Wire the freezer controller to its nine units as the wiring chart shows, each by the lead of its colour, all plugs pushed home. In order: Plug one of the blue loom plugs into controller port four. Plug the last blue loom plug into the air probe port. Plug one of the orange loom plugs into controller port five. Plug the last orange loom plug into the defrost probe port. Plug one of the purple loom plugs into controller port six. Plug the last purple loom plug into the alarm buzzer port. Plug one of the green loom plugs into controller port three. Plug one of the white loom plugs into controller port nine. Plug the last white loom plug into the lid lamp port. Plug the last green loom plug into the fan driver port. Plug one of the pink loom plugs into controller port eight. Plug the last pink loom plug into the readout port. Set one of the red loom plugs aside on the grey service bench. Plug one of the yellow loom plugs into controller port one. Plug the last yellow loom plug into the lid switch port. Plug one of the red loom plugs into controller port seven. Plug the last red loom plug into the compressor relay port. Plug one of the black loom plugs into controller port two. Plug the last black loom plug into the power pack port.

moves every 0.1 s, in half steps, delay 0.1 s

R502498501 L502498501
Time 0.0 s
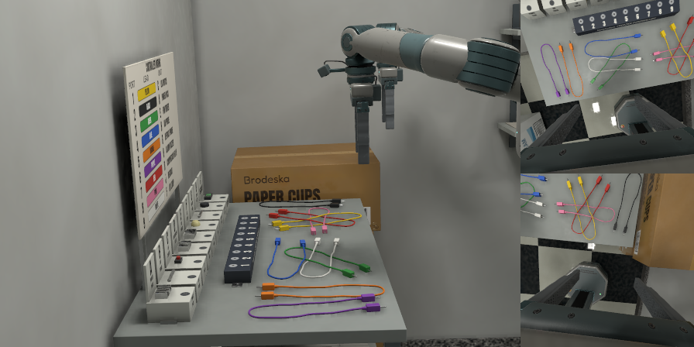C513 R592587786500600500509500600128e626531863 L555584659500600500509500600128e609529593

B503503500
B510509502
B520518503
B530527505
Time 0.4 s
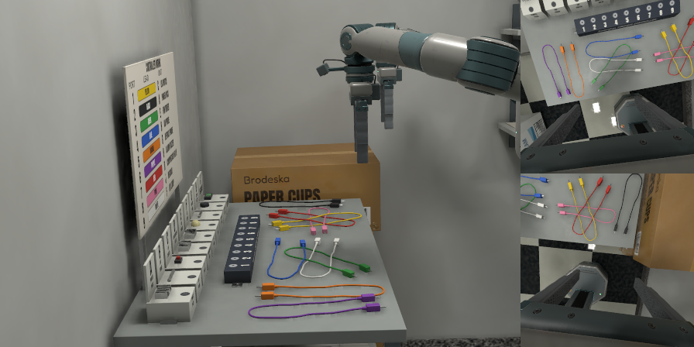C513 R590586785500600500509500600128e625531862 L554584657500600500509500600128e607529592

B539535506
B545541507
B548544507
B548544507
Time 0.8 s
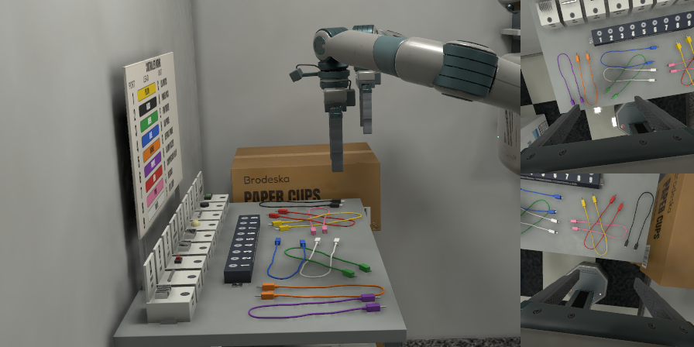C513 R570587768500600500507500600128e606531848 L536585640500600500507500600128e593529579

B546542507
B543539507
B537534506
B529527505
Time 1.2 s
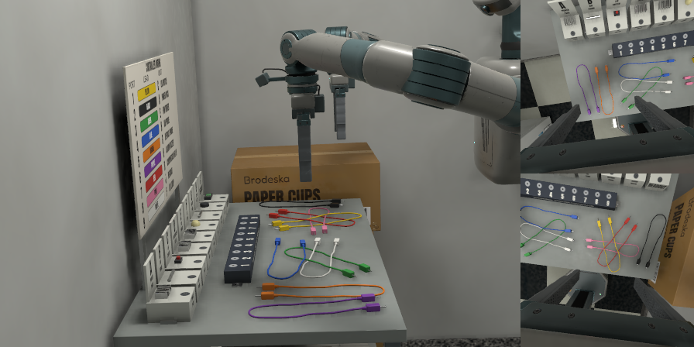C513 R550587750500600500505500600128e584531831 L518585621500600500505500600128e576529561

B519518503
B509508501
hold
hold
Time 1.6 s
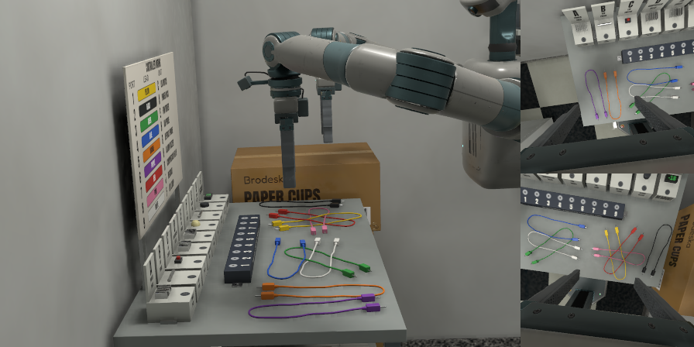C513 R542587743501600500504500600128e573530822 L511585614500600501504499600128e568529552

hold
hold
hold
hold
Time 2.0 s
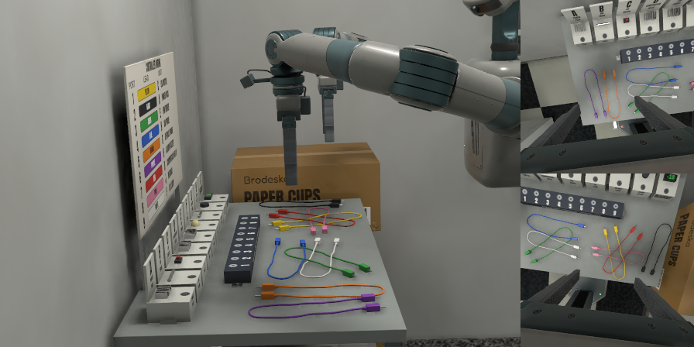C513 R543587744500600500504500600128e573531822 L512584615500600500504500600128e568529552

hold
hold
hold
hold
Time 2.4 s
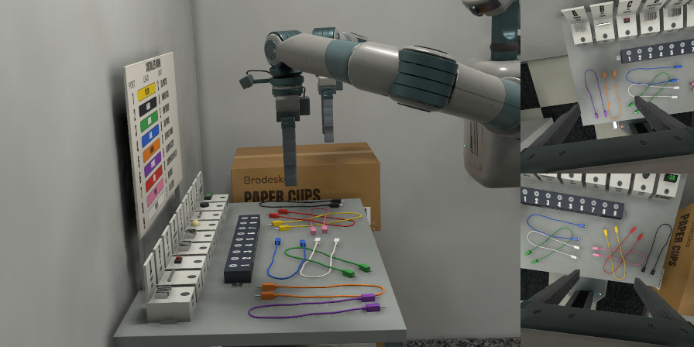C513 R543586744500600500504500600128e573531822 L512584615500600500504500600128e568529552

hold
hold
R495502513501500504460 L506504513499492497460
R488504530501500509460 L509514529500484494460
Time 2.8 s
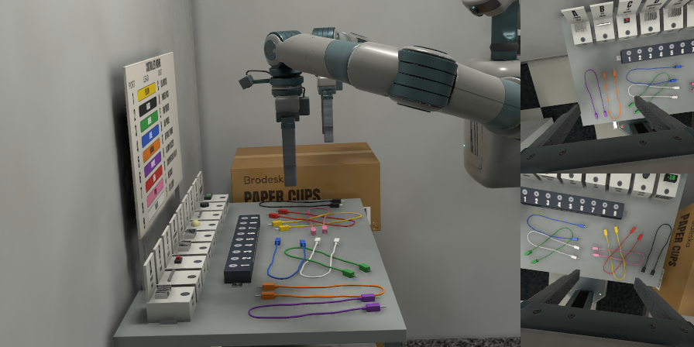C513 R542587744500600500504500600128e573531822 L511584615500600500504500600128e568529552

R474512557500500517460 L513528555501468485460
R462518580500500523460 L514542581503456480460
R455522594501500528460 L520556608505440474460e440514564
R453522598502500530477 L524568627508430471482e435522571
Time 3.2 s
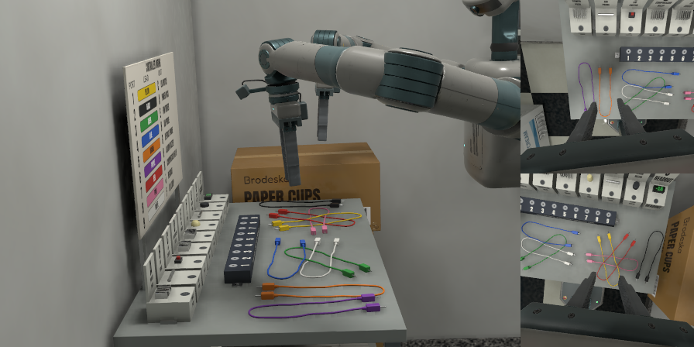C513 R537589753491600500504500600043e578534828 L513590624509600502485500599037e563530557

R461516582502500526500 L526572638513424469500e442530565
R473510559502500520500 L526574640517422470500
R485504531 L523572641521422471500
L519572642524422474500
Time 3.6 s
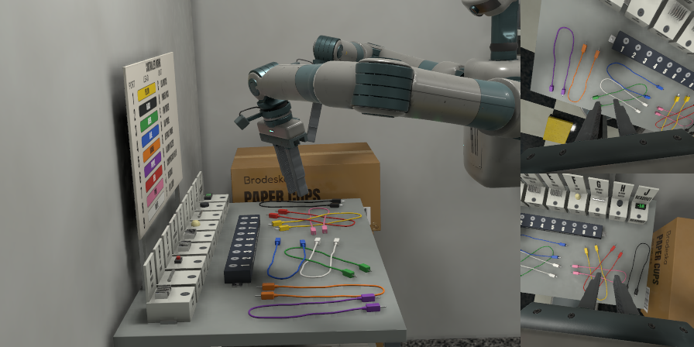C513 R531592767477597501504500600030e589539837 L517602647523596515444500583030e554534568

L516572645527422476500e472560526
L515572647531420479500e479562518
L513572646533420484500e486558510
L511570646534422486500e489556509
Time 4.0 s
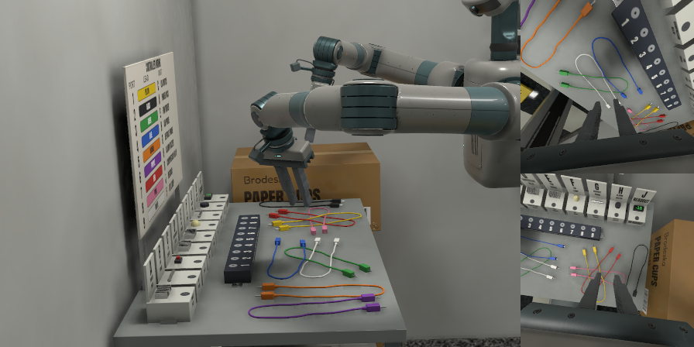C513 R530592767476597501504500600030e591540838 L519615672524589539413501550030e548543573

Re499494497 L507572634534426493500e485552514
L505574620531434496500e483548524
L503572594526448498500e485538526
Re496502499 L504566569521462501500
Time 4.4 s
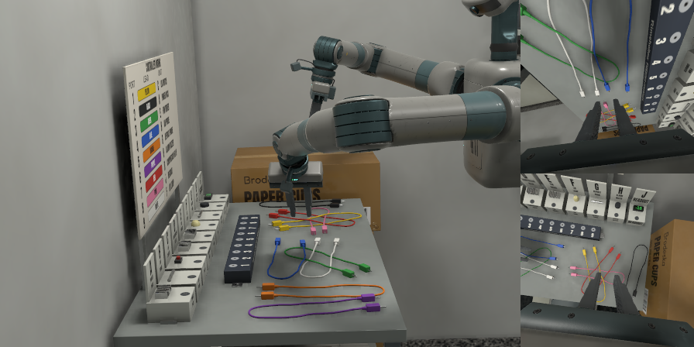C513 R530592767476597501504500600030e591540838 L520628694507579560401500510030e545551576

L503554539515478501500e489528519
L502536518e492526510
L503524503504496501500
L503510499
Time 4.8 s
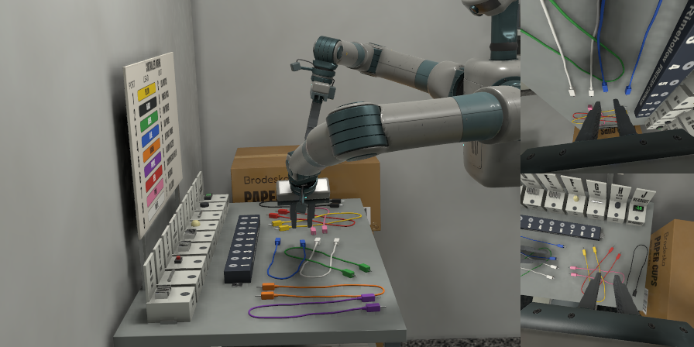C513 R530592767476597501504500600030e591540838 L520637701499575567400501497030e543555580

hold
hold
hold
hold
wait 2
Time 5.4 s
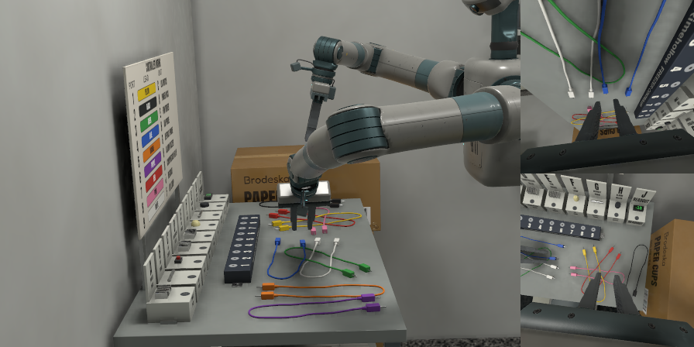C513 R530592767476597501504500600030e591539838 L520638701498574567400500497030e543556580

R503496497 L503496497
hold
R504496495
hold
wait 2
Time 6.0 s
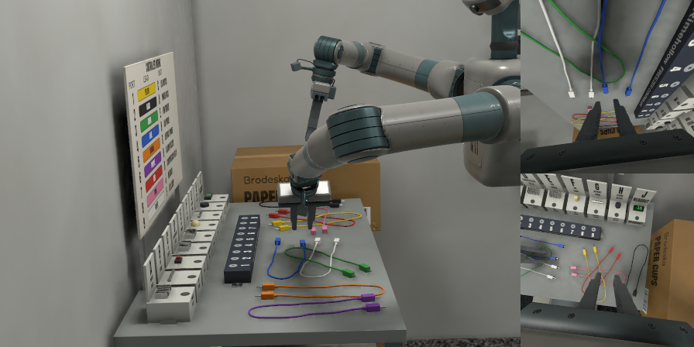C513 R530592767476597501504500600030e591539838 L520637701498574567400500497030e543556580

L504506499
L504514499
L504528499500502500500
L503538499
L503542499500502500500
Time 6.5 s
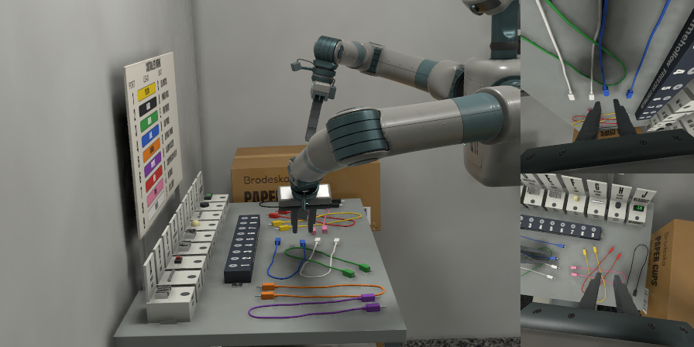C513 R531592767476597501504500600030e591539838 L520640701498574567400500497030e543558580

L503540499
L503532499
L503522497
hold
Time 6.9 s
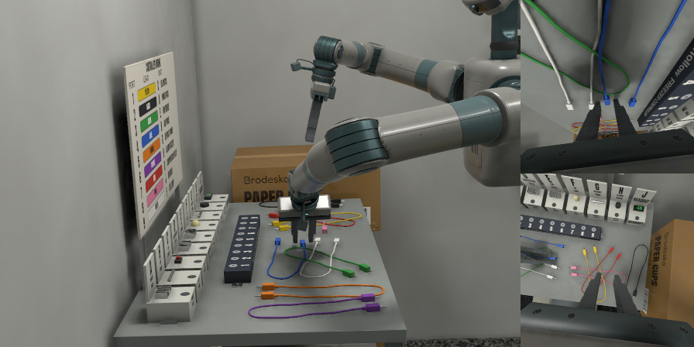C513 R530592767476597501504500600030e591539838 L520647701499574567400500498030e543562581

hold
hold
L503498499500500500470
hold
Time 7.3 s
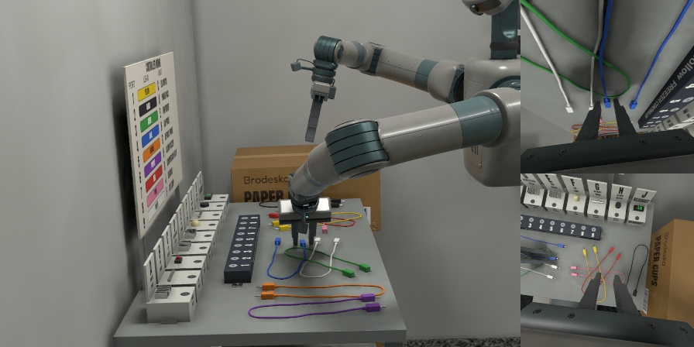C513 R530592767476597501504500600030e591539838 L520648701499574567400500498030e543564581

hold
hold
hold
hold
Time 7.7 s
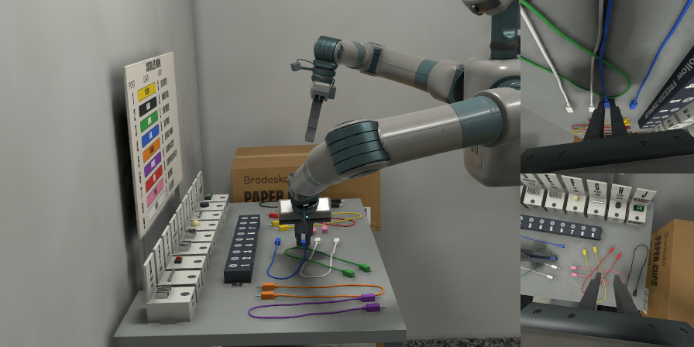C513 R530592767476597501504500600030e591539838 L520648701499574567400500498013e543564581

L500488500
L497476497500502500500
L491458495497504501500
L489446490491510501500
L488438485480520502500
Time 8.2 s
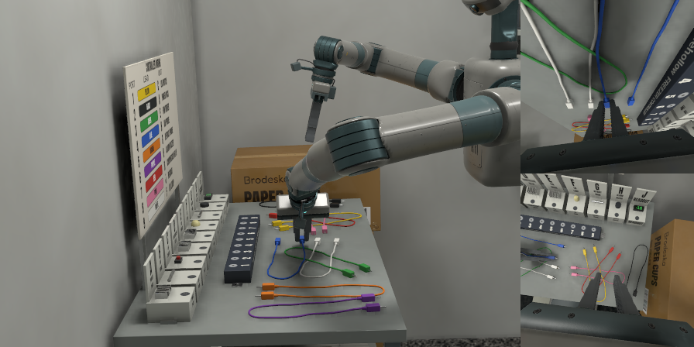C513 R530592767476597501504500600030e591539838 L519644700500575566400500499013e543562580

L489438477470530502500
L491446471460542505500
L491454465452552509500e473428579
L492460463446558515500e474418595
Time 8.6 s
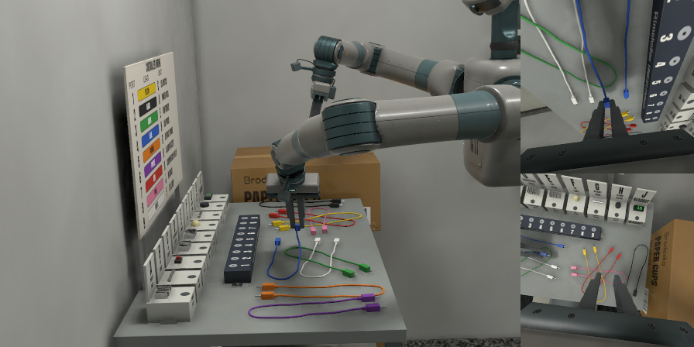C513 R530592767476597501504500600030e591539838 L517635697509585552402499517013e541553585

L488462460445562519500
L487462459445562525500
R503496499 L482462460447562530500
L478462461450560536500
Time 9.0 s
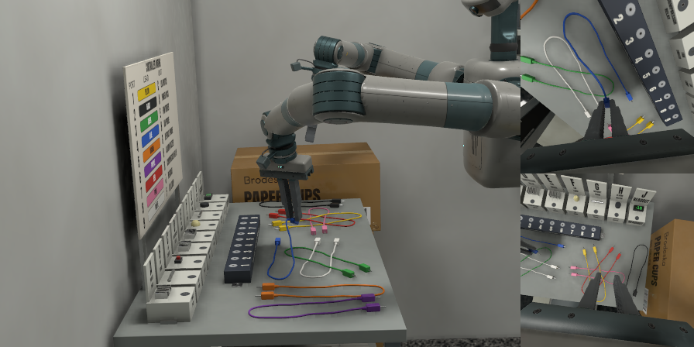C513 R530592767476597501504500600030e591540838 L515628691511598519414500551013e537540599

L475460462455560539500
L470462464458560543500e510426563
L468466470463560546500e513432553
L461478478466560550500e513442547
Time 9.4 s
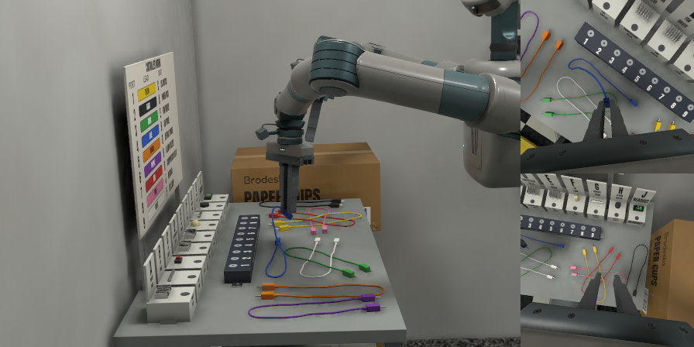C513 R530592767476597501504500600030e591540838 L510622685490599493437500578013e538527611

L456488487472560552500
L449498495477562554500
L445506500481560555500
L444514504487558555500
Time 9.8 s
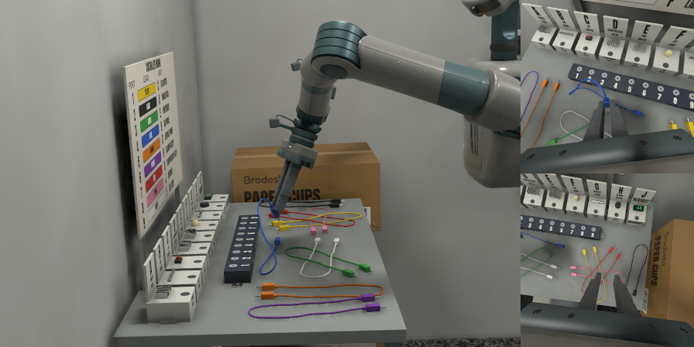C513 R531592767476597501504500600030e590540838 L502621683457589486469500595013e540519618

L446522509493552551500
L446532509496544541500
L444542508500534532500e479572482
L443548506500520519500e477586475
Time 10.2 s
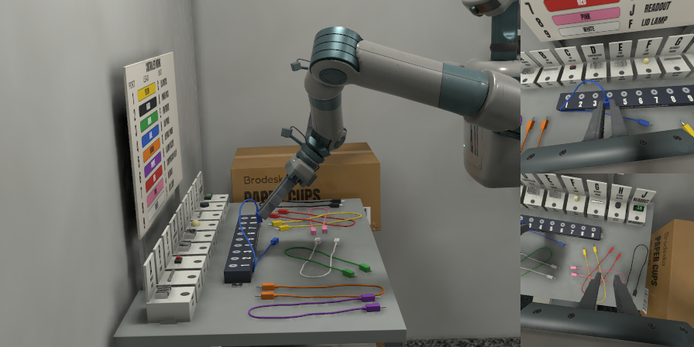C513 R530592767476597501504500600030e590540838 L492625684432573498498500600013e539522618

L444548504501510511500
L449536501
L456524500
L470512500
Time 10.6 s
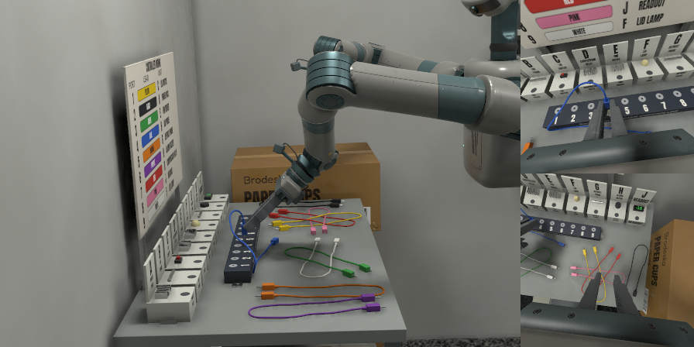C513 R530592767476597501504500600030e591540838 L483633685428569503504501600013e536534616

L481504500
L490500499
hold
hold
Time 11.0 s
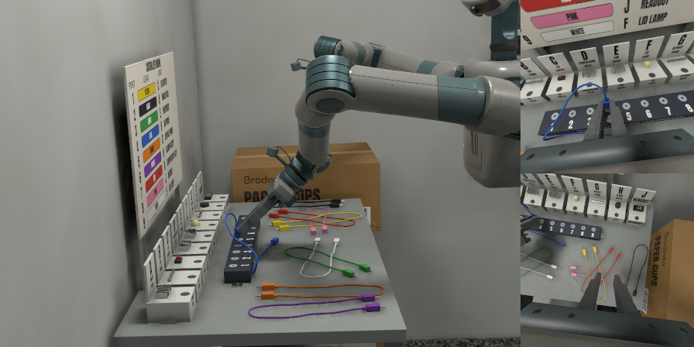C513 R530592767476597501504500600030e591539838 L479634685428569503504501600013e535536616

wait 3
L501500496
L501504496
L501510496
L503512497
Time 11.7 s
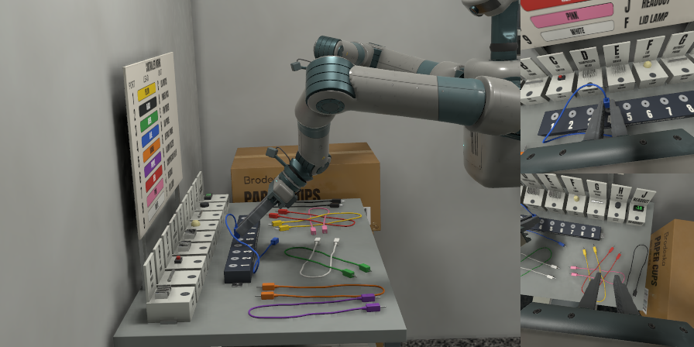C513 R530592767476597501504500600030e591539838 L479635685428569503504501600013e535536616

L503512499
L503512499
L503512499
L503514499
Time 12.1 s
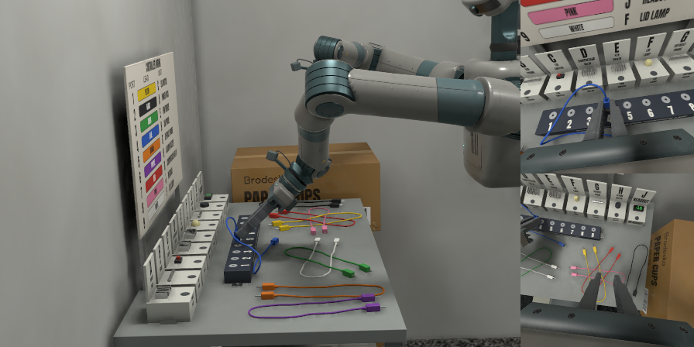C513 R530592767476597501504500600030e591539838 L479637685427569503504501600013e535538616

L503518499
L503520499
L503518497
L503522497
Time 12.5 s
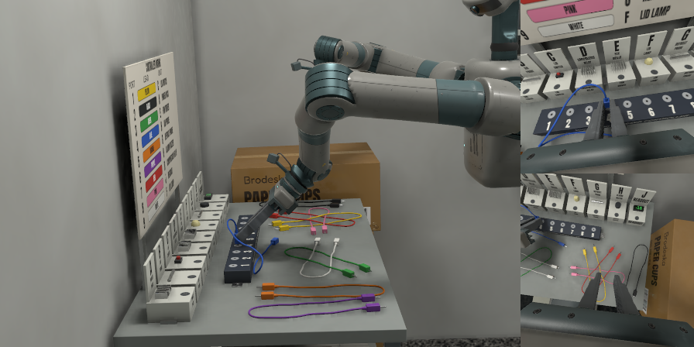C513 R531592767476597501504500600030e590539838 L479638685427568502504501600013e534540616

L503526497
L503530499
L503526499
L501500498501500496500
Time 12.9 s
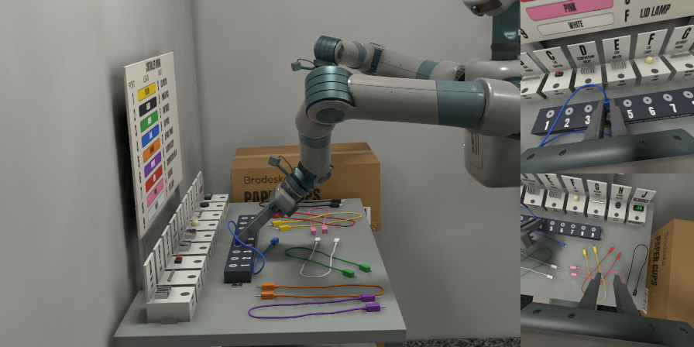C513 R531592767476597501504500600030e590540838 L479639685426567503504501600013e534542616

hold
hold
hold
hold
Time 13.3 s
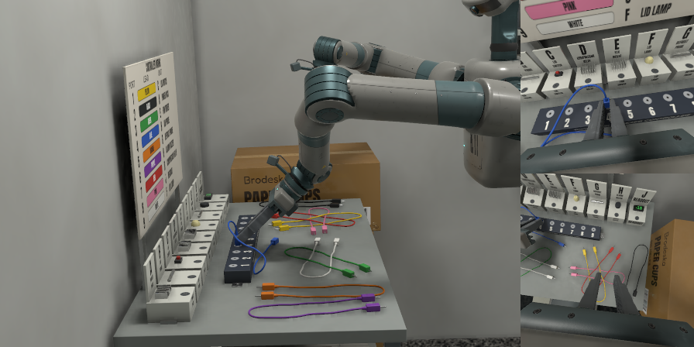C513 R530592767476597501504500600030e590540838 L479639685427568503504500600013e534541616

hold
L503500499501500498517
hold
hold
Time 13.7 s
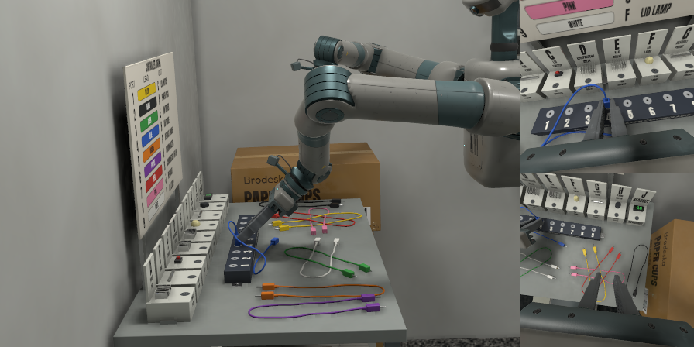C513 R530592767476597501504500600030e591540838 L479640685427568503504500600027e534541616

hold
L505494498
L512486496
L523474495501500498500
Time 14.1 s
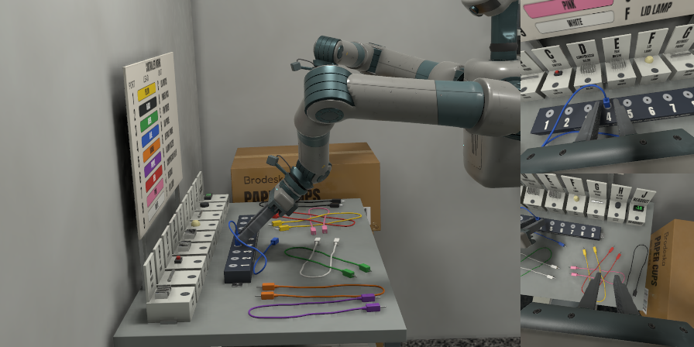C513 R530592767476597501504500600030e591539838 L479639685427569503504500600030e534541616

L535460495499496496500
L546448495499490489500
L555442494499480478500
L556442490502470465500
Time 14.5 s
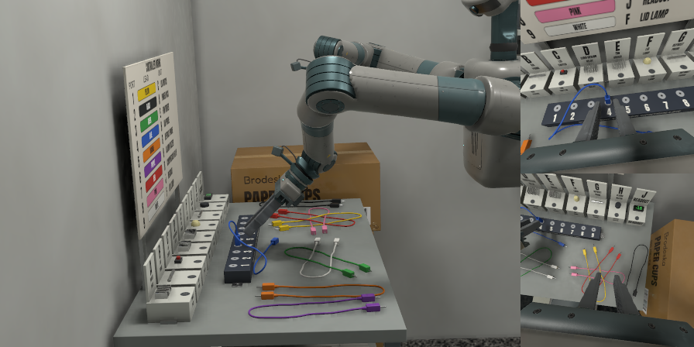C513 R530592767476597501504500600030e591539838 L485633684430571501501500600030e535536615

L555444489504460453500
L552448490508452446500
L553450495514448441500
L549458504518446441500
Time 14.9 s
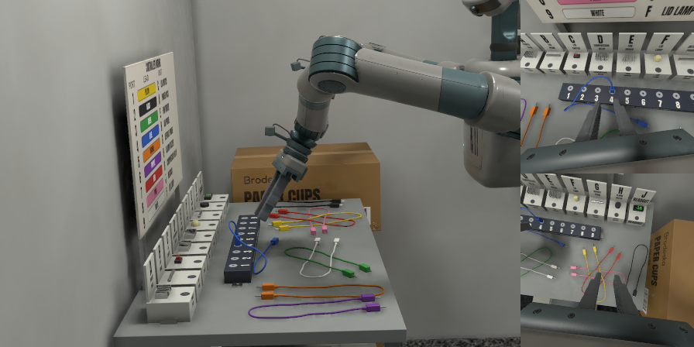C513 R531592767476597501504500600030e591539838 L494624683452587489478500598030e538526616

L544468513523446440500
L537486528528448442500
L527504539532448445500
L519520549537448449500
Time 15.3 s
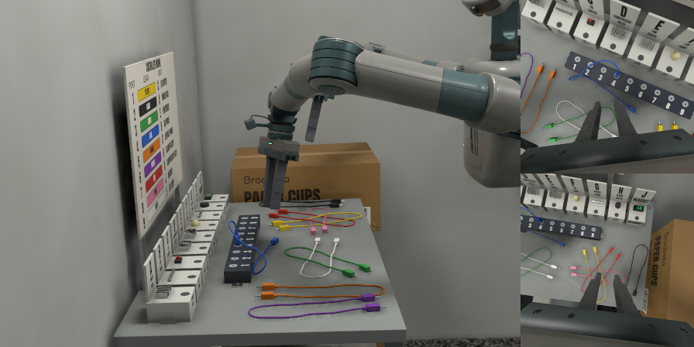C513 R530592767476597501504500600030e590539838 L501619686487599492449500586030e538527614

L511528559540446452500
L508532564543446456500
L502532566548446459500e488592479
L501534564548450466500
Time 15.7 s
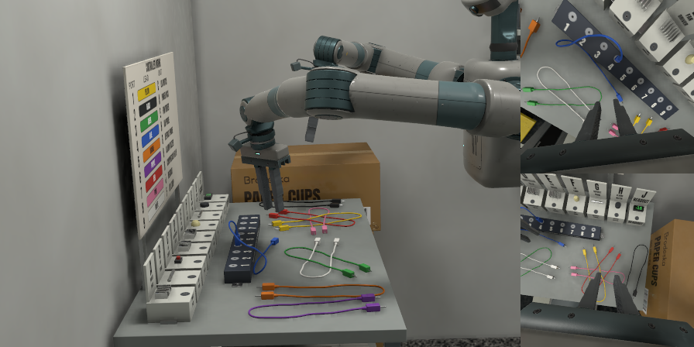C513 R530592767476597501504500600030e591539838 L502624696514598516425500566030e535540613

L499538559546452471500
L498544548539460478500
L498550537532470486500
L498548523522480493500
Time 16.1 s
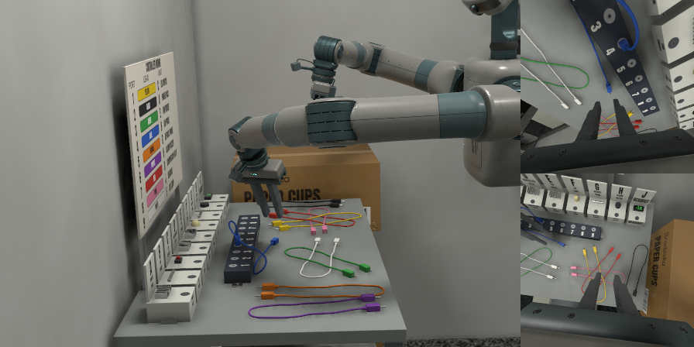C513 R530592767476597501504500600030e591539838 L502631706522587544410501543030e534554607

L500540513
L502528505504496499500
hold
hold
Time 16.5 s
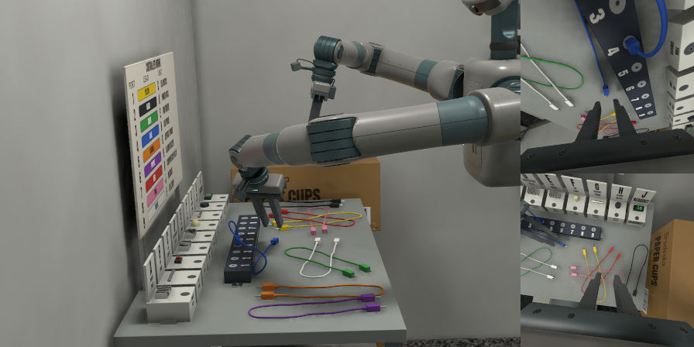C513 R530592767476597501504500600030e591539838 L501638708521583551407500538030e535563605

hold
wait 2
L501506496
L501516498500498500500
L501530498
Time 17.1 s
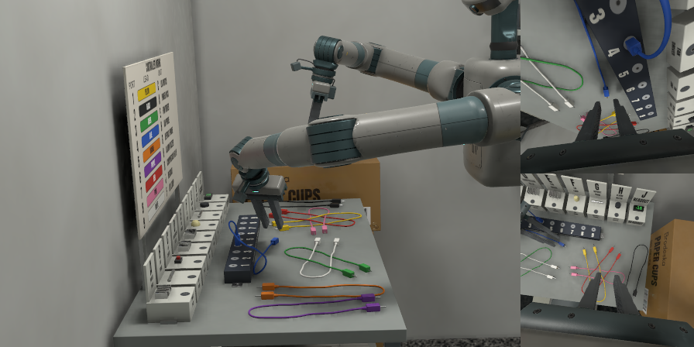C513 R530592767476597501504500600030e591539838 L501639708521583551407500538030e535564605

L503538499
L503542499502498501500
L503540499
L503532497
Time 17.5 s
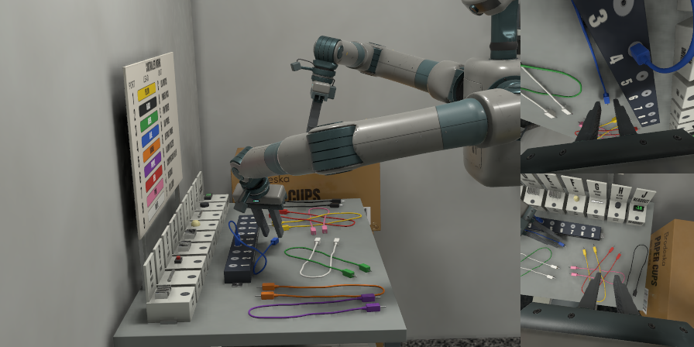C513 R530592767476597501504500600030e591539838 L501645708520583552407500537030e535567606

L501522496
hold
L503504499
hold
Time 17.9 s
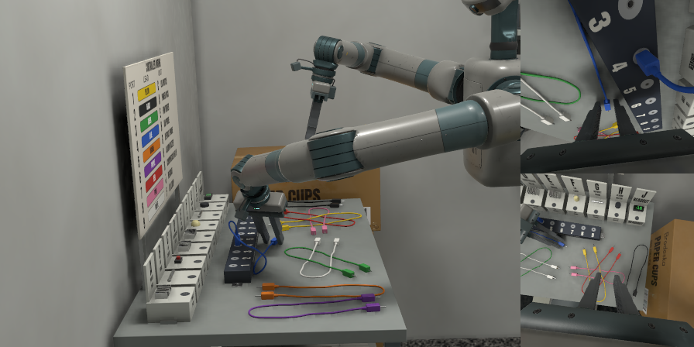C513 R530592767476597501504500600030e591539838 L501649708520583552407500536030e535571606

L503498499500500500470
hold
hold
hold
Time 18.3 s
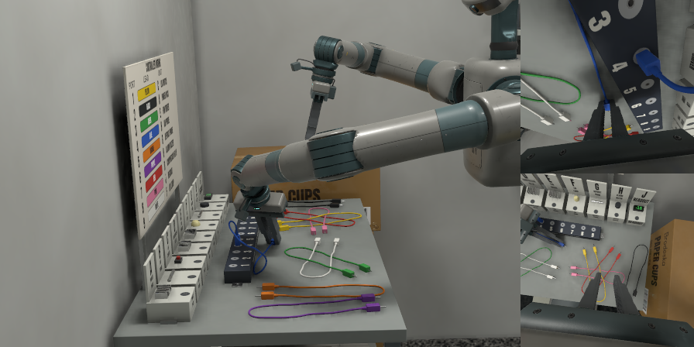C513 R530592767476597501504500600030e591539838 L501649708520583552407500536013e535571606

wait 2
L501488496
L499474491
L495454479495502502500e498462495
L490436463488506504500
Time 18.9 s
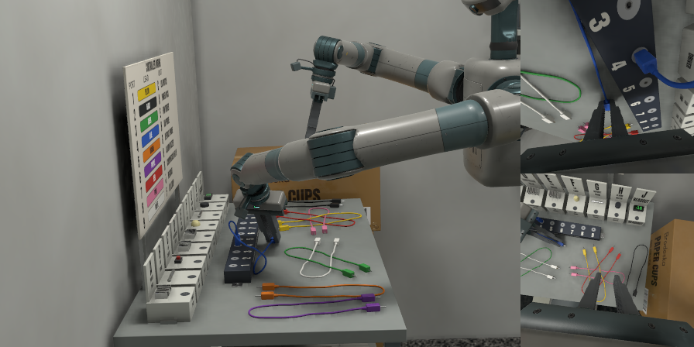C513 R530592767476597501504500600030e591539838 L501647708520583552407500536013e535570605

L479420438478512509500
L471412412465520515500
L462412383454528524500
L456414364443534531500
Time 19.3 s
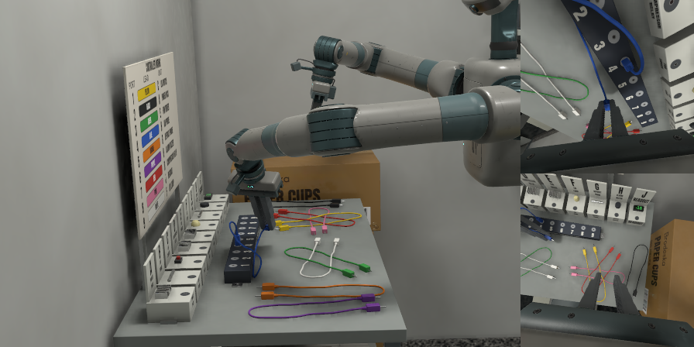C513 R530592767476597501504500600030e591539838 L497635697518590539410499543013e535558604

L448420349439536536500e512382508
L443426341437538542500e519386500
L439436333438538546500
L435442332441538549500
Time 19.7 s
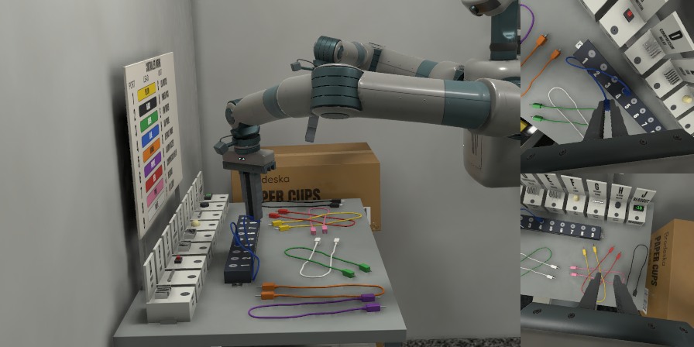C513 R530592767476597501504500600030e591539838 L488622673502600504421499561013e537538603

L433446331444538553500
L430448334447538556500
L420452345450540559500e535454442
L410460361454540560500e528486436
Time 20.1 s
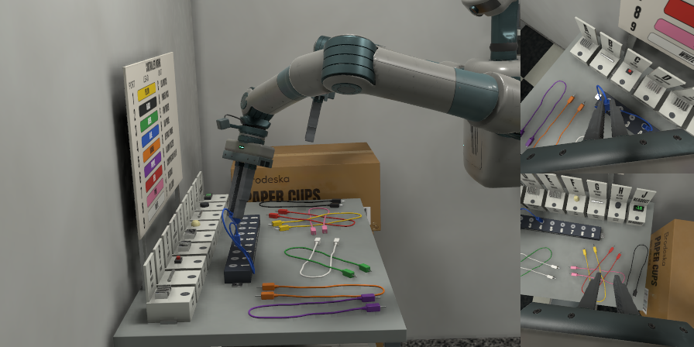C513 R530592767476597501504500600030e591539838 L477613645470592476437499577013e542525595

L398476384460538560500e516522440
L394498408468534557500e503564442
L403528437475528548500e492590455
L423554461483520538500
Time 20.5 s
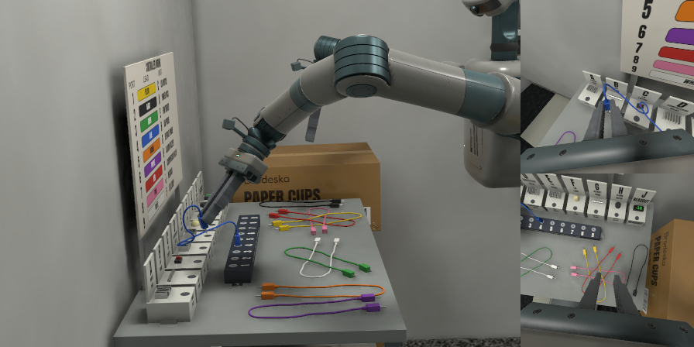C513 R531592767476597501504500600030e591540838 L460610626436570468455500589013e547525585

L456576481490514524500
L483588494495508513500
L504582501
L513570505
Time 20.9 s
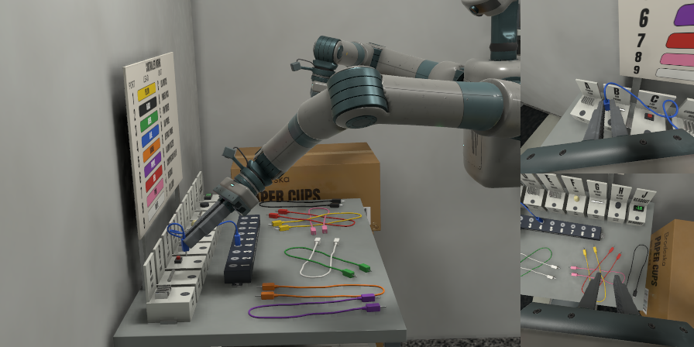C513 R530592767476597501504500600030e591539838 L452622622425559469462500592013e544539581

L515546505
L513528505
hold
hold
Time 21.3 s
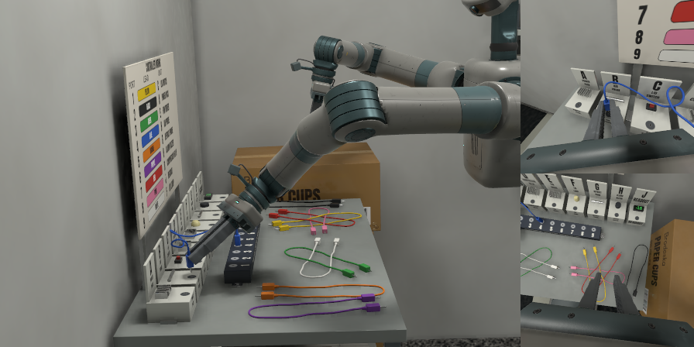C513 R530592767476597501504500600030e591539838 L454630623425558469462500592013e543546582

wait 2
L503500499
hold
L504504499
L504508499
L503512499
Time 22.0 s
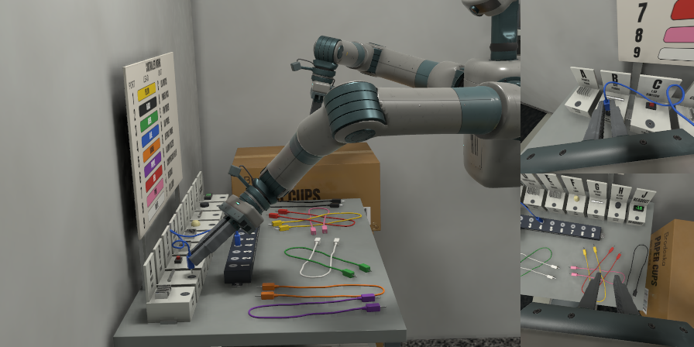C513 R530592767476597501504500600030e591539838 L454631623425558469462500592013e543546582

L503514499
L503514499
L503514499
L504516499
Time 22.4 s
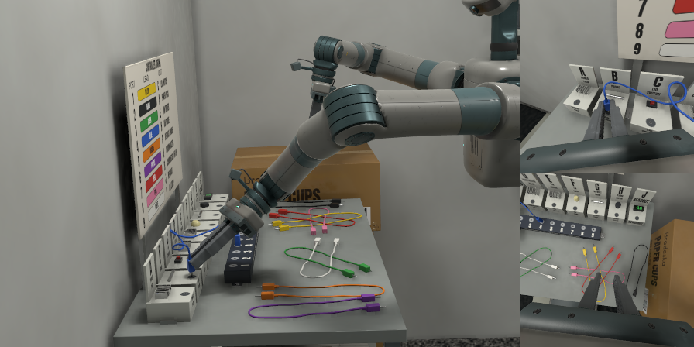C513 R530592767476597501504500600030e591539838 L454633623425558469462500592013e542548583

L504518499
L504520499501500498500
L504520499
L504522499
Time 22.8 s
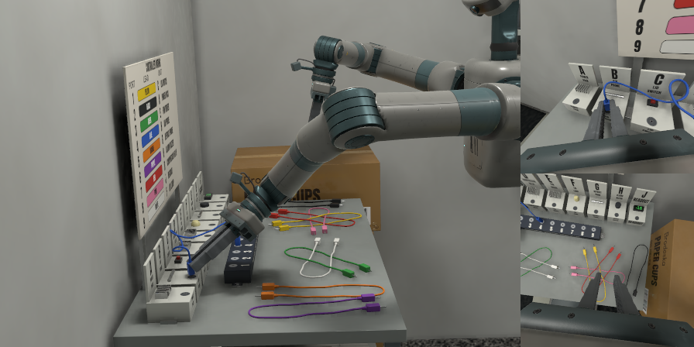C513 R531592767476597501504500600030e591539838 L454635623424557469462500592013e542549583

L504526499
L504530499
L504528499
L504532499
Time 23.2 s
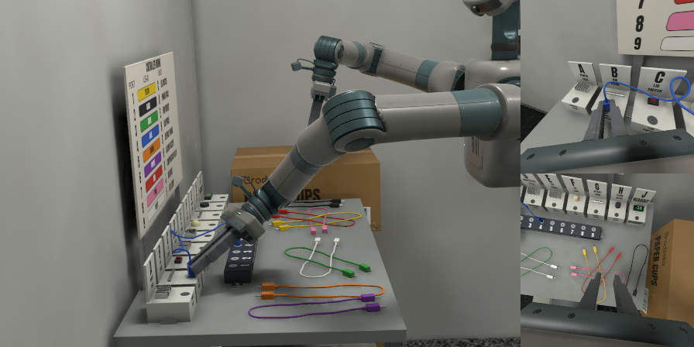C513 R531592767476597501504500600030e590540838 L454636623424556468461500592013e542551584

L501500498500500500500
L501502498502500494500
hold
hold
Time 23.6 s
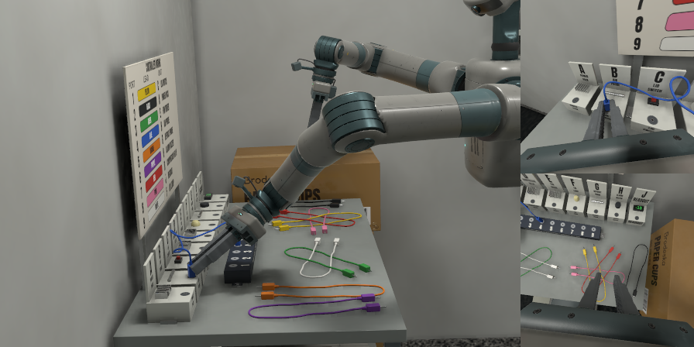C513 R531592767476597501504500600030e590540838 L454636623423555467461501592013e541551584

L503502499
hold
L503498499500500500500
hold
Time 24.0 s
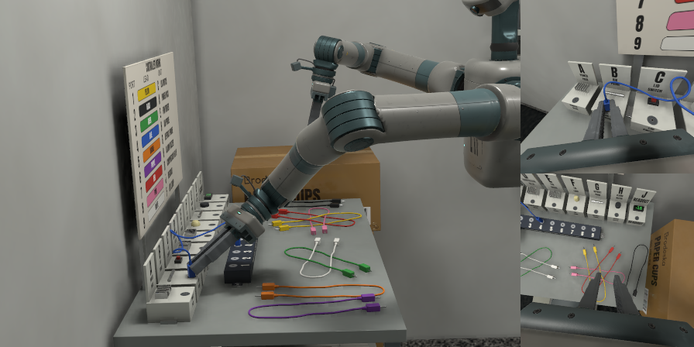C513 R530592767476597501504500600030e591540838 L454636623424557468461501592013e542551584

hold
hold
L503498499500500500517
hold
hold
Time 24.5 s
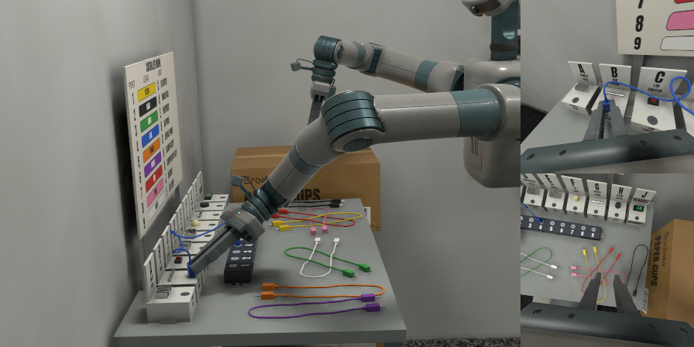C513 R530592767476597501504500600030e591539838 L454636623424556468461501592021e542550584

hold
hold
L506494500503500499500
L514490503503500497500
L527480507504498495500
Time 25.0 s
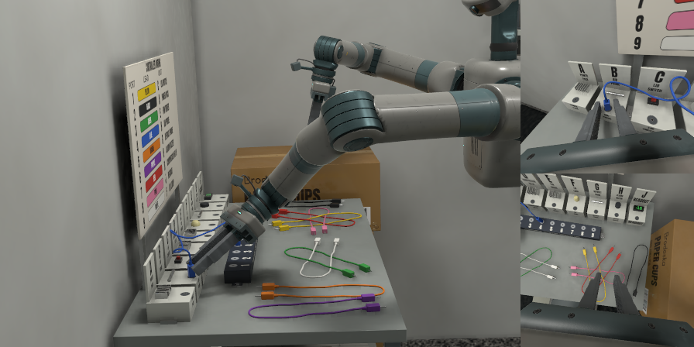C513 R530592767476597501504500600030e591539838 L455636624424557468461501592030e542550584

L540468512504494495500
L550456515505484491500
L556452515508474484500
L555454513512458477500
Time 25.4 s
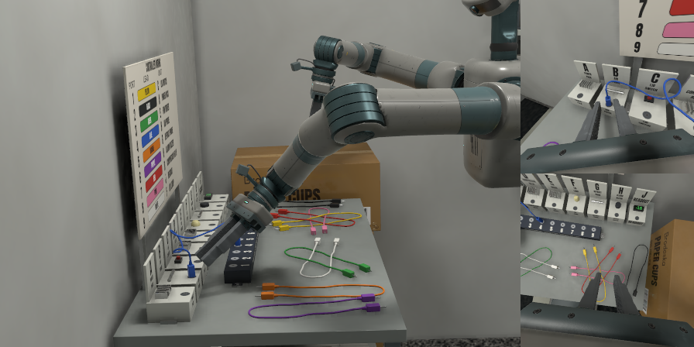C513 R530592767476597501504500600030e591539838 L461630626428560466457499590030e542547583

L552460509519444470500
L550464509526434467500
L549466511531430466500
L549466511536430470500
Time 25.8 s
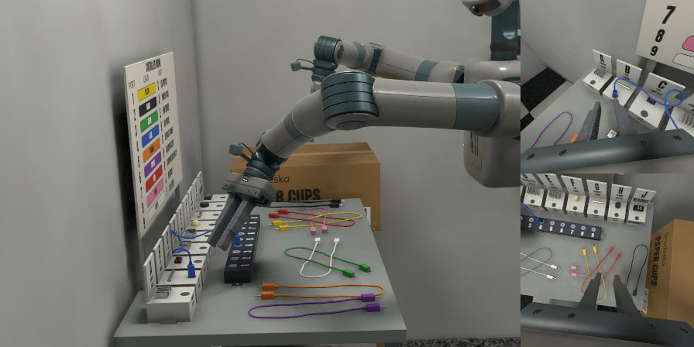C513 R530592767476597501504500600030e591539838 L469624627452575455431499572030e541541588

L548464514536430474500
L547468512539430478500
L545472511540430482500
L544482502543430485500
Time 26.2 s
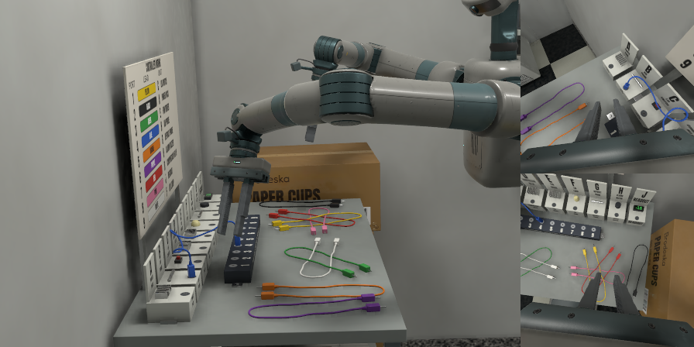C513 R530592767476597501504500600030e591539838 L477618630483590460408499538030e540540591

L543490498543430492500
L542500489546430497500e525516433
L539506484546430501500
L539510480545428505500
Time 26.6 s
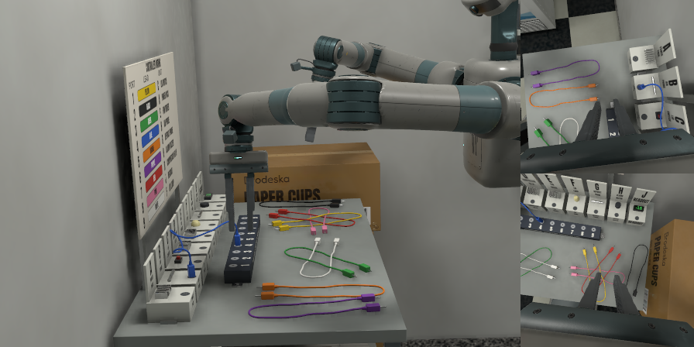C513 R530592767476597501504500600030e591539838 L484617630500598480400499498030e543542584

L536512476545430509500
L533512478544430513500
L529514476542430519500
L527514478539430522500
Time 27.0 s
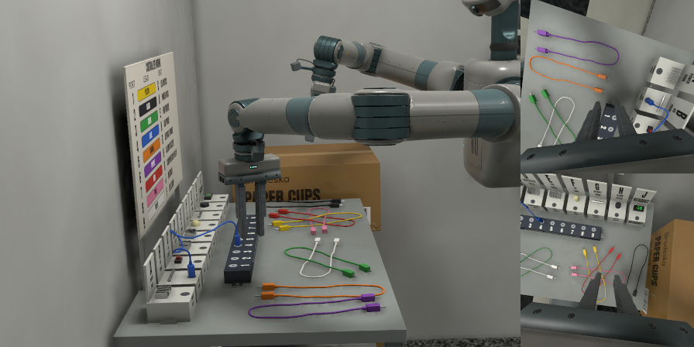C513 R530592767476597501504500600030e591539838 L489619626496600506410499457030e552546566

L525518477538430526500
L520520477534430531500
L517524474531430534500
L517526474527430537500
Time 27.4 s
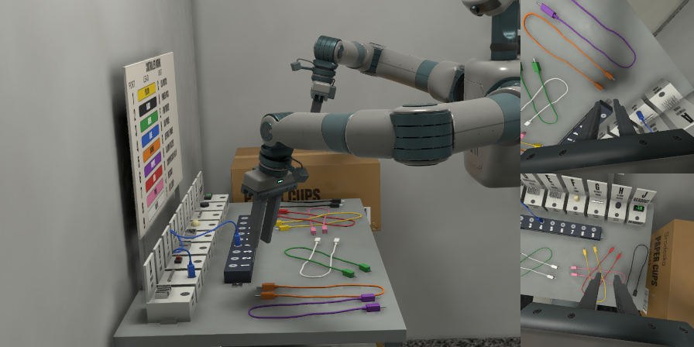C513 R531592767476597501504500600030e591539838 L493623622475595520435499424030e567552549

L516526472523430538500e565534446
L516528472519434538500
L515532474515438537500
L512538477510448533500
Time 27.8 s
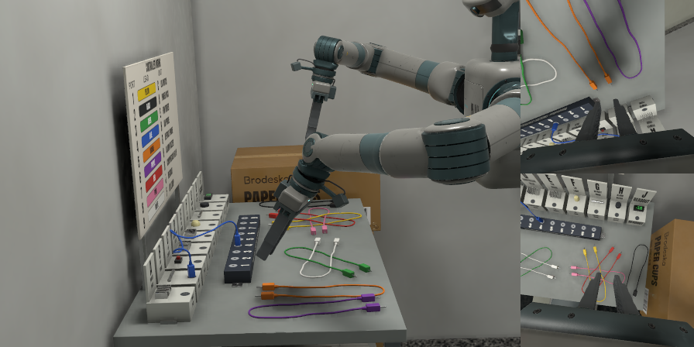C513 R531592767476597501504500600030e591540838 L495628617448584516470499405030e579558539

L510544482506460525500
L506544487502476518500
L504538493501488509500
L503526499
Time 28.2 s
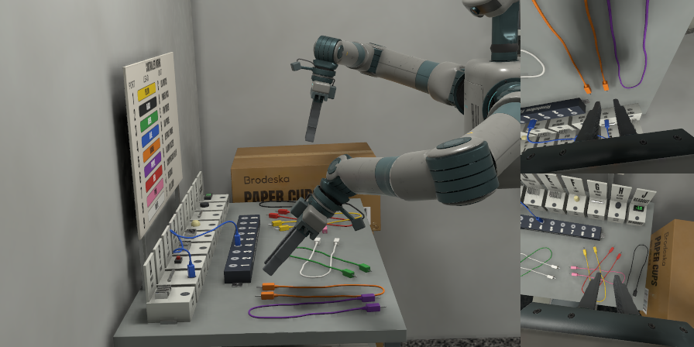C513 R530592767476597501504500600030e591540838 L497635614434575505492500400030e581567538

hold
L502504501
hold
hold
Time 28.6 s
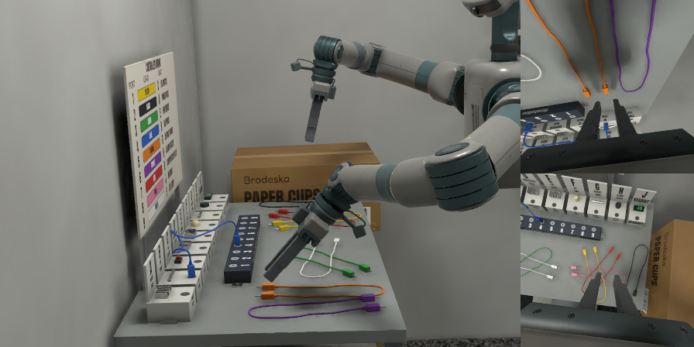C513 R530592767476597501504500600030e590540838 L497638614433574505493500400030e581569538

hold
L500506500500498500500
L500514500500496500500
L500528500500494500500
L498538499
L499542497500496500500e490520511
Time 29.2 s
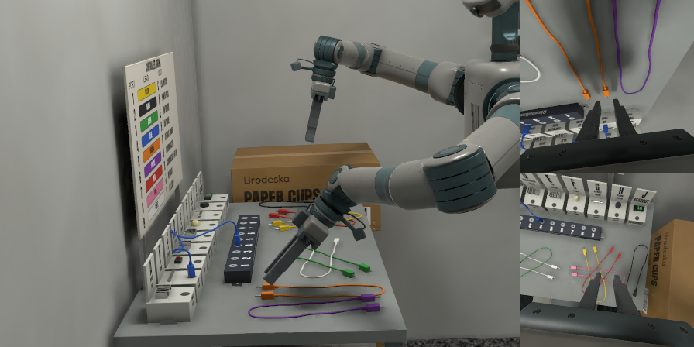C513 R530592767476597501504500600030e591540838 L497640614433575504494500400030e580571539

L501540498e490514511
L502530501
L504522501
hold
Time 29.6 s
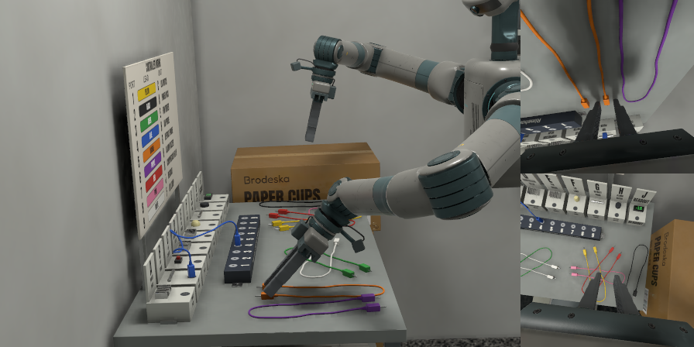C513 R530592767476597501504500600030e591539838 L496647614433575502496500400030e579573540

hold
hold
L500498500499500502470
hold
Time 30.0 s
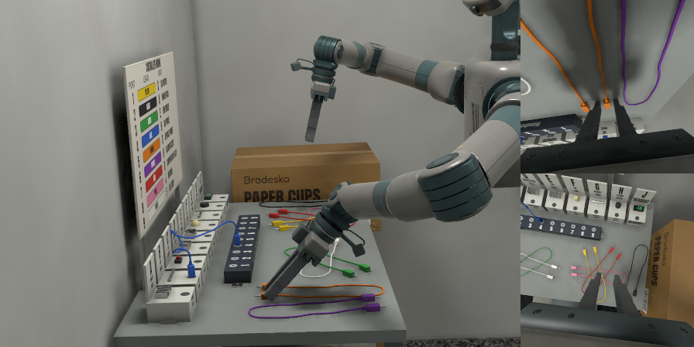C513 R530592767476597501504500600030e591540838 L496649614433575503496500400030e579574540

hold
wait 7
L501488504
L501476509
L500458517501504498500
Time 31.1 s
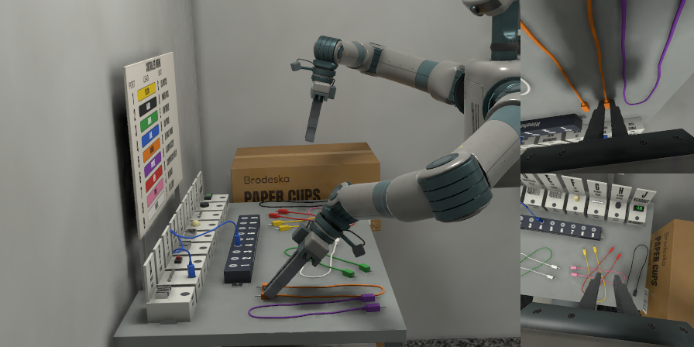C513 R530592767476597501504500600030e591540838 L496649614433574502496499400013e579574540

L502444526500510494500
L505436540500524487500
L510434552498538480500
L514442564494554475500e474436514
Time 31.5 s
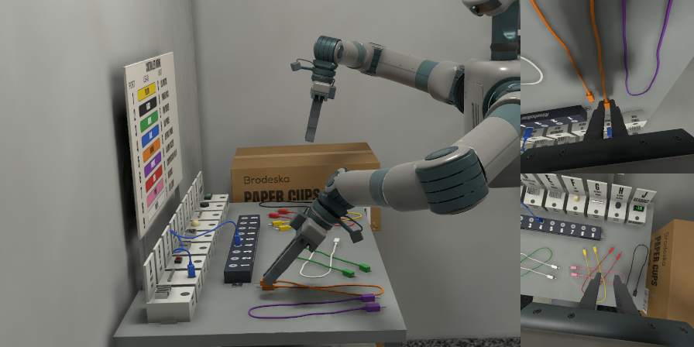C513 R530592767476597501504500600030e591539838 L496641618435576506491500400013e577570541

L518450572490566469500e462430523
L521456575486572468500
L525458576484576467500
L526458572479576468500
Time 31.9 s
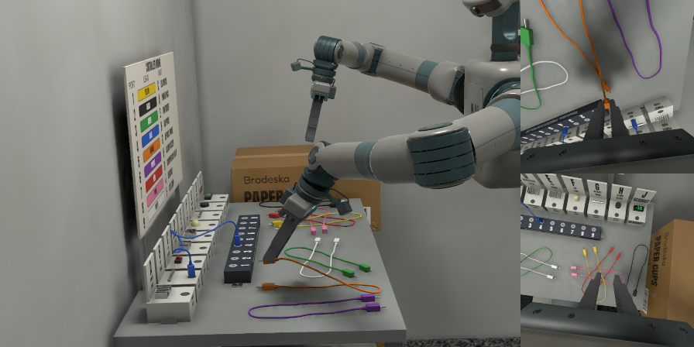C513 R531592767476597501504500600030e591540838 L498632629453586521458499409013e573559543

L526458570476576471500
L525462570473576474500
L523466569470576477500
L521474569467576480500e417456611
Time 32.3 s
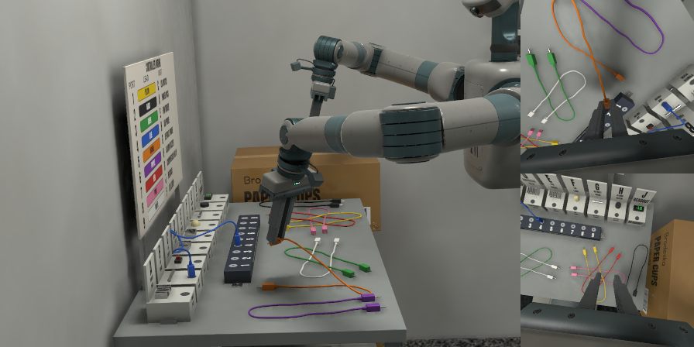C513 R530592767476597501504500600030e590540838 L502626641479595524423499436013e561551554

L521480569465576486500
L518488570463576490500
L516492569462576493500
L512492570463576498500
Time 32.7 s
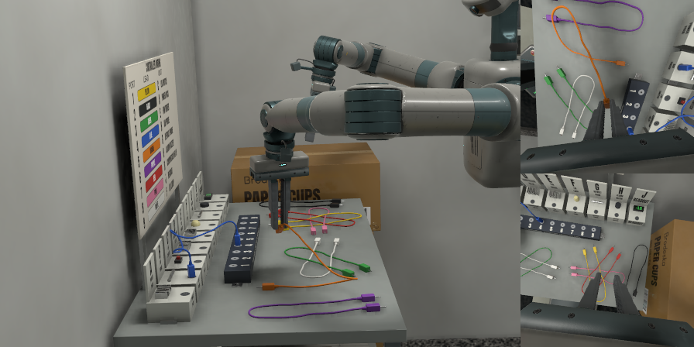C513 R530592767476597501504500600030e591539838 L505622653497600509403499476013e548544573

L510492569461576501500
L507492570464576507500
L507492570464576511500
L505492572465576515500e477470623
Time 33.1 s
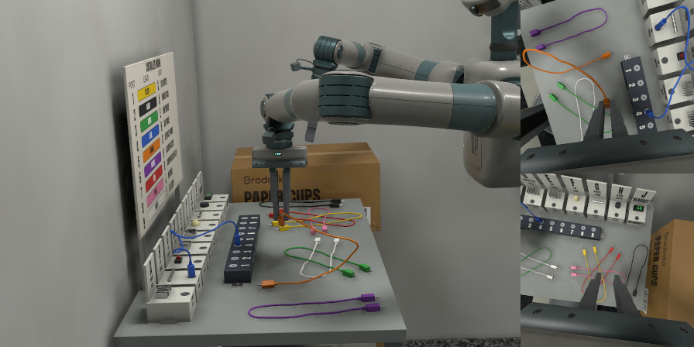C513 R530592767476597501504500600030e591540838 L506621665497599488402500521013e539540595

L502490573466576518500
L500490574469574521500
L499490576473574524500
L495492576476576528500
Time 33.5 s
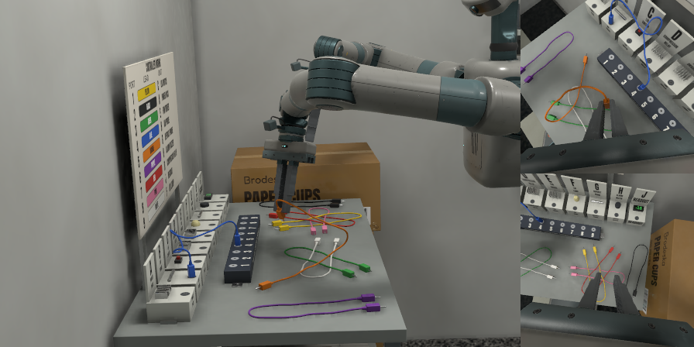C513 R530592767476597501504500600030e591539838 L506620678479594473421500561013e535534615

L489492575479576531500
L479498567482576534500
L467506554486574535500
L448518539490572535500
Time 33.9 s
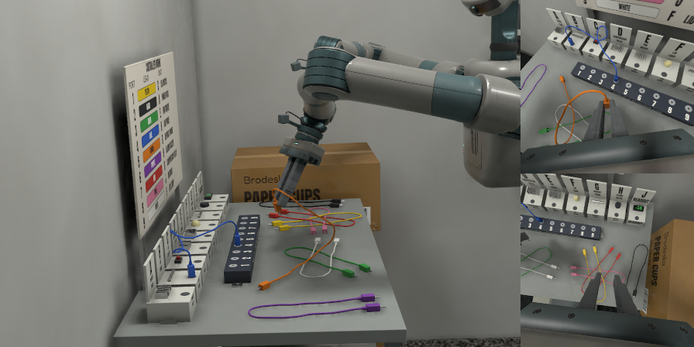C513 R531592767476597501504500600030e590539838 L504619690452585476455500589013e536531627

L438530527493566532500
L431542516497554527500
L433552511500542519500
L435556505501526511500
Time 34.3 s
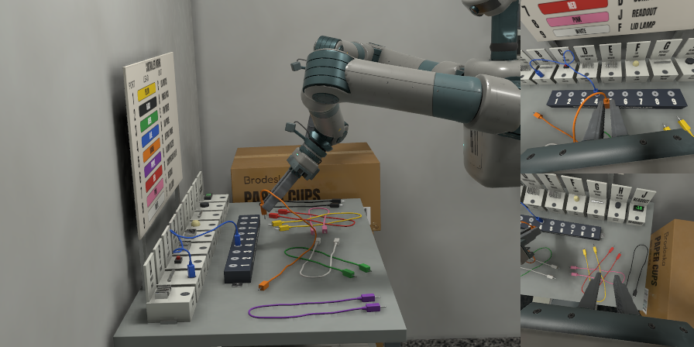C513 R530592767476597501504500600030e590539838 L494624697432573495493500600013e535534626

L440552503
L447538501501504503500
L456524500e496524505
L469512498e498512506
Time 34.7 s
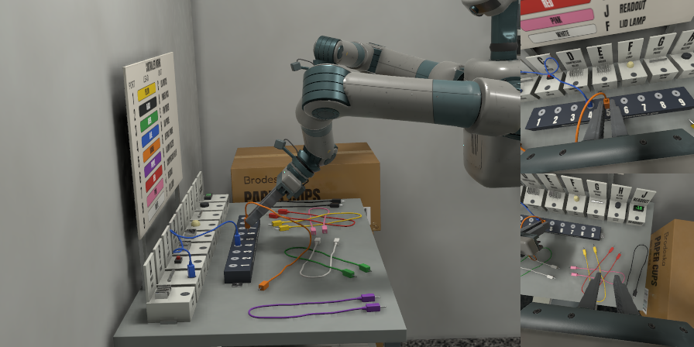C513 R530592767476597501504500600030e591539838 L484633698428569503504501600013e534541624

L480504497
L490500499
hold
L501498498
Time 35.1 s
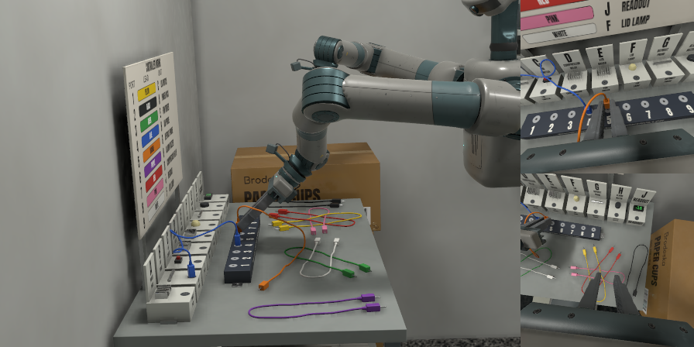C513 R530592767476597501504500600030e591539838 L479635698428569503504500600013e533542624

hold
hold
hold
hold
L501498496
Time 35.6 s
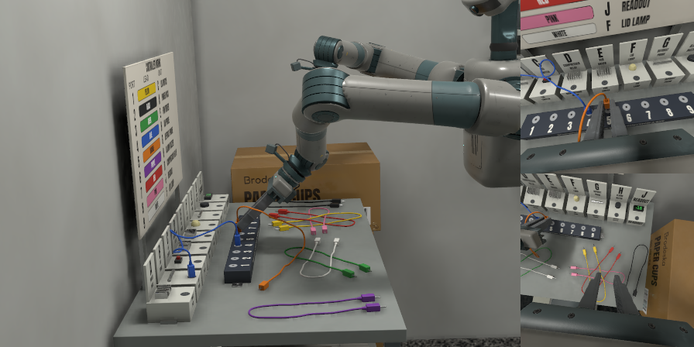C513 R530592767476597501504500600030e591539838 L479635698428569503504500600013e533542624

L502498494
hold
hold
hold
L503496499
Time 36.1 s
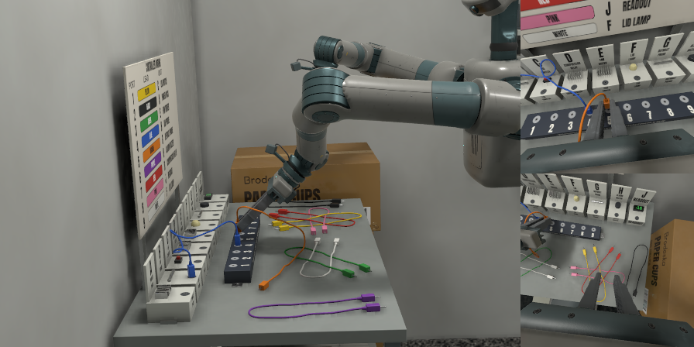C513 R530592767476597501504500600030e591539838 L479635697428569503504500600013e533542624

hold
L503498499
hold
L503502499
L503506499
L503510499
L501512498
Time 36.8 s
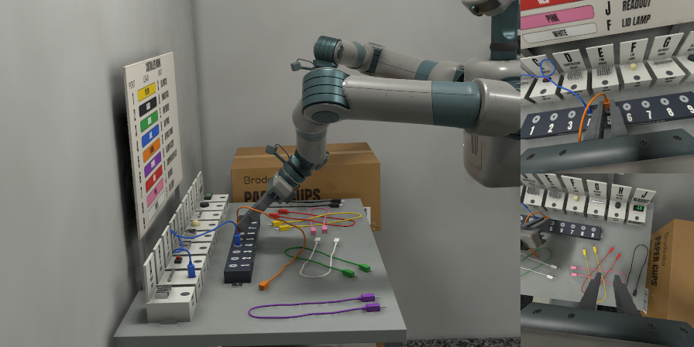C513 R530592767476597501504500600030e591539838 L479635698428569503504500600013e533543624

L501514498
L501514498
L503516499
L503516499
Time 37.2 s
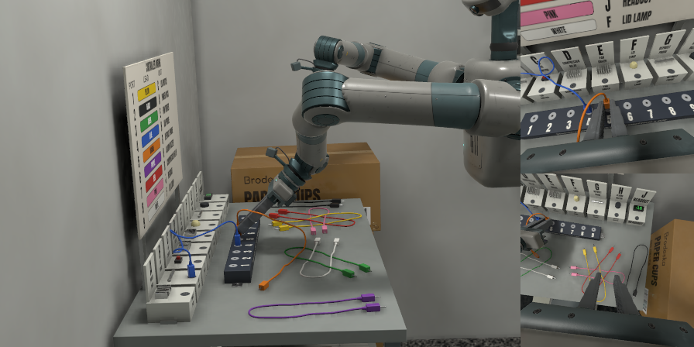C513 R531592767476597501504500600030e590539838 L479637697428569503504500600013e533544624

L503520499
L503518499
L503522499
L501526498
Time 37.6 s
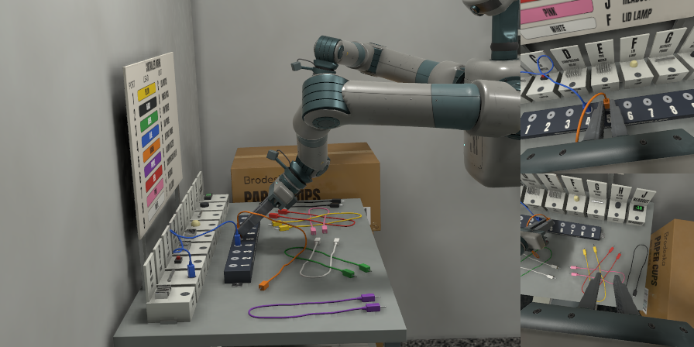C513 R531592767476597501504500600030e590539838 L479638697427568503504500600013e533546625

L501530498
L501526498
L501532498
L501500498501500496500
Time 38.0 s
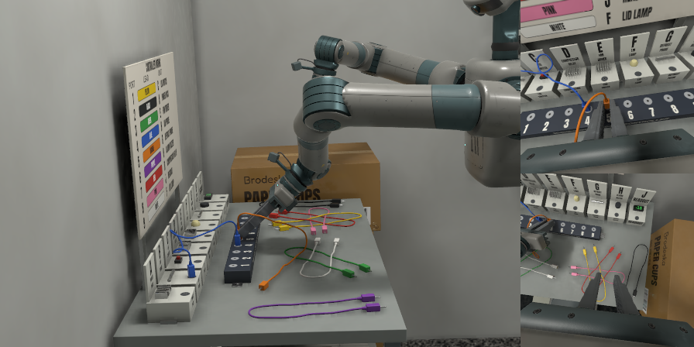C513 R531592767476597501504500600030e590539838 L479640697426567503504500600013e533547625

hold
hold
hold
L501500498500500500500
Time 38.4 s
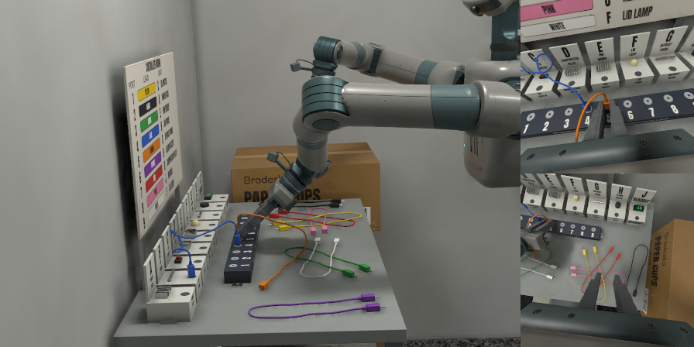C513 R530592767476597501504500600030e590540838 L479640697427568503504500600013e533547624

hold
L500500500501500498517
hold
hold
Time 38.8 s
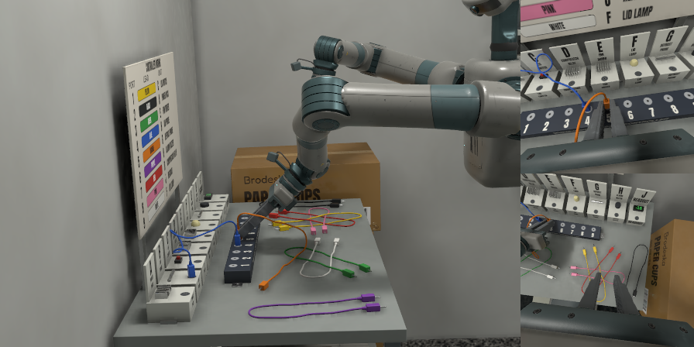C513 R531592767476597501504500600030e590539838 L479640697427568503504500600018e533547625

L503498497
L508494496
L514486496
R501500490501504498500 L526470498500502500500
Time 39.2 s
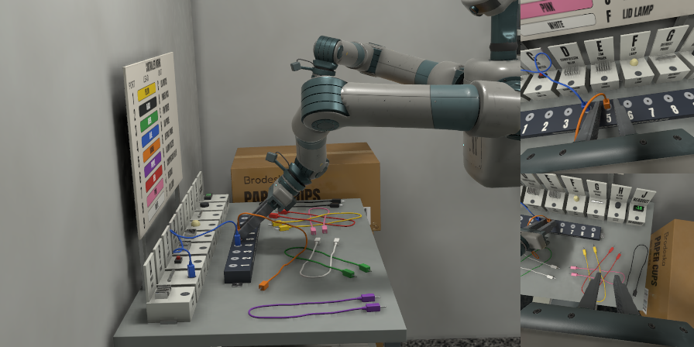C513 R530592767476597501504500600030e590539838 L479640697428569503504500600030e533547624

R497506478499508496500 L539452497499504497500
R493514453499518489500 L556430496498508493500
R486522423498530482500 L570412494498512487500
R482530392496544475500 L579398485498520480500
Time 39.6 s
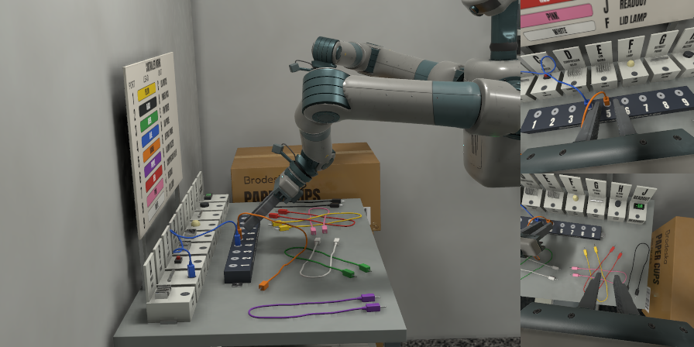C513 R530593764478598502509500600030e587539835 L485633697429570504506500600030e534541622

R476536367491554470500e375494389 L581398469497526472500
R473540351488560466500e379502380 L577408442495530466500
R470544342484564467500e391510380 L570422412491534465500
R469544339481564468500e403530384 L564436387489534464500
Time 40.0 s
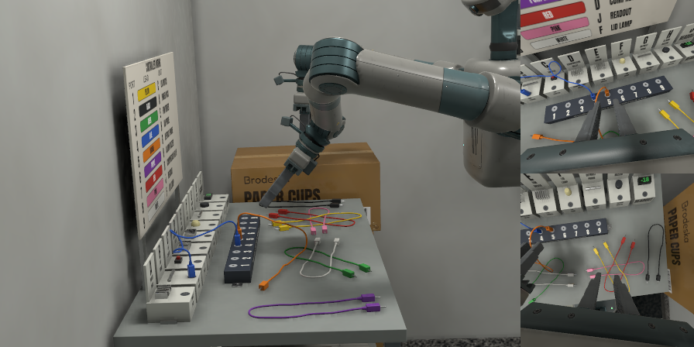C513 R526599745496600502536500593030e567537819 L497617693440579511519500598030e539524610

R468544336478564471500e417538391 L558448368489536464500
R468542335476564473500 L556454356487534464500
R464542333472566476500 L554458349486534466500
R463542333469566479500 L555458346484534467500
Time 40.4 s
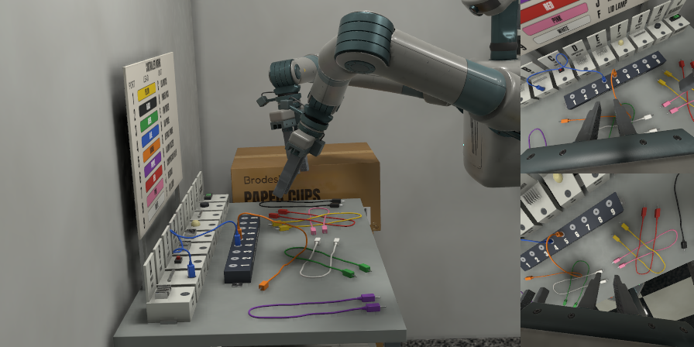C513 R520607717513599489568499573030e552542799 L507608673459590516538501592030e551514585

R460540334466566482500 L555458346482536466500e578502383
R457540335465566486500 L553458345479536468500e575504399
R455538336463566490500 L553458345477536469500e569506416
R452540338460566493500 L551458353478532471500e561512428
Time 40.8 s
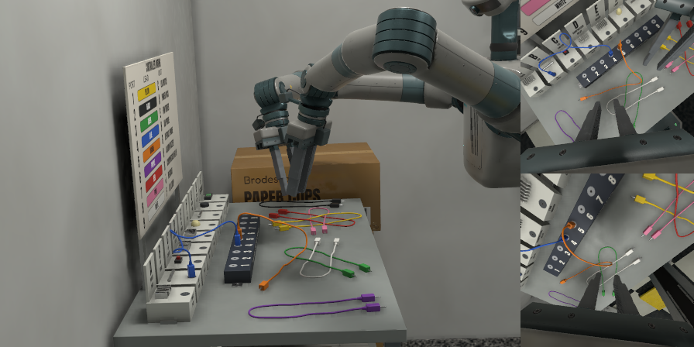C513 R514614689517593467591499542030e545552786 L516601647479597513556500583030e565513564

R450538337459566496500 L547462364478530473500e545530437
R448536338460566499500 L537468388482524479500e531532454
R445536339461566503500 L528478419484518484500
R445538348462562506500 L518486449489512490500
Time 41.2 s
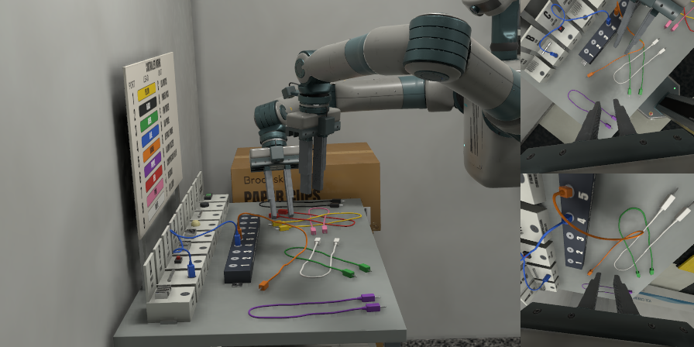C513 R506621661504583444600499505030e541562775 L523594624495600505570500571030e575517551

R451544360463558510500 L511492474
R459546384469548510500
R471550412475538510500
R482546443483526507500e504558457
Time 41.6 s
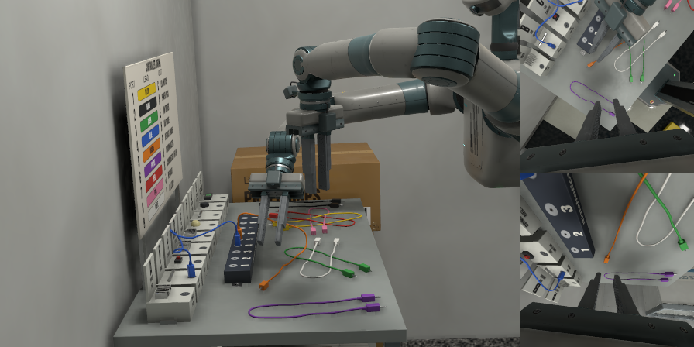C513 R497629636480570432596499472030e539571762 L525593617500600500574500567030e577518549

R490540473
R494526492
R500514500499502504500
hold
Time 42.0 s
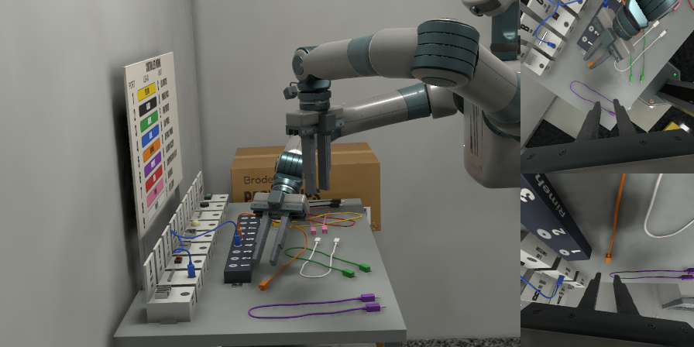C513 R495637629471565430592499461030e540579756 L525593617500600500574500567030e577518550

hold
hold
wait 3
R502498505 L502498505
R502498507 L504498508
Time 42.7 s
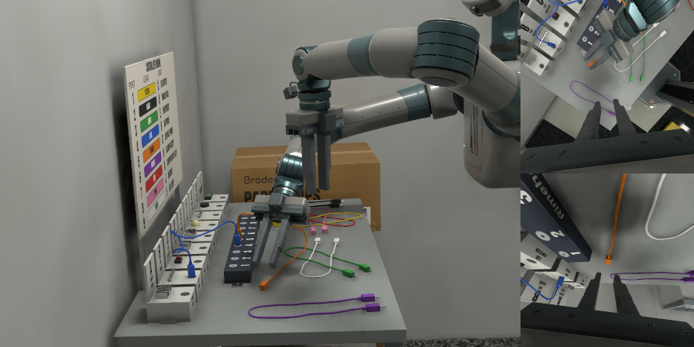C513 R494637629470565430592500461030e540580756 L525593617500600500574500567030e577518550

hold
hold
hold
hold
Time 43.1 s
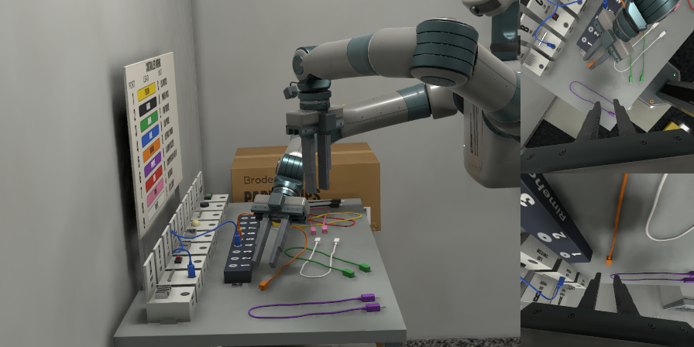C513 R494637629470565430592500461030e540580757 L526593618500600500574500567030e577518550

R504504501
R502514501
R502528501
R500540500
R502544501
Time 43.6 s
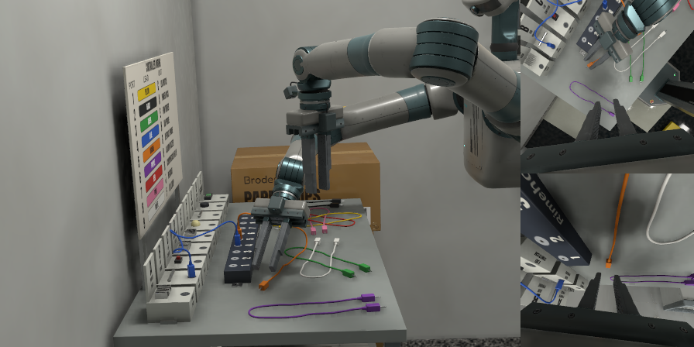C513 R494640629470565430592500461030e541582757 L526593618500600500574500567030e577518550

R502542501
R501530503
R501522503
R501510503
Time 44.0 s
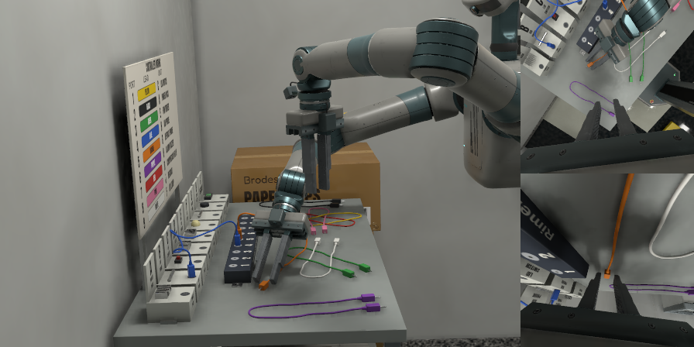C513 R494647629470565430592500461030e542587755 L526593617500600500574500567030e577518550

hold
hold
hold
R504496501500500500470
hold
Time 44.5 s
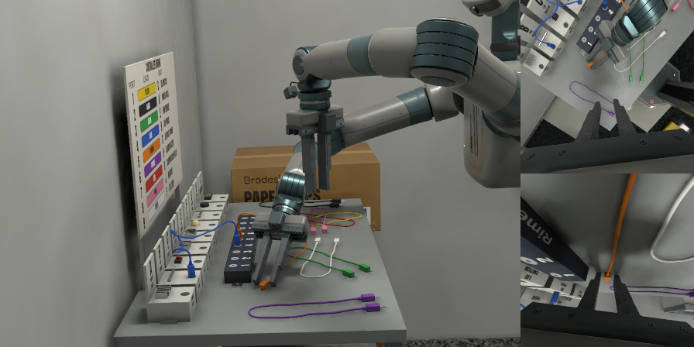C513 R494649629470565430592500461030e542588755 L526593617500600500574500567030e577518550

hold
R501498503
hold
hold
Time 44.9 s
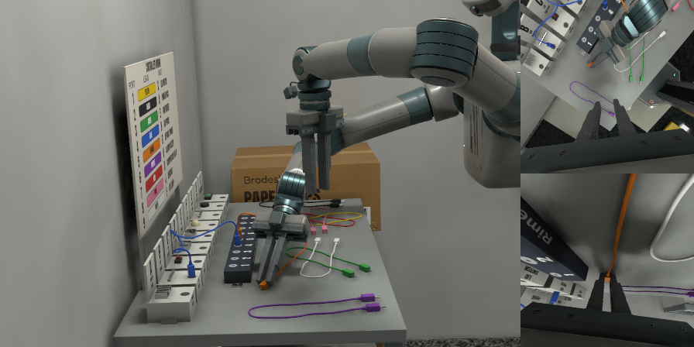C513 R494648629470565430592500461013e542588755 L526593617500600500574500567030e577518550

hold
R502488505
R501474509
R501454522503496499500e490454516
R498440535507490498500e487436521
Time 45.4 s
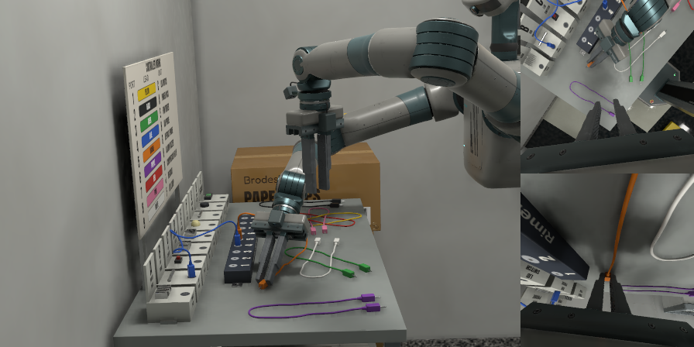C513 R494647630470565430592500461013e542587756 L526593617500600500574500567030e577518550

R497430563516478495500e488430534
R497428588526466492500e491432537
R498428616536454489500e494432536
R501432633544442490500e494424523
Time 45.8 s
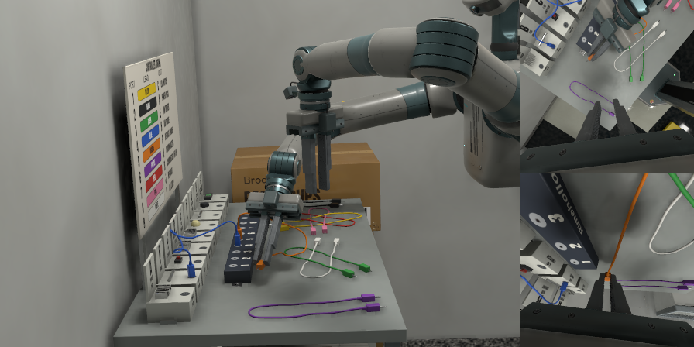C513 R493637638478571433595501469013e540576762 L526593617500600500574500567030e576518550

R502434649549436494500e493426508
R500438654552432497500e492420493
R495444661554434502500
R491450666555434506500
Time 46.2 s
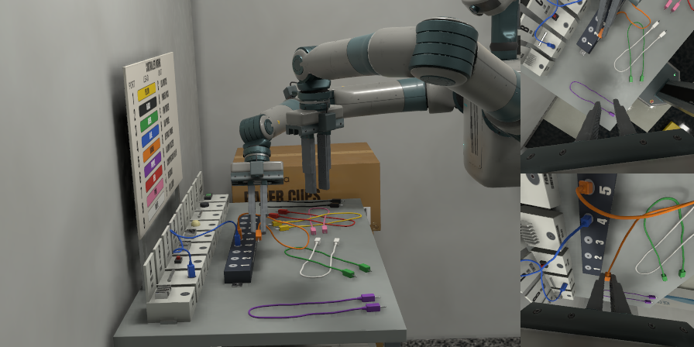C513 R492627661500587450600501503013e539563766 L525593618500600500574500567030e577518550

R486456671553434512500
R482462674553434518500
R478468674551434524500
R476468674548434527500
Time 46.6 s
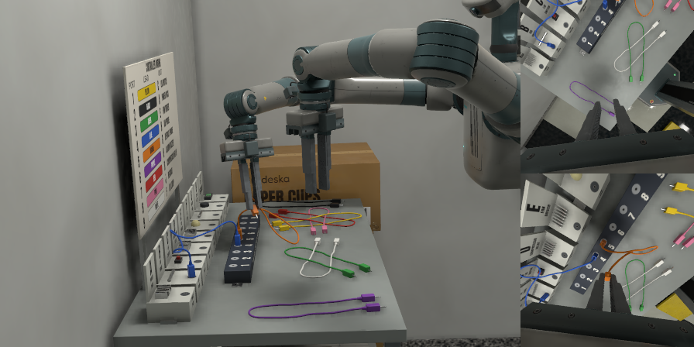C513 R489619689508598479591501541013e540551768 L526593617500600500574500567030e577518550

R472466672544434532500
R470466672541434535500e533448588
R467466669537434540500
R464464661534436543500
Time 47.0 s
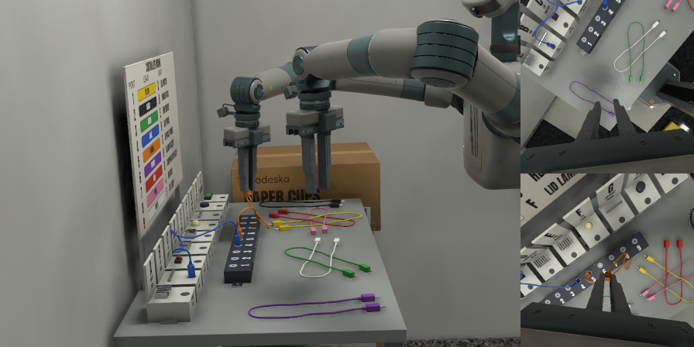C513 R484614717492600505569501573013e544542780 L526593617500600500574500567030e577518550

R450470639529436546500
R434476617524436546500
R414494583518440546500
R403510553512444544500
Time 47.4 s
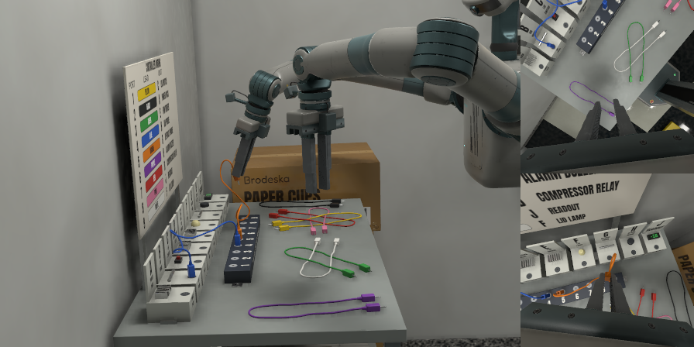C513 R476609742463592514536501593013e553537799 L526593618500600500574500567030e577518550

R411538526508456537500
R428560511505466529500
R457578502502480518500
R484588499499490510500
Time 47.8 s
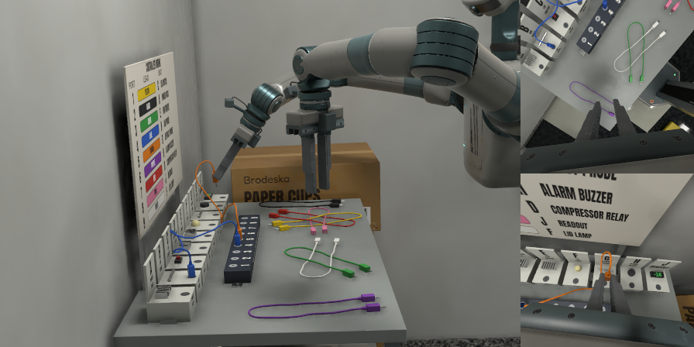C513 R461614749441581506509499600013e557544807 L526593618500600500574500567030e577518550

R505582498e494546498
R515568499
R517542500
R515524499
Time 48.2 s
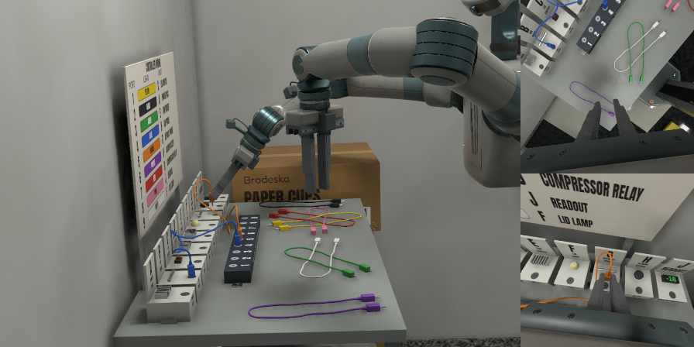C513 R459628749438578503504500600013e557552808 L525593618500600500574500567030e577518550

hold
L502498501
hold
hold
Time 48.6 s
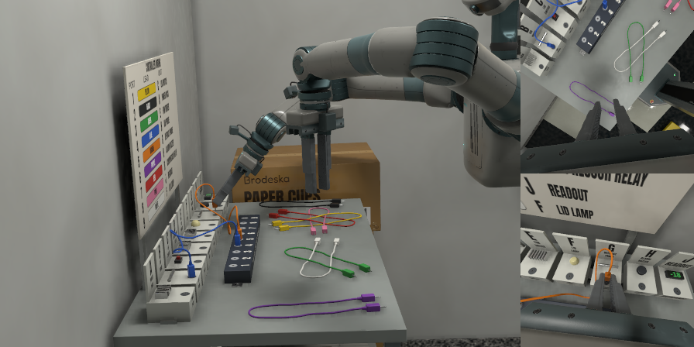C513 R460631748438578503504500600013e557554808 L526593618500600500574500567030e577518550

hold
hold
R503498499
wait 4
R502500501
hold
R502504501
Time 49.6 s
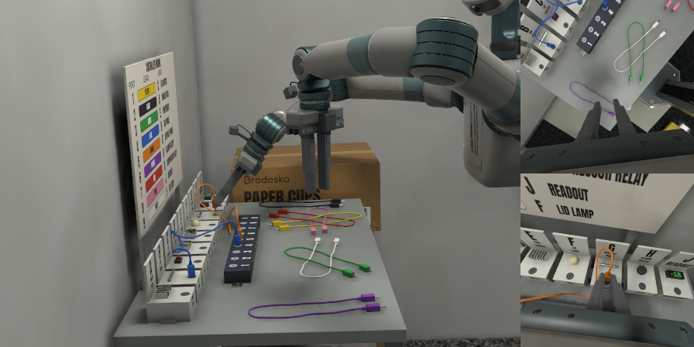C513 R460631748438578503504500600013e557554808 L526593618500600500574500567030e577518550

R504508501
R504512501
R502514501
R502512501
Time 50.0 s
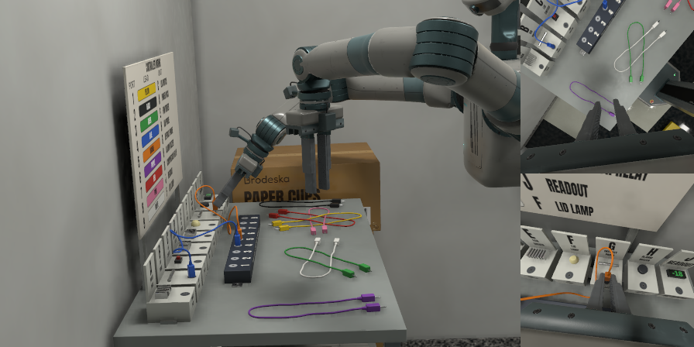C513 R461633748438578503504500600013e557555808 L526593618500600500574500567030e577518550

R502512501
R503514499
R503516499
R503520499
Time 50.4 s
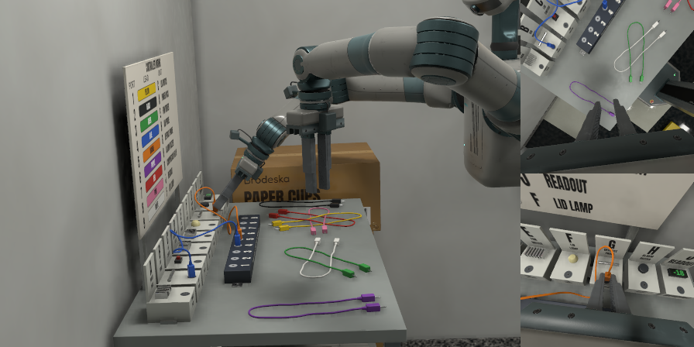C513 R461634748437578503505500600013e556556808 L526593618500600500574500567030e576518550

R503520499
R503522499
R503526499
R502530501
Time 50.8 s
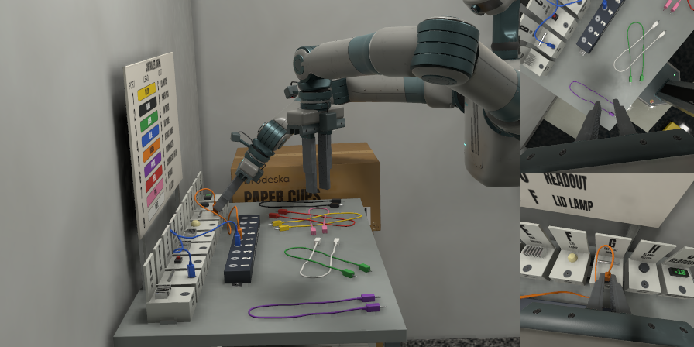C513 R461636748436577503505500600013e556557808 L526593618500600500574500567030e576518550

R502530501
R500500500501500498500
hold
hold
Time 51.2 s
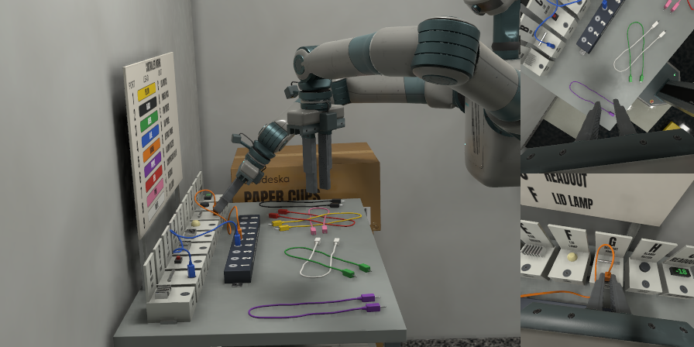C513 R461637748436577503505500600013e556558808 L526593618500600500574500567030e576518550

hold
hold
hold
R502498501
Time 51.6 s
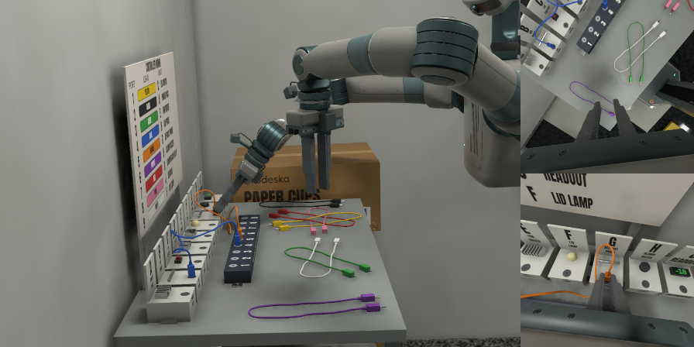C513 R461637748437578503505499600013e556558807 L526593618500600500574500567030e576518550

hold
hold
hold
R502498501500500500517 L508506494497494497500
L513516486492488493500
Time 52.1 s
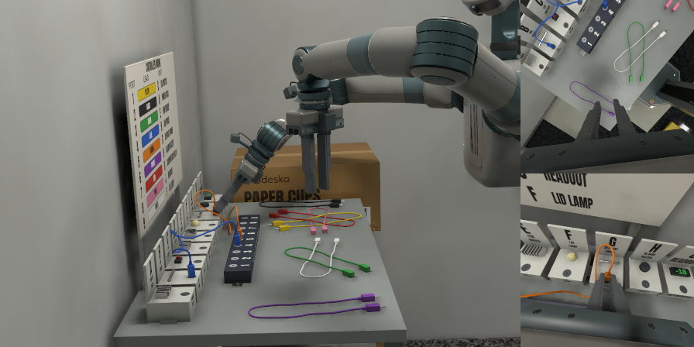C513 R461637748437578503505500600013e556558808 L526593618500600500574500567030e576518550

R509490499 L524534472486476487500
R515480499499498497500 L535550461482466479500e476524509
R528460497 L545566448476454471500e470542507
R540440499499500496500 L554576440474448464500e468548506
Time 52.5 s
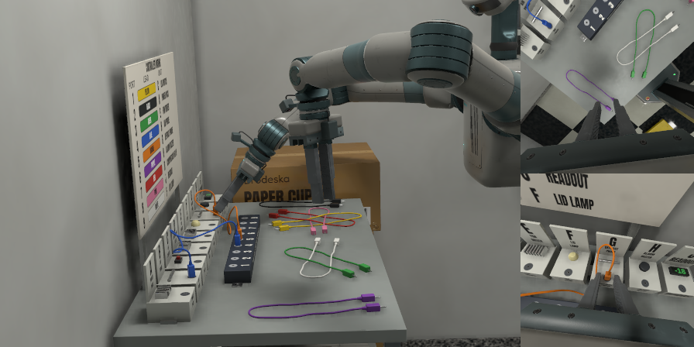C513 R462635748437578503504500600030e557557808 L529599613509599493563500577030e575519551

R556414498501500492500 L560582436475444457500e471548505
R566394499500500487500 L562582437477442456500e473550504
R582386503500500483500 L563582439482442454500e479554499
R596390510499500478500 L560582442487442453500e484572490
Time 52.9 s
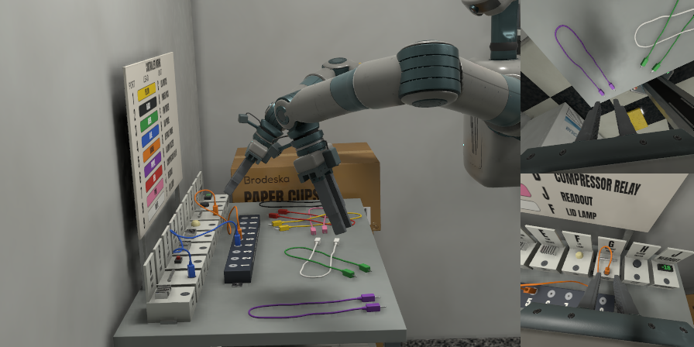C513 R471621748441581503504500600030e560549812 L539613602537592487535499594030e571527551

R613404522498500474500 L556582449490446456500e491590482
R627418535499500472500 L549584457492452461500e493588485
R641436546499500472500 L538580469496464469500e495572490
R649446553499500472500 L527572478499474478500e489552501
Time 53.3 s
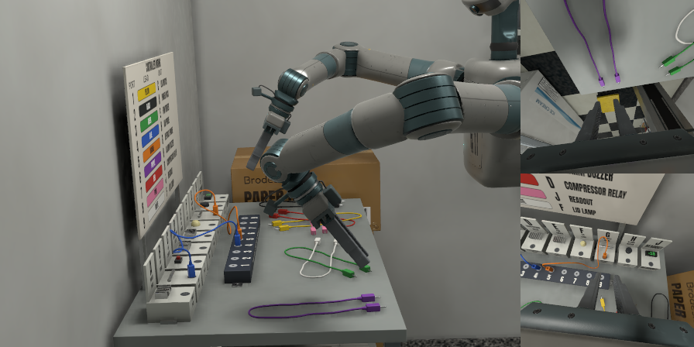C513 R489605752452588502504500600030e568537819 L548627594561579498504500600030e569540548

R654452557497500472500 L517556489499486489500e490538503
R652454557497500472500 L508540496e489522507
R641458553498500474500 L504522501e492516506
R624464545500500477500 Le491504507
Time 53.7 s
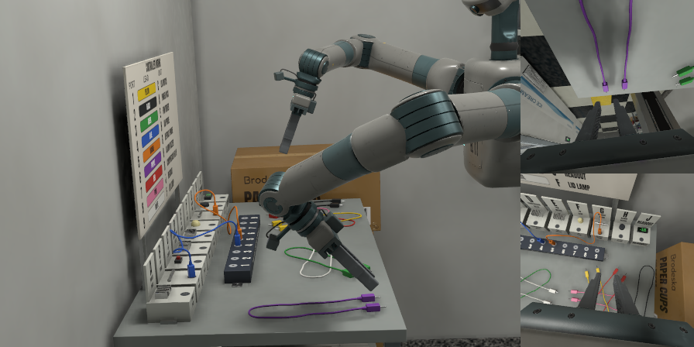C513 R514597761465594501504500600030e582532830 L550637592567574503495500600030e569548547

R596472535500500481500
R568480523501502485500
R538488513 L500498500500500500500
R519494507
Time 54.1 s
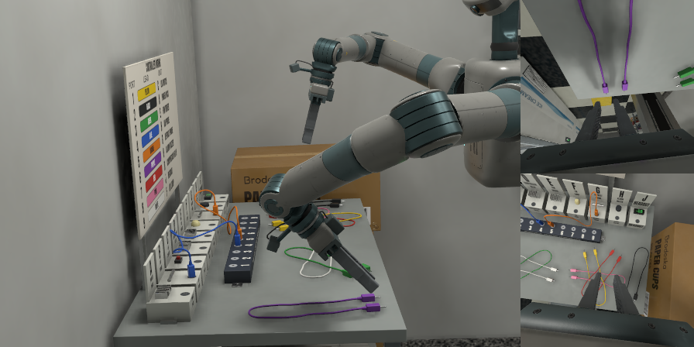C513 R529593767474597501504500600030e592531837 L550638592567574503495500600030e568548548

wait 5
L503498499
hold
hold
L501506498
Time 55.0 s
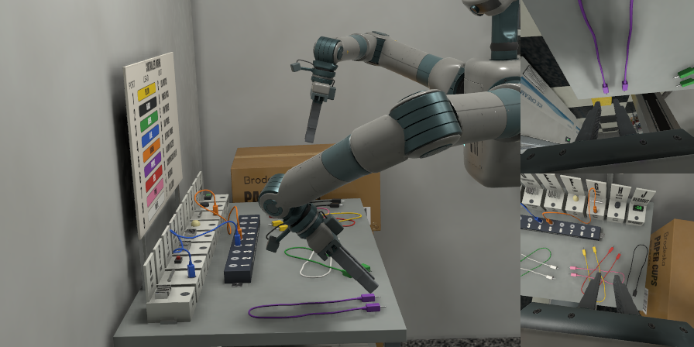C513 R530592767476597502505500600030e593531837 L550637592567574503495500600030e568548548

L501516498e498524499
L501532498e496538501
L502542501e492542504
L502546501
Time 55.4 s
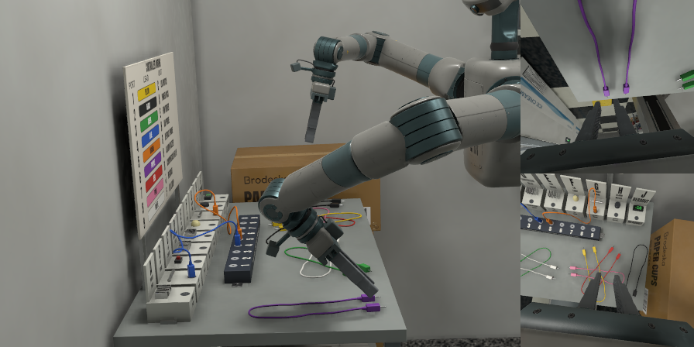C513 R530592767476597502505500600030e593531837 L550641591567574503495500600030e568551547

L502542501
R502498501 L502532501
L502522501
hold
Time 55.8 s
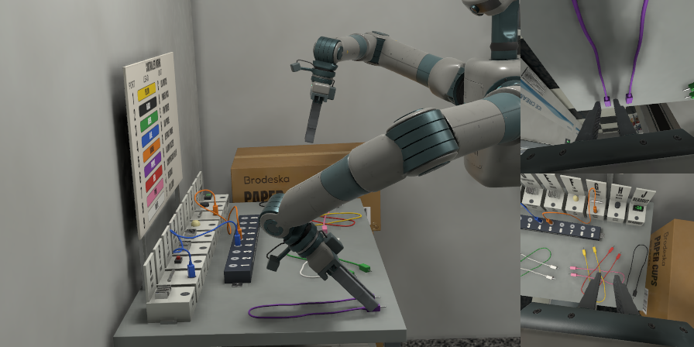C513 R530592767476597502505500600030e593531837 L550648591567574503495500600030e567556548

L502504501
hold
L502500501500500500470
hold
L503498499
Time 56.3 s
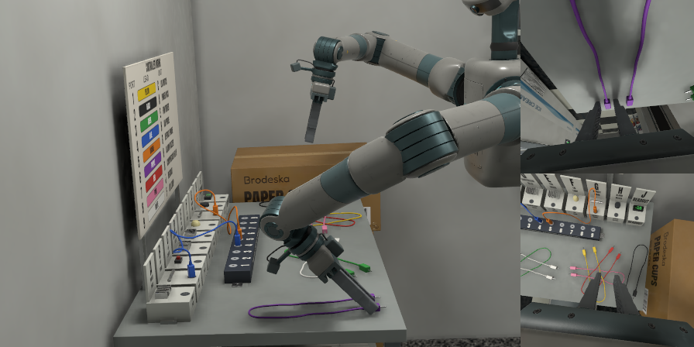C513 R530592767476597502505500600030e593531837 L550649592567574503495500600030e567556549

hold
hold
hold
L501488503
L499476508
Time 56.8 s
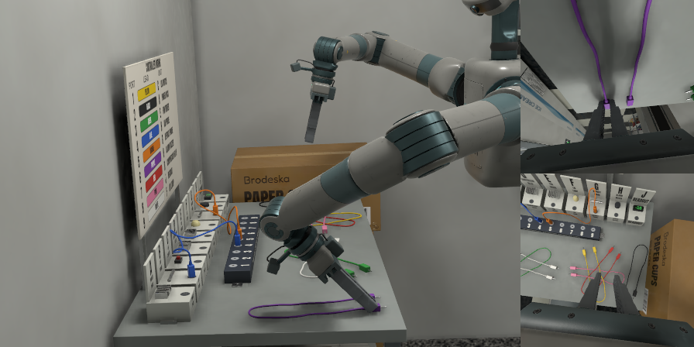C513 R530592767476597502505500600030e593531837 L550649591567574503495500600013e567556548

L493456519501500504500
L489442532499500508500
L480430557499500516500e492456510
L472428581500502525500e485450518
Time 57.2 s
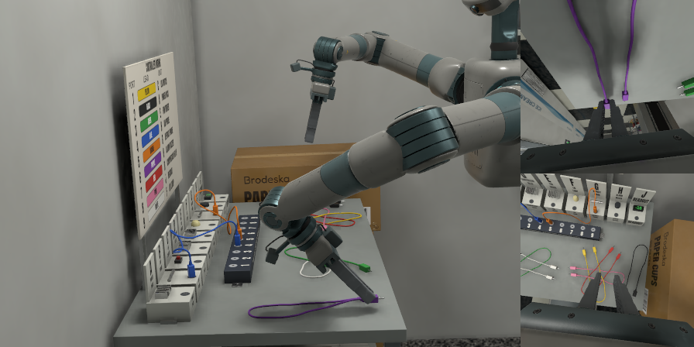C513 R530592767476597502505500600030e593531837 L549643594566575503495500600013e567554548

L461430607500502536500e478444528
L454436626500502544500e473444535
L452442638500502549500e464442549
L450446644499504551500
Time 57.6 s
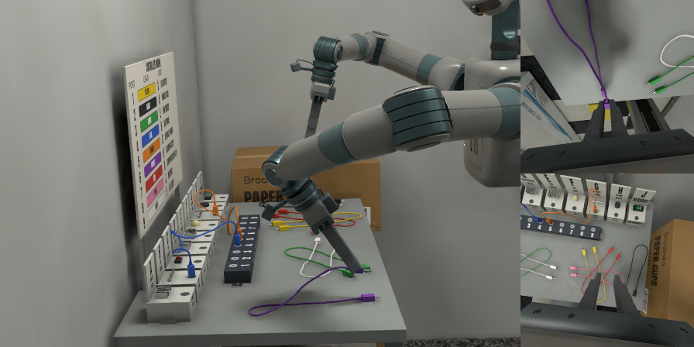C513 R530592767476597502505500600030e593531837 L543632610551586501497501600013e565544552

L448452645501504551500
L447460647501504553500e450448578
L447472649503502554500e447450592
L445480652503502554500
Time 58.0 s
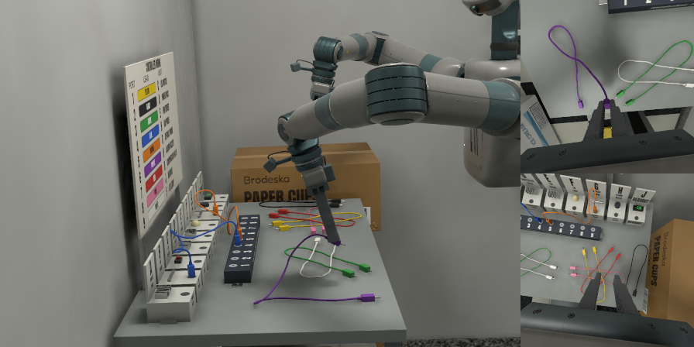C513 R530592767476597502505500600030e593531837 L534624634523597499499501600013e557535562

L445486654503504554500
L444488656503504554500
L444490656503504554500e445472642
L444490656503504554500e450476650
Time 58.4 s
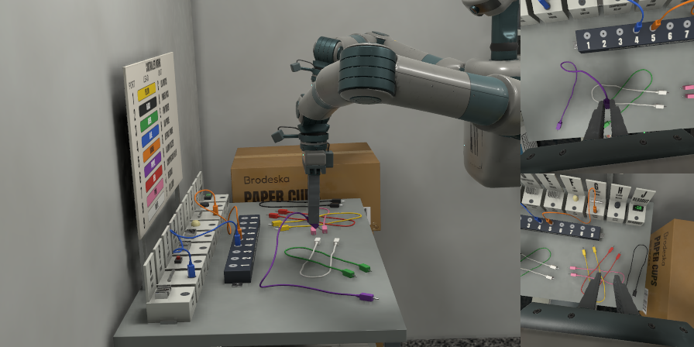C513 R530592767476597502505500600030e593531837 L524621659493600499500501600013e547527581

L444490656503504554500e458482659
L443488654503504554500e465494662
L439492646504504554500e473506658
L432496635504504554500
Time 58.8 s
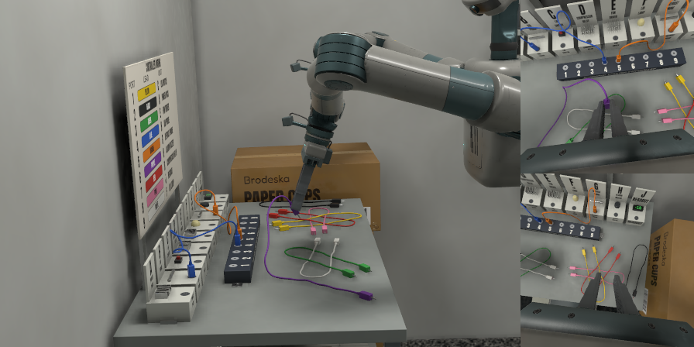C513 R530592768476597502505500600030e593531837 L514620686463593500502501600013e540523608

L422510611503504552500
L412526584503502547500
L407546550503502539500
L407560525503502528500
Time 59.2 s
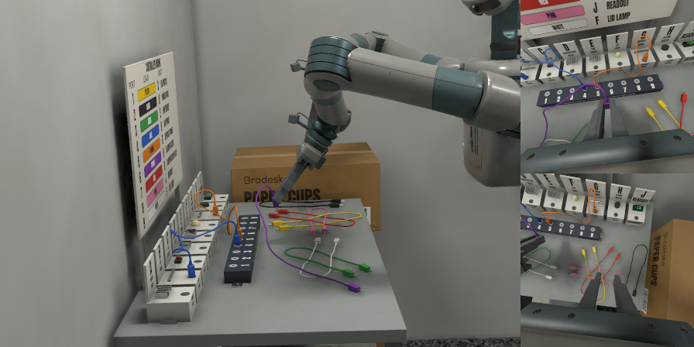C513 R530592768476597501505500600030e593530837 L502621706438579502504501600013e536527630

L415562507502502518500
L427554498
L442538497
L454526497
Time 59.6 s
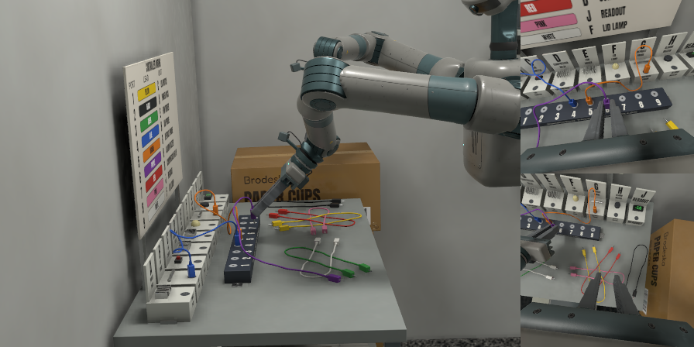C513 R530592767476597501505500600030e593530837 L487631710429570504505499600013e534538636

L467512497499500502500
L478506497
hold
hold
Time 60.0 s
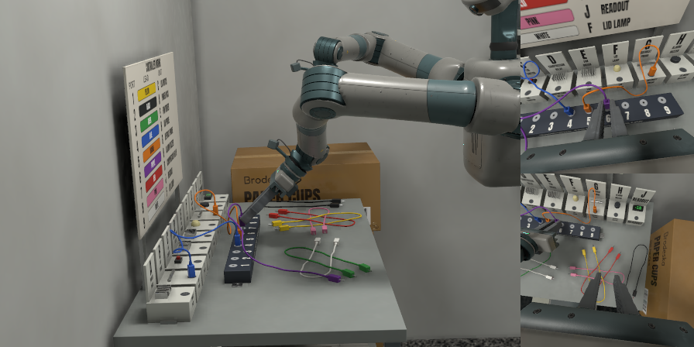C513 R530592768476597501505500600030e593530837 L480634711428570504505500600013e534542636

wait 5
L501498496
hold
hold
hold
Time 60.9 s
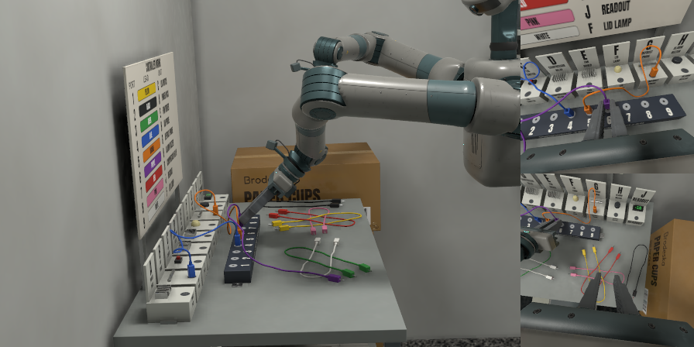C513 R530592768476597501505500600030e593530837 L480634710428570503505500600013e534542636

hold
L499498496
L499502496
L499506496
L501510498
L503512499
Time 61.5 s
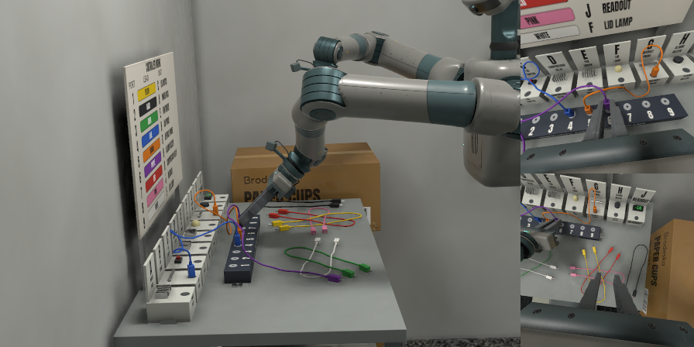C513 R530592768476597501505500600030e593530837 L479635710428570503505500600013e533543635

L503514499
L503514497
L503514497
L503516497
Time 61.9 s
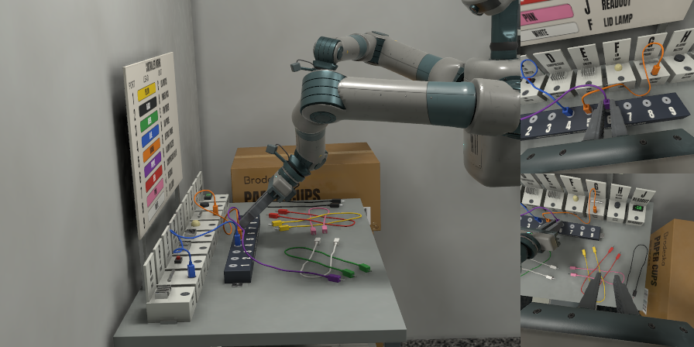C513 R530592768476597501505500600030e593530837 L479637710428569503505500600013e533544636

L503520497
L503518497
L503522497
L501526496
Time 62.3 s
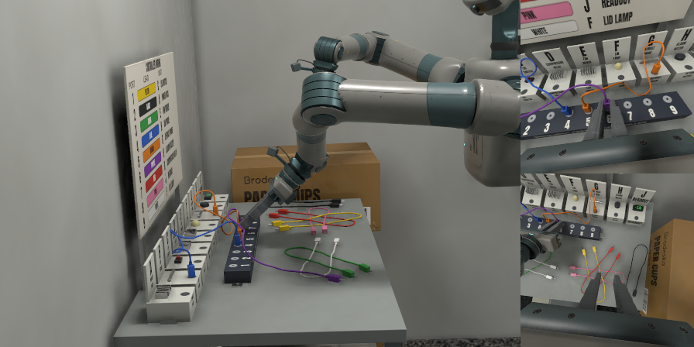C513 R531592767476597501505500600030e593530837 L479638710427568504505500600013e533546636

L501530496
L501526496
L501500498500500500500
L501500498499500496500
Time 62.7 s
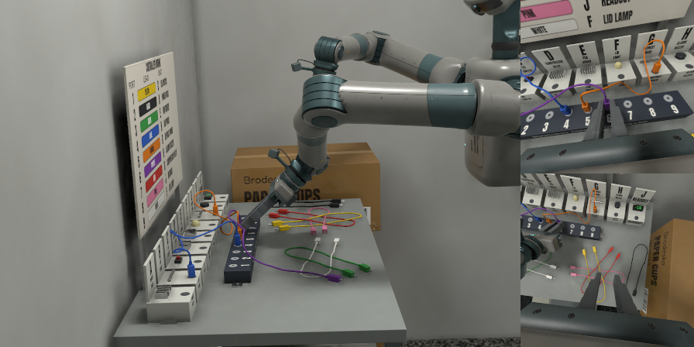C513 R531592767476597501505500600030e593530837 L479640710426567504505500600013e533547637

L501500498499500496500
hold
hold
hold
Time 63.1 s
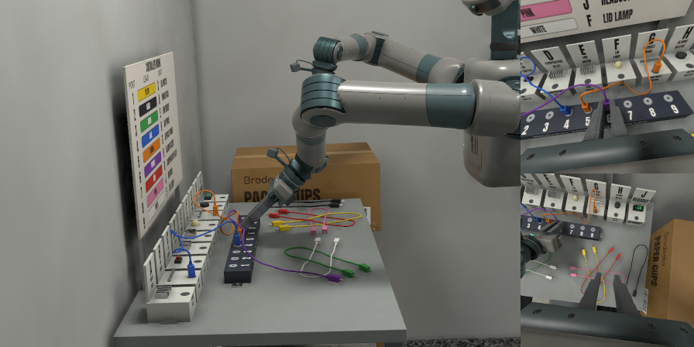C513 R530592767476597501505500600030e593531837 L479640710427569503505500600013e533547636

L501500498501500498517
hold
L501500496
L503498497501500498500
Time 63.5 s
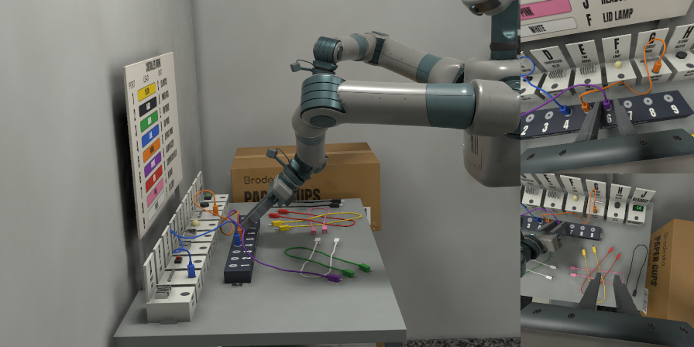C513 R530592768476597501505500600030e593530837 L479640710428569503505500600030e533547636

hold
L509490499
L516482497
L531464496499502497500
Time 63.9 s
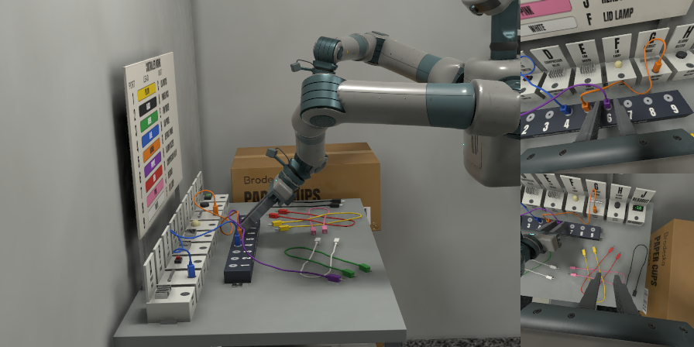C513 R530592768476597501505500600030e593530837 L480639710428570503505500600030e533546636

L546446495498504493500
L565422495498508482500
L581406492498512470500
L589406476495518454500
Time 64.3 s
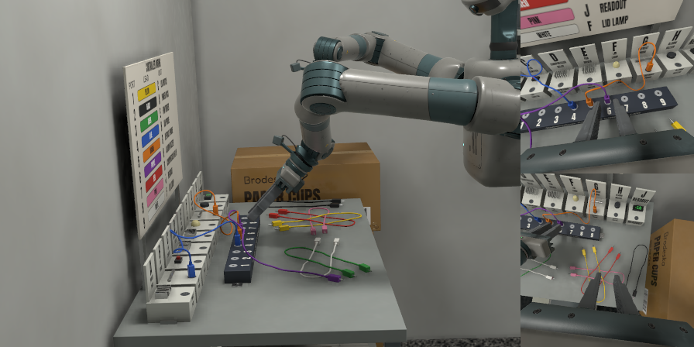C513 R530592768476597501505500600030e593530837 L488630709432573505508500600030e534539634

L592418455492522442500
L590444423489526435500
L587470395487528432500
L584496366484528431500
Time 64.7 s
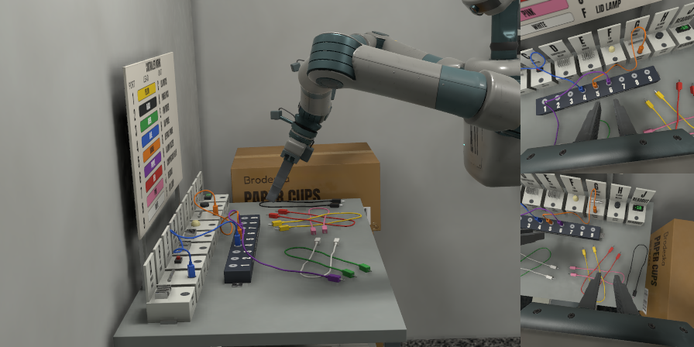C513 R530592768476597501505500600030e593530837 L502618701459591507520501598030e538524620

L582512348481528432500
L581522340477530431500
L581528338475530432500e508544420
L579532337470530433500e505544442
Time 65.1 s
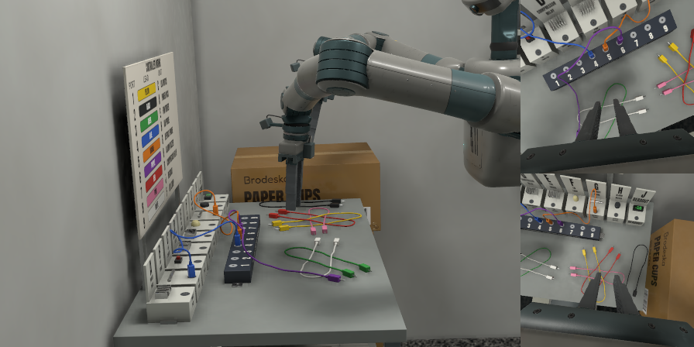C513 R530592767476597501505500600030e593530837 L516619677497600500537501593030e540526600

L578538336467528436500e501546460
L571544345468526440500e496552475
L563552355468524447500e492556487
L551556382473520457500
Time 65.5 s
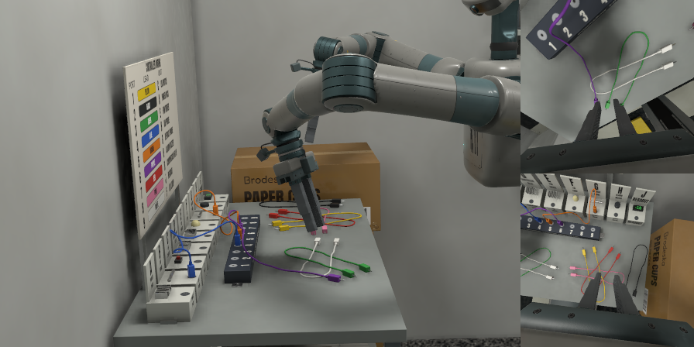C513 R530592768476597501505500600030e593531837 L528626651531593482552500586030e541533591

L540558410477516469500
L525552445486510480500
L514542471
L506526487497502497500
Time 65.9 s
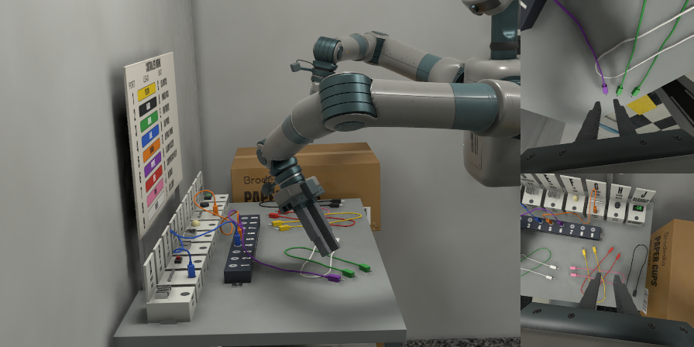C513 R530592767476597501505500600030e593530837 L534635636545584468559499581030e540542590

L502512494
hold
hold
L503500499
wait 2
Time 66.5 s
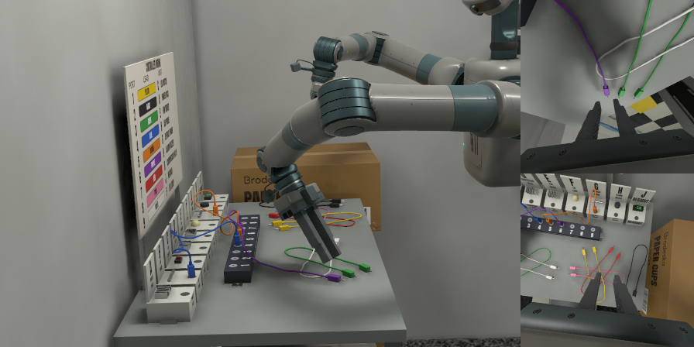C513 R530592767476597501505500600030e593530837 L534638636545583467559500581030e540544590

L502500501
hold
hold
L503500499
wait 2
L503506499
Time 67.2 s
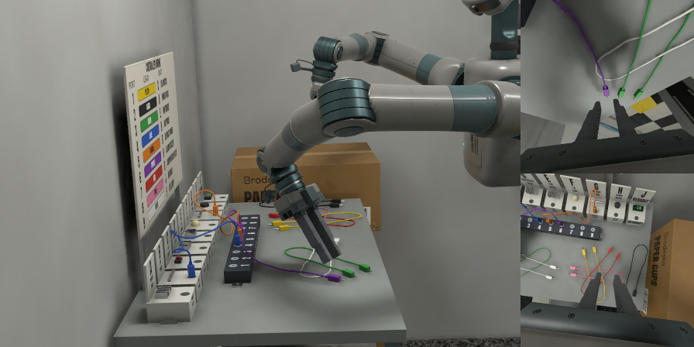C513 R530592767476597501505500600030e593530837 L534638636545583467559500581030e540545590

L503516499500498500500
L503530499
L503538499
L501542498500498500500e494524513
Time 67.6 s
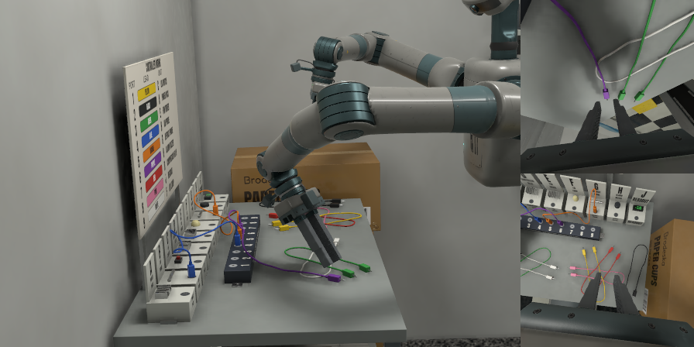C513 R530592767476597501505500600030e593530837 L534641636546583467558500581030e539546591

L501540496
L501532498
L503522499
hold
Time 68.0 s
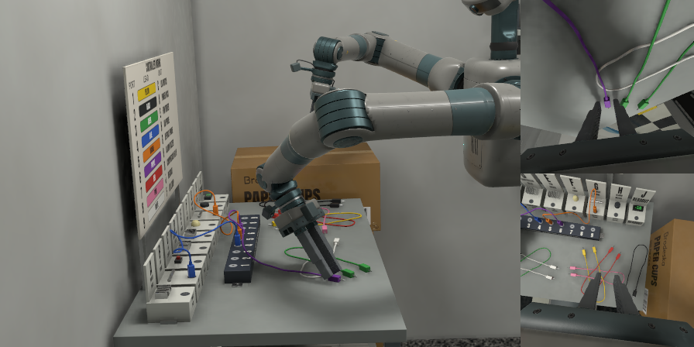C513 R530592767476597501505500600030e593530837 L534648636546583468558500582030e538550592

L503504499
hold
L503500499500500500470
hold
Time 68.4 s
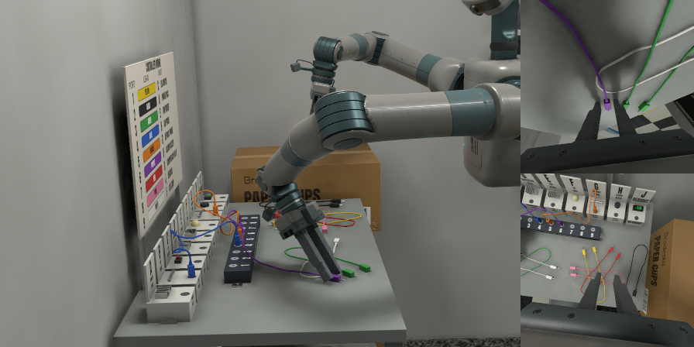C513 R530592767476597501505500600030e593530837 L534649636546583468558500582027e538551592

hold
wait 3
L500490500
L498478506
L492458516503500503500
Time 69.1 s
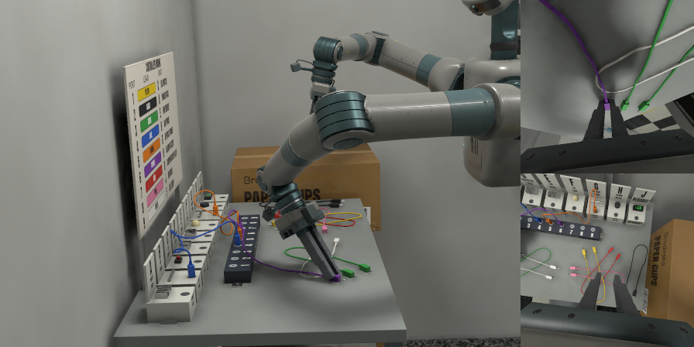C513 R530592767476597501505500600030e593530837 L534649636546583468558500582013e538551592

L485442531504502506500
L472430556508504513500
L460428579512504519500e494452536
L446432606521506526500e493452546
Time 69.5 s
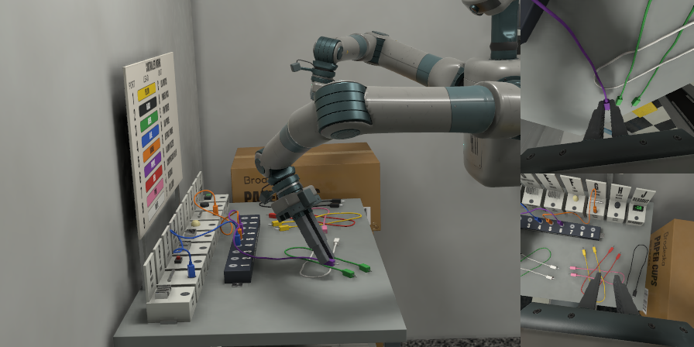C513 R530592767476597501505500600030e593530837 L531639642542586469559500581013e538546593

L436438624525508532500e493454551
L432444637530510536500e494458555
L428446642531510538500
L427448644531508538500
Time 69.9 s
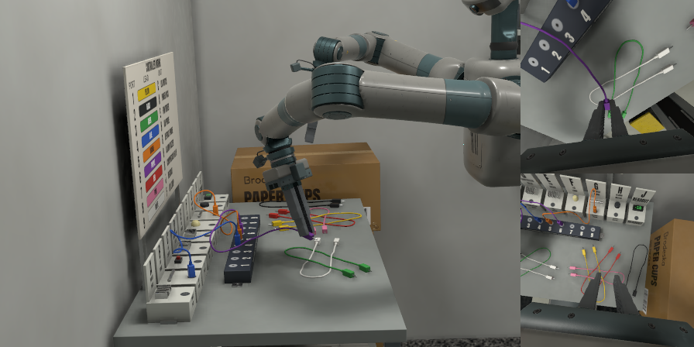C513 R530592768476597501505500600030e593530837 L520629663524595480562500578013e537538602

L426452646532508536500
L426458648534508537500
L425464650534510537500e494494561
L423470649536510538500
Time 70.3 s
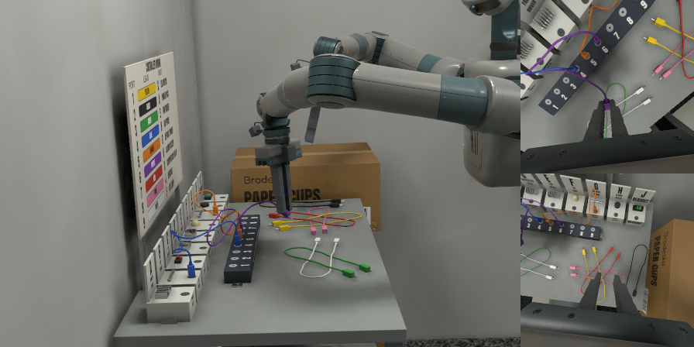C513 R530592768476597501505500600030e593530837 L507622688503600497566500575013e536534612

L424470652536510538500
L424470654536510536500
L424470654536510536500
L424470654536510536500e495526568
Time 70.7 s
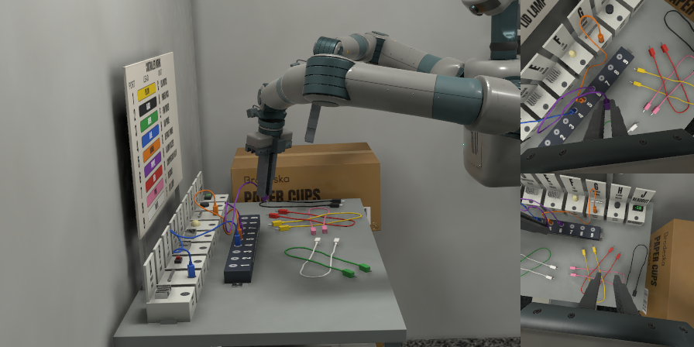C513 R530592768476597501505500600030e593530837 L494617714483597517571500571013e535534622

L426470652536508536500e497530571
L426466652537508534500e499534576
L426468652539508535500e500542578
L423472649539510535500
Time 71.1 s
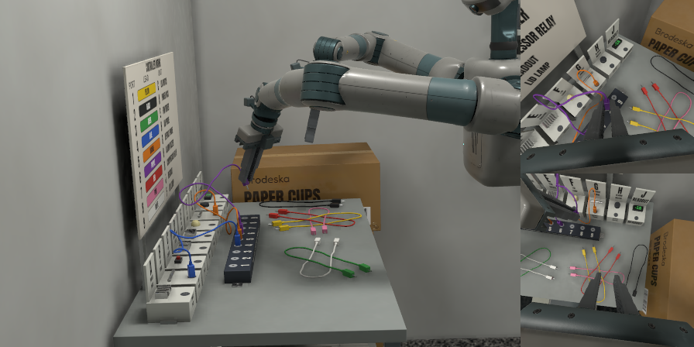C513 R530592768476597501505500600030e593530837 L481612740467587537574500567013e534538635

L420478646540510533500
L420494633536510531500
L426512616534508529500
L440538589528504524500
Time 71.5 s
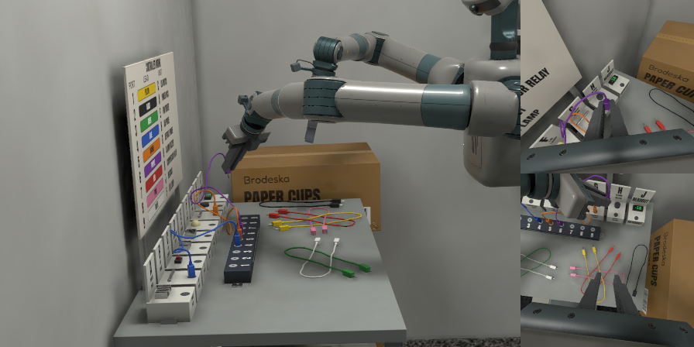C513 R530592768476597501505500600030e593530837 L467609764456571555578500562013e535548649

L453560562521502518500
L474578531513502511500
L490588509
L503582492503500503500
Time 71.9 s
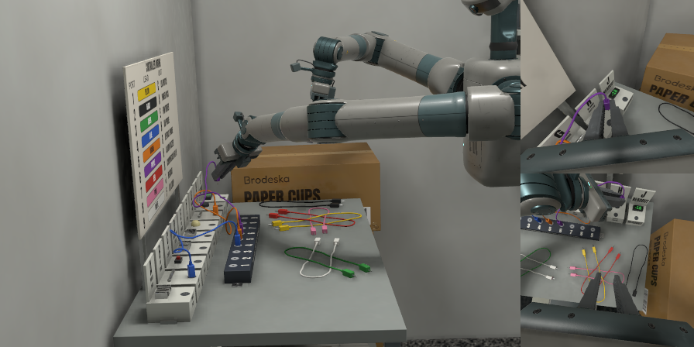C513 R530592768476597501505500600030e593530837 L460619775452560564580500560013e538562660

L510568484
L512544485
L513524486
L510508491
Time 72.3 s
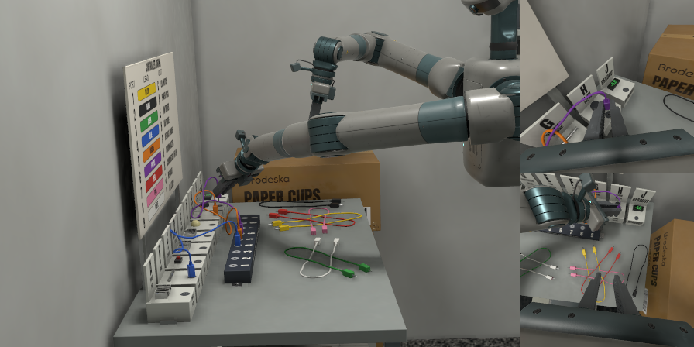C513 R530592767476597501505500600030e593530837 L461630774451559564579500561013e538570660

hold
hold
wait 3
L506496496
L506494496
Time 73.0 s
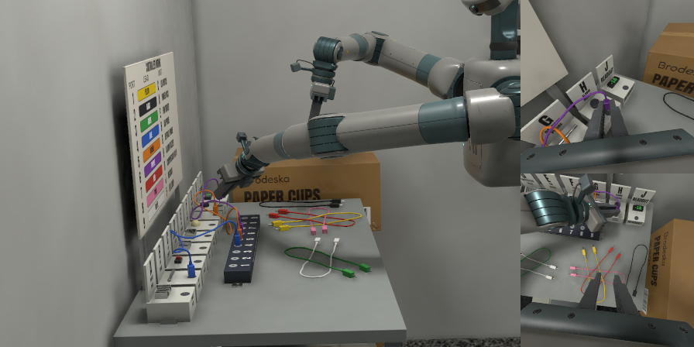C513 R530592768476597501505500600030e593530837 L461631773451559564579500561013e538570659

hold
hold
L504496495
hold
hold
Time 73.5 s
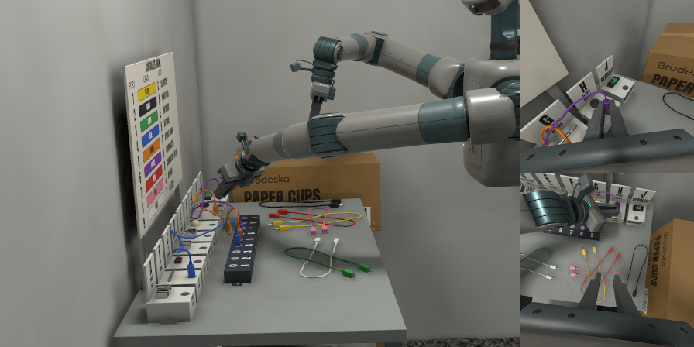C513 R530592768476597501505500600030e593530837 L461631773451559564580500561013e538570659

hold
L503498497
L501500496
L501504496
L503508497
L505510498
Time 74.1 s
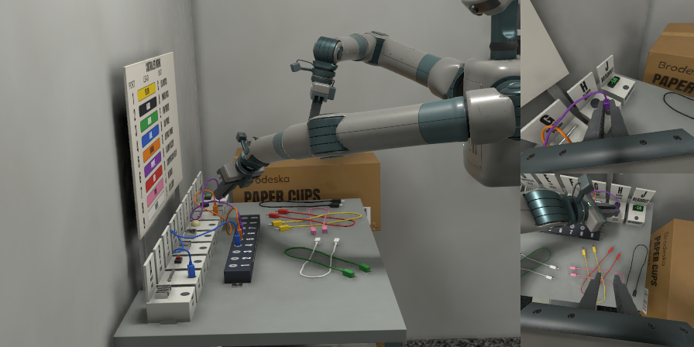C513 R530592768476597501505500600030e593530837 L461631773451559564579500561013e538570659

L505512498
L505512498
L505512498
L504516495
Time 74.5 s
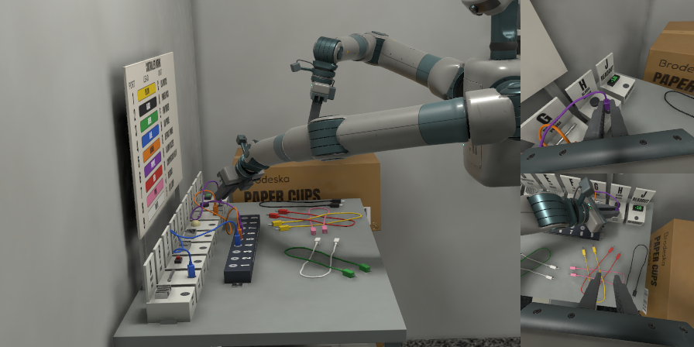C513 R530592768476597501505500600030e593530837 L461633773451559564580500561013e538572659

L504516495
L504518495
L504518495
L504522495
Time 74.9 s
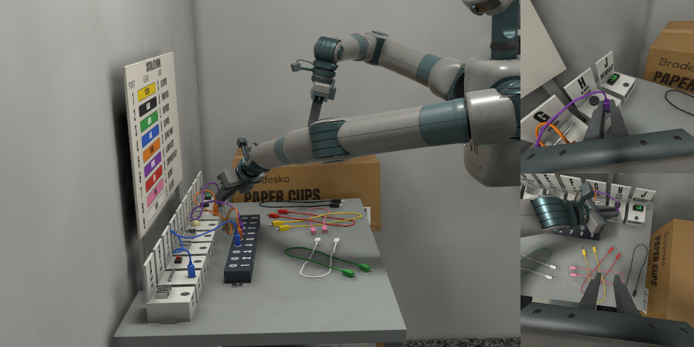C513 R530592767476597501505500600030e593530837 L461635773451558565580500561013e539573660

L504526495
L504530495
L504530495
L503500497498500499500
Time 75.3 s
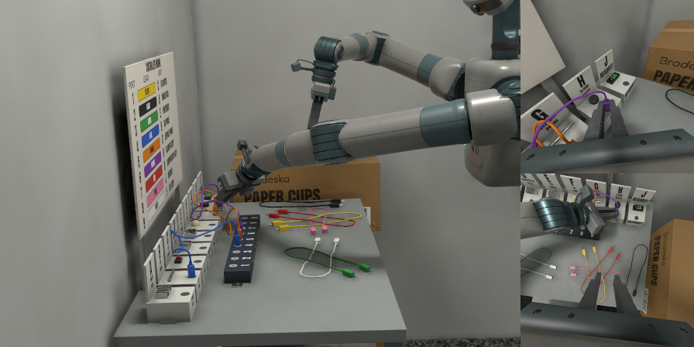C513 R530592767476597501505500600030e593530837 L461636773450557566580500560013e539575660

hold
hold
hold
hold
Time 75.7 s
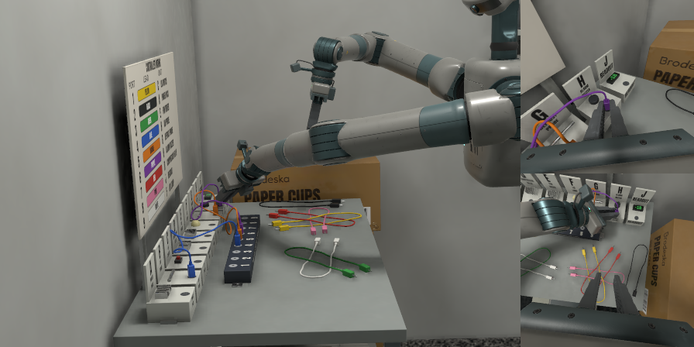C513 R530593768476597501505500600030e593531837 L461636773451557565580500560013e539574659

hold
L503500497498498499517
hold
hold
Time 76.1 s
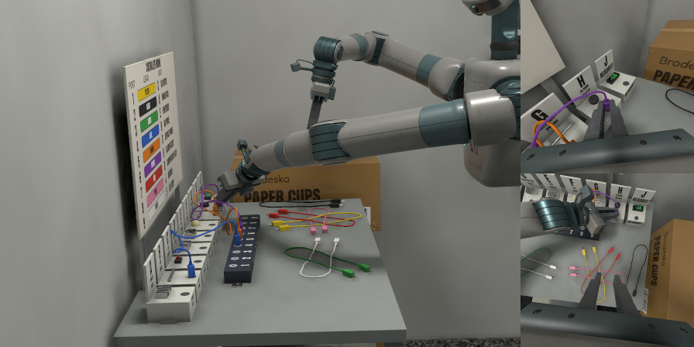C513 R530592767476597501505500600030e593530837 L461636773451558565580500560018e539574660

L506496496498500499500
L508494494
L510488489
L517480482
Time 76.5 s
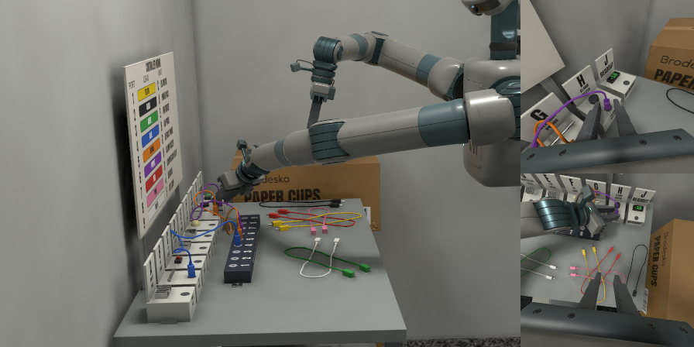C513 R530592768476597501505500600030e593530837 L461637773451559564579500561030e539574660

L524464468499500497500
L537448455496500494500
L547428438489500490500
L557416427480500485500
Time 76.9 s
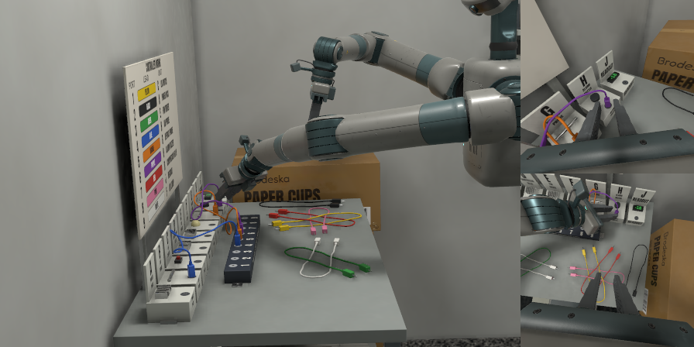C513 R530592768476597501505500600030e593530837 L464632769451560564579500561030e536569653

L564416412469502479500
L573428400463502472500
L580452384458502469500
L586474373457502466500
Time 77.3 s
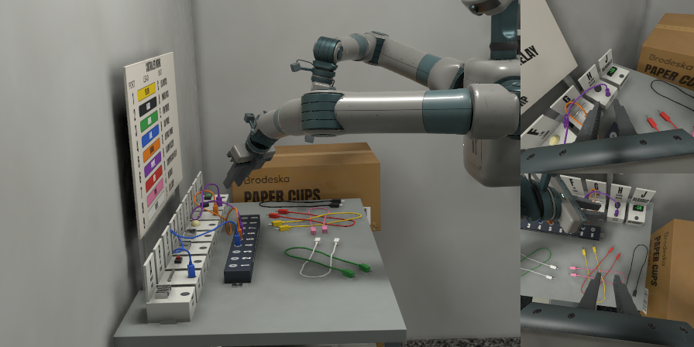C513 R530592767476597501505500600030e593530837 L473619756458573554579501561030e533552642

L588494361457502466500
L591506354455502465500
L592512350455502465500
L594514350455502465500e505468455
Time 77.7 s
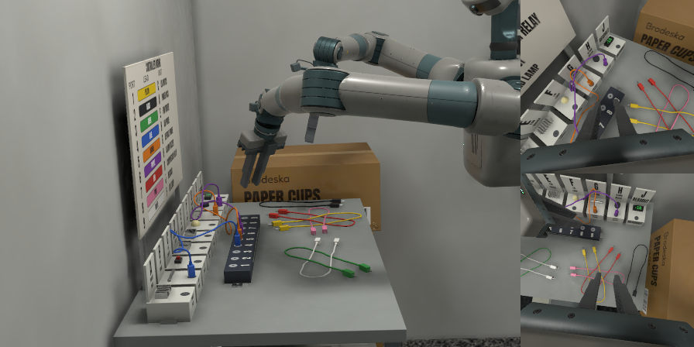C513 R530592767476597501505500600030e593530837 L487616734473590535580501561030e534540631

L592512350455502465500e505470460
L593512348455502465500e507472462
L593512348455502465500e506480464
L593516348455500465500e505488468
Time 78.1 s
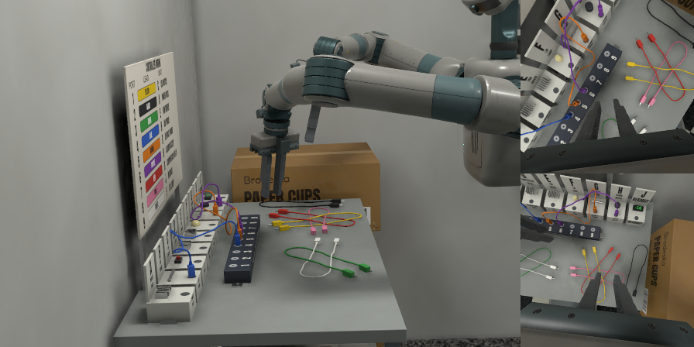C513 R530592768476597501505500600030e593530837 L502619710491599511580501560030e535534623

L592518350455500465500e503494472
L592522350455500465500
L591524352455502465500
L589524351455502465500
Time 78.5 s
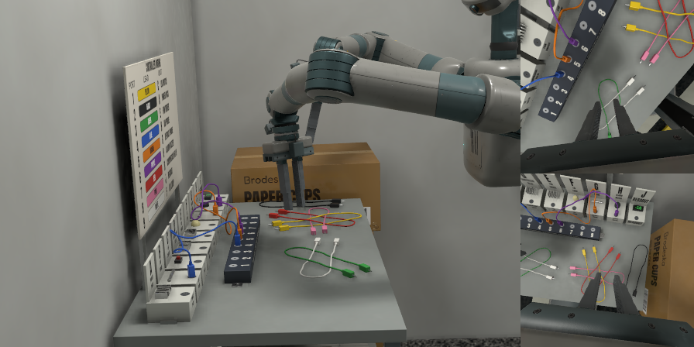C513 R530592767476597501505500600030e593530837 L517622685510599487580500559030e536532616

L589524351454502467500e500516477
L589524353454500467500e500518477
L582530365458500469500e498524482
L573536381463500472500
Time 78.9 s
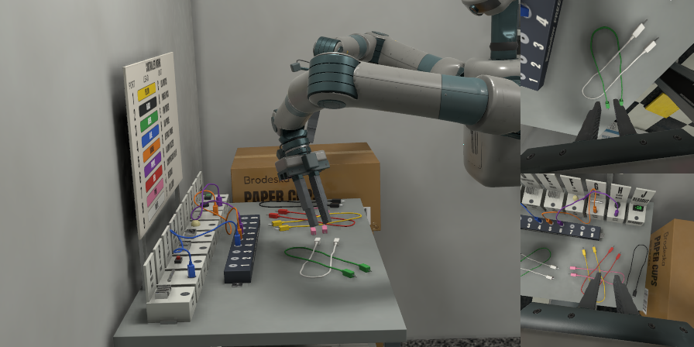C513 R530592767476597501505500600030e593531837 L532626661527589462581501559030e536534610

L557544408472500478500
L541546436480500485500
L525542464488500492500
L512534483
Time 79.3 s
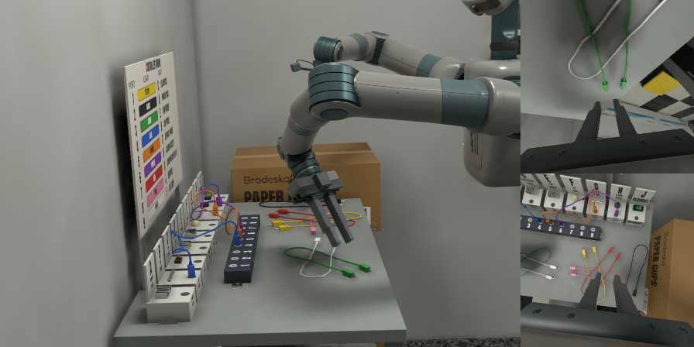C513 R530592767476597501505500600030e593530837 L542633644538576448581500559030e536540607

L506522494
L503510497
hold
hold
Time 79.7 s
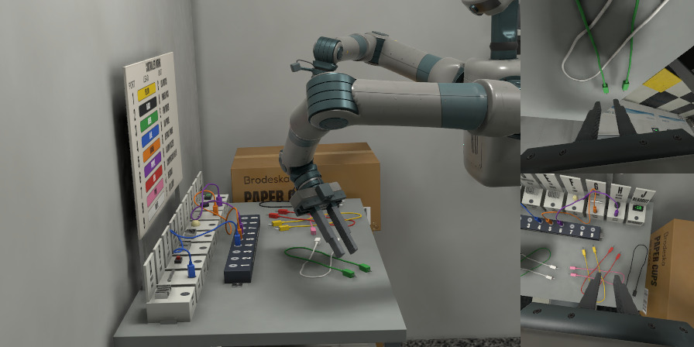C513 R530592768476597501505500600030e593530837 L543638642539574446581500559030e535543608

hold
hold
L500500500
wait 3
L501506498
L501516498
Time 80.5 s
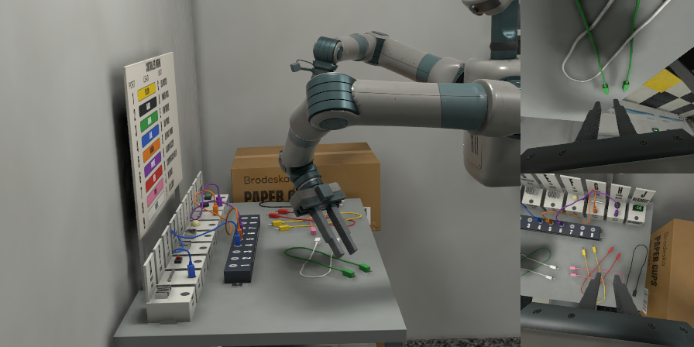C513 R530592768476597501505500600030e593530837 L543638642539574446581500559030e535544608

L503530499500498500500
L503540499
L503544499
L503540499500498500500e496526511
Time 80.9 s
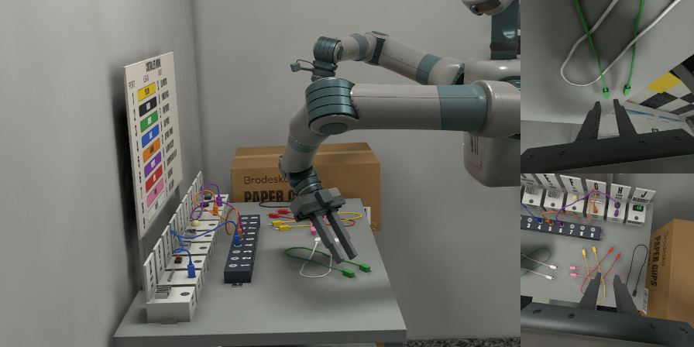C513 R530592768476597501505500600030e593530837 L543642642540574446581500559030e534547608

L503532499
L501522498
hold
hold
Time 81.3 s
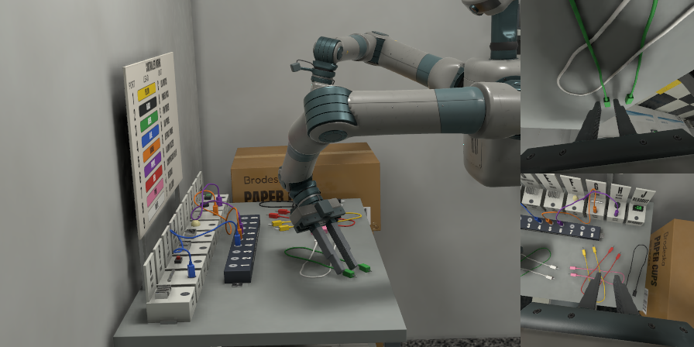C513 R530592768476597501505500600030e593530837 L543648642540574446580500560030e534551610

hold
L503500499500500500470
hold
hold
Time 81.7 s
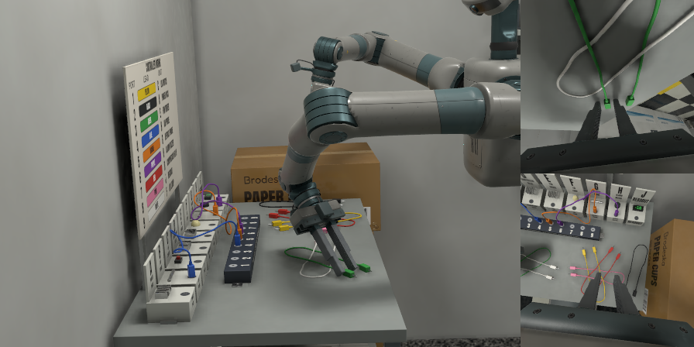C513 R530592767476597501505500600030e593530837 L543649642540574446580500560025e534551610

hold
hold
hold
hold
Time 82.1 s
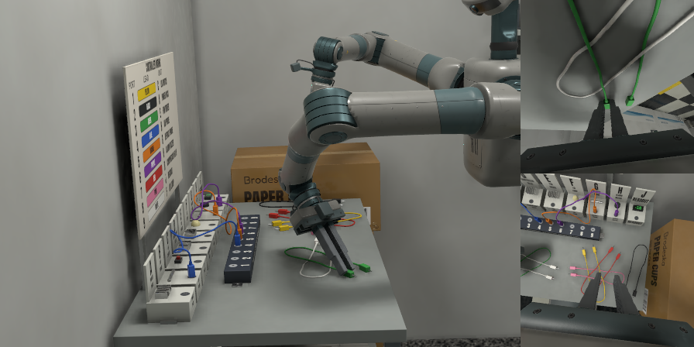C513 R530592768476597501505500600030e593530837 L543649642540574446580500560013e534551610

L501488498
L496476501502500501500
L490456505505498504500
L483440511510494508500
L474426521518486515500
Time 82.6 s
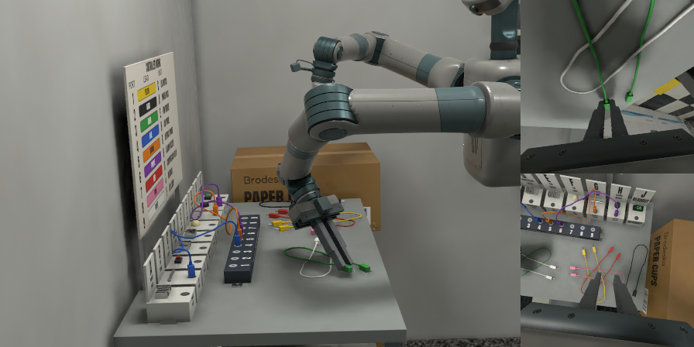C513 R530592768476597501505500600030e593530837 L542645643540575447580500560013e534549609

L466420531528478522500e521430444
L457422540539470535500e532426420
L450426546546464545500
L444434553548460552500
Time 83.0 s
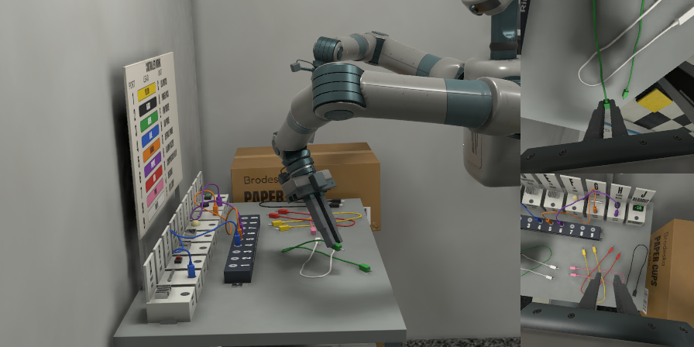C513 R530592768476597501505500600030e593530837 L536632648533588466571501570013e537538600

L438442557546458556500
L428454562543458559500
L419464563540458562500
L412474565537458566500
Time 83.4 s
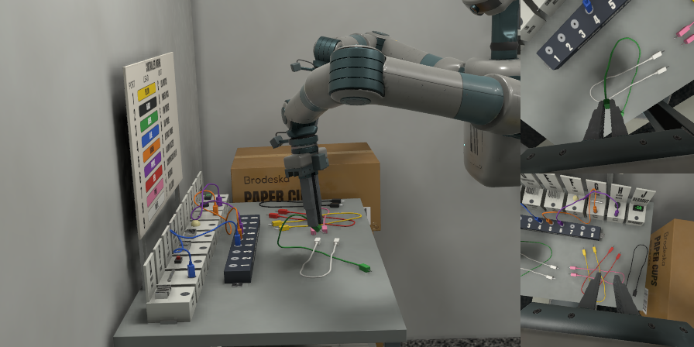C513 R530592767476597501505500600030e593530837 L525623658506600495552501585013e545529586

L408480564533460569500e506488496
L406488557528460571500
L406496546524460572500
L406512533519462568500
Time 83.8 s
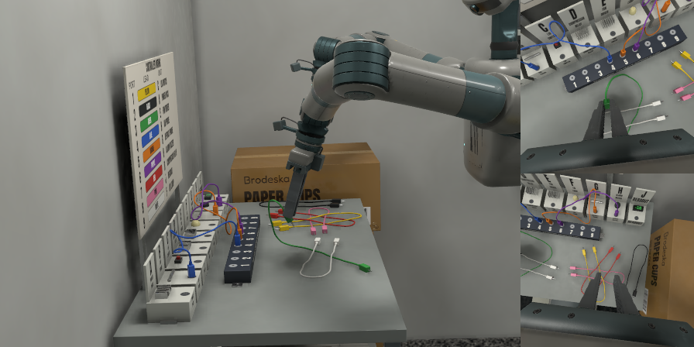C513 R530592767476597501505500600030e593530837 L509620668466594509529501596013e546527583

L406524521516464565500
L411540512511470555500
L416550505507478542500
L425556502503486528500
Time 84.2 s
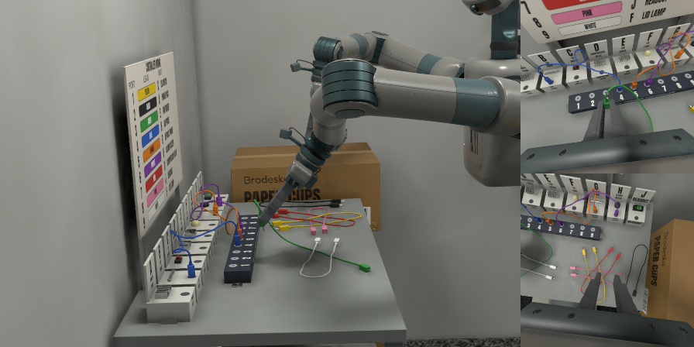C513 R530592767476597501505500600030e593530837 L493624672435576506509500600013e541536590

L435552499
L446542498
L456528498
L469514498
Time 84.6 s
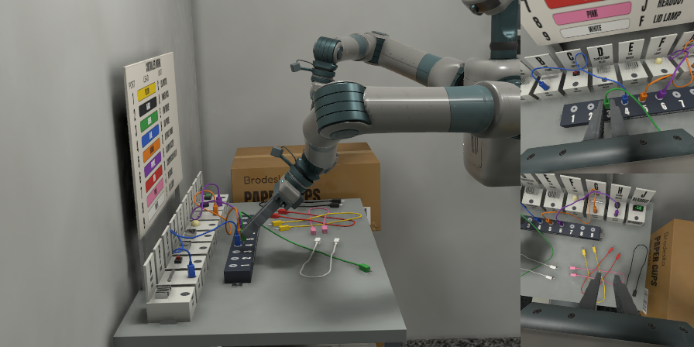C513 R530592767476597501505500600030e593530837 L482633672428570504505500600013e538546594

L480506497
L490502499
hold
hold
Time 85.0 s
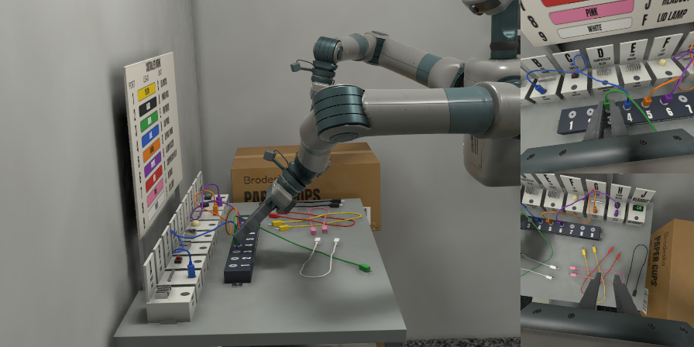C513 R530592767476597501505500600030e593530837 L478634672428570503505500600013e538548595

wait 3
L501500498
L501504498
L501510498e498502506
L503512497
L503512497
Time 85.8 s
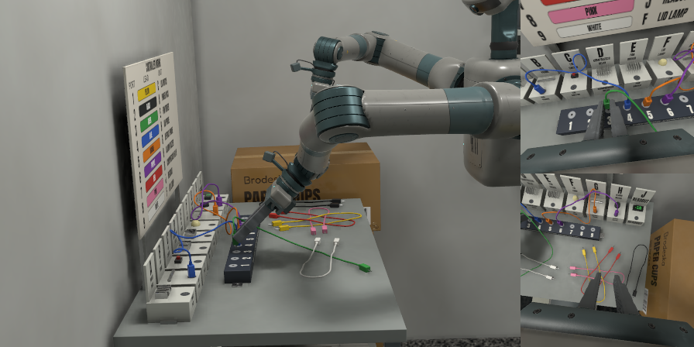C513 R530592768476597501505500600030e593530837 L478635672428570503505500600013e537549596

L503512499
L503514499
L503516497
L503518497
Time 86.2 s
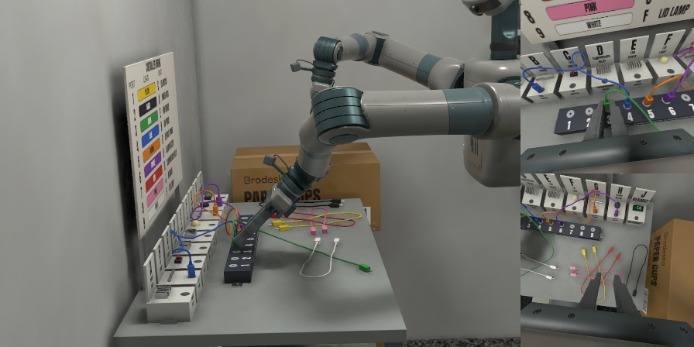C513 R530592767476597501505500600030e593531837 L478637672428569503505500600013e537549596

L503520497
L503520497
L503524497
L503526497
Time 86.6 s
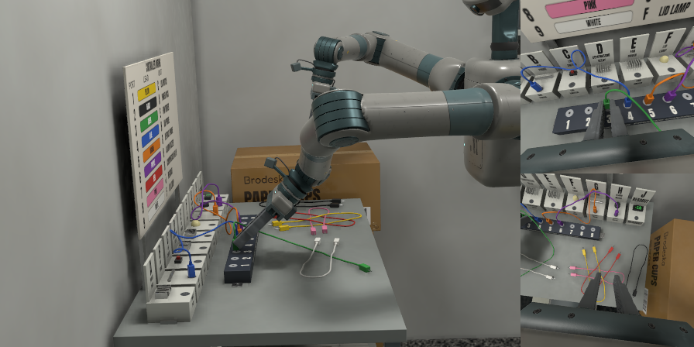C513 R530592767476597501505500600030e593531837 L478638672427568503505500600013e537551596

L503530497
L503528497
L501532496
L501500498499500496500
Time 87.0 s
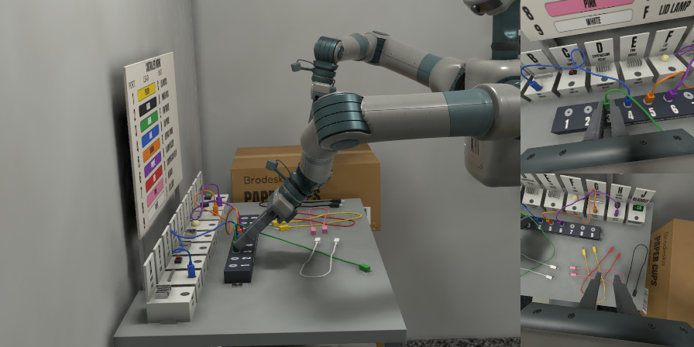C513 R531592767476597501505500600030e593531837 L478640672426568503505500600013e537553597

hold
hold
hold
hold
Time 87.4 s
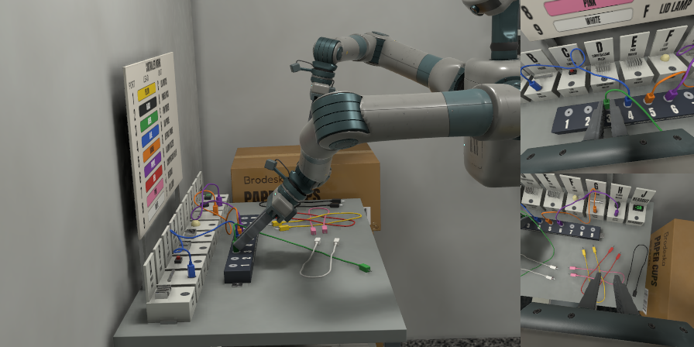C513 R530593767476597501505500600030e593531837 L478639672427569503504500600013e537552597

hold
R505498510 L503500499501500498517
R507498528
R516498558 L510492497
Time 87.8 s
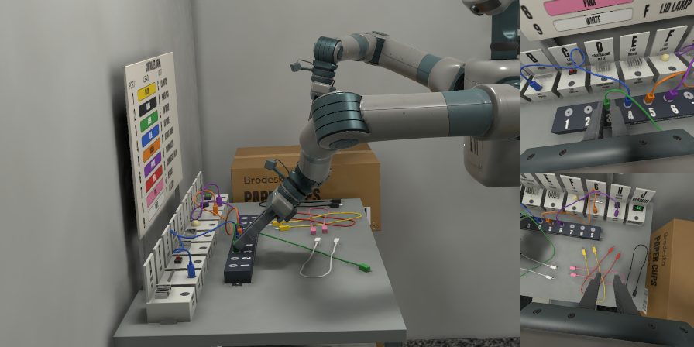C513 R530592768476597501505500600030e593531837 L478640672428569503505500600028e537552597

R522498584 L518480498
R529496612 L531464496499498497500
R532496627 L542452495501494492500
R534496641e609548546 L551440492500484483500
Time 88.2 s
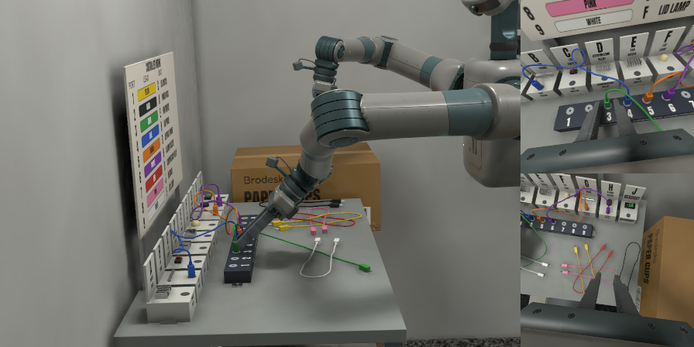C513 R533592780476597501505500600030e604536844 L480637672428570503504500600030e537550596

R535498643e606542537 L558434490501476473500
R535498643 L561434489503464461500
R534498641 L563436490506456451500
R532496629 L563440494511448444500
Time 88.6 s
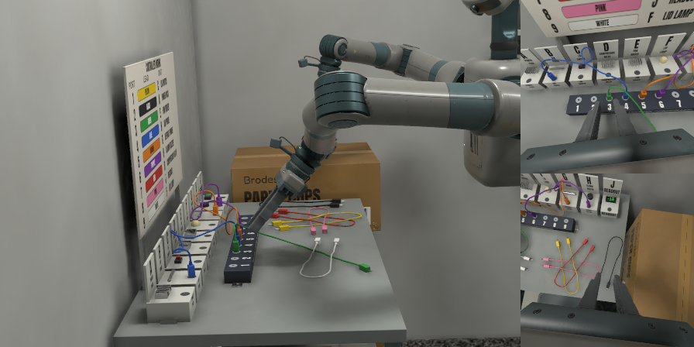C513 R538592804476597501505500600030e623544851 L489627671438578496493500600030e538540596

R529496614 L565446501514446441500
R521496586 L568460513520446441500
R516496558 L570472524524446443500
R509498530 L572492537530446445500
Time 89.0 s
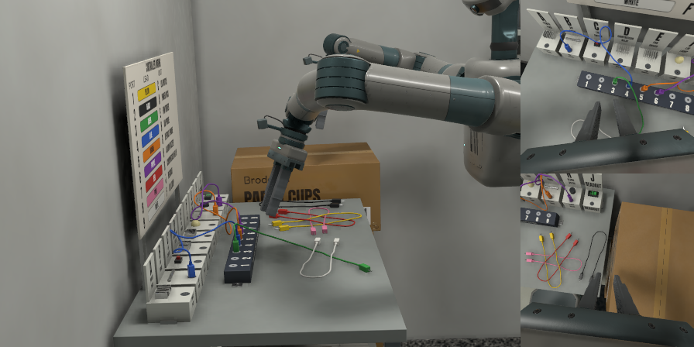C513 R543592825476597501505501600030e635550854 L499618671468594488463499593030e539534599

R504496512 L572504550533446448500
L573514559536446451500e493552491
L571520563539446454500e496558480
L567524563544446458500e502566463
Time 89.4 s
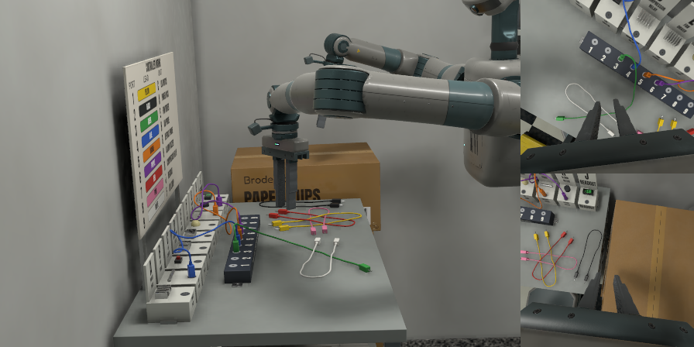C513 R543592829476597501505500600030e637551854 L511618679501600501435500576030e538539598

L563528564549446462500
L559530563552446467500
L555534561553446470500
L548542557551450475500
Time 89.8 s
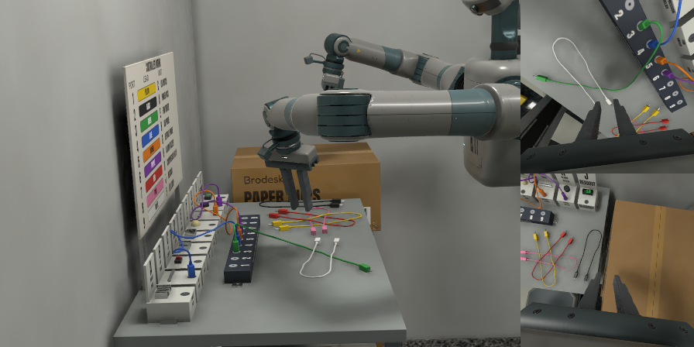C513 R544592829476597501505500600030e637551854 L521623690518594530415500552030e539551591

L540548550547456480500
L531552538538466488500
L522552527528474493500
L514546515518486498500
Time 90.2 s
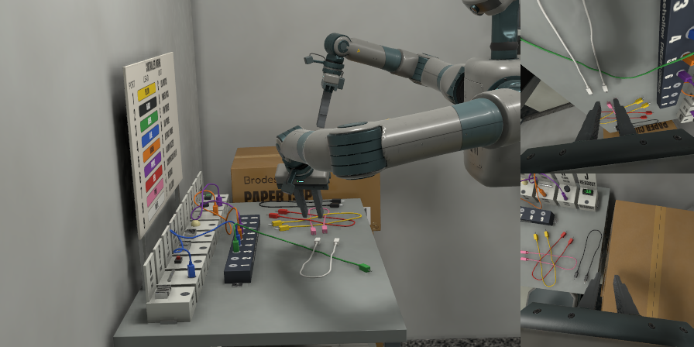C513 R544592829476597501505500600030e637551854 L528630699517579558404501528030e544566580

L509538505
L504524499504498499500
hold
hold
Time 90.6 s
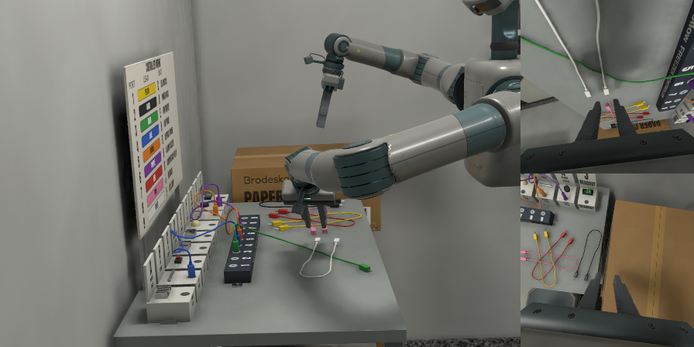C513 R544592829476597501505500600030e637551854 L530637702515574565402500522030e546573578

L503498499
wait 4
R502498494
hold
hold
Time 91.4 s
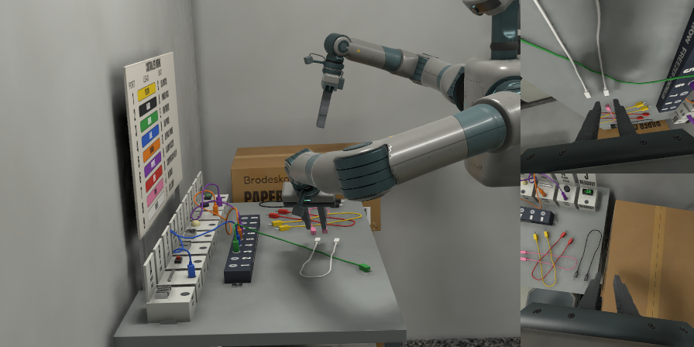C513 R543592829476597501505500600030e637551854 L530638702515574565402500521030e546574577

hold
hold
L502506501
L502514505500498500500
L505528510
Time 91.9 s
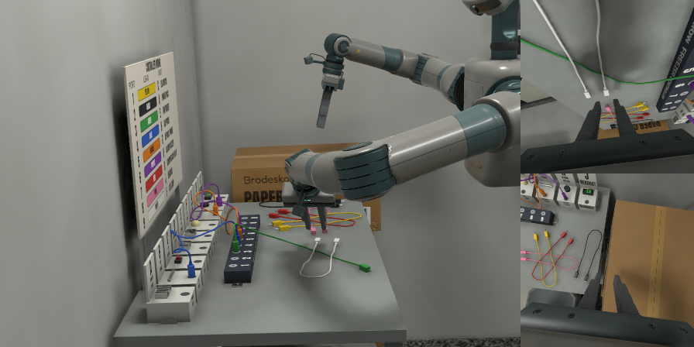C513 R543592829476597501505500600030e637551854 L530638702515574565402500521030e546574578

L504538512e495516515
L506542508500498500500
L502540505
L502532501
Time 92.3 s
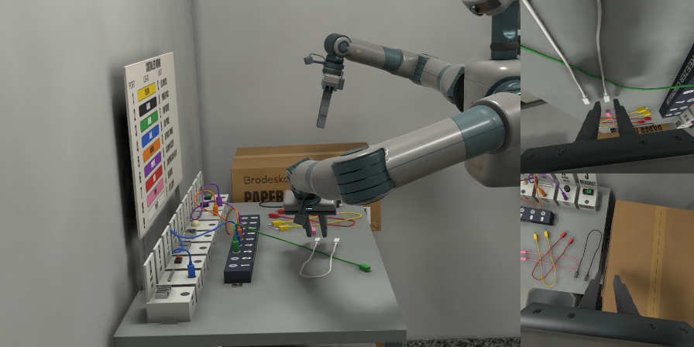C513 R543592829476597501505500600030e637552854 L530645704514574565402501520030e545577580

L503522499
L503512499
hold
L501500498
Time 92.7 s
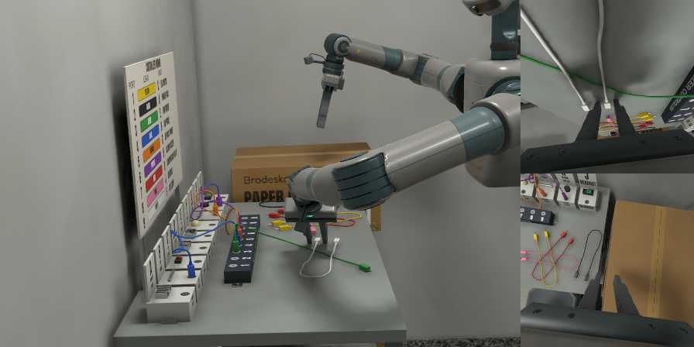C513 R543592829476597501505500600030e637552854 L530649704514574565402501520030e546579580

hold
L501498498499500502470
hold
hold
hold
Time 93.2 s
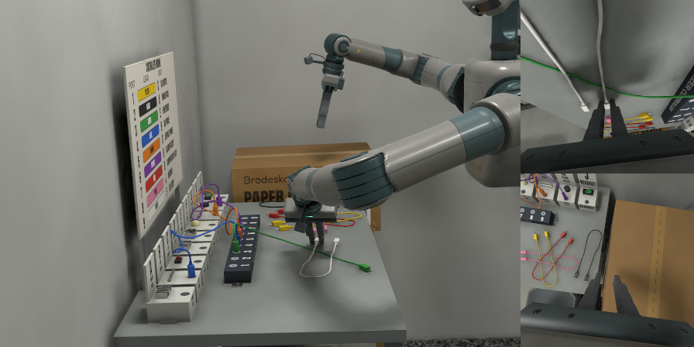C513 R543592829476597501505500600030e637552854 L530649704513575565402500520013e545579581

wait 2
L502488501
L499474502
L495450509497504501500
L491432514490510503500
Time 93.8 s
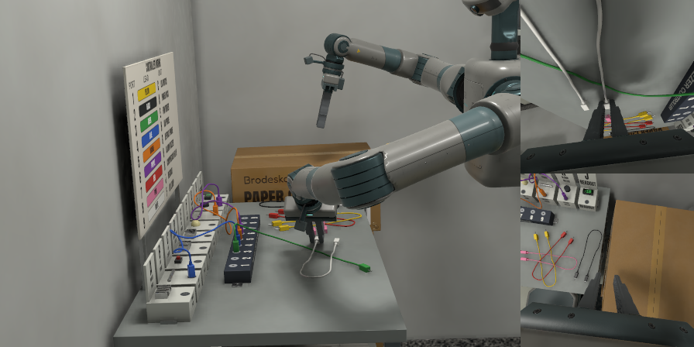C513 R543592829476597501505500600030e637552854 L530648704513575565402500520013e545578581

L489410519479520505500
L490396524467530510500
L488386528456542517500
L488382530450550523500e456354652
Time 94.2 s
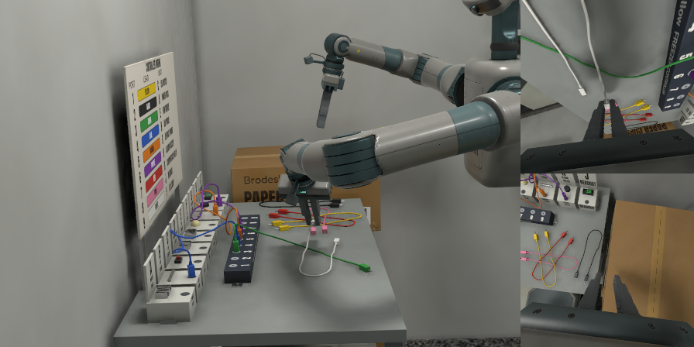C513 R543592829476597502505500600030e637552854 L528635707517581556404500529013e540567588

Re496496499 L486380529445556530500
L483382530444558534500
L478396535446558539500
L472420543451558544500
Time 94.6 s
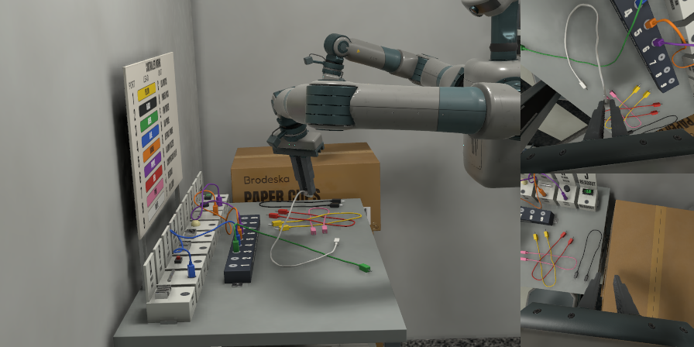C513 R543592829476597502505500600030e637551854 L525615713516596525418499557013e534542613

L466456556456558548500
L459490570460558554500
L454524584464558555500
L450546595469560559500
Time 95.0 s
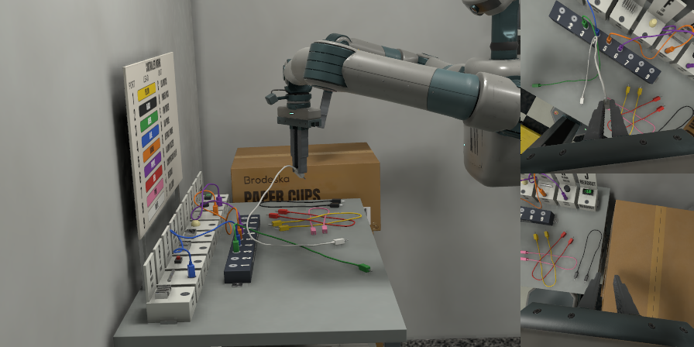C513 R544592829476597502505500600030e637551854 L520605722494600495442500581013e537527641

L443558597475560561500
L436562592482560564500
R501496496 L426562578489558564500
L417562562494554559500e503560546
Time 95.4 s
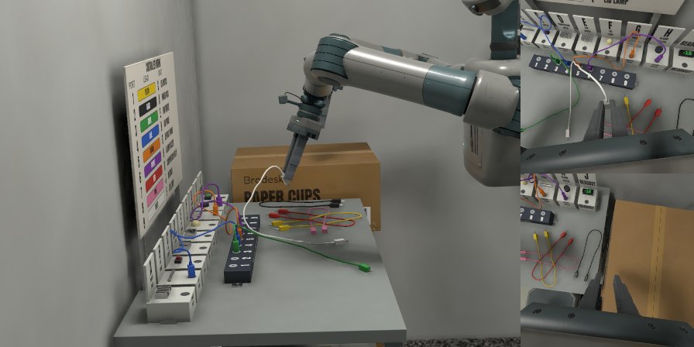C513 R544592829476597501505500600030e637551854 L510614737458590487472501596013e543528665

L412564541498546550500e483590511
L411568524500536538500e474610491
L416568511502524524500
L427560504502512513500
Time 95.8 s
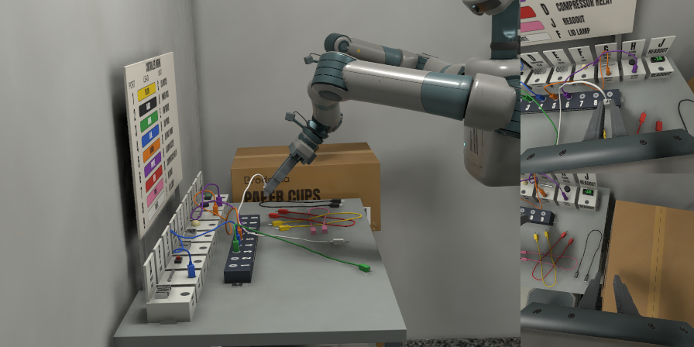C513 R543592829476597501505500600030e636551854 L496624746432573499499501600013e542539669

L442544503
L454530503501502503500
L468516500
L477508498
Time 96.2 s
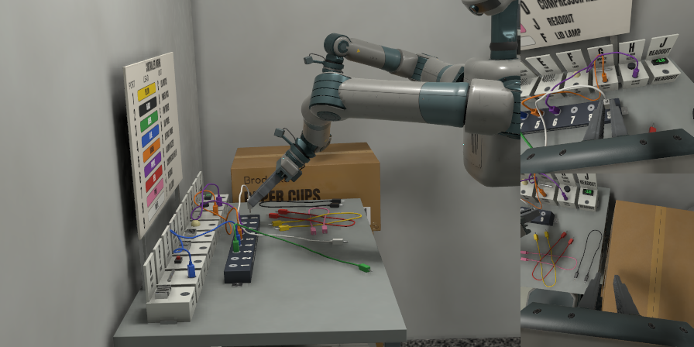C513 R543592829476597501505500600030e637551854 L484633747428569502504501600013e541549669

hold
hold
hold
hold
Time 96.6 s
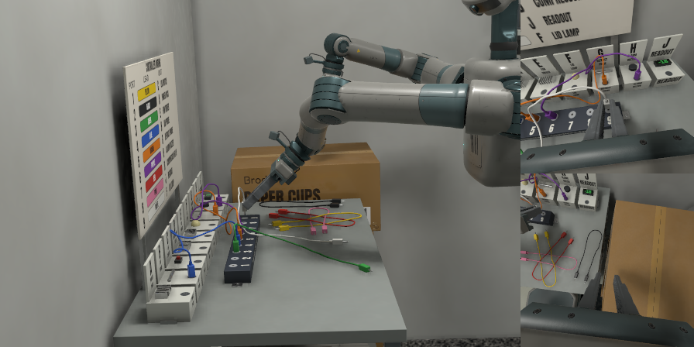C513 R543592829476597501505500600030e637551854 L481634747427569503504500600013e541551669

hold
L501498498e499516497
L501502498e498524495
L501506496e496530492
L501510496e498530499
L501512496
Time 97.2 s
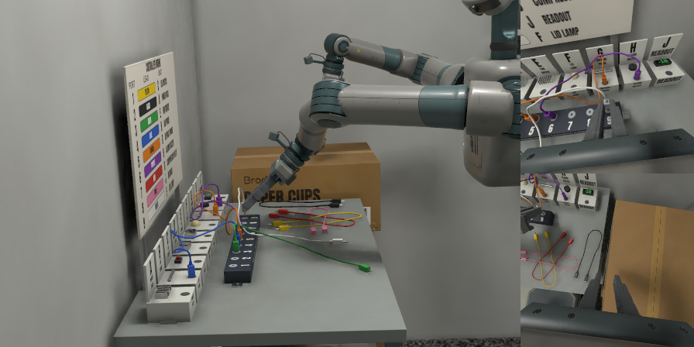C513 R543592829476597501505500600030e637551854 L481635747428569503504500600013e540553668

L503512499
L503512499
L503512499
L503516499
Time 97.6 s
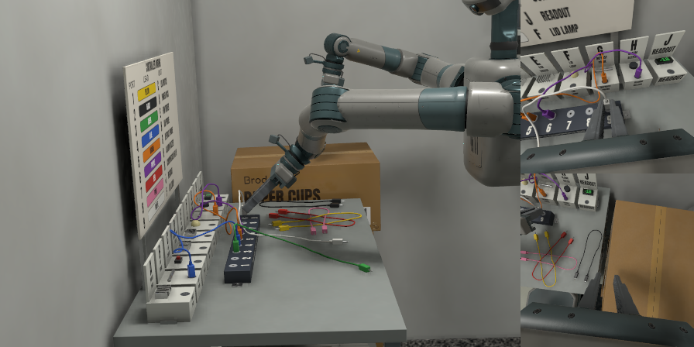C513 R543592829476597501505500600030e637551854 L481637747427568503504500600013e540556668

L503518499
L503518499
L503520499
L503524499
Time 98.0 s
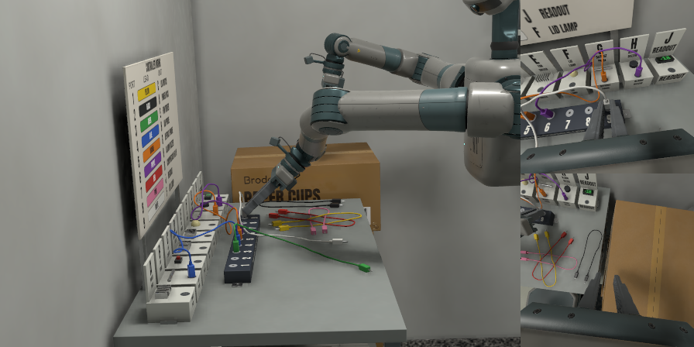C513 R544592829476597501505500600030e637551854 L481638747426568503504500600013e540557668

L503528499
L503524499
L503528499
L501500498501500498500
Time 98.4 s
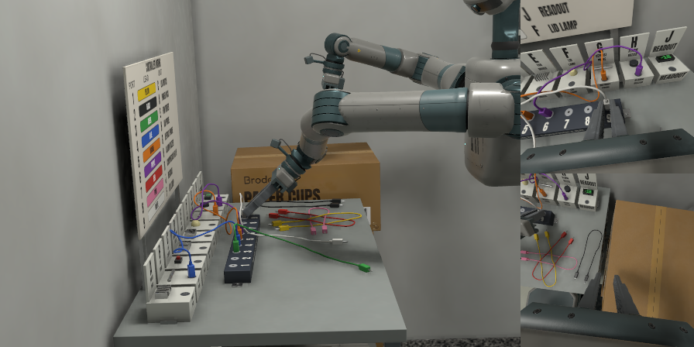C513 R544592829476597501505500600030e636551854 L481640747426567503504500600013e541558669

R498500499
hold
hold
hold
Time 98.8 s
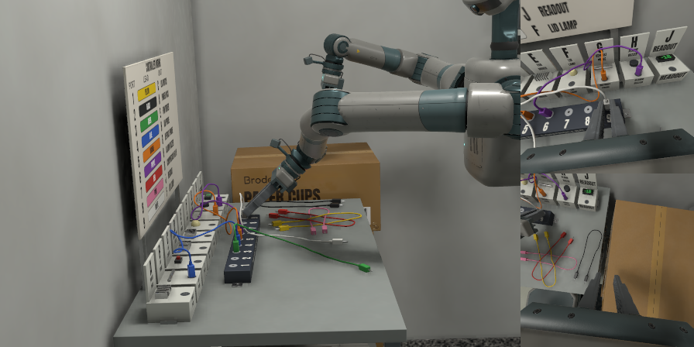C513 R543592829476597501505500600030e636551854 L481640747426568503504500600013e540558668

hold
L503496497
hold
hold
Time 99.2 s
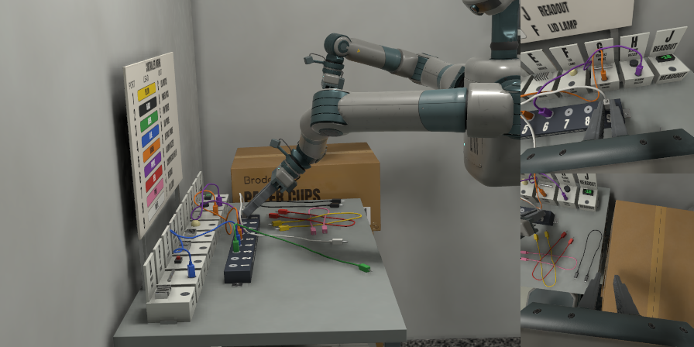C513 R543592829476597501505500600030e637551854 L481640747426568503504500600013e540558668

hold
L503496499500500500517
hold
hold
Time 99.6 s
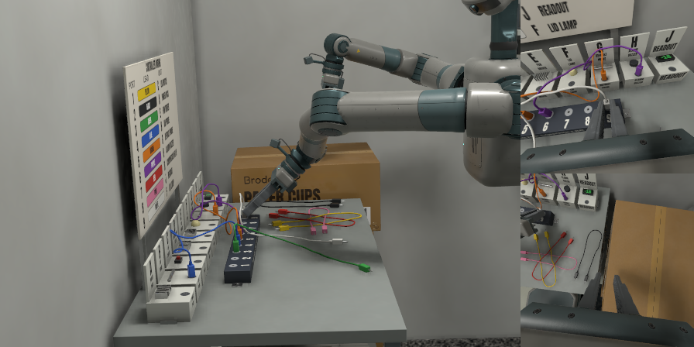C513 R543592829476597501505500600030e637551854 L481640747426568503504500600015e540558668

hold
L505496498
L511490498501500498500
L523476495
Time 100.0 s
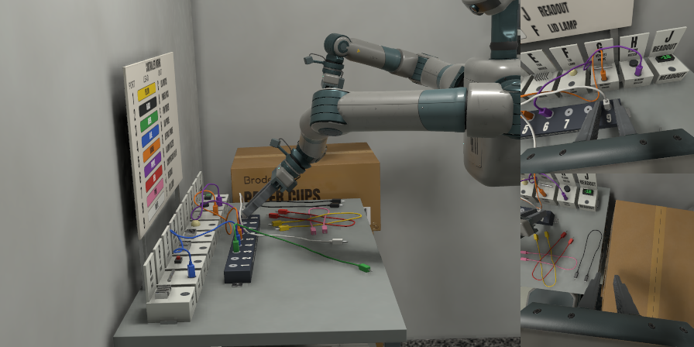C513 R543592829476597501505500600030e637551854 L481639747427568503504500600030e540558668

L538456494499502496500
L555434494499502496500
L568408492498500493500
L576398482499500489500
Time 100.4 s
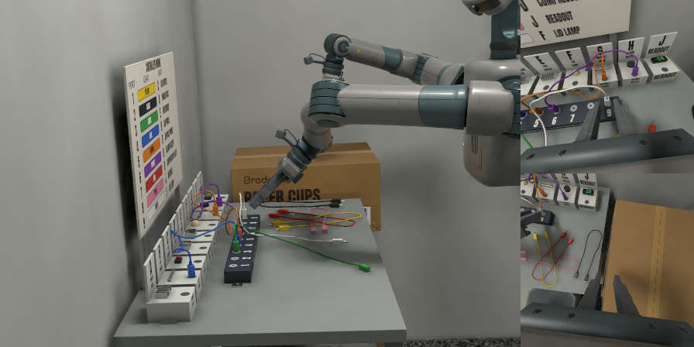C513 R543592829476597501505500600030e637551854 L488632747428569504505500600030e540552666

L574394462498498487500
L568406432500500483500
L556426399498498482500
L545444370498500480500
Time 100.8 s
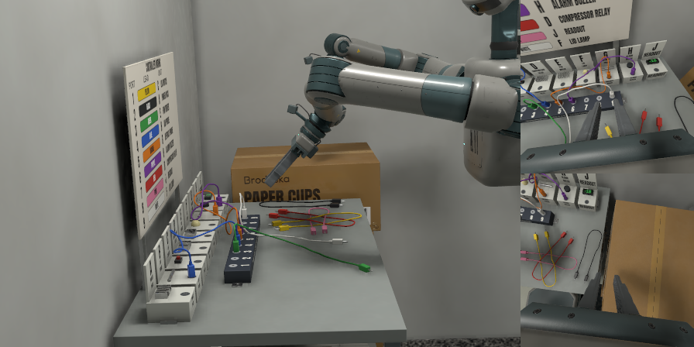C513 R543592829476597501505500600030e637551854 L500615740433574504505500600030e539538660

L535460349498498480500
L531466337498498480500
L528472332498498480500
L529472330498500480500
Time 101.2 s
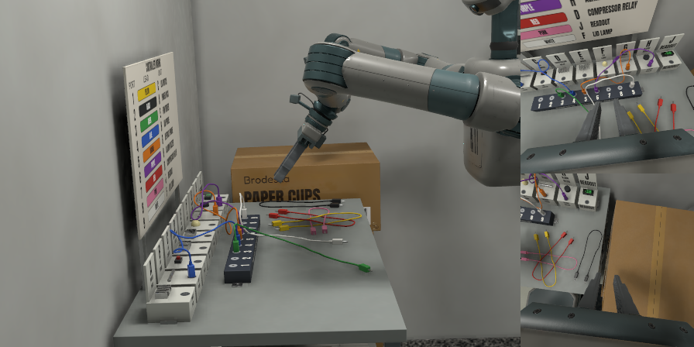C513 R543592829476597501505500600030e637551854 L506608716442581503505500600030e536529636

L529474330498500480500
L529474330498500480500
L531474331498498480500
L531474331498498480500
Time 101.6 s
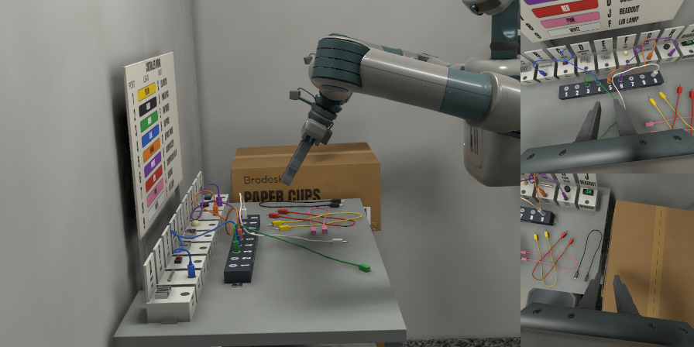C513 R543592829476597501505500600030e637551854 L510604688450587503506499600030e539525607

L531472331498498480500e567492337
L529472330498500480500e580494341
L529472330498500480500
L529472330498500482500
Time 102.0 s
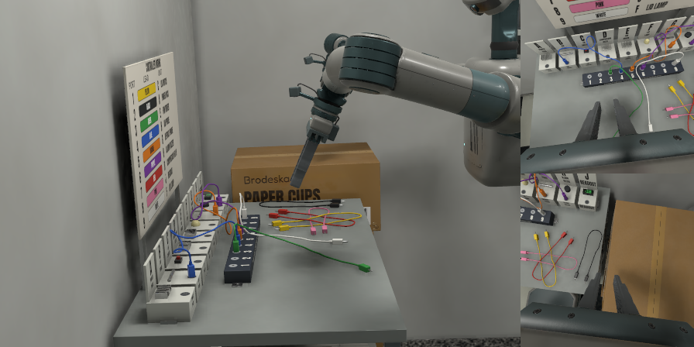C513 R543592829476597501505500600030e637551854 L515599660460592503505499600030e550524579

L531472331498498482500
L529472336498498482500
L526476350498498482500e597522398
L522480374497500484500e582516422
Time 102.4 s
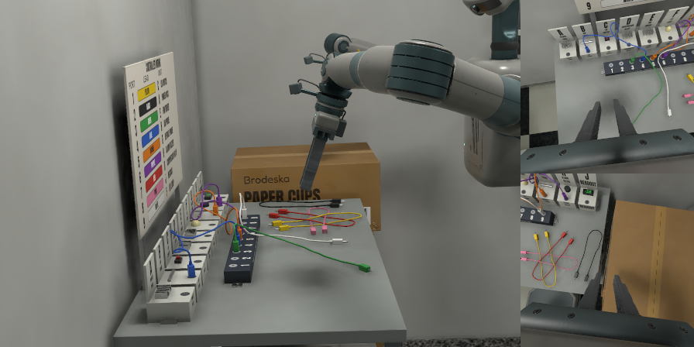C513 R543592829476597501505500600030e637551854 L520595633469595502505499600030e567527554

L518486405498500489500
L513488437498500493500
L507494467
L503496486
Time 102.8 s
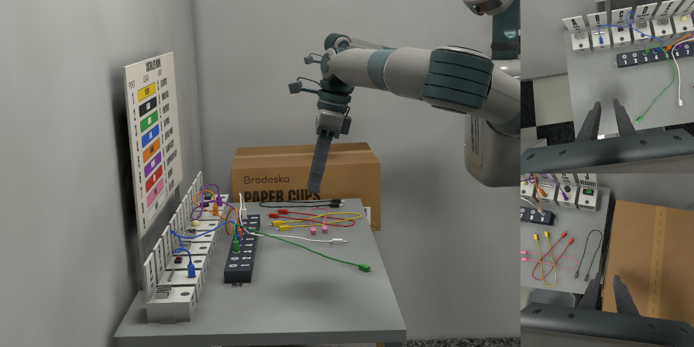C513 R543592829476597501505500600030e637551854 L523592618475597502505500600030e580529542

hold
hold
hold
L507504511499500496500
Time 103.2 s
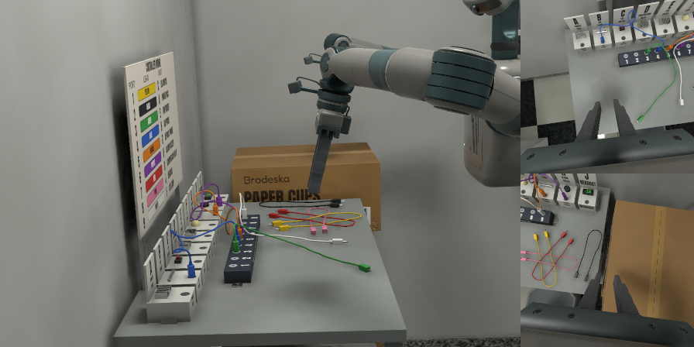C513 R543592829476597501505500600030e637551854 L523592617475597501505500600030e581530542

L510512527499500489500
L516526556498502480500
L523538582499504472500
L528550609497504465500e399490596
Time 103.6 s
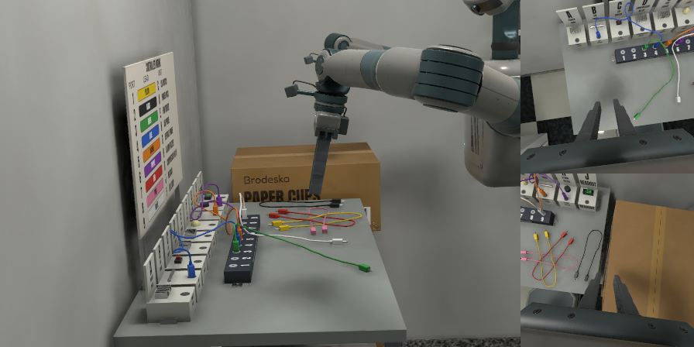C513 R543592829476597502505500600030e637551854 L524595623482598501506500600030e577529545

L535558626497504459500e389492618
L537562638497506454500
L540562641497506453500
L538562640497506454500
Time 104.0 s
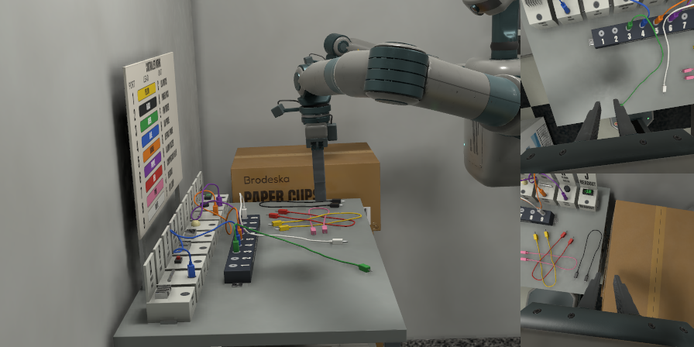C513 R543592829476597502505500600030e637551854 L529605644507600499508501600030e559528563

L538560640497504454500e407548652
L539560638497504454500e418556658
L538558640497504454500
L538558640495506454500
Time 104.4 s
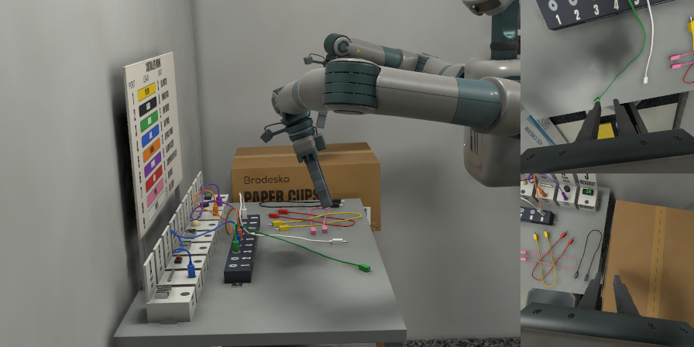C513 R543592829476597502505500600030e637551854 L535615668534594496511501599030e542535588

L537558638494506456500
L534562628495506458500
L531564612496504463500e483594647
L525566587497502472500e496584617
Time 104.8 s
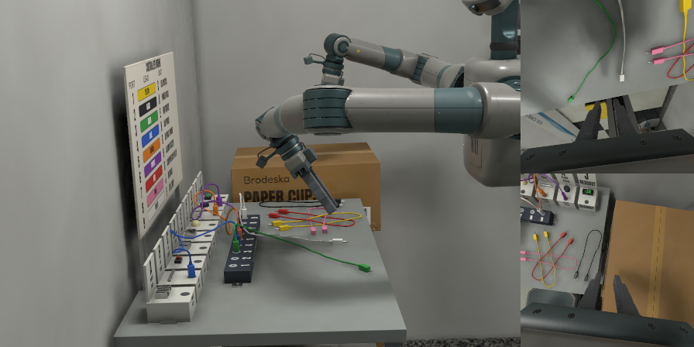C513 R543592829476597502505500600030e637551854 L541625691557582491515501599030e533549616

Re496498499 L517562561498502480500e502568592
L510552533
L506538515
L504524501
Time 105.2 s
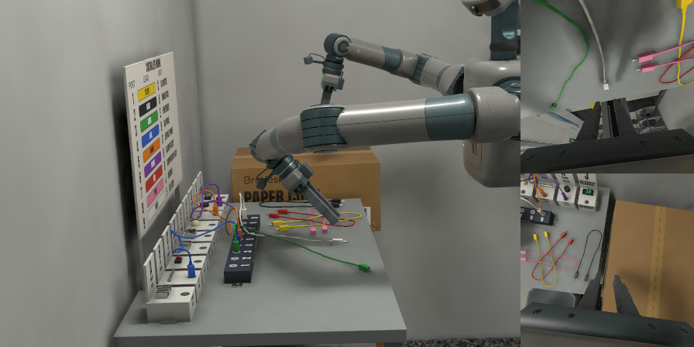C513 R543592829476597501505500600030e637551854 L543635702566574489516500599030e533562633

hold
hold
L501498498500500500500
hold
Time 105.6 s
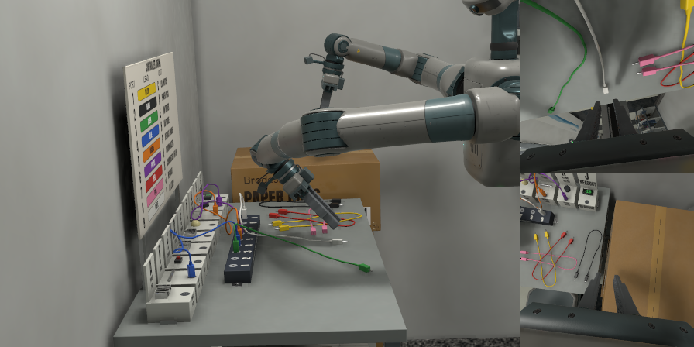C513 R543592829476597501505500600030e637551854 L543638702566574489516500599030e533564634

hold
hold
L503506497
L503516497
L501530498
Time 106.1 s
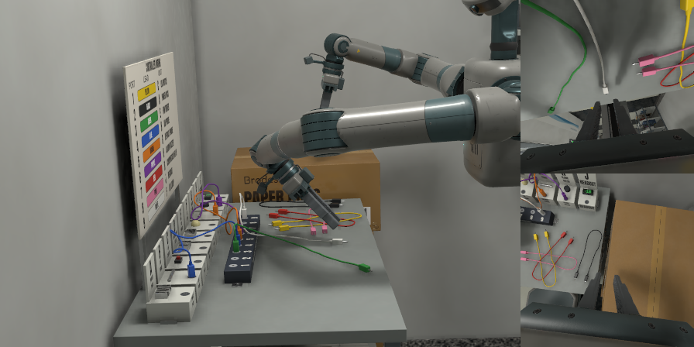C513 R543592829476597501505500600030e637551854 L543638702566574489516500599030e533564634

L501540498
L501544498
L503542499
L503532499
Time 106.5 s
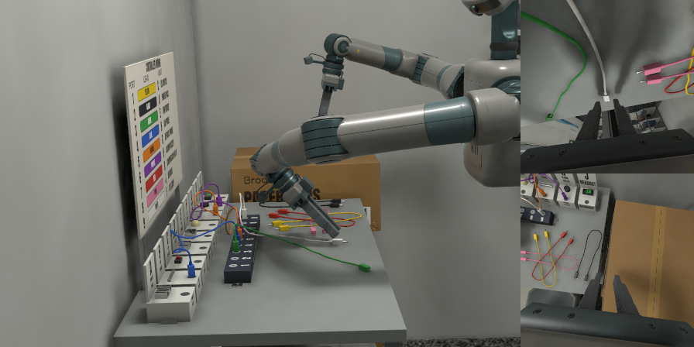C513 R543592829476597501505500600030e637551854 L543645702566574489516500599030e533568635

L503522499
L501510498
hold
hold
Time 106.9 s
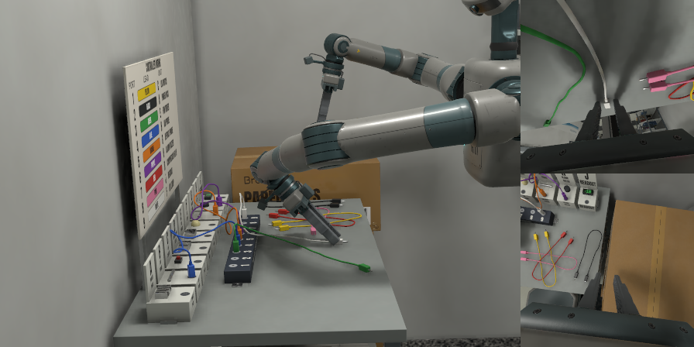C513 R543592829476597501505500600030e637551854 L543649702566574489516500599030e534571636

hold
L503498497500500500470
hold
hold
hold
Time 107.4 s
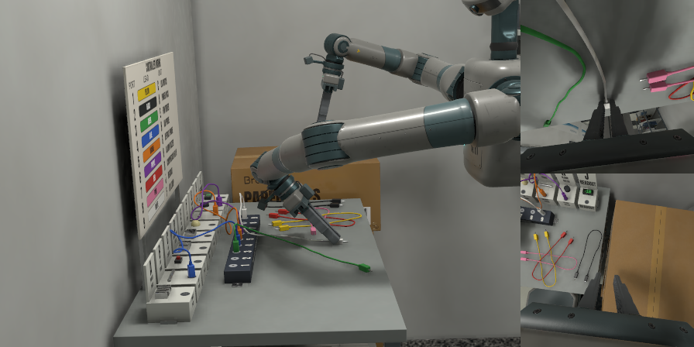C513 R543592829476597501505500600030e637551854 L543649702566574489516500599013e534571636

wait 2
L500488500
L496476501501500503500
L484454505502500507500
L467436510502498513500e496444505
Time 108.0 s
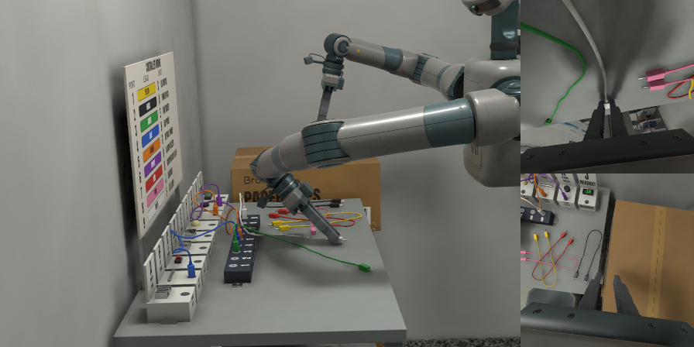C513 R543592829476597501505500600030e637551854 L543647702566574489516500599013e533571636

L444416516505498527500
L419406525507496542500
L393404533509496560500
L374408541511494573500
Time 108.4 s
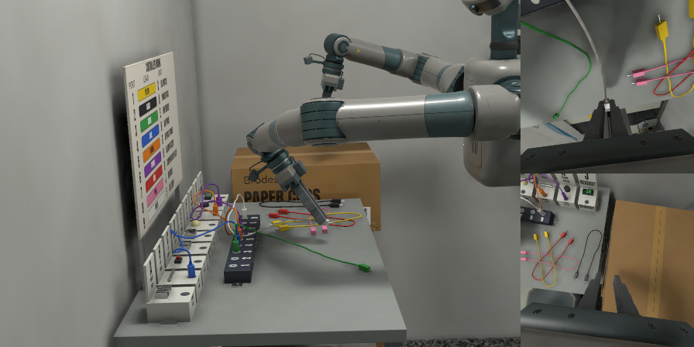C513 R543592829476597501505500600030e637551854 L532633705552585492515500599013e533558635

L357416546512494582500e512384508
L346424548513494585500e516394516
L339430550512494587500
L332436552510494588500
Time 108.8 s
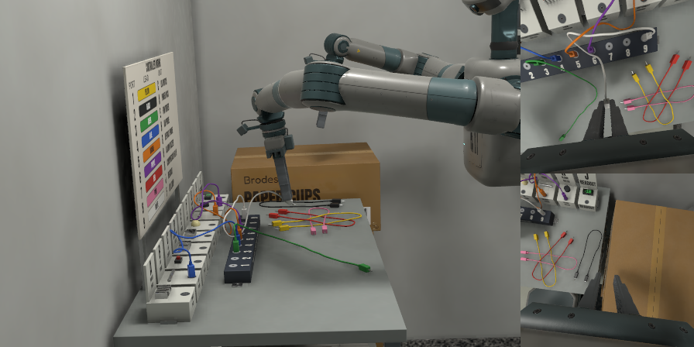C513 R543592829476597501505500600030e637551854 L508620713509600498511501599013e534539636

L329444549510494588500
L329452543508494587500
L335472532509494584500
L348492524507496578500
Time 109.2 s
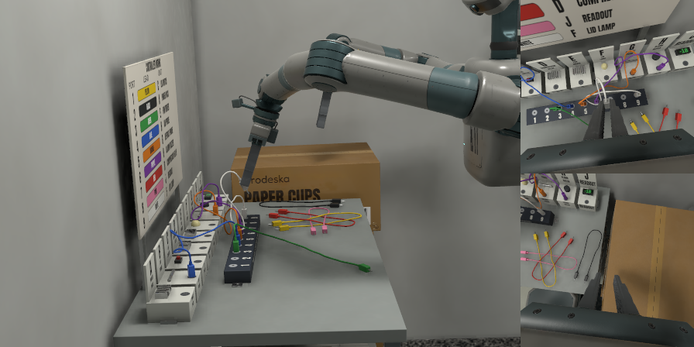C513 R543592829476597501505500600030e637551854 L479611721461592502507501600013e537528642

L377524515505498565500
L408550509504498550500
L449576501502498530500
L480588497
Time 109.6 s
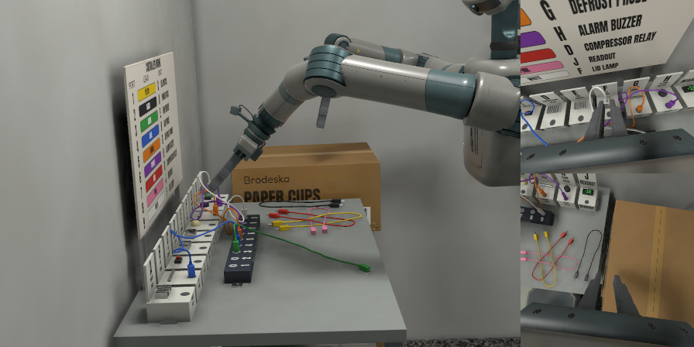C513 R543592829476597501505500600030e637551854 L459615724431573503505500600013e537532648

L502586494500500506500
L513572494
L516548495
L516526497e500516513
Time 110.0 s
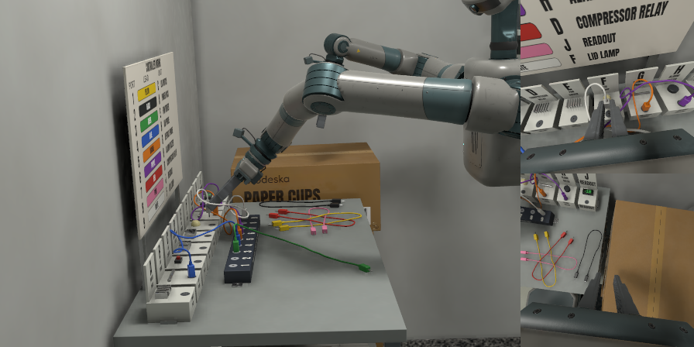C513 R543592829476597501505500600030e637551854 L458629724428569503505500600013e536542651

L510510497
hold
hold
hold
hold
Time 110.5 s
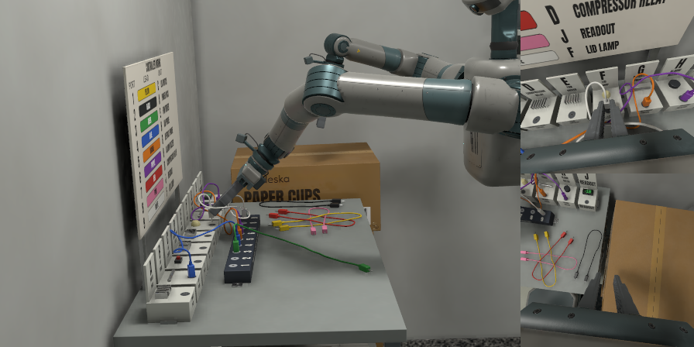C513 R543592829476597501505500600030e637551854 L459631724428569503505501600013e536543652

L503498497
L503500497
L503504497
L503510497e498524495
L503512497e494536492
L501514496e494538492
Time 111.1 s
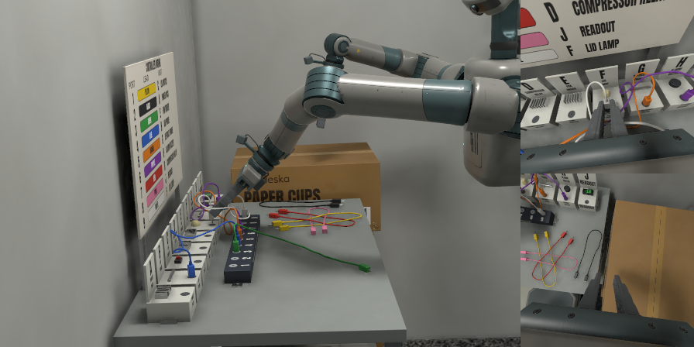C513 R543592829476597501505500600030e637551854 L459632724428569503505500600013e536544652

L501512496
L501514496
L503516497
L503518497
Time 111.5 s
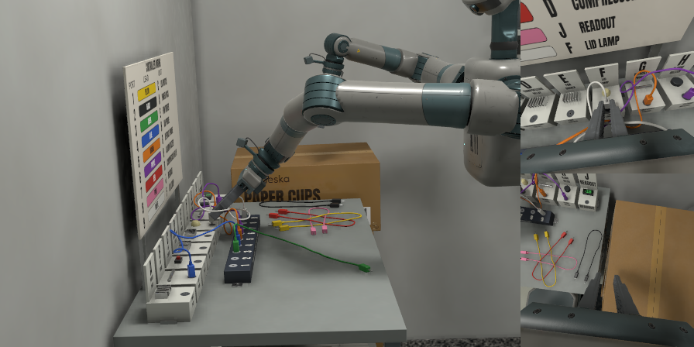C513 R543592829476597501505500600030e637551854 L459634723428569503505500600013e535548650

L503518499
L503520499501500498500
L503524499
L503528499
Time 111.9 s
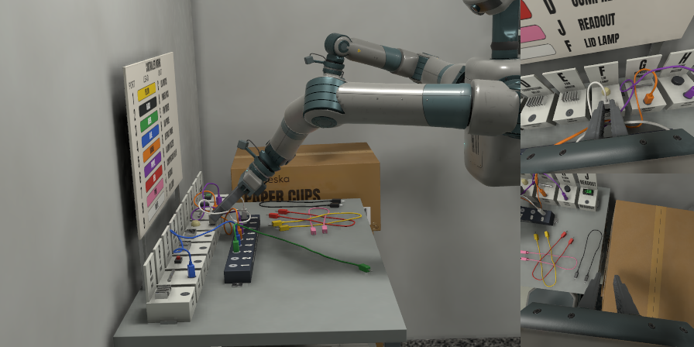C513 R544592829476597501505500600030e637551854 L459635723427568503505501600013e535549650

L503530499
L503528499
L503534499
L501500498501500496500
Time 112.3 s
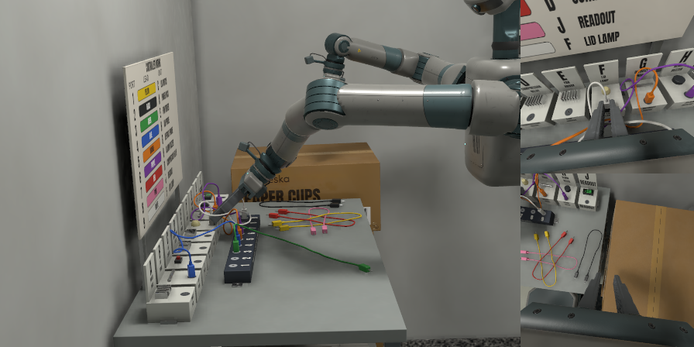C513 R544592829476597501505500600030e637551854 L459636723426567503504500600013e535551651

hold
hold
hold
hold
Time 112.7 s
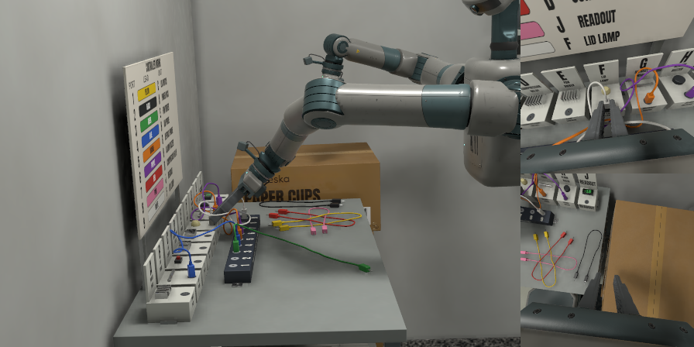C513 R543592829476597501505500600030e636551854 L459636723427569503504500600013e535550650

hold
L503496499500500500500
hold
hold
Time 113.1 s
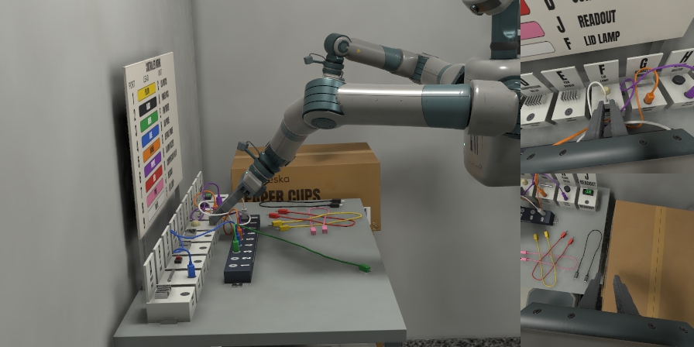C513 R543592829476597501505500600030e637551854 L459636723427569503504500600013e535550650

hold
L503496499500500500517
hold
hold
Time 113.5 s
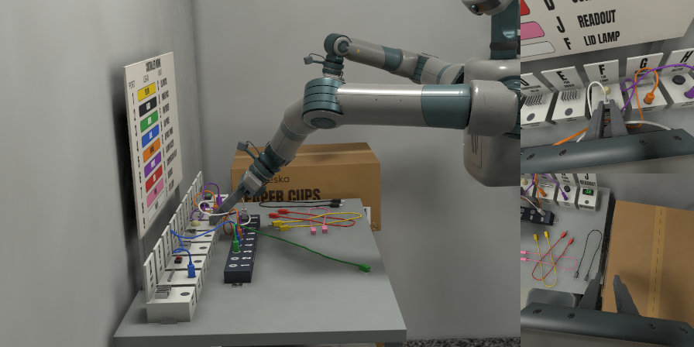C513 R543592829476597501505500600030e637551854 L459636723427569503504500600027e535550651

L503498497
hold
hold
hold
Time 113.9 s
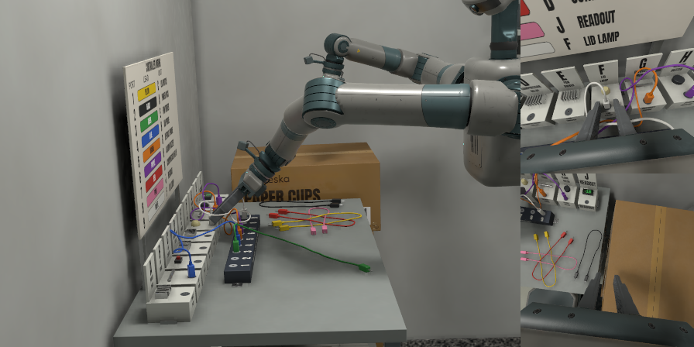C513 R543592829476597501505500600030e637551854 L459636723427569503504500600030e535550651

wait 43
L505496498
L510490497
L520478496501502498500
L535460495500504494500
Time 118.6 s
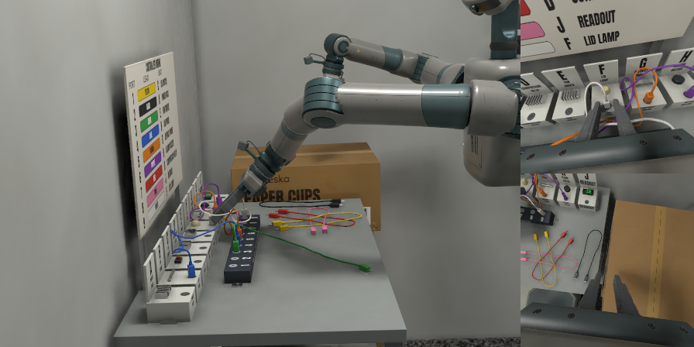C513 R543592829476597501505500600030e637551854 L460636723427569503504500600030e535549650

L553440495499506489500
L569418496498512480500
L583408493496518469500
L593410481493524458500
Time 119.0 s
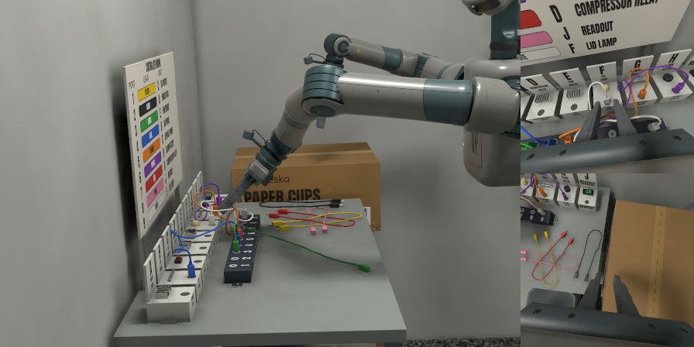C513 R543592829476597501505500600030e637551854 L467628723431572505508500600030e535541646

L605428464490530448500
L613456444488534443500
L618484420485536440500
L622510403482536441500
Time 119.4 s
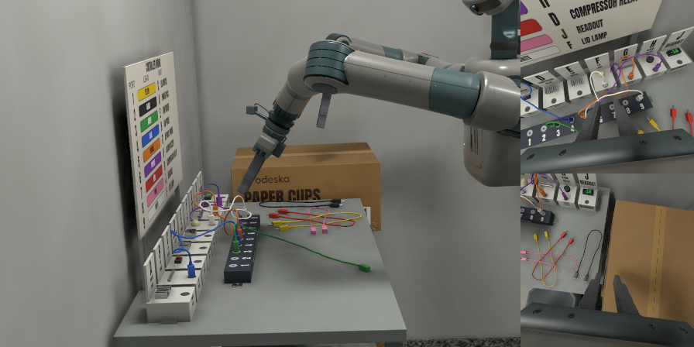C513 R543592829476597501505500600030e637551854 L483615718453588510523501597030e536528633

L626524391478536442500
L629532384475536443500
L630532380471536443500
L629532377468536445500e497528459
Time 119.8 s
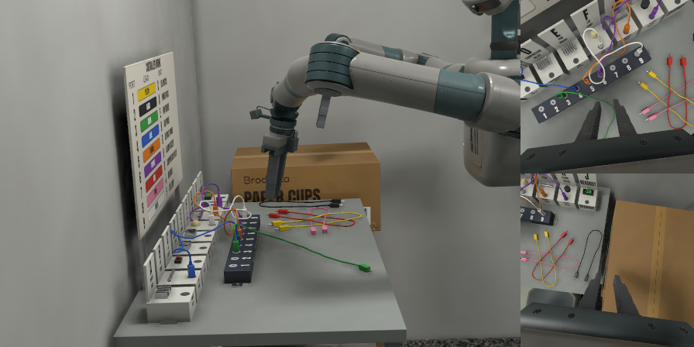C513 R543592829476597501505500600030e637551854 L504618702486599506543501590030e536529619

L627530377466536446500e497526472
L625528376463534447500e497522484
L624526374460534450500
L622526373457536453500
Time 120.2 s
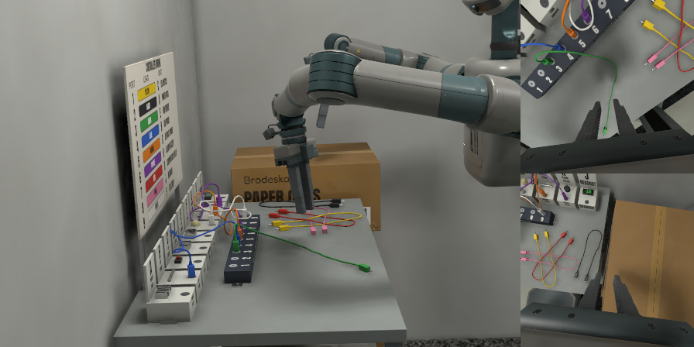C513 R543592829476597501505500600030e637551854 L525623682515598487561501579030e536533611

L615526375458534456500
L606530382459532460500
L590538398462528468500e490540516
L569544422470522477500e490544524
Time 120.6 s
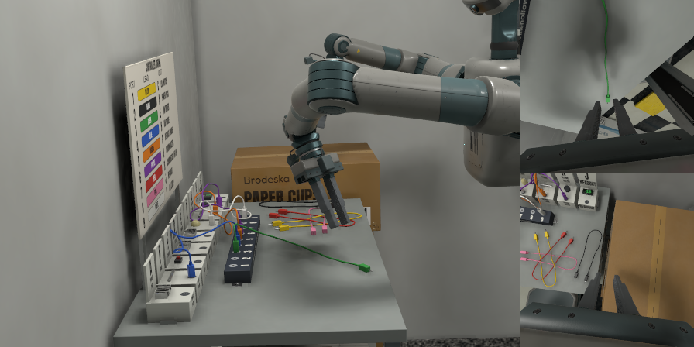C513 R543592829476597501505500600030e637551854 L544628662534586461576500565030e535537610

L548546447478514484500e491540526
L527542471
L513532486
L504518495498502499500
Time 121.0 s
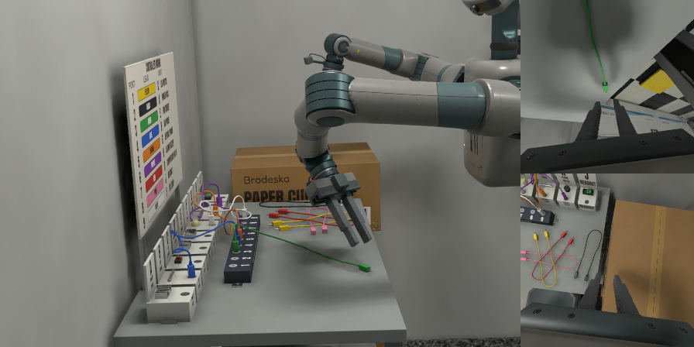C513 R543592829476597501505500600030e637551854 L553635651538575446582500557030e534544613

hold
hold
hold
L503508497
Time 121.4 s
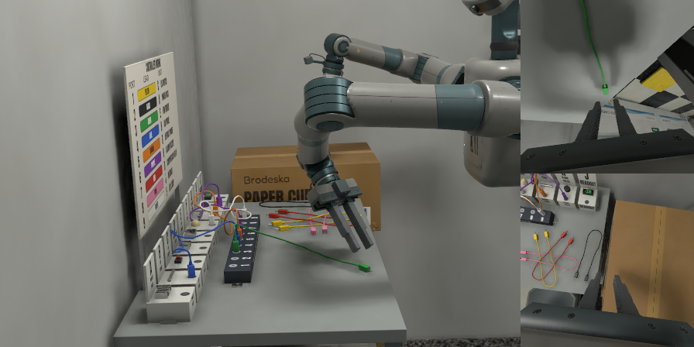C513 R543592829476597501505500600030e637551854 L554638651538574445582500557030e534546614

L503516497500502500500
L504530495500504500500
L502540494500506500500
L502544494
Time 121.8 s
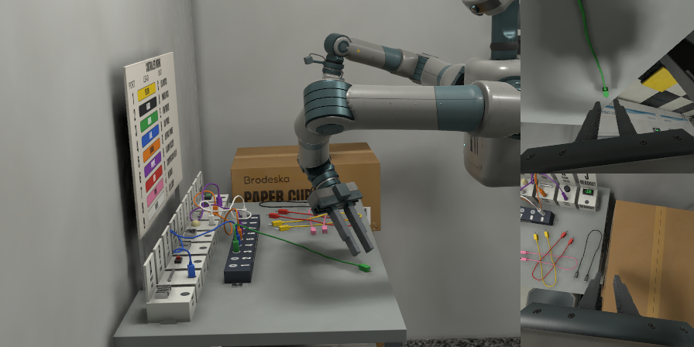C513 R543592829476597501505500600030e637551854 L554641650537574444583500556030e533547615

L501542496
L503532499502502501500
L503522499
L503512499
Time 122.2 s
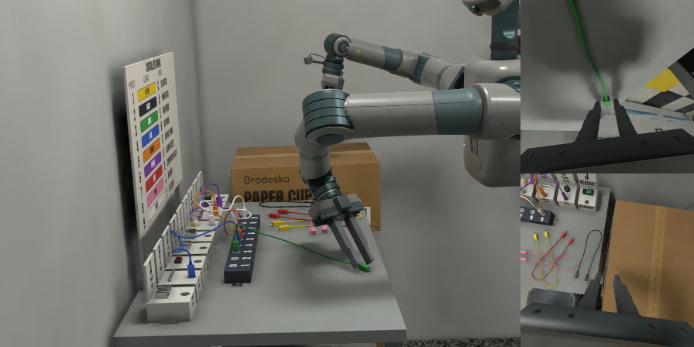C513 R543592829476597501505500600030e637551854 L554648650536574443584500554030e533553616

hold
hold
hold
L501498498500500500470
hold
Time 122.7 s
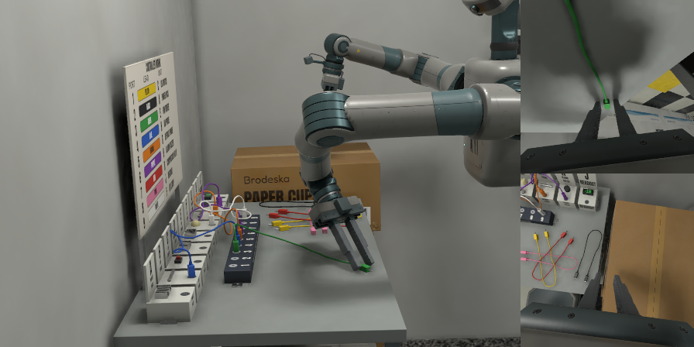C513 R543592829476597501505500600030e637551854 L554649650536574444584500554030e533554616

hold
hold
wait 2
L501488498
L497476501e501482504
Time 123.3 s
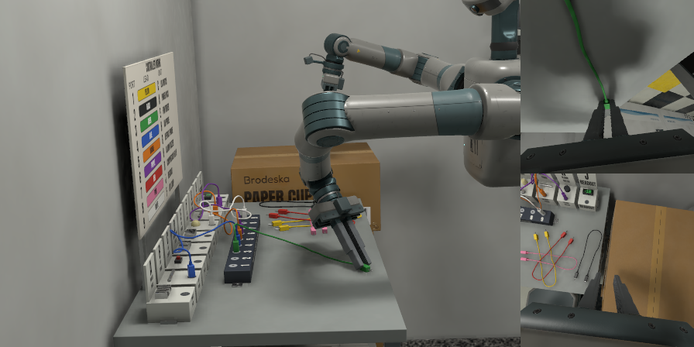C513 R543592829476597501505500600030e637551854 L554649650536574444584500554013e533554616

L487456508503498503500e502462501
L475442517509494505500
L454426531517486512500
L434420545526480517500
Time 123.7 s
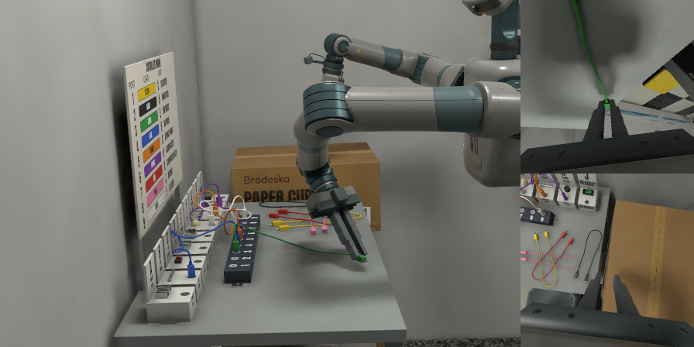C513 R543592829476597501505500600030e637551854 L551642652536576446583500555013e533549615

L411418560535472527500
L394422574543466536500e519436451
L381428582546462543500
L373434585547460548500
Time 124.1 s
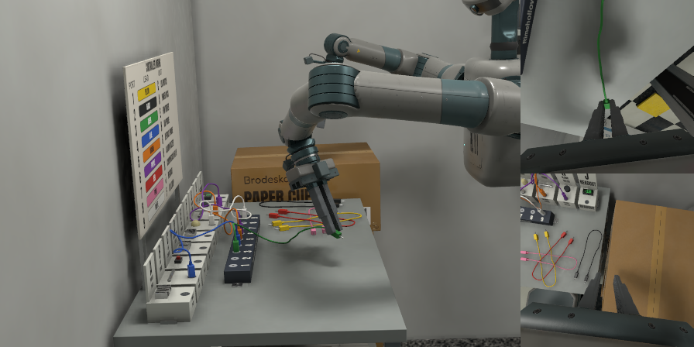C513 R543592829476597501505500600030e637551854 L536629663529590468573500568013e536539608

L366442587546460552500
L362448588542458555500e510474484
L357454588537458557500e506474502
L354454587534458560500e502474518
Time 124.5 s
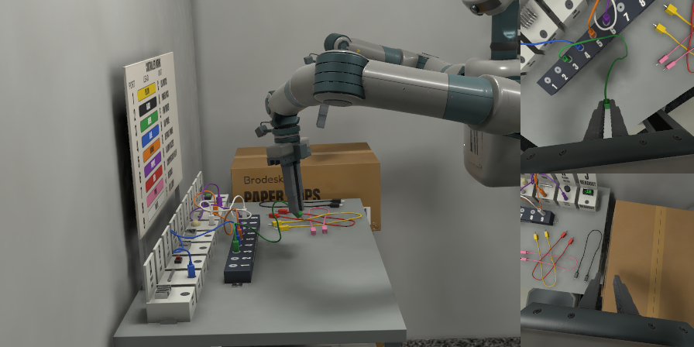C513 R543592829476597501505500600030e637551854 L513619677505600496554500584013e538532602

L352454586531460564500e500478532
L351456582528460565500e495484545
L349462571524460565500
L348470560520462566500
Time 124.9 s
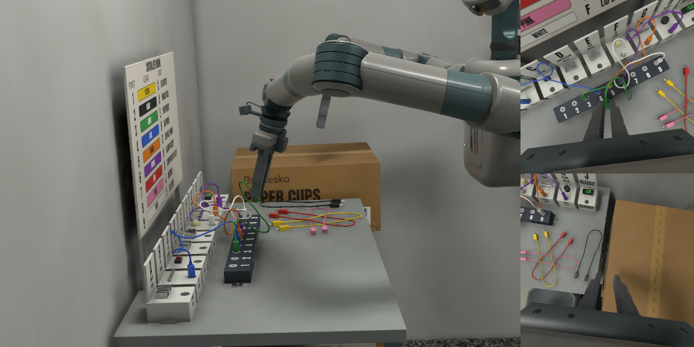C513 R543592829476597501505500600030e637551854 L488612691469595510532501595013e539527606

L353490540516464563500
L366510526511468559500
L394538512507474547500
L426560506505480535500
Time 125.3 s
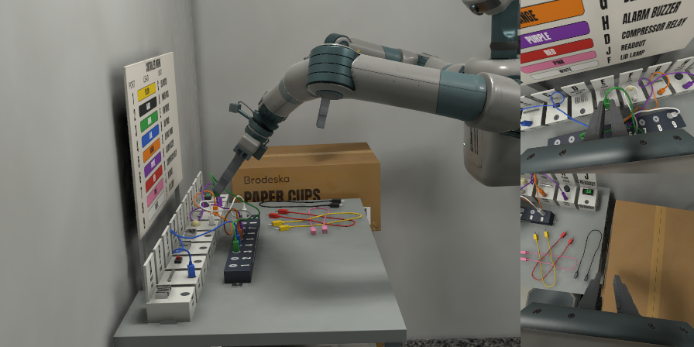C513 R543592829476597501505500600030e637551854 L463610698438578507512500599013e536530617

L461578501503488522500
L488588498
L508582496
L514568496
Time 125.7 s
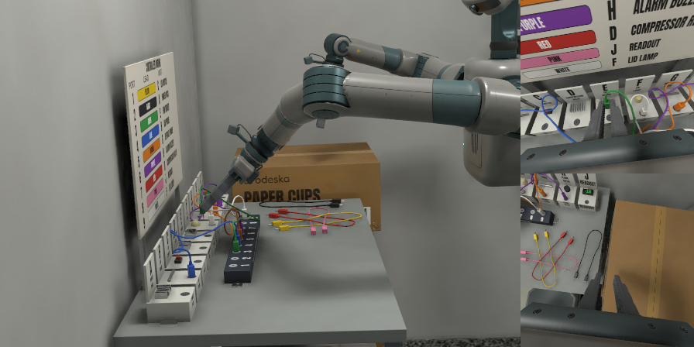C513 R543592829476597501505500600030e637551854 L456623699428569503505500600013e534541623

L516544497
L516524497
L511510498
hold
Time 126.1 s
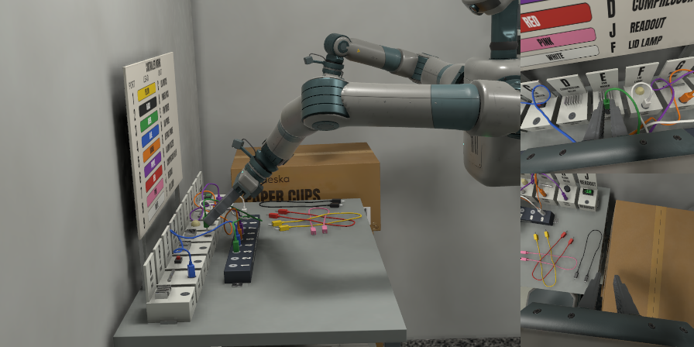C513 R543592829476597501505500600030e637551854 L458631699428569503505500600013e533547624

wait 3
L501498496
L501500496
L501504496
L501510496
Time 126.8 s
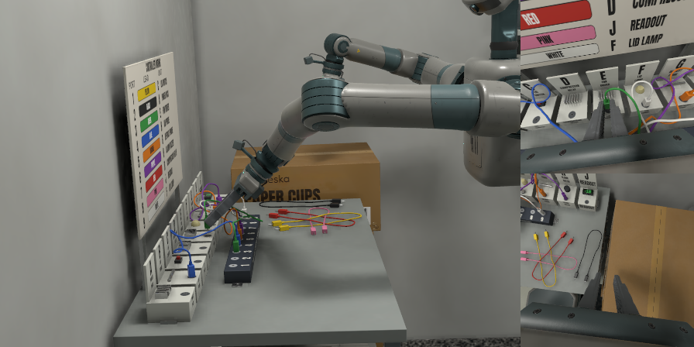C513 R543592829476597501505500600030e637551854 L458631698428569503505500600013e533547624

L501512496
L501512496
L501512498
L503514499
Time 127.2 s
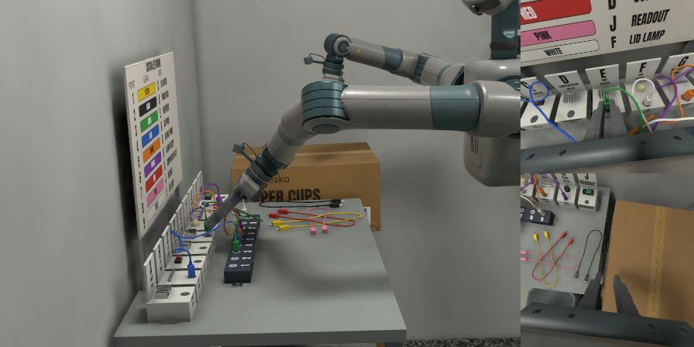C513 R543592829476597501505500600030e637551854 L458633698428569504505500600013e533549624

L503516497
L503518497
L503520497
L503520497
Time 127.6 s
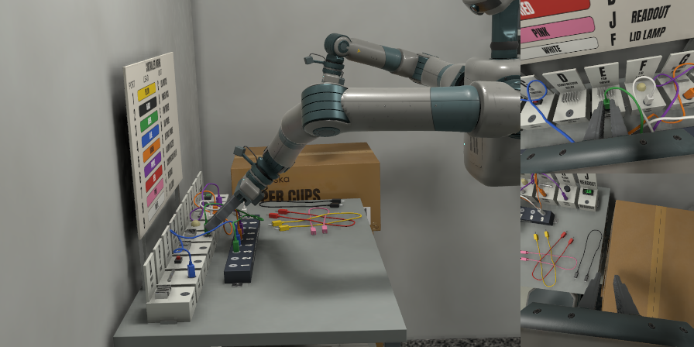C513 R544592829476597501505500600030e637551854 L458635698427568503505500600013e532550624

L503524497
L503528497
L503530497
L503528497
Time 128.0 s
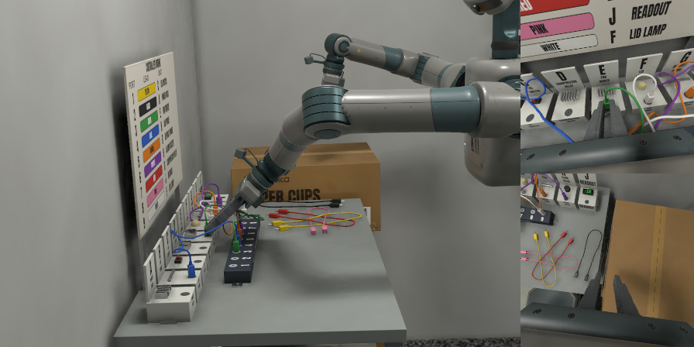C513 R544592829476597501505500600030e637551854 L458636698426568504505500600013e532552624

L503534497
L501500498501500498500
L501500498499500496500
hold
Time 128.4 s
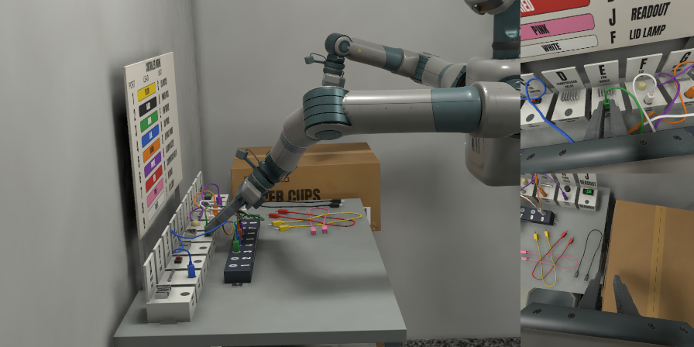C513 R544592829476597501505500600030e637551854 L458636698426567504505500600013e532552624

hold
hold
hold
R500502494500508500491 L503500497501500498517
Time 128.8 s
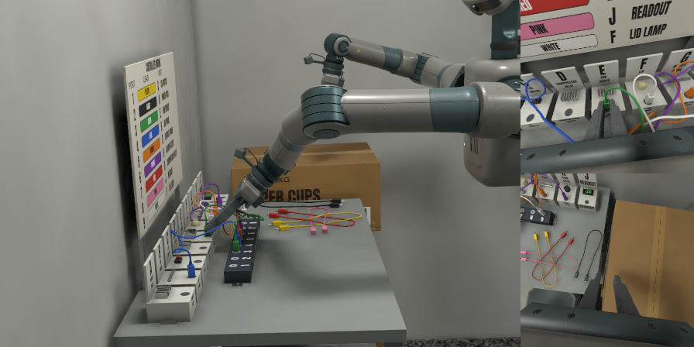C513 R543592829476597501505500600030e637551854 L458636698427568503505500600013e532551624

R498510489501518498500
R496520480499534496500 L510492497
R493528470499548496500 L518482496499500497500
R492536461498564495500 L535460495
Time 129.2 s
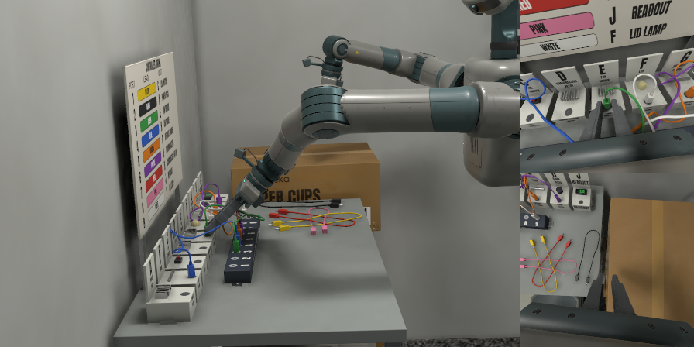C513 R543594827478597504517500599021e635550854 L458636698427568503505500600030e532551624

R490542454498576493500 L551438494499500496500
R490546450496582492500 L566414493500500494500
R488548449494586492500e427478485 L577398486499500489500
R488550449494586494500e428476482 L583394469499500485500
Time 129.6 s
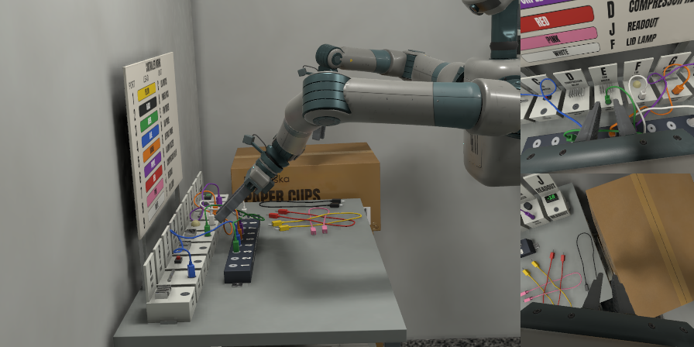C513 R541602820485598511557499582021e627547852 L467626698429570503505500600030e533544621

R489548447493586496500 L582400446500500483500
R490548448492586497500 L579420413498500480500
R489546445492586497500 L574440384498500480500
R487548445490586499500 L569458361499500478500e546454366
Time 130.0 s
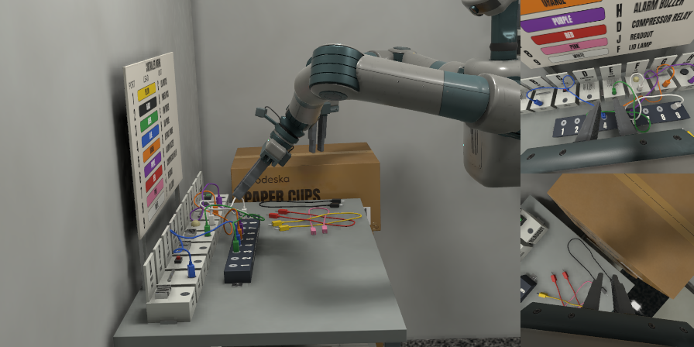C513 R538610812494599512590500544021e615544849 L480610688436576503505500600030e537529610

R485548444490586499500 L565468347499500478500e556464356
R485548444491584501500 L563472342499500478500e567468356
R487548445491584501500 L564474338499498478500
R485548444490586503500 L566474341499498478500
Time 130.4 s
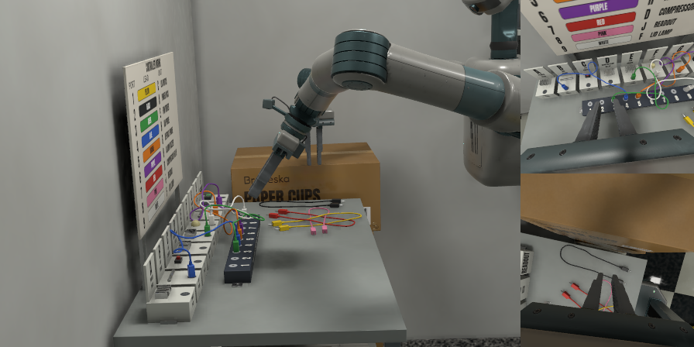C513 R536619802501600508600500496021e606544846 L491605663445583503505500600030e547522586

R485550446490584503500 L566474339499498478500
R483554450492580506500 L566474339497500478500e601502368
R484558454494572506500 L564474338497500478500e607510374
R489560464494556504500 L564474338497500478500e613516382
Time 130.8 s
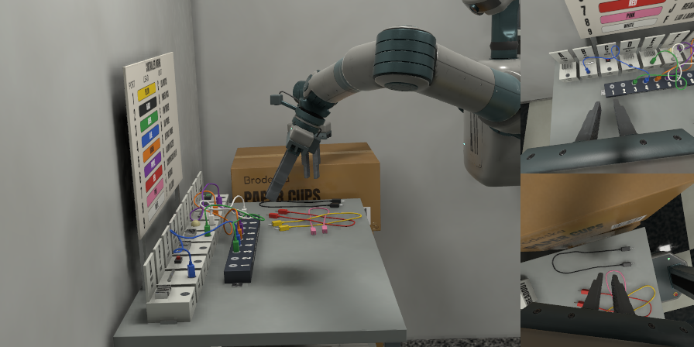C513 R533628794502600503587500450021e599546843 L501601637455589502505500600030e562521562

R495560473496540505500 L566474341499500478500e616526390
R497550484497524503500 L566474341499500478500e617532401
R501538492 L565474343498500480500e612538414
R501522498 L561476354498500480500
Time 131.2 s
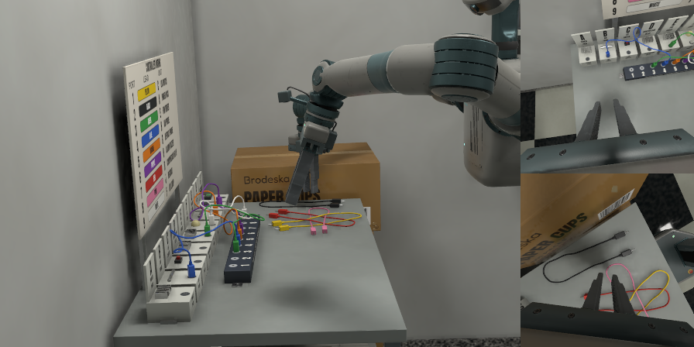C513 R532638789500600501573500431021e595549842 L512596610466594502505499600030e583525542

L553478372498500482500
L540484402498498487500
L528488431497498490500
L517492462
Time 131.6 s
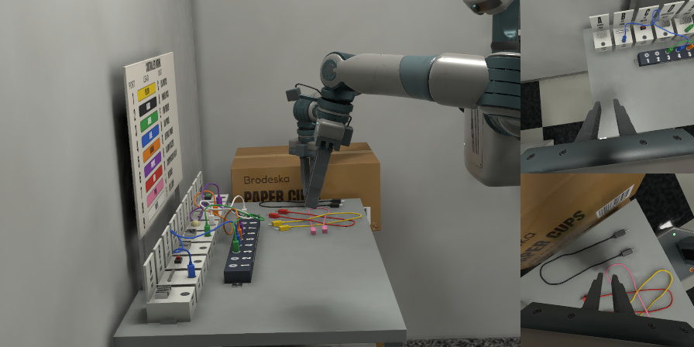C513 R531640789500600500572500431021e595551842 L520593590474597502505499600030e599532531

L508494482
hold
L503498499
hold
hold
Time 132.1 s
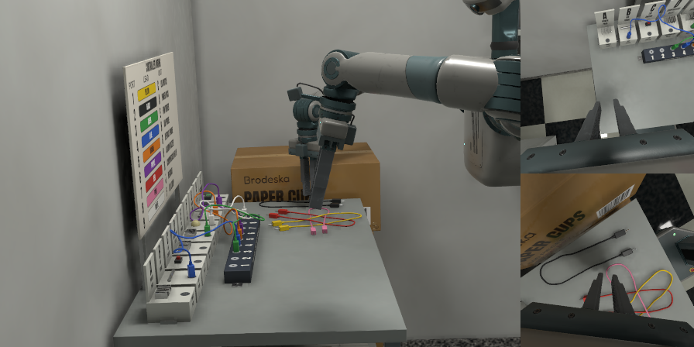C513 R531640789500600500572500431021e595551842 L522592587476597501504500600030e602533530

hold
hold
R501500503
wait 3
R503506499500498500500
R503516499500494500500
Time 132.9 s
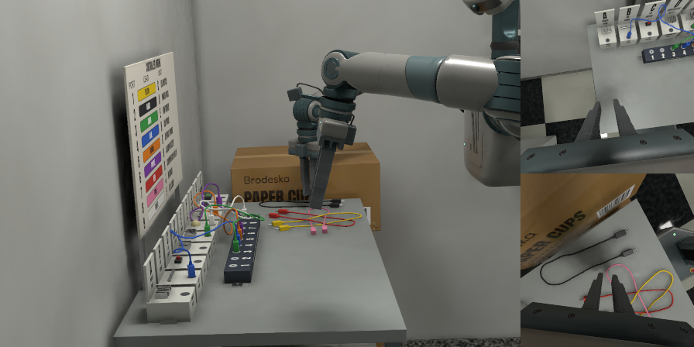C513 R531640790500600500572500431021e595551842 L522592587476597501504500600030e602533530

R503530499500488500500
R503542499500486500500
R503544499500488500500
R502542501e487512494
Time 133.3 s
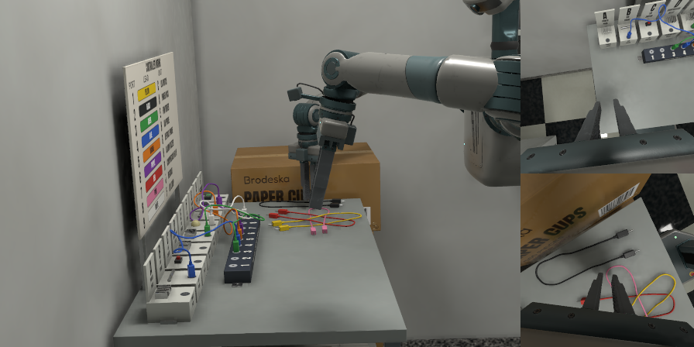C513 R531644789500600500576500434021e594552841 L522592587476597501505500600030e602533530

R502530501
R502520501 L504498501
hold
R502504501
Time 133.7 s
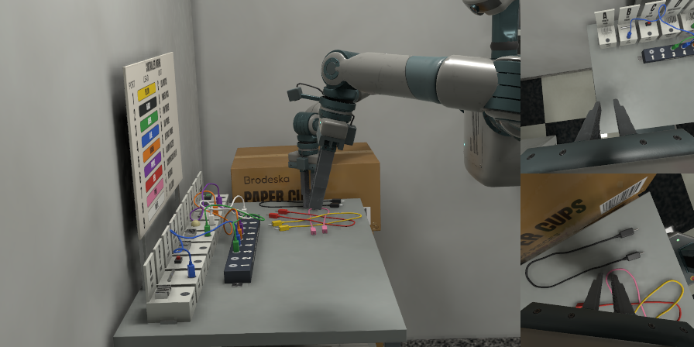C513 R531650789501600500577500437021e593554841 L522592587476597501504500600030e602533530

L502498501
R502500501500498500479
hold
L502498501
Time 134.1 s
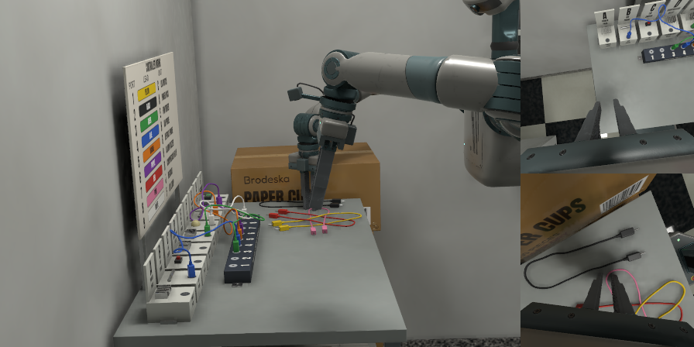C513 R531651789500600500578500437016e593554841 L522592587476597501504500600030e602533530

hold
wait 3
R502488501499504502500
R503474499499508502500
R501450496500512500500
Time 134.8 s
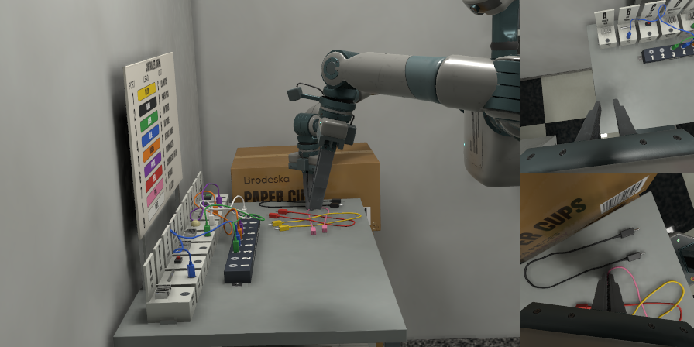C513 R531651789500600500577500437003e593554841 L522592587476597501504500600030e601533530

R503430492500514500500
R504408489500512500500
R509396486e508456501
R510388484
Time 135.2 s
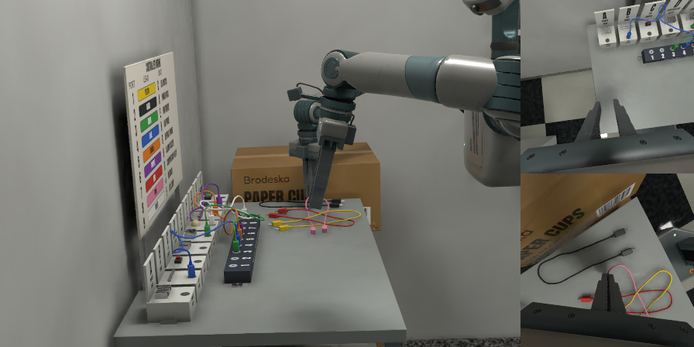C513 R532639788500600500573500431003e595551842 L522592587476597501504500600030e601533530

R511386481
R511386481
R511384481501500498500
R511384481
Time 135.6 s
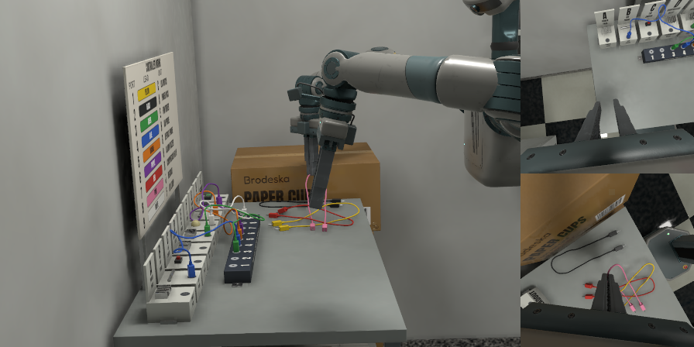C513 R533620785499600500572500431003e596544842 L522592587476597501504500600030e601533530

R511384481e494450487
R512384479
R512384479
R512384479
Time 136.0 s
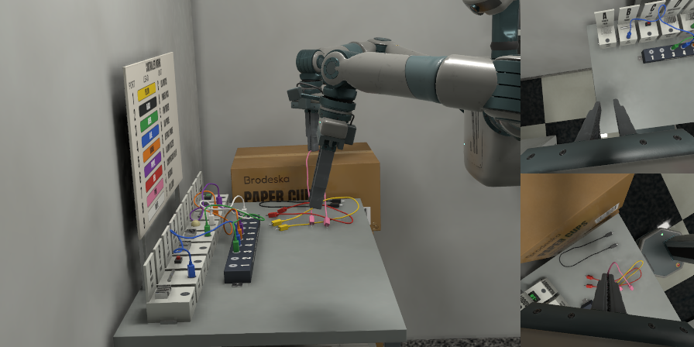C513 R535600782500600500572500431003e597536841 L522592587476597501505500600030e601533530

R511386481
R510390478e489446477
R507400475
R504424465
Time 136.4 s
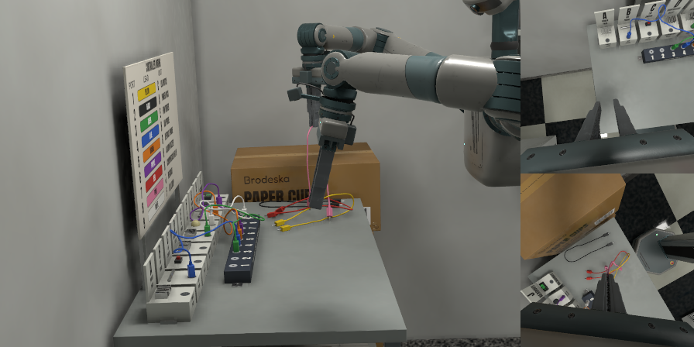C513 R536581778500600500572500431003e596528838 L522592587476597501504500600030e601533530

R500452456
R498488444
R494514439
R492534436
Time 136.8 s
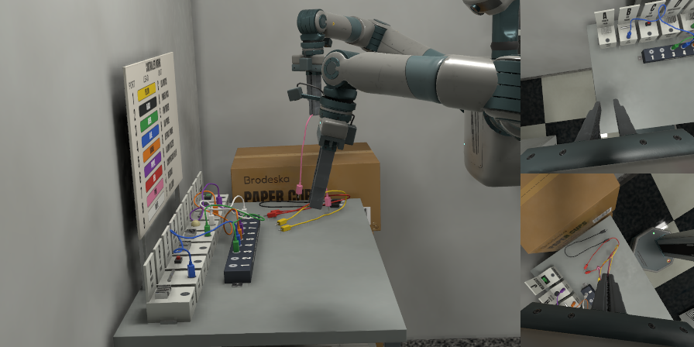C513 R536574770500600501572500431003e592521833 L522592587476597501504500600030e601533530

R492542436
R492544432e453496465
R491544427
R489542420
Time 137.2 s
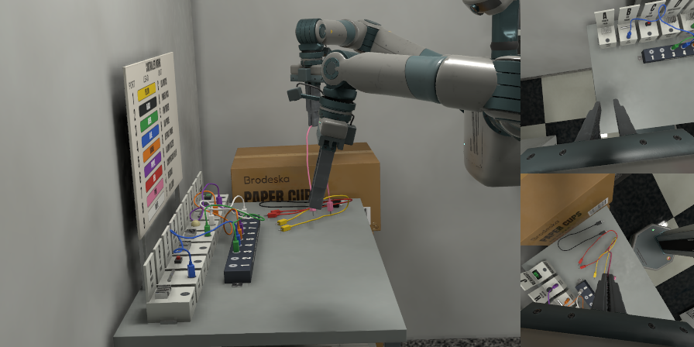C513 R534581759500600501572500431003e585521828 L522592587476597501504500600030e601533530

R489540416
R490540412
R488540411
R488540411e438500434
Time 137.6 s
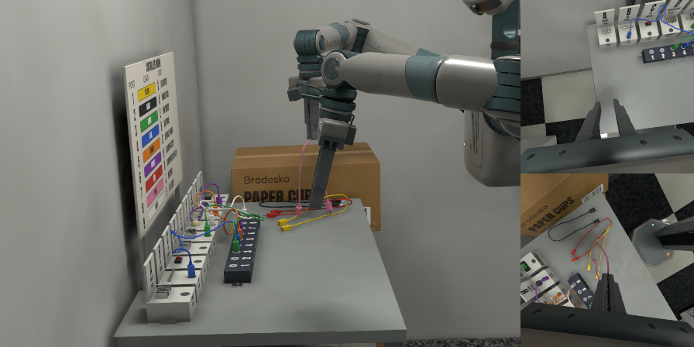C513 R532588745501600501572500431003e575520820 L522592587476597501504500600030e601533530

R490540414
R489542416
R490544418
R491544427
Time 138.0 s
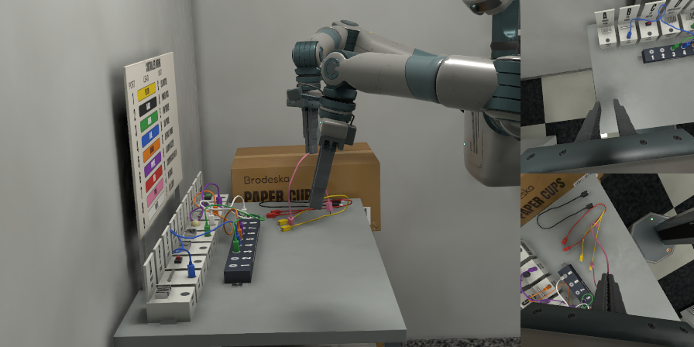C513 R530596730501600501572500431003e565520809 L522592587476597501504500600030e601533530

R494542439
R495540454
R496534469
R499520489
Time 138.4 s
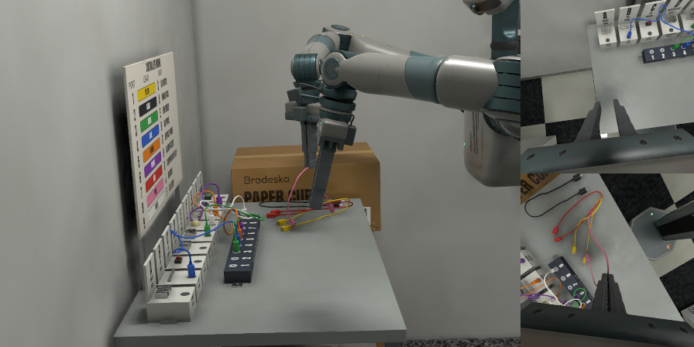C513 R528603719500600501572500431003e557523799 L522593587476597501504500600030e601533530

R503502510
R508472539
R513446561e541476548
R516424582e555468561
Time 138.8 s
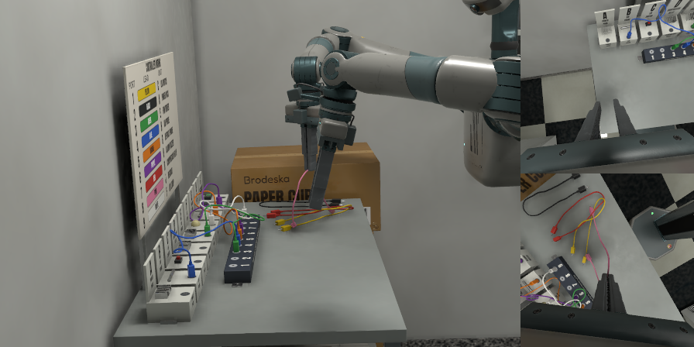C513 R528603721500600500572500431003e557525799 L522593587476597501505500600030e601533530

R518416589e562468566
R519412593e564472565
R516412594
R516412594
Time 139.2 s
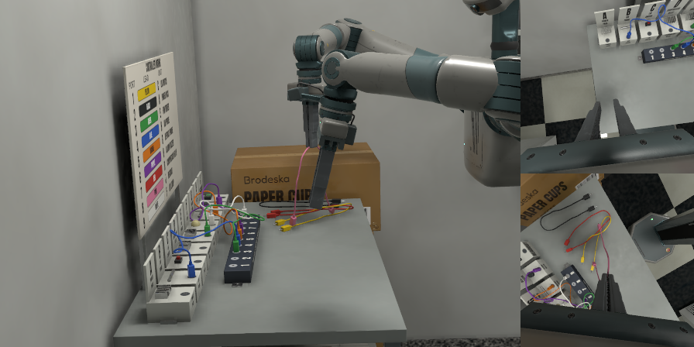C513 R531589736500600500572500431003e567519811 L522592587476597501505500600030e602533530

R516410590
R515406579
R512402563
R509394541e530460504
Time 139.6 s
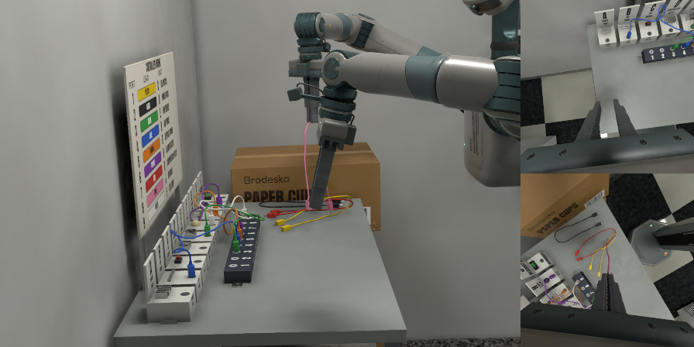C513 R533574751500600500572500431002e578516821 L522592587476597501505500600030e602533530

R505390521
R504388508
R504394501
R504414501
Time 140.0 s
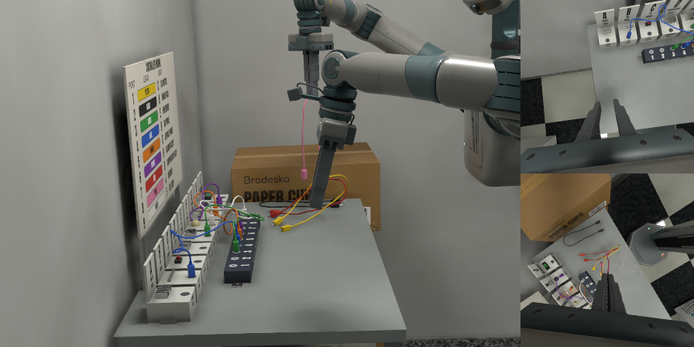C513 R533556754500600500572500431002e583509821 L522592587476597501504500600030e601533530

R504438501
R502464501
hold
hold
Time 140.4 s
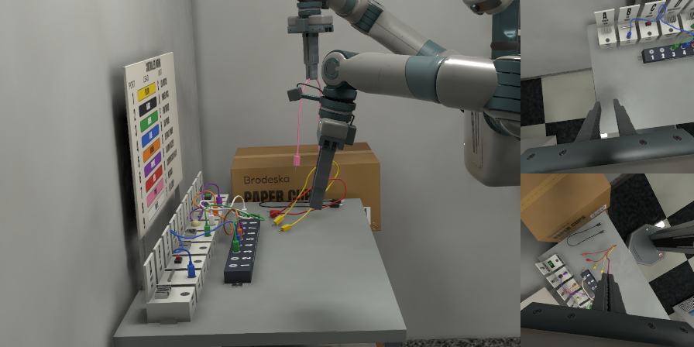C513 R533546754500600500572500431002e584504818 L522592587476597501505500600030e601533530

hold
hold
hold
R503500503
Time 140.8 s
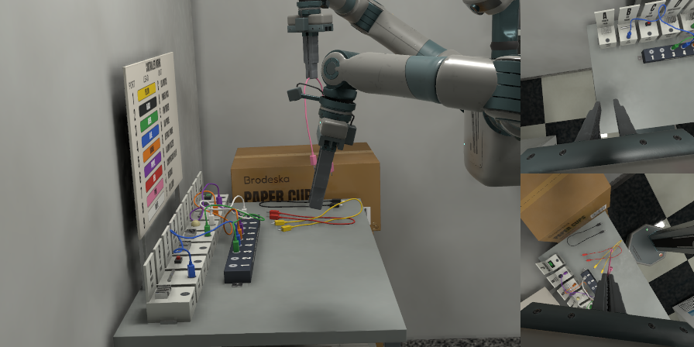C513 R533545754500600500572500431002e583504818 L522592587476597501505500600030e601533530

hold
R503500503
hold
hold
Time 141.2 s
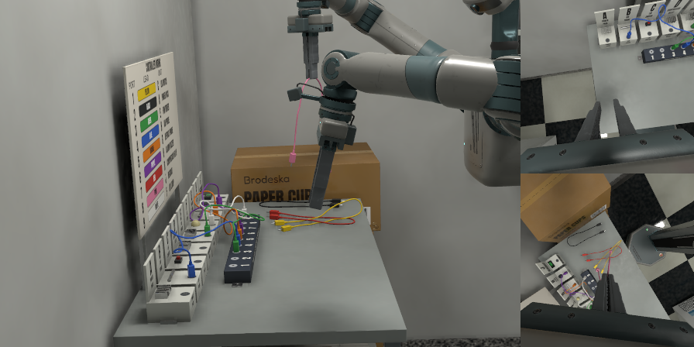C513 R533546754500600500572500431002e584504818 L522592587476597501504500600030e601533530

hold
hold
hold
hold
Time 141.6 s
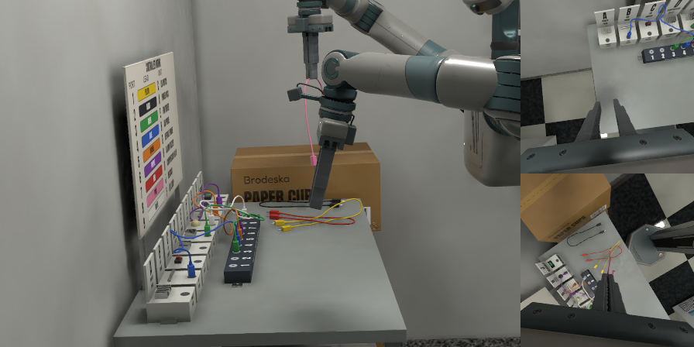C513 R533546754500600500572500431002e584504818 L522592587476597501504500600030e601533530

hold
hold
hold
hold
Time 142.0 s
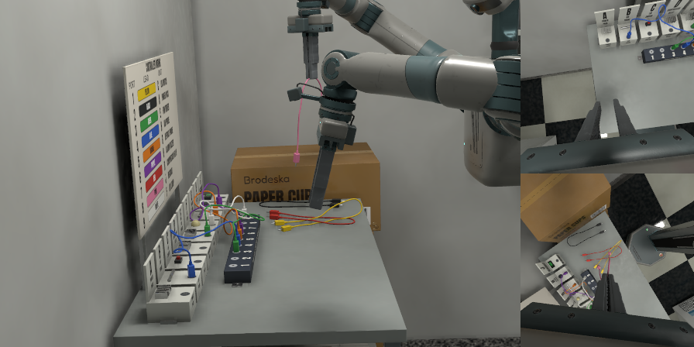C513 R533546754500600500572500431002e584504818 L522592587476597501504500600030e601533530

hold
hold
hold
hold
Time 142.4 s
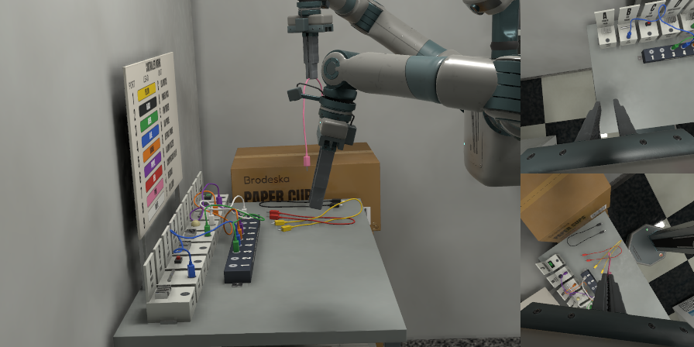C513 R533546754500600500572500431002e584504818 L522592587476597501504500600030e601533530

hold
hold
hold
hold
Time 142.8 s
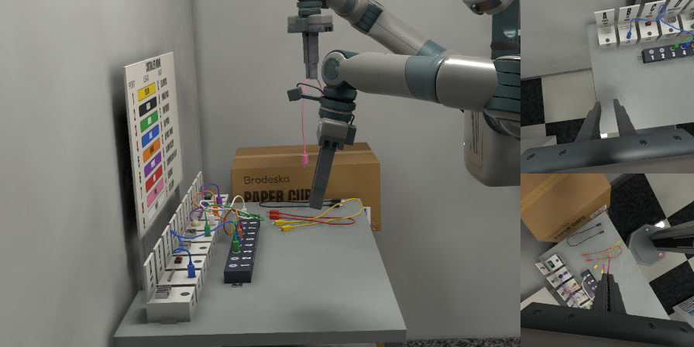C513 R533546754500600500572500431002e584504818 L522592587476597501504500600030e601533530

hold
hold
hold
hold
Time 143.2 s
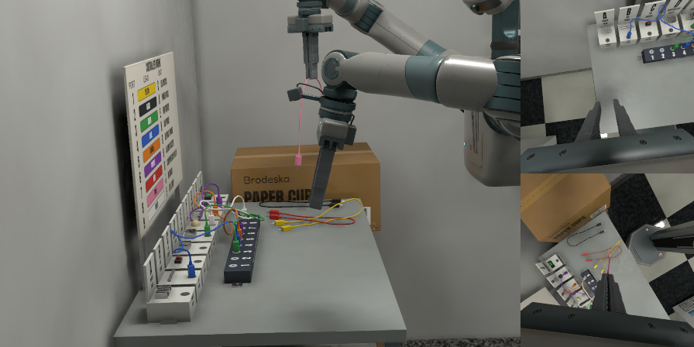C513 R533546754500600500572500431002e584504818 L522592587476597501504500600030e601533530

hold
hold
hold
hold
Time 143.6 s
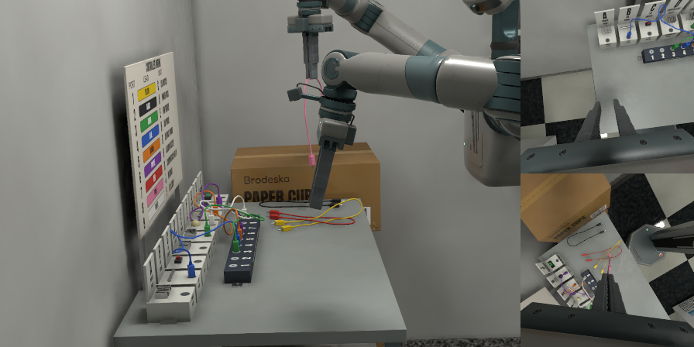C513 R533546754500600500572500431002e584504818 L522592587476597501504500600030e601533530

hold
hold
hold
hold
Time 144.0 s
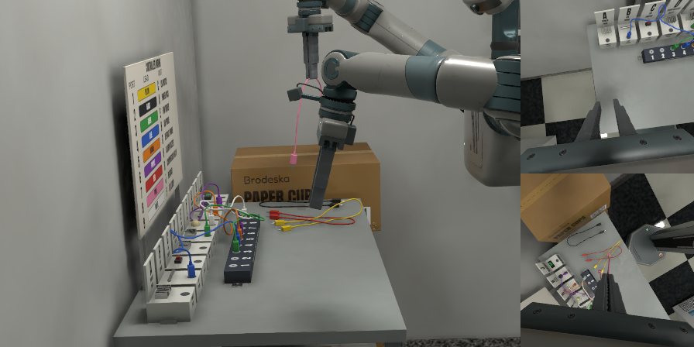C513 R533546754500600500572500431002e584504818 L522592587476597501504500600030e601533530

hold
hold
hold
hold
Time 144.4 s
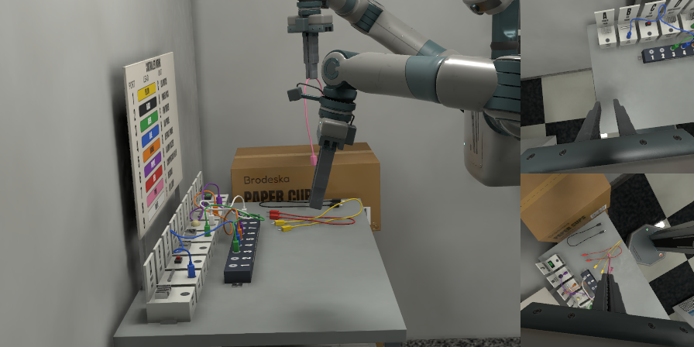C513 R533546754500600500572500431002e584504818 L522592587476597501504500600030e601533530

hold
hold
hold
hold
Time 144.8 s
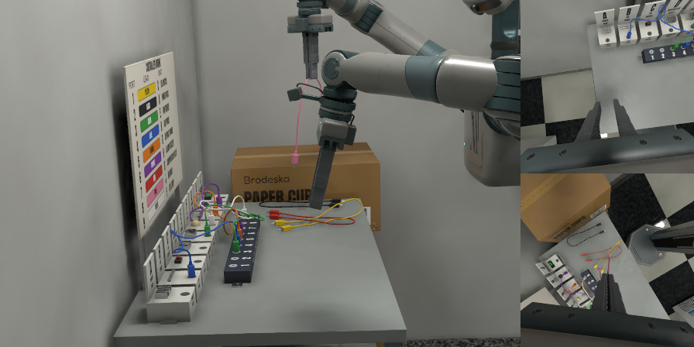C513 R533546754500600500572500431002e584504818 L522592587476597501504500600030e601533530

hold
hold
hold
hold
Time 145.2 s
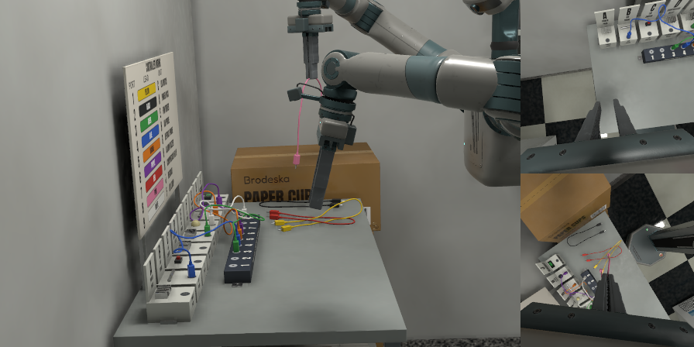C513 R533546754500600500572500431002e584504818 L522592587476597501504500600030e601533530

hold
hold
hold
hold
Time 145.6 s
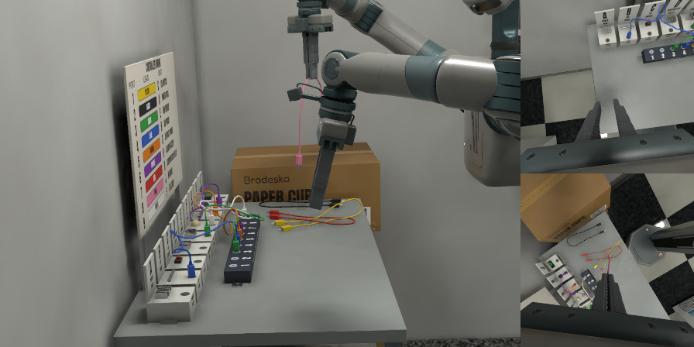C513 R533546754500600500572500431002e584504818 L522592587476597501504500600030e601533530

hold
hold
hold
hold
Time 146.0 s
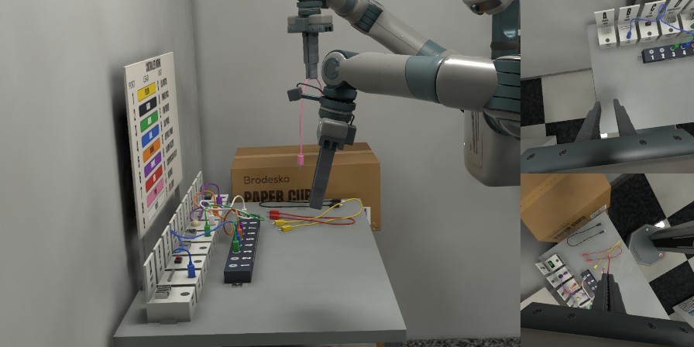C513 R533546754500600500572500431002e584504818 L522592587476597501504500600030e601533530

hold
hold
hold
hold
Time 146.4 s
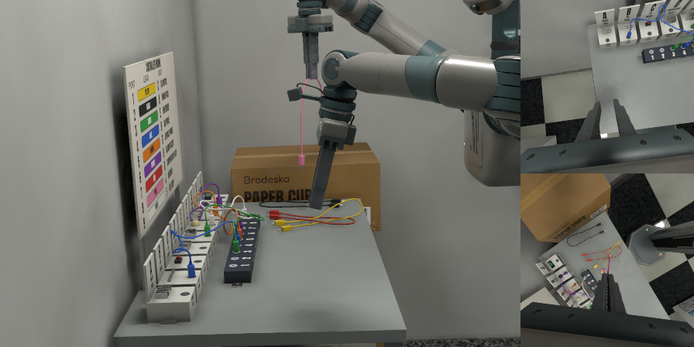C513 R533546754500600500572500431002e584504818 L522592587476597501504500600030e601533530

hold
hold
hold
hold
R507504498500508500500
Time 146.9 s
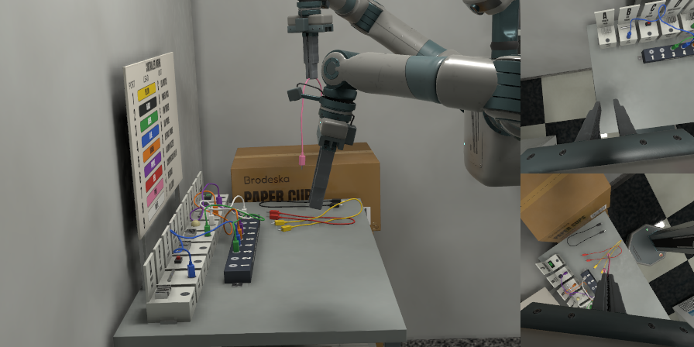C513 R533546754500600500572500431002e584504818 L522592587476597501504500600030e601533530

R510512491500518500500
R515524480500534500500e502492494
R521536471500550500500e503488492
R526548460500566500500
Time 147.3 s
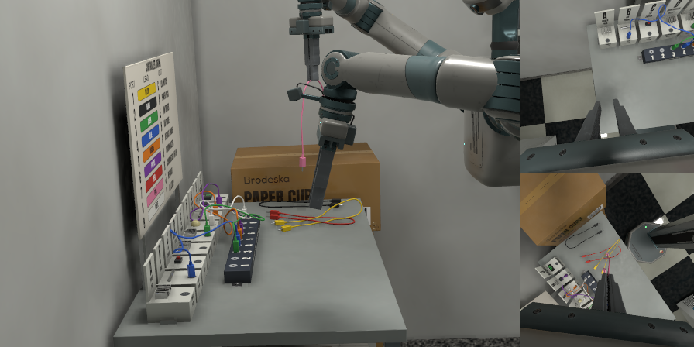C513 R534548753500600500566500425002e584504818 L522592587476597501504500600030e601533530

R529556453499576502500
R532562450499582502500
R533564448500584500500
R533562448498586499500e491480476
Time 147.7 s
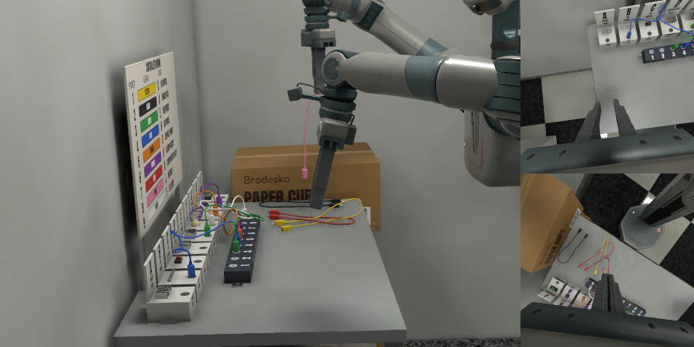C513 R538557746500600501530501405002e584502816 L522592587476597501504500600030e601533530

R531562447498586499500
R530562449499584502500
R526564448499578502500
R515564444499566502500
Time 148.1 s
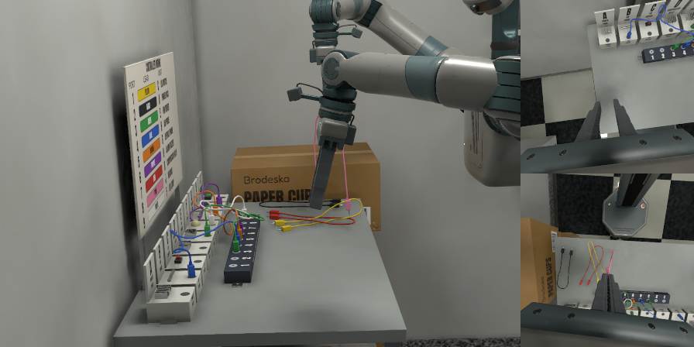C513 R543568736500600501481501402002e582498812 L522592587476597501504500600030e601533530

R500566439498552499500
R482568430498534499500
R468574428498520499500e433510424
R457578424
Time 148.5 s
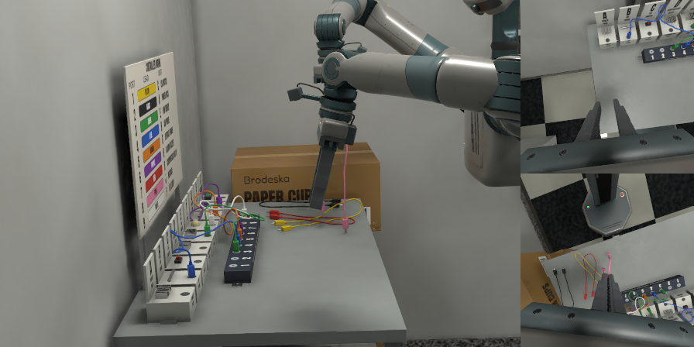C513 R544579726501600501449501414002e576496803 L522592587476597501504500600030e601533530

R453586422
R450594419
R448600419
R448606419
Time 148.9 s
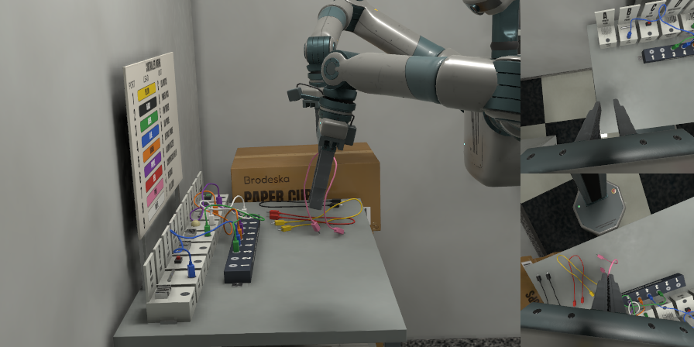C513 R536593713501600501446501416002e564500789 L522592587476597501504500600030e601533530

R448608419
R448608419
R448608419
R448608419e447578401
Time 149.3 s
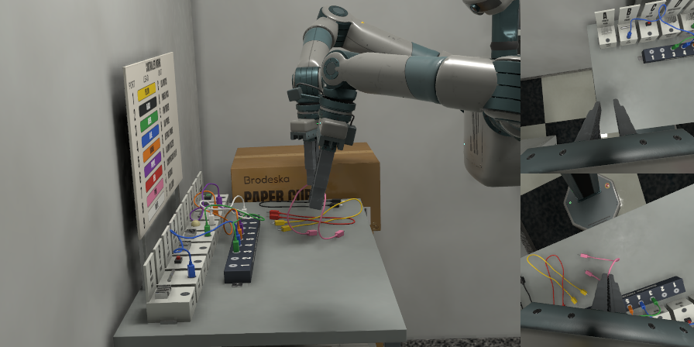C513 R527612698501600501446501416002e551511773 L522592587476597501504500600030e601533530

R448608419
R446606418
R447606420
R451598426
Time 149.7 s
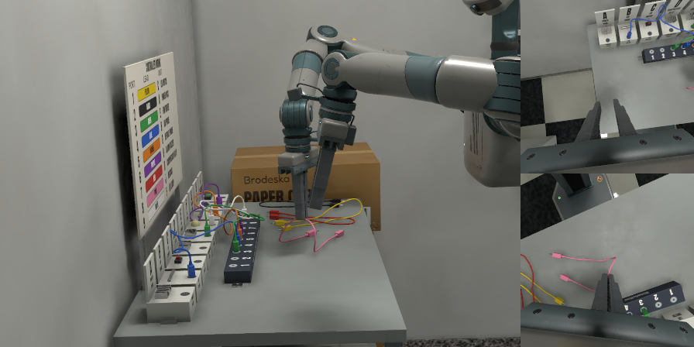C513 R518630684501600501446501416002e543525756 L522592587476597501504500600030e601533530

R456586436
R468564453
R478544467
R489522483
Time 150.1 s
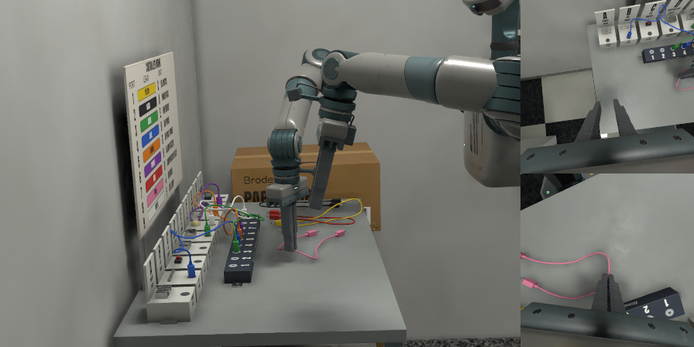C513 R511646672501600501446501416002e539539743 L522593587476597501504500600030e601533530

R496508494
hold
hold
hold
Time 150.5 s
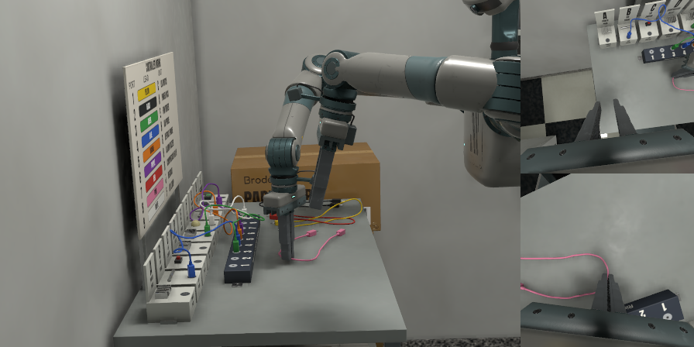C513 R509649670500600500446500416002e539542740 L522592587476597501505500600030e601533530

hold
hold
R501496503
hold
hold
R501498503500500500512
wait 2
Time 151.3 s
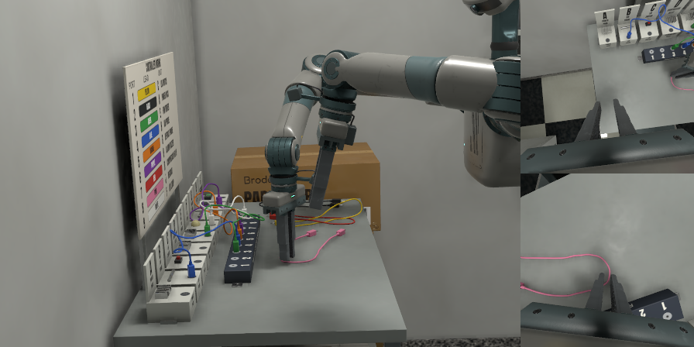C513 R509649670500600500446500416014e539542740 L522592587476597501504500600030e601533530

R502498501
R502492501
R502480501
R502460501 L503500510501500498500
R501436503 L505504523499496496500
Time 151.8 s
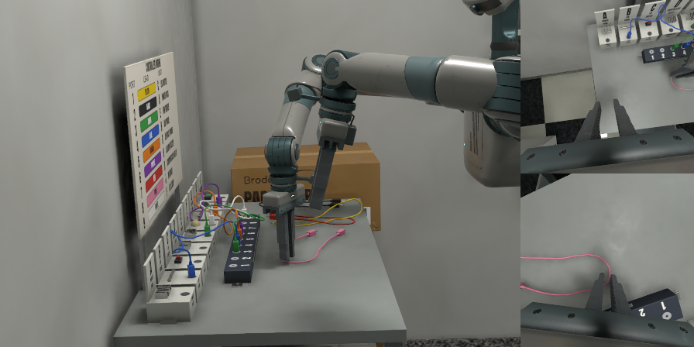C513 R509648670500600500446501416014e539542740 L522592587476597501504500600030e601533530

R503408503500500500515 L506512549499492491500e457470525
R503380503 L507520577499486485500e429456545
R506366513 L510528607499482478500e403446566
R508366532 L509536632501476473500e381448588
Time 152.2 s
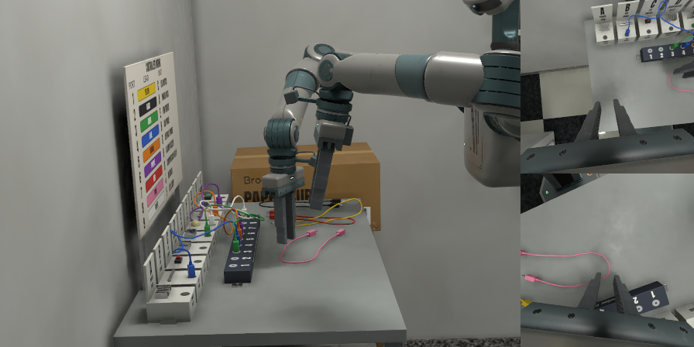C513 R509634670500600500446500416029e540533742 L522594593480598500501500600030e596529533

R515386562 L512540650502474469500e371456604
R521410594 L512542656505472468500e372468614
R527434624 L513542659507472468500e380482615
R533452645 L514542661509472469500e386500617
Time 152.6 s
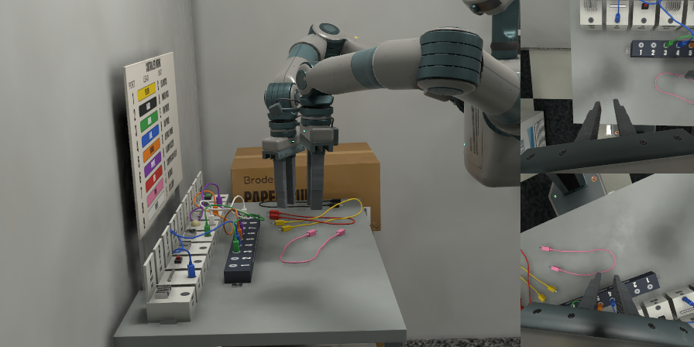C513 R510615678500600500446500416029e544520752 L523601616497600499486501599030e575521549

R536464658 L514542661509472467500e394512618
R537470663 L514542661511472468500e403524617
R538472665 L512540661513472469500e412534615
R536472665 L512540663514472471500e420544610
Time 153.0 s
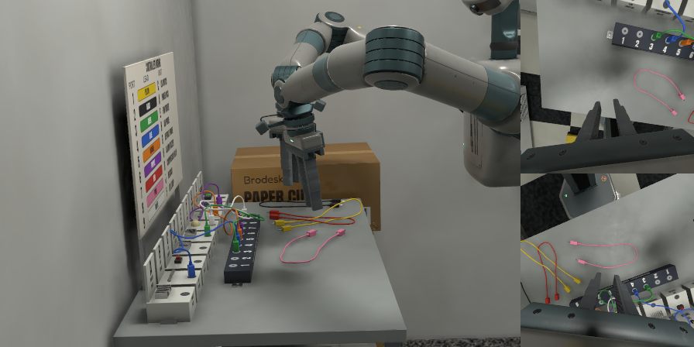C513 R515607703500600500446500416029e551513776 L525609643516599504470501595030e557521569

R537472667 L510540662514470471500e427554608
R536472667 L509540664516470472500e434562604
R536472665 L509538664518470472500e442570601
R536472665 L507538663520472473500e450576597
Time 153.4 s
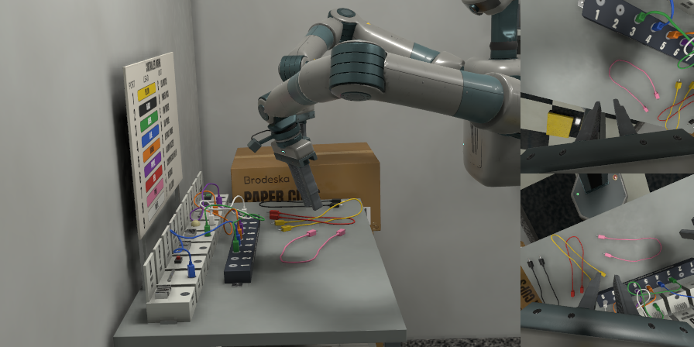C513 R521603731500600500446500416029e564512801 L526616670532594515454501589030e544528588

R536470665 L507538663520472473500e456582597
R536470665 L506538661522470474500e464582591
R536470665 L505540656521472476500
R537472663e607532590 L504546643522472480500
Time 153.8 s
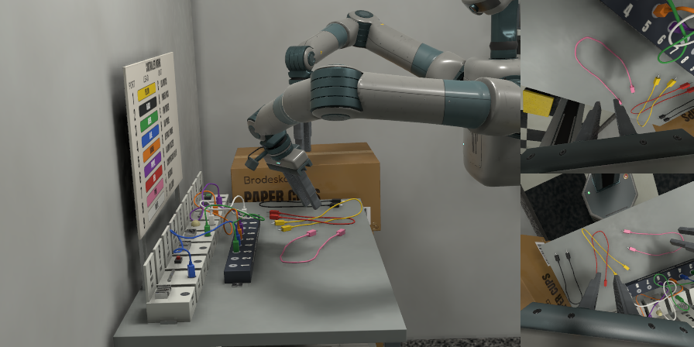C513 R526598759500600499446499416029e581514822 L527623698543585530441501581030e536540605

R536472654e599534576 L503552620519478483500
R530474639 L501554589515482488500
R525478612e563546549 L500552555511488493500
R517484584e545544537 L499542527
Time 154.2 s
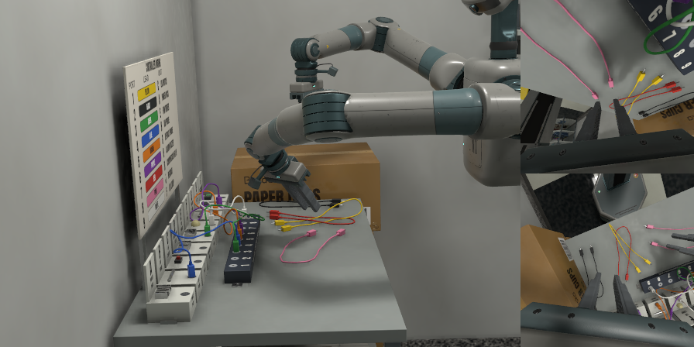C513 R532594785500600499446499416029e600520837 L528631720547576544431501572030e533554617

R511490553 L499530508
R508494526
hold
hold
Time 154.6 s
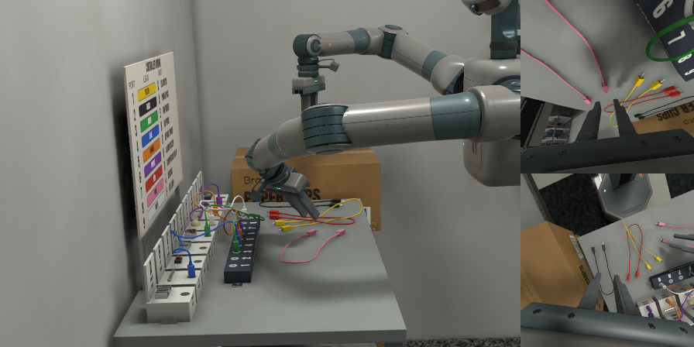C513 R534592797500600500446500416029e606526842 L528637724547574548429500570030e533560619

hold
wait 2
R501498496 L501498496
R502498494
hold
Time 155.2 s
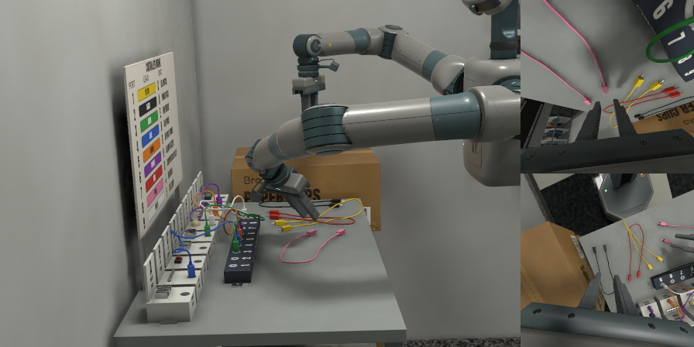C513 R534592797500600500446500416029e606526842 L528637724547574548428500570030e533560619

hold
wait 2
L501506496500498500500
L501514496
L500530494500496500500
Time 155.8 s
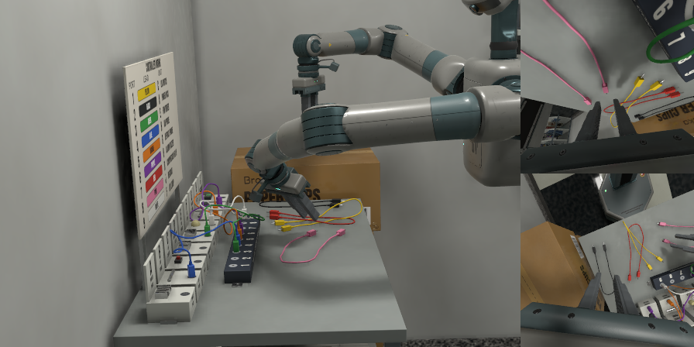C513 R534592797500600500446500416029e606526842 L527638724547574548428500570030e533560619

R501496496 L499540496500494500500
L499546496
L501542496
L503532497
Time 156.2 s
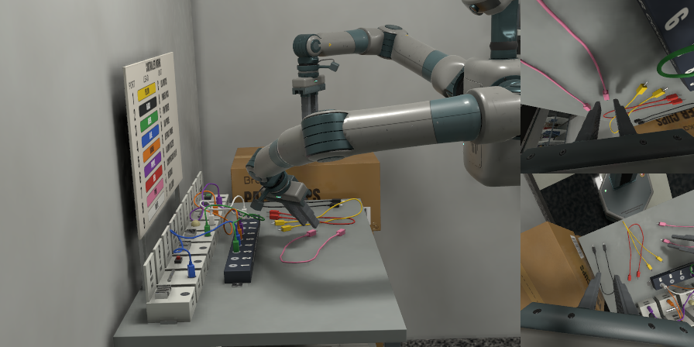C513 R534592797500600500446500416029e606526842 L527644723546574549426500568030e533564619

L503522499
L503512499
hold
hold
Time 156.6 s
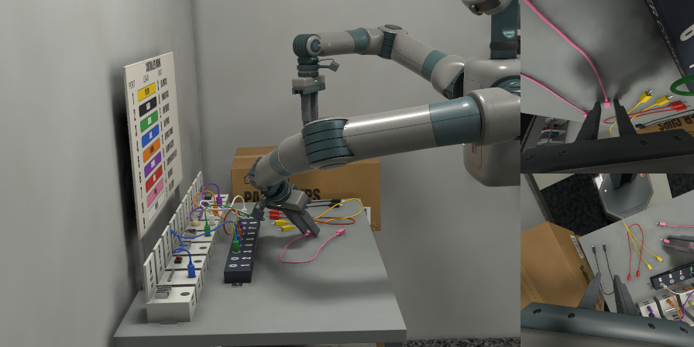C513 R534592797500600500446501416029e606526842 L527649723545574549426501568030e533567619

L501498498502500501470
hold
hold
hold
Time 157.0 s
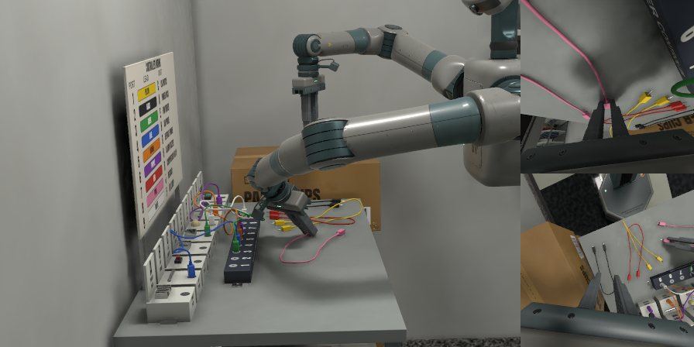C513 R534592797500600500446500416029e606526842 L527649723545574549426500568013e533568619

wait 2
L501488498
L497476501497500501500
L492456504496502505500
L487442506491506507500e495442532
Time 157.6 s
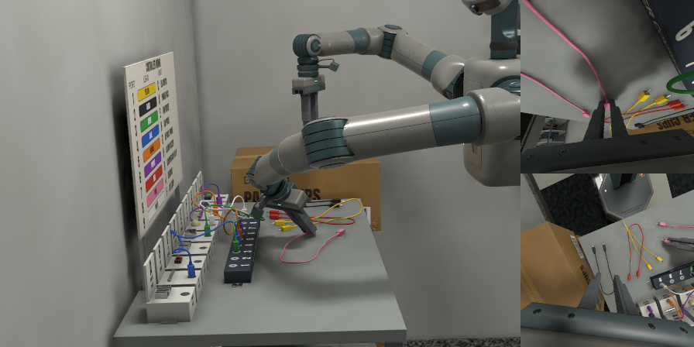C513 R534592797500600500446501416029e606526842 L527647723545575549426500568013e533567619

L482434509483514518500e494422553
L477434511474522527500e499400582
L472442514465530539500
L469446515460536550500
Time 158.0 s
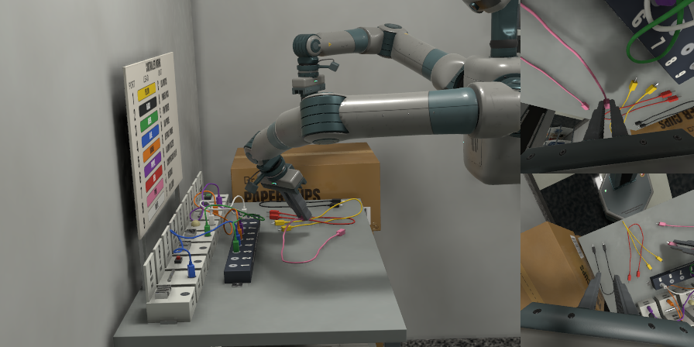C513 R534592797500600500446501416029e606525842 L523637725540583538432500574013e532555625

L467450516459540558500
L464452517460540562500
R503498497 L462450519463540565500
L459450520468540569500
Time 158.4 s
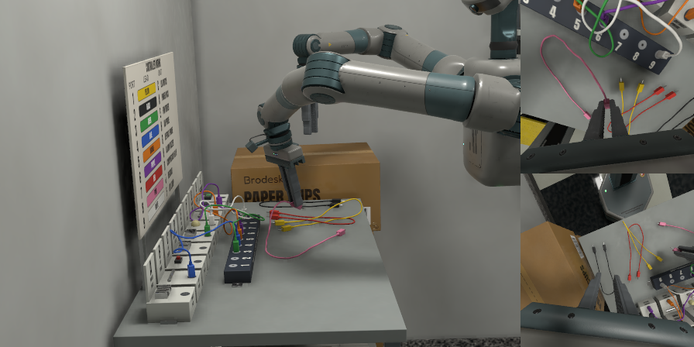C513 R534592797500600500446501416029e606526842 L517629728516598509451500587013e536535645

L456454519471542571500e553416590
L452462517476542570500e539450566
L446476515480542571500e520488541
L439490513486542571500e500520519
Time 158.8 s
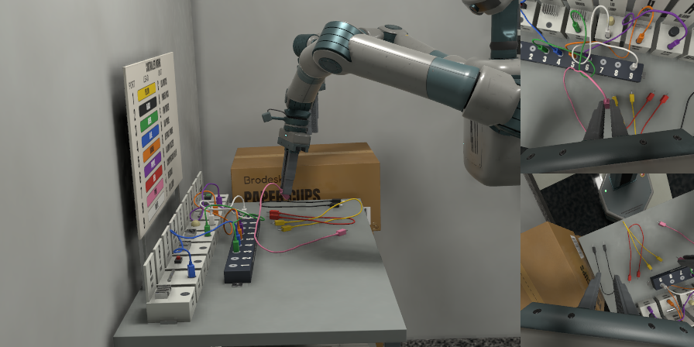C513 R534592797500600500446500416029e606526842 L509622732476597493473500596013e544520660

L433508511490540571500e487544508
L429518509496538566500e476564496
L431534510498530554500e470588490
L433544509501524540500e465608479
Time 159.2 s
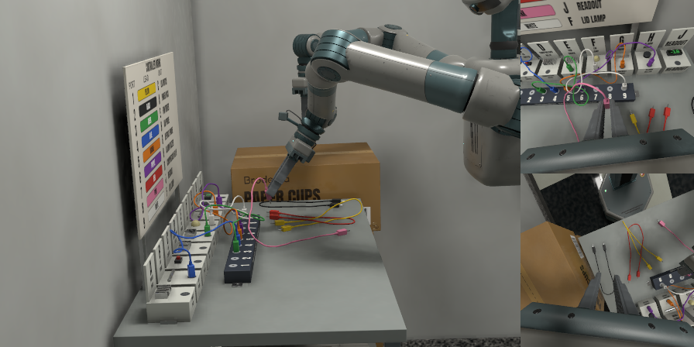C513 R534592797500600500446501416029e605526842 L498623733439579497496500600013e543524662

L437550506502514526500e469608479
L439550500e477594486
L448538499
L456526498
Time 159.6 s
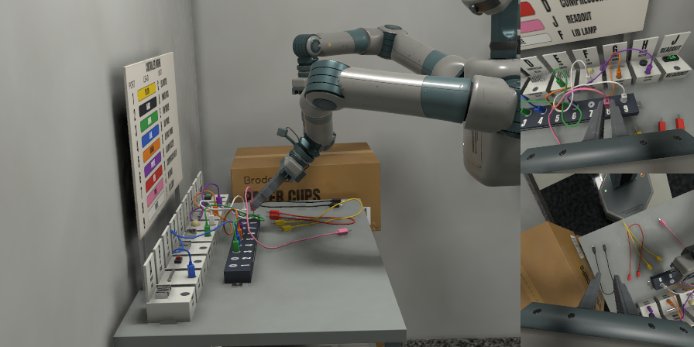C513 R534592797500600500446501416029e606526842 L487631735428570503504500600013e538540659

L468512500
L480506497
L490500499
hold
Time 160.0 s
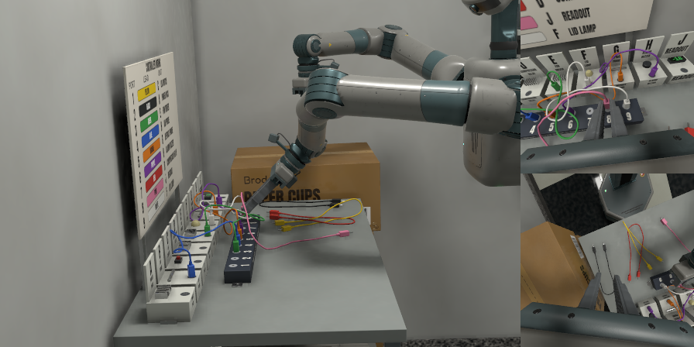C513 R534592797500600500446500416029e606526842 L481634735428570503505500600013e538545659

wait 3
L501498496
L501500496
L501504496
L501510496
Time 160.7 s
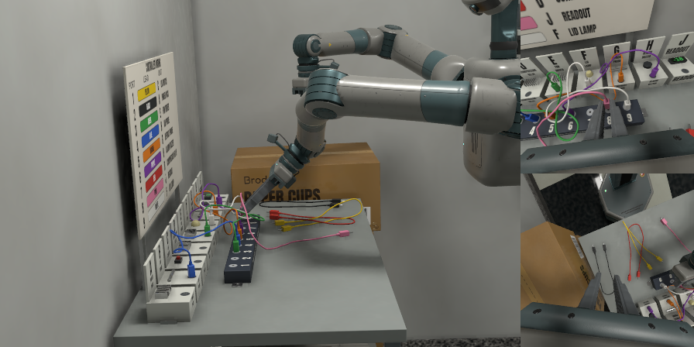C513 R534592797500600500446500416029e606526842 L481634735428570503505500600013e537546659

L501512496
L503512499
L503512499
L503512499
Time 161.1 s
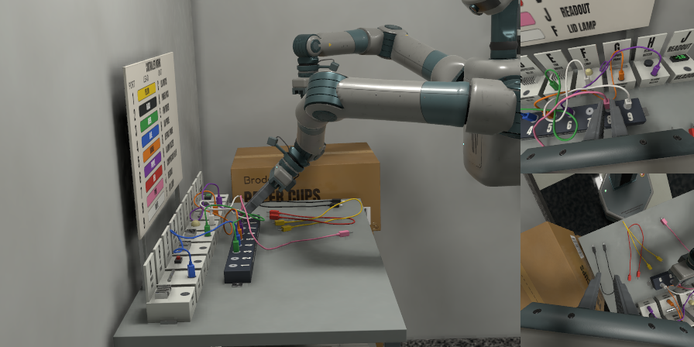C513 R534592797500600500446501416029e606526842 L480637735428569503505500600013e537547659

L503514497
L503516497500500500500
L503520499
L503518499
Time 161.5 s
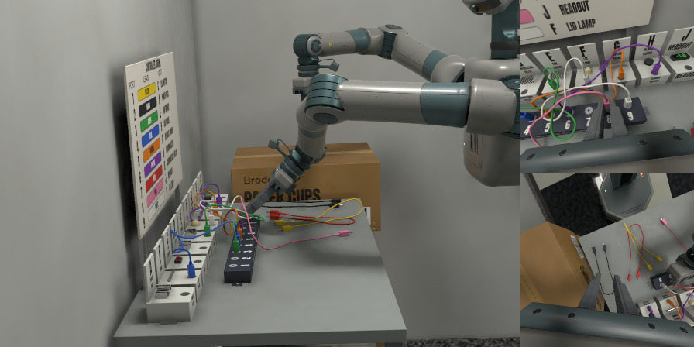C513 R534592797500600500446500416029e606526842 L480638735427568503505500600013e537549659

L503522499
L503526499
L503528499
L501526496e497532497
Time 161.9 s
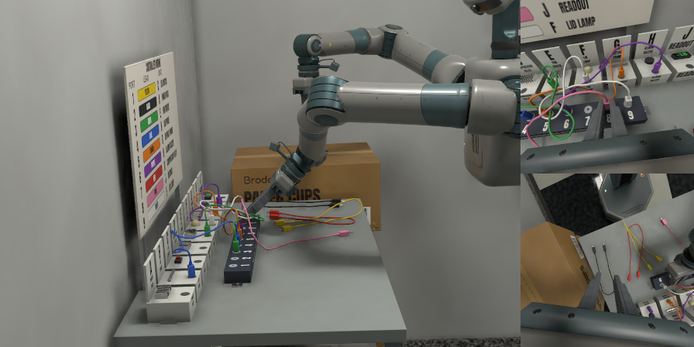C513 R534592797500600500446500416029e605526842 L481640735426568503504500600013e538550660

L501500498500500500500e501504504
L501500498499500496500
hold
hold
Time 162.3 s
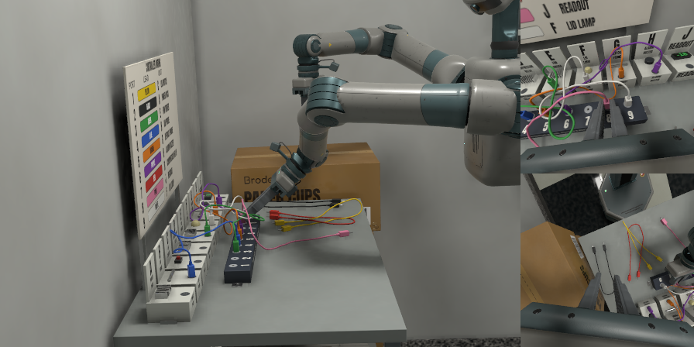C513 R534592797501600500446501416029e605526842 L480640735426568503504501600013e538550660

hold
hold
R503500492502492501500 L503500499501502496517
R503504486501482503500
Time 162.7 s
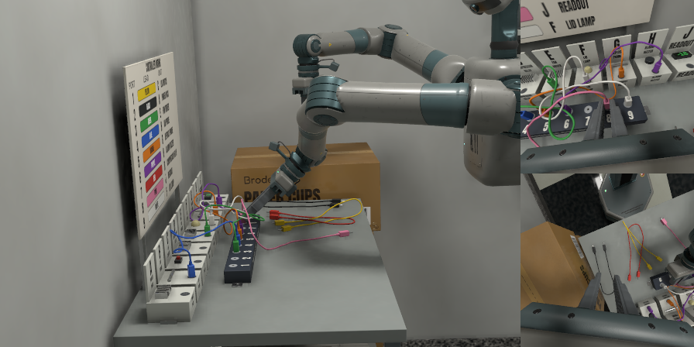C513 R534592797500600500446501416029e605526842 L480640735427568503504501600013e538550660

R502510475502466505500 L510492497
R504514463503452510500 L516480495
R506518453504436512500 L532460494
R504522444504424514500 L546442495501500498500
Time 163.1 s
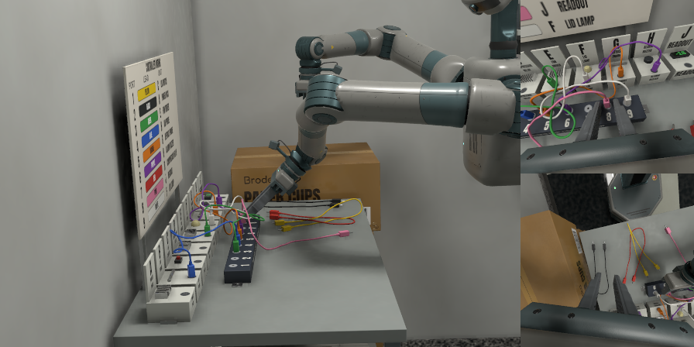C513 R534594793497600502464500407029e605526842 L482638735428569504505500600030e537549659

R506526439502418513500e492510499 L561420494499500496500
R505526436499416515500e496512501 L571406491499500491500
R505526436497416516500e499516504 L574398477498498489500
R506526434495416515500e500522506 L570402456499498485500
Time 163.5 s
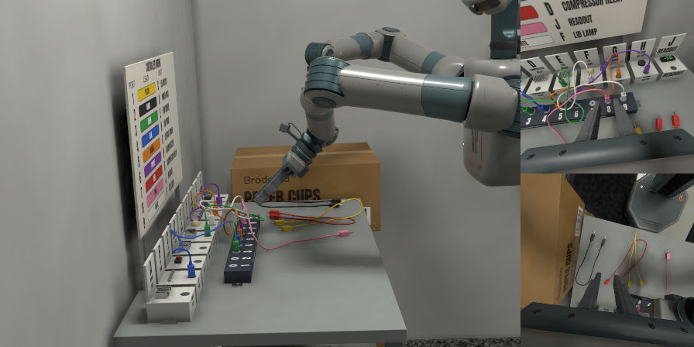C513 R534599783488599499511501401029e604528842 L492626734430571504505500600030e538539657

R506526432493414514500e496524505 L561416428500500483500
R506526432491414514500e496526505 L551434401498500480500
R509526431489416513500e493526502 L541452375498500480500
R509526431488416511500 L534464357498500480500
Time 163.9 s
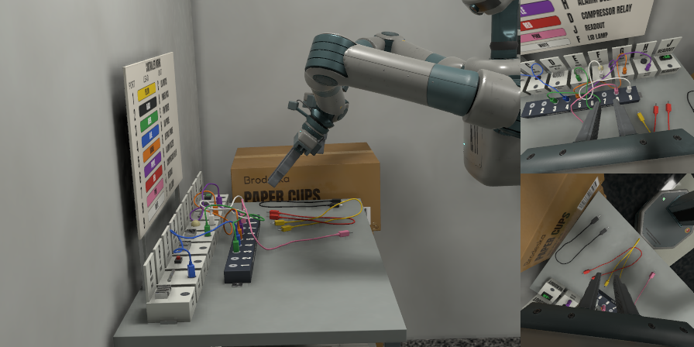C513 R535603772483598488558500418029e603531843 L502612722437578503505500600030e538525645

R513526432488416511500 L531470348498498482500
R513524432487416508500 L531472343498498482500
R515524433485416507500 L531472343498498480500
R515524433484414505500e464520488 L531472343498500480500e536476339
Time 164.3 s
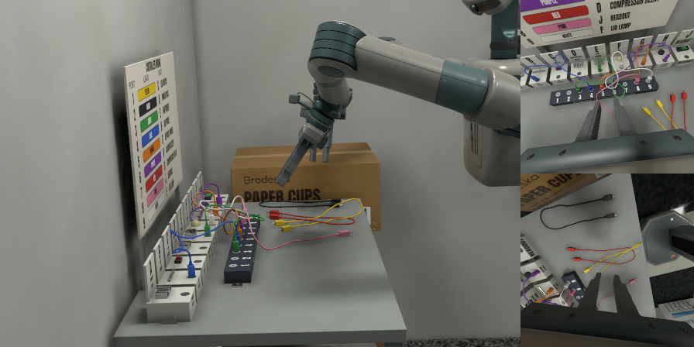C513 R537608761487596474589500455029e602535843 L507607698445583503505500600030e539518621

R516526434482414504500e454518480 L531472343498500480500e547478340
R518526434482414502500 L531472342498500480500e557484342
R518526434483416500500 L531472342498498480500e564494344
R520524437484416497500 L531472342498498480500e574502346
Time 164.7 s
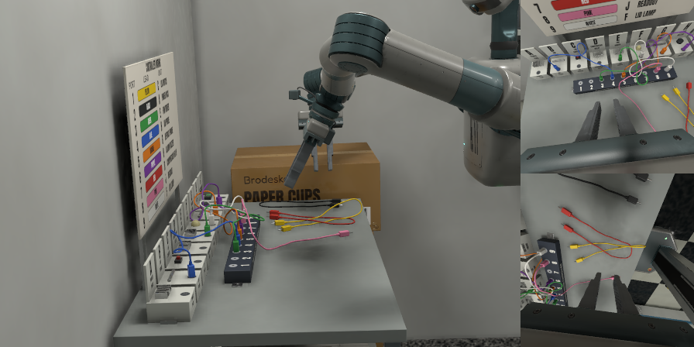C513 R540613750502592462600499504029e595538840 L512602672454589503505500600030e547514593

R522524438485416495500 L533472344498500480500e582508353
R521524439485414495500 L531472343498500480500e591514360
R522526442486414493500 L533472344498500480500e596518368
R521524444486414491500 L532472346498498482500
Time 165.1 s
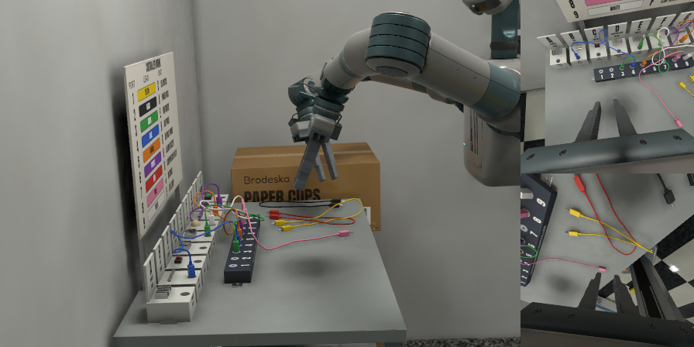C513 R543617740524588460586499551029e582542833 L517597646464593502505500600030e561515567

R521524446489416490500 L530474358498498482500
R520524448489416488500 L526478376497500484500
R519526451492416487500 L518482405498500489500
R518526453493416485500e407530383 L515488433499500491500
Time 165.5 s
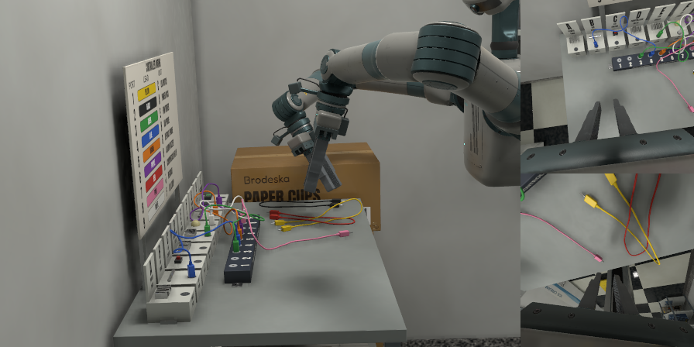C513 R546621731547584473551499586029e566547819 L522593623473596502505500600030e577520548

R518526455494416485500 L509492463
R515526457497416484500
R514530460500420487500
R512538466500428487500
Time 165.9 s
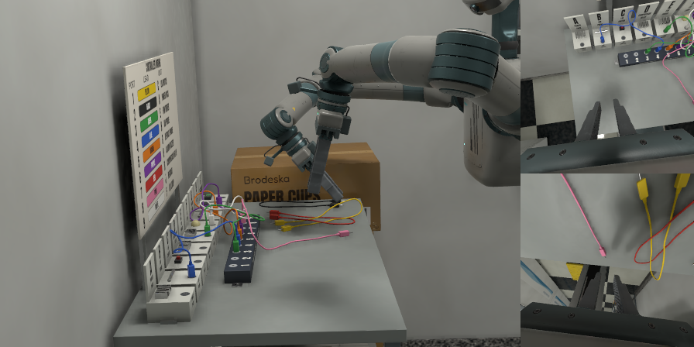C513 R548626723563578498504500600029e551553799 L523592617476597502505499600030e583522543

R509546474501444490500e459532399
R506550483502460494500 Le496494505
R503544491501478496500
R503534497500488500500
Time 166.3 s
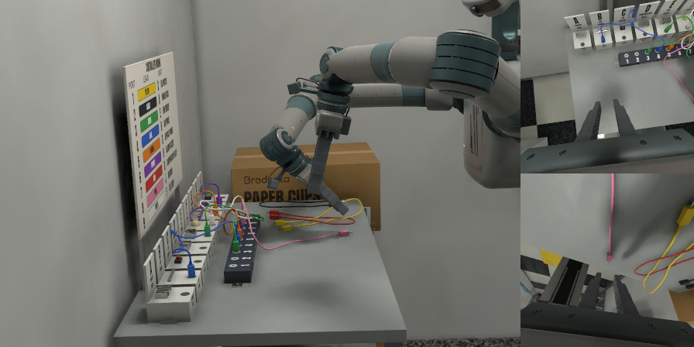C513 R549634719565574519472500596029e543559780 L523592616476597502505500600030e583523543

R504524501
hold
hold
R502500501
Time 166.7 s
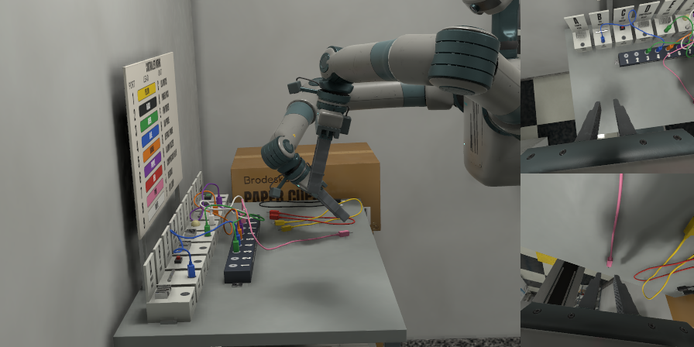C513 R550638718564574521469500595029e542561777 L523592617476597502505500600030e583521543

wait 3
L503498503
R502498505 L502498505
R502500507 L504498506
hold
hold
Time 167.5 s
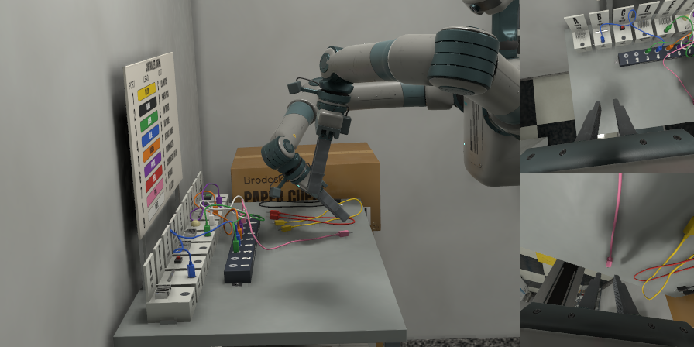C513 R549638719564574521469500595029e542561777 L523592617476597502505500600030e583521543

hold
R502498501 L501498503
hold
R502500501
R502508501
R502518501
R502532501500498500500
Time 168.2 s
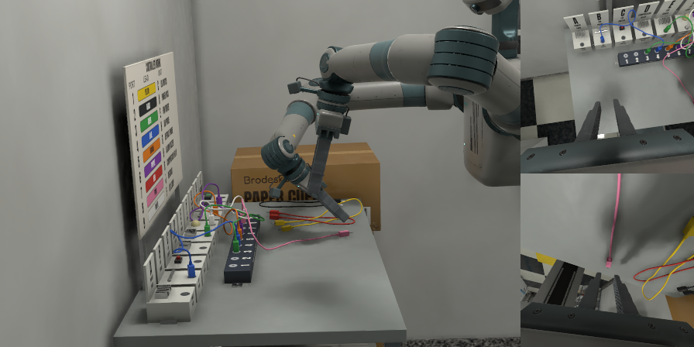C513 R549638719564574521469500595029e542561777 L523592617476597502505500600030e583521543

R502540501
R502544501
R501538503500498500500
R503530503
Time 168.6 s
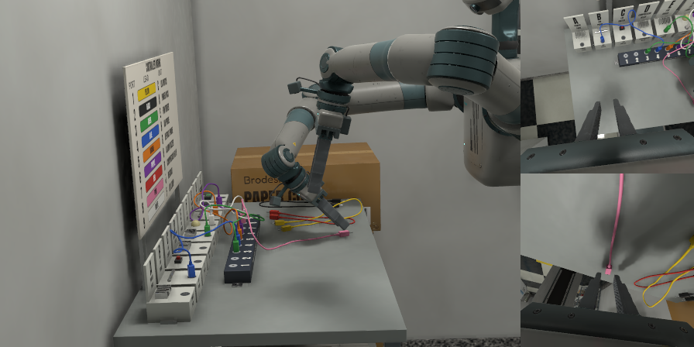C513 R549644719564574522468500595029e542565776 L523592617476597502505500600030e583521543

R503518503
hold
R502502501
hold
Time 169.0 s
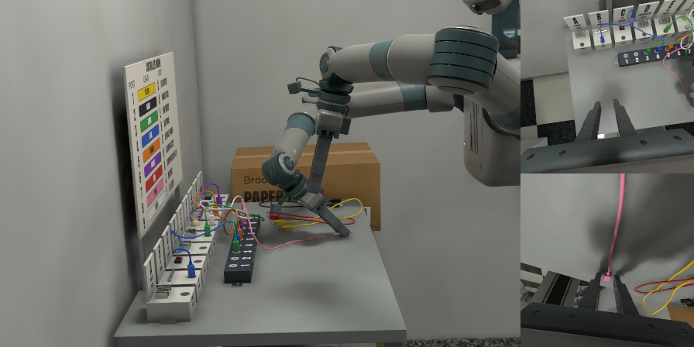C513 R549649719564574522468500595029e542568775 L523592617476597502505500600030e583521543

R502500501499500502471
hold
hold
hold
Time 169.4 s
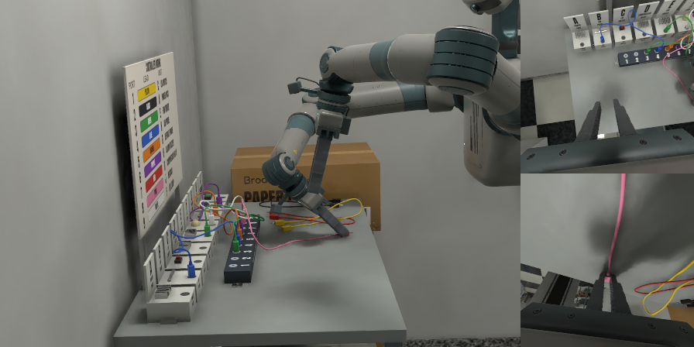C513 R549649719563574522468500595013e542568775 L523592617476597502505500600030e583521543

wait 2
R501488504
R497476508
R488456515499502504500
R478442526497502508500
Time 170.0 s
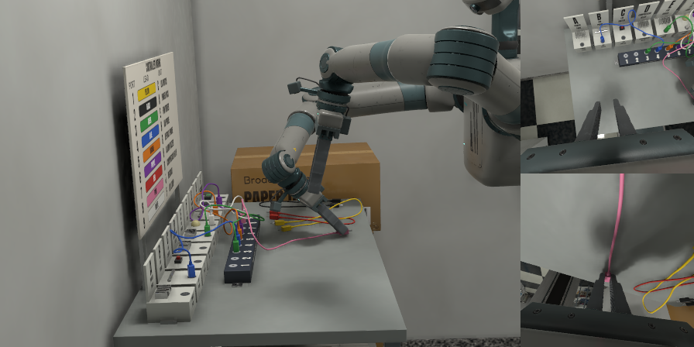C513 R549647719563574522468500595013e542567776 L523592617476597502505500600030e583521543

R463428546494504517500
R446422564491506526500
R428422585489510538500
R416428598488512547500e556426614
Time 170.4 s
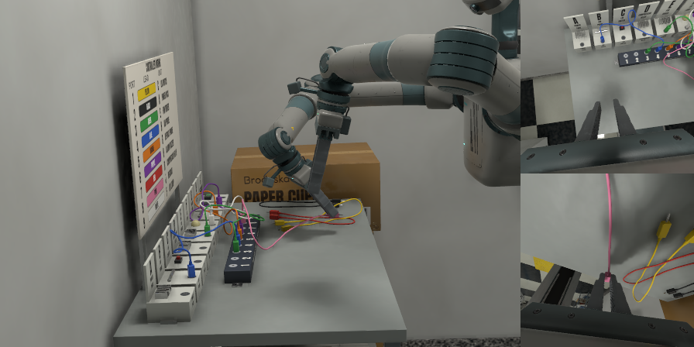C513 R542635727555582517470500595013e544559785 L523592617476597502505500600030e583521543

R406434607486514552500e567430618
R402440612487514555500
R399446615489514557500
R398452619491514558500
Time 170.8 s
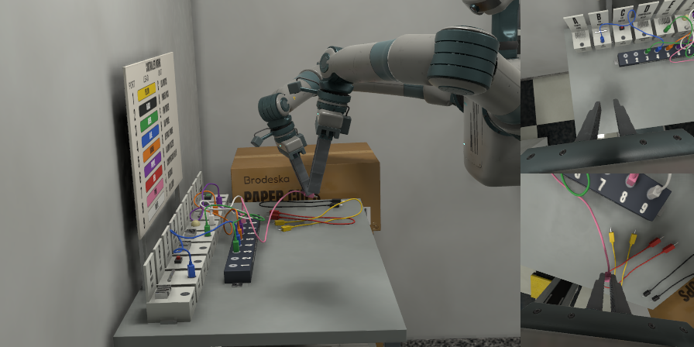C513 R526624744530595507478500598013e555547805 L523592617476597502505500600030e583522543

R394456622490512560500
R394460624492512559500
R391462625492514559500e583500579
R391462625494514559500e583506573
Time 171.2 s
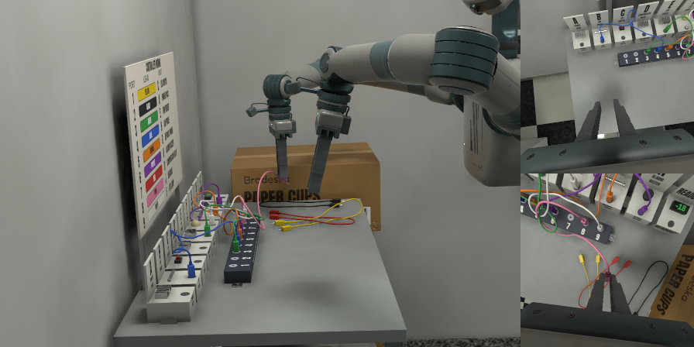C513 R507617765497600500486500599013e569544822 L523592617476597502505500600030e583522543

R391462627496514560500e579514565
R390462623496514560500e572522556
R385466613498514561500e555528542
R378474597498514561500e535532527
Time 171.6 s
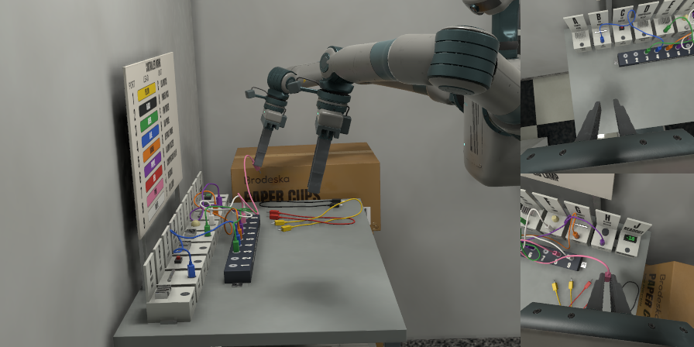C513 R489611786464593498494500600013e583545834 L523592617476597502505500600030e583522543

R374492571499514557500e509536510
R377512549501512551500e486538493
R399538524502510543500
R425560510502506532500
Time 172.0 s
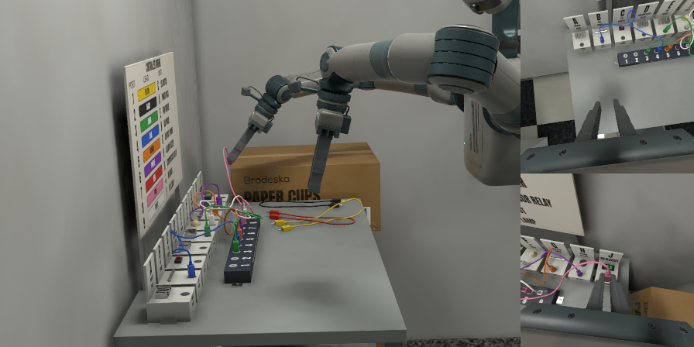C513 R468610798437577502502500600013e586550837 L523592618476597501505500600030e583521543

R458578500502504520500
R486588497501502511500
R506582496
R514568496
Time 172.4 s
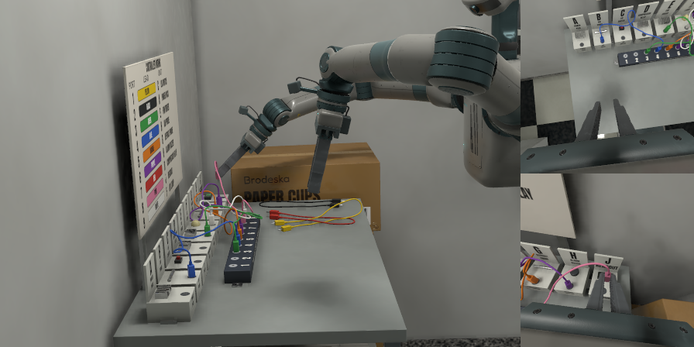C513 R460623799428570504505499600013e583558835 L523592618476597502505500600030e583522543

R516542497
R513524498
R511510499
hold
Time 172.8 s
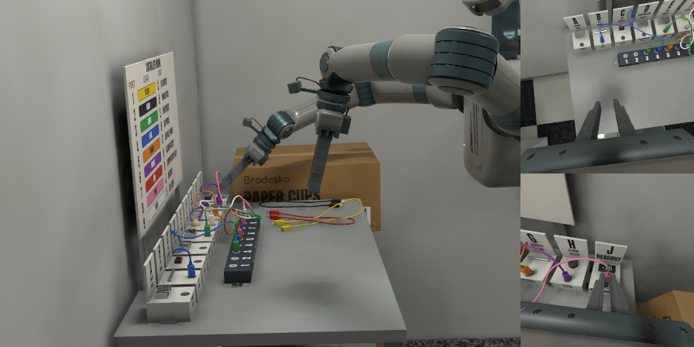C513 R462631799428569504505499600013e584563835 L523592618476597501505500600030e583522543

hold
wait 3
R501496496
hold
R501496496
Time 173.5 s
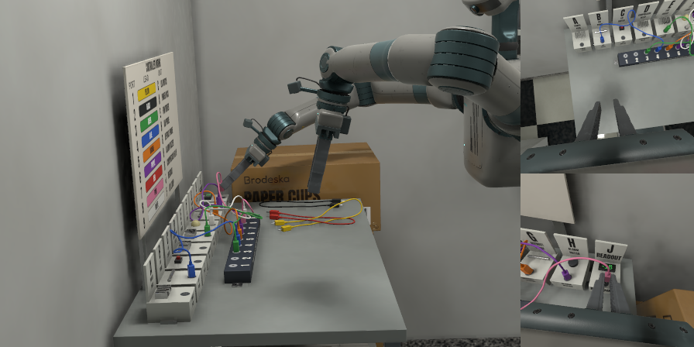C513 R463631799428569504505499600013e584563835 L523592617476597501505500600030e583522543

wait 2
R503498499
R503498497
R503502497
R503506497
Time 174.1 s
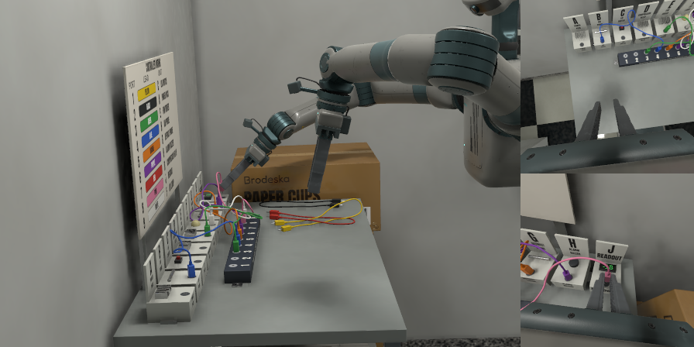C513 R463631798428569504504499600013e584563835 L523592617476597501505500600030e583522543

R503510499
R503512499
R502514501
R502514501
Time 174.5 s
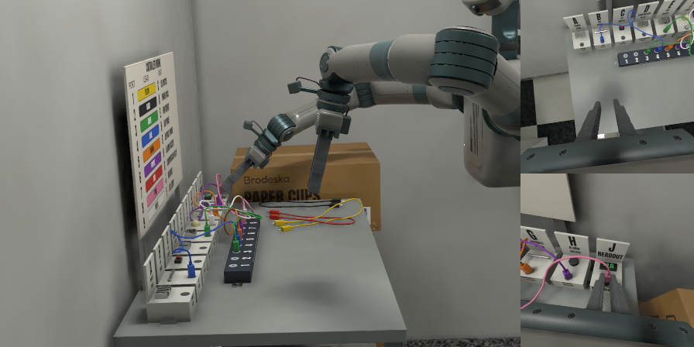C513 R463633798428569504504499600013e584564835 L523592617476597501505500600030e583522543

R503514499
R501518498
R501518498
R501520498
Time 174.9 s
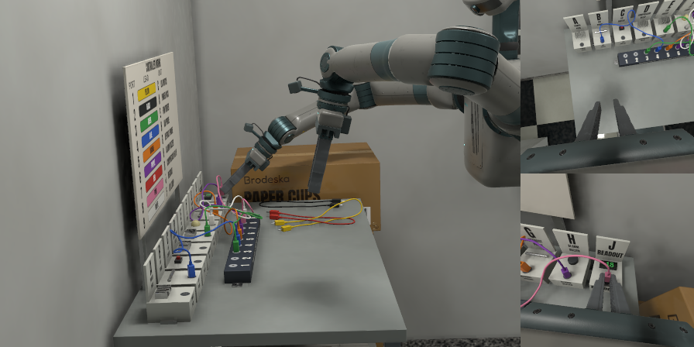C513 R463635798428569504505499600013e584565835 L523592617476597502505500600030e583522543

R501520498
R501524498
R501528498
R501532498
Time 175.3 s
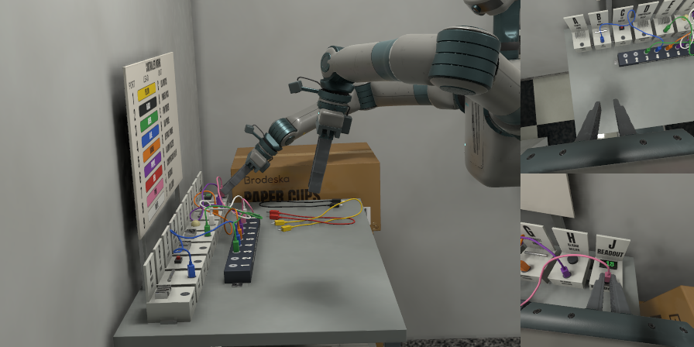C513 R463636798427568504505499600013e584566835 L523592617476597502505500600030e583522543

R501532498
R500500500499500497500
hold
hold
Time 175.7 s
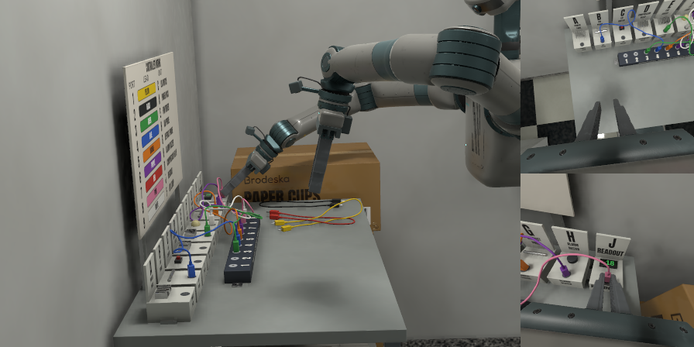C513 R463637798427568504505499600013e584567834 L523592617476597502505500600030e582522543

hold
hold
hold
R503498499
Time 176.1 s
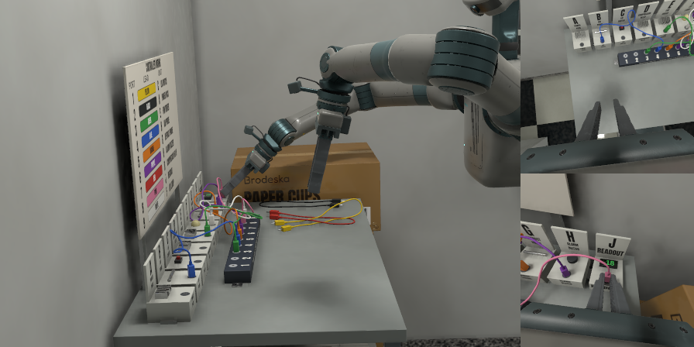C513 R463636798428569504505499600013e584567835 L523592617476597501505500600030e583522543

hold
hold
hold
R503498499500500500517
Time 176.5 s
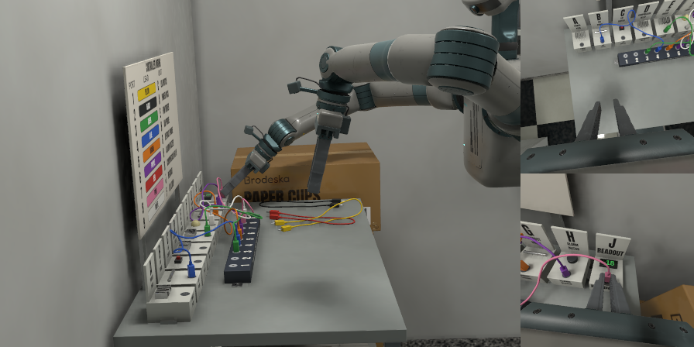C513 R463636798428569504505499600013e584566835 L523592618476597501505500600030e583522543

hold
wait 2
R504496501
R509492499
R516482497499500497500
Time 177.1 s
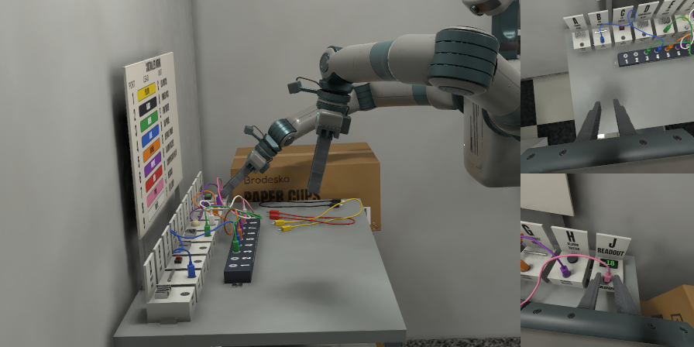C513 R463636798428569504505499600030e584566835 L523592617476597501505500600030e583522543

R531466496499500496500
R544446496498502493500
R561426496499508485500
R573414496498514474500
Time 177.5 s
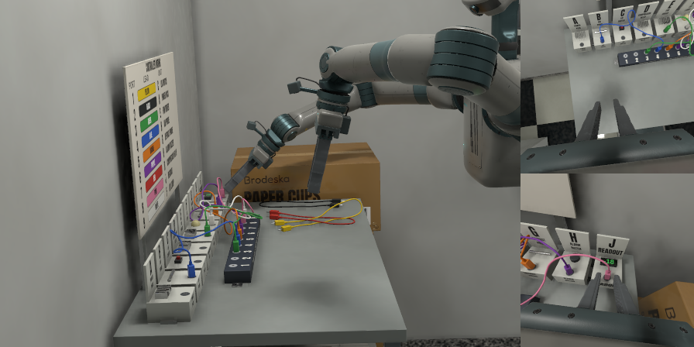C513 R467632798429570504505500600030e586564837 L523592618476597501505500600030e583522543

R580414488497520461500
R585430474494526451500
R585462451490528444500
R584494428487530440500
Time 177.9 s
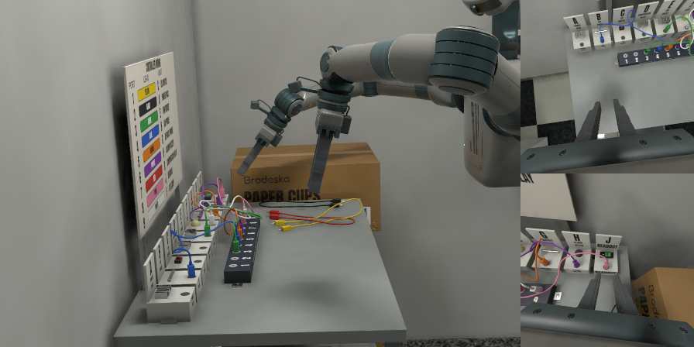C513 R479619797443582509515500599030e588555838 L523592618476597501505500600030e583522543

R583530406485532440500e423480442
R581554393482532443500e420494437
R573570394482530447500
R562576405482526454500
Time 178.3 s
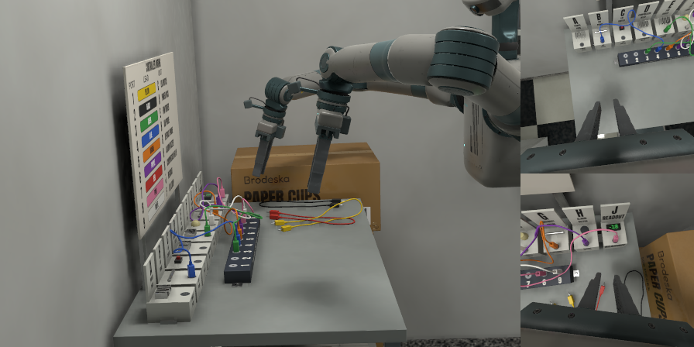C513 R493621783475596509533500594030e577550830 L523592617476597501505500600030e583522543

R548574428485518465500
R535568448489512477500
R521552471494506487500
R511538487
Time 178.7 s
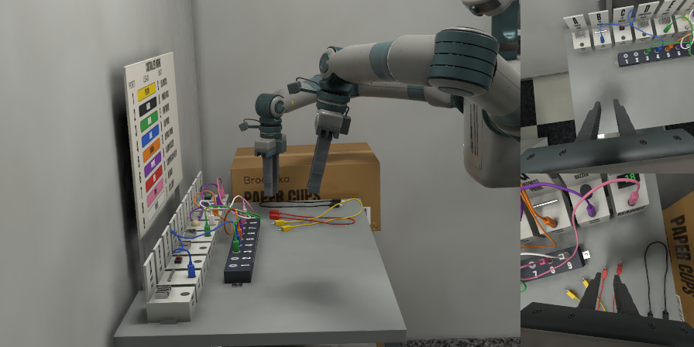C513 R501634769498600502544499590030e568555822 L523592617476597502505500600030e583522543

R505522498
hold
hold
hold
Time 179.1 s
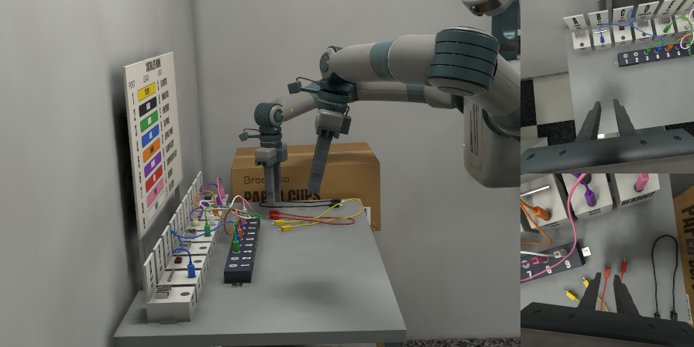C513 R502639768501600501545499589030e567558821 L523592617476597502505500600030e583522543

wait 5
R502506501
R502516501
R501530503
R501538503
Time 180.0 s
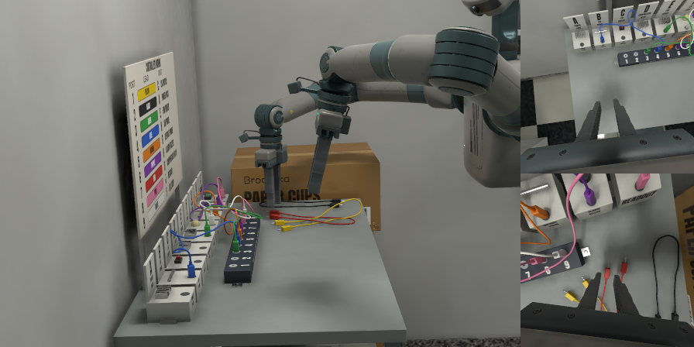C513 R502641768501600501545499589030e567558821 L523592617476597502505500600030e583522543

R501542503
R502540501
R503532499
R503522499
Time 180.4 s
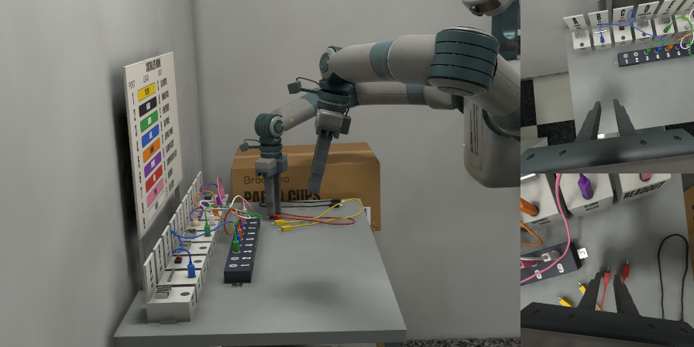C513 R502648768501600501545499589030e567562820 L523592617476597502505500600030e583522543

hold
hold
hold
R502498501500502500470
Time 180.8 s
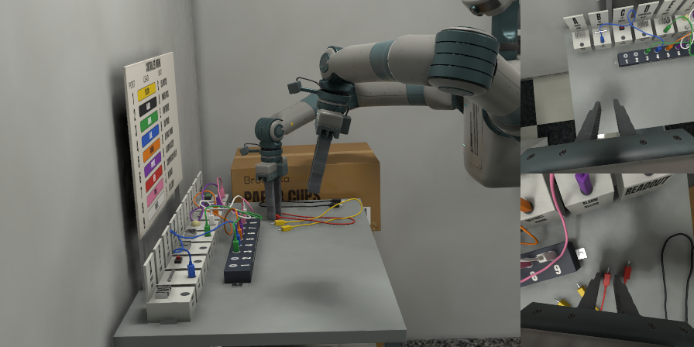C513 R502650768501600501545499589030e567563820 L523592617476597502505500600030e583522543

hold
hold
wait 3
R504490499
R504480499499498502500
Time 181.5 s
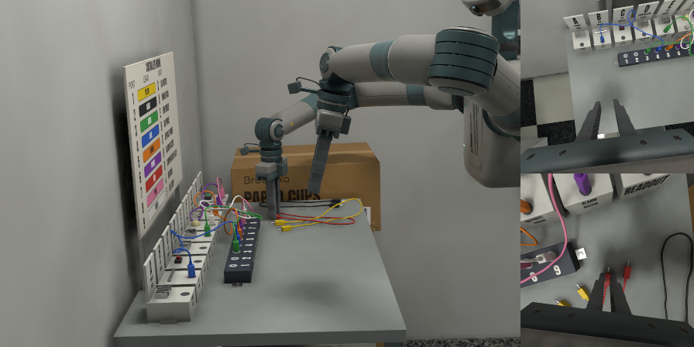C513 R502650768501600501546499589013e567563820 L523592617476597502505500600030e583522543

R514460496499492502500
R527442490500486500500
R546418484500474500500
R563402477501464498500e521450520 Le494500504
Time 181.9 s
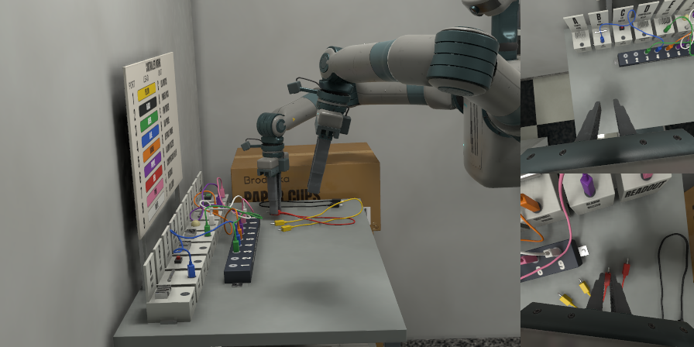C513 R504645767500600500543500590013e568561822 L523592617476597502505500600030e583522543

R575388473499456497500e523442520
R579382466499450497500
R579382460499446497500
R576386450501444498500
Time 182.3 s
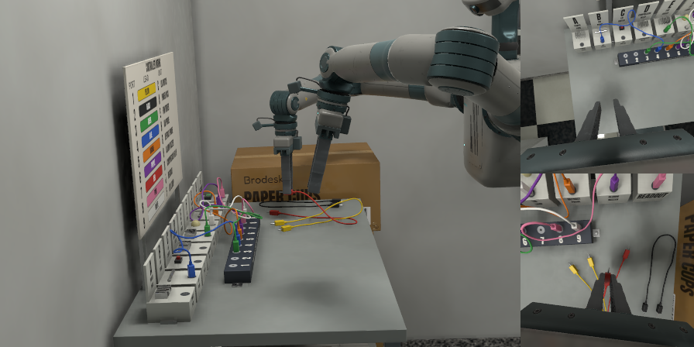C513 R515628763500600500521500598013e572552826 L523592617476597502505500600030e583522543

R572402434501444498500
R564420414501444498500
R550448392499444496500e449464444
R532476378499444497500
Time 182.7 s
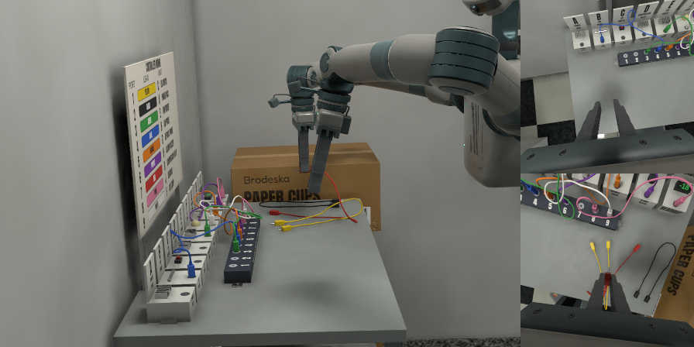C513 R527611753499600500489499599013e572544825 L523592617476597501505500600030e583522543

R510510372499444497500
R492540377500444500500
R476570390500444500500
R467590406498444499500e436552416
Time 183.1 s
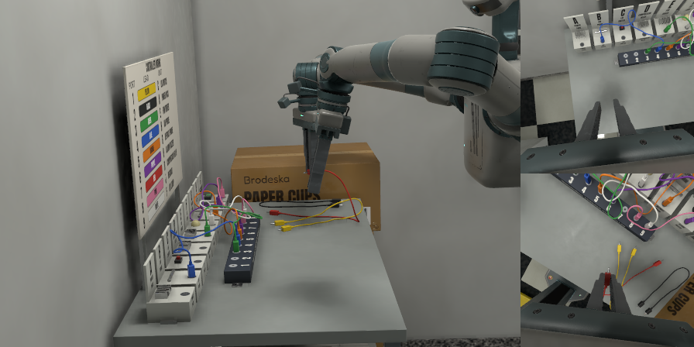C513 R530610733501600501457500590013e560542811 L523592617476597501505500600030e583522543

R462608421498446499500
R458618431497450501500
R456622436499456504500
R458618443499464504500
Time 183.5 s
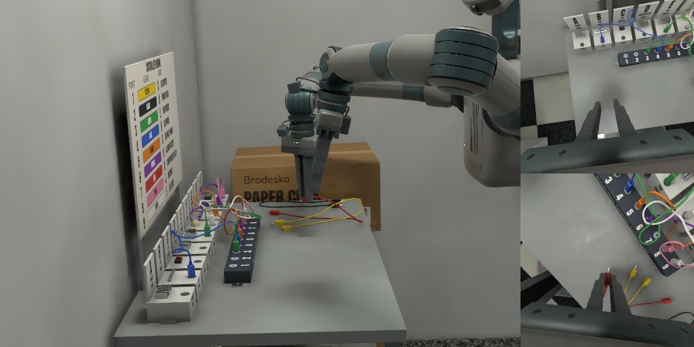C513 R524627718502600501431501572013e550552797 L523592617476597502505500600030e583522543

R464602452499476504500
R472584465499486502500
R482556479
R491534490
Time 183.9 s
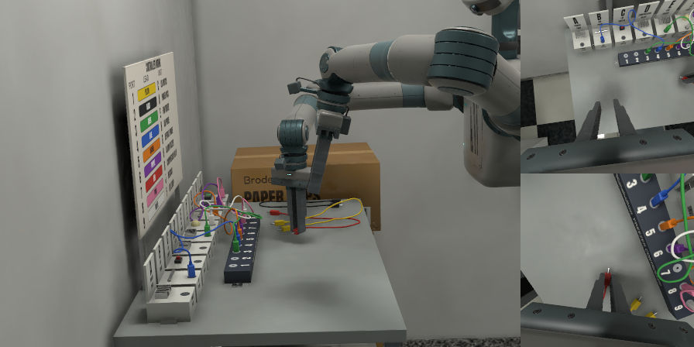C513 R517645708501600501419500559013e545563787 L523592617476597502505500600030e583522543

R499516497
R501506503
hold
hold
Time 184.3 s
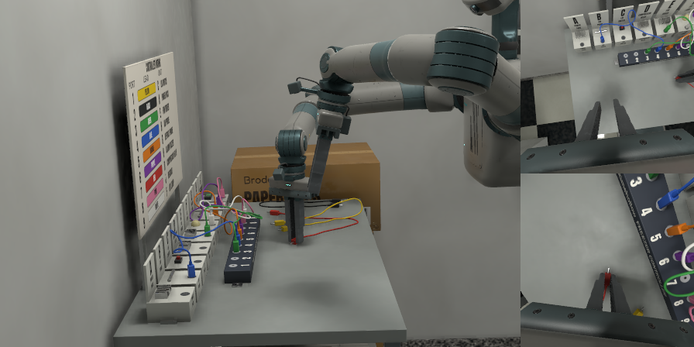C513 R516650707501600501419500559013e545566785 L523592617476597502505500600030e583522543

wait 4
R501498503
hold
hold
R503498503
R503498503500500500517 L504498495
L504498482
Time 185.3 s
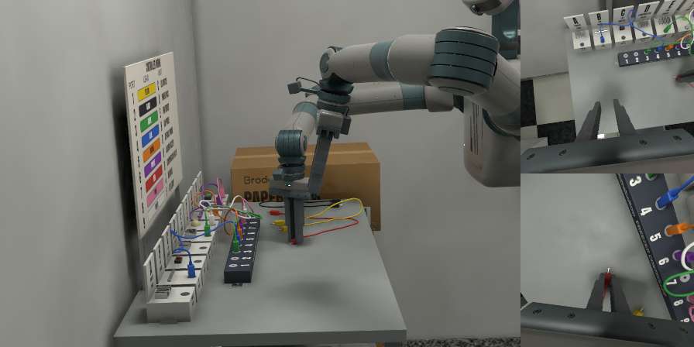C513 R516650707501600501419500559013e545566785 L523592617476597502505500600030e583522543

R502492501 L508498458
R502482501 L511498430
R502466501 L514498399
R502448501500506500500 L515498376
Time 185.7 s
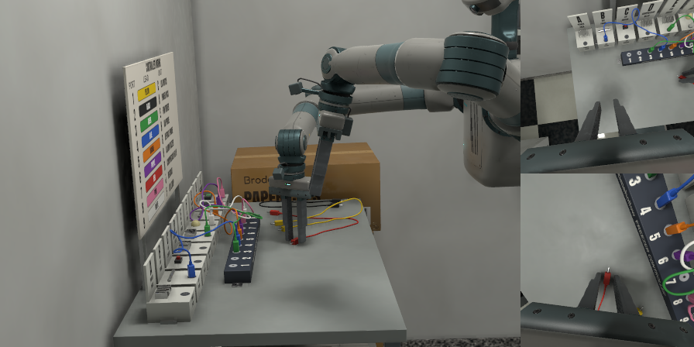C513 R516649707501600501419500559030e545566785 L524592611476597502505500600030e587525539

R504432501501516498500 L519498360e595562440
R504426501503530497500e494452492 L520498355e599560445
R505426504506544494500 L520496355
R505434504510560491500 L519498354
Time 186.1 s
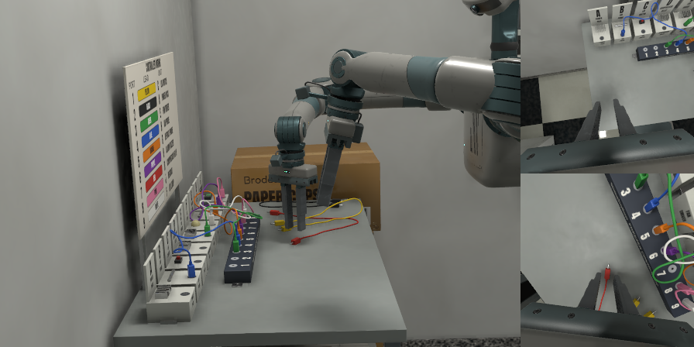C513 R516639707501600501424500565030e545560785 L526592589476597502505499600030e603535529

R505442504509572486500 L519498360
R506448502509578486500 L516498372
R506450500507580486500 L514498397
R508450501505582485500 L511498425
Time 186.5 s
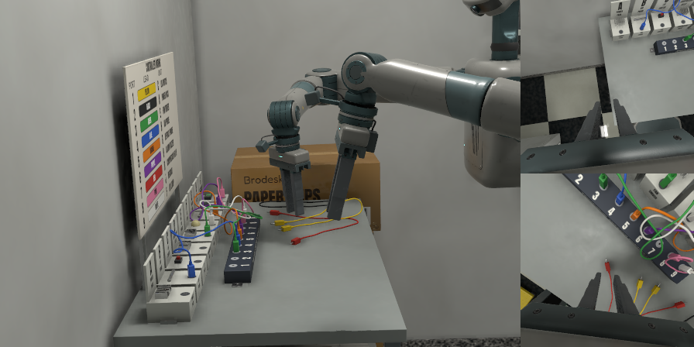C513 R516629707509599505454500589030e544553783 L529592565476597503505498600030e618546523

R508450501503582484500 L507498454
R508450501502582482500
R506454500500580483500e506482513 L502496494
R505460504497582484500e510486525
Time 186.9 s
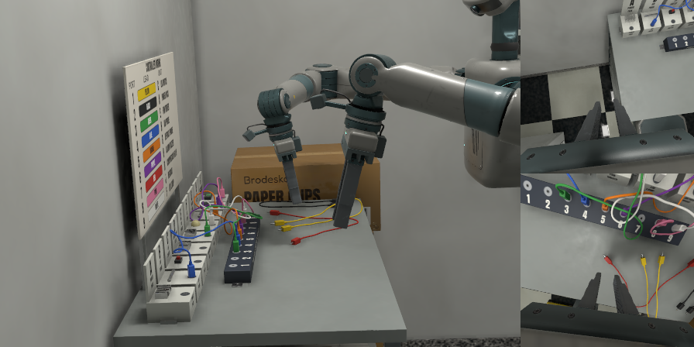C513 R517621707519598500500500600030e544550783 L530593555476597502505499600030e622550522

R504472512495582484500e517494542
R504484520493582485500e522506554
R503494528490582486500e531512570
R503502535489580488500
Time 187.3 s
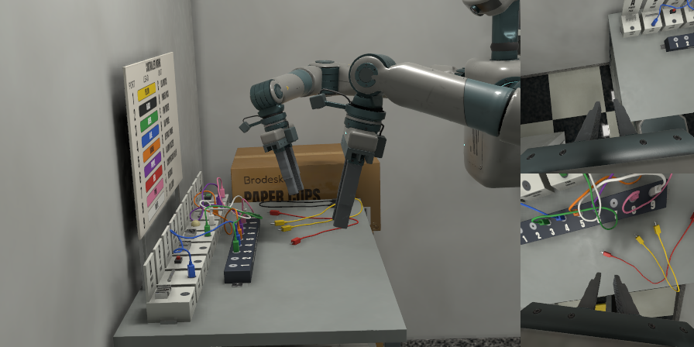C513 R518616708526596487546499589030e546548789 L530592554476597502505499600030e622550522

R500506538487582487500
R499508540487580489500
R497510539484582490500
R497510539483582494500
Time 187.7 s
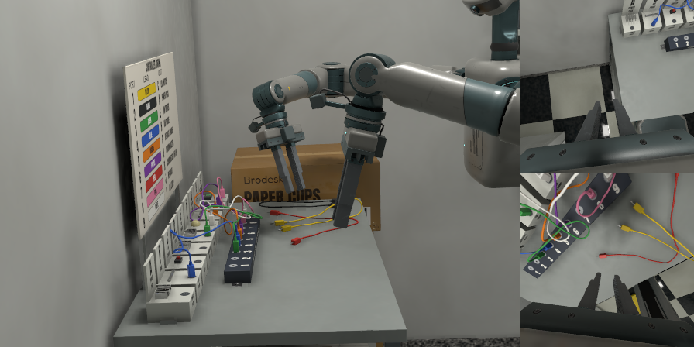C513 R517617714522593469582499558030e554551803 L530592555476597502505500600030e622550522

R495512540482582496500e567512587
R493512540482582498500e569508581
R491516539484580499500e569510575
R491518539483580500500e571516571
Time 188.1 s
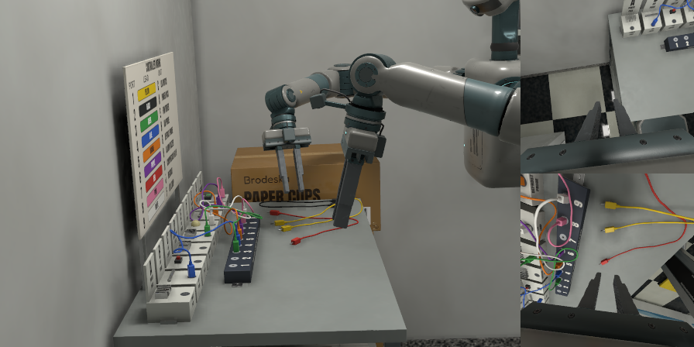C513 R516619720506588454599500513030e565553818 L530592555476597502505500600030e622550522

R488522540484582503500e569514564
R488522542484582505500
R489526543485582507500
R489524543484580509500
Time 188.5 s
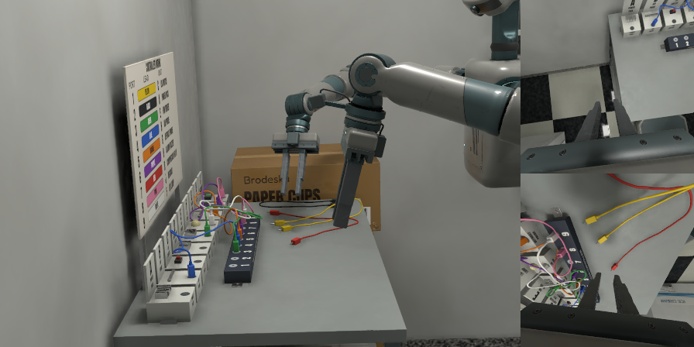C513 R514623727481584449594500466030e577555830 L530592555476597502505500600030e622550522

R492526542486576510500
R491532539488570511500
R492538535490562511500
R493544527492548510500
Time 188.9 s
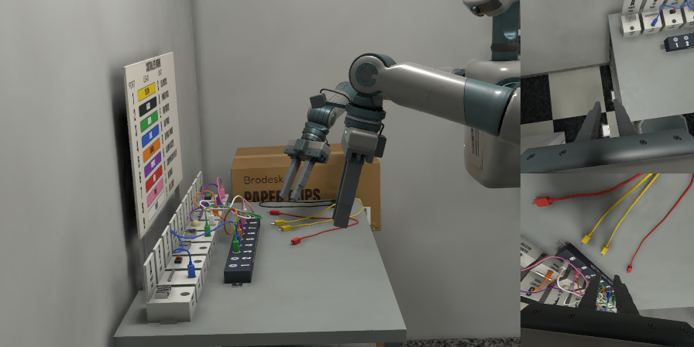C513 R512628734456578456570500429030e585561836 L530592555476597502505500600030e622550522

R495544520496534507500
R498540512
R500530506499508502500e498520495
R501516503e497506497
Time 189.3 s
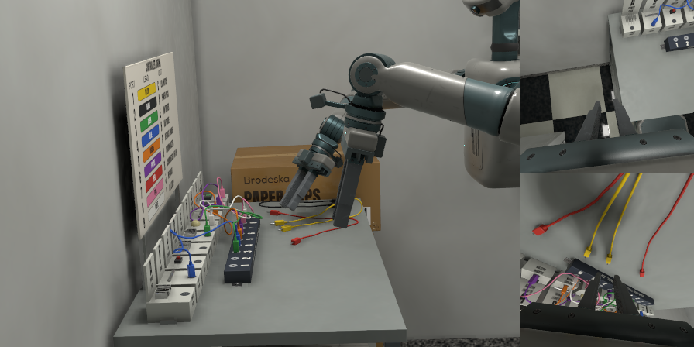C513 R511635738444575466552500415030e586570836 L530592555476597502505500600030e622550522

hold
hold
hold
hold
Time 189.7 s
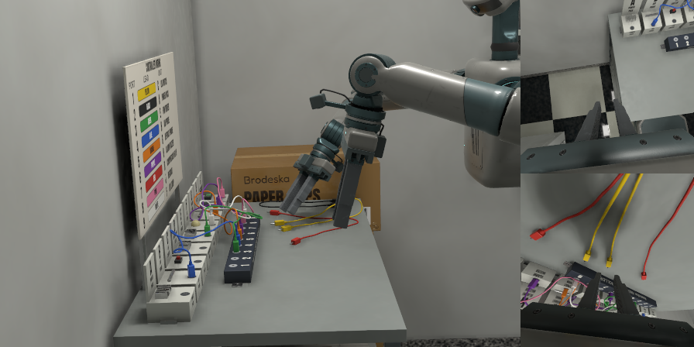C513 R511637738443575466551500414030e586571836 L530592555476597502505500600030e622550522

hold
R501508503
R501516503500502500500
R501532503
R500540500
R500546500500502500500
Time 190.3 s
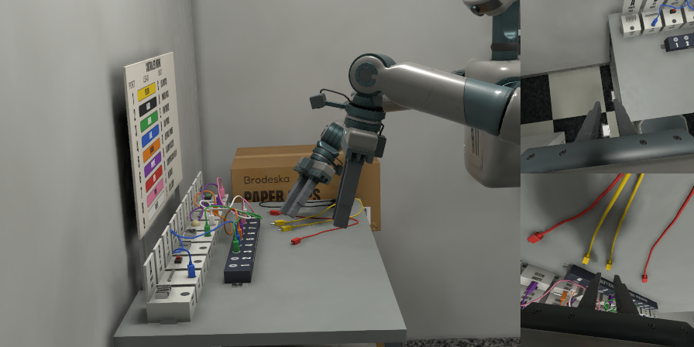C513 R511641738443575467550500414030e586572835 L530592555476597502505500600030e622550522

R501542503
R501534503
R503522503
R502512501
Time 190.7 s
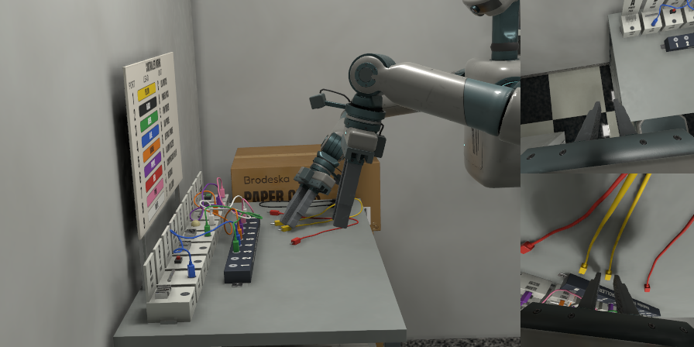C513 R510648738443575467550500413030e586577834 L530592555476597502505500600030e622550522

hold
hold
hold
R501498503500500500470
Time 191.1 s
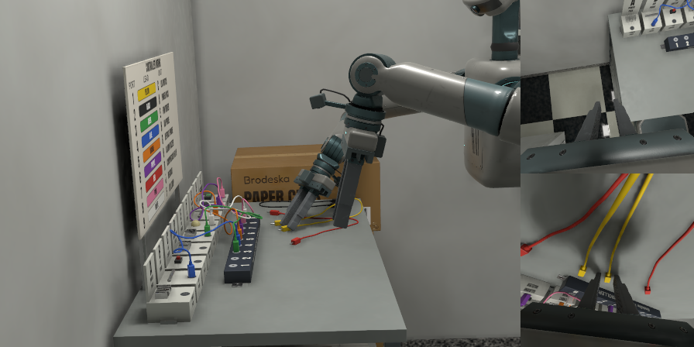C513 R510649738443575467550500413030e586578834 L530592555476597502505500600030e622550522

hold
hold
hold
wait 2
R503488499e494490498
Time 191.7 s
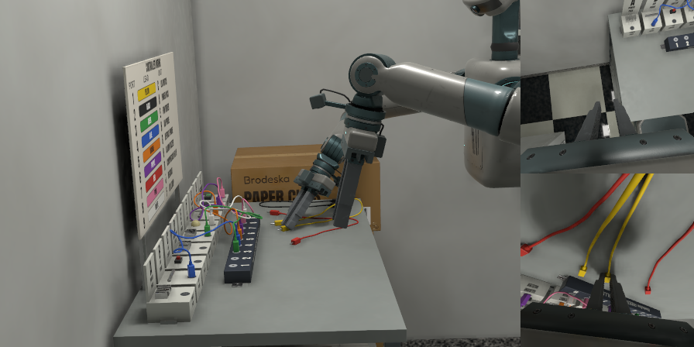C513 R510649738443575467550500413013e586578834 L530592555476597502505500600030e622550522

R502476494e491484497
R499454485501496498500e481468493
R498438474504488495500e472452490
R499420460508476488500e456430481
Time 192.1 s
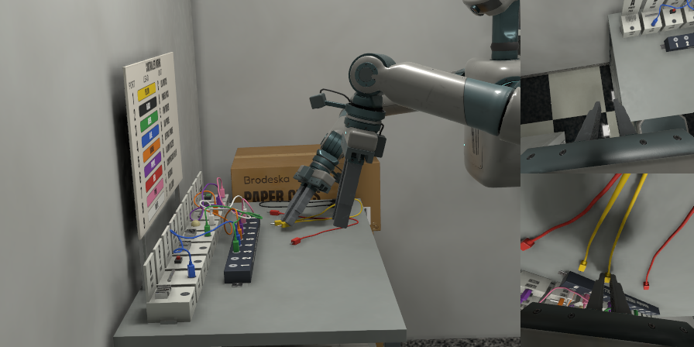C513 R510645737443575467551500414013e585576834 L530592555476597502505500600030e622550522

R503410448513464481500e443406470
R505404436519450475500
R508404429526438473500
R511406425531430472500
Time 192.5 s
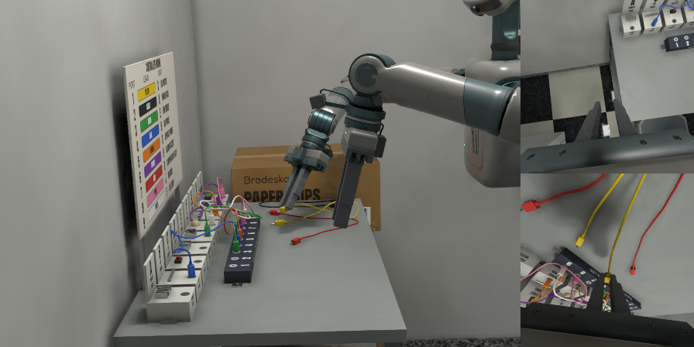C513 R510630728459583463568501427013e577562830 L530592555476597501505500600030e622550522

R512404424534428474500
R511404425538428477500
R510404427541426480500
R508414429541426485500
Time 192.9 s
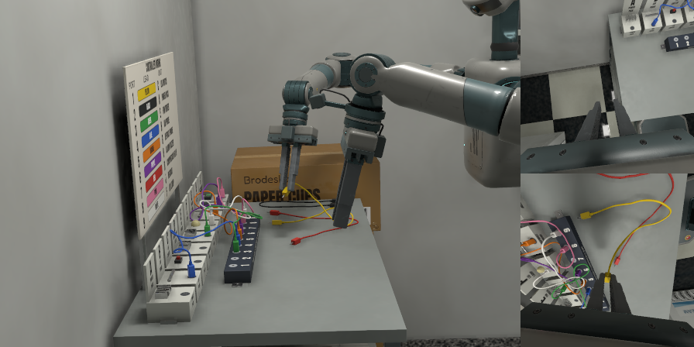C513 R511615715486594470592501461013e562545813 L530592555476597501505500600030e622550522

R505428425542426489500
R502454420544428496500e433442331
R498478415544428500500e442454324
R494504407544428507500e453468319
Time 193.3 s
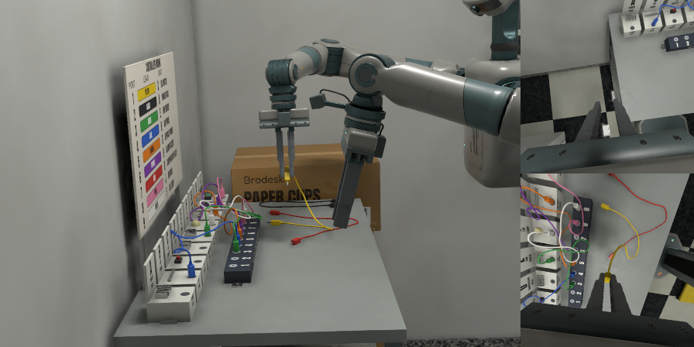C513 R512604702501600492600499503013e549533788 L530592555476597501505500600030e622550522

R490520401543428511500
R487532396541428516500
R484534393540428520500
R482536392536428525500
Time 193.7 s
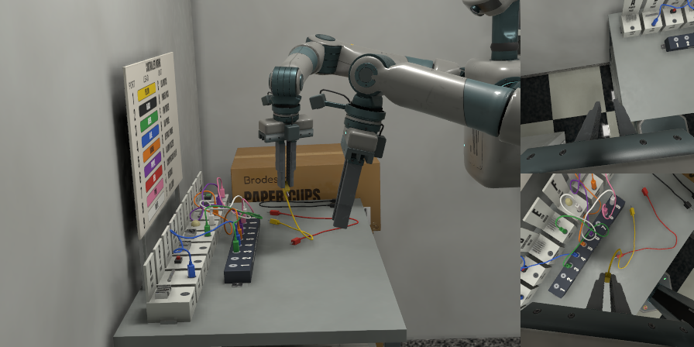C513 R510607685494598516590499544013e542529758 L530592554476597502505500600030e622550522

R481534390533426528500
R479534389529426533500
R478532387526426534500
R469532392523428538500
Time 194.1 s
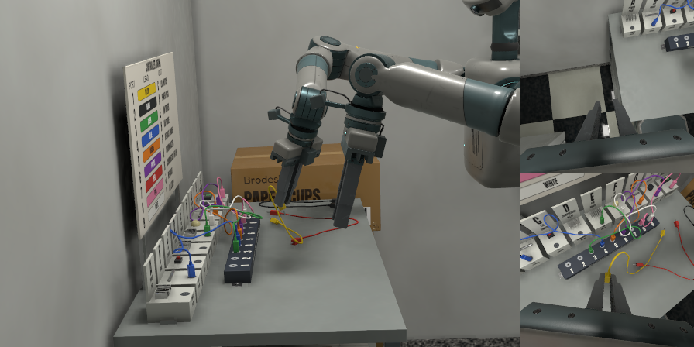C513 R506613666469591527564499577013e542529732 L530592554476597502505500600030e622550522

R459534403518428540500
R444540424513430541500
R430548444508434537500
R422556469504446531500e483560511
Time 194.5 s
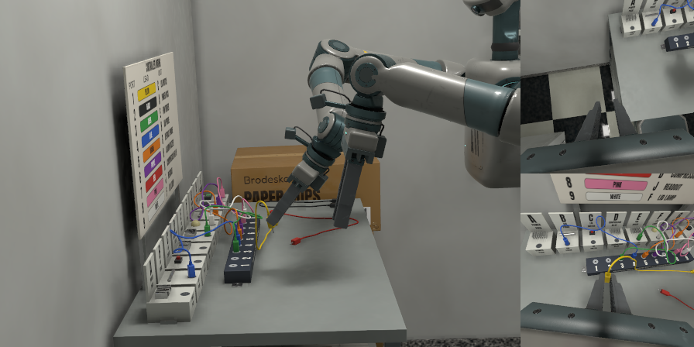C513 R499620650440578519528499596013e545532716 L530592554476597502505500600030e622550522

R418562487500460523500e478574526
R423562501499476515500e480576521
R432556506e487566513
R446540504499494504500e490560509
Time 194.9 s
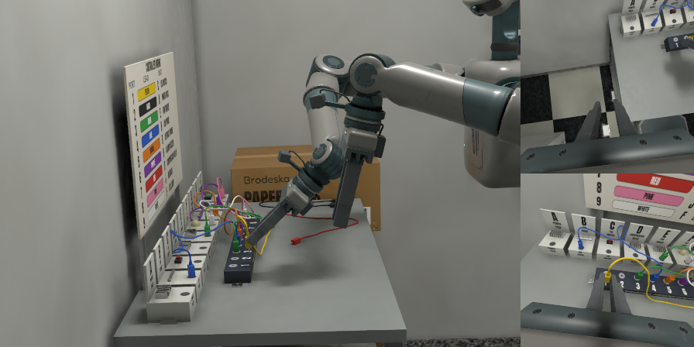C513 R485630647428569505506499600013e543541718 L530592555476597502505500600030e622550522

R456526506e490560516
R468514506e494544513
R478506507e496532507
R488500504e499512502
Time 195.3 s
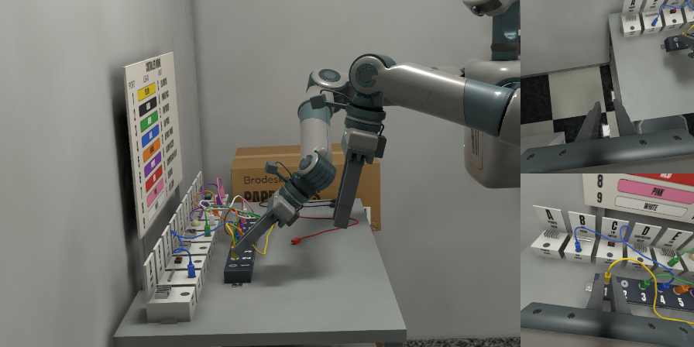C513 R478635647427569504504499600013e541550720 L530592554476597502505500600030e622550522

hold
hold
hold
hold
hold
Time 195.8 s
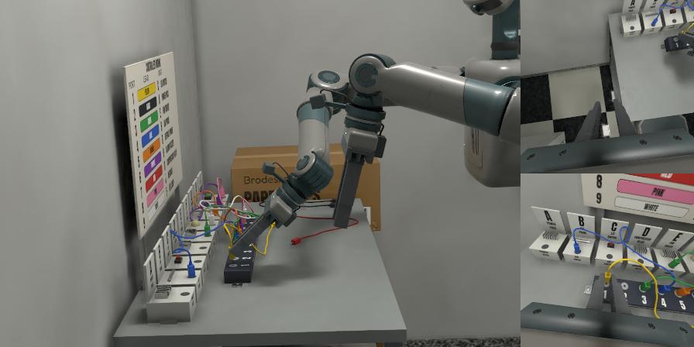C513 R476635647427569503504499600013e541551721 L530592555476597502505500600030e622550522

R503498503
R503500503
R503504503
R503508503
R504512501
R504512501
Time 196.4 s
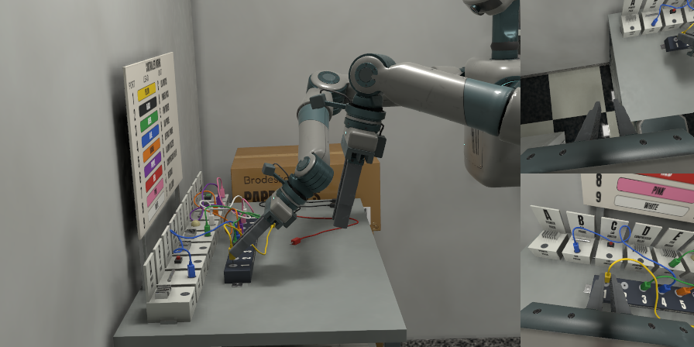C513 R477636647427569504504499600013e541552721 L530592555476597502505500600030e622550522

R502512501
R504514501
R504516501
R504520501
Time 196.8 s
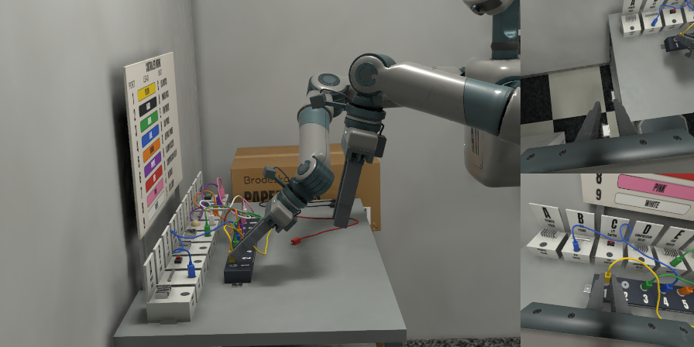C513 R476637647427568504504499600013e541553720 L530592555476597502505500600030e622550522

R504518501
R504522501
R504526501
R504530501
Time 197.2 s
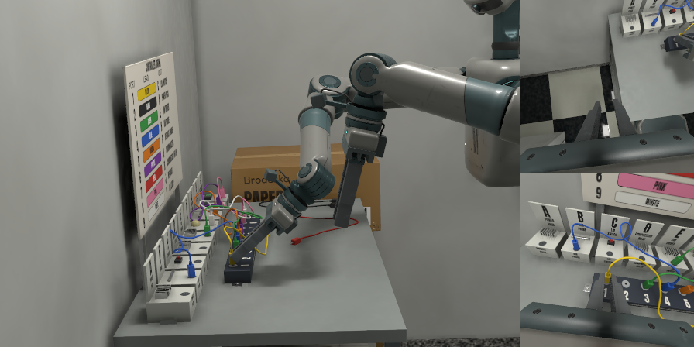C513 R477639647426567504505499600013e541555719 L531592555476597502505500600030e622550522

R501500503500500500500
R502500501499500497500
R502500501499500496500
hold
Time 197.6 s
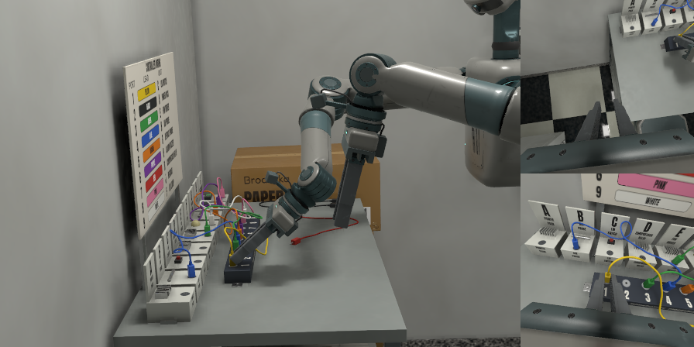C513 R477640647426567504505499600013e541555719 L530592555476597502505500600030e622550522

hold
hold
R502500501499500497517
hold
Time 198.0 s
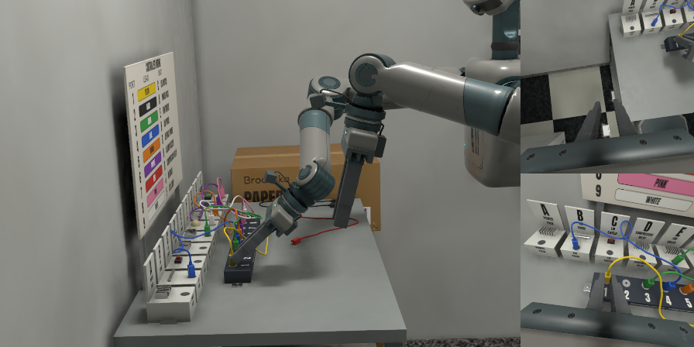C513 R476640647426567504505499600013e541555719 L530592555476597502505500600030e622550522

R504500501
hold
hold
R508490503
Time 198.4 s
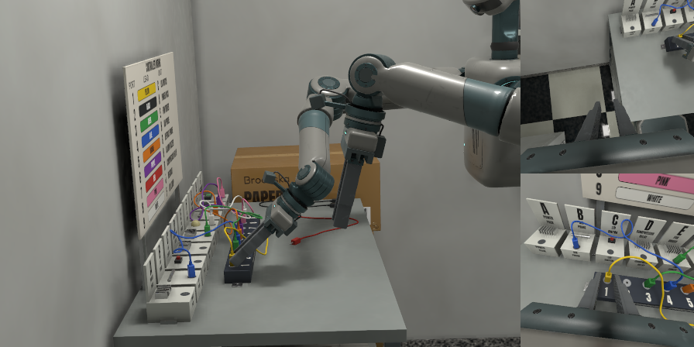C513 R477640647427568504505500600030e541555720 L530592554476597502505500600030e622550522

R514484503
R527468501501502498500
R540454501499506496500
R554436502499516491500
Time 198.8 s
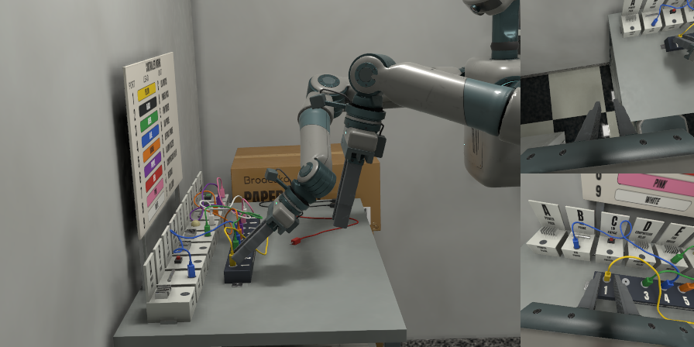C513 R478638647427568504505500600030e541553720 L530592554476597502505500600030e622550522

R564424505499530485500
R570418507495546477500
R570416511493558470500
R566428525488568466500
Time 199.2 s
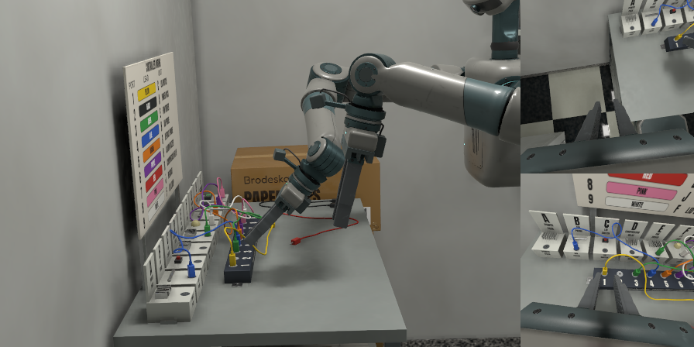C513 R488627648434574513519500598030e542545718 L530592555476597502505500600030e622550522

R562442542485572465500
R551464566480574466500
R540482586477574469500
R534498598474574472500
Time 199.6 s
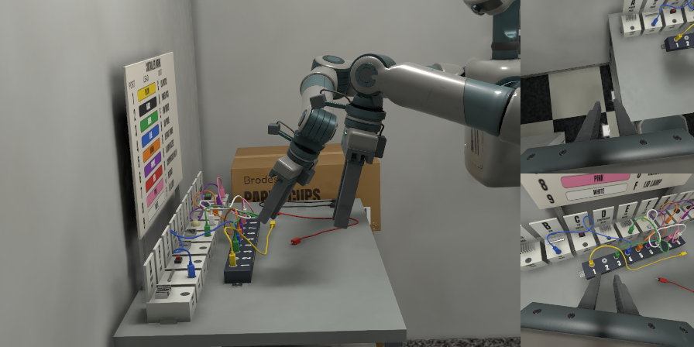C513 R498616653458586528556500583030e543541717 L530592554476597502505500600030e622550522

R529506605473574474500
R527510607470574477500
R525510606467574480500
R523510605465574486500
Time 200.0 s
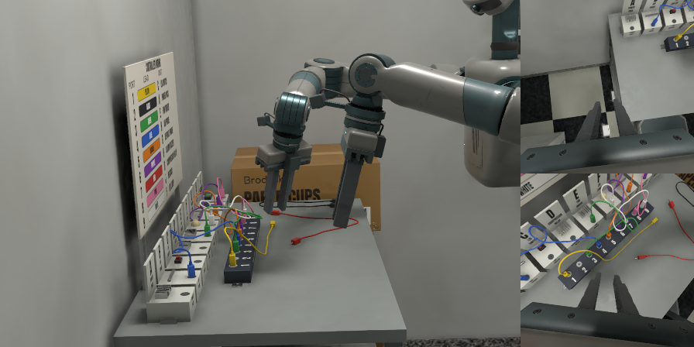C513 R502617670484595526585500552030e539544734 L530592555476597502505500600030e622550522

R521508605463574490500
R517506603462574493500
R515506603463574496500
R514508600462572500500
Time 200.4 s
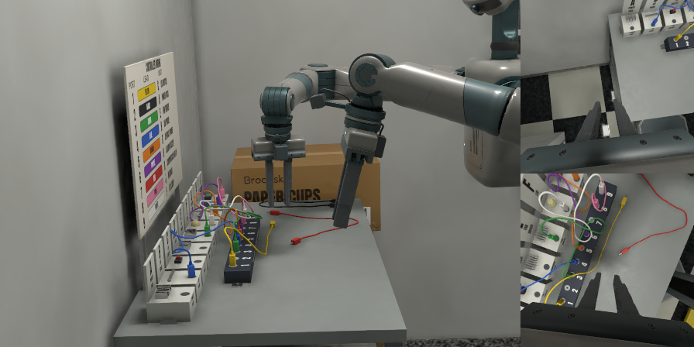C513 R506618687498600508599501511030e539549761 L530592555476597502505500600030e622550522

R512510599463572504500
R508512600463572510500
R505514601464574513500
R505516603466574518500
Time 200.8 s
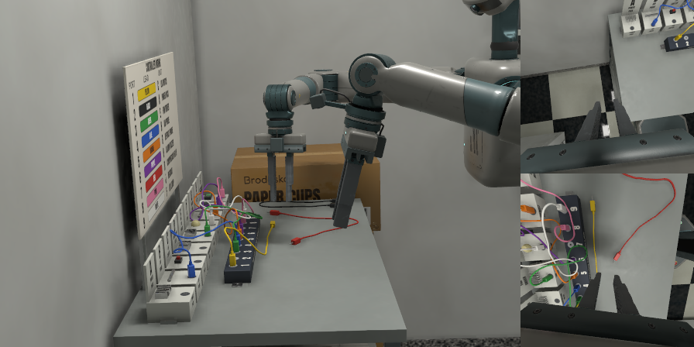C513 R507620704495599487595500469030e546555790 L530592555476597502505499600030e622550521

R504518605468574521500
R501518606470572526500
R501520608474572527500
R500520610477572530500
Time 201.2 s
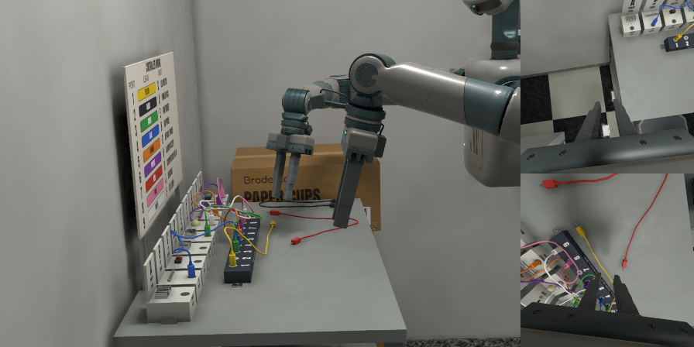C513 R507623721475594475573501432030e562562815 L530592555476597502505499600030e622550521

R499518612480572533500
R499522608484568533500
R501528602487564531500
R501538583491552526500e553546529
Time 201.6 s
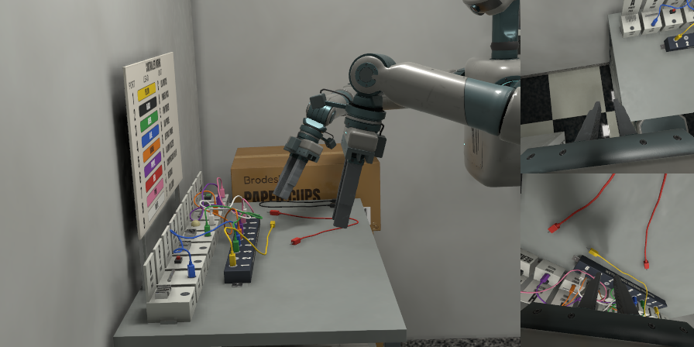C513 R507627740449584479539501408030e578570830 L530592555476597502505499600030e622550521

R502544562495538521500
R501542539497524514500
R504538520500512506500
R501526509
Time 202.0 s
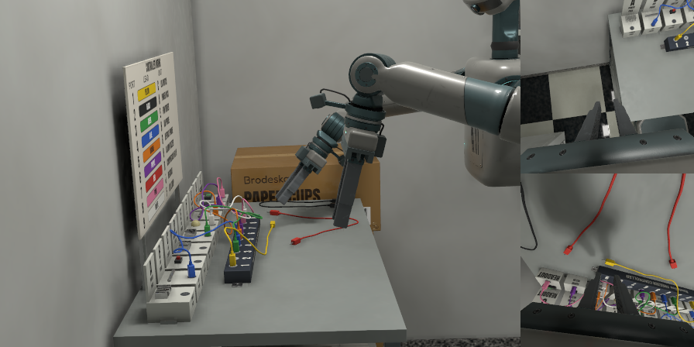C513 R506634752435575491514500401030e587578835 L530592555476597502505500600030e622550522

hold
hold
hold
R509486505502500494500 L501500515501496498500
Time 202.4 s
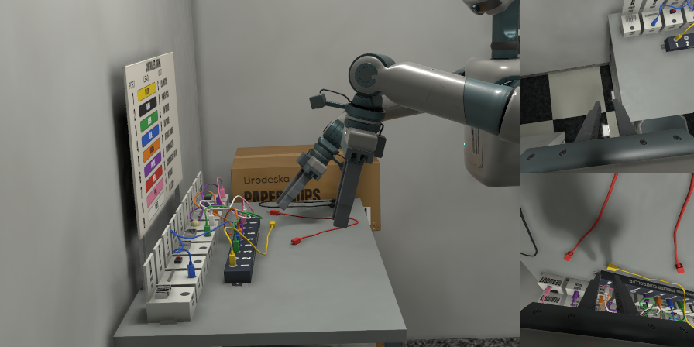C513 R506637753434575492512500401030e587580834 L530592555476597502505500600030e622550522

R518472510502500488500 L499504534499492496500
R532446517502500475500 L494512566499486491500
R546424526504500465500 L491518592500478487500
R558400533506500453500e489406509 L489522623502472482500
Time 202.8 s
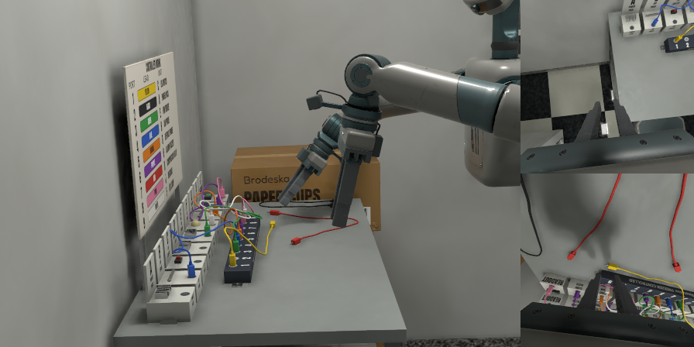C513 R509634754439579493512501401030e587576835 L530593559478598501501500600030e619547522

R569382539507500443500 L486526643503466480500e379426551
R577368541507500437500 L484528655503464478500e365424566
R581364541507500437500 L485530660504462476500e361430577
R578370537506500441500 L486530662508462477500e364442587
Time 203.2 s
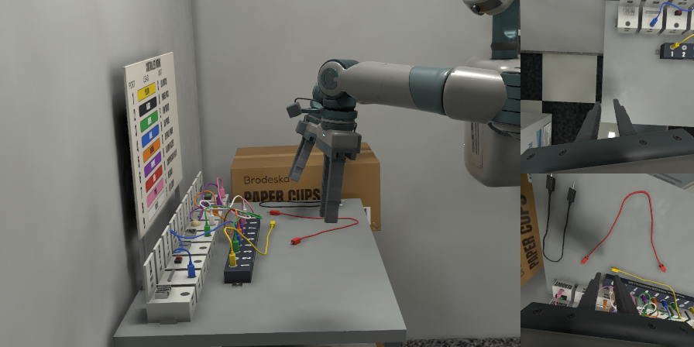C513 R519616760463593497512501401030e585560836 L527598581489599498483500599030e601536529

R569386532506500447500 L486530664510462478500e369456592
R553412525504500459500 L484530664512462479500e375468599
R538438517503500472500 L484530664512462479500e380480602
R522464510501500484500 L481528665513462479500e391490602
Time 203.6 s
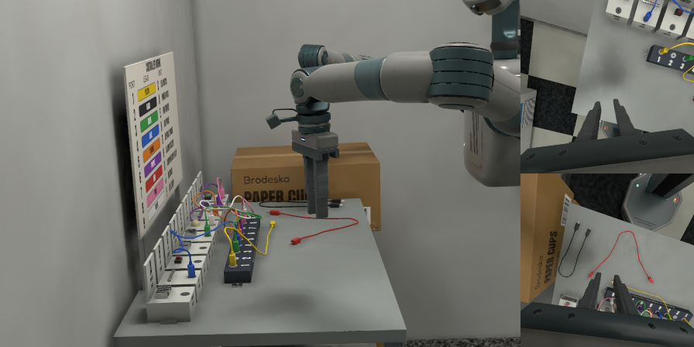C513 R530597766493600499512500401030e582548834 L524603608503600501461500592030e578527544

L483528666513462481500e399498603
L481528667515462482500e408508602
L481528667517462482500e414518603
L479528666519462483500e421526602
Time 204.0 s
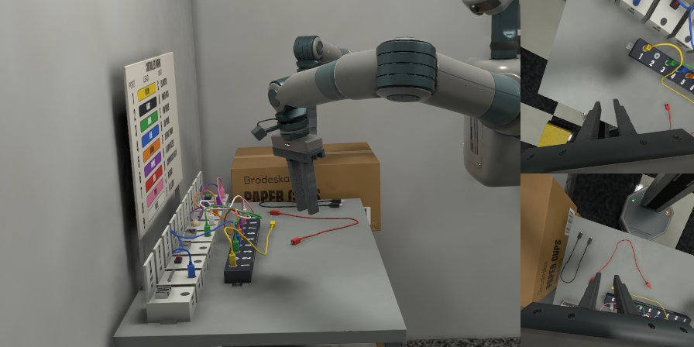C513 R532592767500600500512500401030e582546833 L521609636514599509442501581030e560526562

L479526666519462483500e430528599
L479526666520462486500
L476526667522462486500
L476526667521460488500
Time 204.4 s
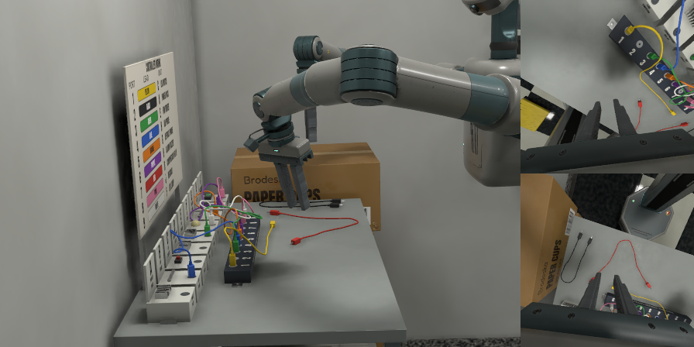C513 R532592767500600500512500401030e581546833 L517614664521595522426501567030e548529579

L474526667523460489500e453546594
L474526667522460491500e459542594
L472524666524462491500e463546595
L472524666525462494500e467550595
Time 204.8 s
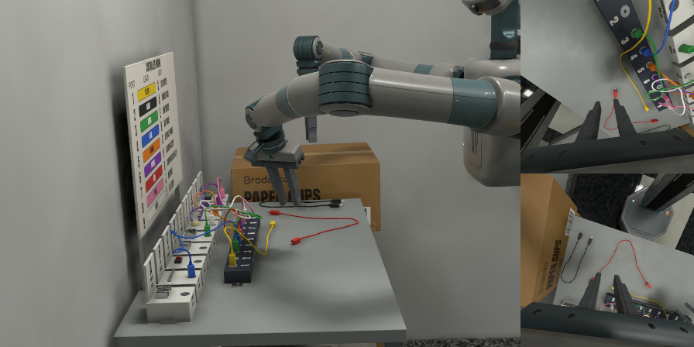C513 R532592767500600500512500401030e581546833 L512619692522590537413501548030e539536595

L470524665525462494500e474548595
L470524665525460494500
L469524663525460496500
L469530650524462498500
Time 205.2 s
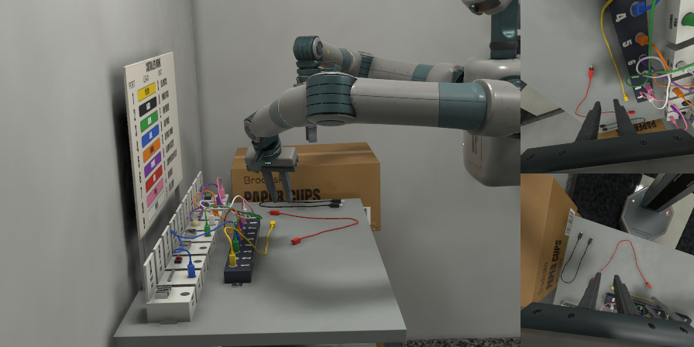C513 R532592767500600500512500401030e582546833 L508624720516584552404501529030e534543612

L473536634523466500500
L477542604518474502500
L483546574514480503500
L488542542
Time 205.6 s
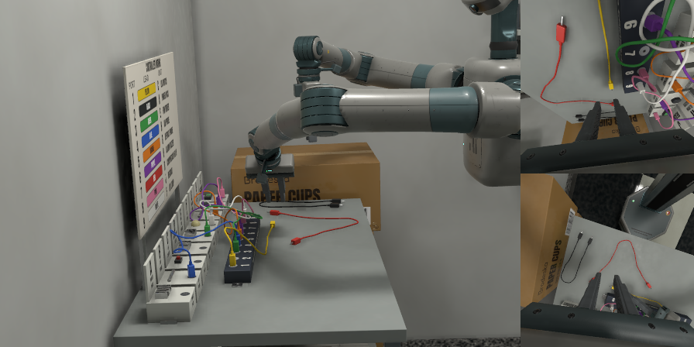C513 R532592767500600500512500401030e581546833 L503630744507577564400501509030e532552627

L492534518506494502500
L495520502
hold
hold
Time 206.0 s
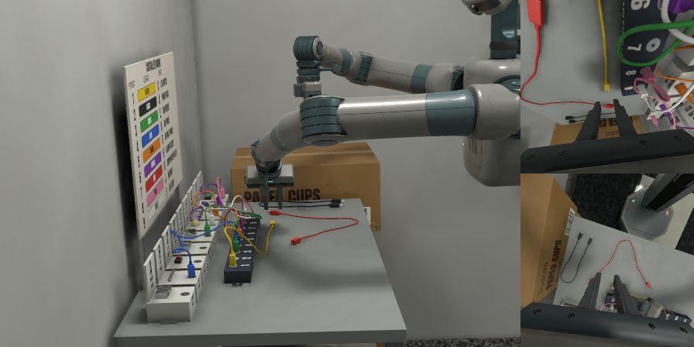C513 R532592767500600500512500401030e581546833 L502637750503574567400500505030e532557631

hold
hold
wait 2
R502498494 L502496494
R503498492
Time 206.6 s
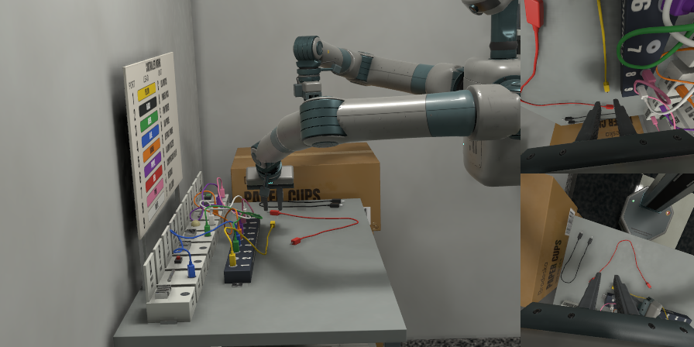C513 R532592767500600500512500401030e581546833 L502637750503574567400500504030e532557631

L502496494
L501498496
hold
hold
hold
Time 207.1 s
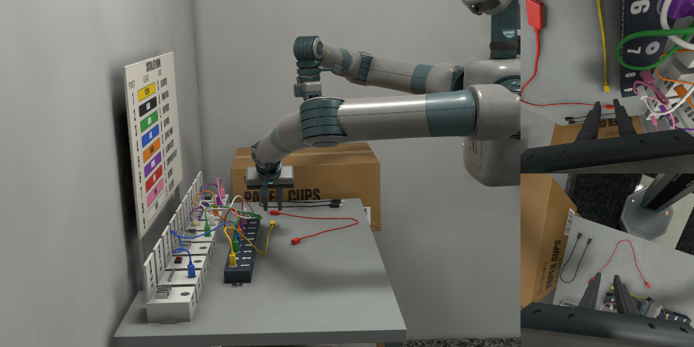C513 R532592767500600500512500401030e581546833 L501637749503574567400500504030e532557631

L501506496500502500500
L501516496500506500500
L500530494500510500500
L500542494500514500500
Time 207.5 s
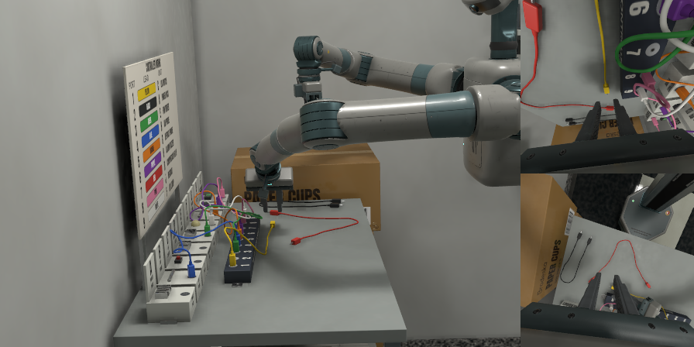C513 R532592767500600500512500401030e581546833 L501639749504574567400500506030e532559631

L499546496500512500500
L499544496
L501534498
L503522497
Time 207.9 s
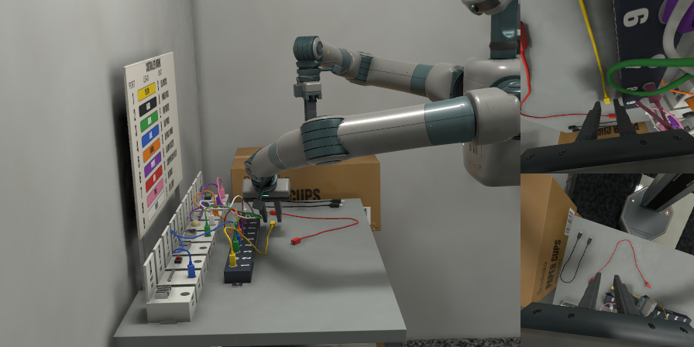C513 R532592767500600500512500401030e581546833 L501646749509574566401501513030e533568632

L503512499
hold
hold
L503498499
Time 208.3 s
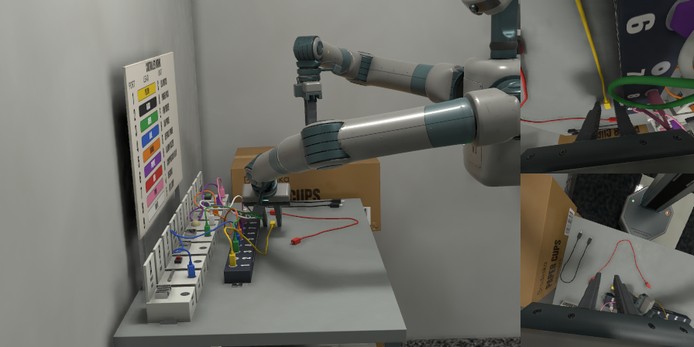C513 R532592767500600500512500401030e581546833 L501649749509574566401500512030e533570633

L503498497500502500470
hold
hold
hold
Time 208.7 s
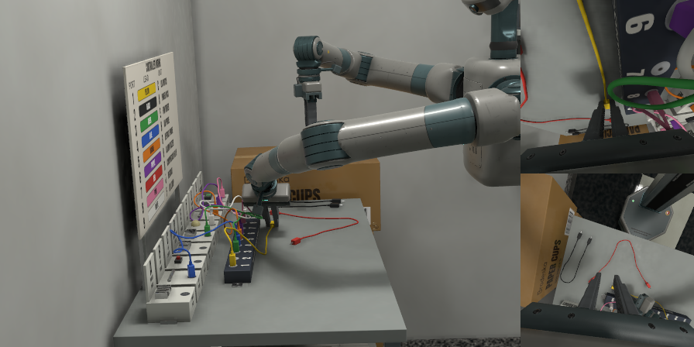C513 R532592767500600500512500401030e581546833 L501649748509574566401500513013e533571633

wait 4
L504498499
hold
hold
hold
L501488496
L501476492e499480496
L496456480497502501500e494468492
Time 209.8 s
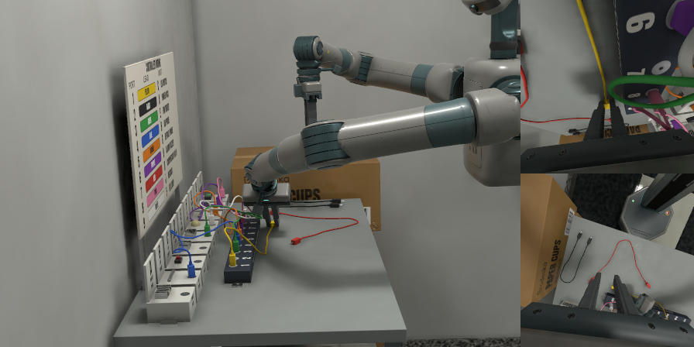C513 R532592767500600500512500401030e581546833 L501648748509574566401500513013e533570633

L493440464492508504500e493454489
L487428439482518504500e496442488
L484420412472528507500e498428489
L480422385461538510500e500418500
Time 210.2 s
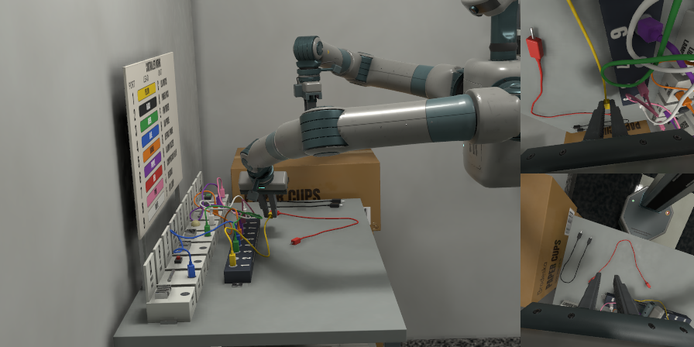C513 R532592767500600500512500401030e581546832 L499639742511578561402499519013e532562630

L477426365452548515500e504410508
L469432350447554520500e507408515
R503498499 L466438342447556526500
L461444336447556530500
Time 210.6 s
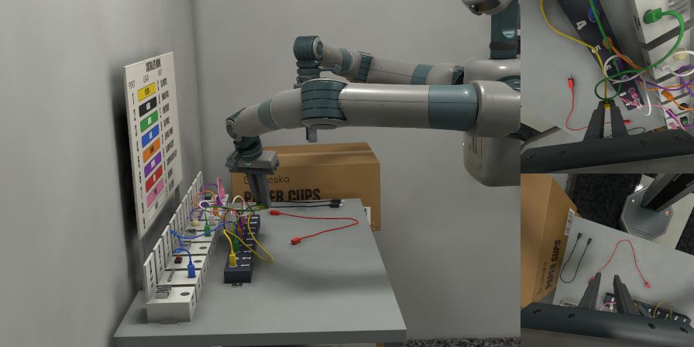C513 R532592767500600500512500401030e581546833 L495627720516592535411499545013e533547628

L458450333450556536500
L455456330450558540500
L452460331455558544500e521422446
L450462333458556547500e526422431
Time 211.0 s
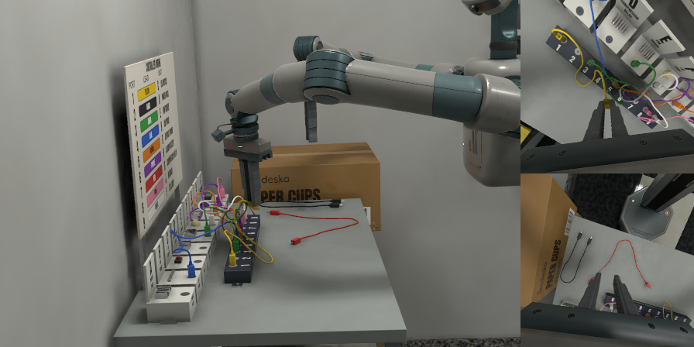C513 R532592767500600500512500401030e581546833 L488619693502600504430498572013e535533624

L449462336464556549500e532426414
L447462342470556551500e537438399
L444462350474556552500e541452387
L432466371479556554500e536492377
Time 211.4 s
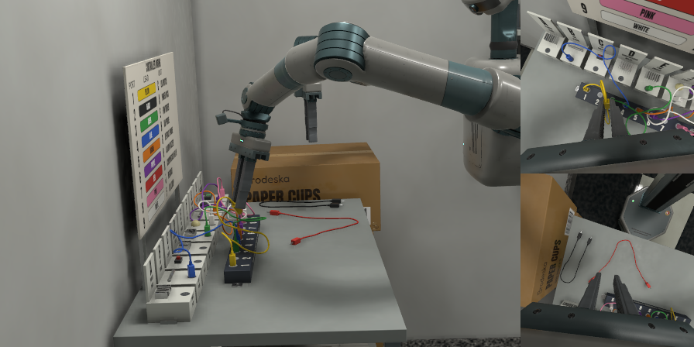C513 R532592767500600500512500401030e581546833 L479613666472595488458499591013e541519609

L417474397483554555500e530518383
L403494433490552554500e514554403
L399512463493548551500e501580424
L412538486496538541500e490594450
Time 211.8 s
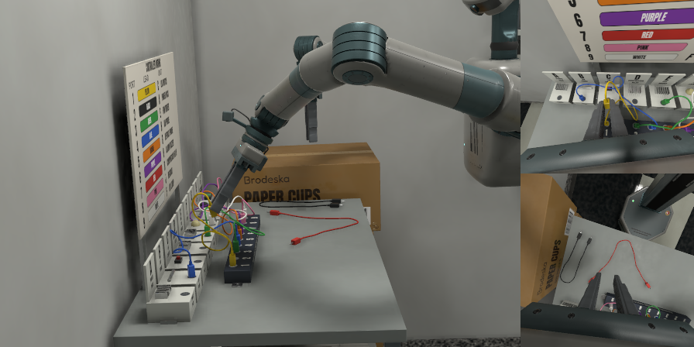C513 R532592766500600500512500401030e581546833 L464610649441581494489499599013e546519589

L432558500500528532500
L461578503502516520500
L487586502
L506578502
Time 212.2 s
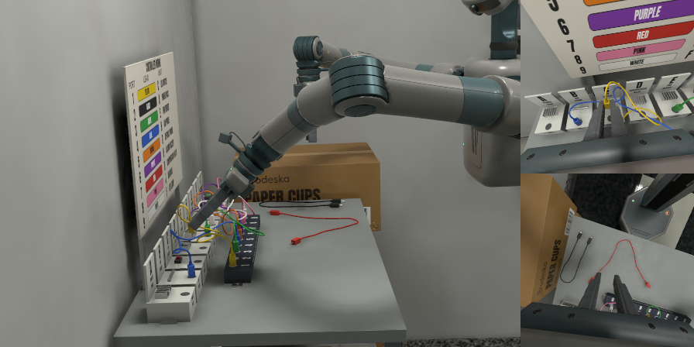C513 R532592767500600500512500401030e581546833 L453620648428570503505500600013e545534582

L515564501
L515542499
L515524499
hold
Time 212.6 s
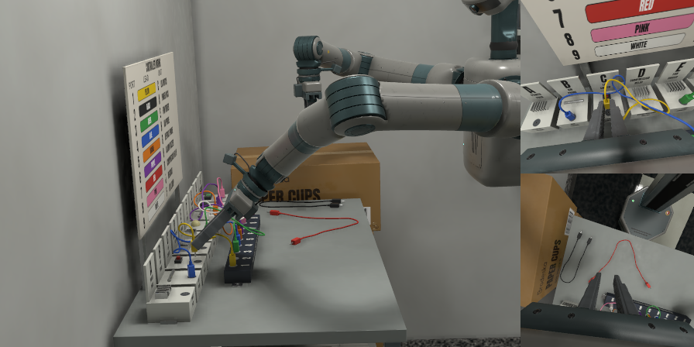C513 R532592767500600500512500401030e581546833 L455631649428569504505500600013e543543582

hold
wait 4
L503500497
hold
L503506497
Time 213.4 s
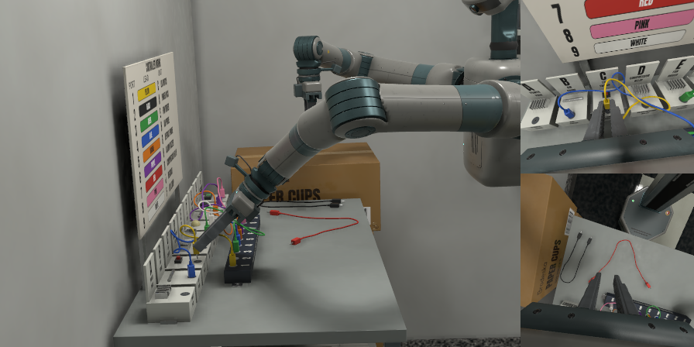C513 R532592767500600500512500401030e581546833 L456631649428569504505500600013e543544582

L503508497
L503512499
L503512499
L503514499
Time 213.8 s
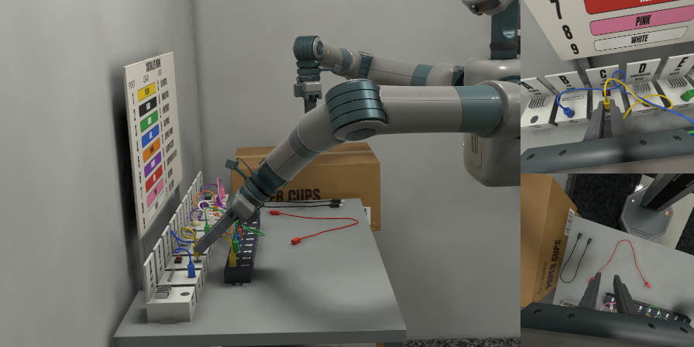C513 R532592767500600500512500401030e581546833 L456633648428569504505499600013e543545582

L503514499
L503518499
L503520499
L503520499
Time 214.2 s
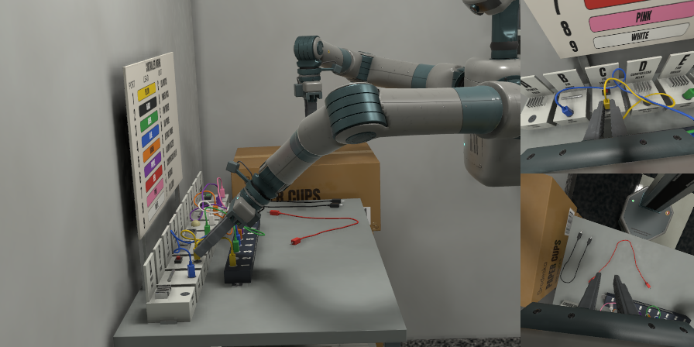C513 R533592767500600500512500401030e581546833 L456635648427568504505500600013e543547582

L503522499
L503526499
L503530499
L503532499
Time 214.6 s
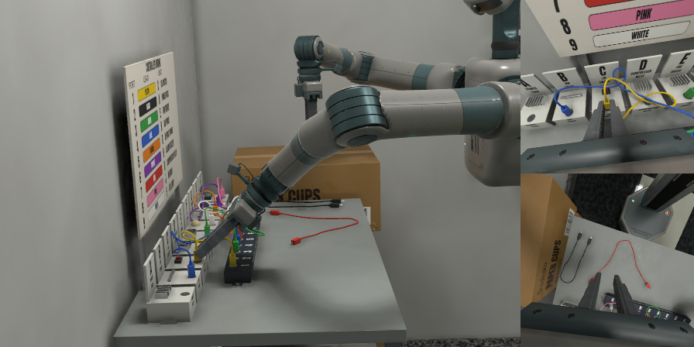C513 R533592767500600500512500401030e581546833 L456636648427568504505500600013e543548582

L503530499
L501500498500500500500
L501500498499500496500
hold
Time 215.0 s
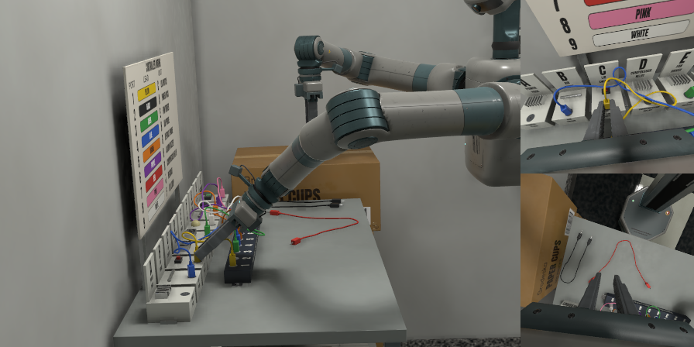C513 R533592767500600500512500401030e581546833 L456636648426567504505500600013e543549582

hold
hold
hold
R493508502500504506500 L503502499501500498517
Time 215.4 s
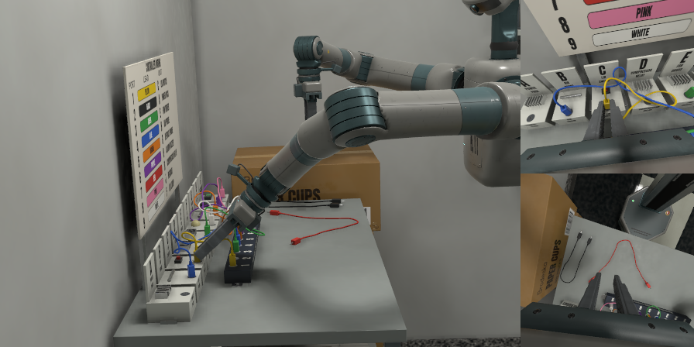C513 R532592767500600500512500401030e581546833 L456636648427568503505500600013e543548582

R484522505500510513500 L504500499
R466544512498520525500 L509492499
R452562517498530535500 L519478500
R436582527503540547500 L532460498501500498500
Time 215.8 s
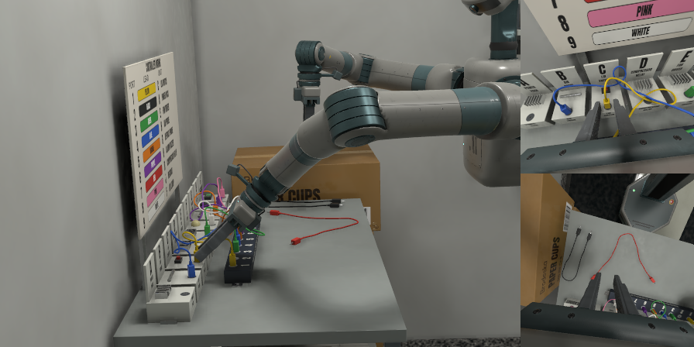C513 R528597768492600500505500400030e583548834 L456636648428569504505500600030e543548582

R425596533506546555500 L548442495499500496500
R420604536511548561500 L563420494499500491500
R417604537513548561500 L579404491499500485500
R424602535514546558500e486572487 L591396483500500477500e540400469
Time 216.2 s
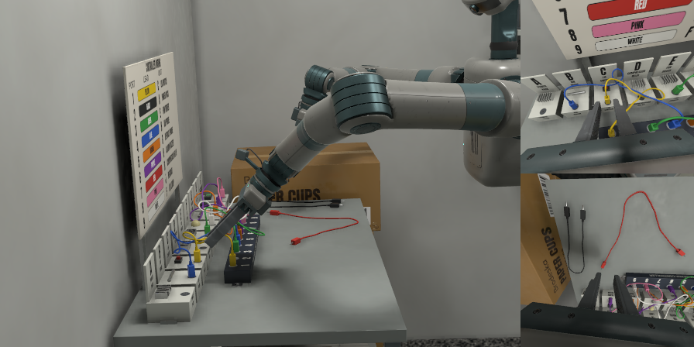C513 R516613774463593510478502402030e587557837 L464626648430571503505500600030e545541578

R434600532517540550500e474574476 L601398471500500470500e551396463
R451592525516532539500e471568473 L613410454498500468500e563404452
R466582518514522528500 L623422439497500465500
R482562509509514518500 L630434424497500465500
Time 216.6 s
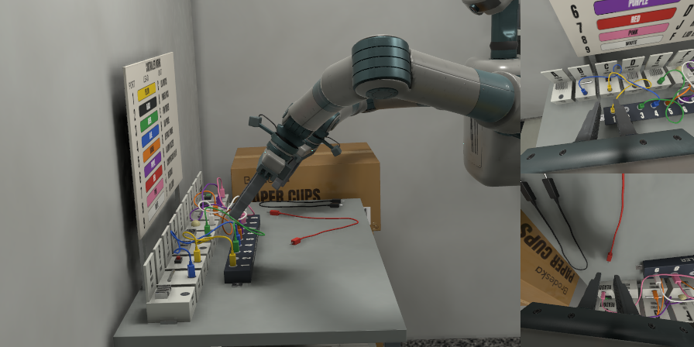C513 R505630779444578527457501410030e584568835 L481610643441581503505500600030e554525571

R492544504 L634442417498500463500
L638448414498500463500e589468421
R502510501 L638450414498500463500e590476423
L627452421497500465500e583484431
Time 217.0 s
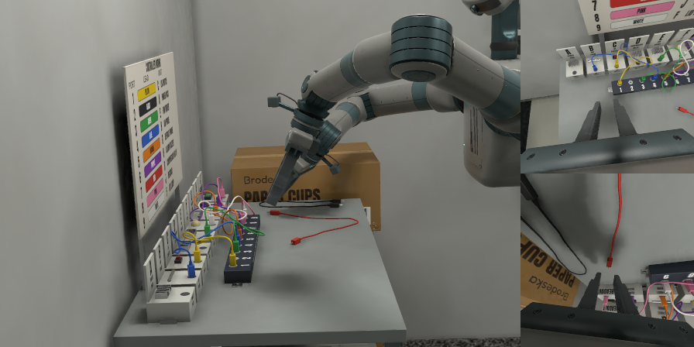C513 R503638780442575532453501412030e583575832 L503600630458591502505500600030e569517558

L611458430498500470500e573494443
L584468446498500476500
L560478461498500482500
L535488478
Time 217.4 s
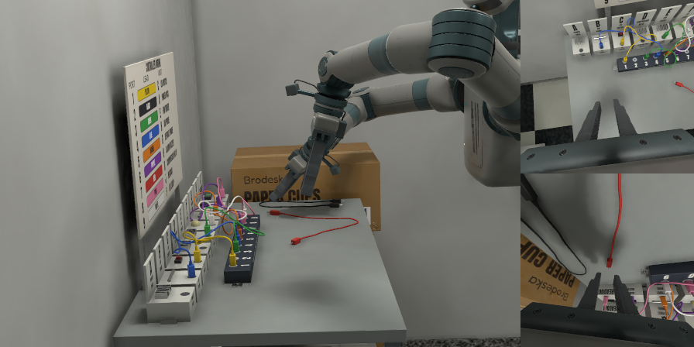C513 R503638780441574532453501412030e583575832 L520593619472596502505499600030e582515547

hold
hold
hold
hold
hold
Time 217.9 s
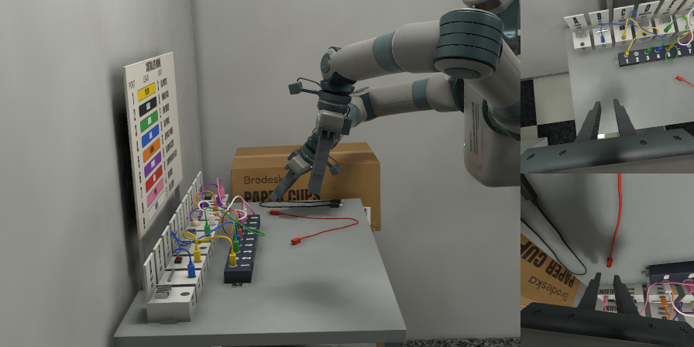C513 R503638780441574532453501412030e583575832 L523593617476597501505500600030e585515545

hold
R502498501
hold
R501498503
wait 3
R503504499502500505500
R503512499504498512500
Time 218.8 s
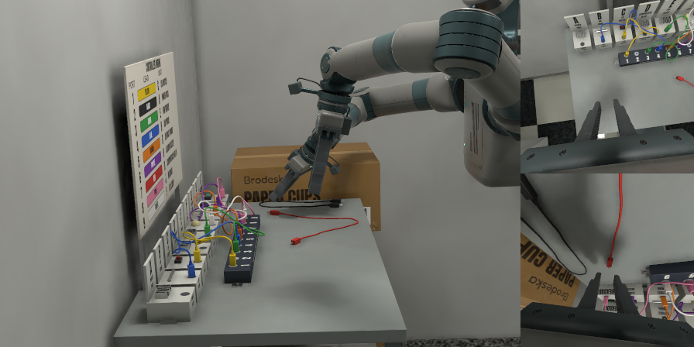C513 R503638780441574532453501412030e583575833 L523593617476597501505500600030e585515545

R503524497509498518500
R503534497510496520500
R503538497509498516500
R503538499505498510500
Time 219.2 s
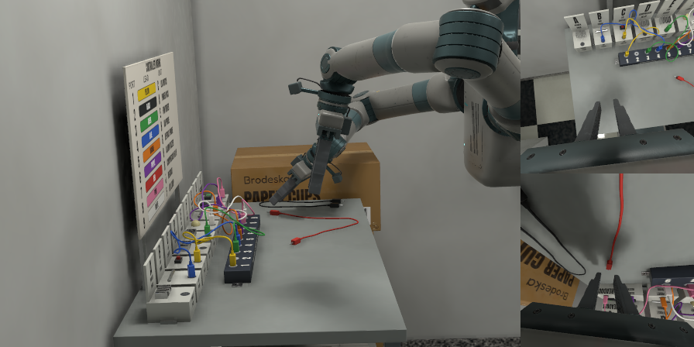C513 R503641780435568534453500412030e583579832 L523593617476597501505500600030e585515545

R503530499
R503520499
R503510499
hold
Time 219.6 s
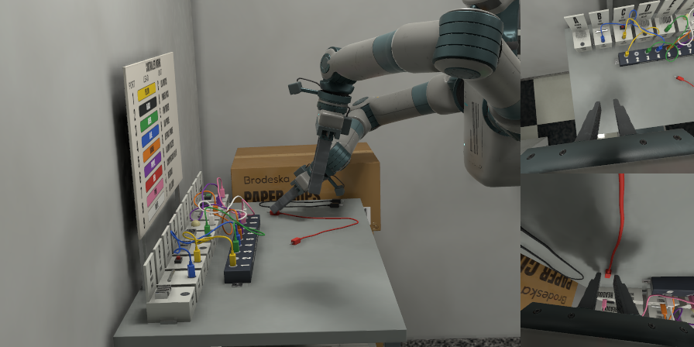C513 R503647780432565535454500411030e584584831 L523593617476597501505500600030e585515545

hold
R502498501500500500470
hold
hold
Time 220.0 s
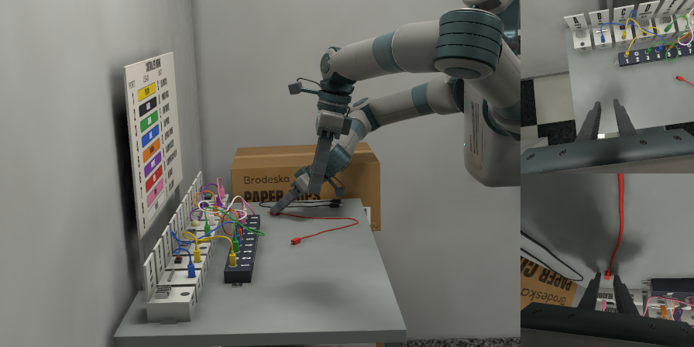C513 R503648780432565535454500411016e584584831 L523593617476597501505500600030e585515545

hold
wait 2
R501488496
R500476494e491486497
R496458486501496498500e489472502
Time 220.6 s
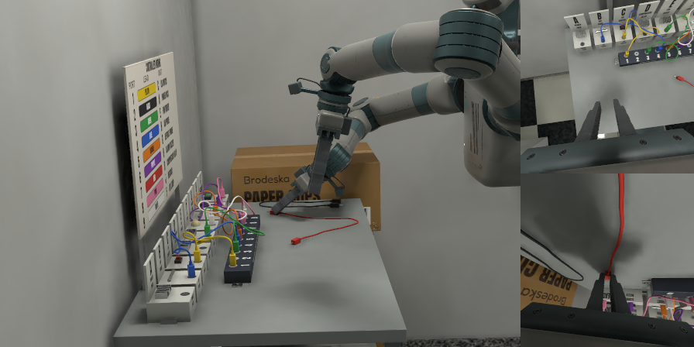C513 R503647780432565535454500411013e584584831 L523593617476597501505500600030e585515545

R496446480499488496500
R498440470497476490500
R499440461493464485500
R502446452493448478500
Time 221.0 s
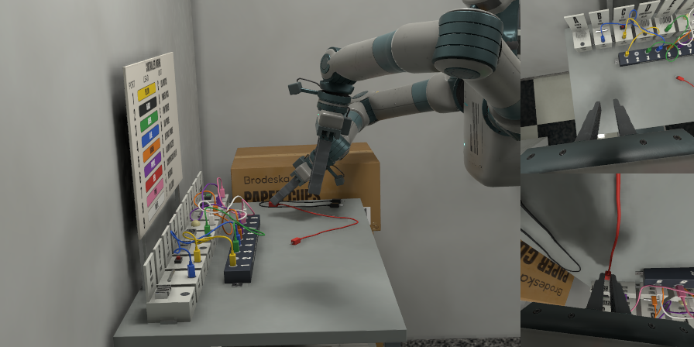C513 R502638776432567529462501408013e583579832 L523593617476597501505500600030e585515545

R505456449493436472500
R508464446494428468500e530432529
R510466446497424467500
R512466447500422468500
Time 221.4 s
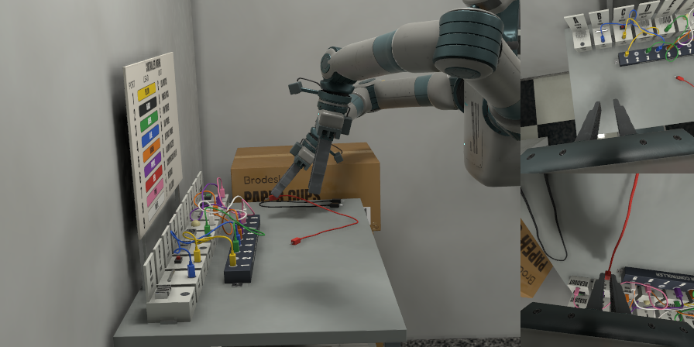C513 R503632767438578503497501400013e588569837 L523593617476597501505500600030e585515545

R514466448503422467500
R515466450507424468500
R514464452511424468500
R516468453516424472500
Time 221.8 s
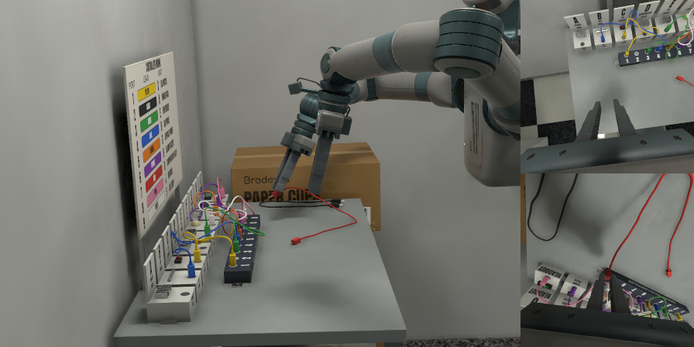C513 R505626759458589481541500409013e588560838 L523593617476597501505500600030e585515545

R516472453520422473500
R519480451523422476500e423470440
R516484453525424477500e420466432
R516490453528424480500
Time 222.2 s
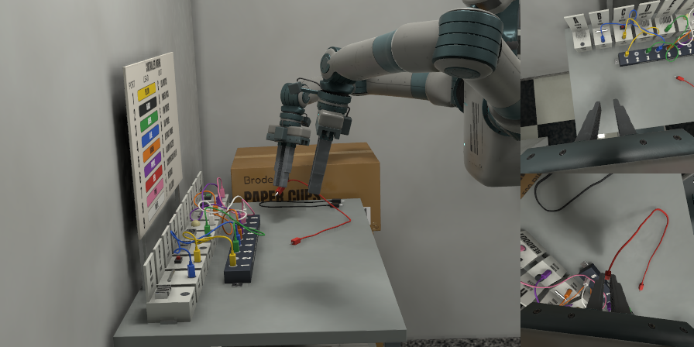C513 R507622751481596478576500436013e578554831 L523593617476597501505500600030e585515545

R514492454529424483500
R512494453532424488500
R509492455532424492500
R509492456533424497500
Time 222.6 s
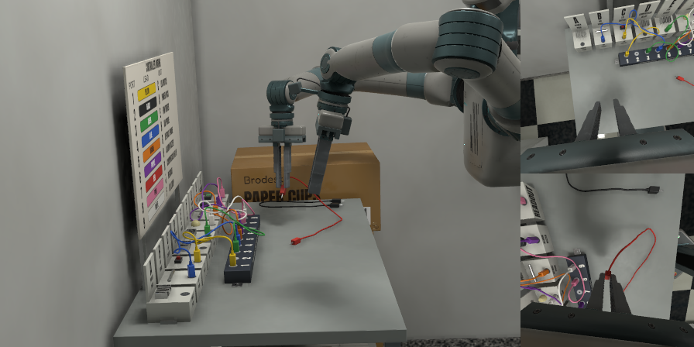C513 R509621743498600491597500475013e565549818 L523593617476597501505500600030e585515545

R506490458532424498500
R504492457533424503500
R502492456532426505500e452472418
R500490456533426509500e459472422
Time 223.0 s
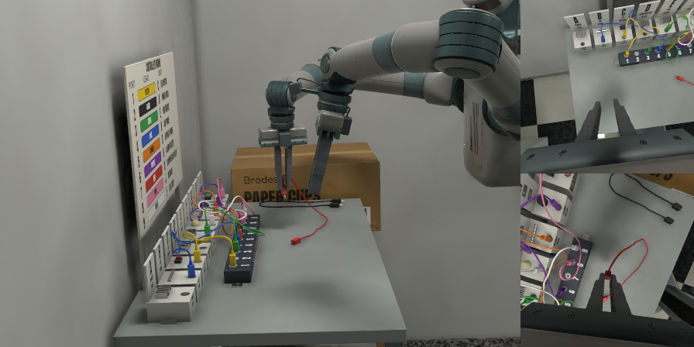C513 R510620736498600509598500519013e555545804 L523593617476597501505500600030e585515545

R497488454531424513500e467472431
R494490456528424516500e474476440
R490492456525424519500e481478451
R481498464524424523500e488486468
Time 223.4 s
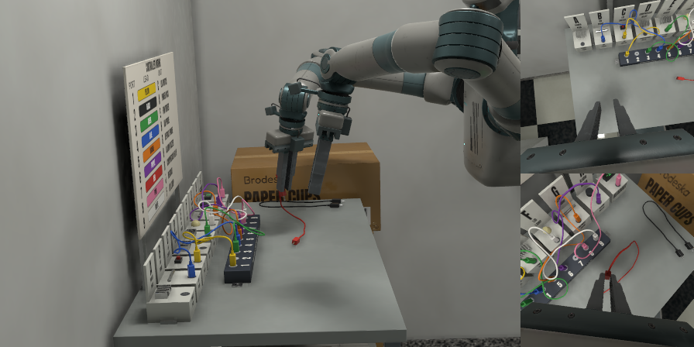C513 R509619728483596523580500560013e549540793 L523593616476597501505500600030e585515545

R472502471521424526500e494490481
R460508482518424527500
R453514490516426529500
R447522494511430529500
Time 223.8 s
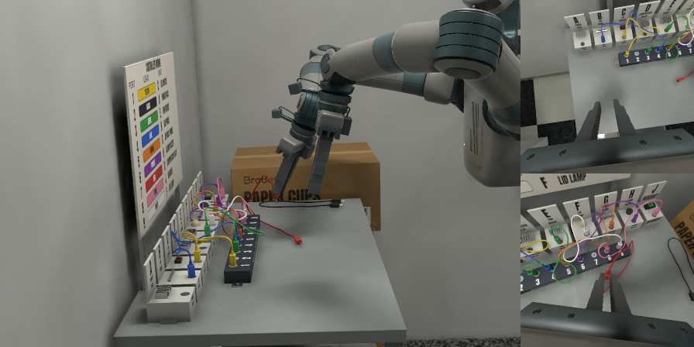C513 R504619723459589522546500589013e548538788 L523593616476597501505500600030e585515545

R446530496507436528500
R444538498503448522500
R443548499502460518500
R442552501501476511500
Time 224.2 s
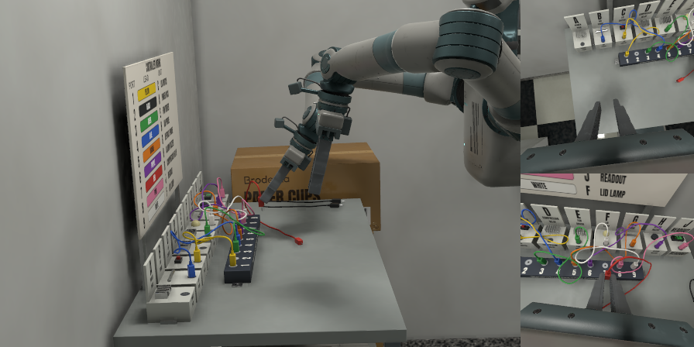C513 R494625722441581507512500599013e550542795 L523593617476597501505500600030e585515545

R444550502
R451536502
R459522503
R469510504
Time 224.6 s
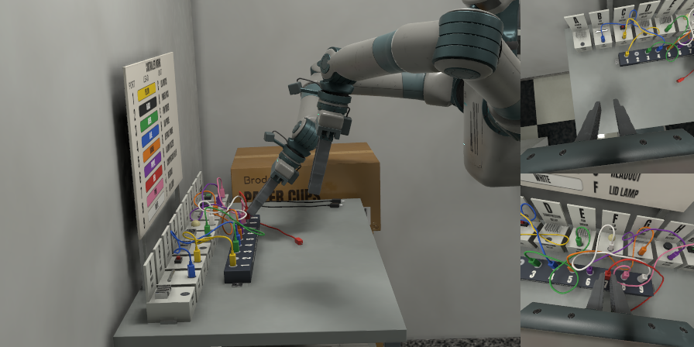C513 R485633722438579503505500600013e550549796 L523593617476597501505500600030e585515545

R480504504
hold
hold
hold
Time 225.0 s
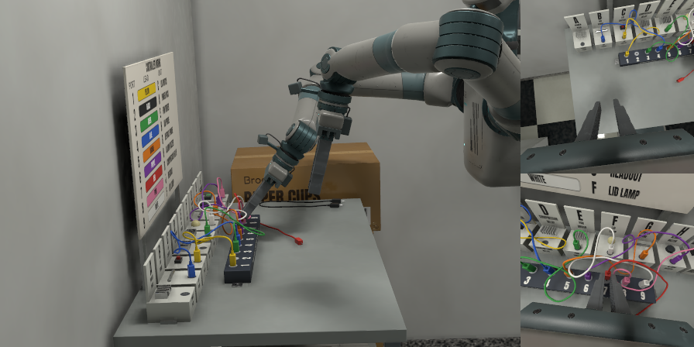C513 R481634722438578503505500600013e549550795 L523593617476597501505500600030e585515545

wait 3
R501498503
hold
hold
R503498503
R503500503
R505502504
R504508501
R504510501
R502514501
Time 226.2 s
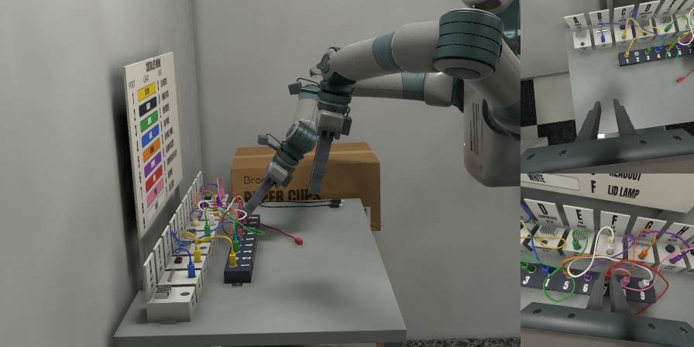C513 R481635723438578503505500600013e549550795 L523593617476597501505500600030e585515545

R501512503
R501512503
R501514503
R501518503
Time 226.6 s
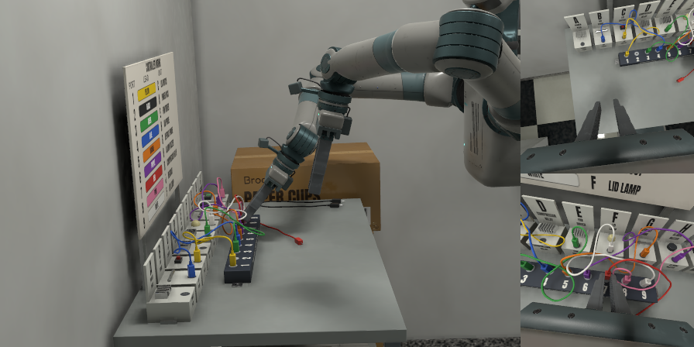C513 R481637722438578503505500600013e549552795 L523593617476597501505500600030e585515545

R501520503
R501520503
R501524503
R501526503
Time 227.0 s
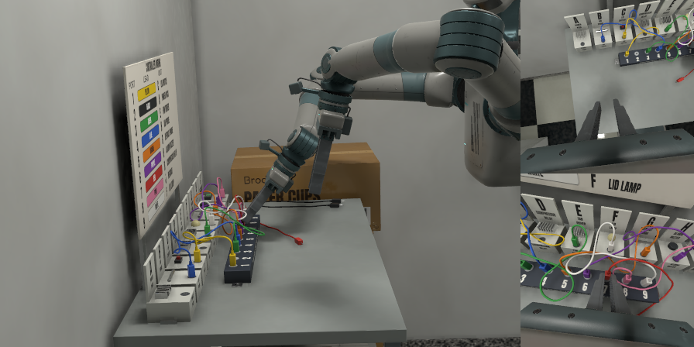C513 R481638722437578503505500600013e549553795 L524593617476597501505500600030e585515545

R501530503
R501534503
R499500502500500500500
R501500503499500497500
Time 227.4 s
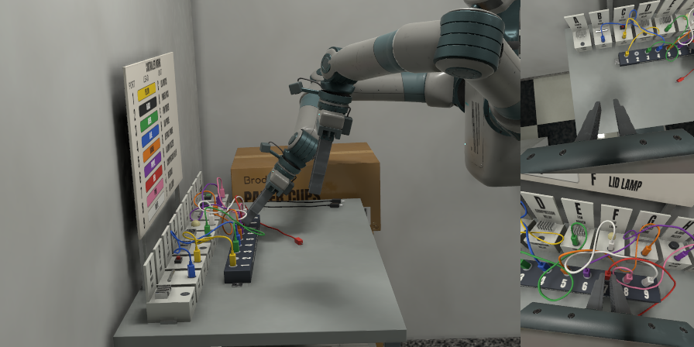C513 R481639722436577503505500600013e549555795 L524593617476597501505500600030e585515545

R499500502499500496500
hold
hold
hold
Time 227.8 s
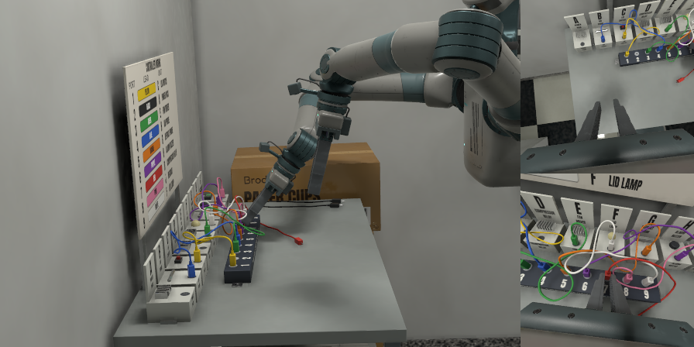C513 R481639722437578503505500600013e549554795 L523593617476597501505500600030e585515545

R501500503501498498517 L490502509500500500470
L474508521
R508492503 L446516541502498501500
R515480501 L423522558504496499500
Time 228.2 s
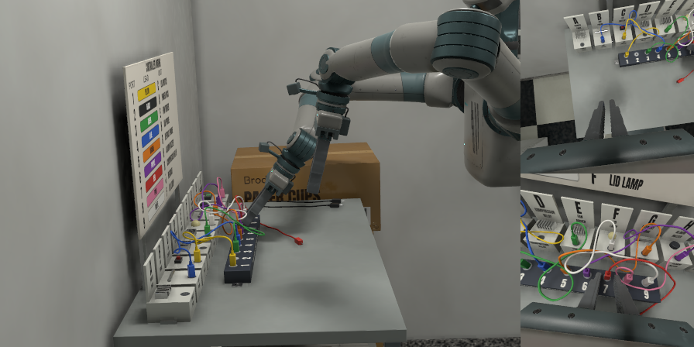C513 R481639722438578503504500600030e549554795 L522593617476597501505500600000e583515546

R527464501499504497500 L398530575506494500500e409498581
R536450500498506493500 L381534586508494501500e399504596
R544438502497514484500 L371538593508494503500e395512608
R548432502496522473500 L367538596508496503500e396526612
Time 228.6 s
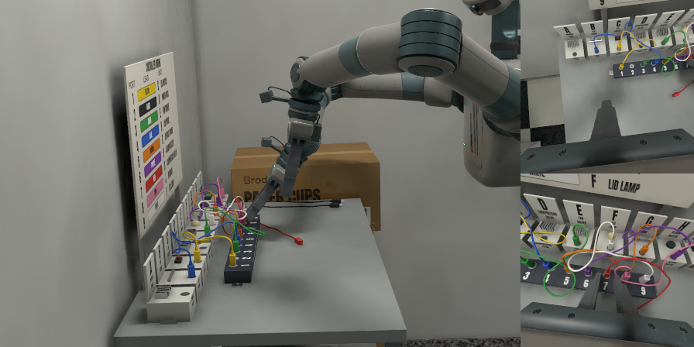C513 R484635722439579504506500600030e549551796 L506598628477597504502497600000e570514558

R550436502495534460500 L367540598508496503500e399538615
R551440501490542450500 L365540597508494503500e406546620
R551442499484548444500 L364540595508494503500e411556624
R551444494480550440500 L366540595508494503500e417564630
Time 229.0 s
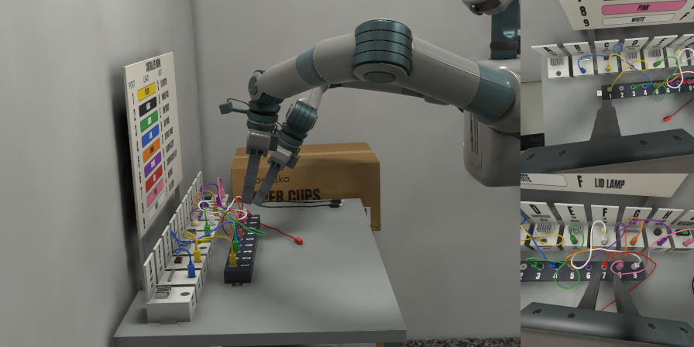C513 R492625723456589510522500597030e549541793 L483605644477597507499493600000e553519577

R552454490474552440500 L368540594507494504500e427570631
R552468484471552443500 L376542590507494504500e437574635
R551490480466552446500 L393544577507496504500
R552508473463550449500 L415544562505496504500
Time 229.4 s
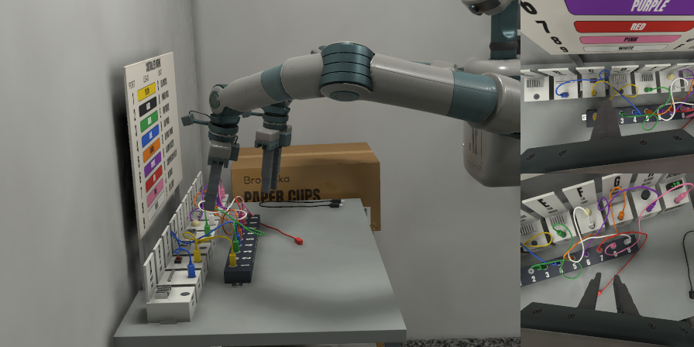C513 R500617722491599505550500586030e549538792 L460612660477597510496489599000e540529598

R552526467459550452500 L444538540
R550536460456550457500 L469532521
R548542459452552460500 L487530508
R546542459451550464500 L495534502501500503500
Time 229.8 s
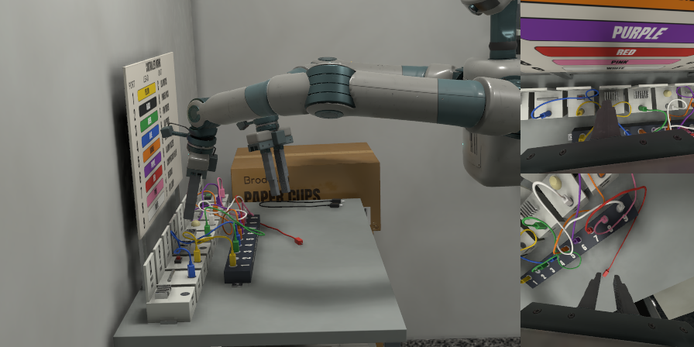C513 R508620717518597481573500568030e550548796 L448619668476596511494487599000e535539613

R538544462452548469500 L497552501
R533550467455542476500 L497564501
R524556474463534483500 L497564501
R517554481472524488500 L498552499
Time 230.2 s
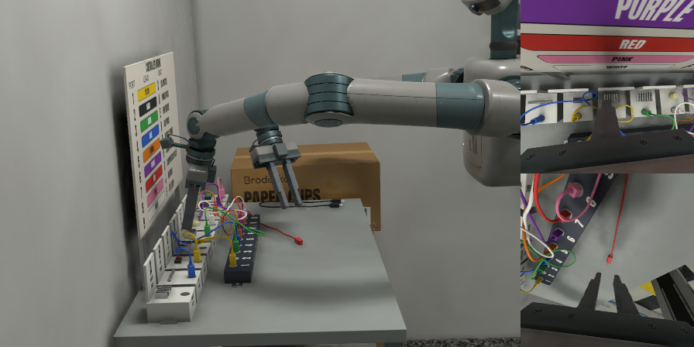C513 R515628710525583450590500545030e556563806 L447627669475596512494487599000e534544614

R513546487 L500528500
R507536492492506497500 L505512498
R503522497 L513502494504498499500
R503510499e498506495 L522500491508498496500
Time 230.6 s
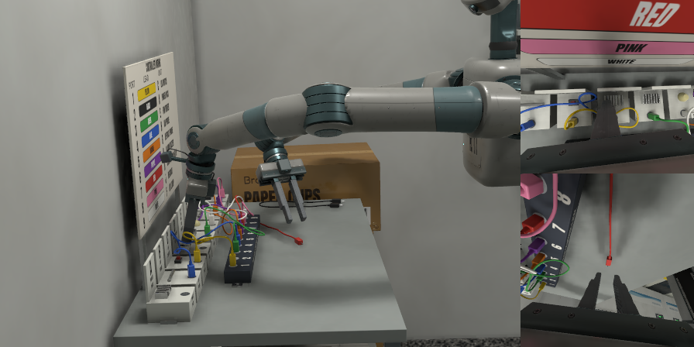C513 R517636708524574438594499535030e560573811 L447634669475596512494487599000e533549615

Re497496497 L532500488513496494500
L539500486515494493500
L539508486518492491500
L537512485520492492500
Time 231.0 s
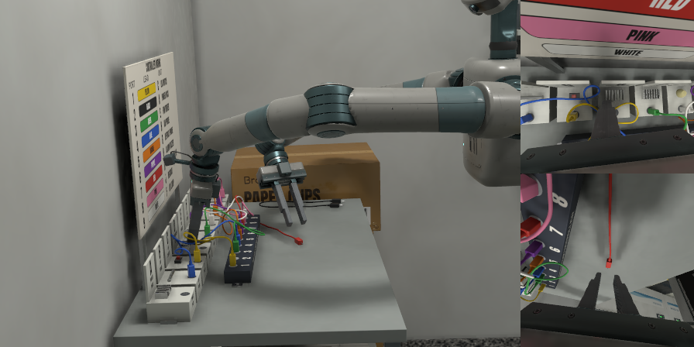C513 R517638708523574437594500534030e560573811 L451635668477596517492481598000e534548608

L534516486523488493500
L536516487528484493500
L540512488534480495500e522520423
L544504490538478494500e527524416
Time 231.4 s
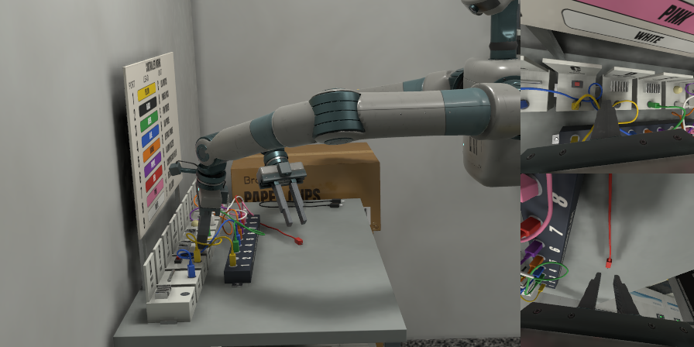C513 R517638708523574437594500534030e560573811 L456637665480594527484469594000e537551598

L542500489535478497500
L535498491530482498500
L523498495520488498500
L513498498
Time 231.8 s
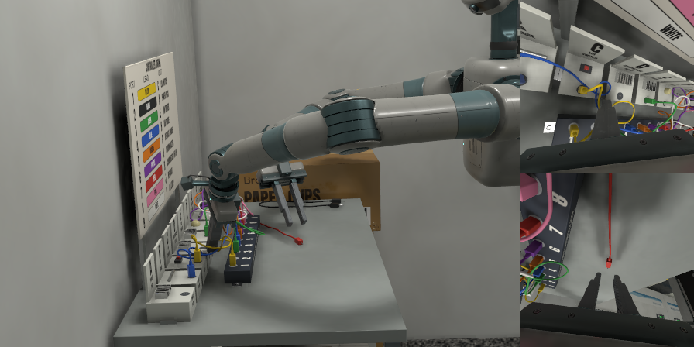C513 R517638708523574437594500534030e560573811 L463638664477587543472452583000e542553583

hold
hold
hold
hold
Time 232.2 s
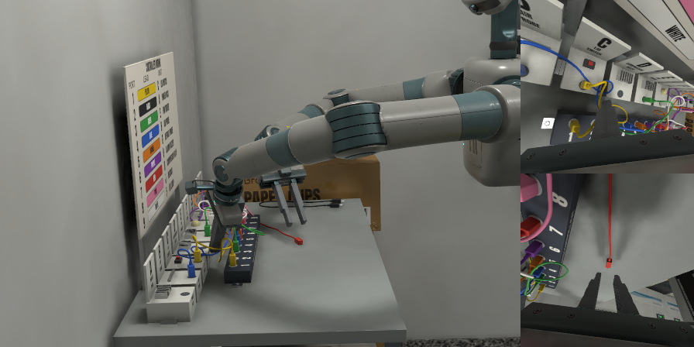C513 R517638708523574437594500534030e560573811 L464638664476586546470449580000e543554580

hold
hold
L502498501
R501498498
hold
L502498501
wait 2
R504506499
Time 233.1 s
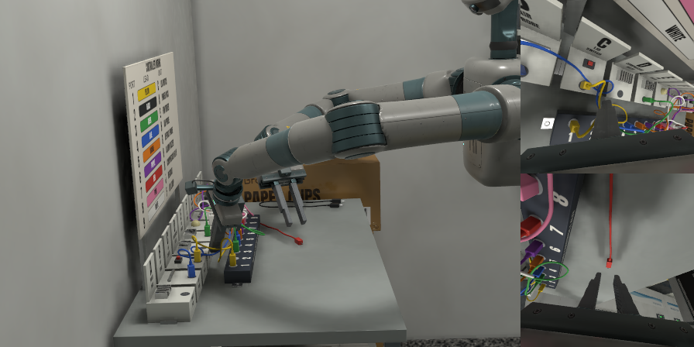C513 R517638708523574437594500534030e560573810 L464638664477586546470449580000e543554581

R504514499500498500500
R505530498
R503540497
R503544497500498500500
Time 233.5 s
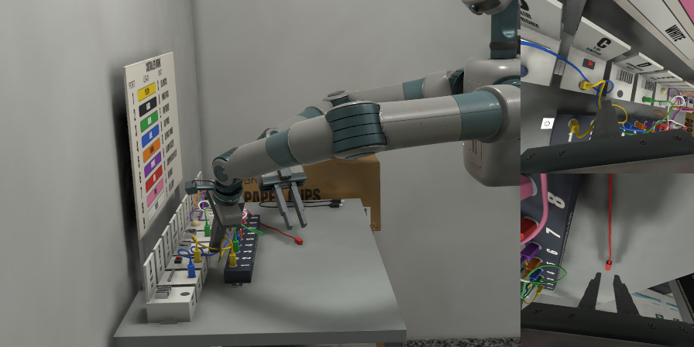C513 R517641707524574438594499535030e560574810 L464638664477586546470449580000e543554581

R503540499
R503532499
R503522499
hold
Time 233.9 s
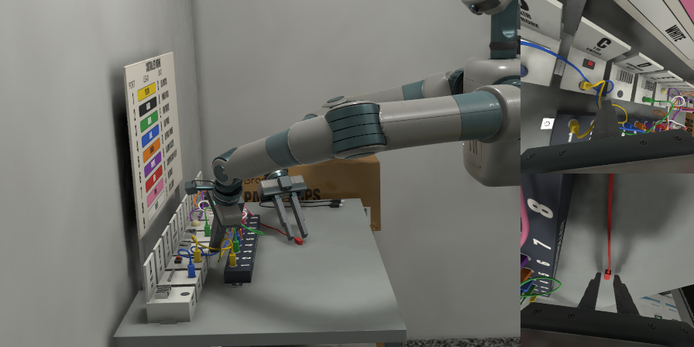C513 R517648707525574438593499536030e560579808 L464638664477586546470449580000e543554581

R502504501
hold
R502498501499500502470
hold
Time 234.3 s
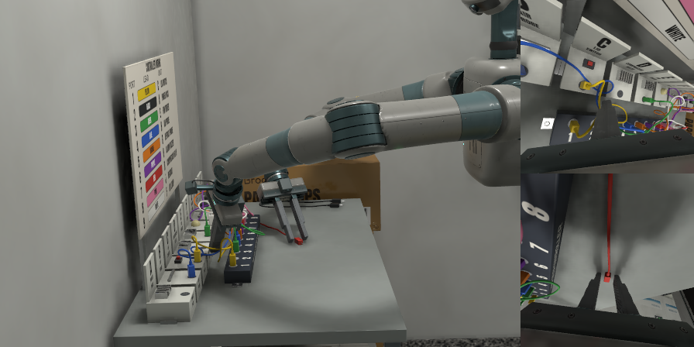C513 R518649707525574438593499536029e560580808 L464638664477586546470449580000e543554581

hold
R502498501500500500500
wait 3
R501488498
R498474495
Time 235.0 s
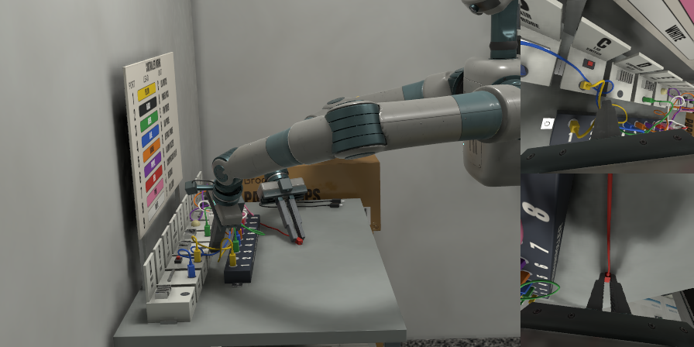C513 R517649707524574437593500536013e560580808 L464638664477586546470449580000e543554581

R490454492504496501500
R482440490509490503500
R473428486518478508500
R466422482527466514500
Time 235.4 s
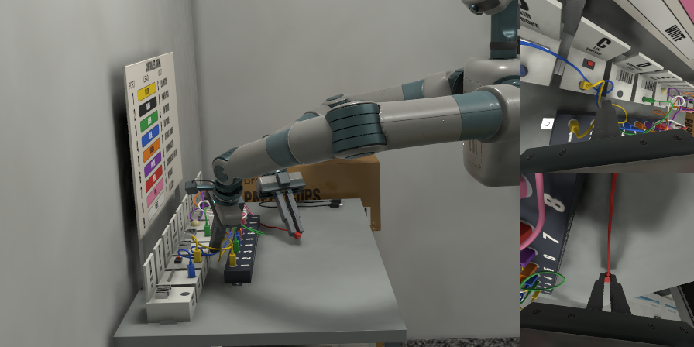C513 R516643706525575439593500538013e558576807 L464638664477586546470449580000e543554581

R458422479535452521500
R452428479541442527500e429400374
R444434479545438537500
R438438477543436540500
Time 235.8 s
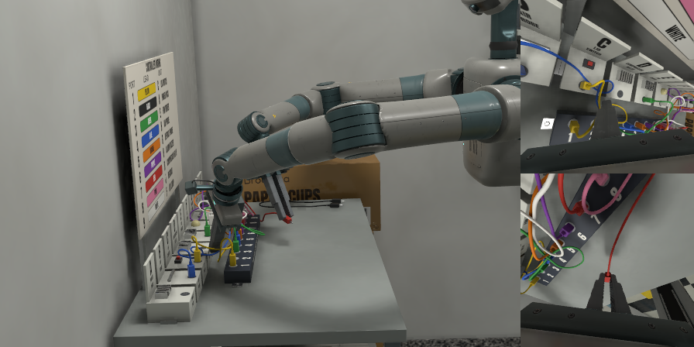C513 R509631703529587460581500559013e548563792 L464638664477586546470449580000e543554581

R431440474539434545500
R426446470534434548500
R419452466529434552500
R416456461523434555500
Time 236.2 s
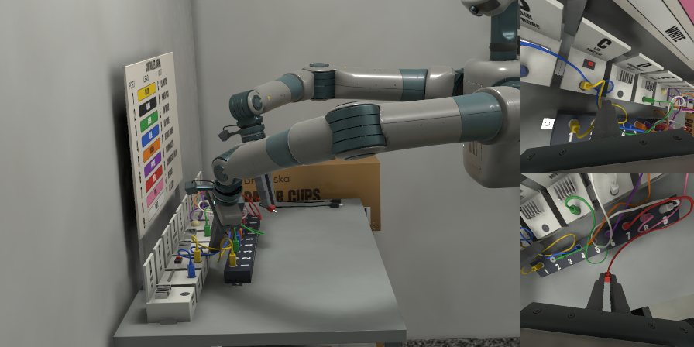C513 R498621699515598490553500585013e541548772 L464638663477586546470449580000e543554581

R413456457518434557500
R412456455514434558500
R411460450507436560500
R410464448501434559500
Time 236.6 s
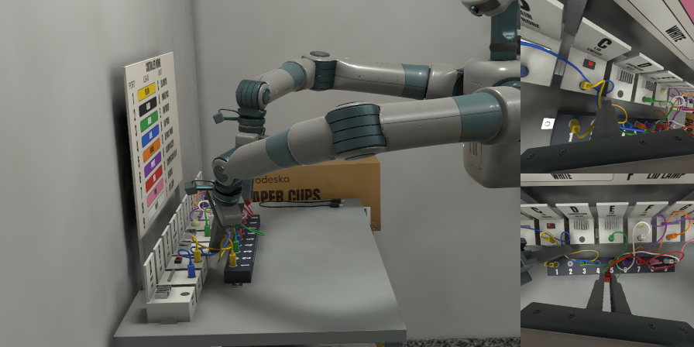C513 R483614692485599503517500599013e540539761 L464638663477586546470449580000e543554581

R410474443494434559500
R410482442491434558500e499524527
R416498442486438554500e498544535
R424512444481442550500e498558537
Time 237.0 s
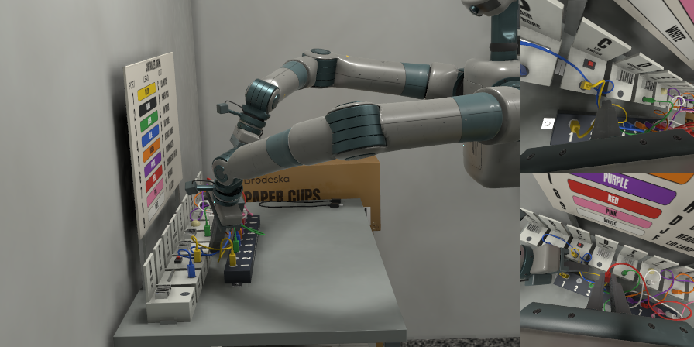C513 R467609682454588490479500598013e540539762 L464638663477586546470449580000e543554581

R440536454482452540500e499574534
R457556466483462530500
R479576482489476519500
R496588492
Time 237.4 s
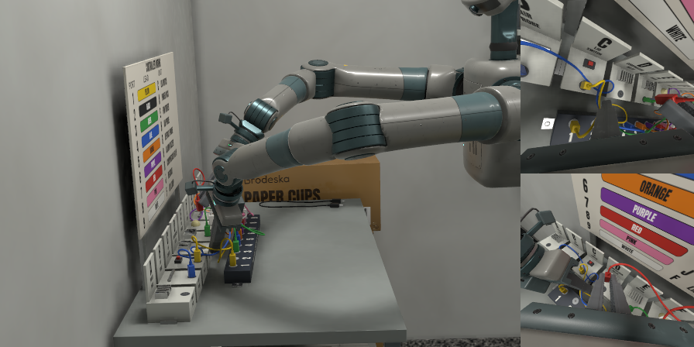C513 R456614673440573467451499587013e540548767 L464639663477586546470449580000e543554581

R509584503
R514570507
R514546509
R514528509498500499500
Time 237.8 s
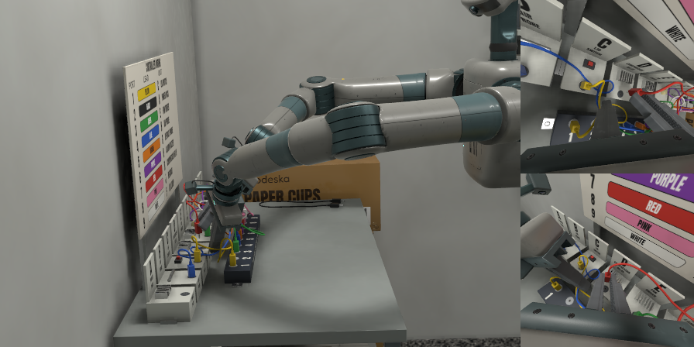C513 R455627672439570462447499585013e540559769 L464638663477586546470449580000e543554581

hold
hold
hold
hold
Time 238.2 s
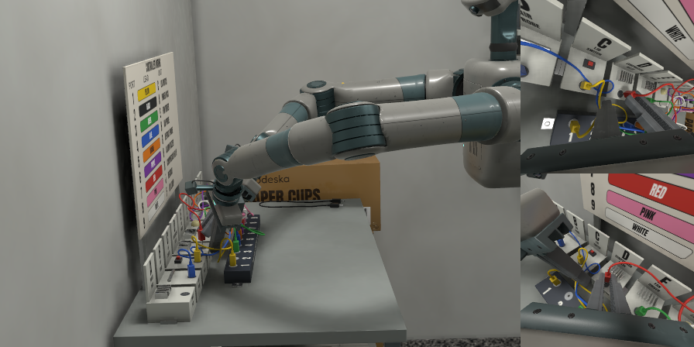C513 R457631674439569461447500585013e540562770 L464638663477586546470449580000e543554581

hold
hold
R504498501
hold
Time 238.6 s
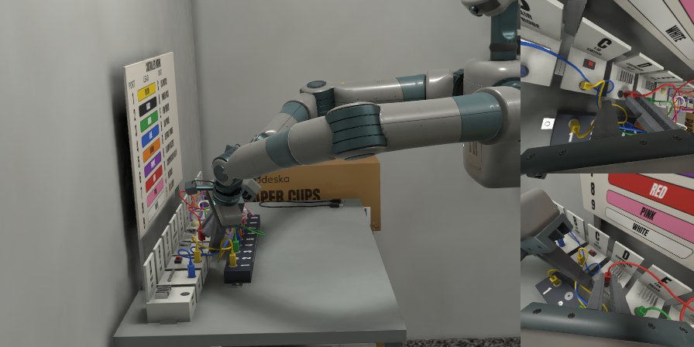C513 R457631673439569461447500585013e540562770 L464638663477586546470449580000e543554581

R504500501
R504502501
R504508501
R504510501
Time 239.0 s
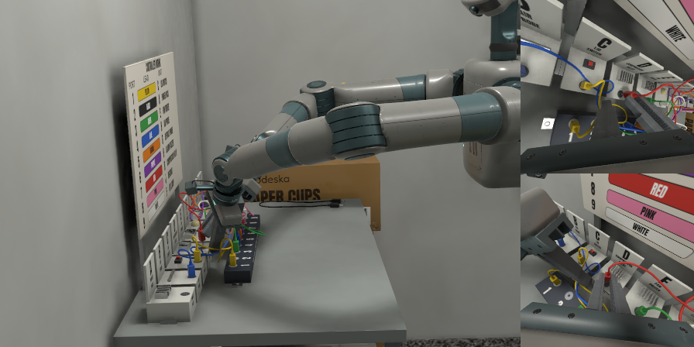C513 R457631673439569461447500585013e540562770 L464638663477586546470449580000e543554581

R504512501
R504512501
R504512501
R504516501
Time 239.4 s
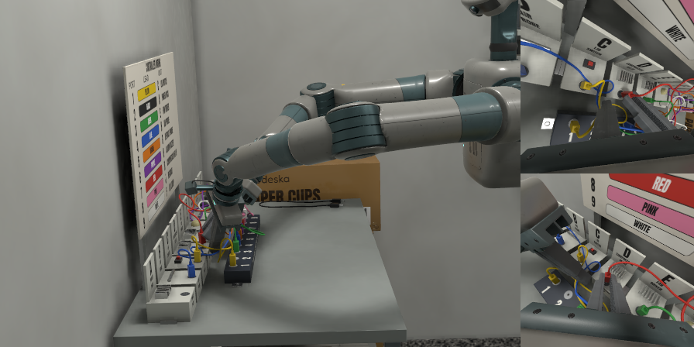C513 R457633674439569461447500585013e540564770 L464638663477586546470449580000e543554581

R504518499
R504520499
R504518499
R504522499
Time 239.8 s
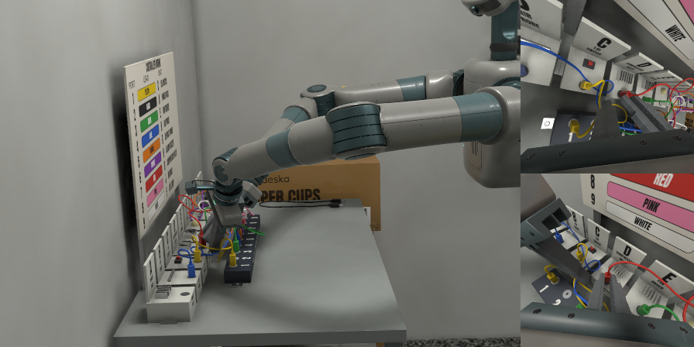C513 R457635674438569461447500585013e540565770 L464638664477586546470449580000e543554581

R503526499
R503530499
R503532499
R500500500500500500500
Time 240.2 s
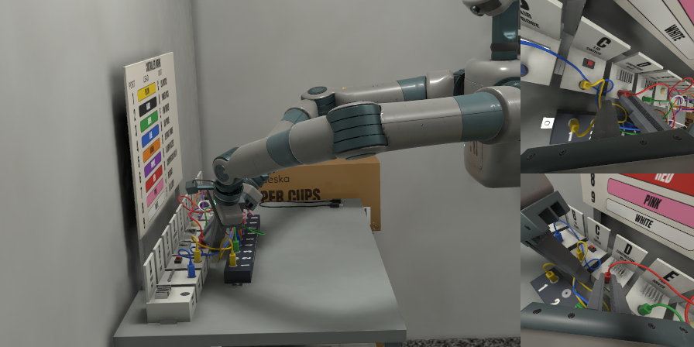C513 R457636674438568461447500585013e541567770 L464638664476586546470449580000e543555581

R502500501501500498500
hold
hold
hold
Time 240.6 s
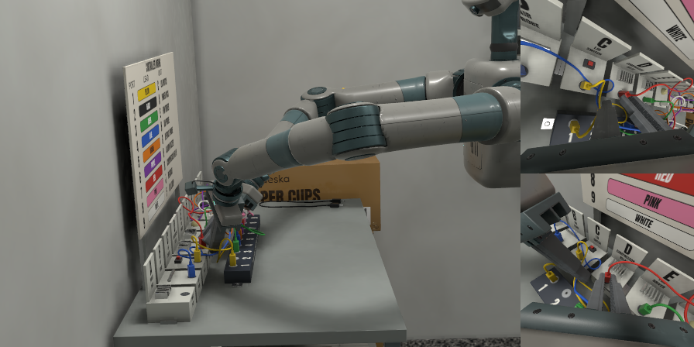C513 R457636674438568461447500585013e541567771 L464639664477586546470449580000e543555581

hold
hold
R503500499501500498517 L502498501500500500514
hold
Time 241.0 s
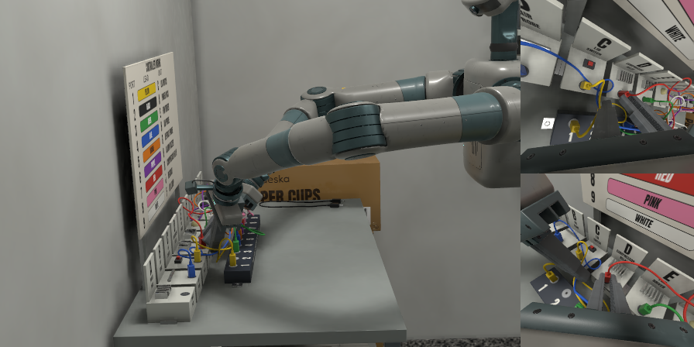C513 R457636674438568461447500585013e541567771 L464638663477586546470449580000e543554581

hold
L504498501
R506496502
R511488506 L505488498
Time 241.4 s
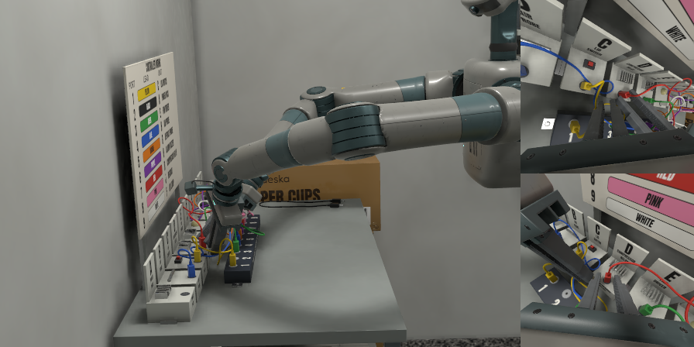C513 R457637673439569461447500585030e540566770 L464638663477586546470448580014e543554581

R518478510 L507478492
R533458516 L513456481
R549438519 L518434472496502501515
R569414520 L524408462492506499500
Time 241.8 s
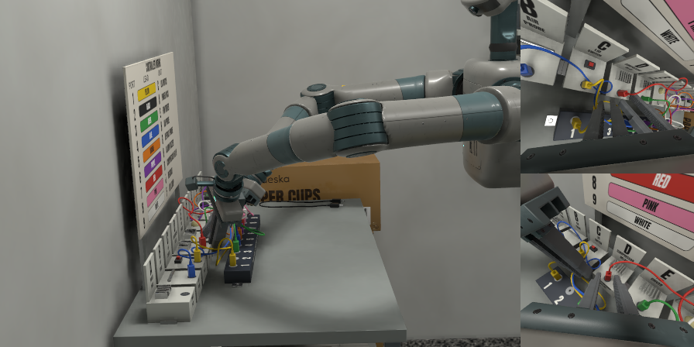C513 R460633675439569461447500585030e541564773 L465635662477586546470449580014e544553579

R586396515 L528388455487508500500
R592394509 L537382443484512499500e527428471
R588402503 L546386433479514499500e532426469
R570422499 L560406417477516500500e542430457
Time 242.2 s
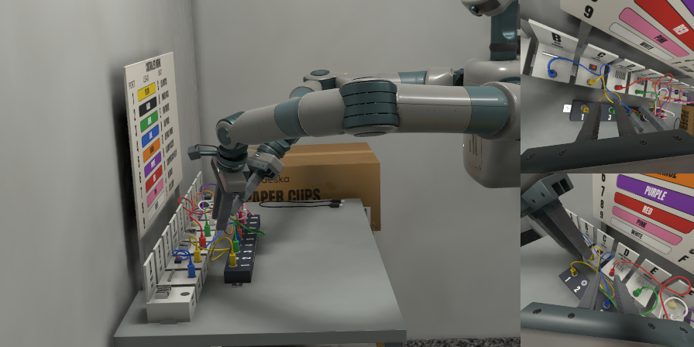C513 R473616677438569461447500585030e543555781 L470617653478589541474454585029e548542573

R549444498 L574424403474518502500e552440446
R528468499 L587446388474518502500e564454431
L596458381474518502500e573464424
L602468376474516502500
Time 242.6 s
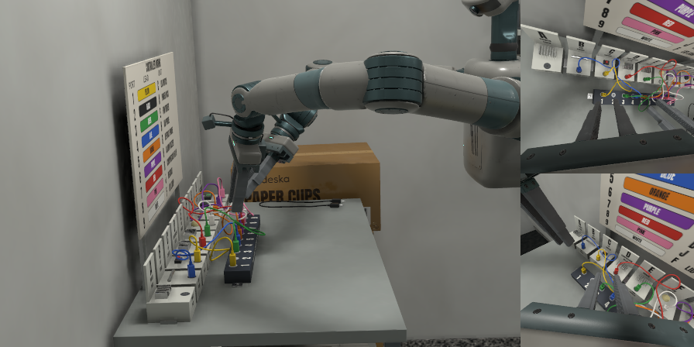C513 R481608677439569461447500585030e545548784 L482604637481593530484467593029e558531563

L602470375473516504500
L602470375473516504500
L602470375473516504500e596494423
L602470375475516504500
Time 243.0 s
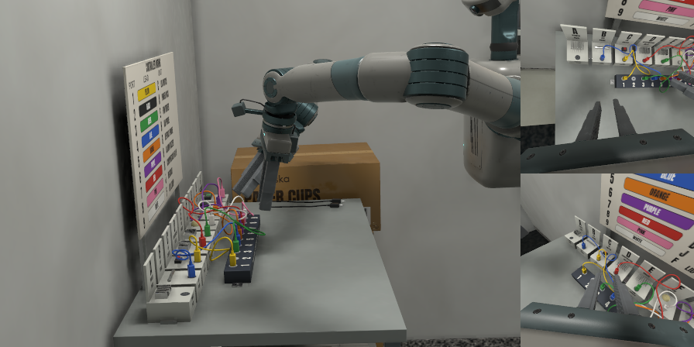C513 R481607677439569461447500585030e545547784 L498599616480596518493480598029e573528548

L601470378475514504500
L594472386477512505500
L583474402479510505500
L562480424484508505500
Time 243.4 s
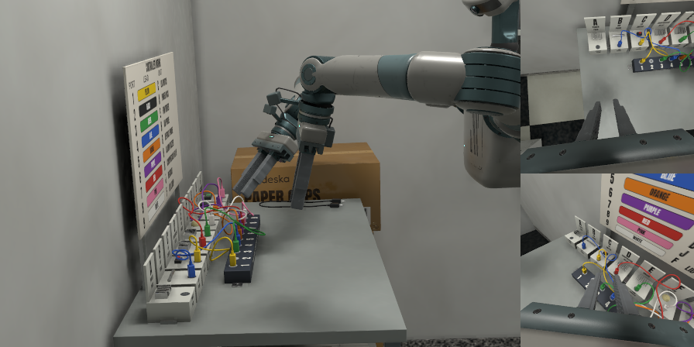C513 R481607677439569461447500585030e545547784 L515594596477597507501493600029e591530535

L544486447487506502500
L524492472
L512496489496502499500
hold
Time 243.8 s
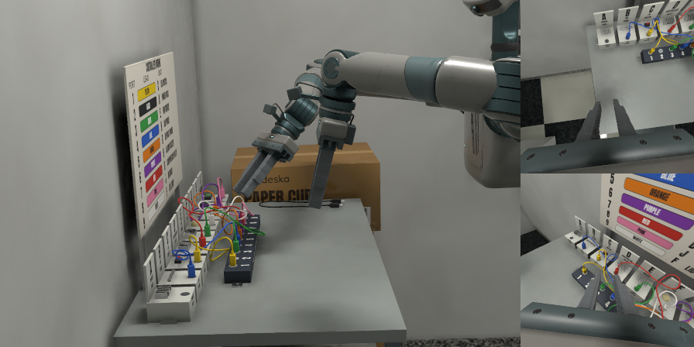C513 R481607677439569461447500585030e545547784 L522592587476597502505500600029e601534530

hold
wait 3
R503498503
L502498505
hold
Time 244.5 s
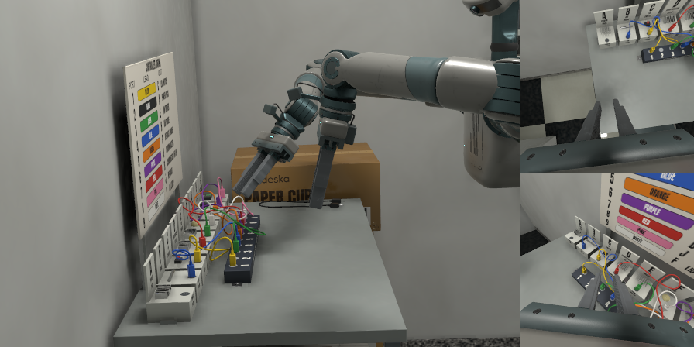C513 R481607677439569461447500585030e545547784 L522592587476597502505500600029e601534530

hold
L501496503
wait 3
R504498501501500498500
R508500501497500497500
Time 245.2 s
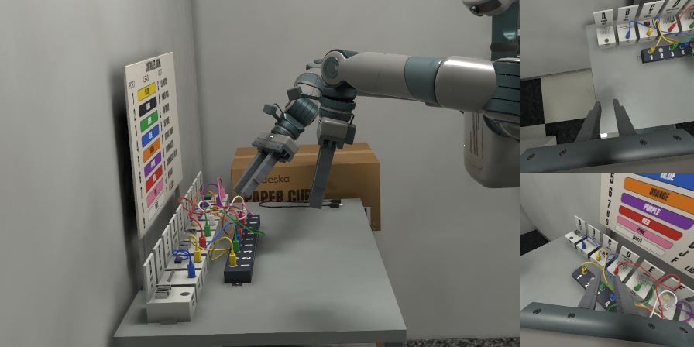C513 R481607677439569461447500585030e545547784 L522592587476597502505500600029e601534530

R511502498496500494500e500498500
R516506495493502491500e500498500
R522508493492502487500e499492496
R527508490489502483500e500498500 Le497492503
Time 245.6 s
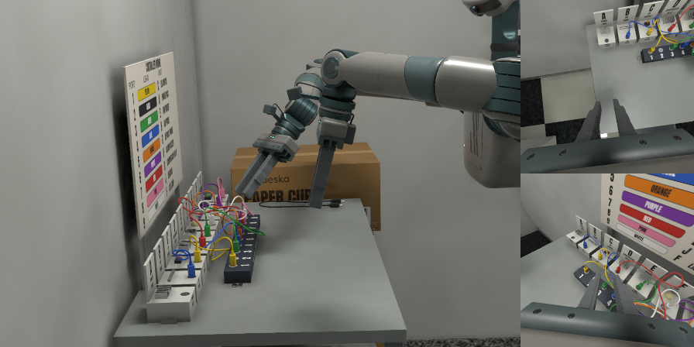C513 R483608677441570460447504585030e545547785 L522592587476597502505500600029e601534530

R532510488486504480500e500500500
R535510485483504477500e501498503
R540510482480506472500e501500503
R543508479479506469500e501498503
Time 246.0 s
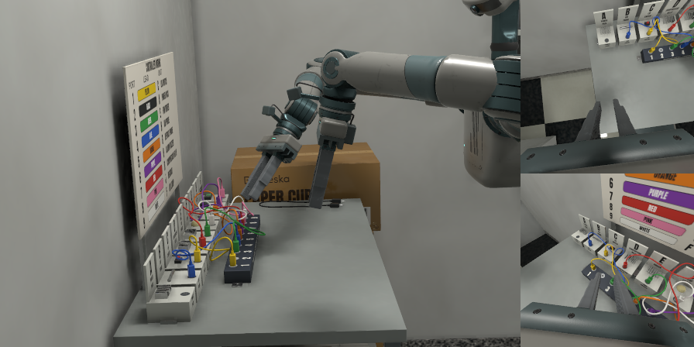C513 R487610674448573456450516585030e545546785 L522592587476597502505500600029e601533530

R548506478476508466500e501500503
R551504475474510464500e501498503
R554500472473512461500e501498503
R557494469470514458500e501498503
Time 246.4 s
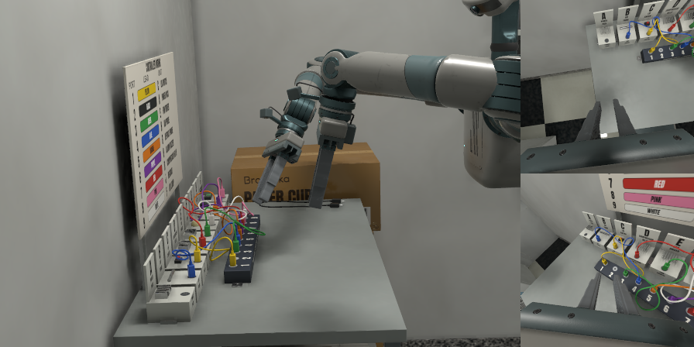C513 R494611670460575448459535584030e546546786 L522592587476597502505500600029e601533530

R558488467469516455500e501498503
R558482467466518452500e502498505
R556476466464518450500e504498508
R552468465463522447500e504496508
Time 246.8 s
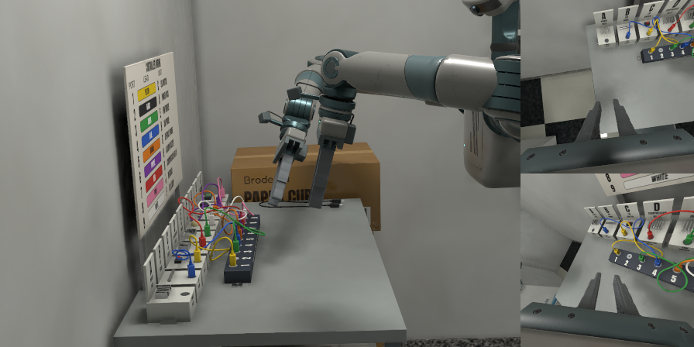C513 R504610665473574438479558579030e546545787 L522592587476597502505500600029e601533530

R548460464462524445500e502498505
R542454464461528442500e502500505
R535448466460530439500e504502512
R526440469458532439500e504506512
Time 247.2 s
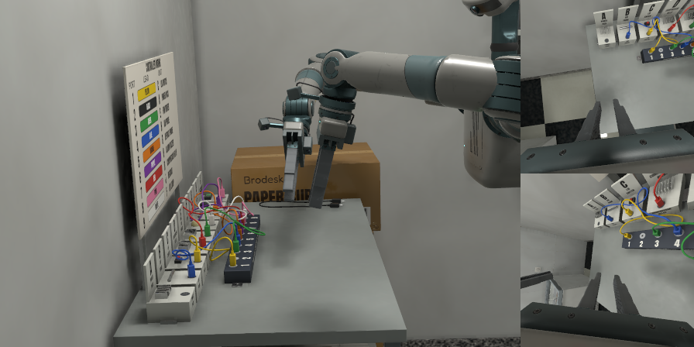C513 R512605659486566426510575565030e547543788 L522592587476597502505500600029e601533530

R516434472458534437500e504504512
R507430475457538434500e504506512
R495428479458540431500e504502508
R482426483456542430500e504508512
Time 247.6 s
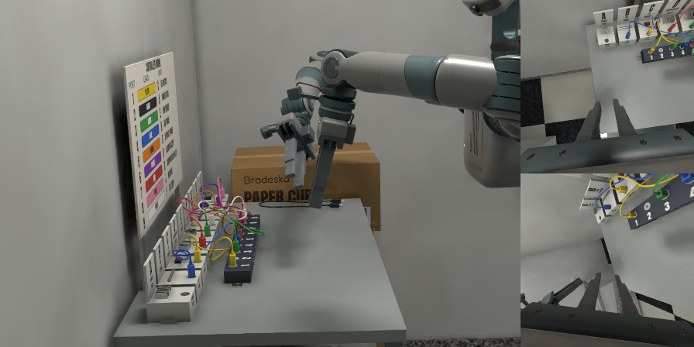C513 R514594653491550414550577540030e548542790 L522592587476597502505500600029e601533530

R467428491457544428500e504508512
R456432500457548428500
R444438510458550426500
R434446520458552424500
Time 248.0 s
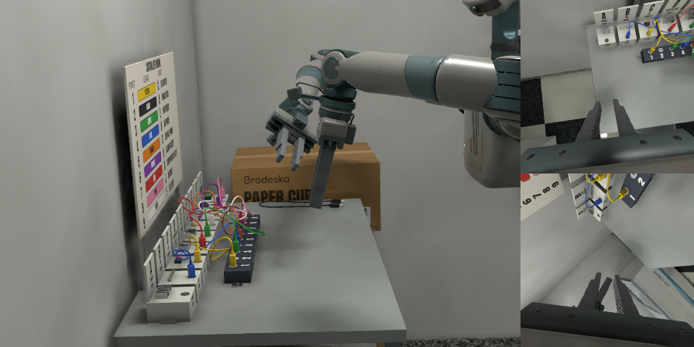C513 R510583651486533407584553506030e549541792 L522592587476597502505500600029e601533530

R424456529460554425500
R417468539460556425500e505500510
R413480550462560426500e505500510
R411496560463562424500e505502510
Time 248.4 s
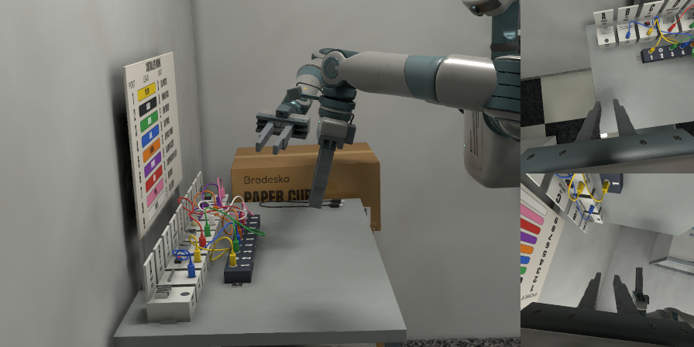C513 R497575655468521408595509470030e550540794 L522592587476597502505500600029e601533530

R415510570465562422500e506496508
R418526578465562422500
R426538587467564425500
R436552592470566426500e506494508
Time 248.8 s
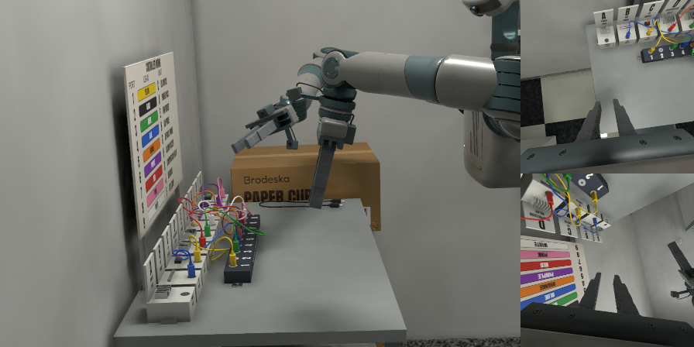C513 R482576665447523419571460442030e551540796 L522592587476597502505500600029e601533530

R449564599473566425500e506494508
R463574601475566426500
R479584605477566426500
R496590604481566428500
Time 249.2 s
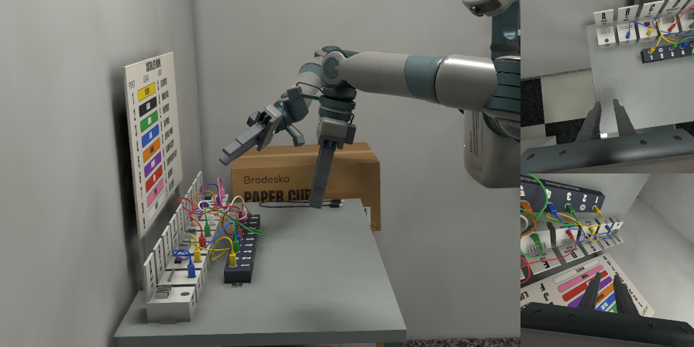C513 R472586681432538437522428434030e552539798 L522592587476597502505500600029e601533530

R510592607482568428500e506494508
R519592617484572429500e507494511
R525590638484578431500e511496517
R527586668484590431500e519488525
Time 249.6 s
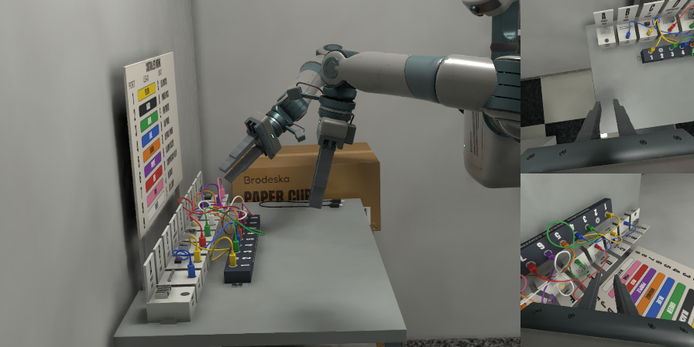C513 R472601699432561459465424446030e554538800 L522592587476597502505500600029e601533530

R529578705483604433500e526492536
R538566733482618435500e534492548
R551556750484628437500e541494554
R571544749486632442500e546490556
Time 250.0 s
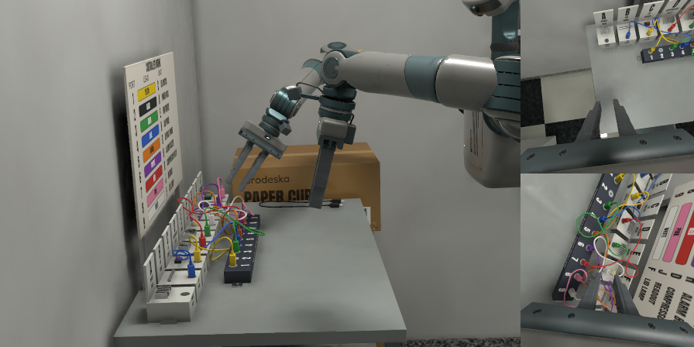C513 R476615730446583487418444488030e559537807 L522592587476597502505500600029e601533530

R587532733489630447500e547494554
R604520707490626450500e548496552
R618512680492620451500e545500547
R628504650494612451500e543500542
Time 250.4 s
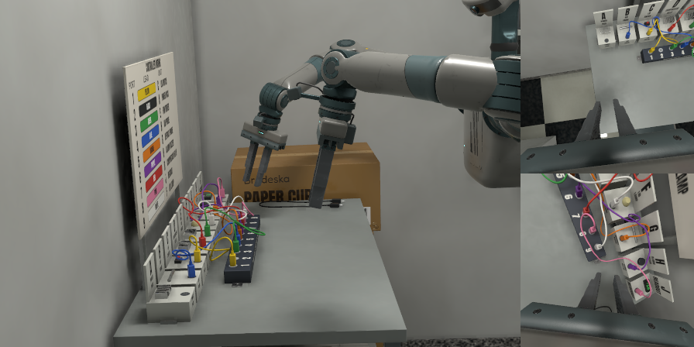C513 R489622769475596510422474556030e567536818 L522592587476597502505500600029e601533530

R632498620496600450500e538502536
R633490588498588451500e532502530
R628482559497576453500e526500524
R623478536497564453500e521500518
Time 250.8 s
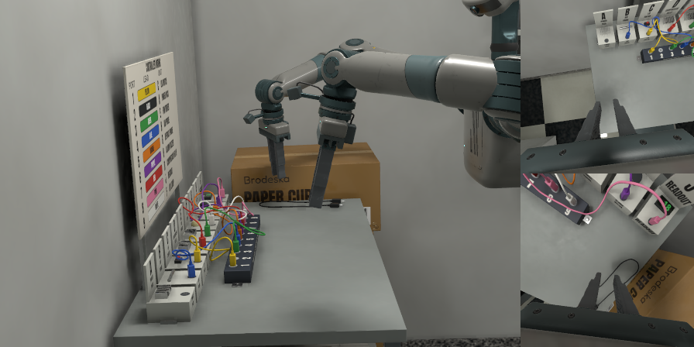C513 R510623791510599511464493593030e575536826 L522592587476597502505500600029e601533530

R612474518499552455500e516504514
R604472506498542457500e510500508
R592468498497534461500
R580468494496526463500
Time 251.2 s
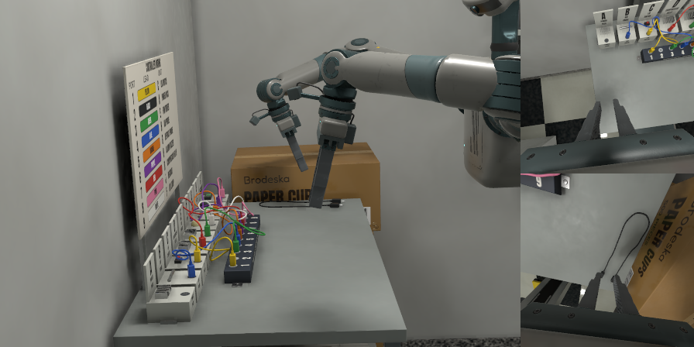C513 R530619796538593501497500600030e580536829 L522592587476597501505500600029e601533530

R570468493497522467500
R562468492498518470500
R553470493498516474500
R545472492497512478500
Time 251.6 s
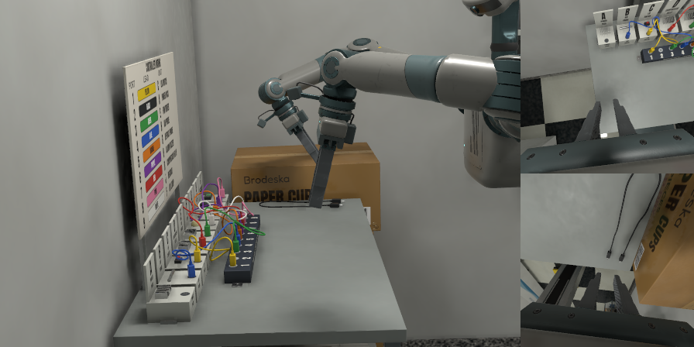C513 R542614795555583493511501599030e582536831 L522592587476597501505500600029e601533530

R538476494498510480500
R529480495499508485500
R522486497499506489500
R513490498498502493500
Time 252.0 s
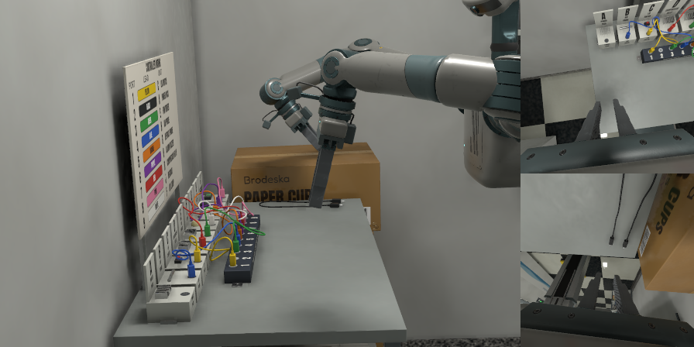C513 R549610794563576488518500598030e583536832 L522592587476597501505500600029e601533530

Re494494494
hold
hold
hold
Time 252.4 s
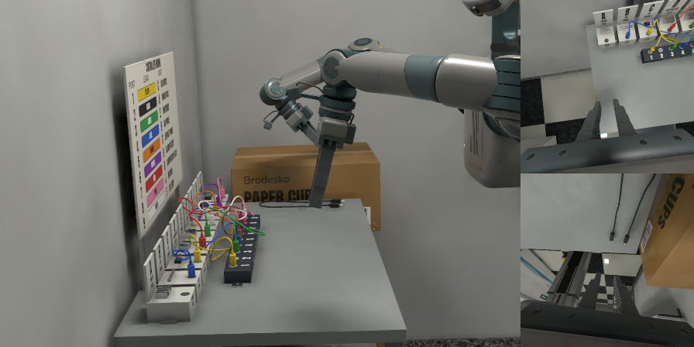C513 R550609793566574487519500598030e583536832 L522592588476597501505500600029e601533530

hold
hold
hold
R503500499
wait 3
R504508501
R504522501
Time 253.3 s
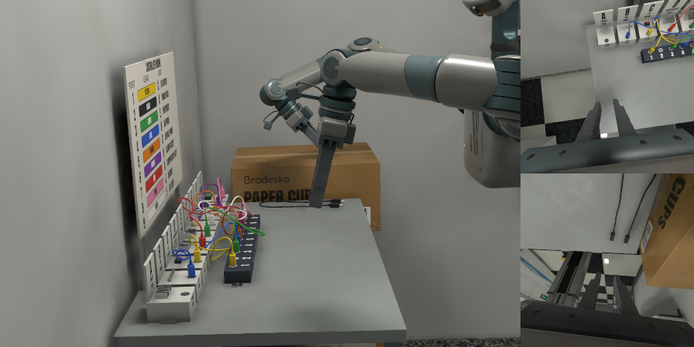C513 R550609793566574487519500598030e583535832 L522592587476597501505500600029e601533530

R504544501
R502564501
R502586501
R503598499e474542489
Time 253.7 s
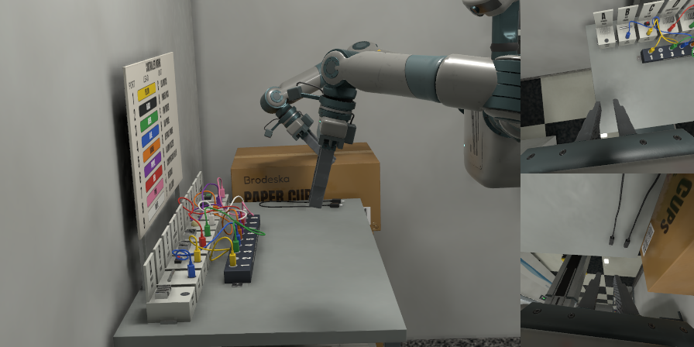C513 R550617793566574487519500598030e582538832 L522592587476597501505500600029e601533530

R503598499
R502588501
R502568501
R502546501
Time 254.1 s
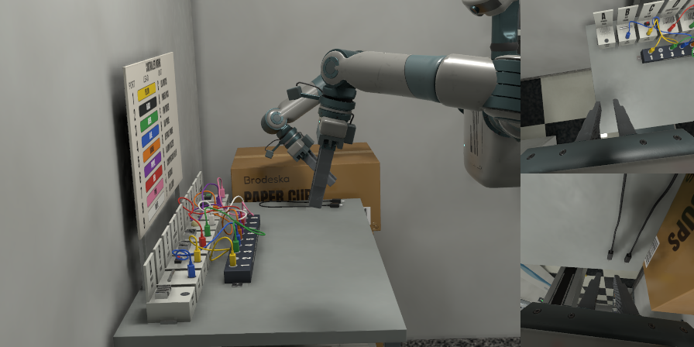C513 R550633793566574487519500598030e578546830 L522592587476597501505500600029e601533530

R502524501
hold
R503502499
hold
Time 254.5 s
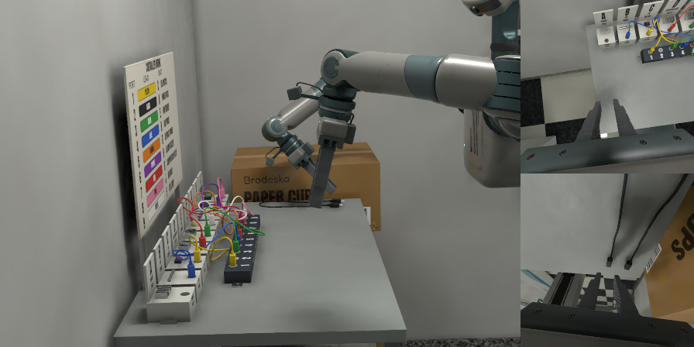C513 R550638793566574487519500598030e577549830 L522592587476597501505500600029e601533530

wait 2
R502506501500502500500
R502516501
R503530503500504500500
R501540503
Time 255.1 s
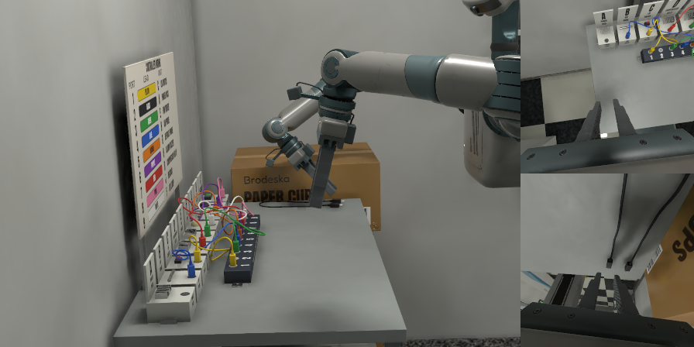C513 R550639793566574487520500598030e577549830 L522592587476597501505500600029e601533530

R501544503
R502542501e491536495
R502532501e498534499
R502522501e496528499
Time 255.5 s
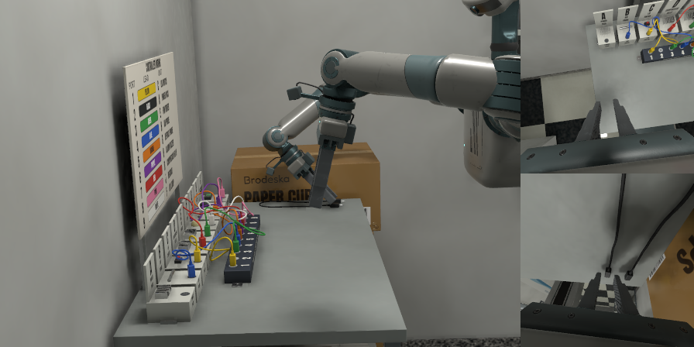C513 R550646793566574486521500598030e576554829 L522592587476597501505500600029e601533530

R502512501e499514497
Re495506496
hold
hold
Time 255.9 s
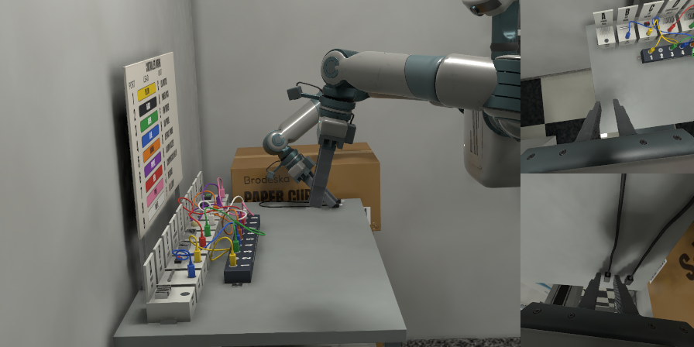C513 R550649793566574486521500598030e576557829 L522592587476597501505500600029e601533530

R503498499500500500470
hold
hold
R502498501
hold
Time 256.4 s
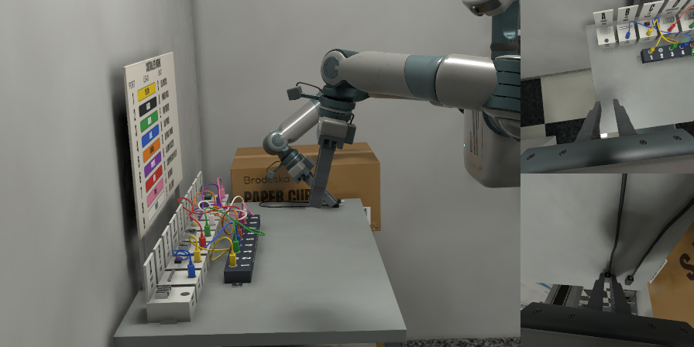C513 R550649793566574486521500598013e576557829 L522592587476597501505500600029e601533530

hold
R501488498
R500476494
R496456482501500504500
R490442467502500507500
R480432440503498516500e493452491
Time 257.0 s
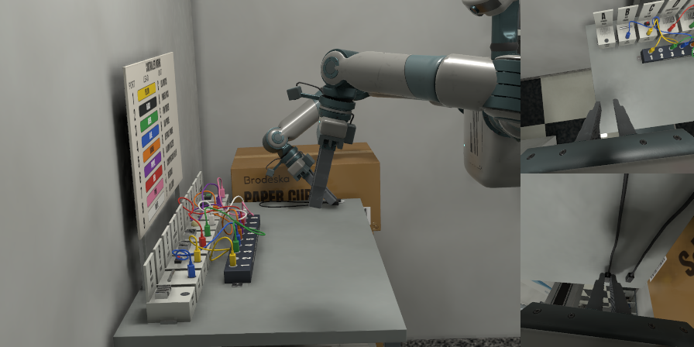C513 R550646792565574486521500598013e576556830 L522592588476597501505500600029e601533530

R472430416505498523500
R461434387506496532500
R456440371508496539500
R451446358508496543500e461444455
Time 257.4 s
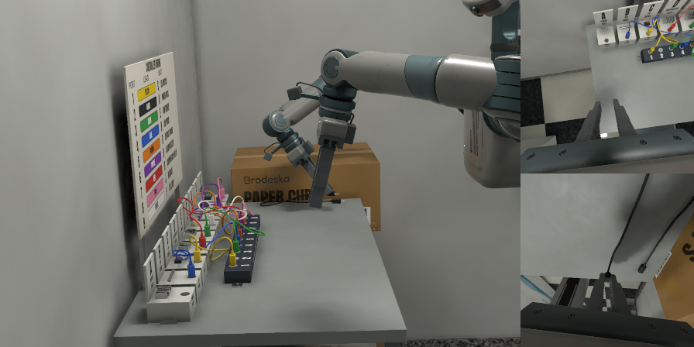C513 R545635780556582489519500598013e575547828 L522592587476597501505500600029e601533530

R451448354508496545500e457440447
R450452351505496546500e452440437
R448460351505496548500e446444424
R448470349505496548500e441448412
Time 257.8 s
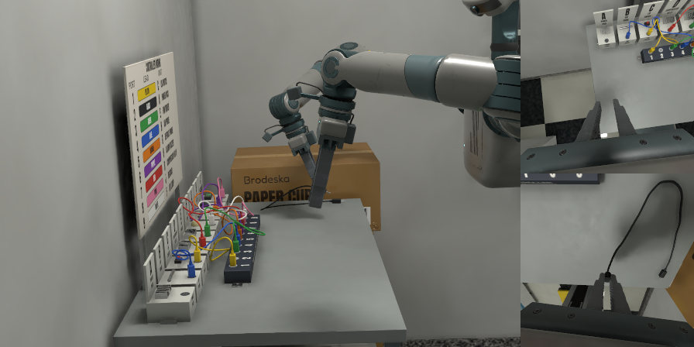C513 R537626756534594496517499599013e569537820 L522592587476597501505500600029e601533530

R447478348505494548500e436452398
R447484346505494546500e434456384
R446488344505494548500e434462372
R446492344505494548500e438466362
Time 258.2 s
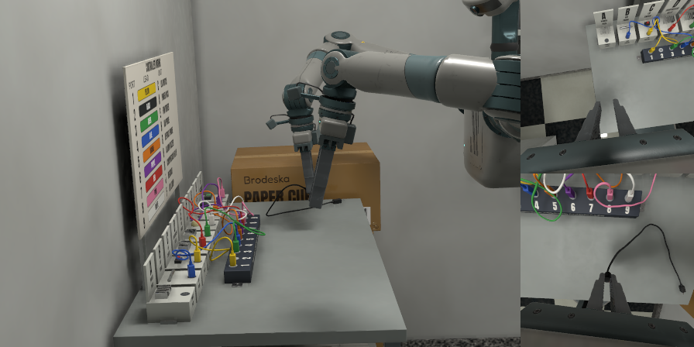C513 R528622730507600500514499599013e558528803 L522592587476597501505500600029e601533530

R444492343505494548500e443470351
R446490344503494547500e450476343
R446490344503494547500e458482333
R446488344502496549500
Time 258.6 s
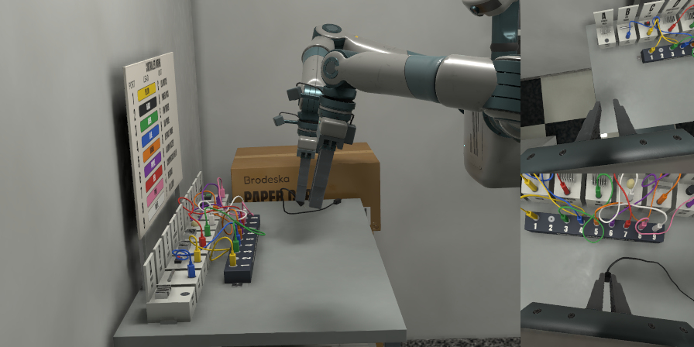C513 R519621704480598503511499599013e549522778 L522592587476597501505500600029e601533530

R443488345502494549500
R441490351502494549500
R436496361504494550500e492518341
R423510387503496547500e496532359
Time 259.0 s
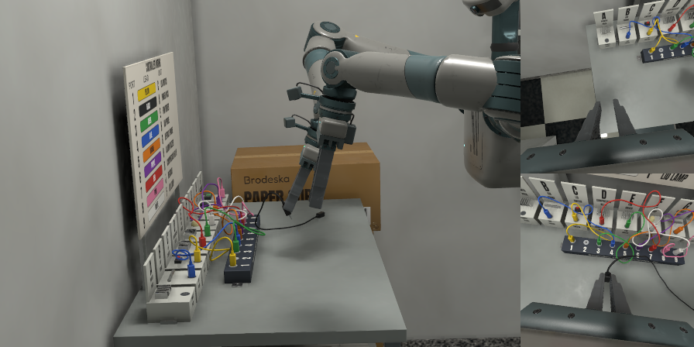C513 R509619677454589504508500600013e544521751 L522592587476597501505500600029e601533530

R412524417501496545500e495548386
R404544452500496536500e489566427
R405556480501496528500e481588462
R414562498500498517500e477600492
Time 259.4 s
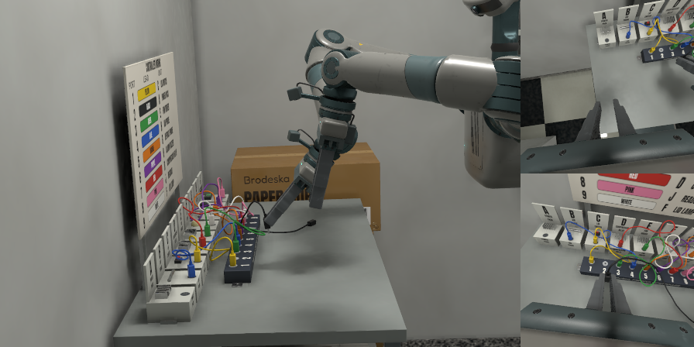C513 R496623660434575504505500600013e543527730 L522592587476597502505500600029e601533530

R425556508501498511500e480592504
R439540511
R452526511
R466512507
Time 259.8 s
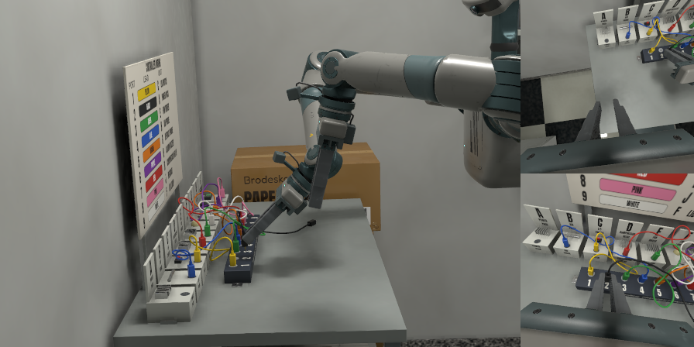C513 R483633659428570503504500600013e540540729 L522592587476597501505500600029e601533530

R477506505
hold
hold
hold
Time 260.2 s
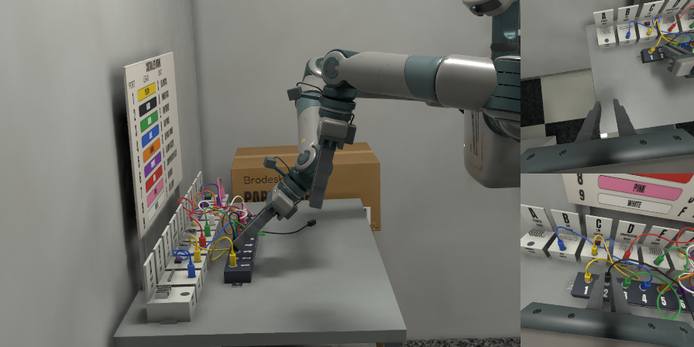C513 R478634659428569503504500600013e540543730 L522592587476597502505500600029e601533530

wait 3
R501498504
hold
hold
R503496503
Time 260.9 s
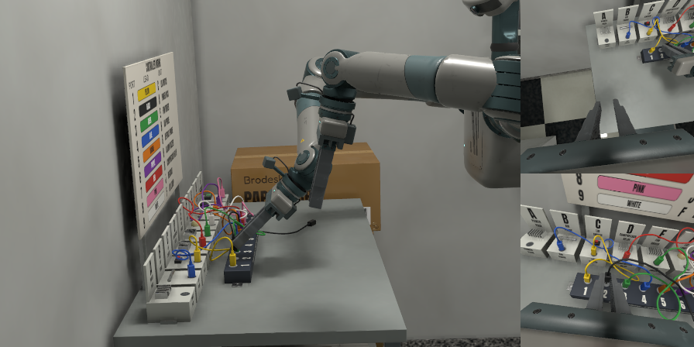C513 R477634660428569503504500600013e540544730 L522592587476597502505500600029e601533530

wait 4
R502498501
R502500501
R502504501
R502508501
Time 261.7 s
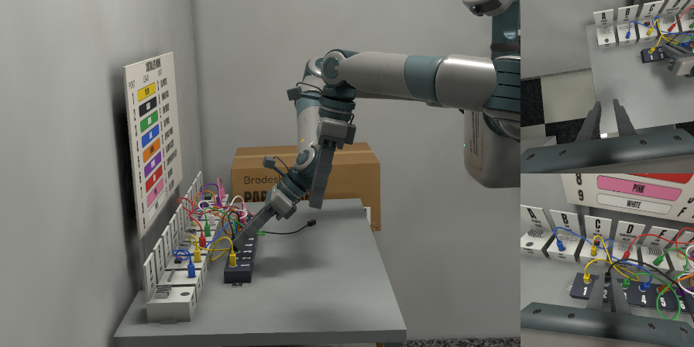C513 R477634660428569503504500600013e540543730 L522592587476597502505500600029e601533530

R501512503
R501514503
R501514503
R504514501
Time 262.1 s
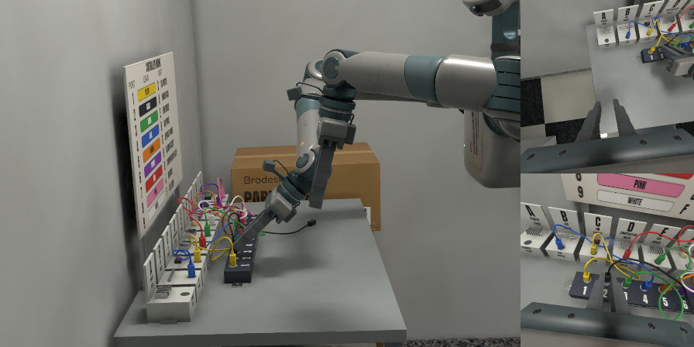C513 R477637660428569503504500600013e540545730 L522592587476597502505500600029e601533530

R502514501
R502516501e497526501
R502518501e496534505
R502520501e496536505
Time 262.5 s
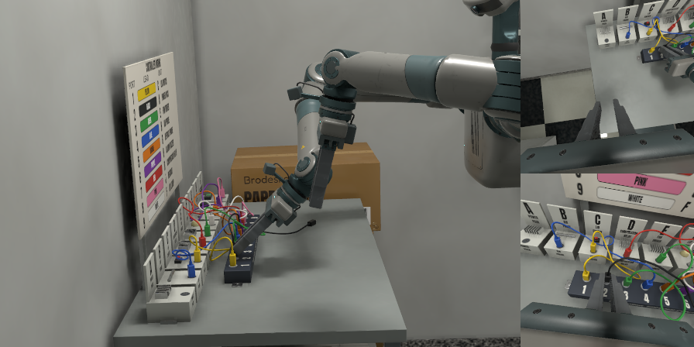C513 R477638660427569503504500600013e539547729 L522592587476597502505500600029e601533530

R502522501e497534503
R502526501
R502528501
R500500500500500500500
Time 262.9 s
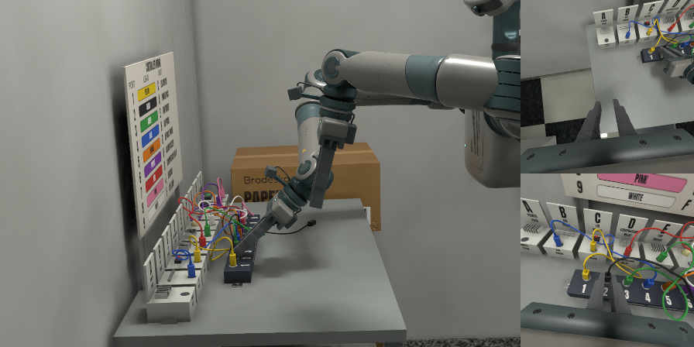C513 R477640660427568503504500600013e539551730 L522592587476597502505500600029e601533530

R502500501499500497500
hold
hold
hold
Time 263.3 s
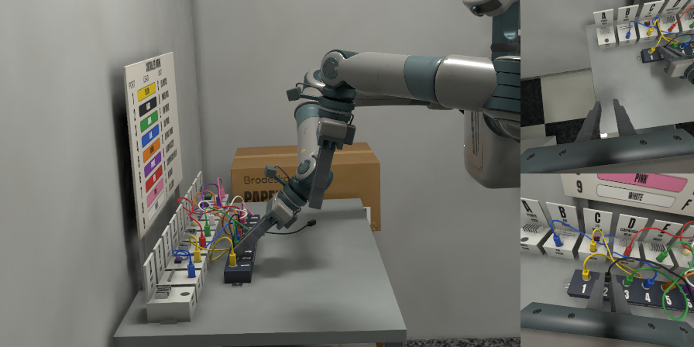C513 R477640660427568504505500600013e539551731 L521592587476597502505500600029e601533530

hold
R502500501499500497517
hold
hold
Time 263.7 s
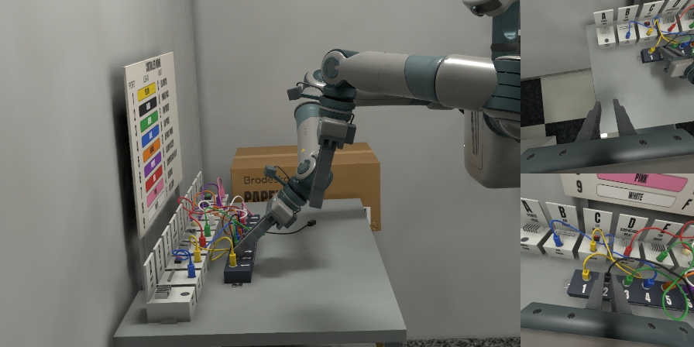C513 R477640660427569503505500600029e539551731 L522592587476597502505500600029e601533530

hold
R504496501
R510488501
R518478502
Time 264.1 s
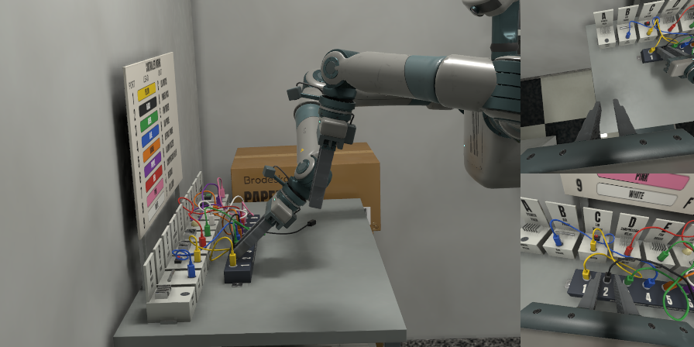C513 R477640660428569503505500600030e539551731 L522592587476597502505500600029e601533530

R534460501e503466499
R549442500501500498500
R564416499500500494500
R575400505499500489500 L503498503
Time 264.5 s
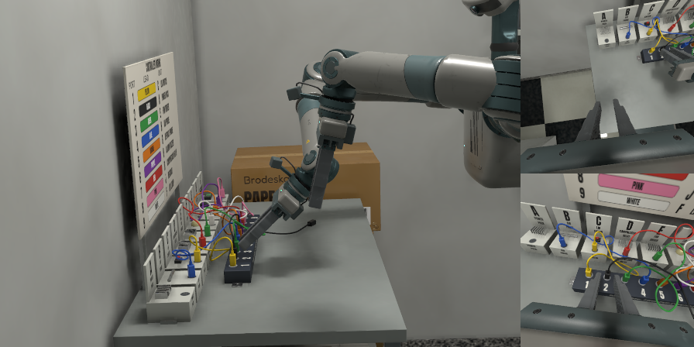C513 R483633660428570503504500600030e539546732 L522592587476597502505500600029e601533530

R579394521499500485500e512414540 L503502516499498497500
R578400544500500483500e515412556 L505506534499494496500
R570418579500500481500e516422584 L508514564499488489500
R562436608500500481500e517438611 L509520590499482485500
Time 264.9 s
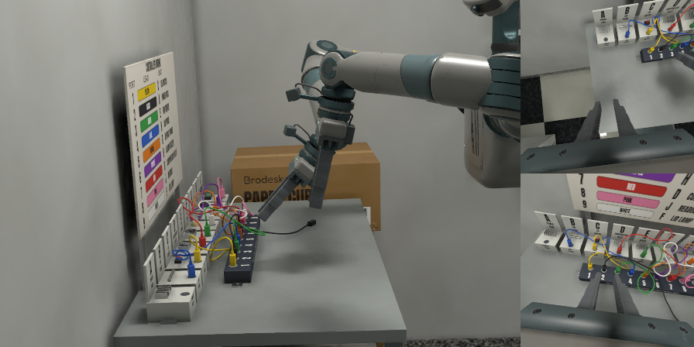C513 R495616663434575502504500600030e541532738 L522593590478597501503500600029e599532531

R556452633499500478500e521452636 L511528620501478479500
R552462649499502478500e528460651 L513532640502474475500
R552466655499502478500e537468657 L516534651503470473500
R553470658501502479500e546474660 L517534654505470472500
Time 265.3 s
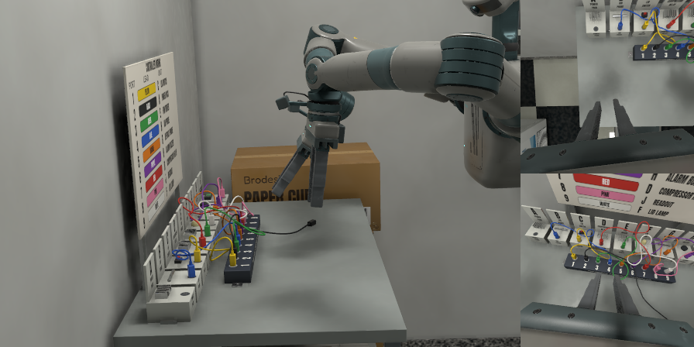C513 R504608685443582502504501600030e544522760 L523598610490599499490500599029e585524541

R553470658501500479500e559478660 L517536654505470472500
R553470658501500479500e570484659 L516536656507470473500
R552468657499500478500e582488660 L514536657509470474500
R551470659499502478500e592496657 L515534660511470474500
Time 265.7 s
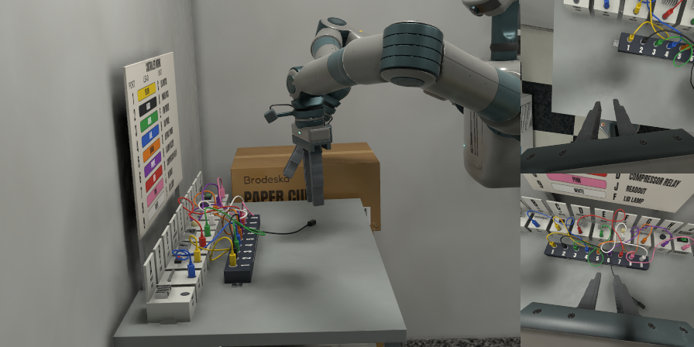C513 R513603711452588502504500600030e553518787 L525604635506600501472501596029e565519560

R553470660499502478500e601504649 L515534660513470475500
R553470660501502479500e608512641 L515534658512470477500
R553468658501500479500e614518630 L513534659514470477500
R553468654501500479500e616524618 L511534658514470477500
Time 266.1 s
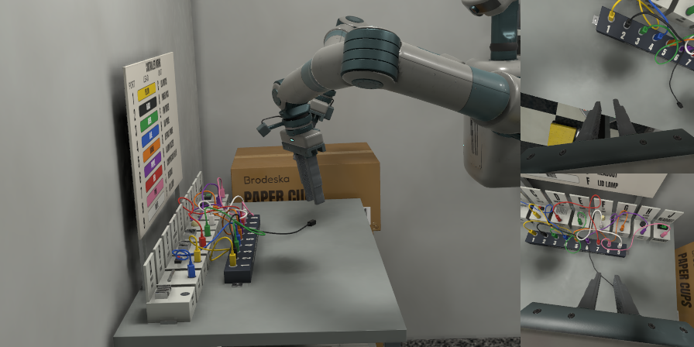C513 R521598738463593501504500600030e570517813 L527610662520598509456501590029e551521580

R549470642500500481500e609526601 L511532658517470476500
R542476624500500483500e593528579 L511532658518470479500
R533480594500500487500 L509532658520468479500
R524486565501502490500 L509532658520468479500
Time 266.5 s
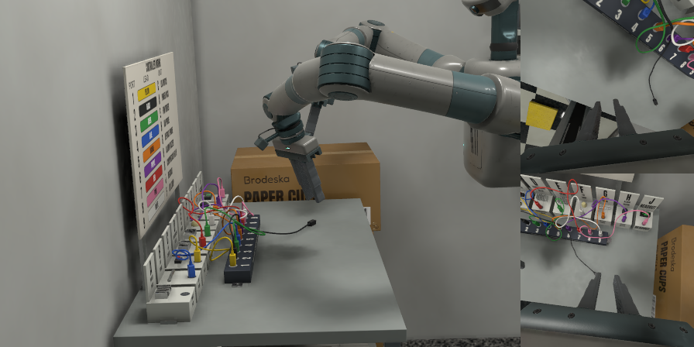C513 R528594761472596501504501600030e589521831 L529616689530593521441501581029e541528597

R514492534 L507532659522468480500e468570586
L507532657521470482500e473568590
R503498503 L505530658523470483500e479570586
L505530656522470484500e484574583
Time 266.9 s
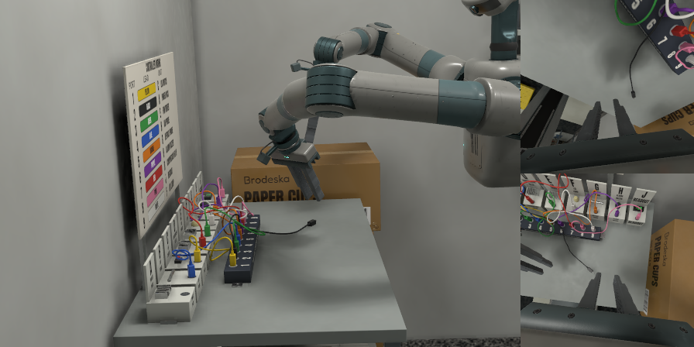C513 R530593767476597501505500600030e595524836 L530622716536586537428501569029e535539613

R503496499500500500500 L502536647522470486500e489572581
L502542630521474488500
L501548600518480491500
L501550570515484494500
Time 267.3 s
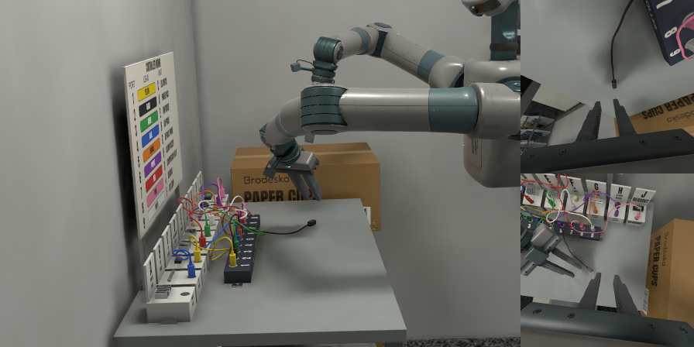C513 R530592768476597501505500600030e595524836 L531629741537577551418501557029e532550627

L500544538
R503498497 L499536515
L499520504
L501510498
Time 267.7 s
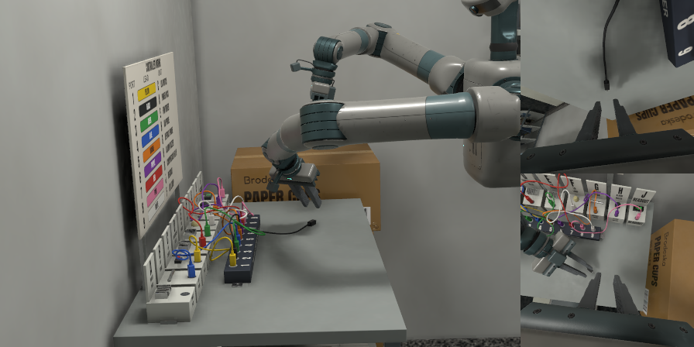C513 R530592767476597501505500600030e595524836 L531636748535574557415501552029e532559633

hold
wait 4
R501498496 L501496496
R502498494 L502496494
hold
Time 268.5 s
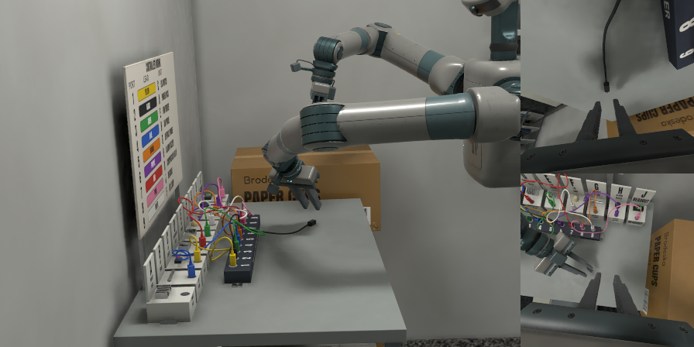C513 R530592767476597501505500600030e595524836 L530637748535574557415500552029e532560632

L501498496
hold
hold
hold
L501506498500502500500
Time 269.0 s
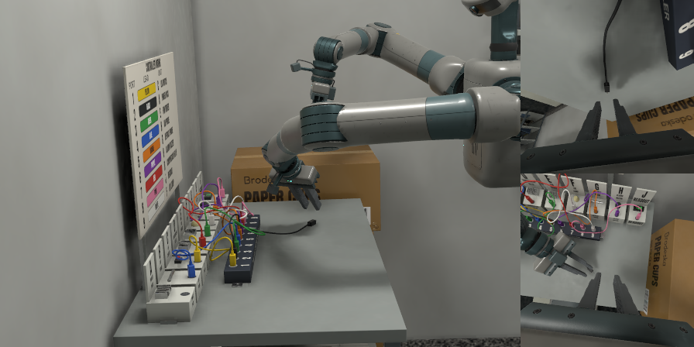C513 R530592767476597501505500600030e595524836 L530637748535574557415500552029e532560632

L499516497500506500500
L497530497500510500500
L496540499500512500500
L496546499
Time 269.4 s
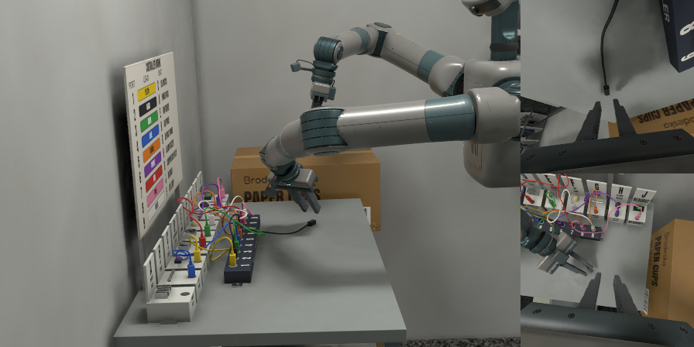C513 R530592767476597501505500600030e595524836 L530640748537574556417500555029e533563633

L499544497
L501534496
L501524496
hold
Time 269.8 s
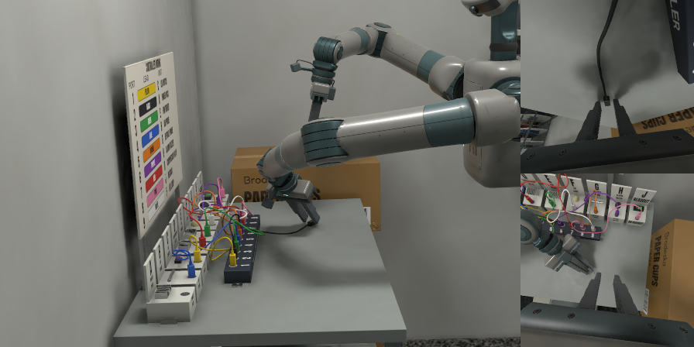C513 R530592767476597501505500600030e595524836 L529648748539574555418500558029e533569636

hold
hold
L503498499500502500471
hold
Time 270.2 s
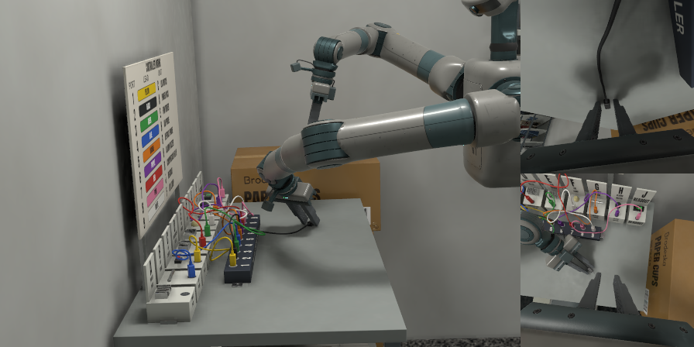C513 R530592767476597501505500600030e595524836 L529649748539574555418500557026e533571636

hold
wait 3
L501488496
L499476491
L495456479499502504500e495462490
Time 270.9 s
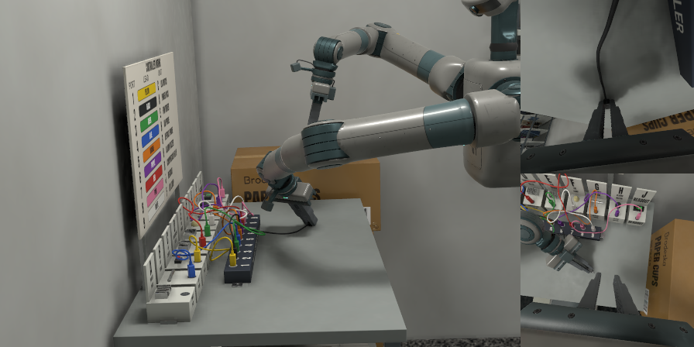C513 R530592767476597501505500600030e595524836 L529649748539574554419501558013e533571636

L489442464496504505500
L479434438491508507500
R503498497 L471434412485512512500
L461438385477518517500
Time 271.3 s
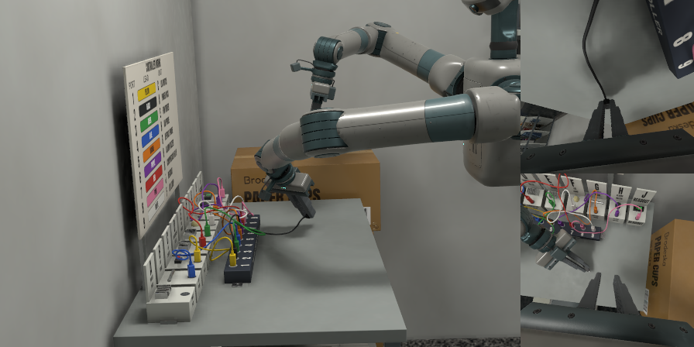C513 R530592767476597501505500600030e595523836 L527641743538576552420500560013e533563632

L453444365473522522500
L450450351470526526500e507410456
L447452346469528528500e513410451
L444454343471528530500e515414450
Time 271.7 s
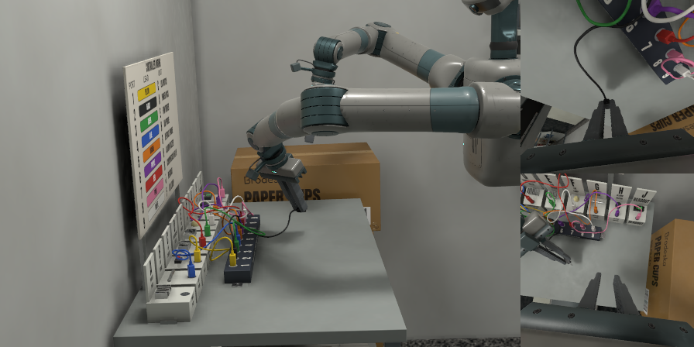C513 R530592767476597501505500600030e595523836 L520631722534586537427499568013e533548623

L443454345472526531500e516424446
L442460344472526531500e520432441
L440464342474526533500e523436438
L438470341476528534500e527442433
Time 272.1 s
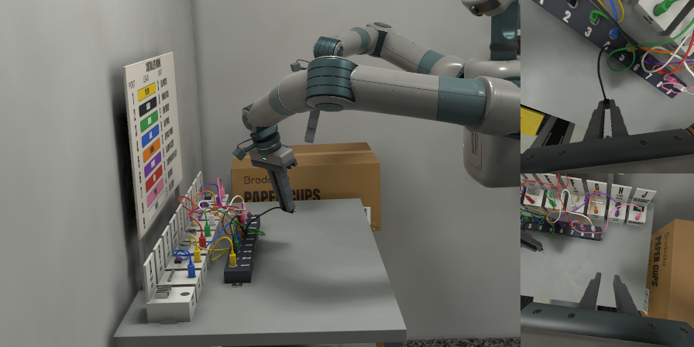C513 R530592767476597501505500600030e595524836 L510624697522596519438499579013e536534613

L438472341476528534500
L438474343478526535500
L438476343479526537500
L438476343481526538500e541468413
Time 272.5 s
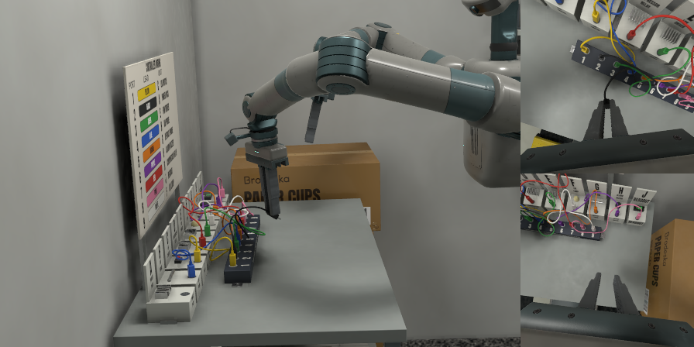C513 R530592767476597501505500600030e595524836 L500619670504600503452499588013e541525600

L437476345483526538500e546470410
L438474348484526539500
L438474348487526538500e551512389
L438474349489526538500e558526380
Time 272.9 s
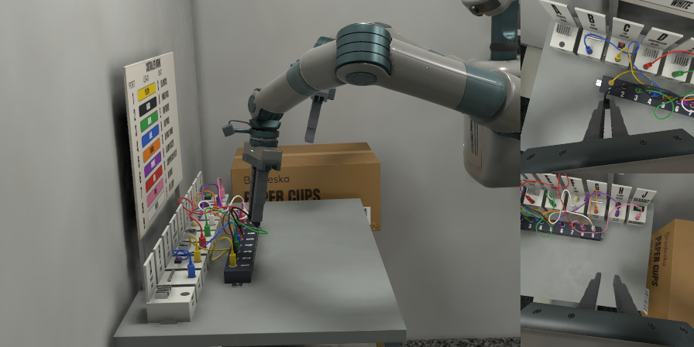C513 R530592767476597501505500600030e595524836 L489616644482598494466499594013e549519584

L436472349491526539500e563538378
L435472351490524541500e569552380
L435472357492524542500
L425478375494524542500
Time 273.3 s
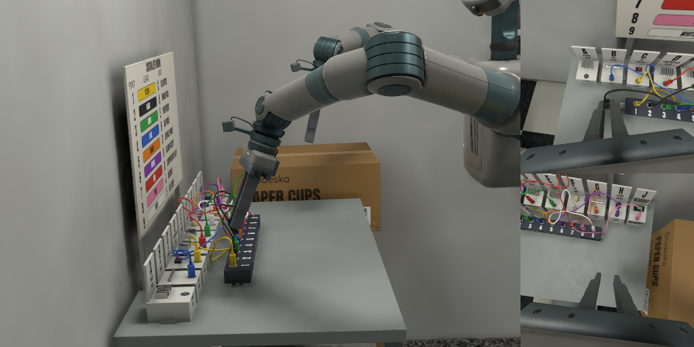C513 R530592767476597501505500600030e595524836 L478611619460591493481499598013e560524563

L412484400496526543500
L401500432497524539500
L397516462498522535500
L410542486499518527500
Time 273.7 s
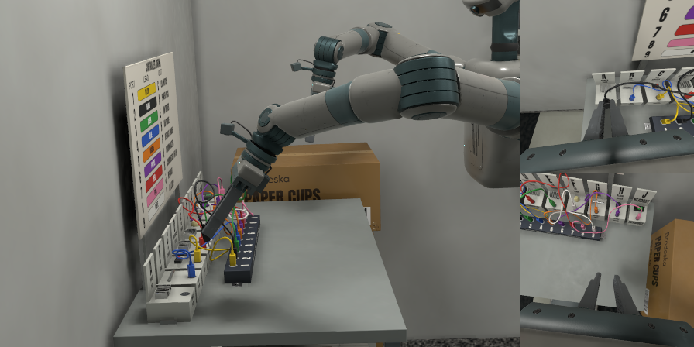C513 R530592767476597501505500600030e595524836 L464609600439579498496499600013e569533550

L430562499501512522500
L460580505501508515500e471554516
L487586506
L507578504
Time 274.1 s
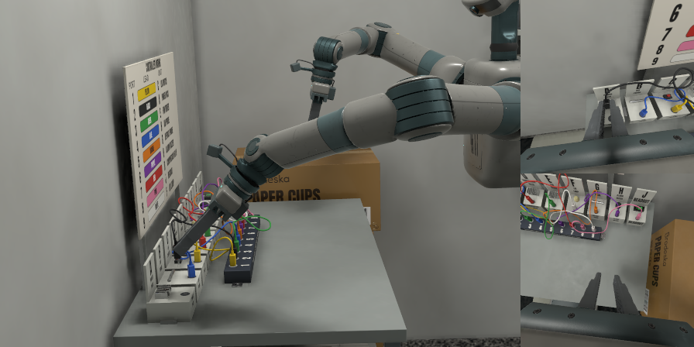C513 R530592767476597501505500600030e595524836 L451618598429570503504500600013e566542551

L516564503
L516542501
L515524501
L510510501
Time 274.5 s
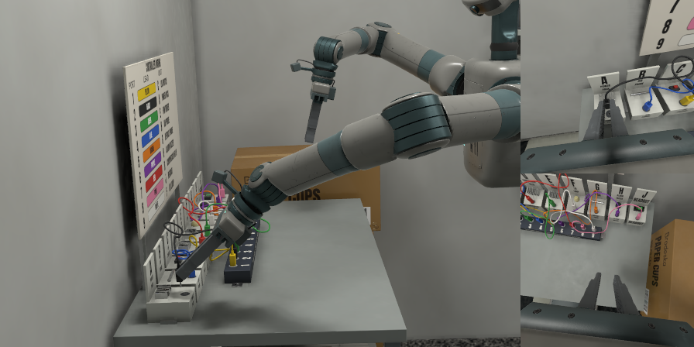C513 R530592767476597501505500600030e595524836 L452630598428569504505500600013e565549551

hold
hold
L502498501
hold
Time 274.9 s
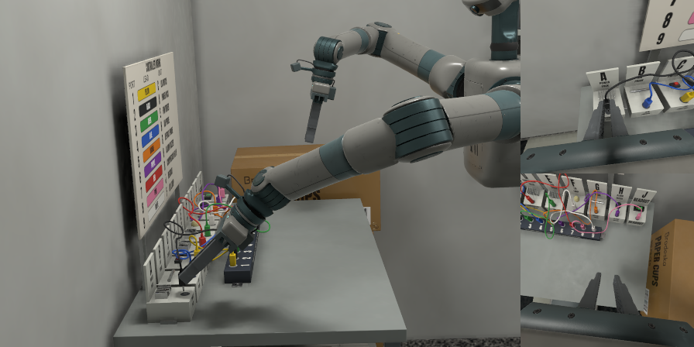C513 R530592767476597501505500600030e595524836 L453631598428569504505500600013e565550550

hold
hold
hold
L503498503
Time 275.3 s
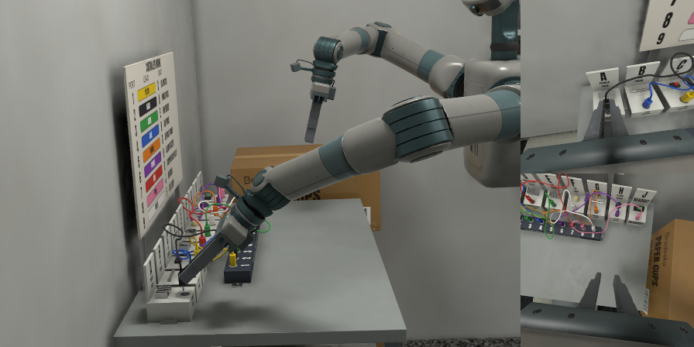C513 R530592767476597501505500600030e595524836 L453631598428569504505500600013e565550550

hold
hold
hold
hold
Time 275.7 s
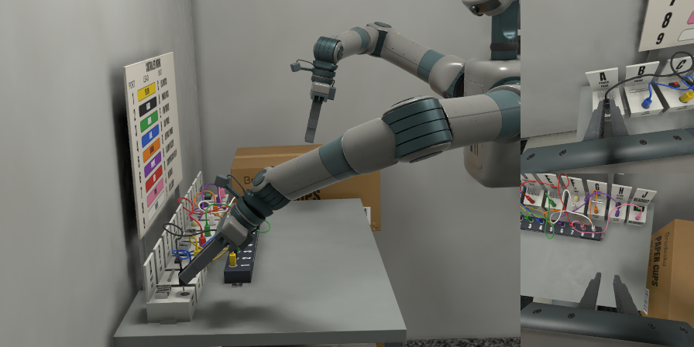C513 R530592767476597501505500600030e595524836 L453631599428569504505500600013e565550550

hold
L504498499
L507498498
L508502496
L506506496
L503510497
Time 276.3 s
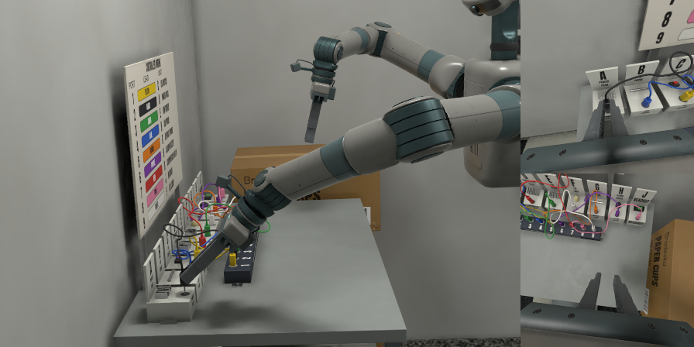C513 R530592767476597501505500600030e595524836 L454632599428569504505500600013e566550550

L503512499
L502512501
L502514501
L502516501
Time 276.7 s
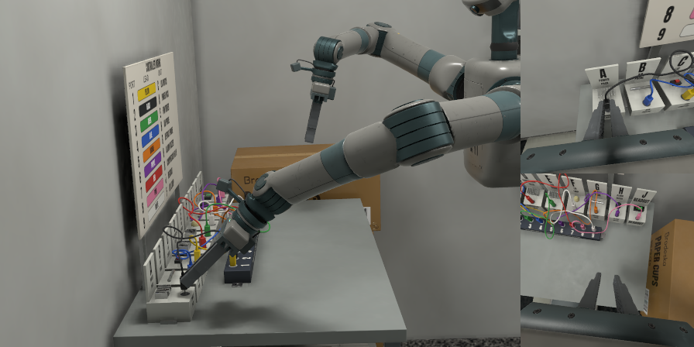C513 R530592767476597501505500600030e595524836 L453634598427569504505500600013e565552550

L502518501
L502520501
L502520501
L502524501
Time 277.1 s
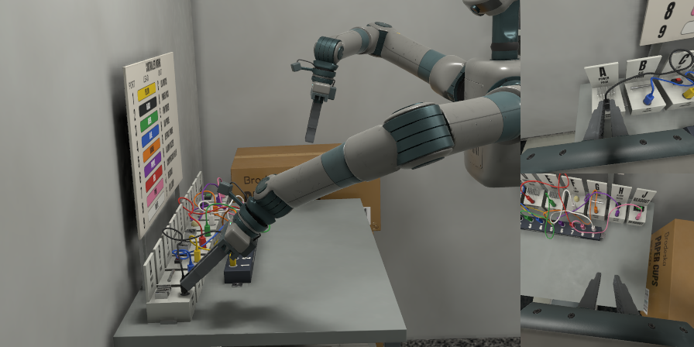C513 R530592767476597501505500600030e595524836 L454635598427568504505500600013e565553550

L503528499
L503532499
L502528501
L500500500
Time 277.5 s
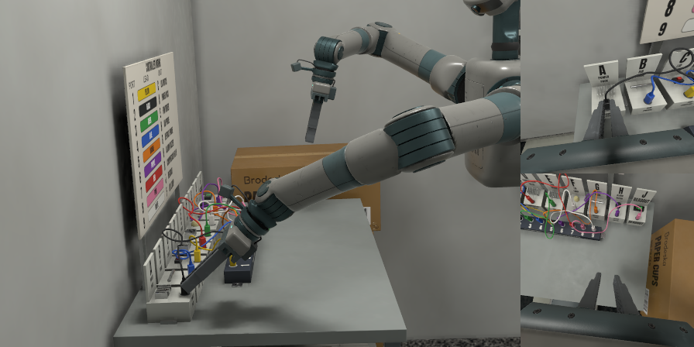C513 R531592767476597501505500600030e595524836 L454636598426567504505500600013e565555550

L500500500499500496500
hold
hold
hold
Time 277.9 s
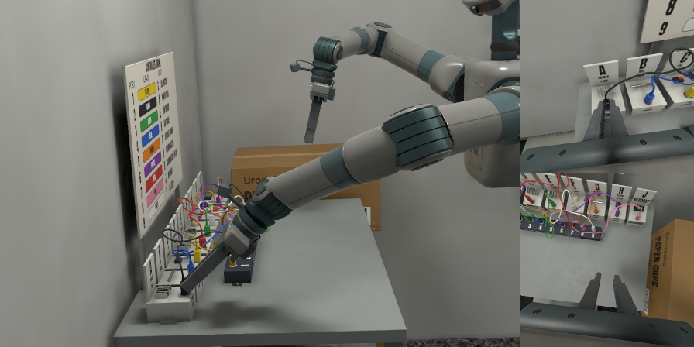C513 R530593767476597501505500600030e595524836 L453636598427569504505500600013e565554550

hold
L502502501501500498517
hold
hold
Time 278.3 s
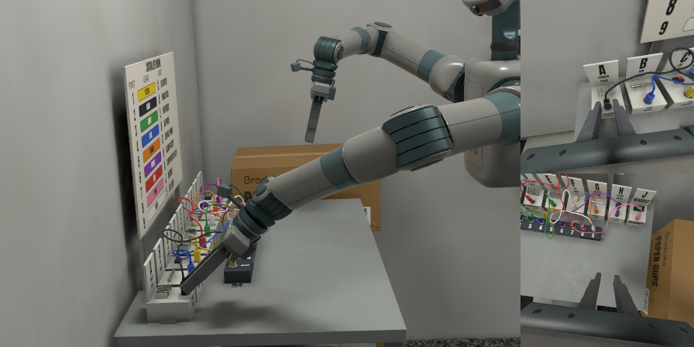C513 R530592767476597501505500600030e595524836 L453637598428569504505500600030e565554550

hold
L506492500
L513486500
L523472500
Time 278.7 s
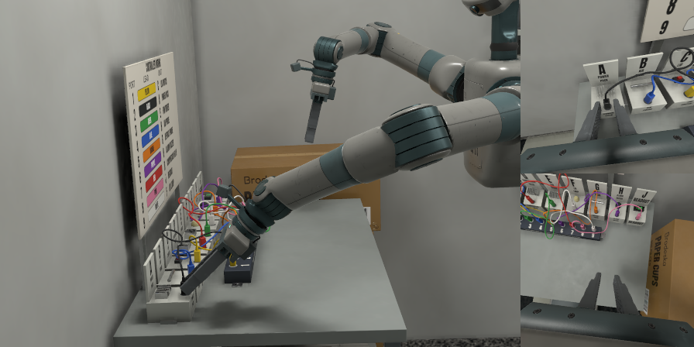C513 R530592767476597501505500600030e595524836 L454636598428569504505500600030e565554550

L537456498501500498500
L553434495500500494500
L567416496499500489500
L580404496498500482500
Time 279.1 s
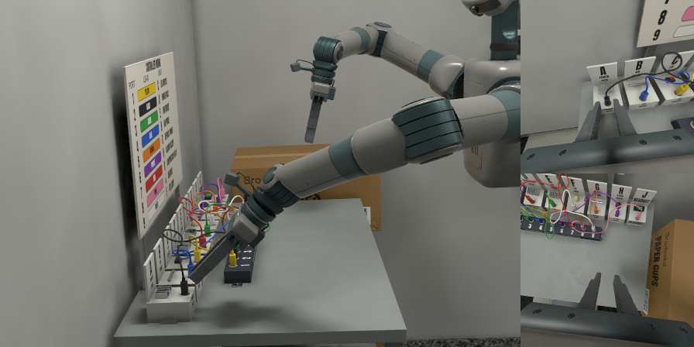C513 R530592767476597501505500600030e595524836 L460629598429570504505499600030e569550547

L589400493498500474500e546422476
L602404487498500470500
L616412483497500465500
L629424477498500463500
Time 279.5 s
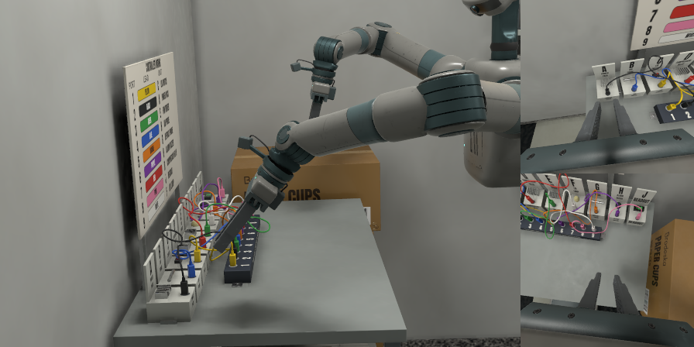C513 R530592767476597501505500600030e595524836 L475613597439579503505500600030e578539542

L638434474498500463500
L644442469498500463500e566476468
L648446469498500463500e568480468
L641448470497500465500e562484473
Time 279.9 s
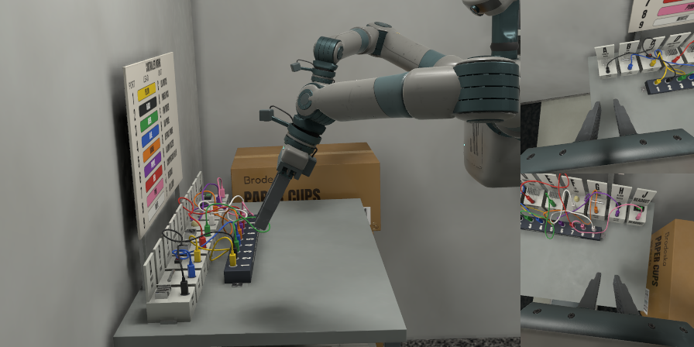C513 R530592767476597501505500600030e595524836 L497602592456590502505500600030e589533535

L630452473498500468500
L605460477499500472500
L578470482499502478500
L550482490499500485500
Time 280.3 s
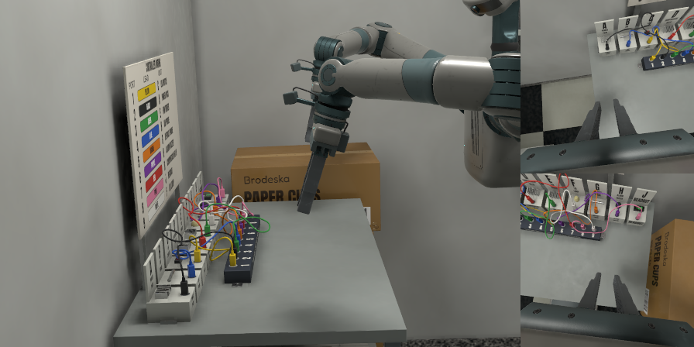C513 R530592767476597501505500600030e595524836 L518594588471596502505499600030e600532531

hold
hold
hold
hold
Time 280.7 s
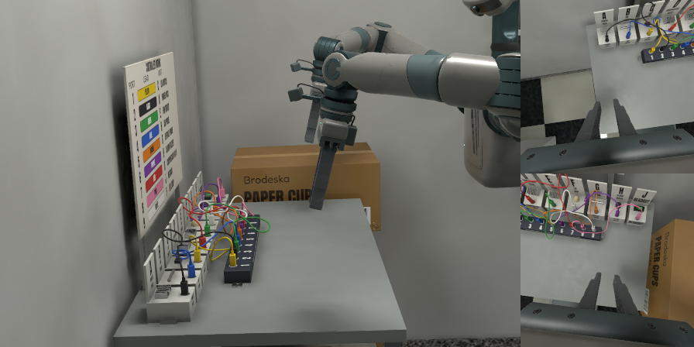C513 R530592767476597501505500600030e595524836 L522593587476597502505500600030e602532530

L504498499
hold
hold
hold
hold
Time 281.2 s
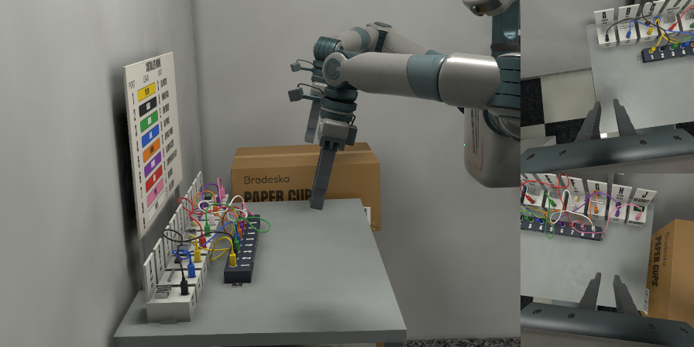C513 R530592767476597501505500600030e595524836 L522593587476597502505500600030e602532530

hold
hold
L502498501
hold
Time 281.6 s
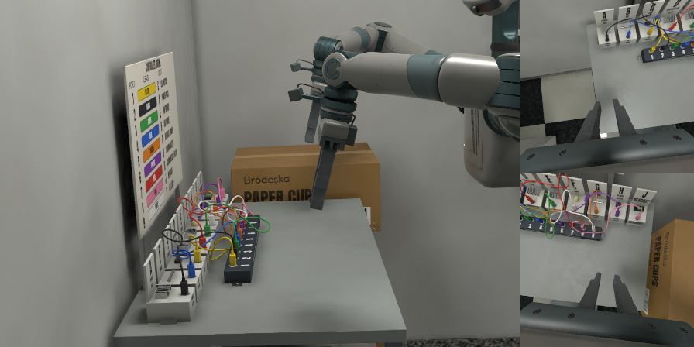C513 R530592767476597501505500600030e595524836 L522593587476597502505500600030e602532530

hold
hold
hold
hold
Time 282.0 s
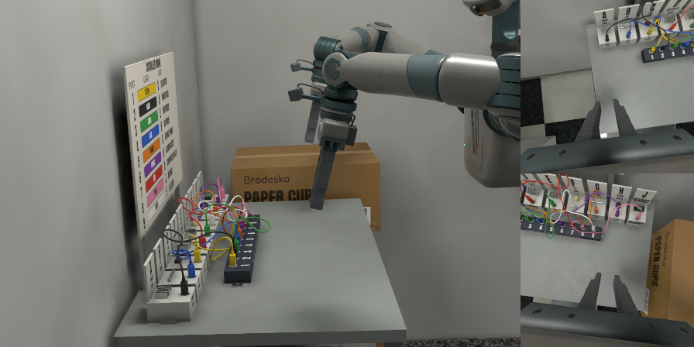C513 R530592767476597501505500600030e595524836 L522593587476597502505500600030e602532530

done
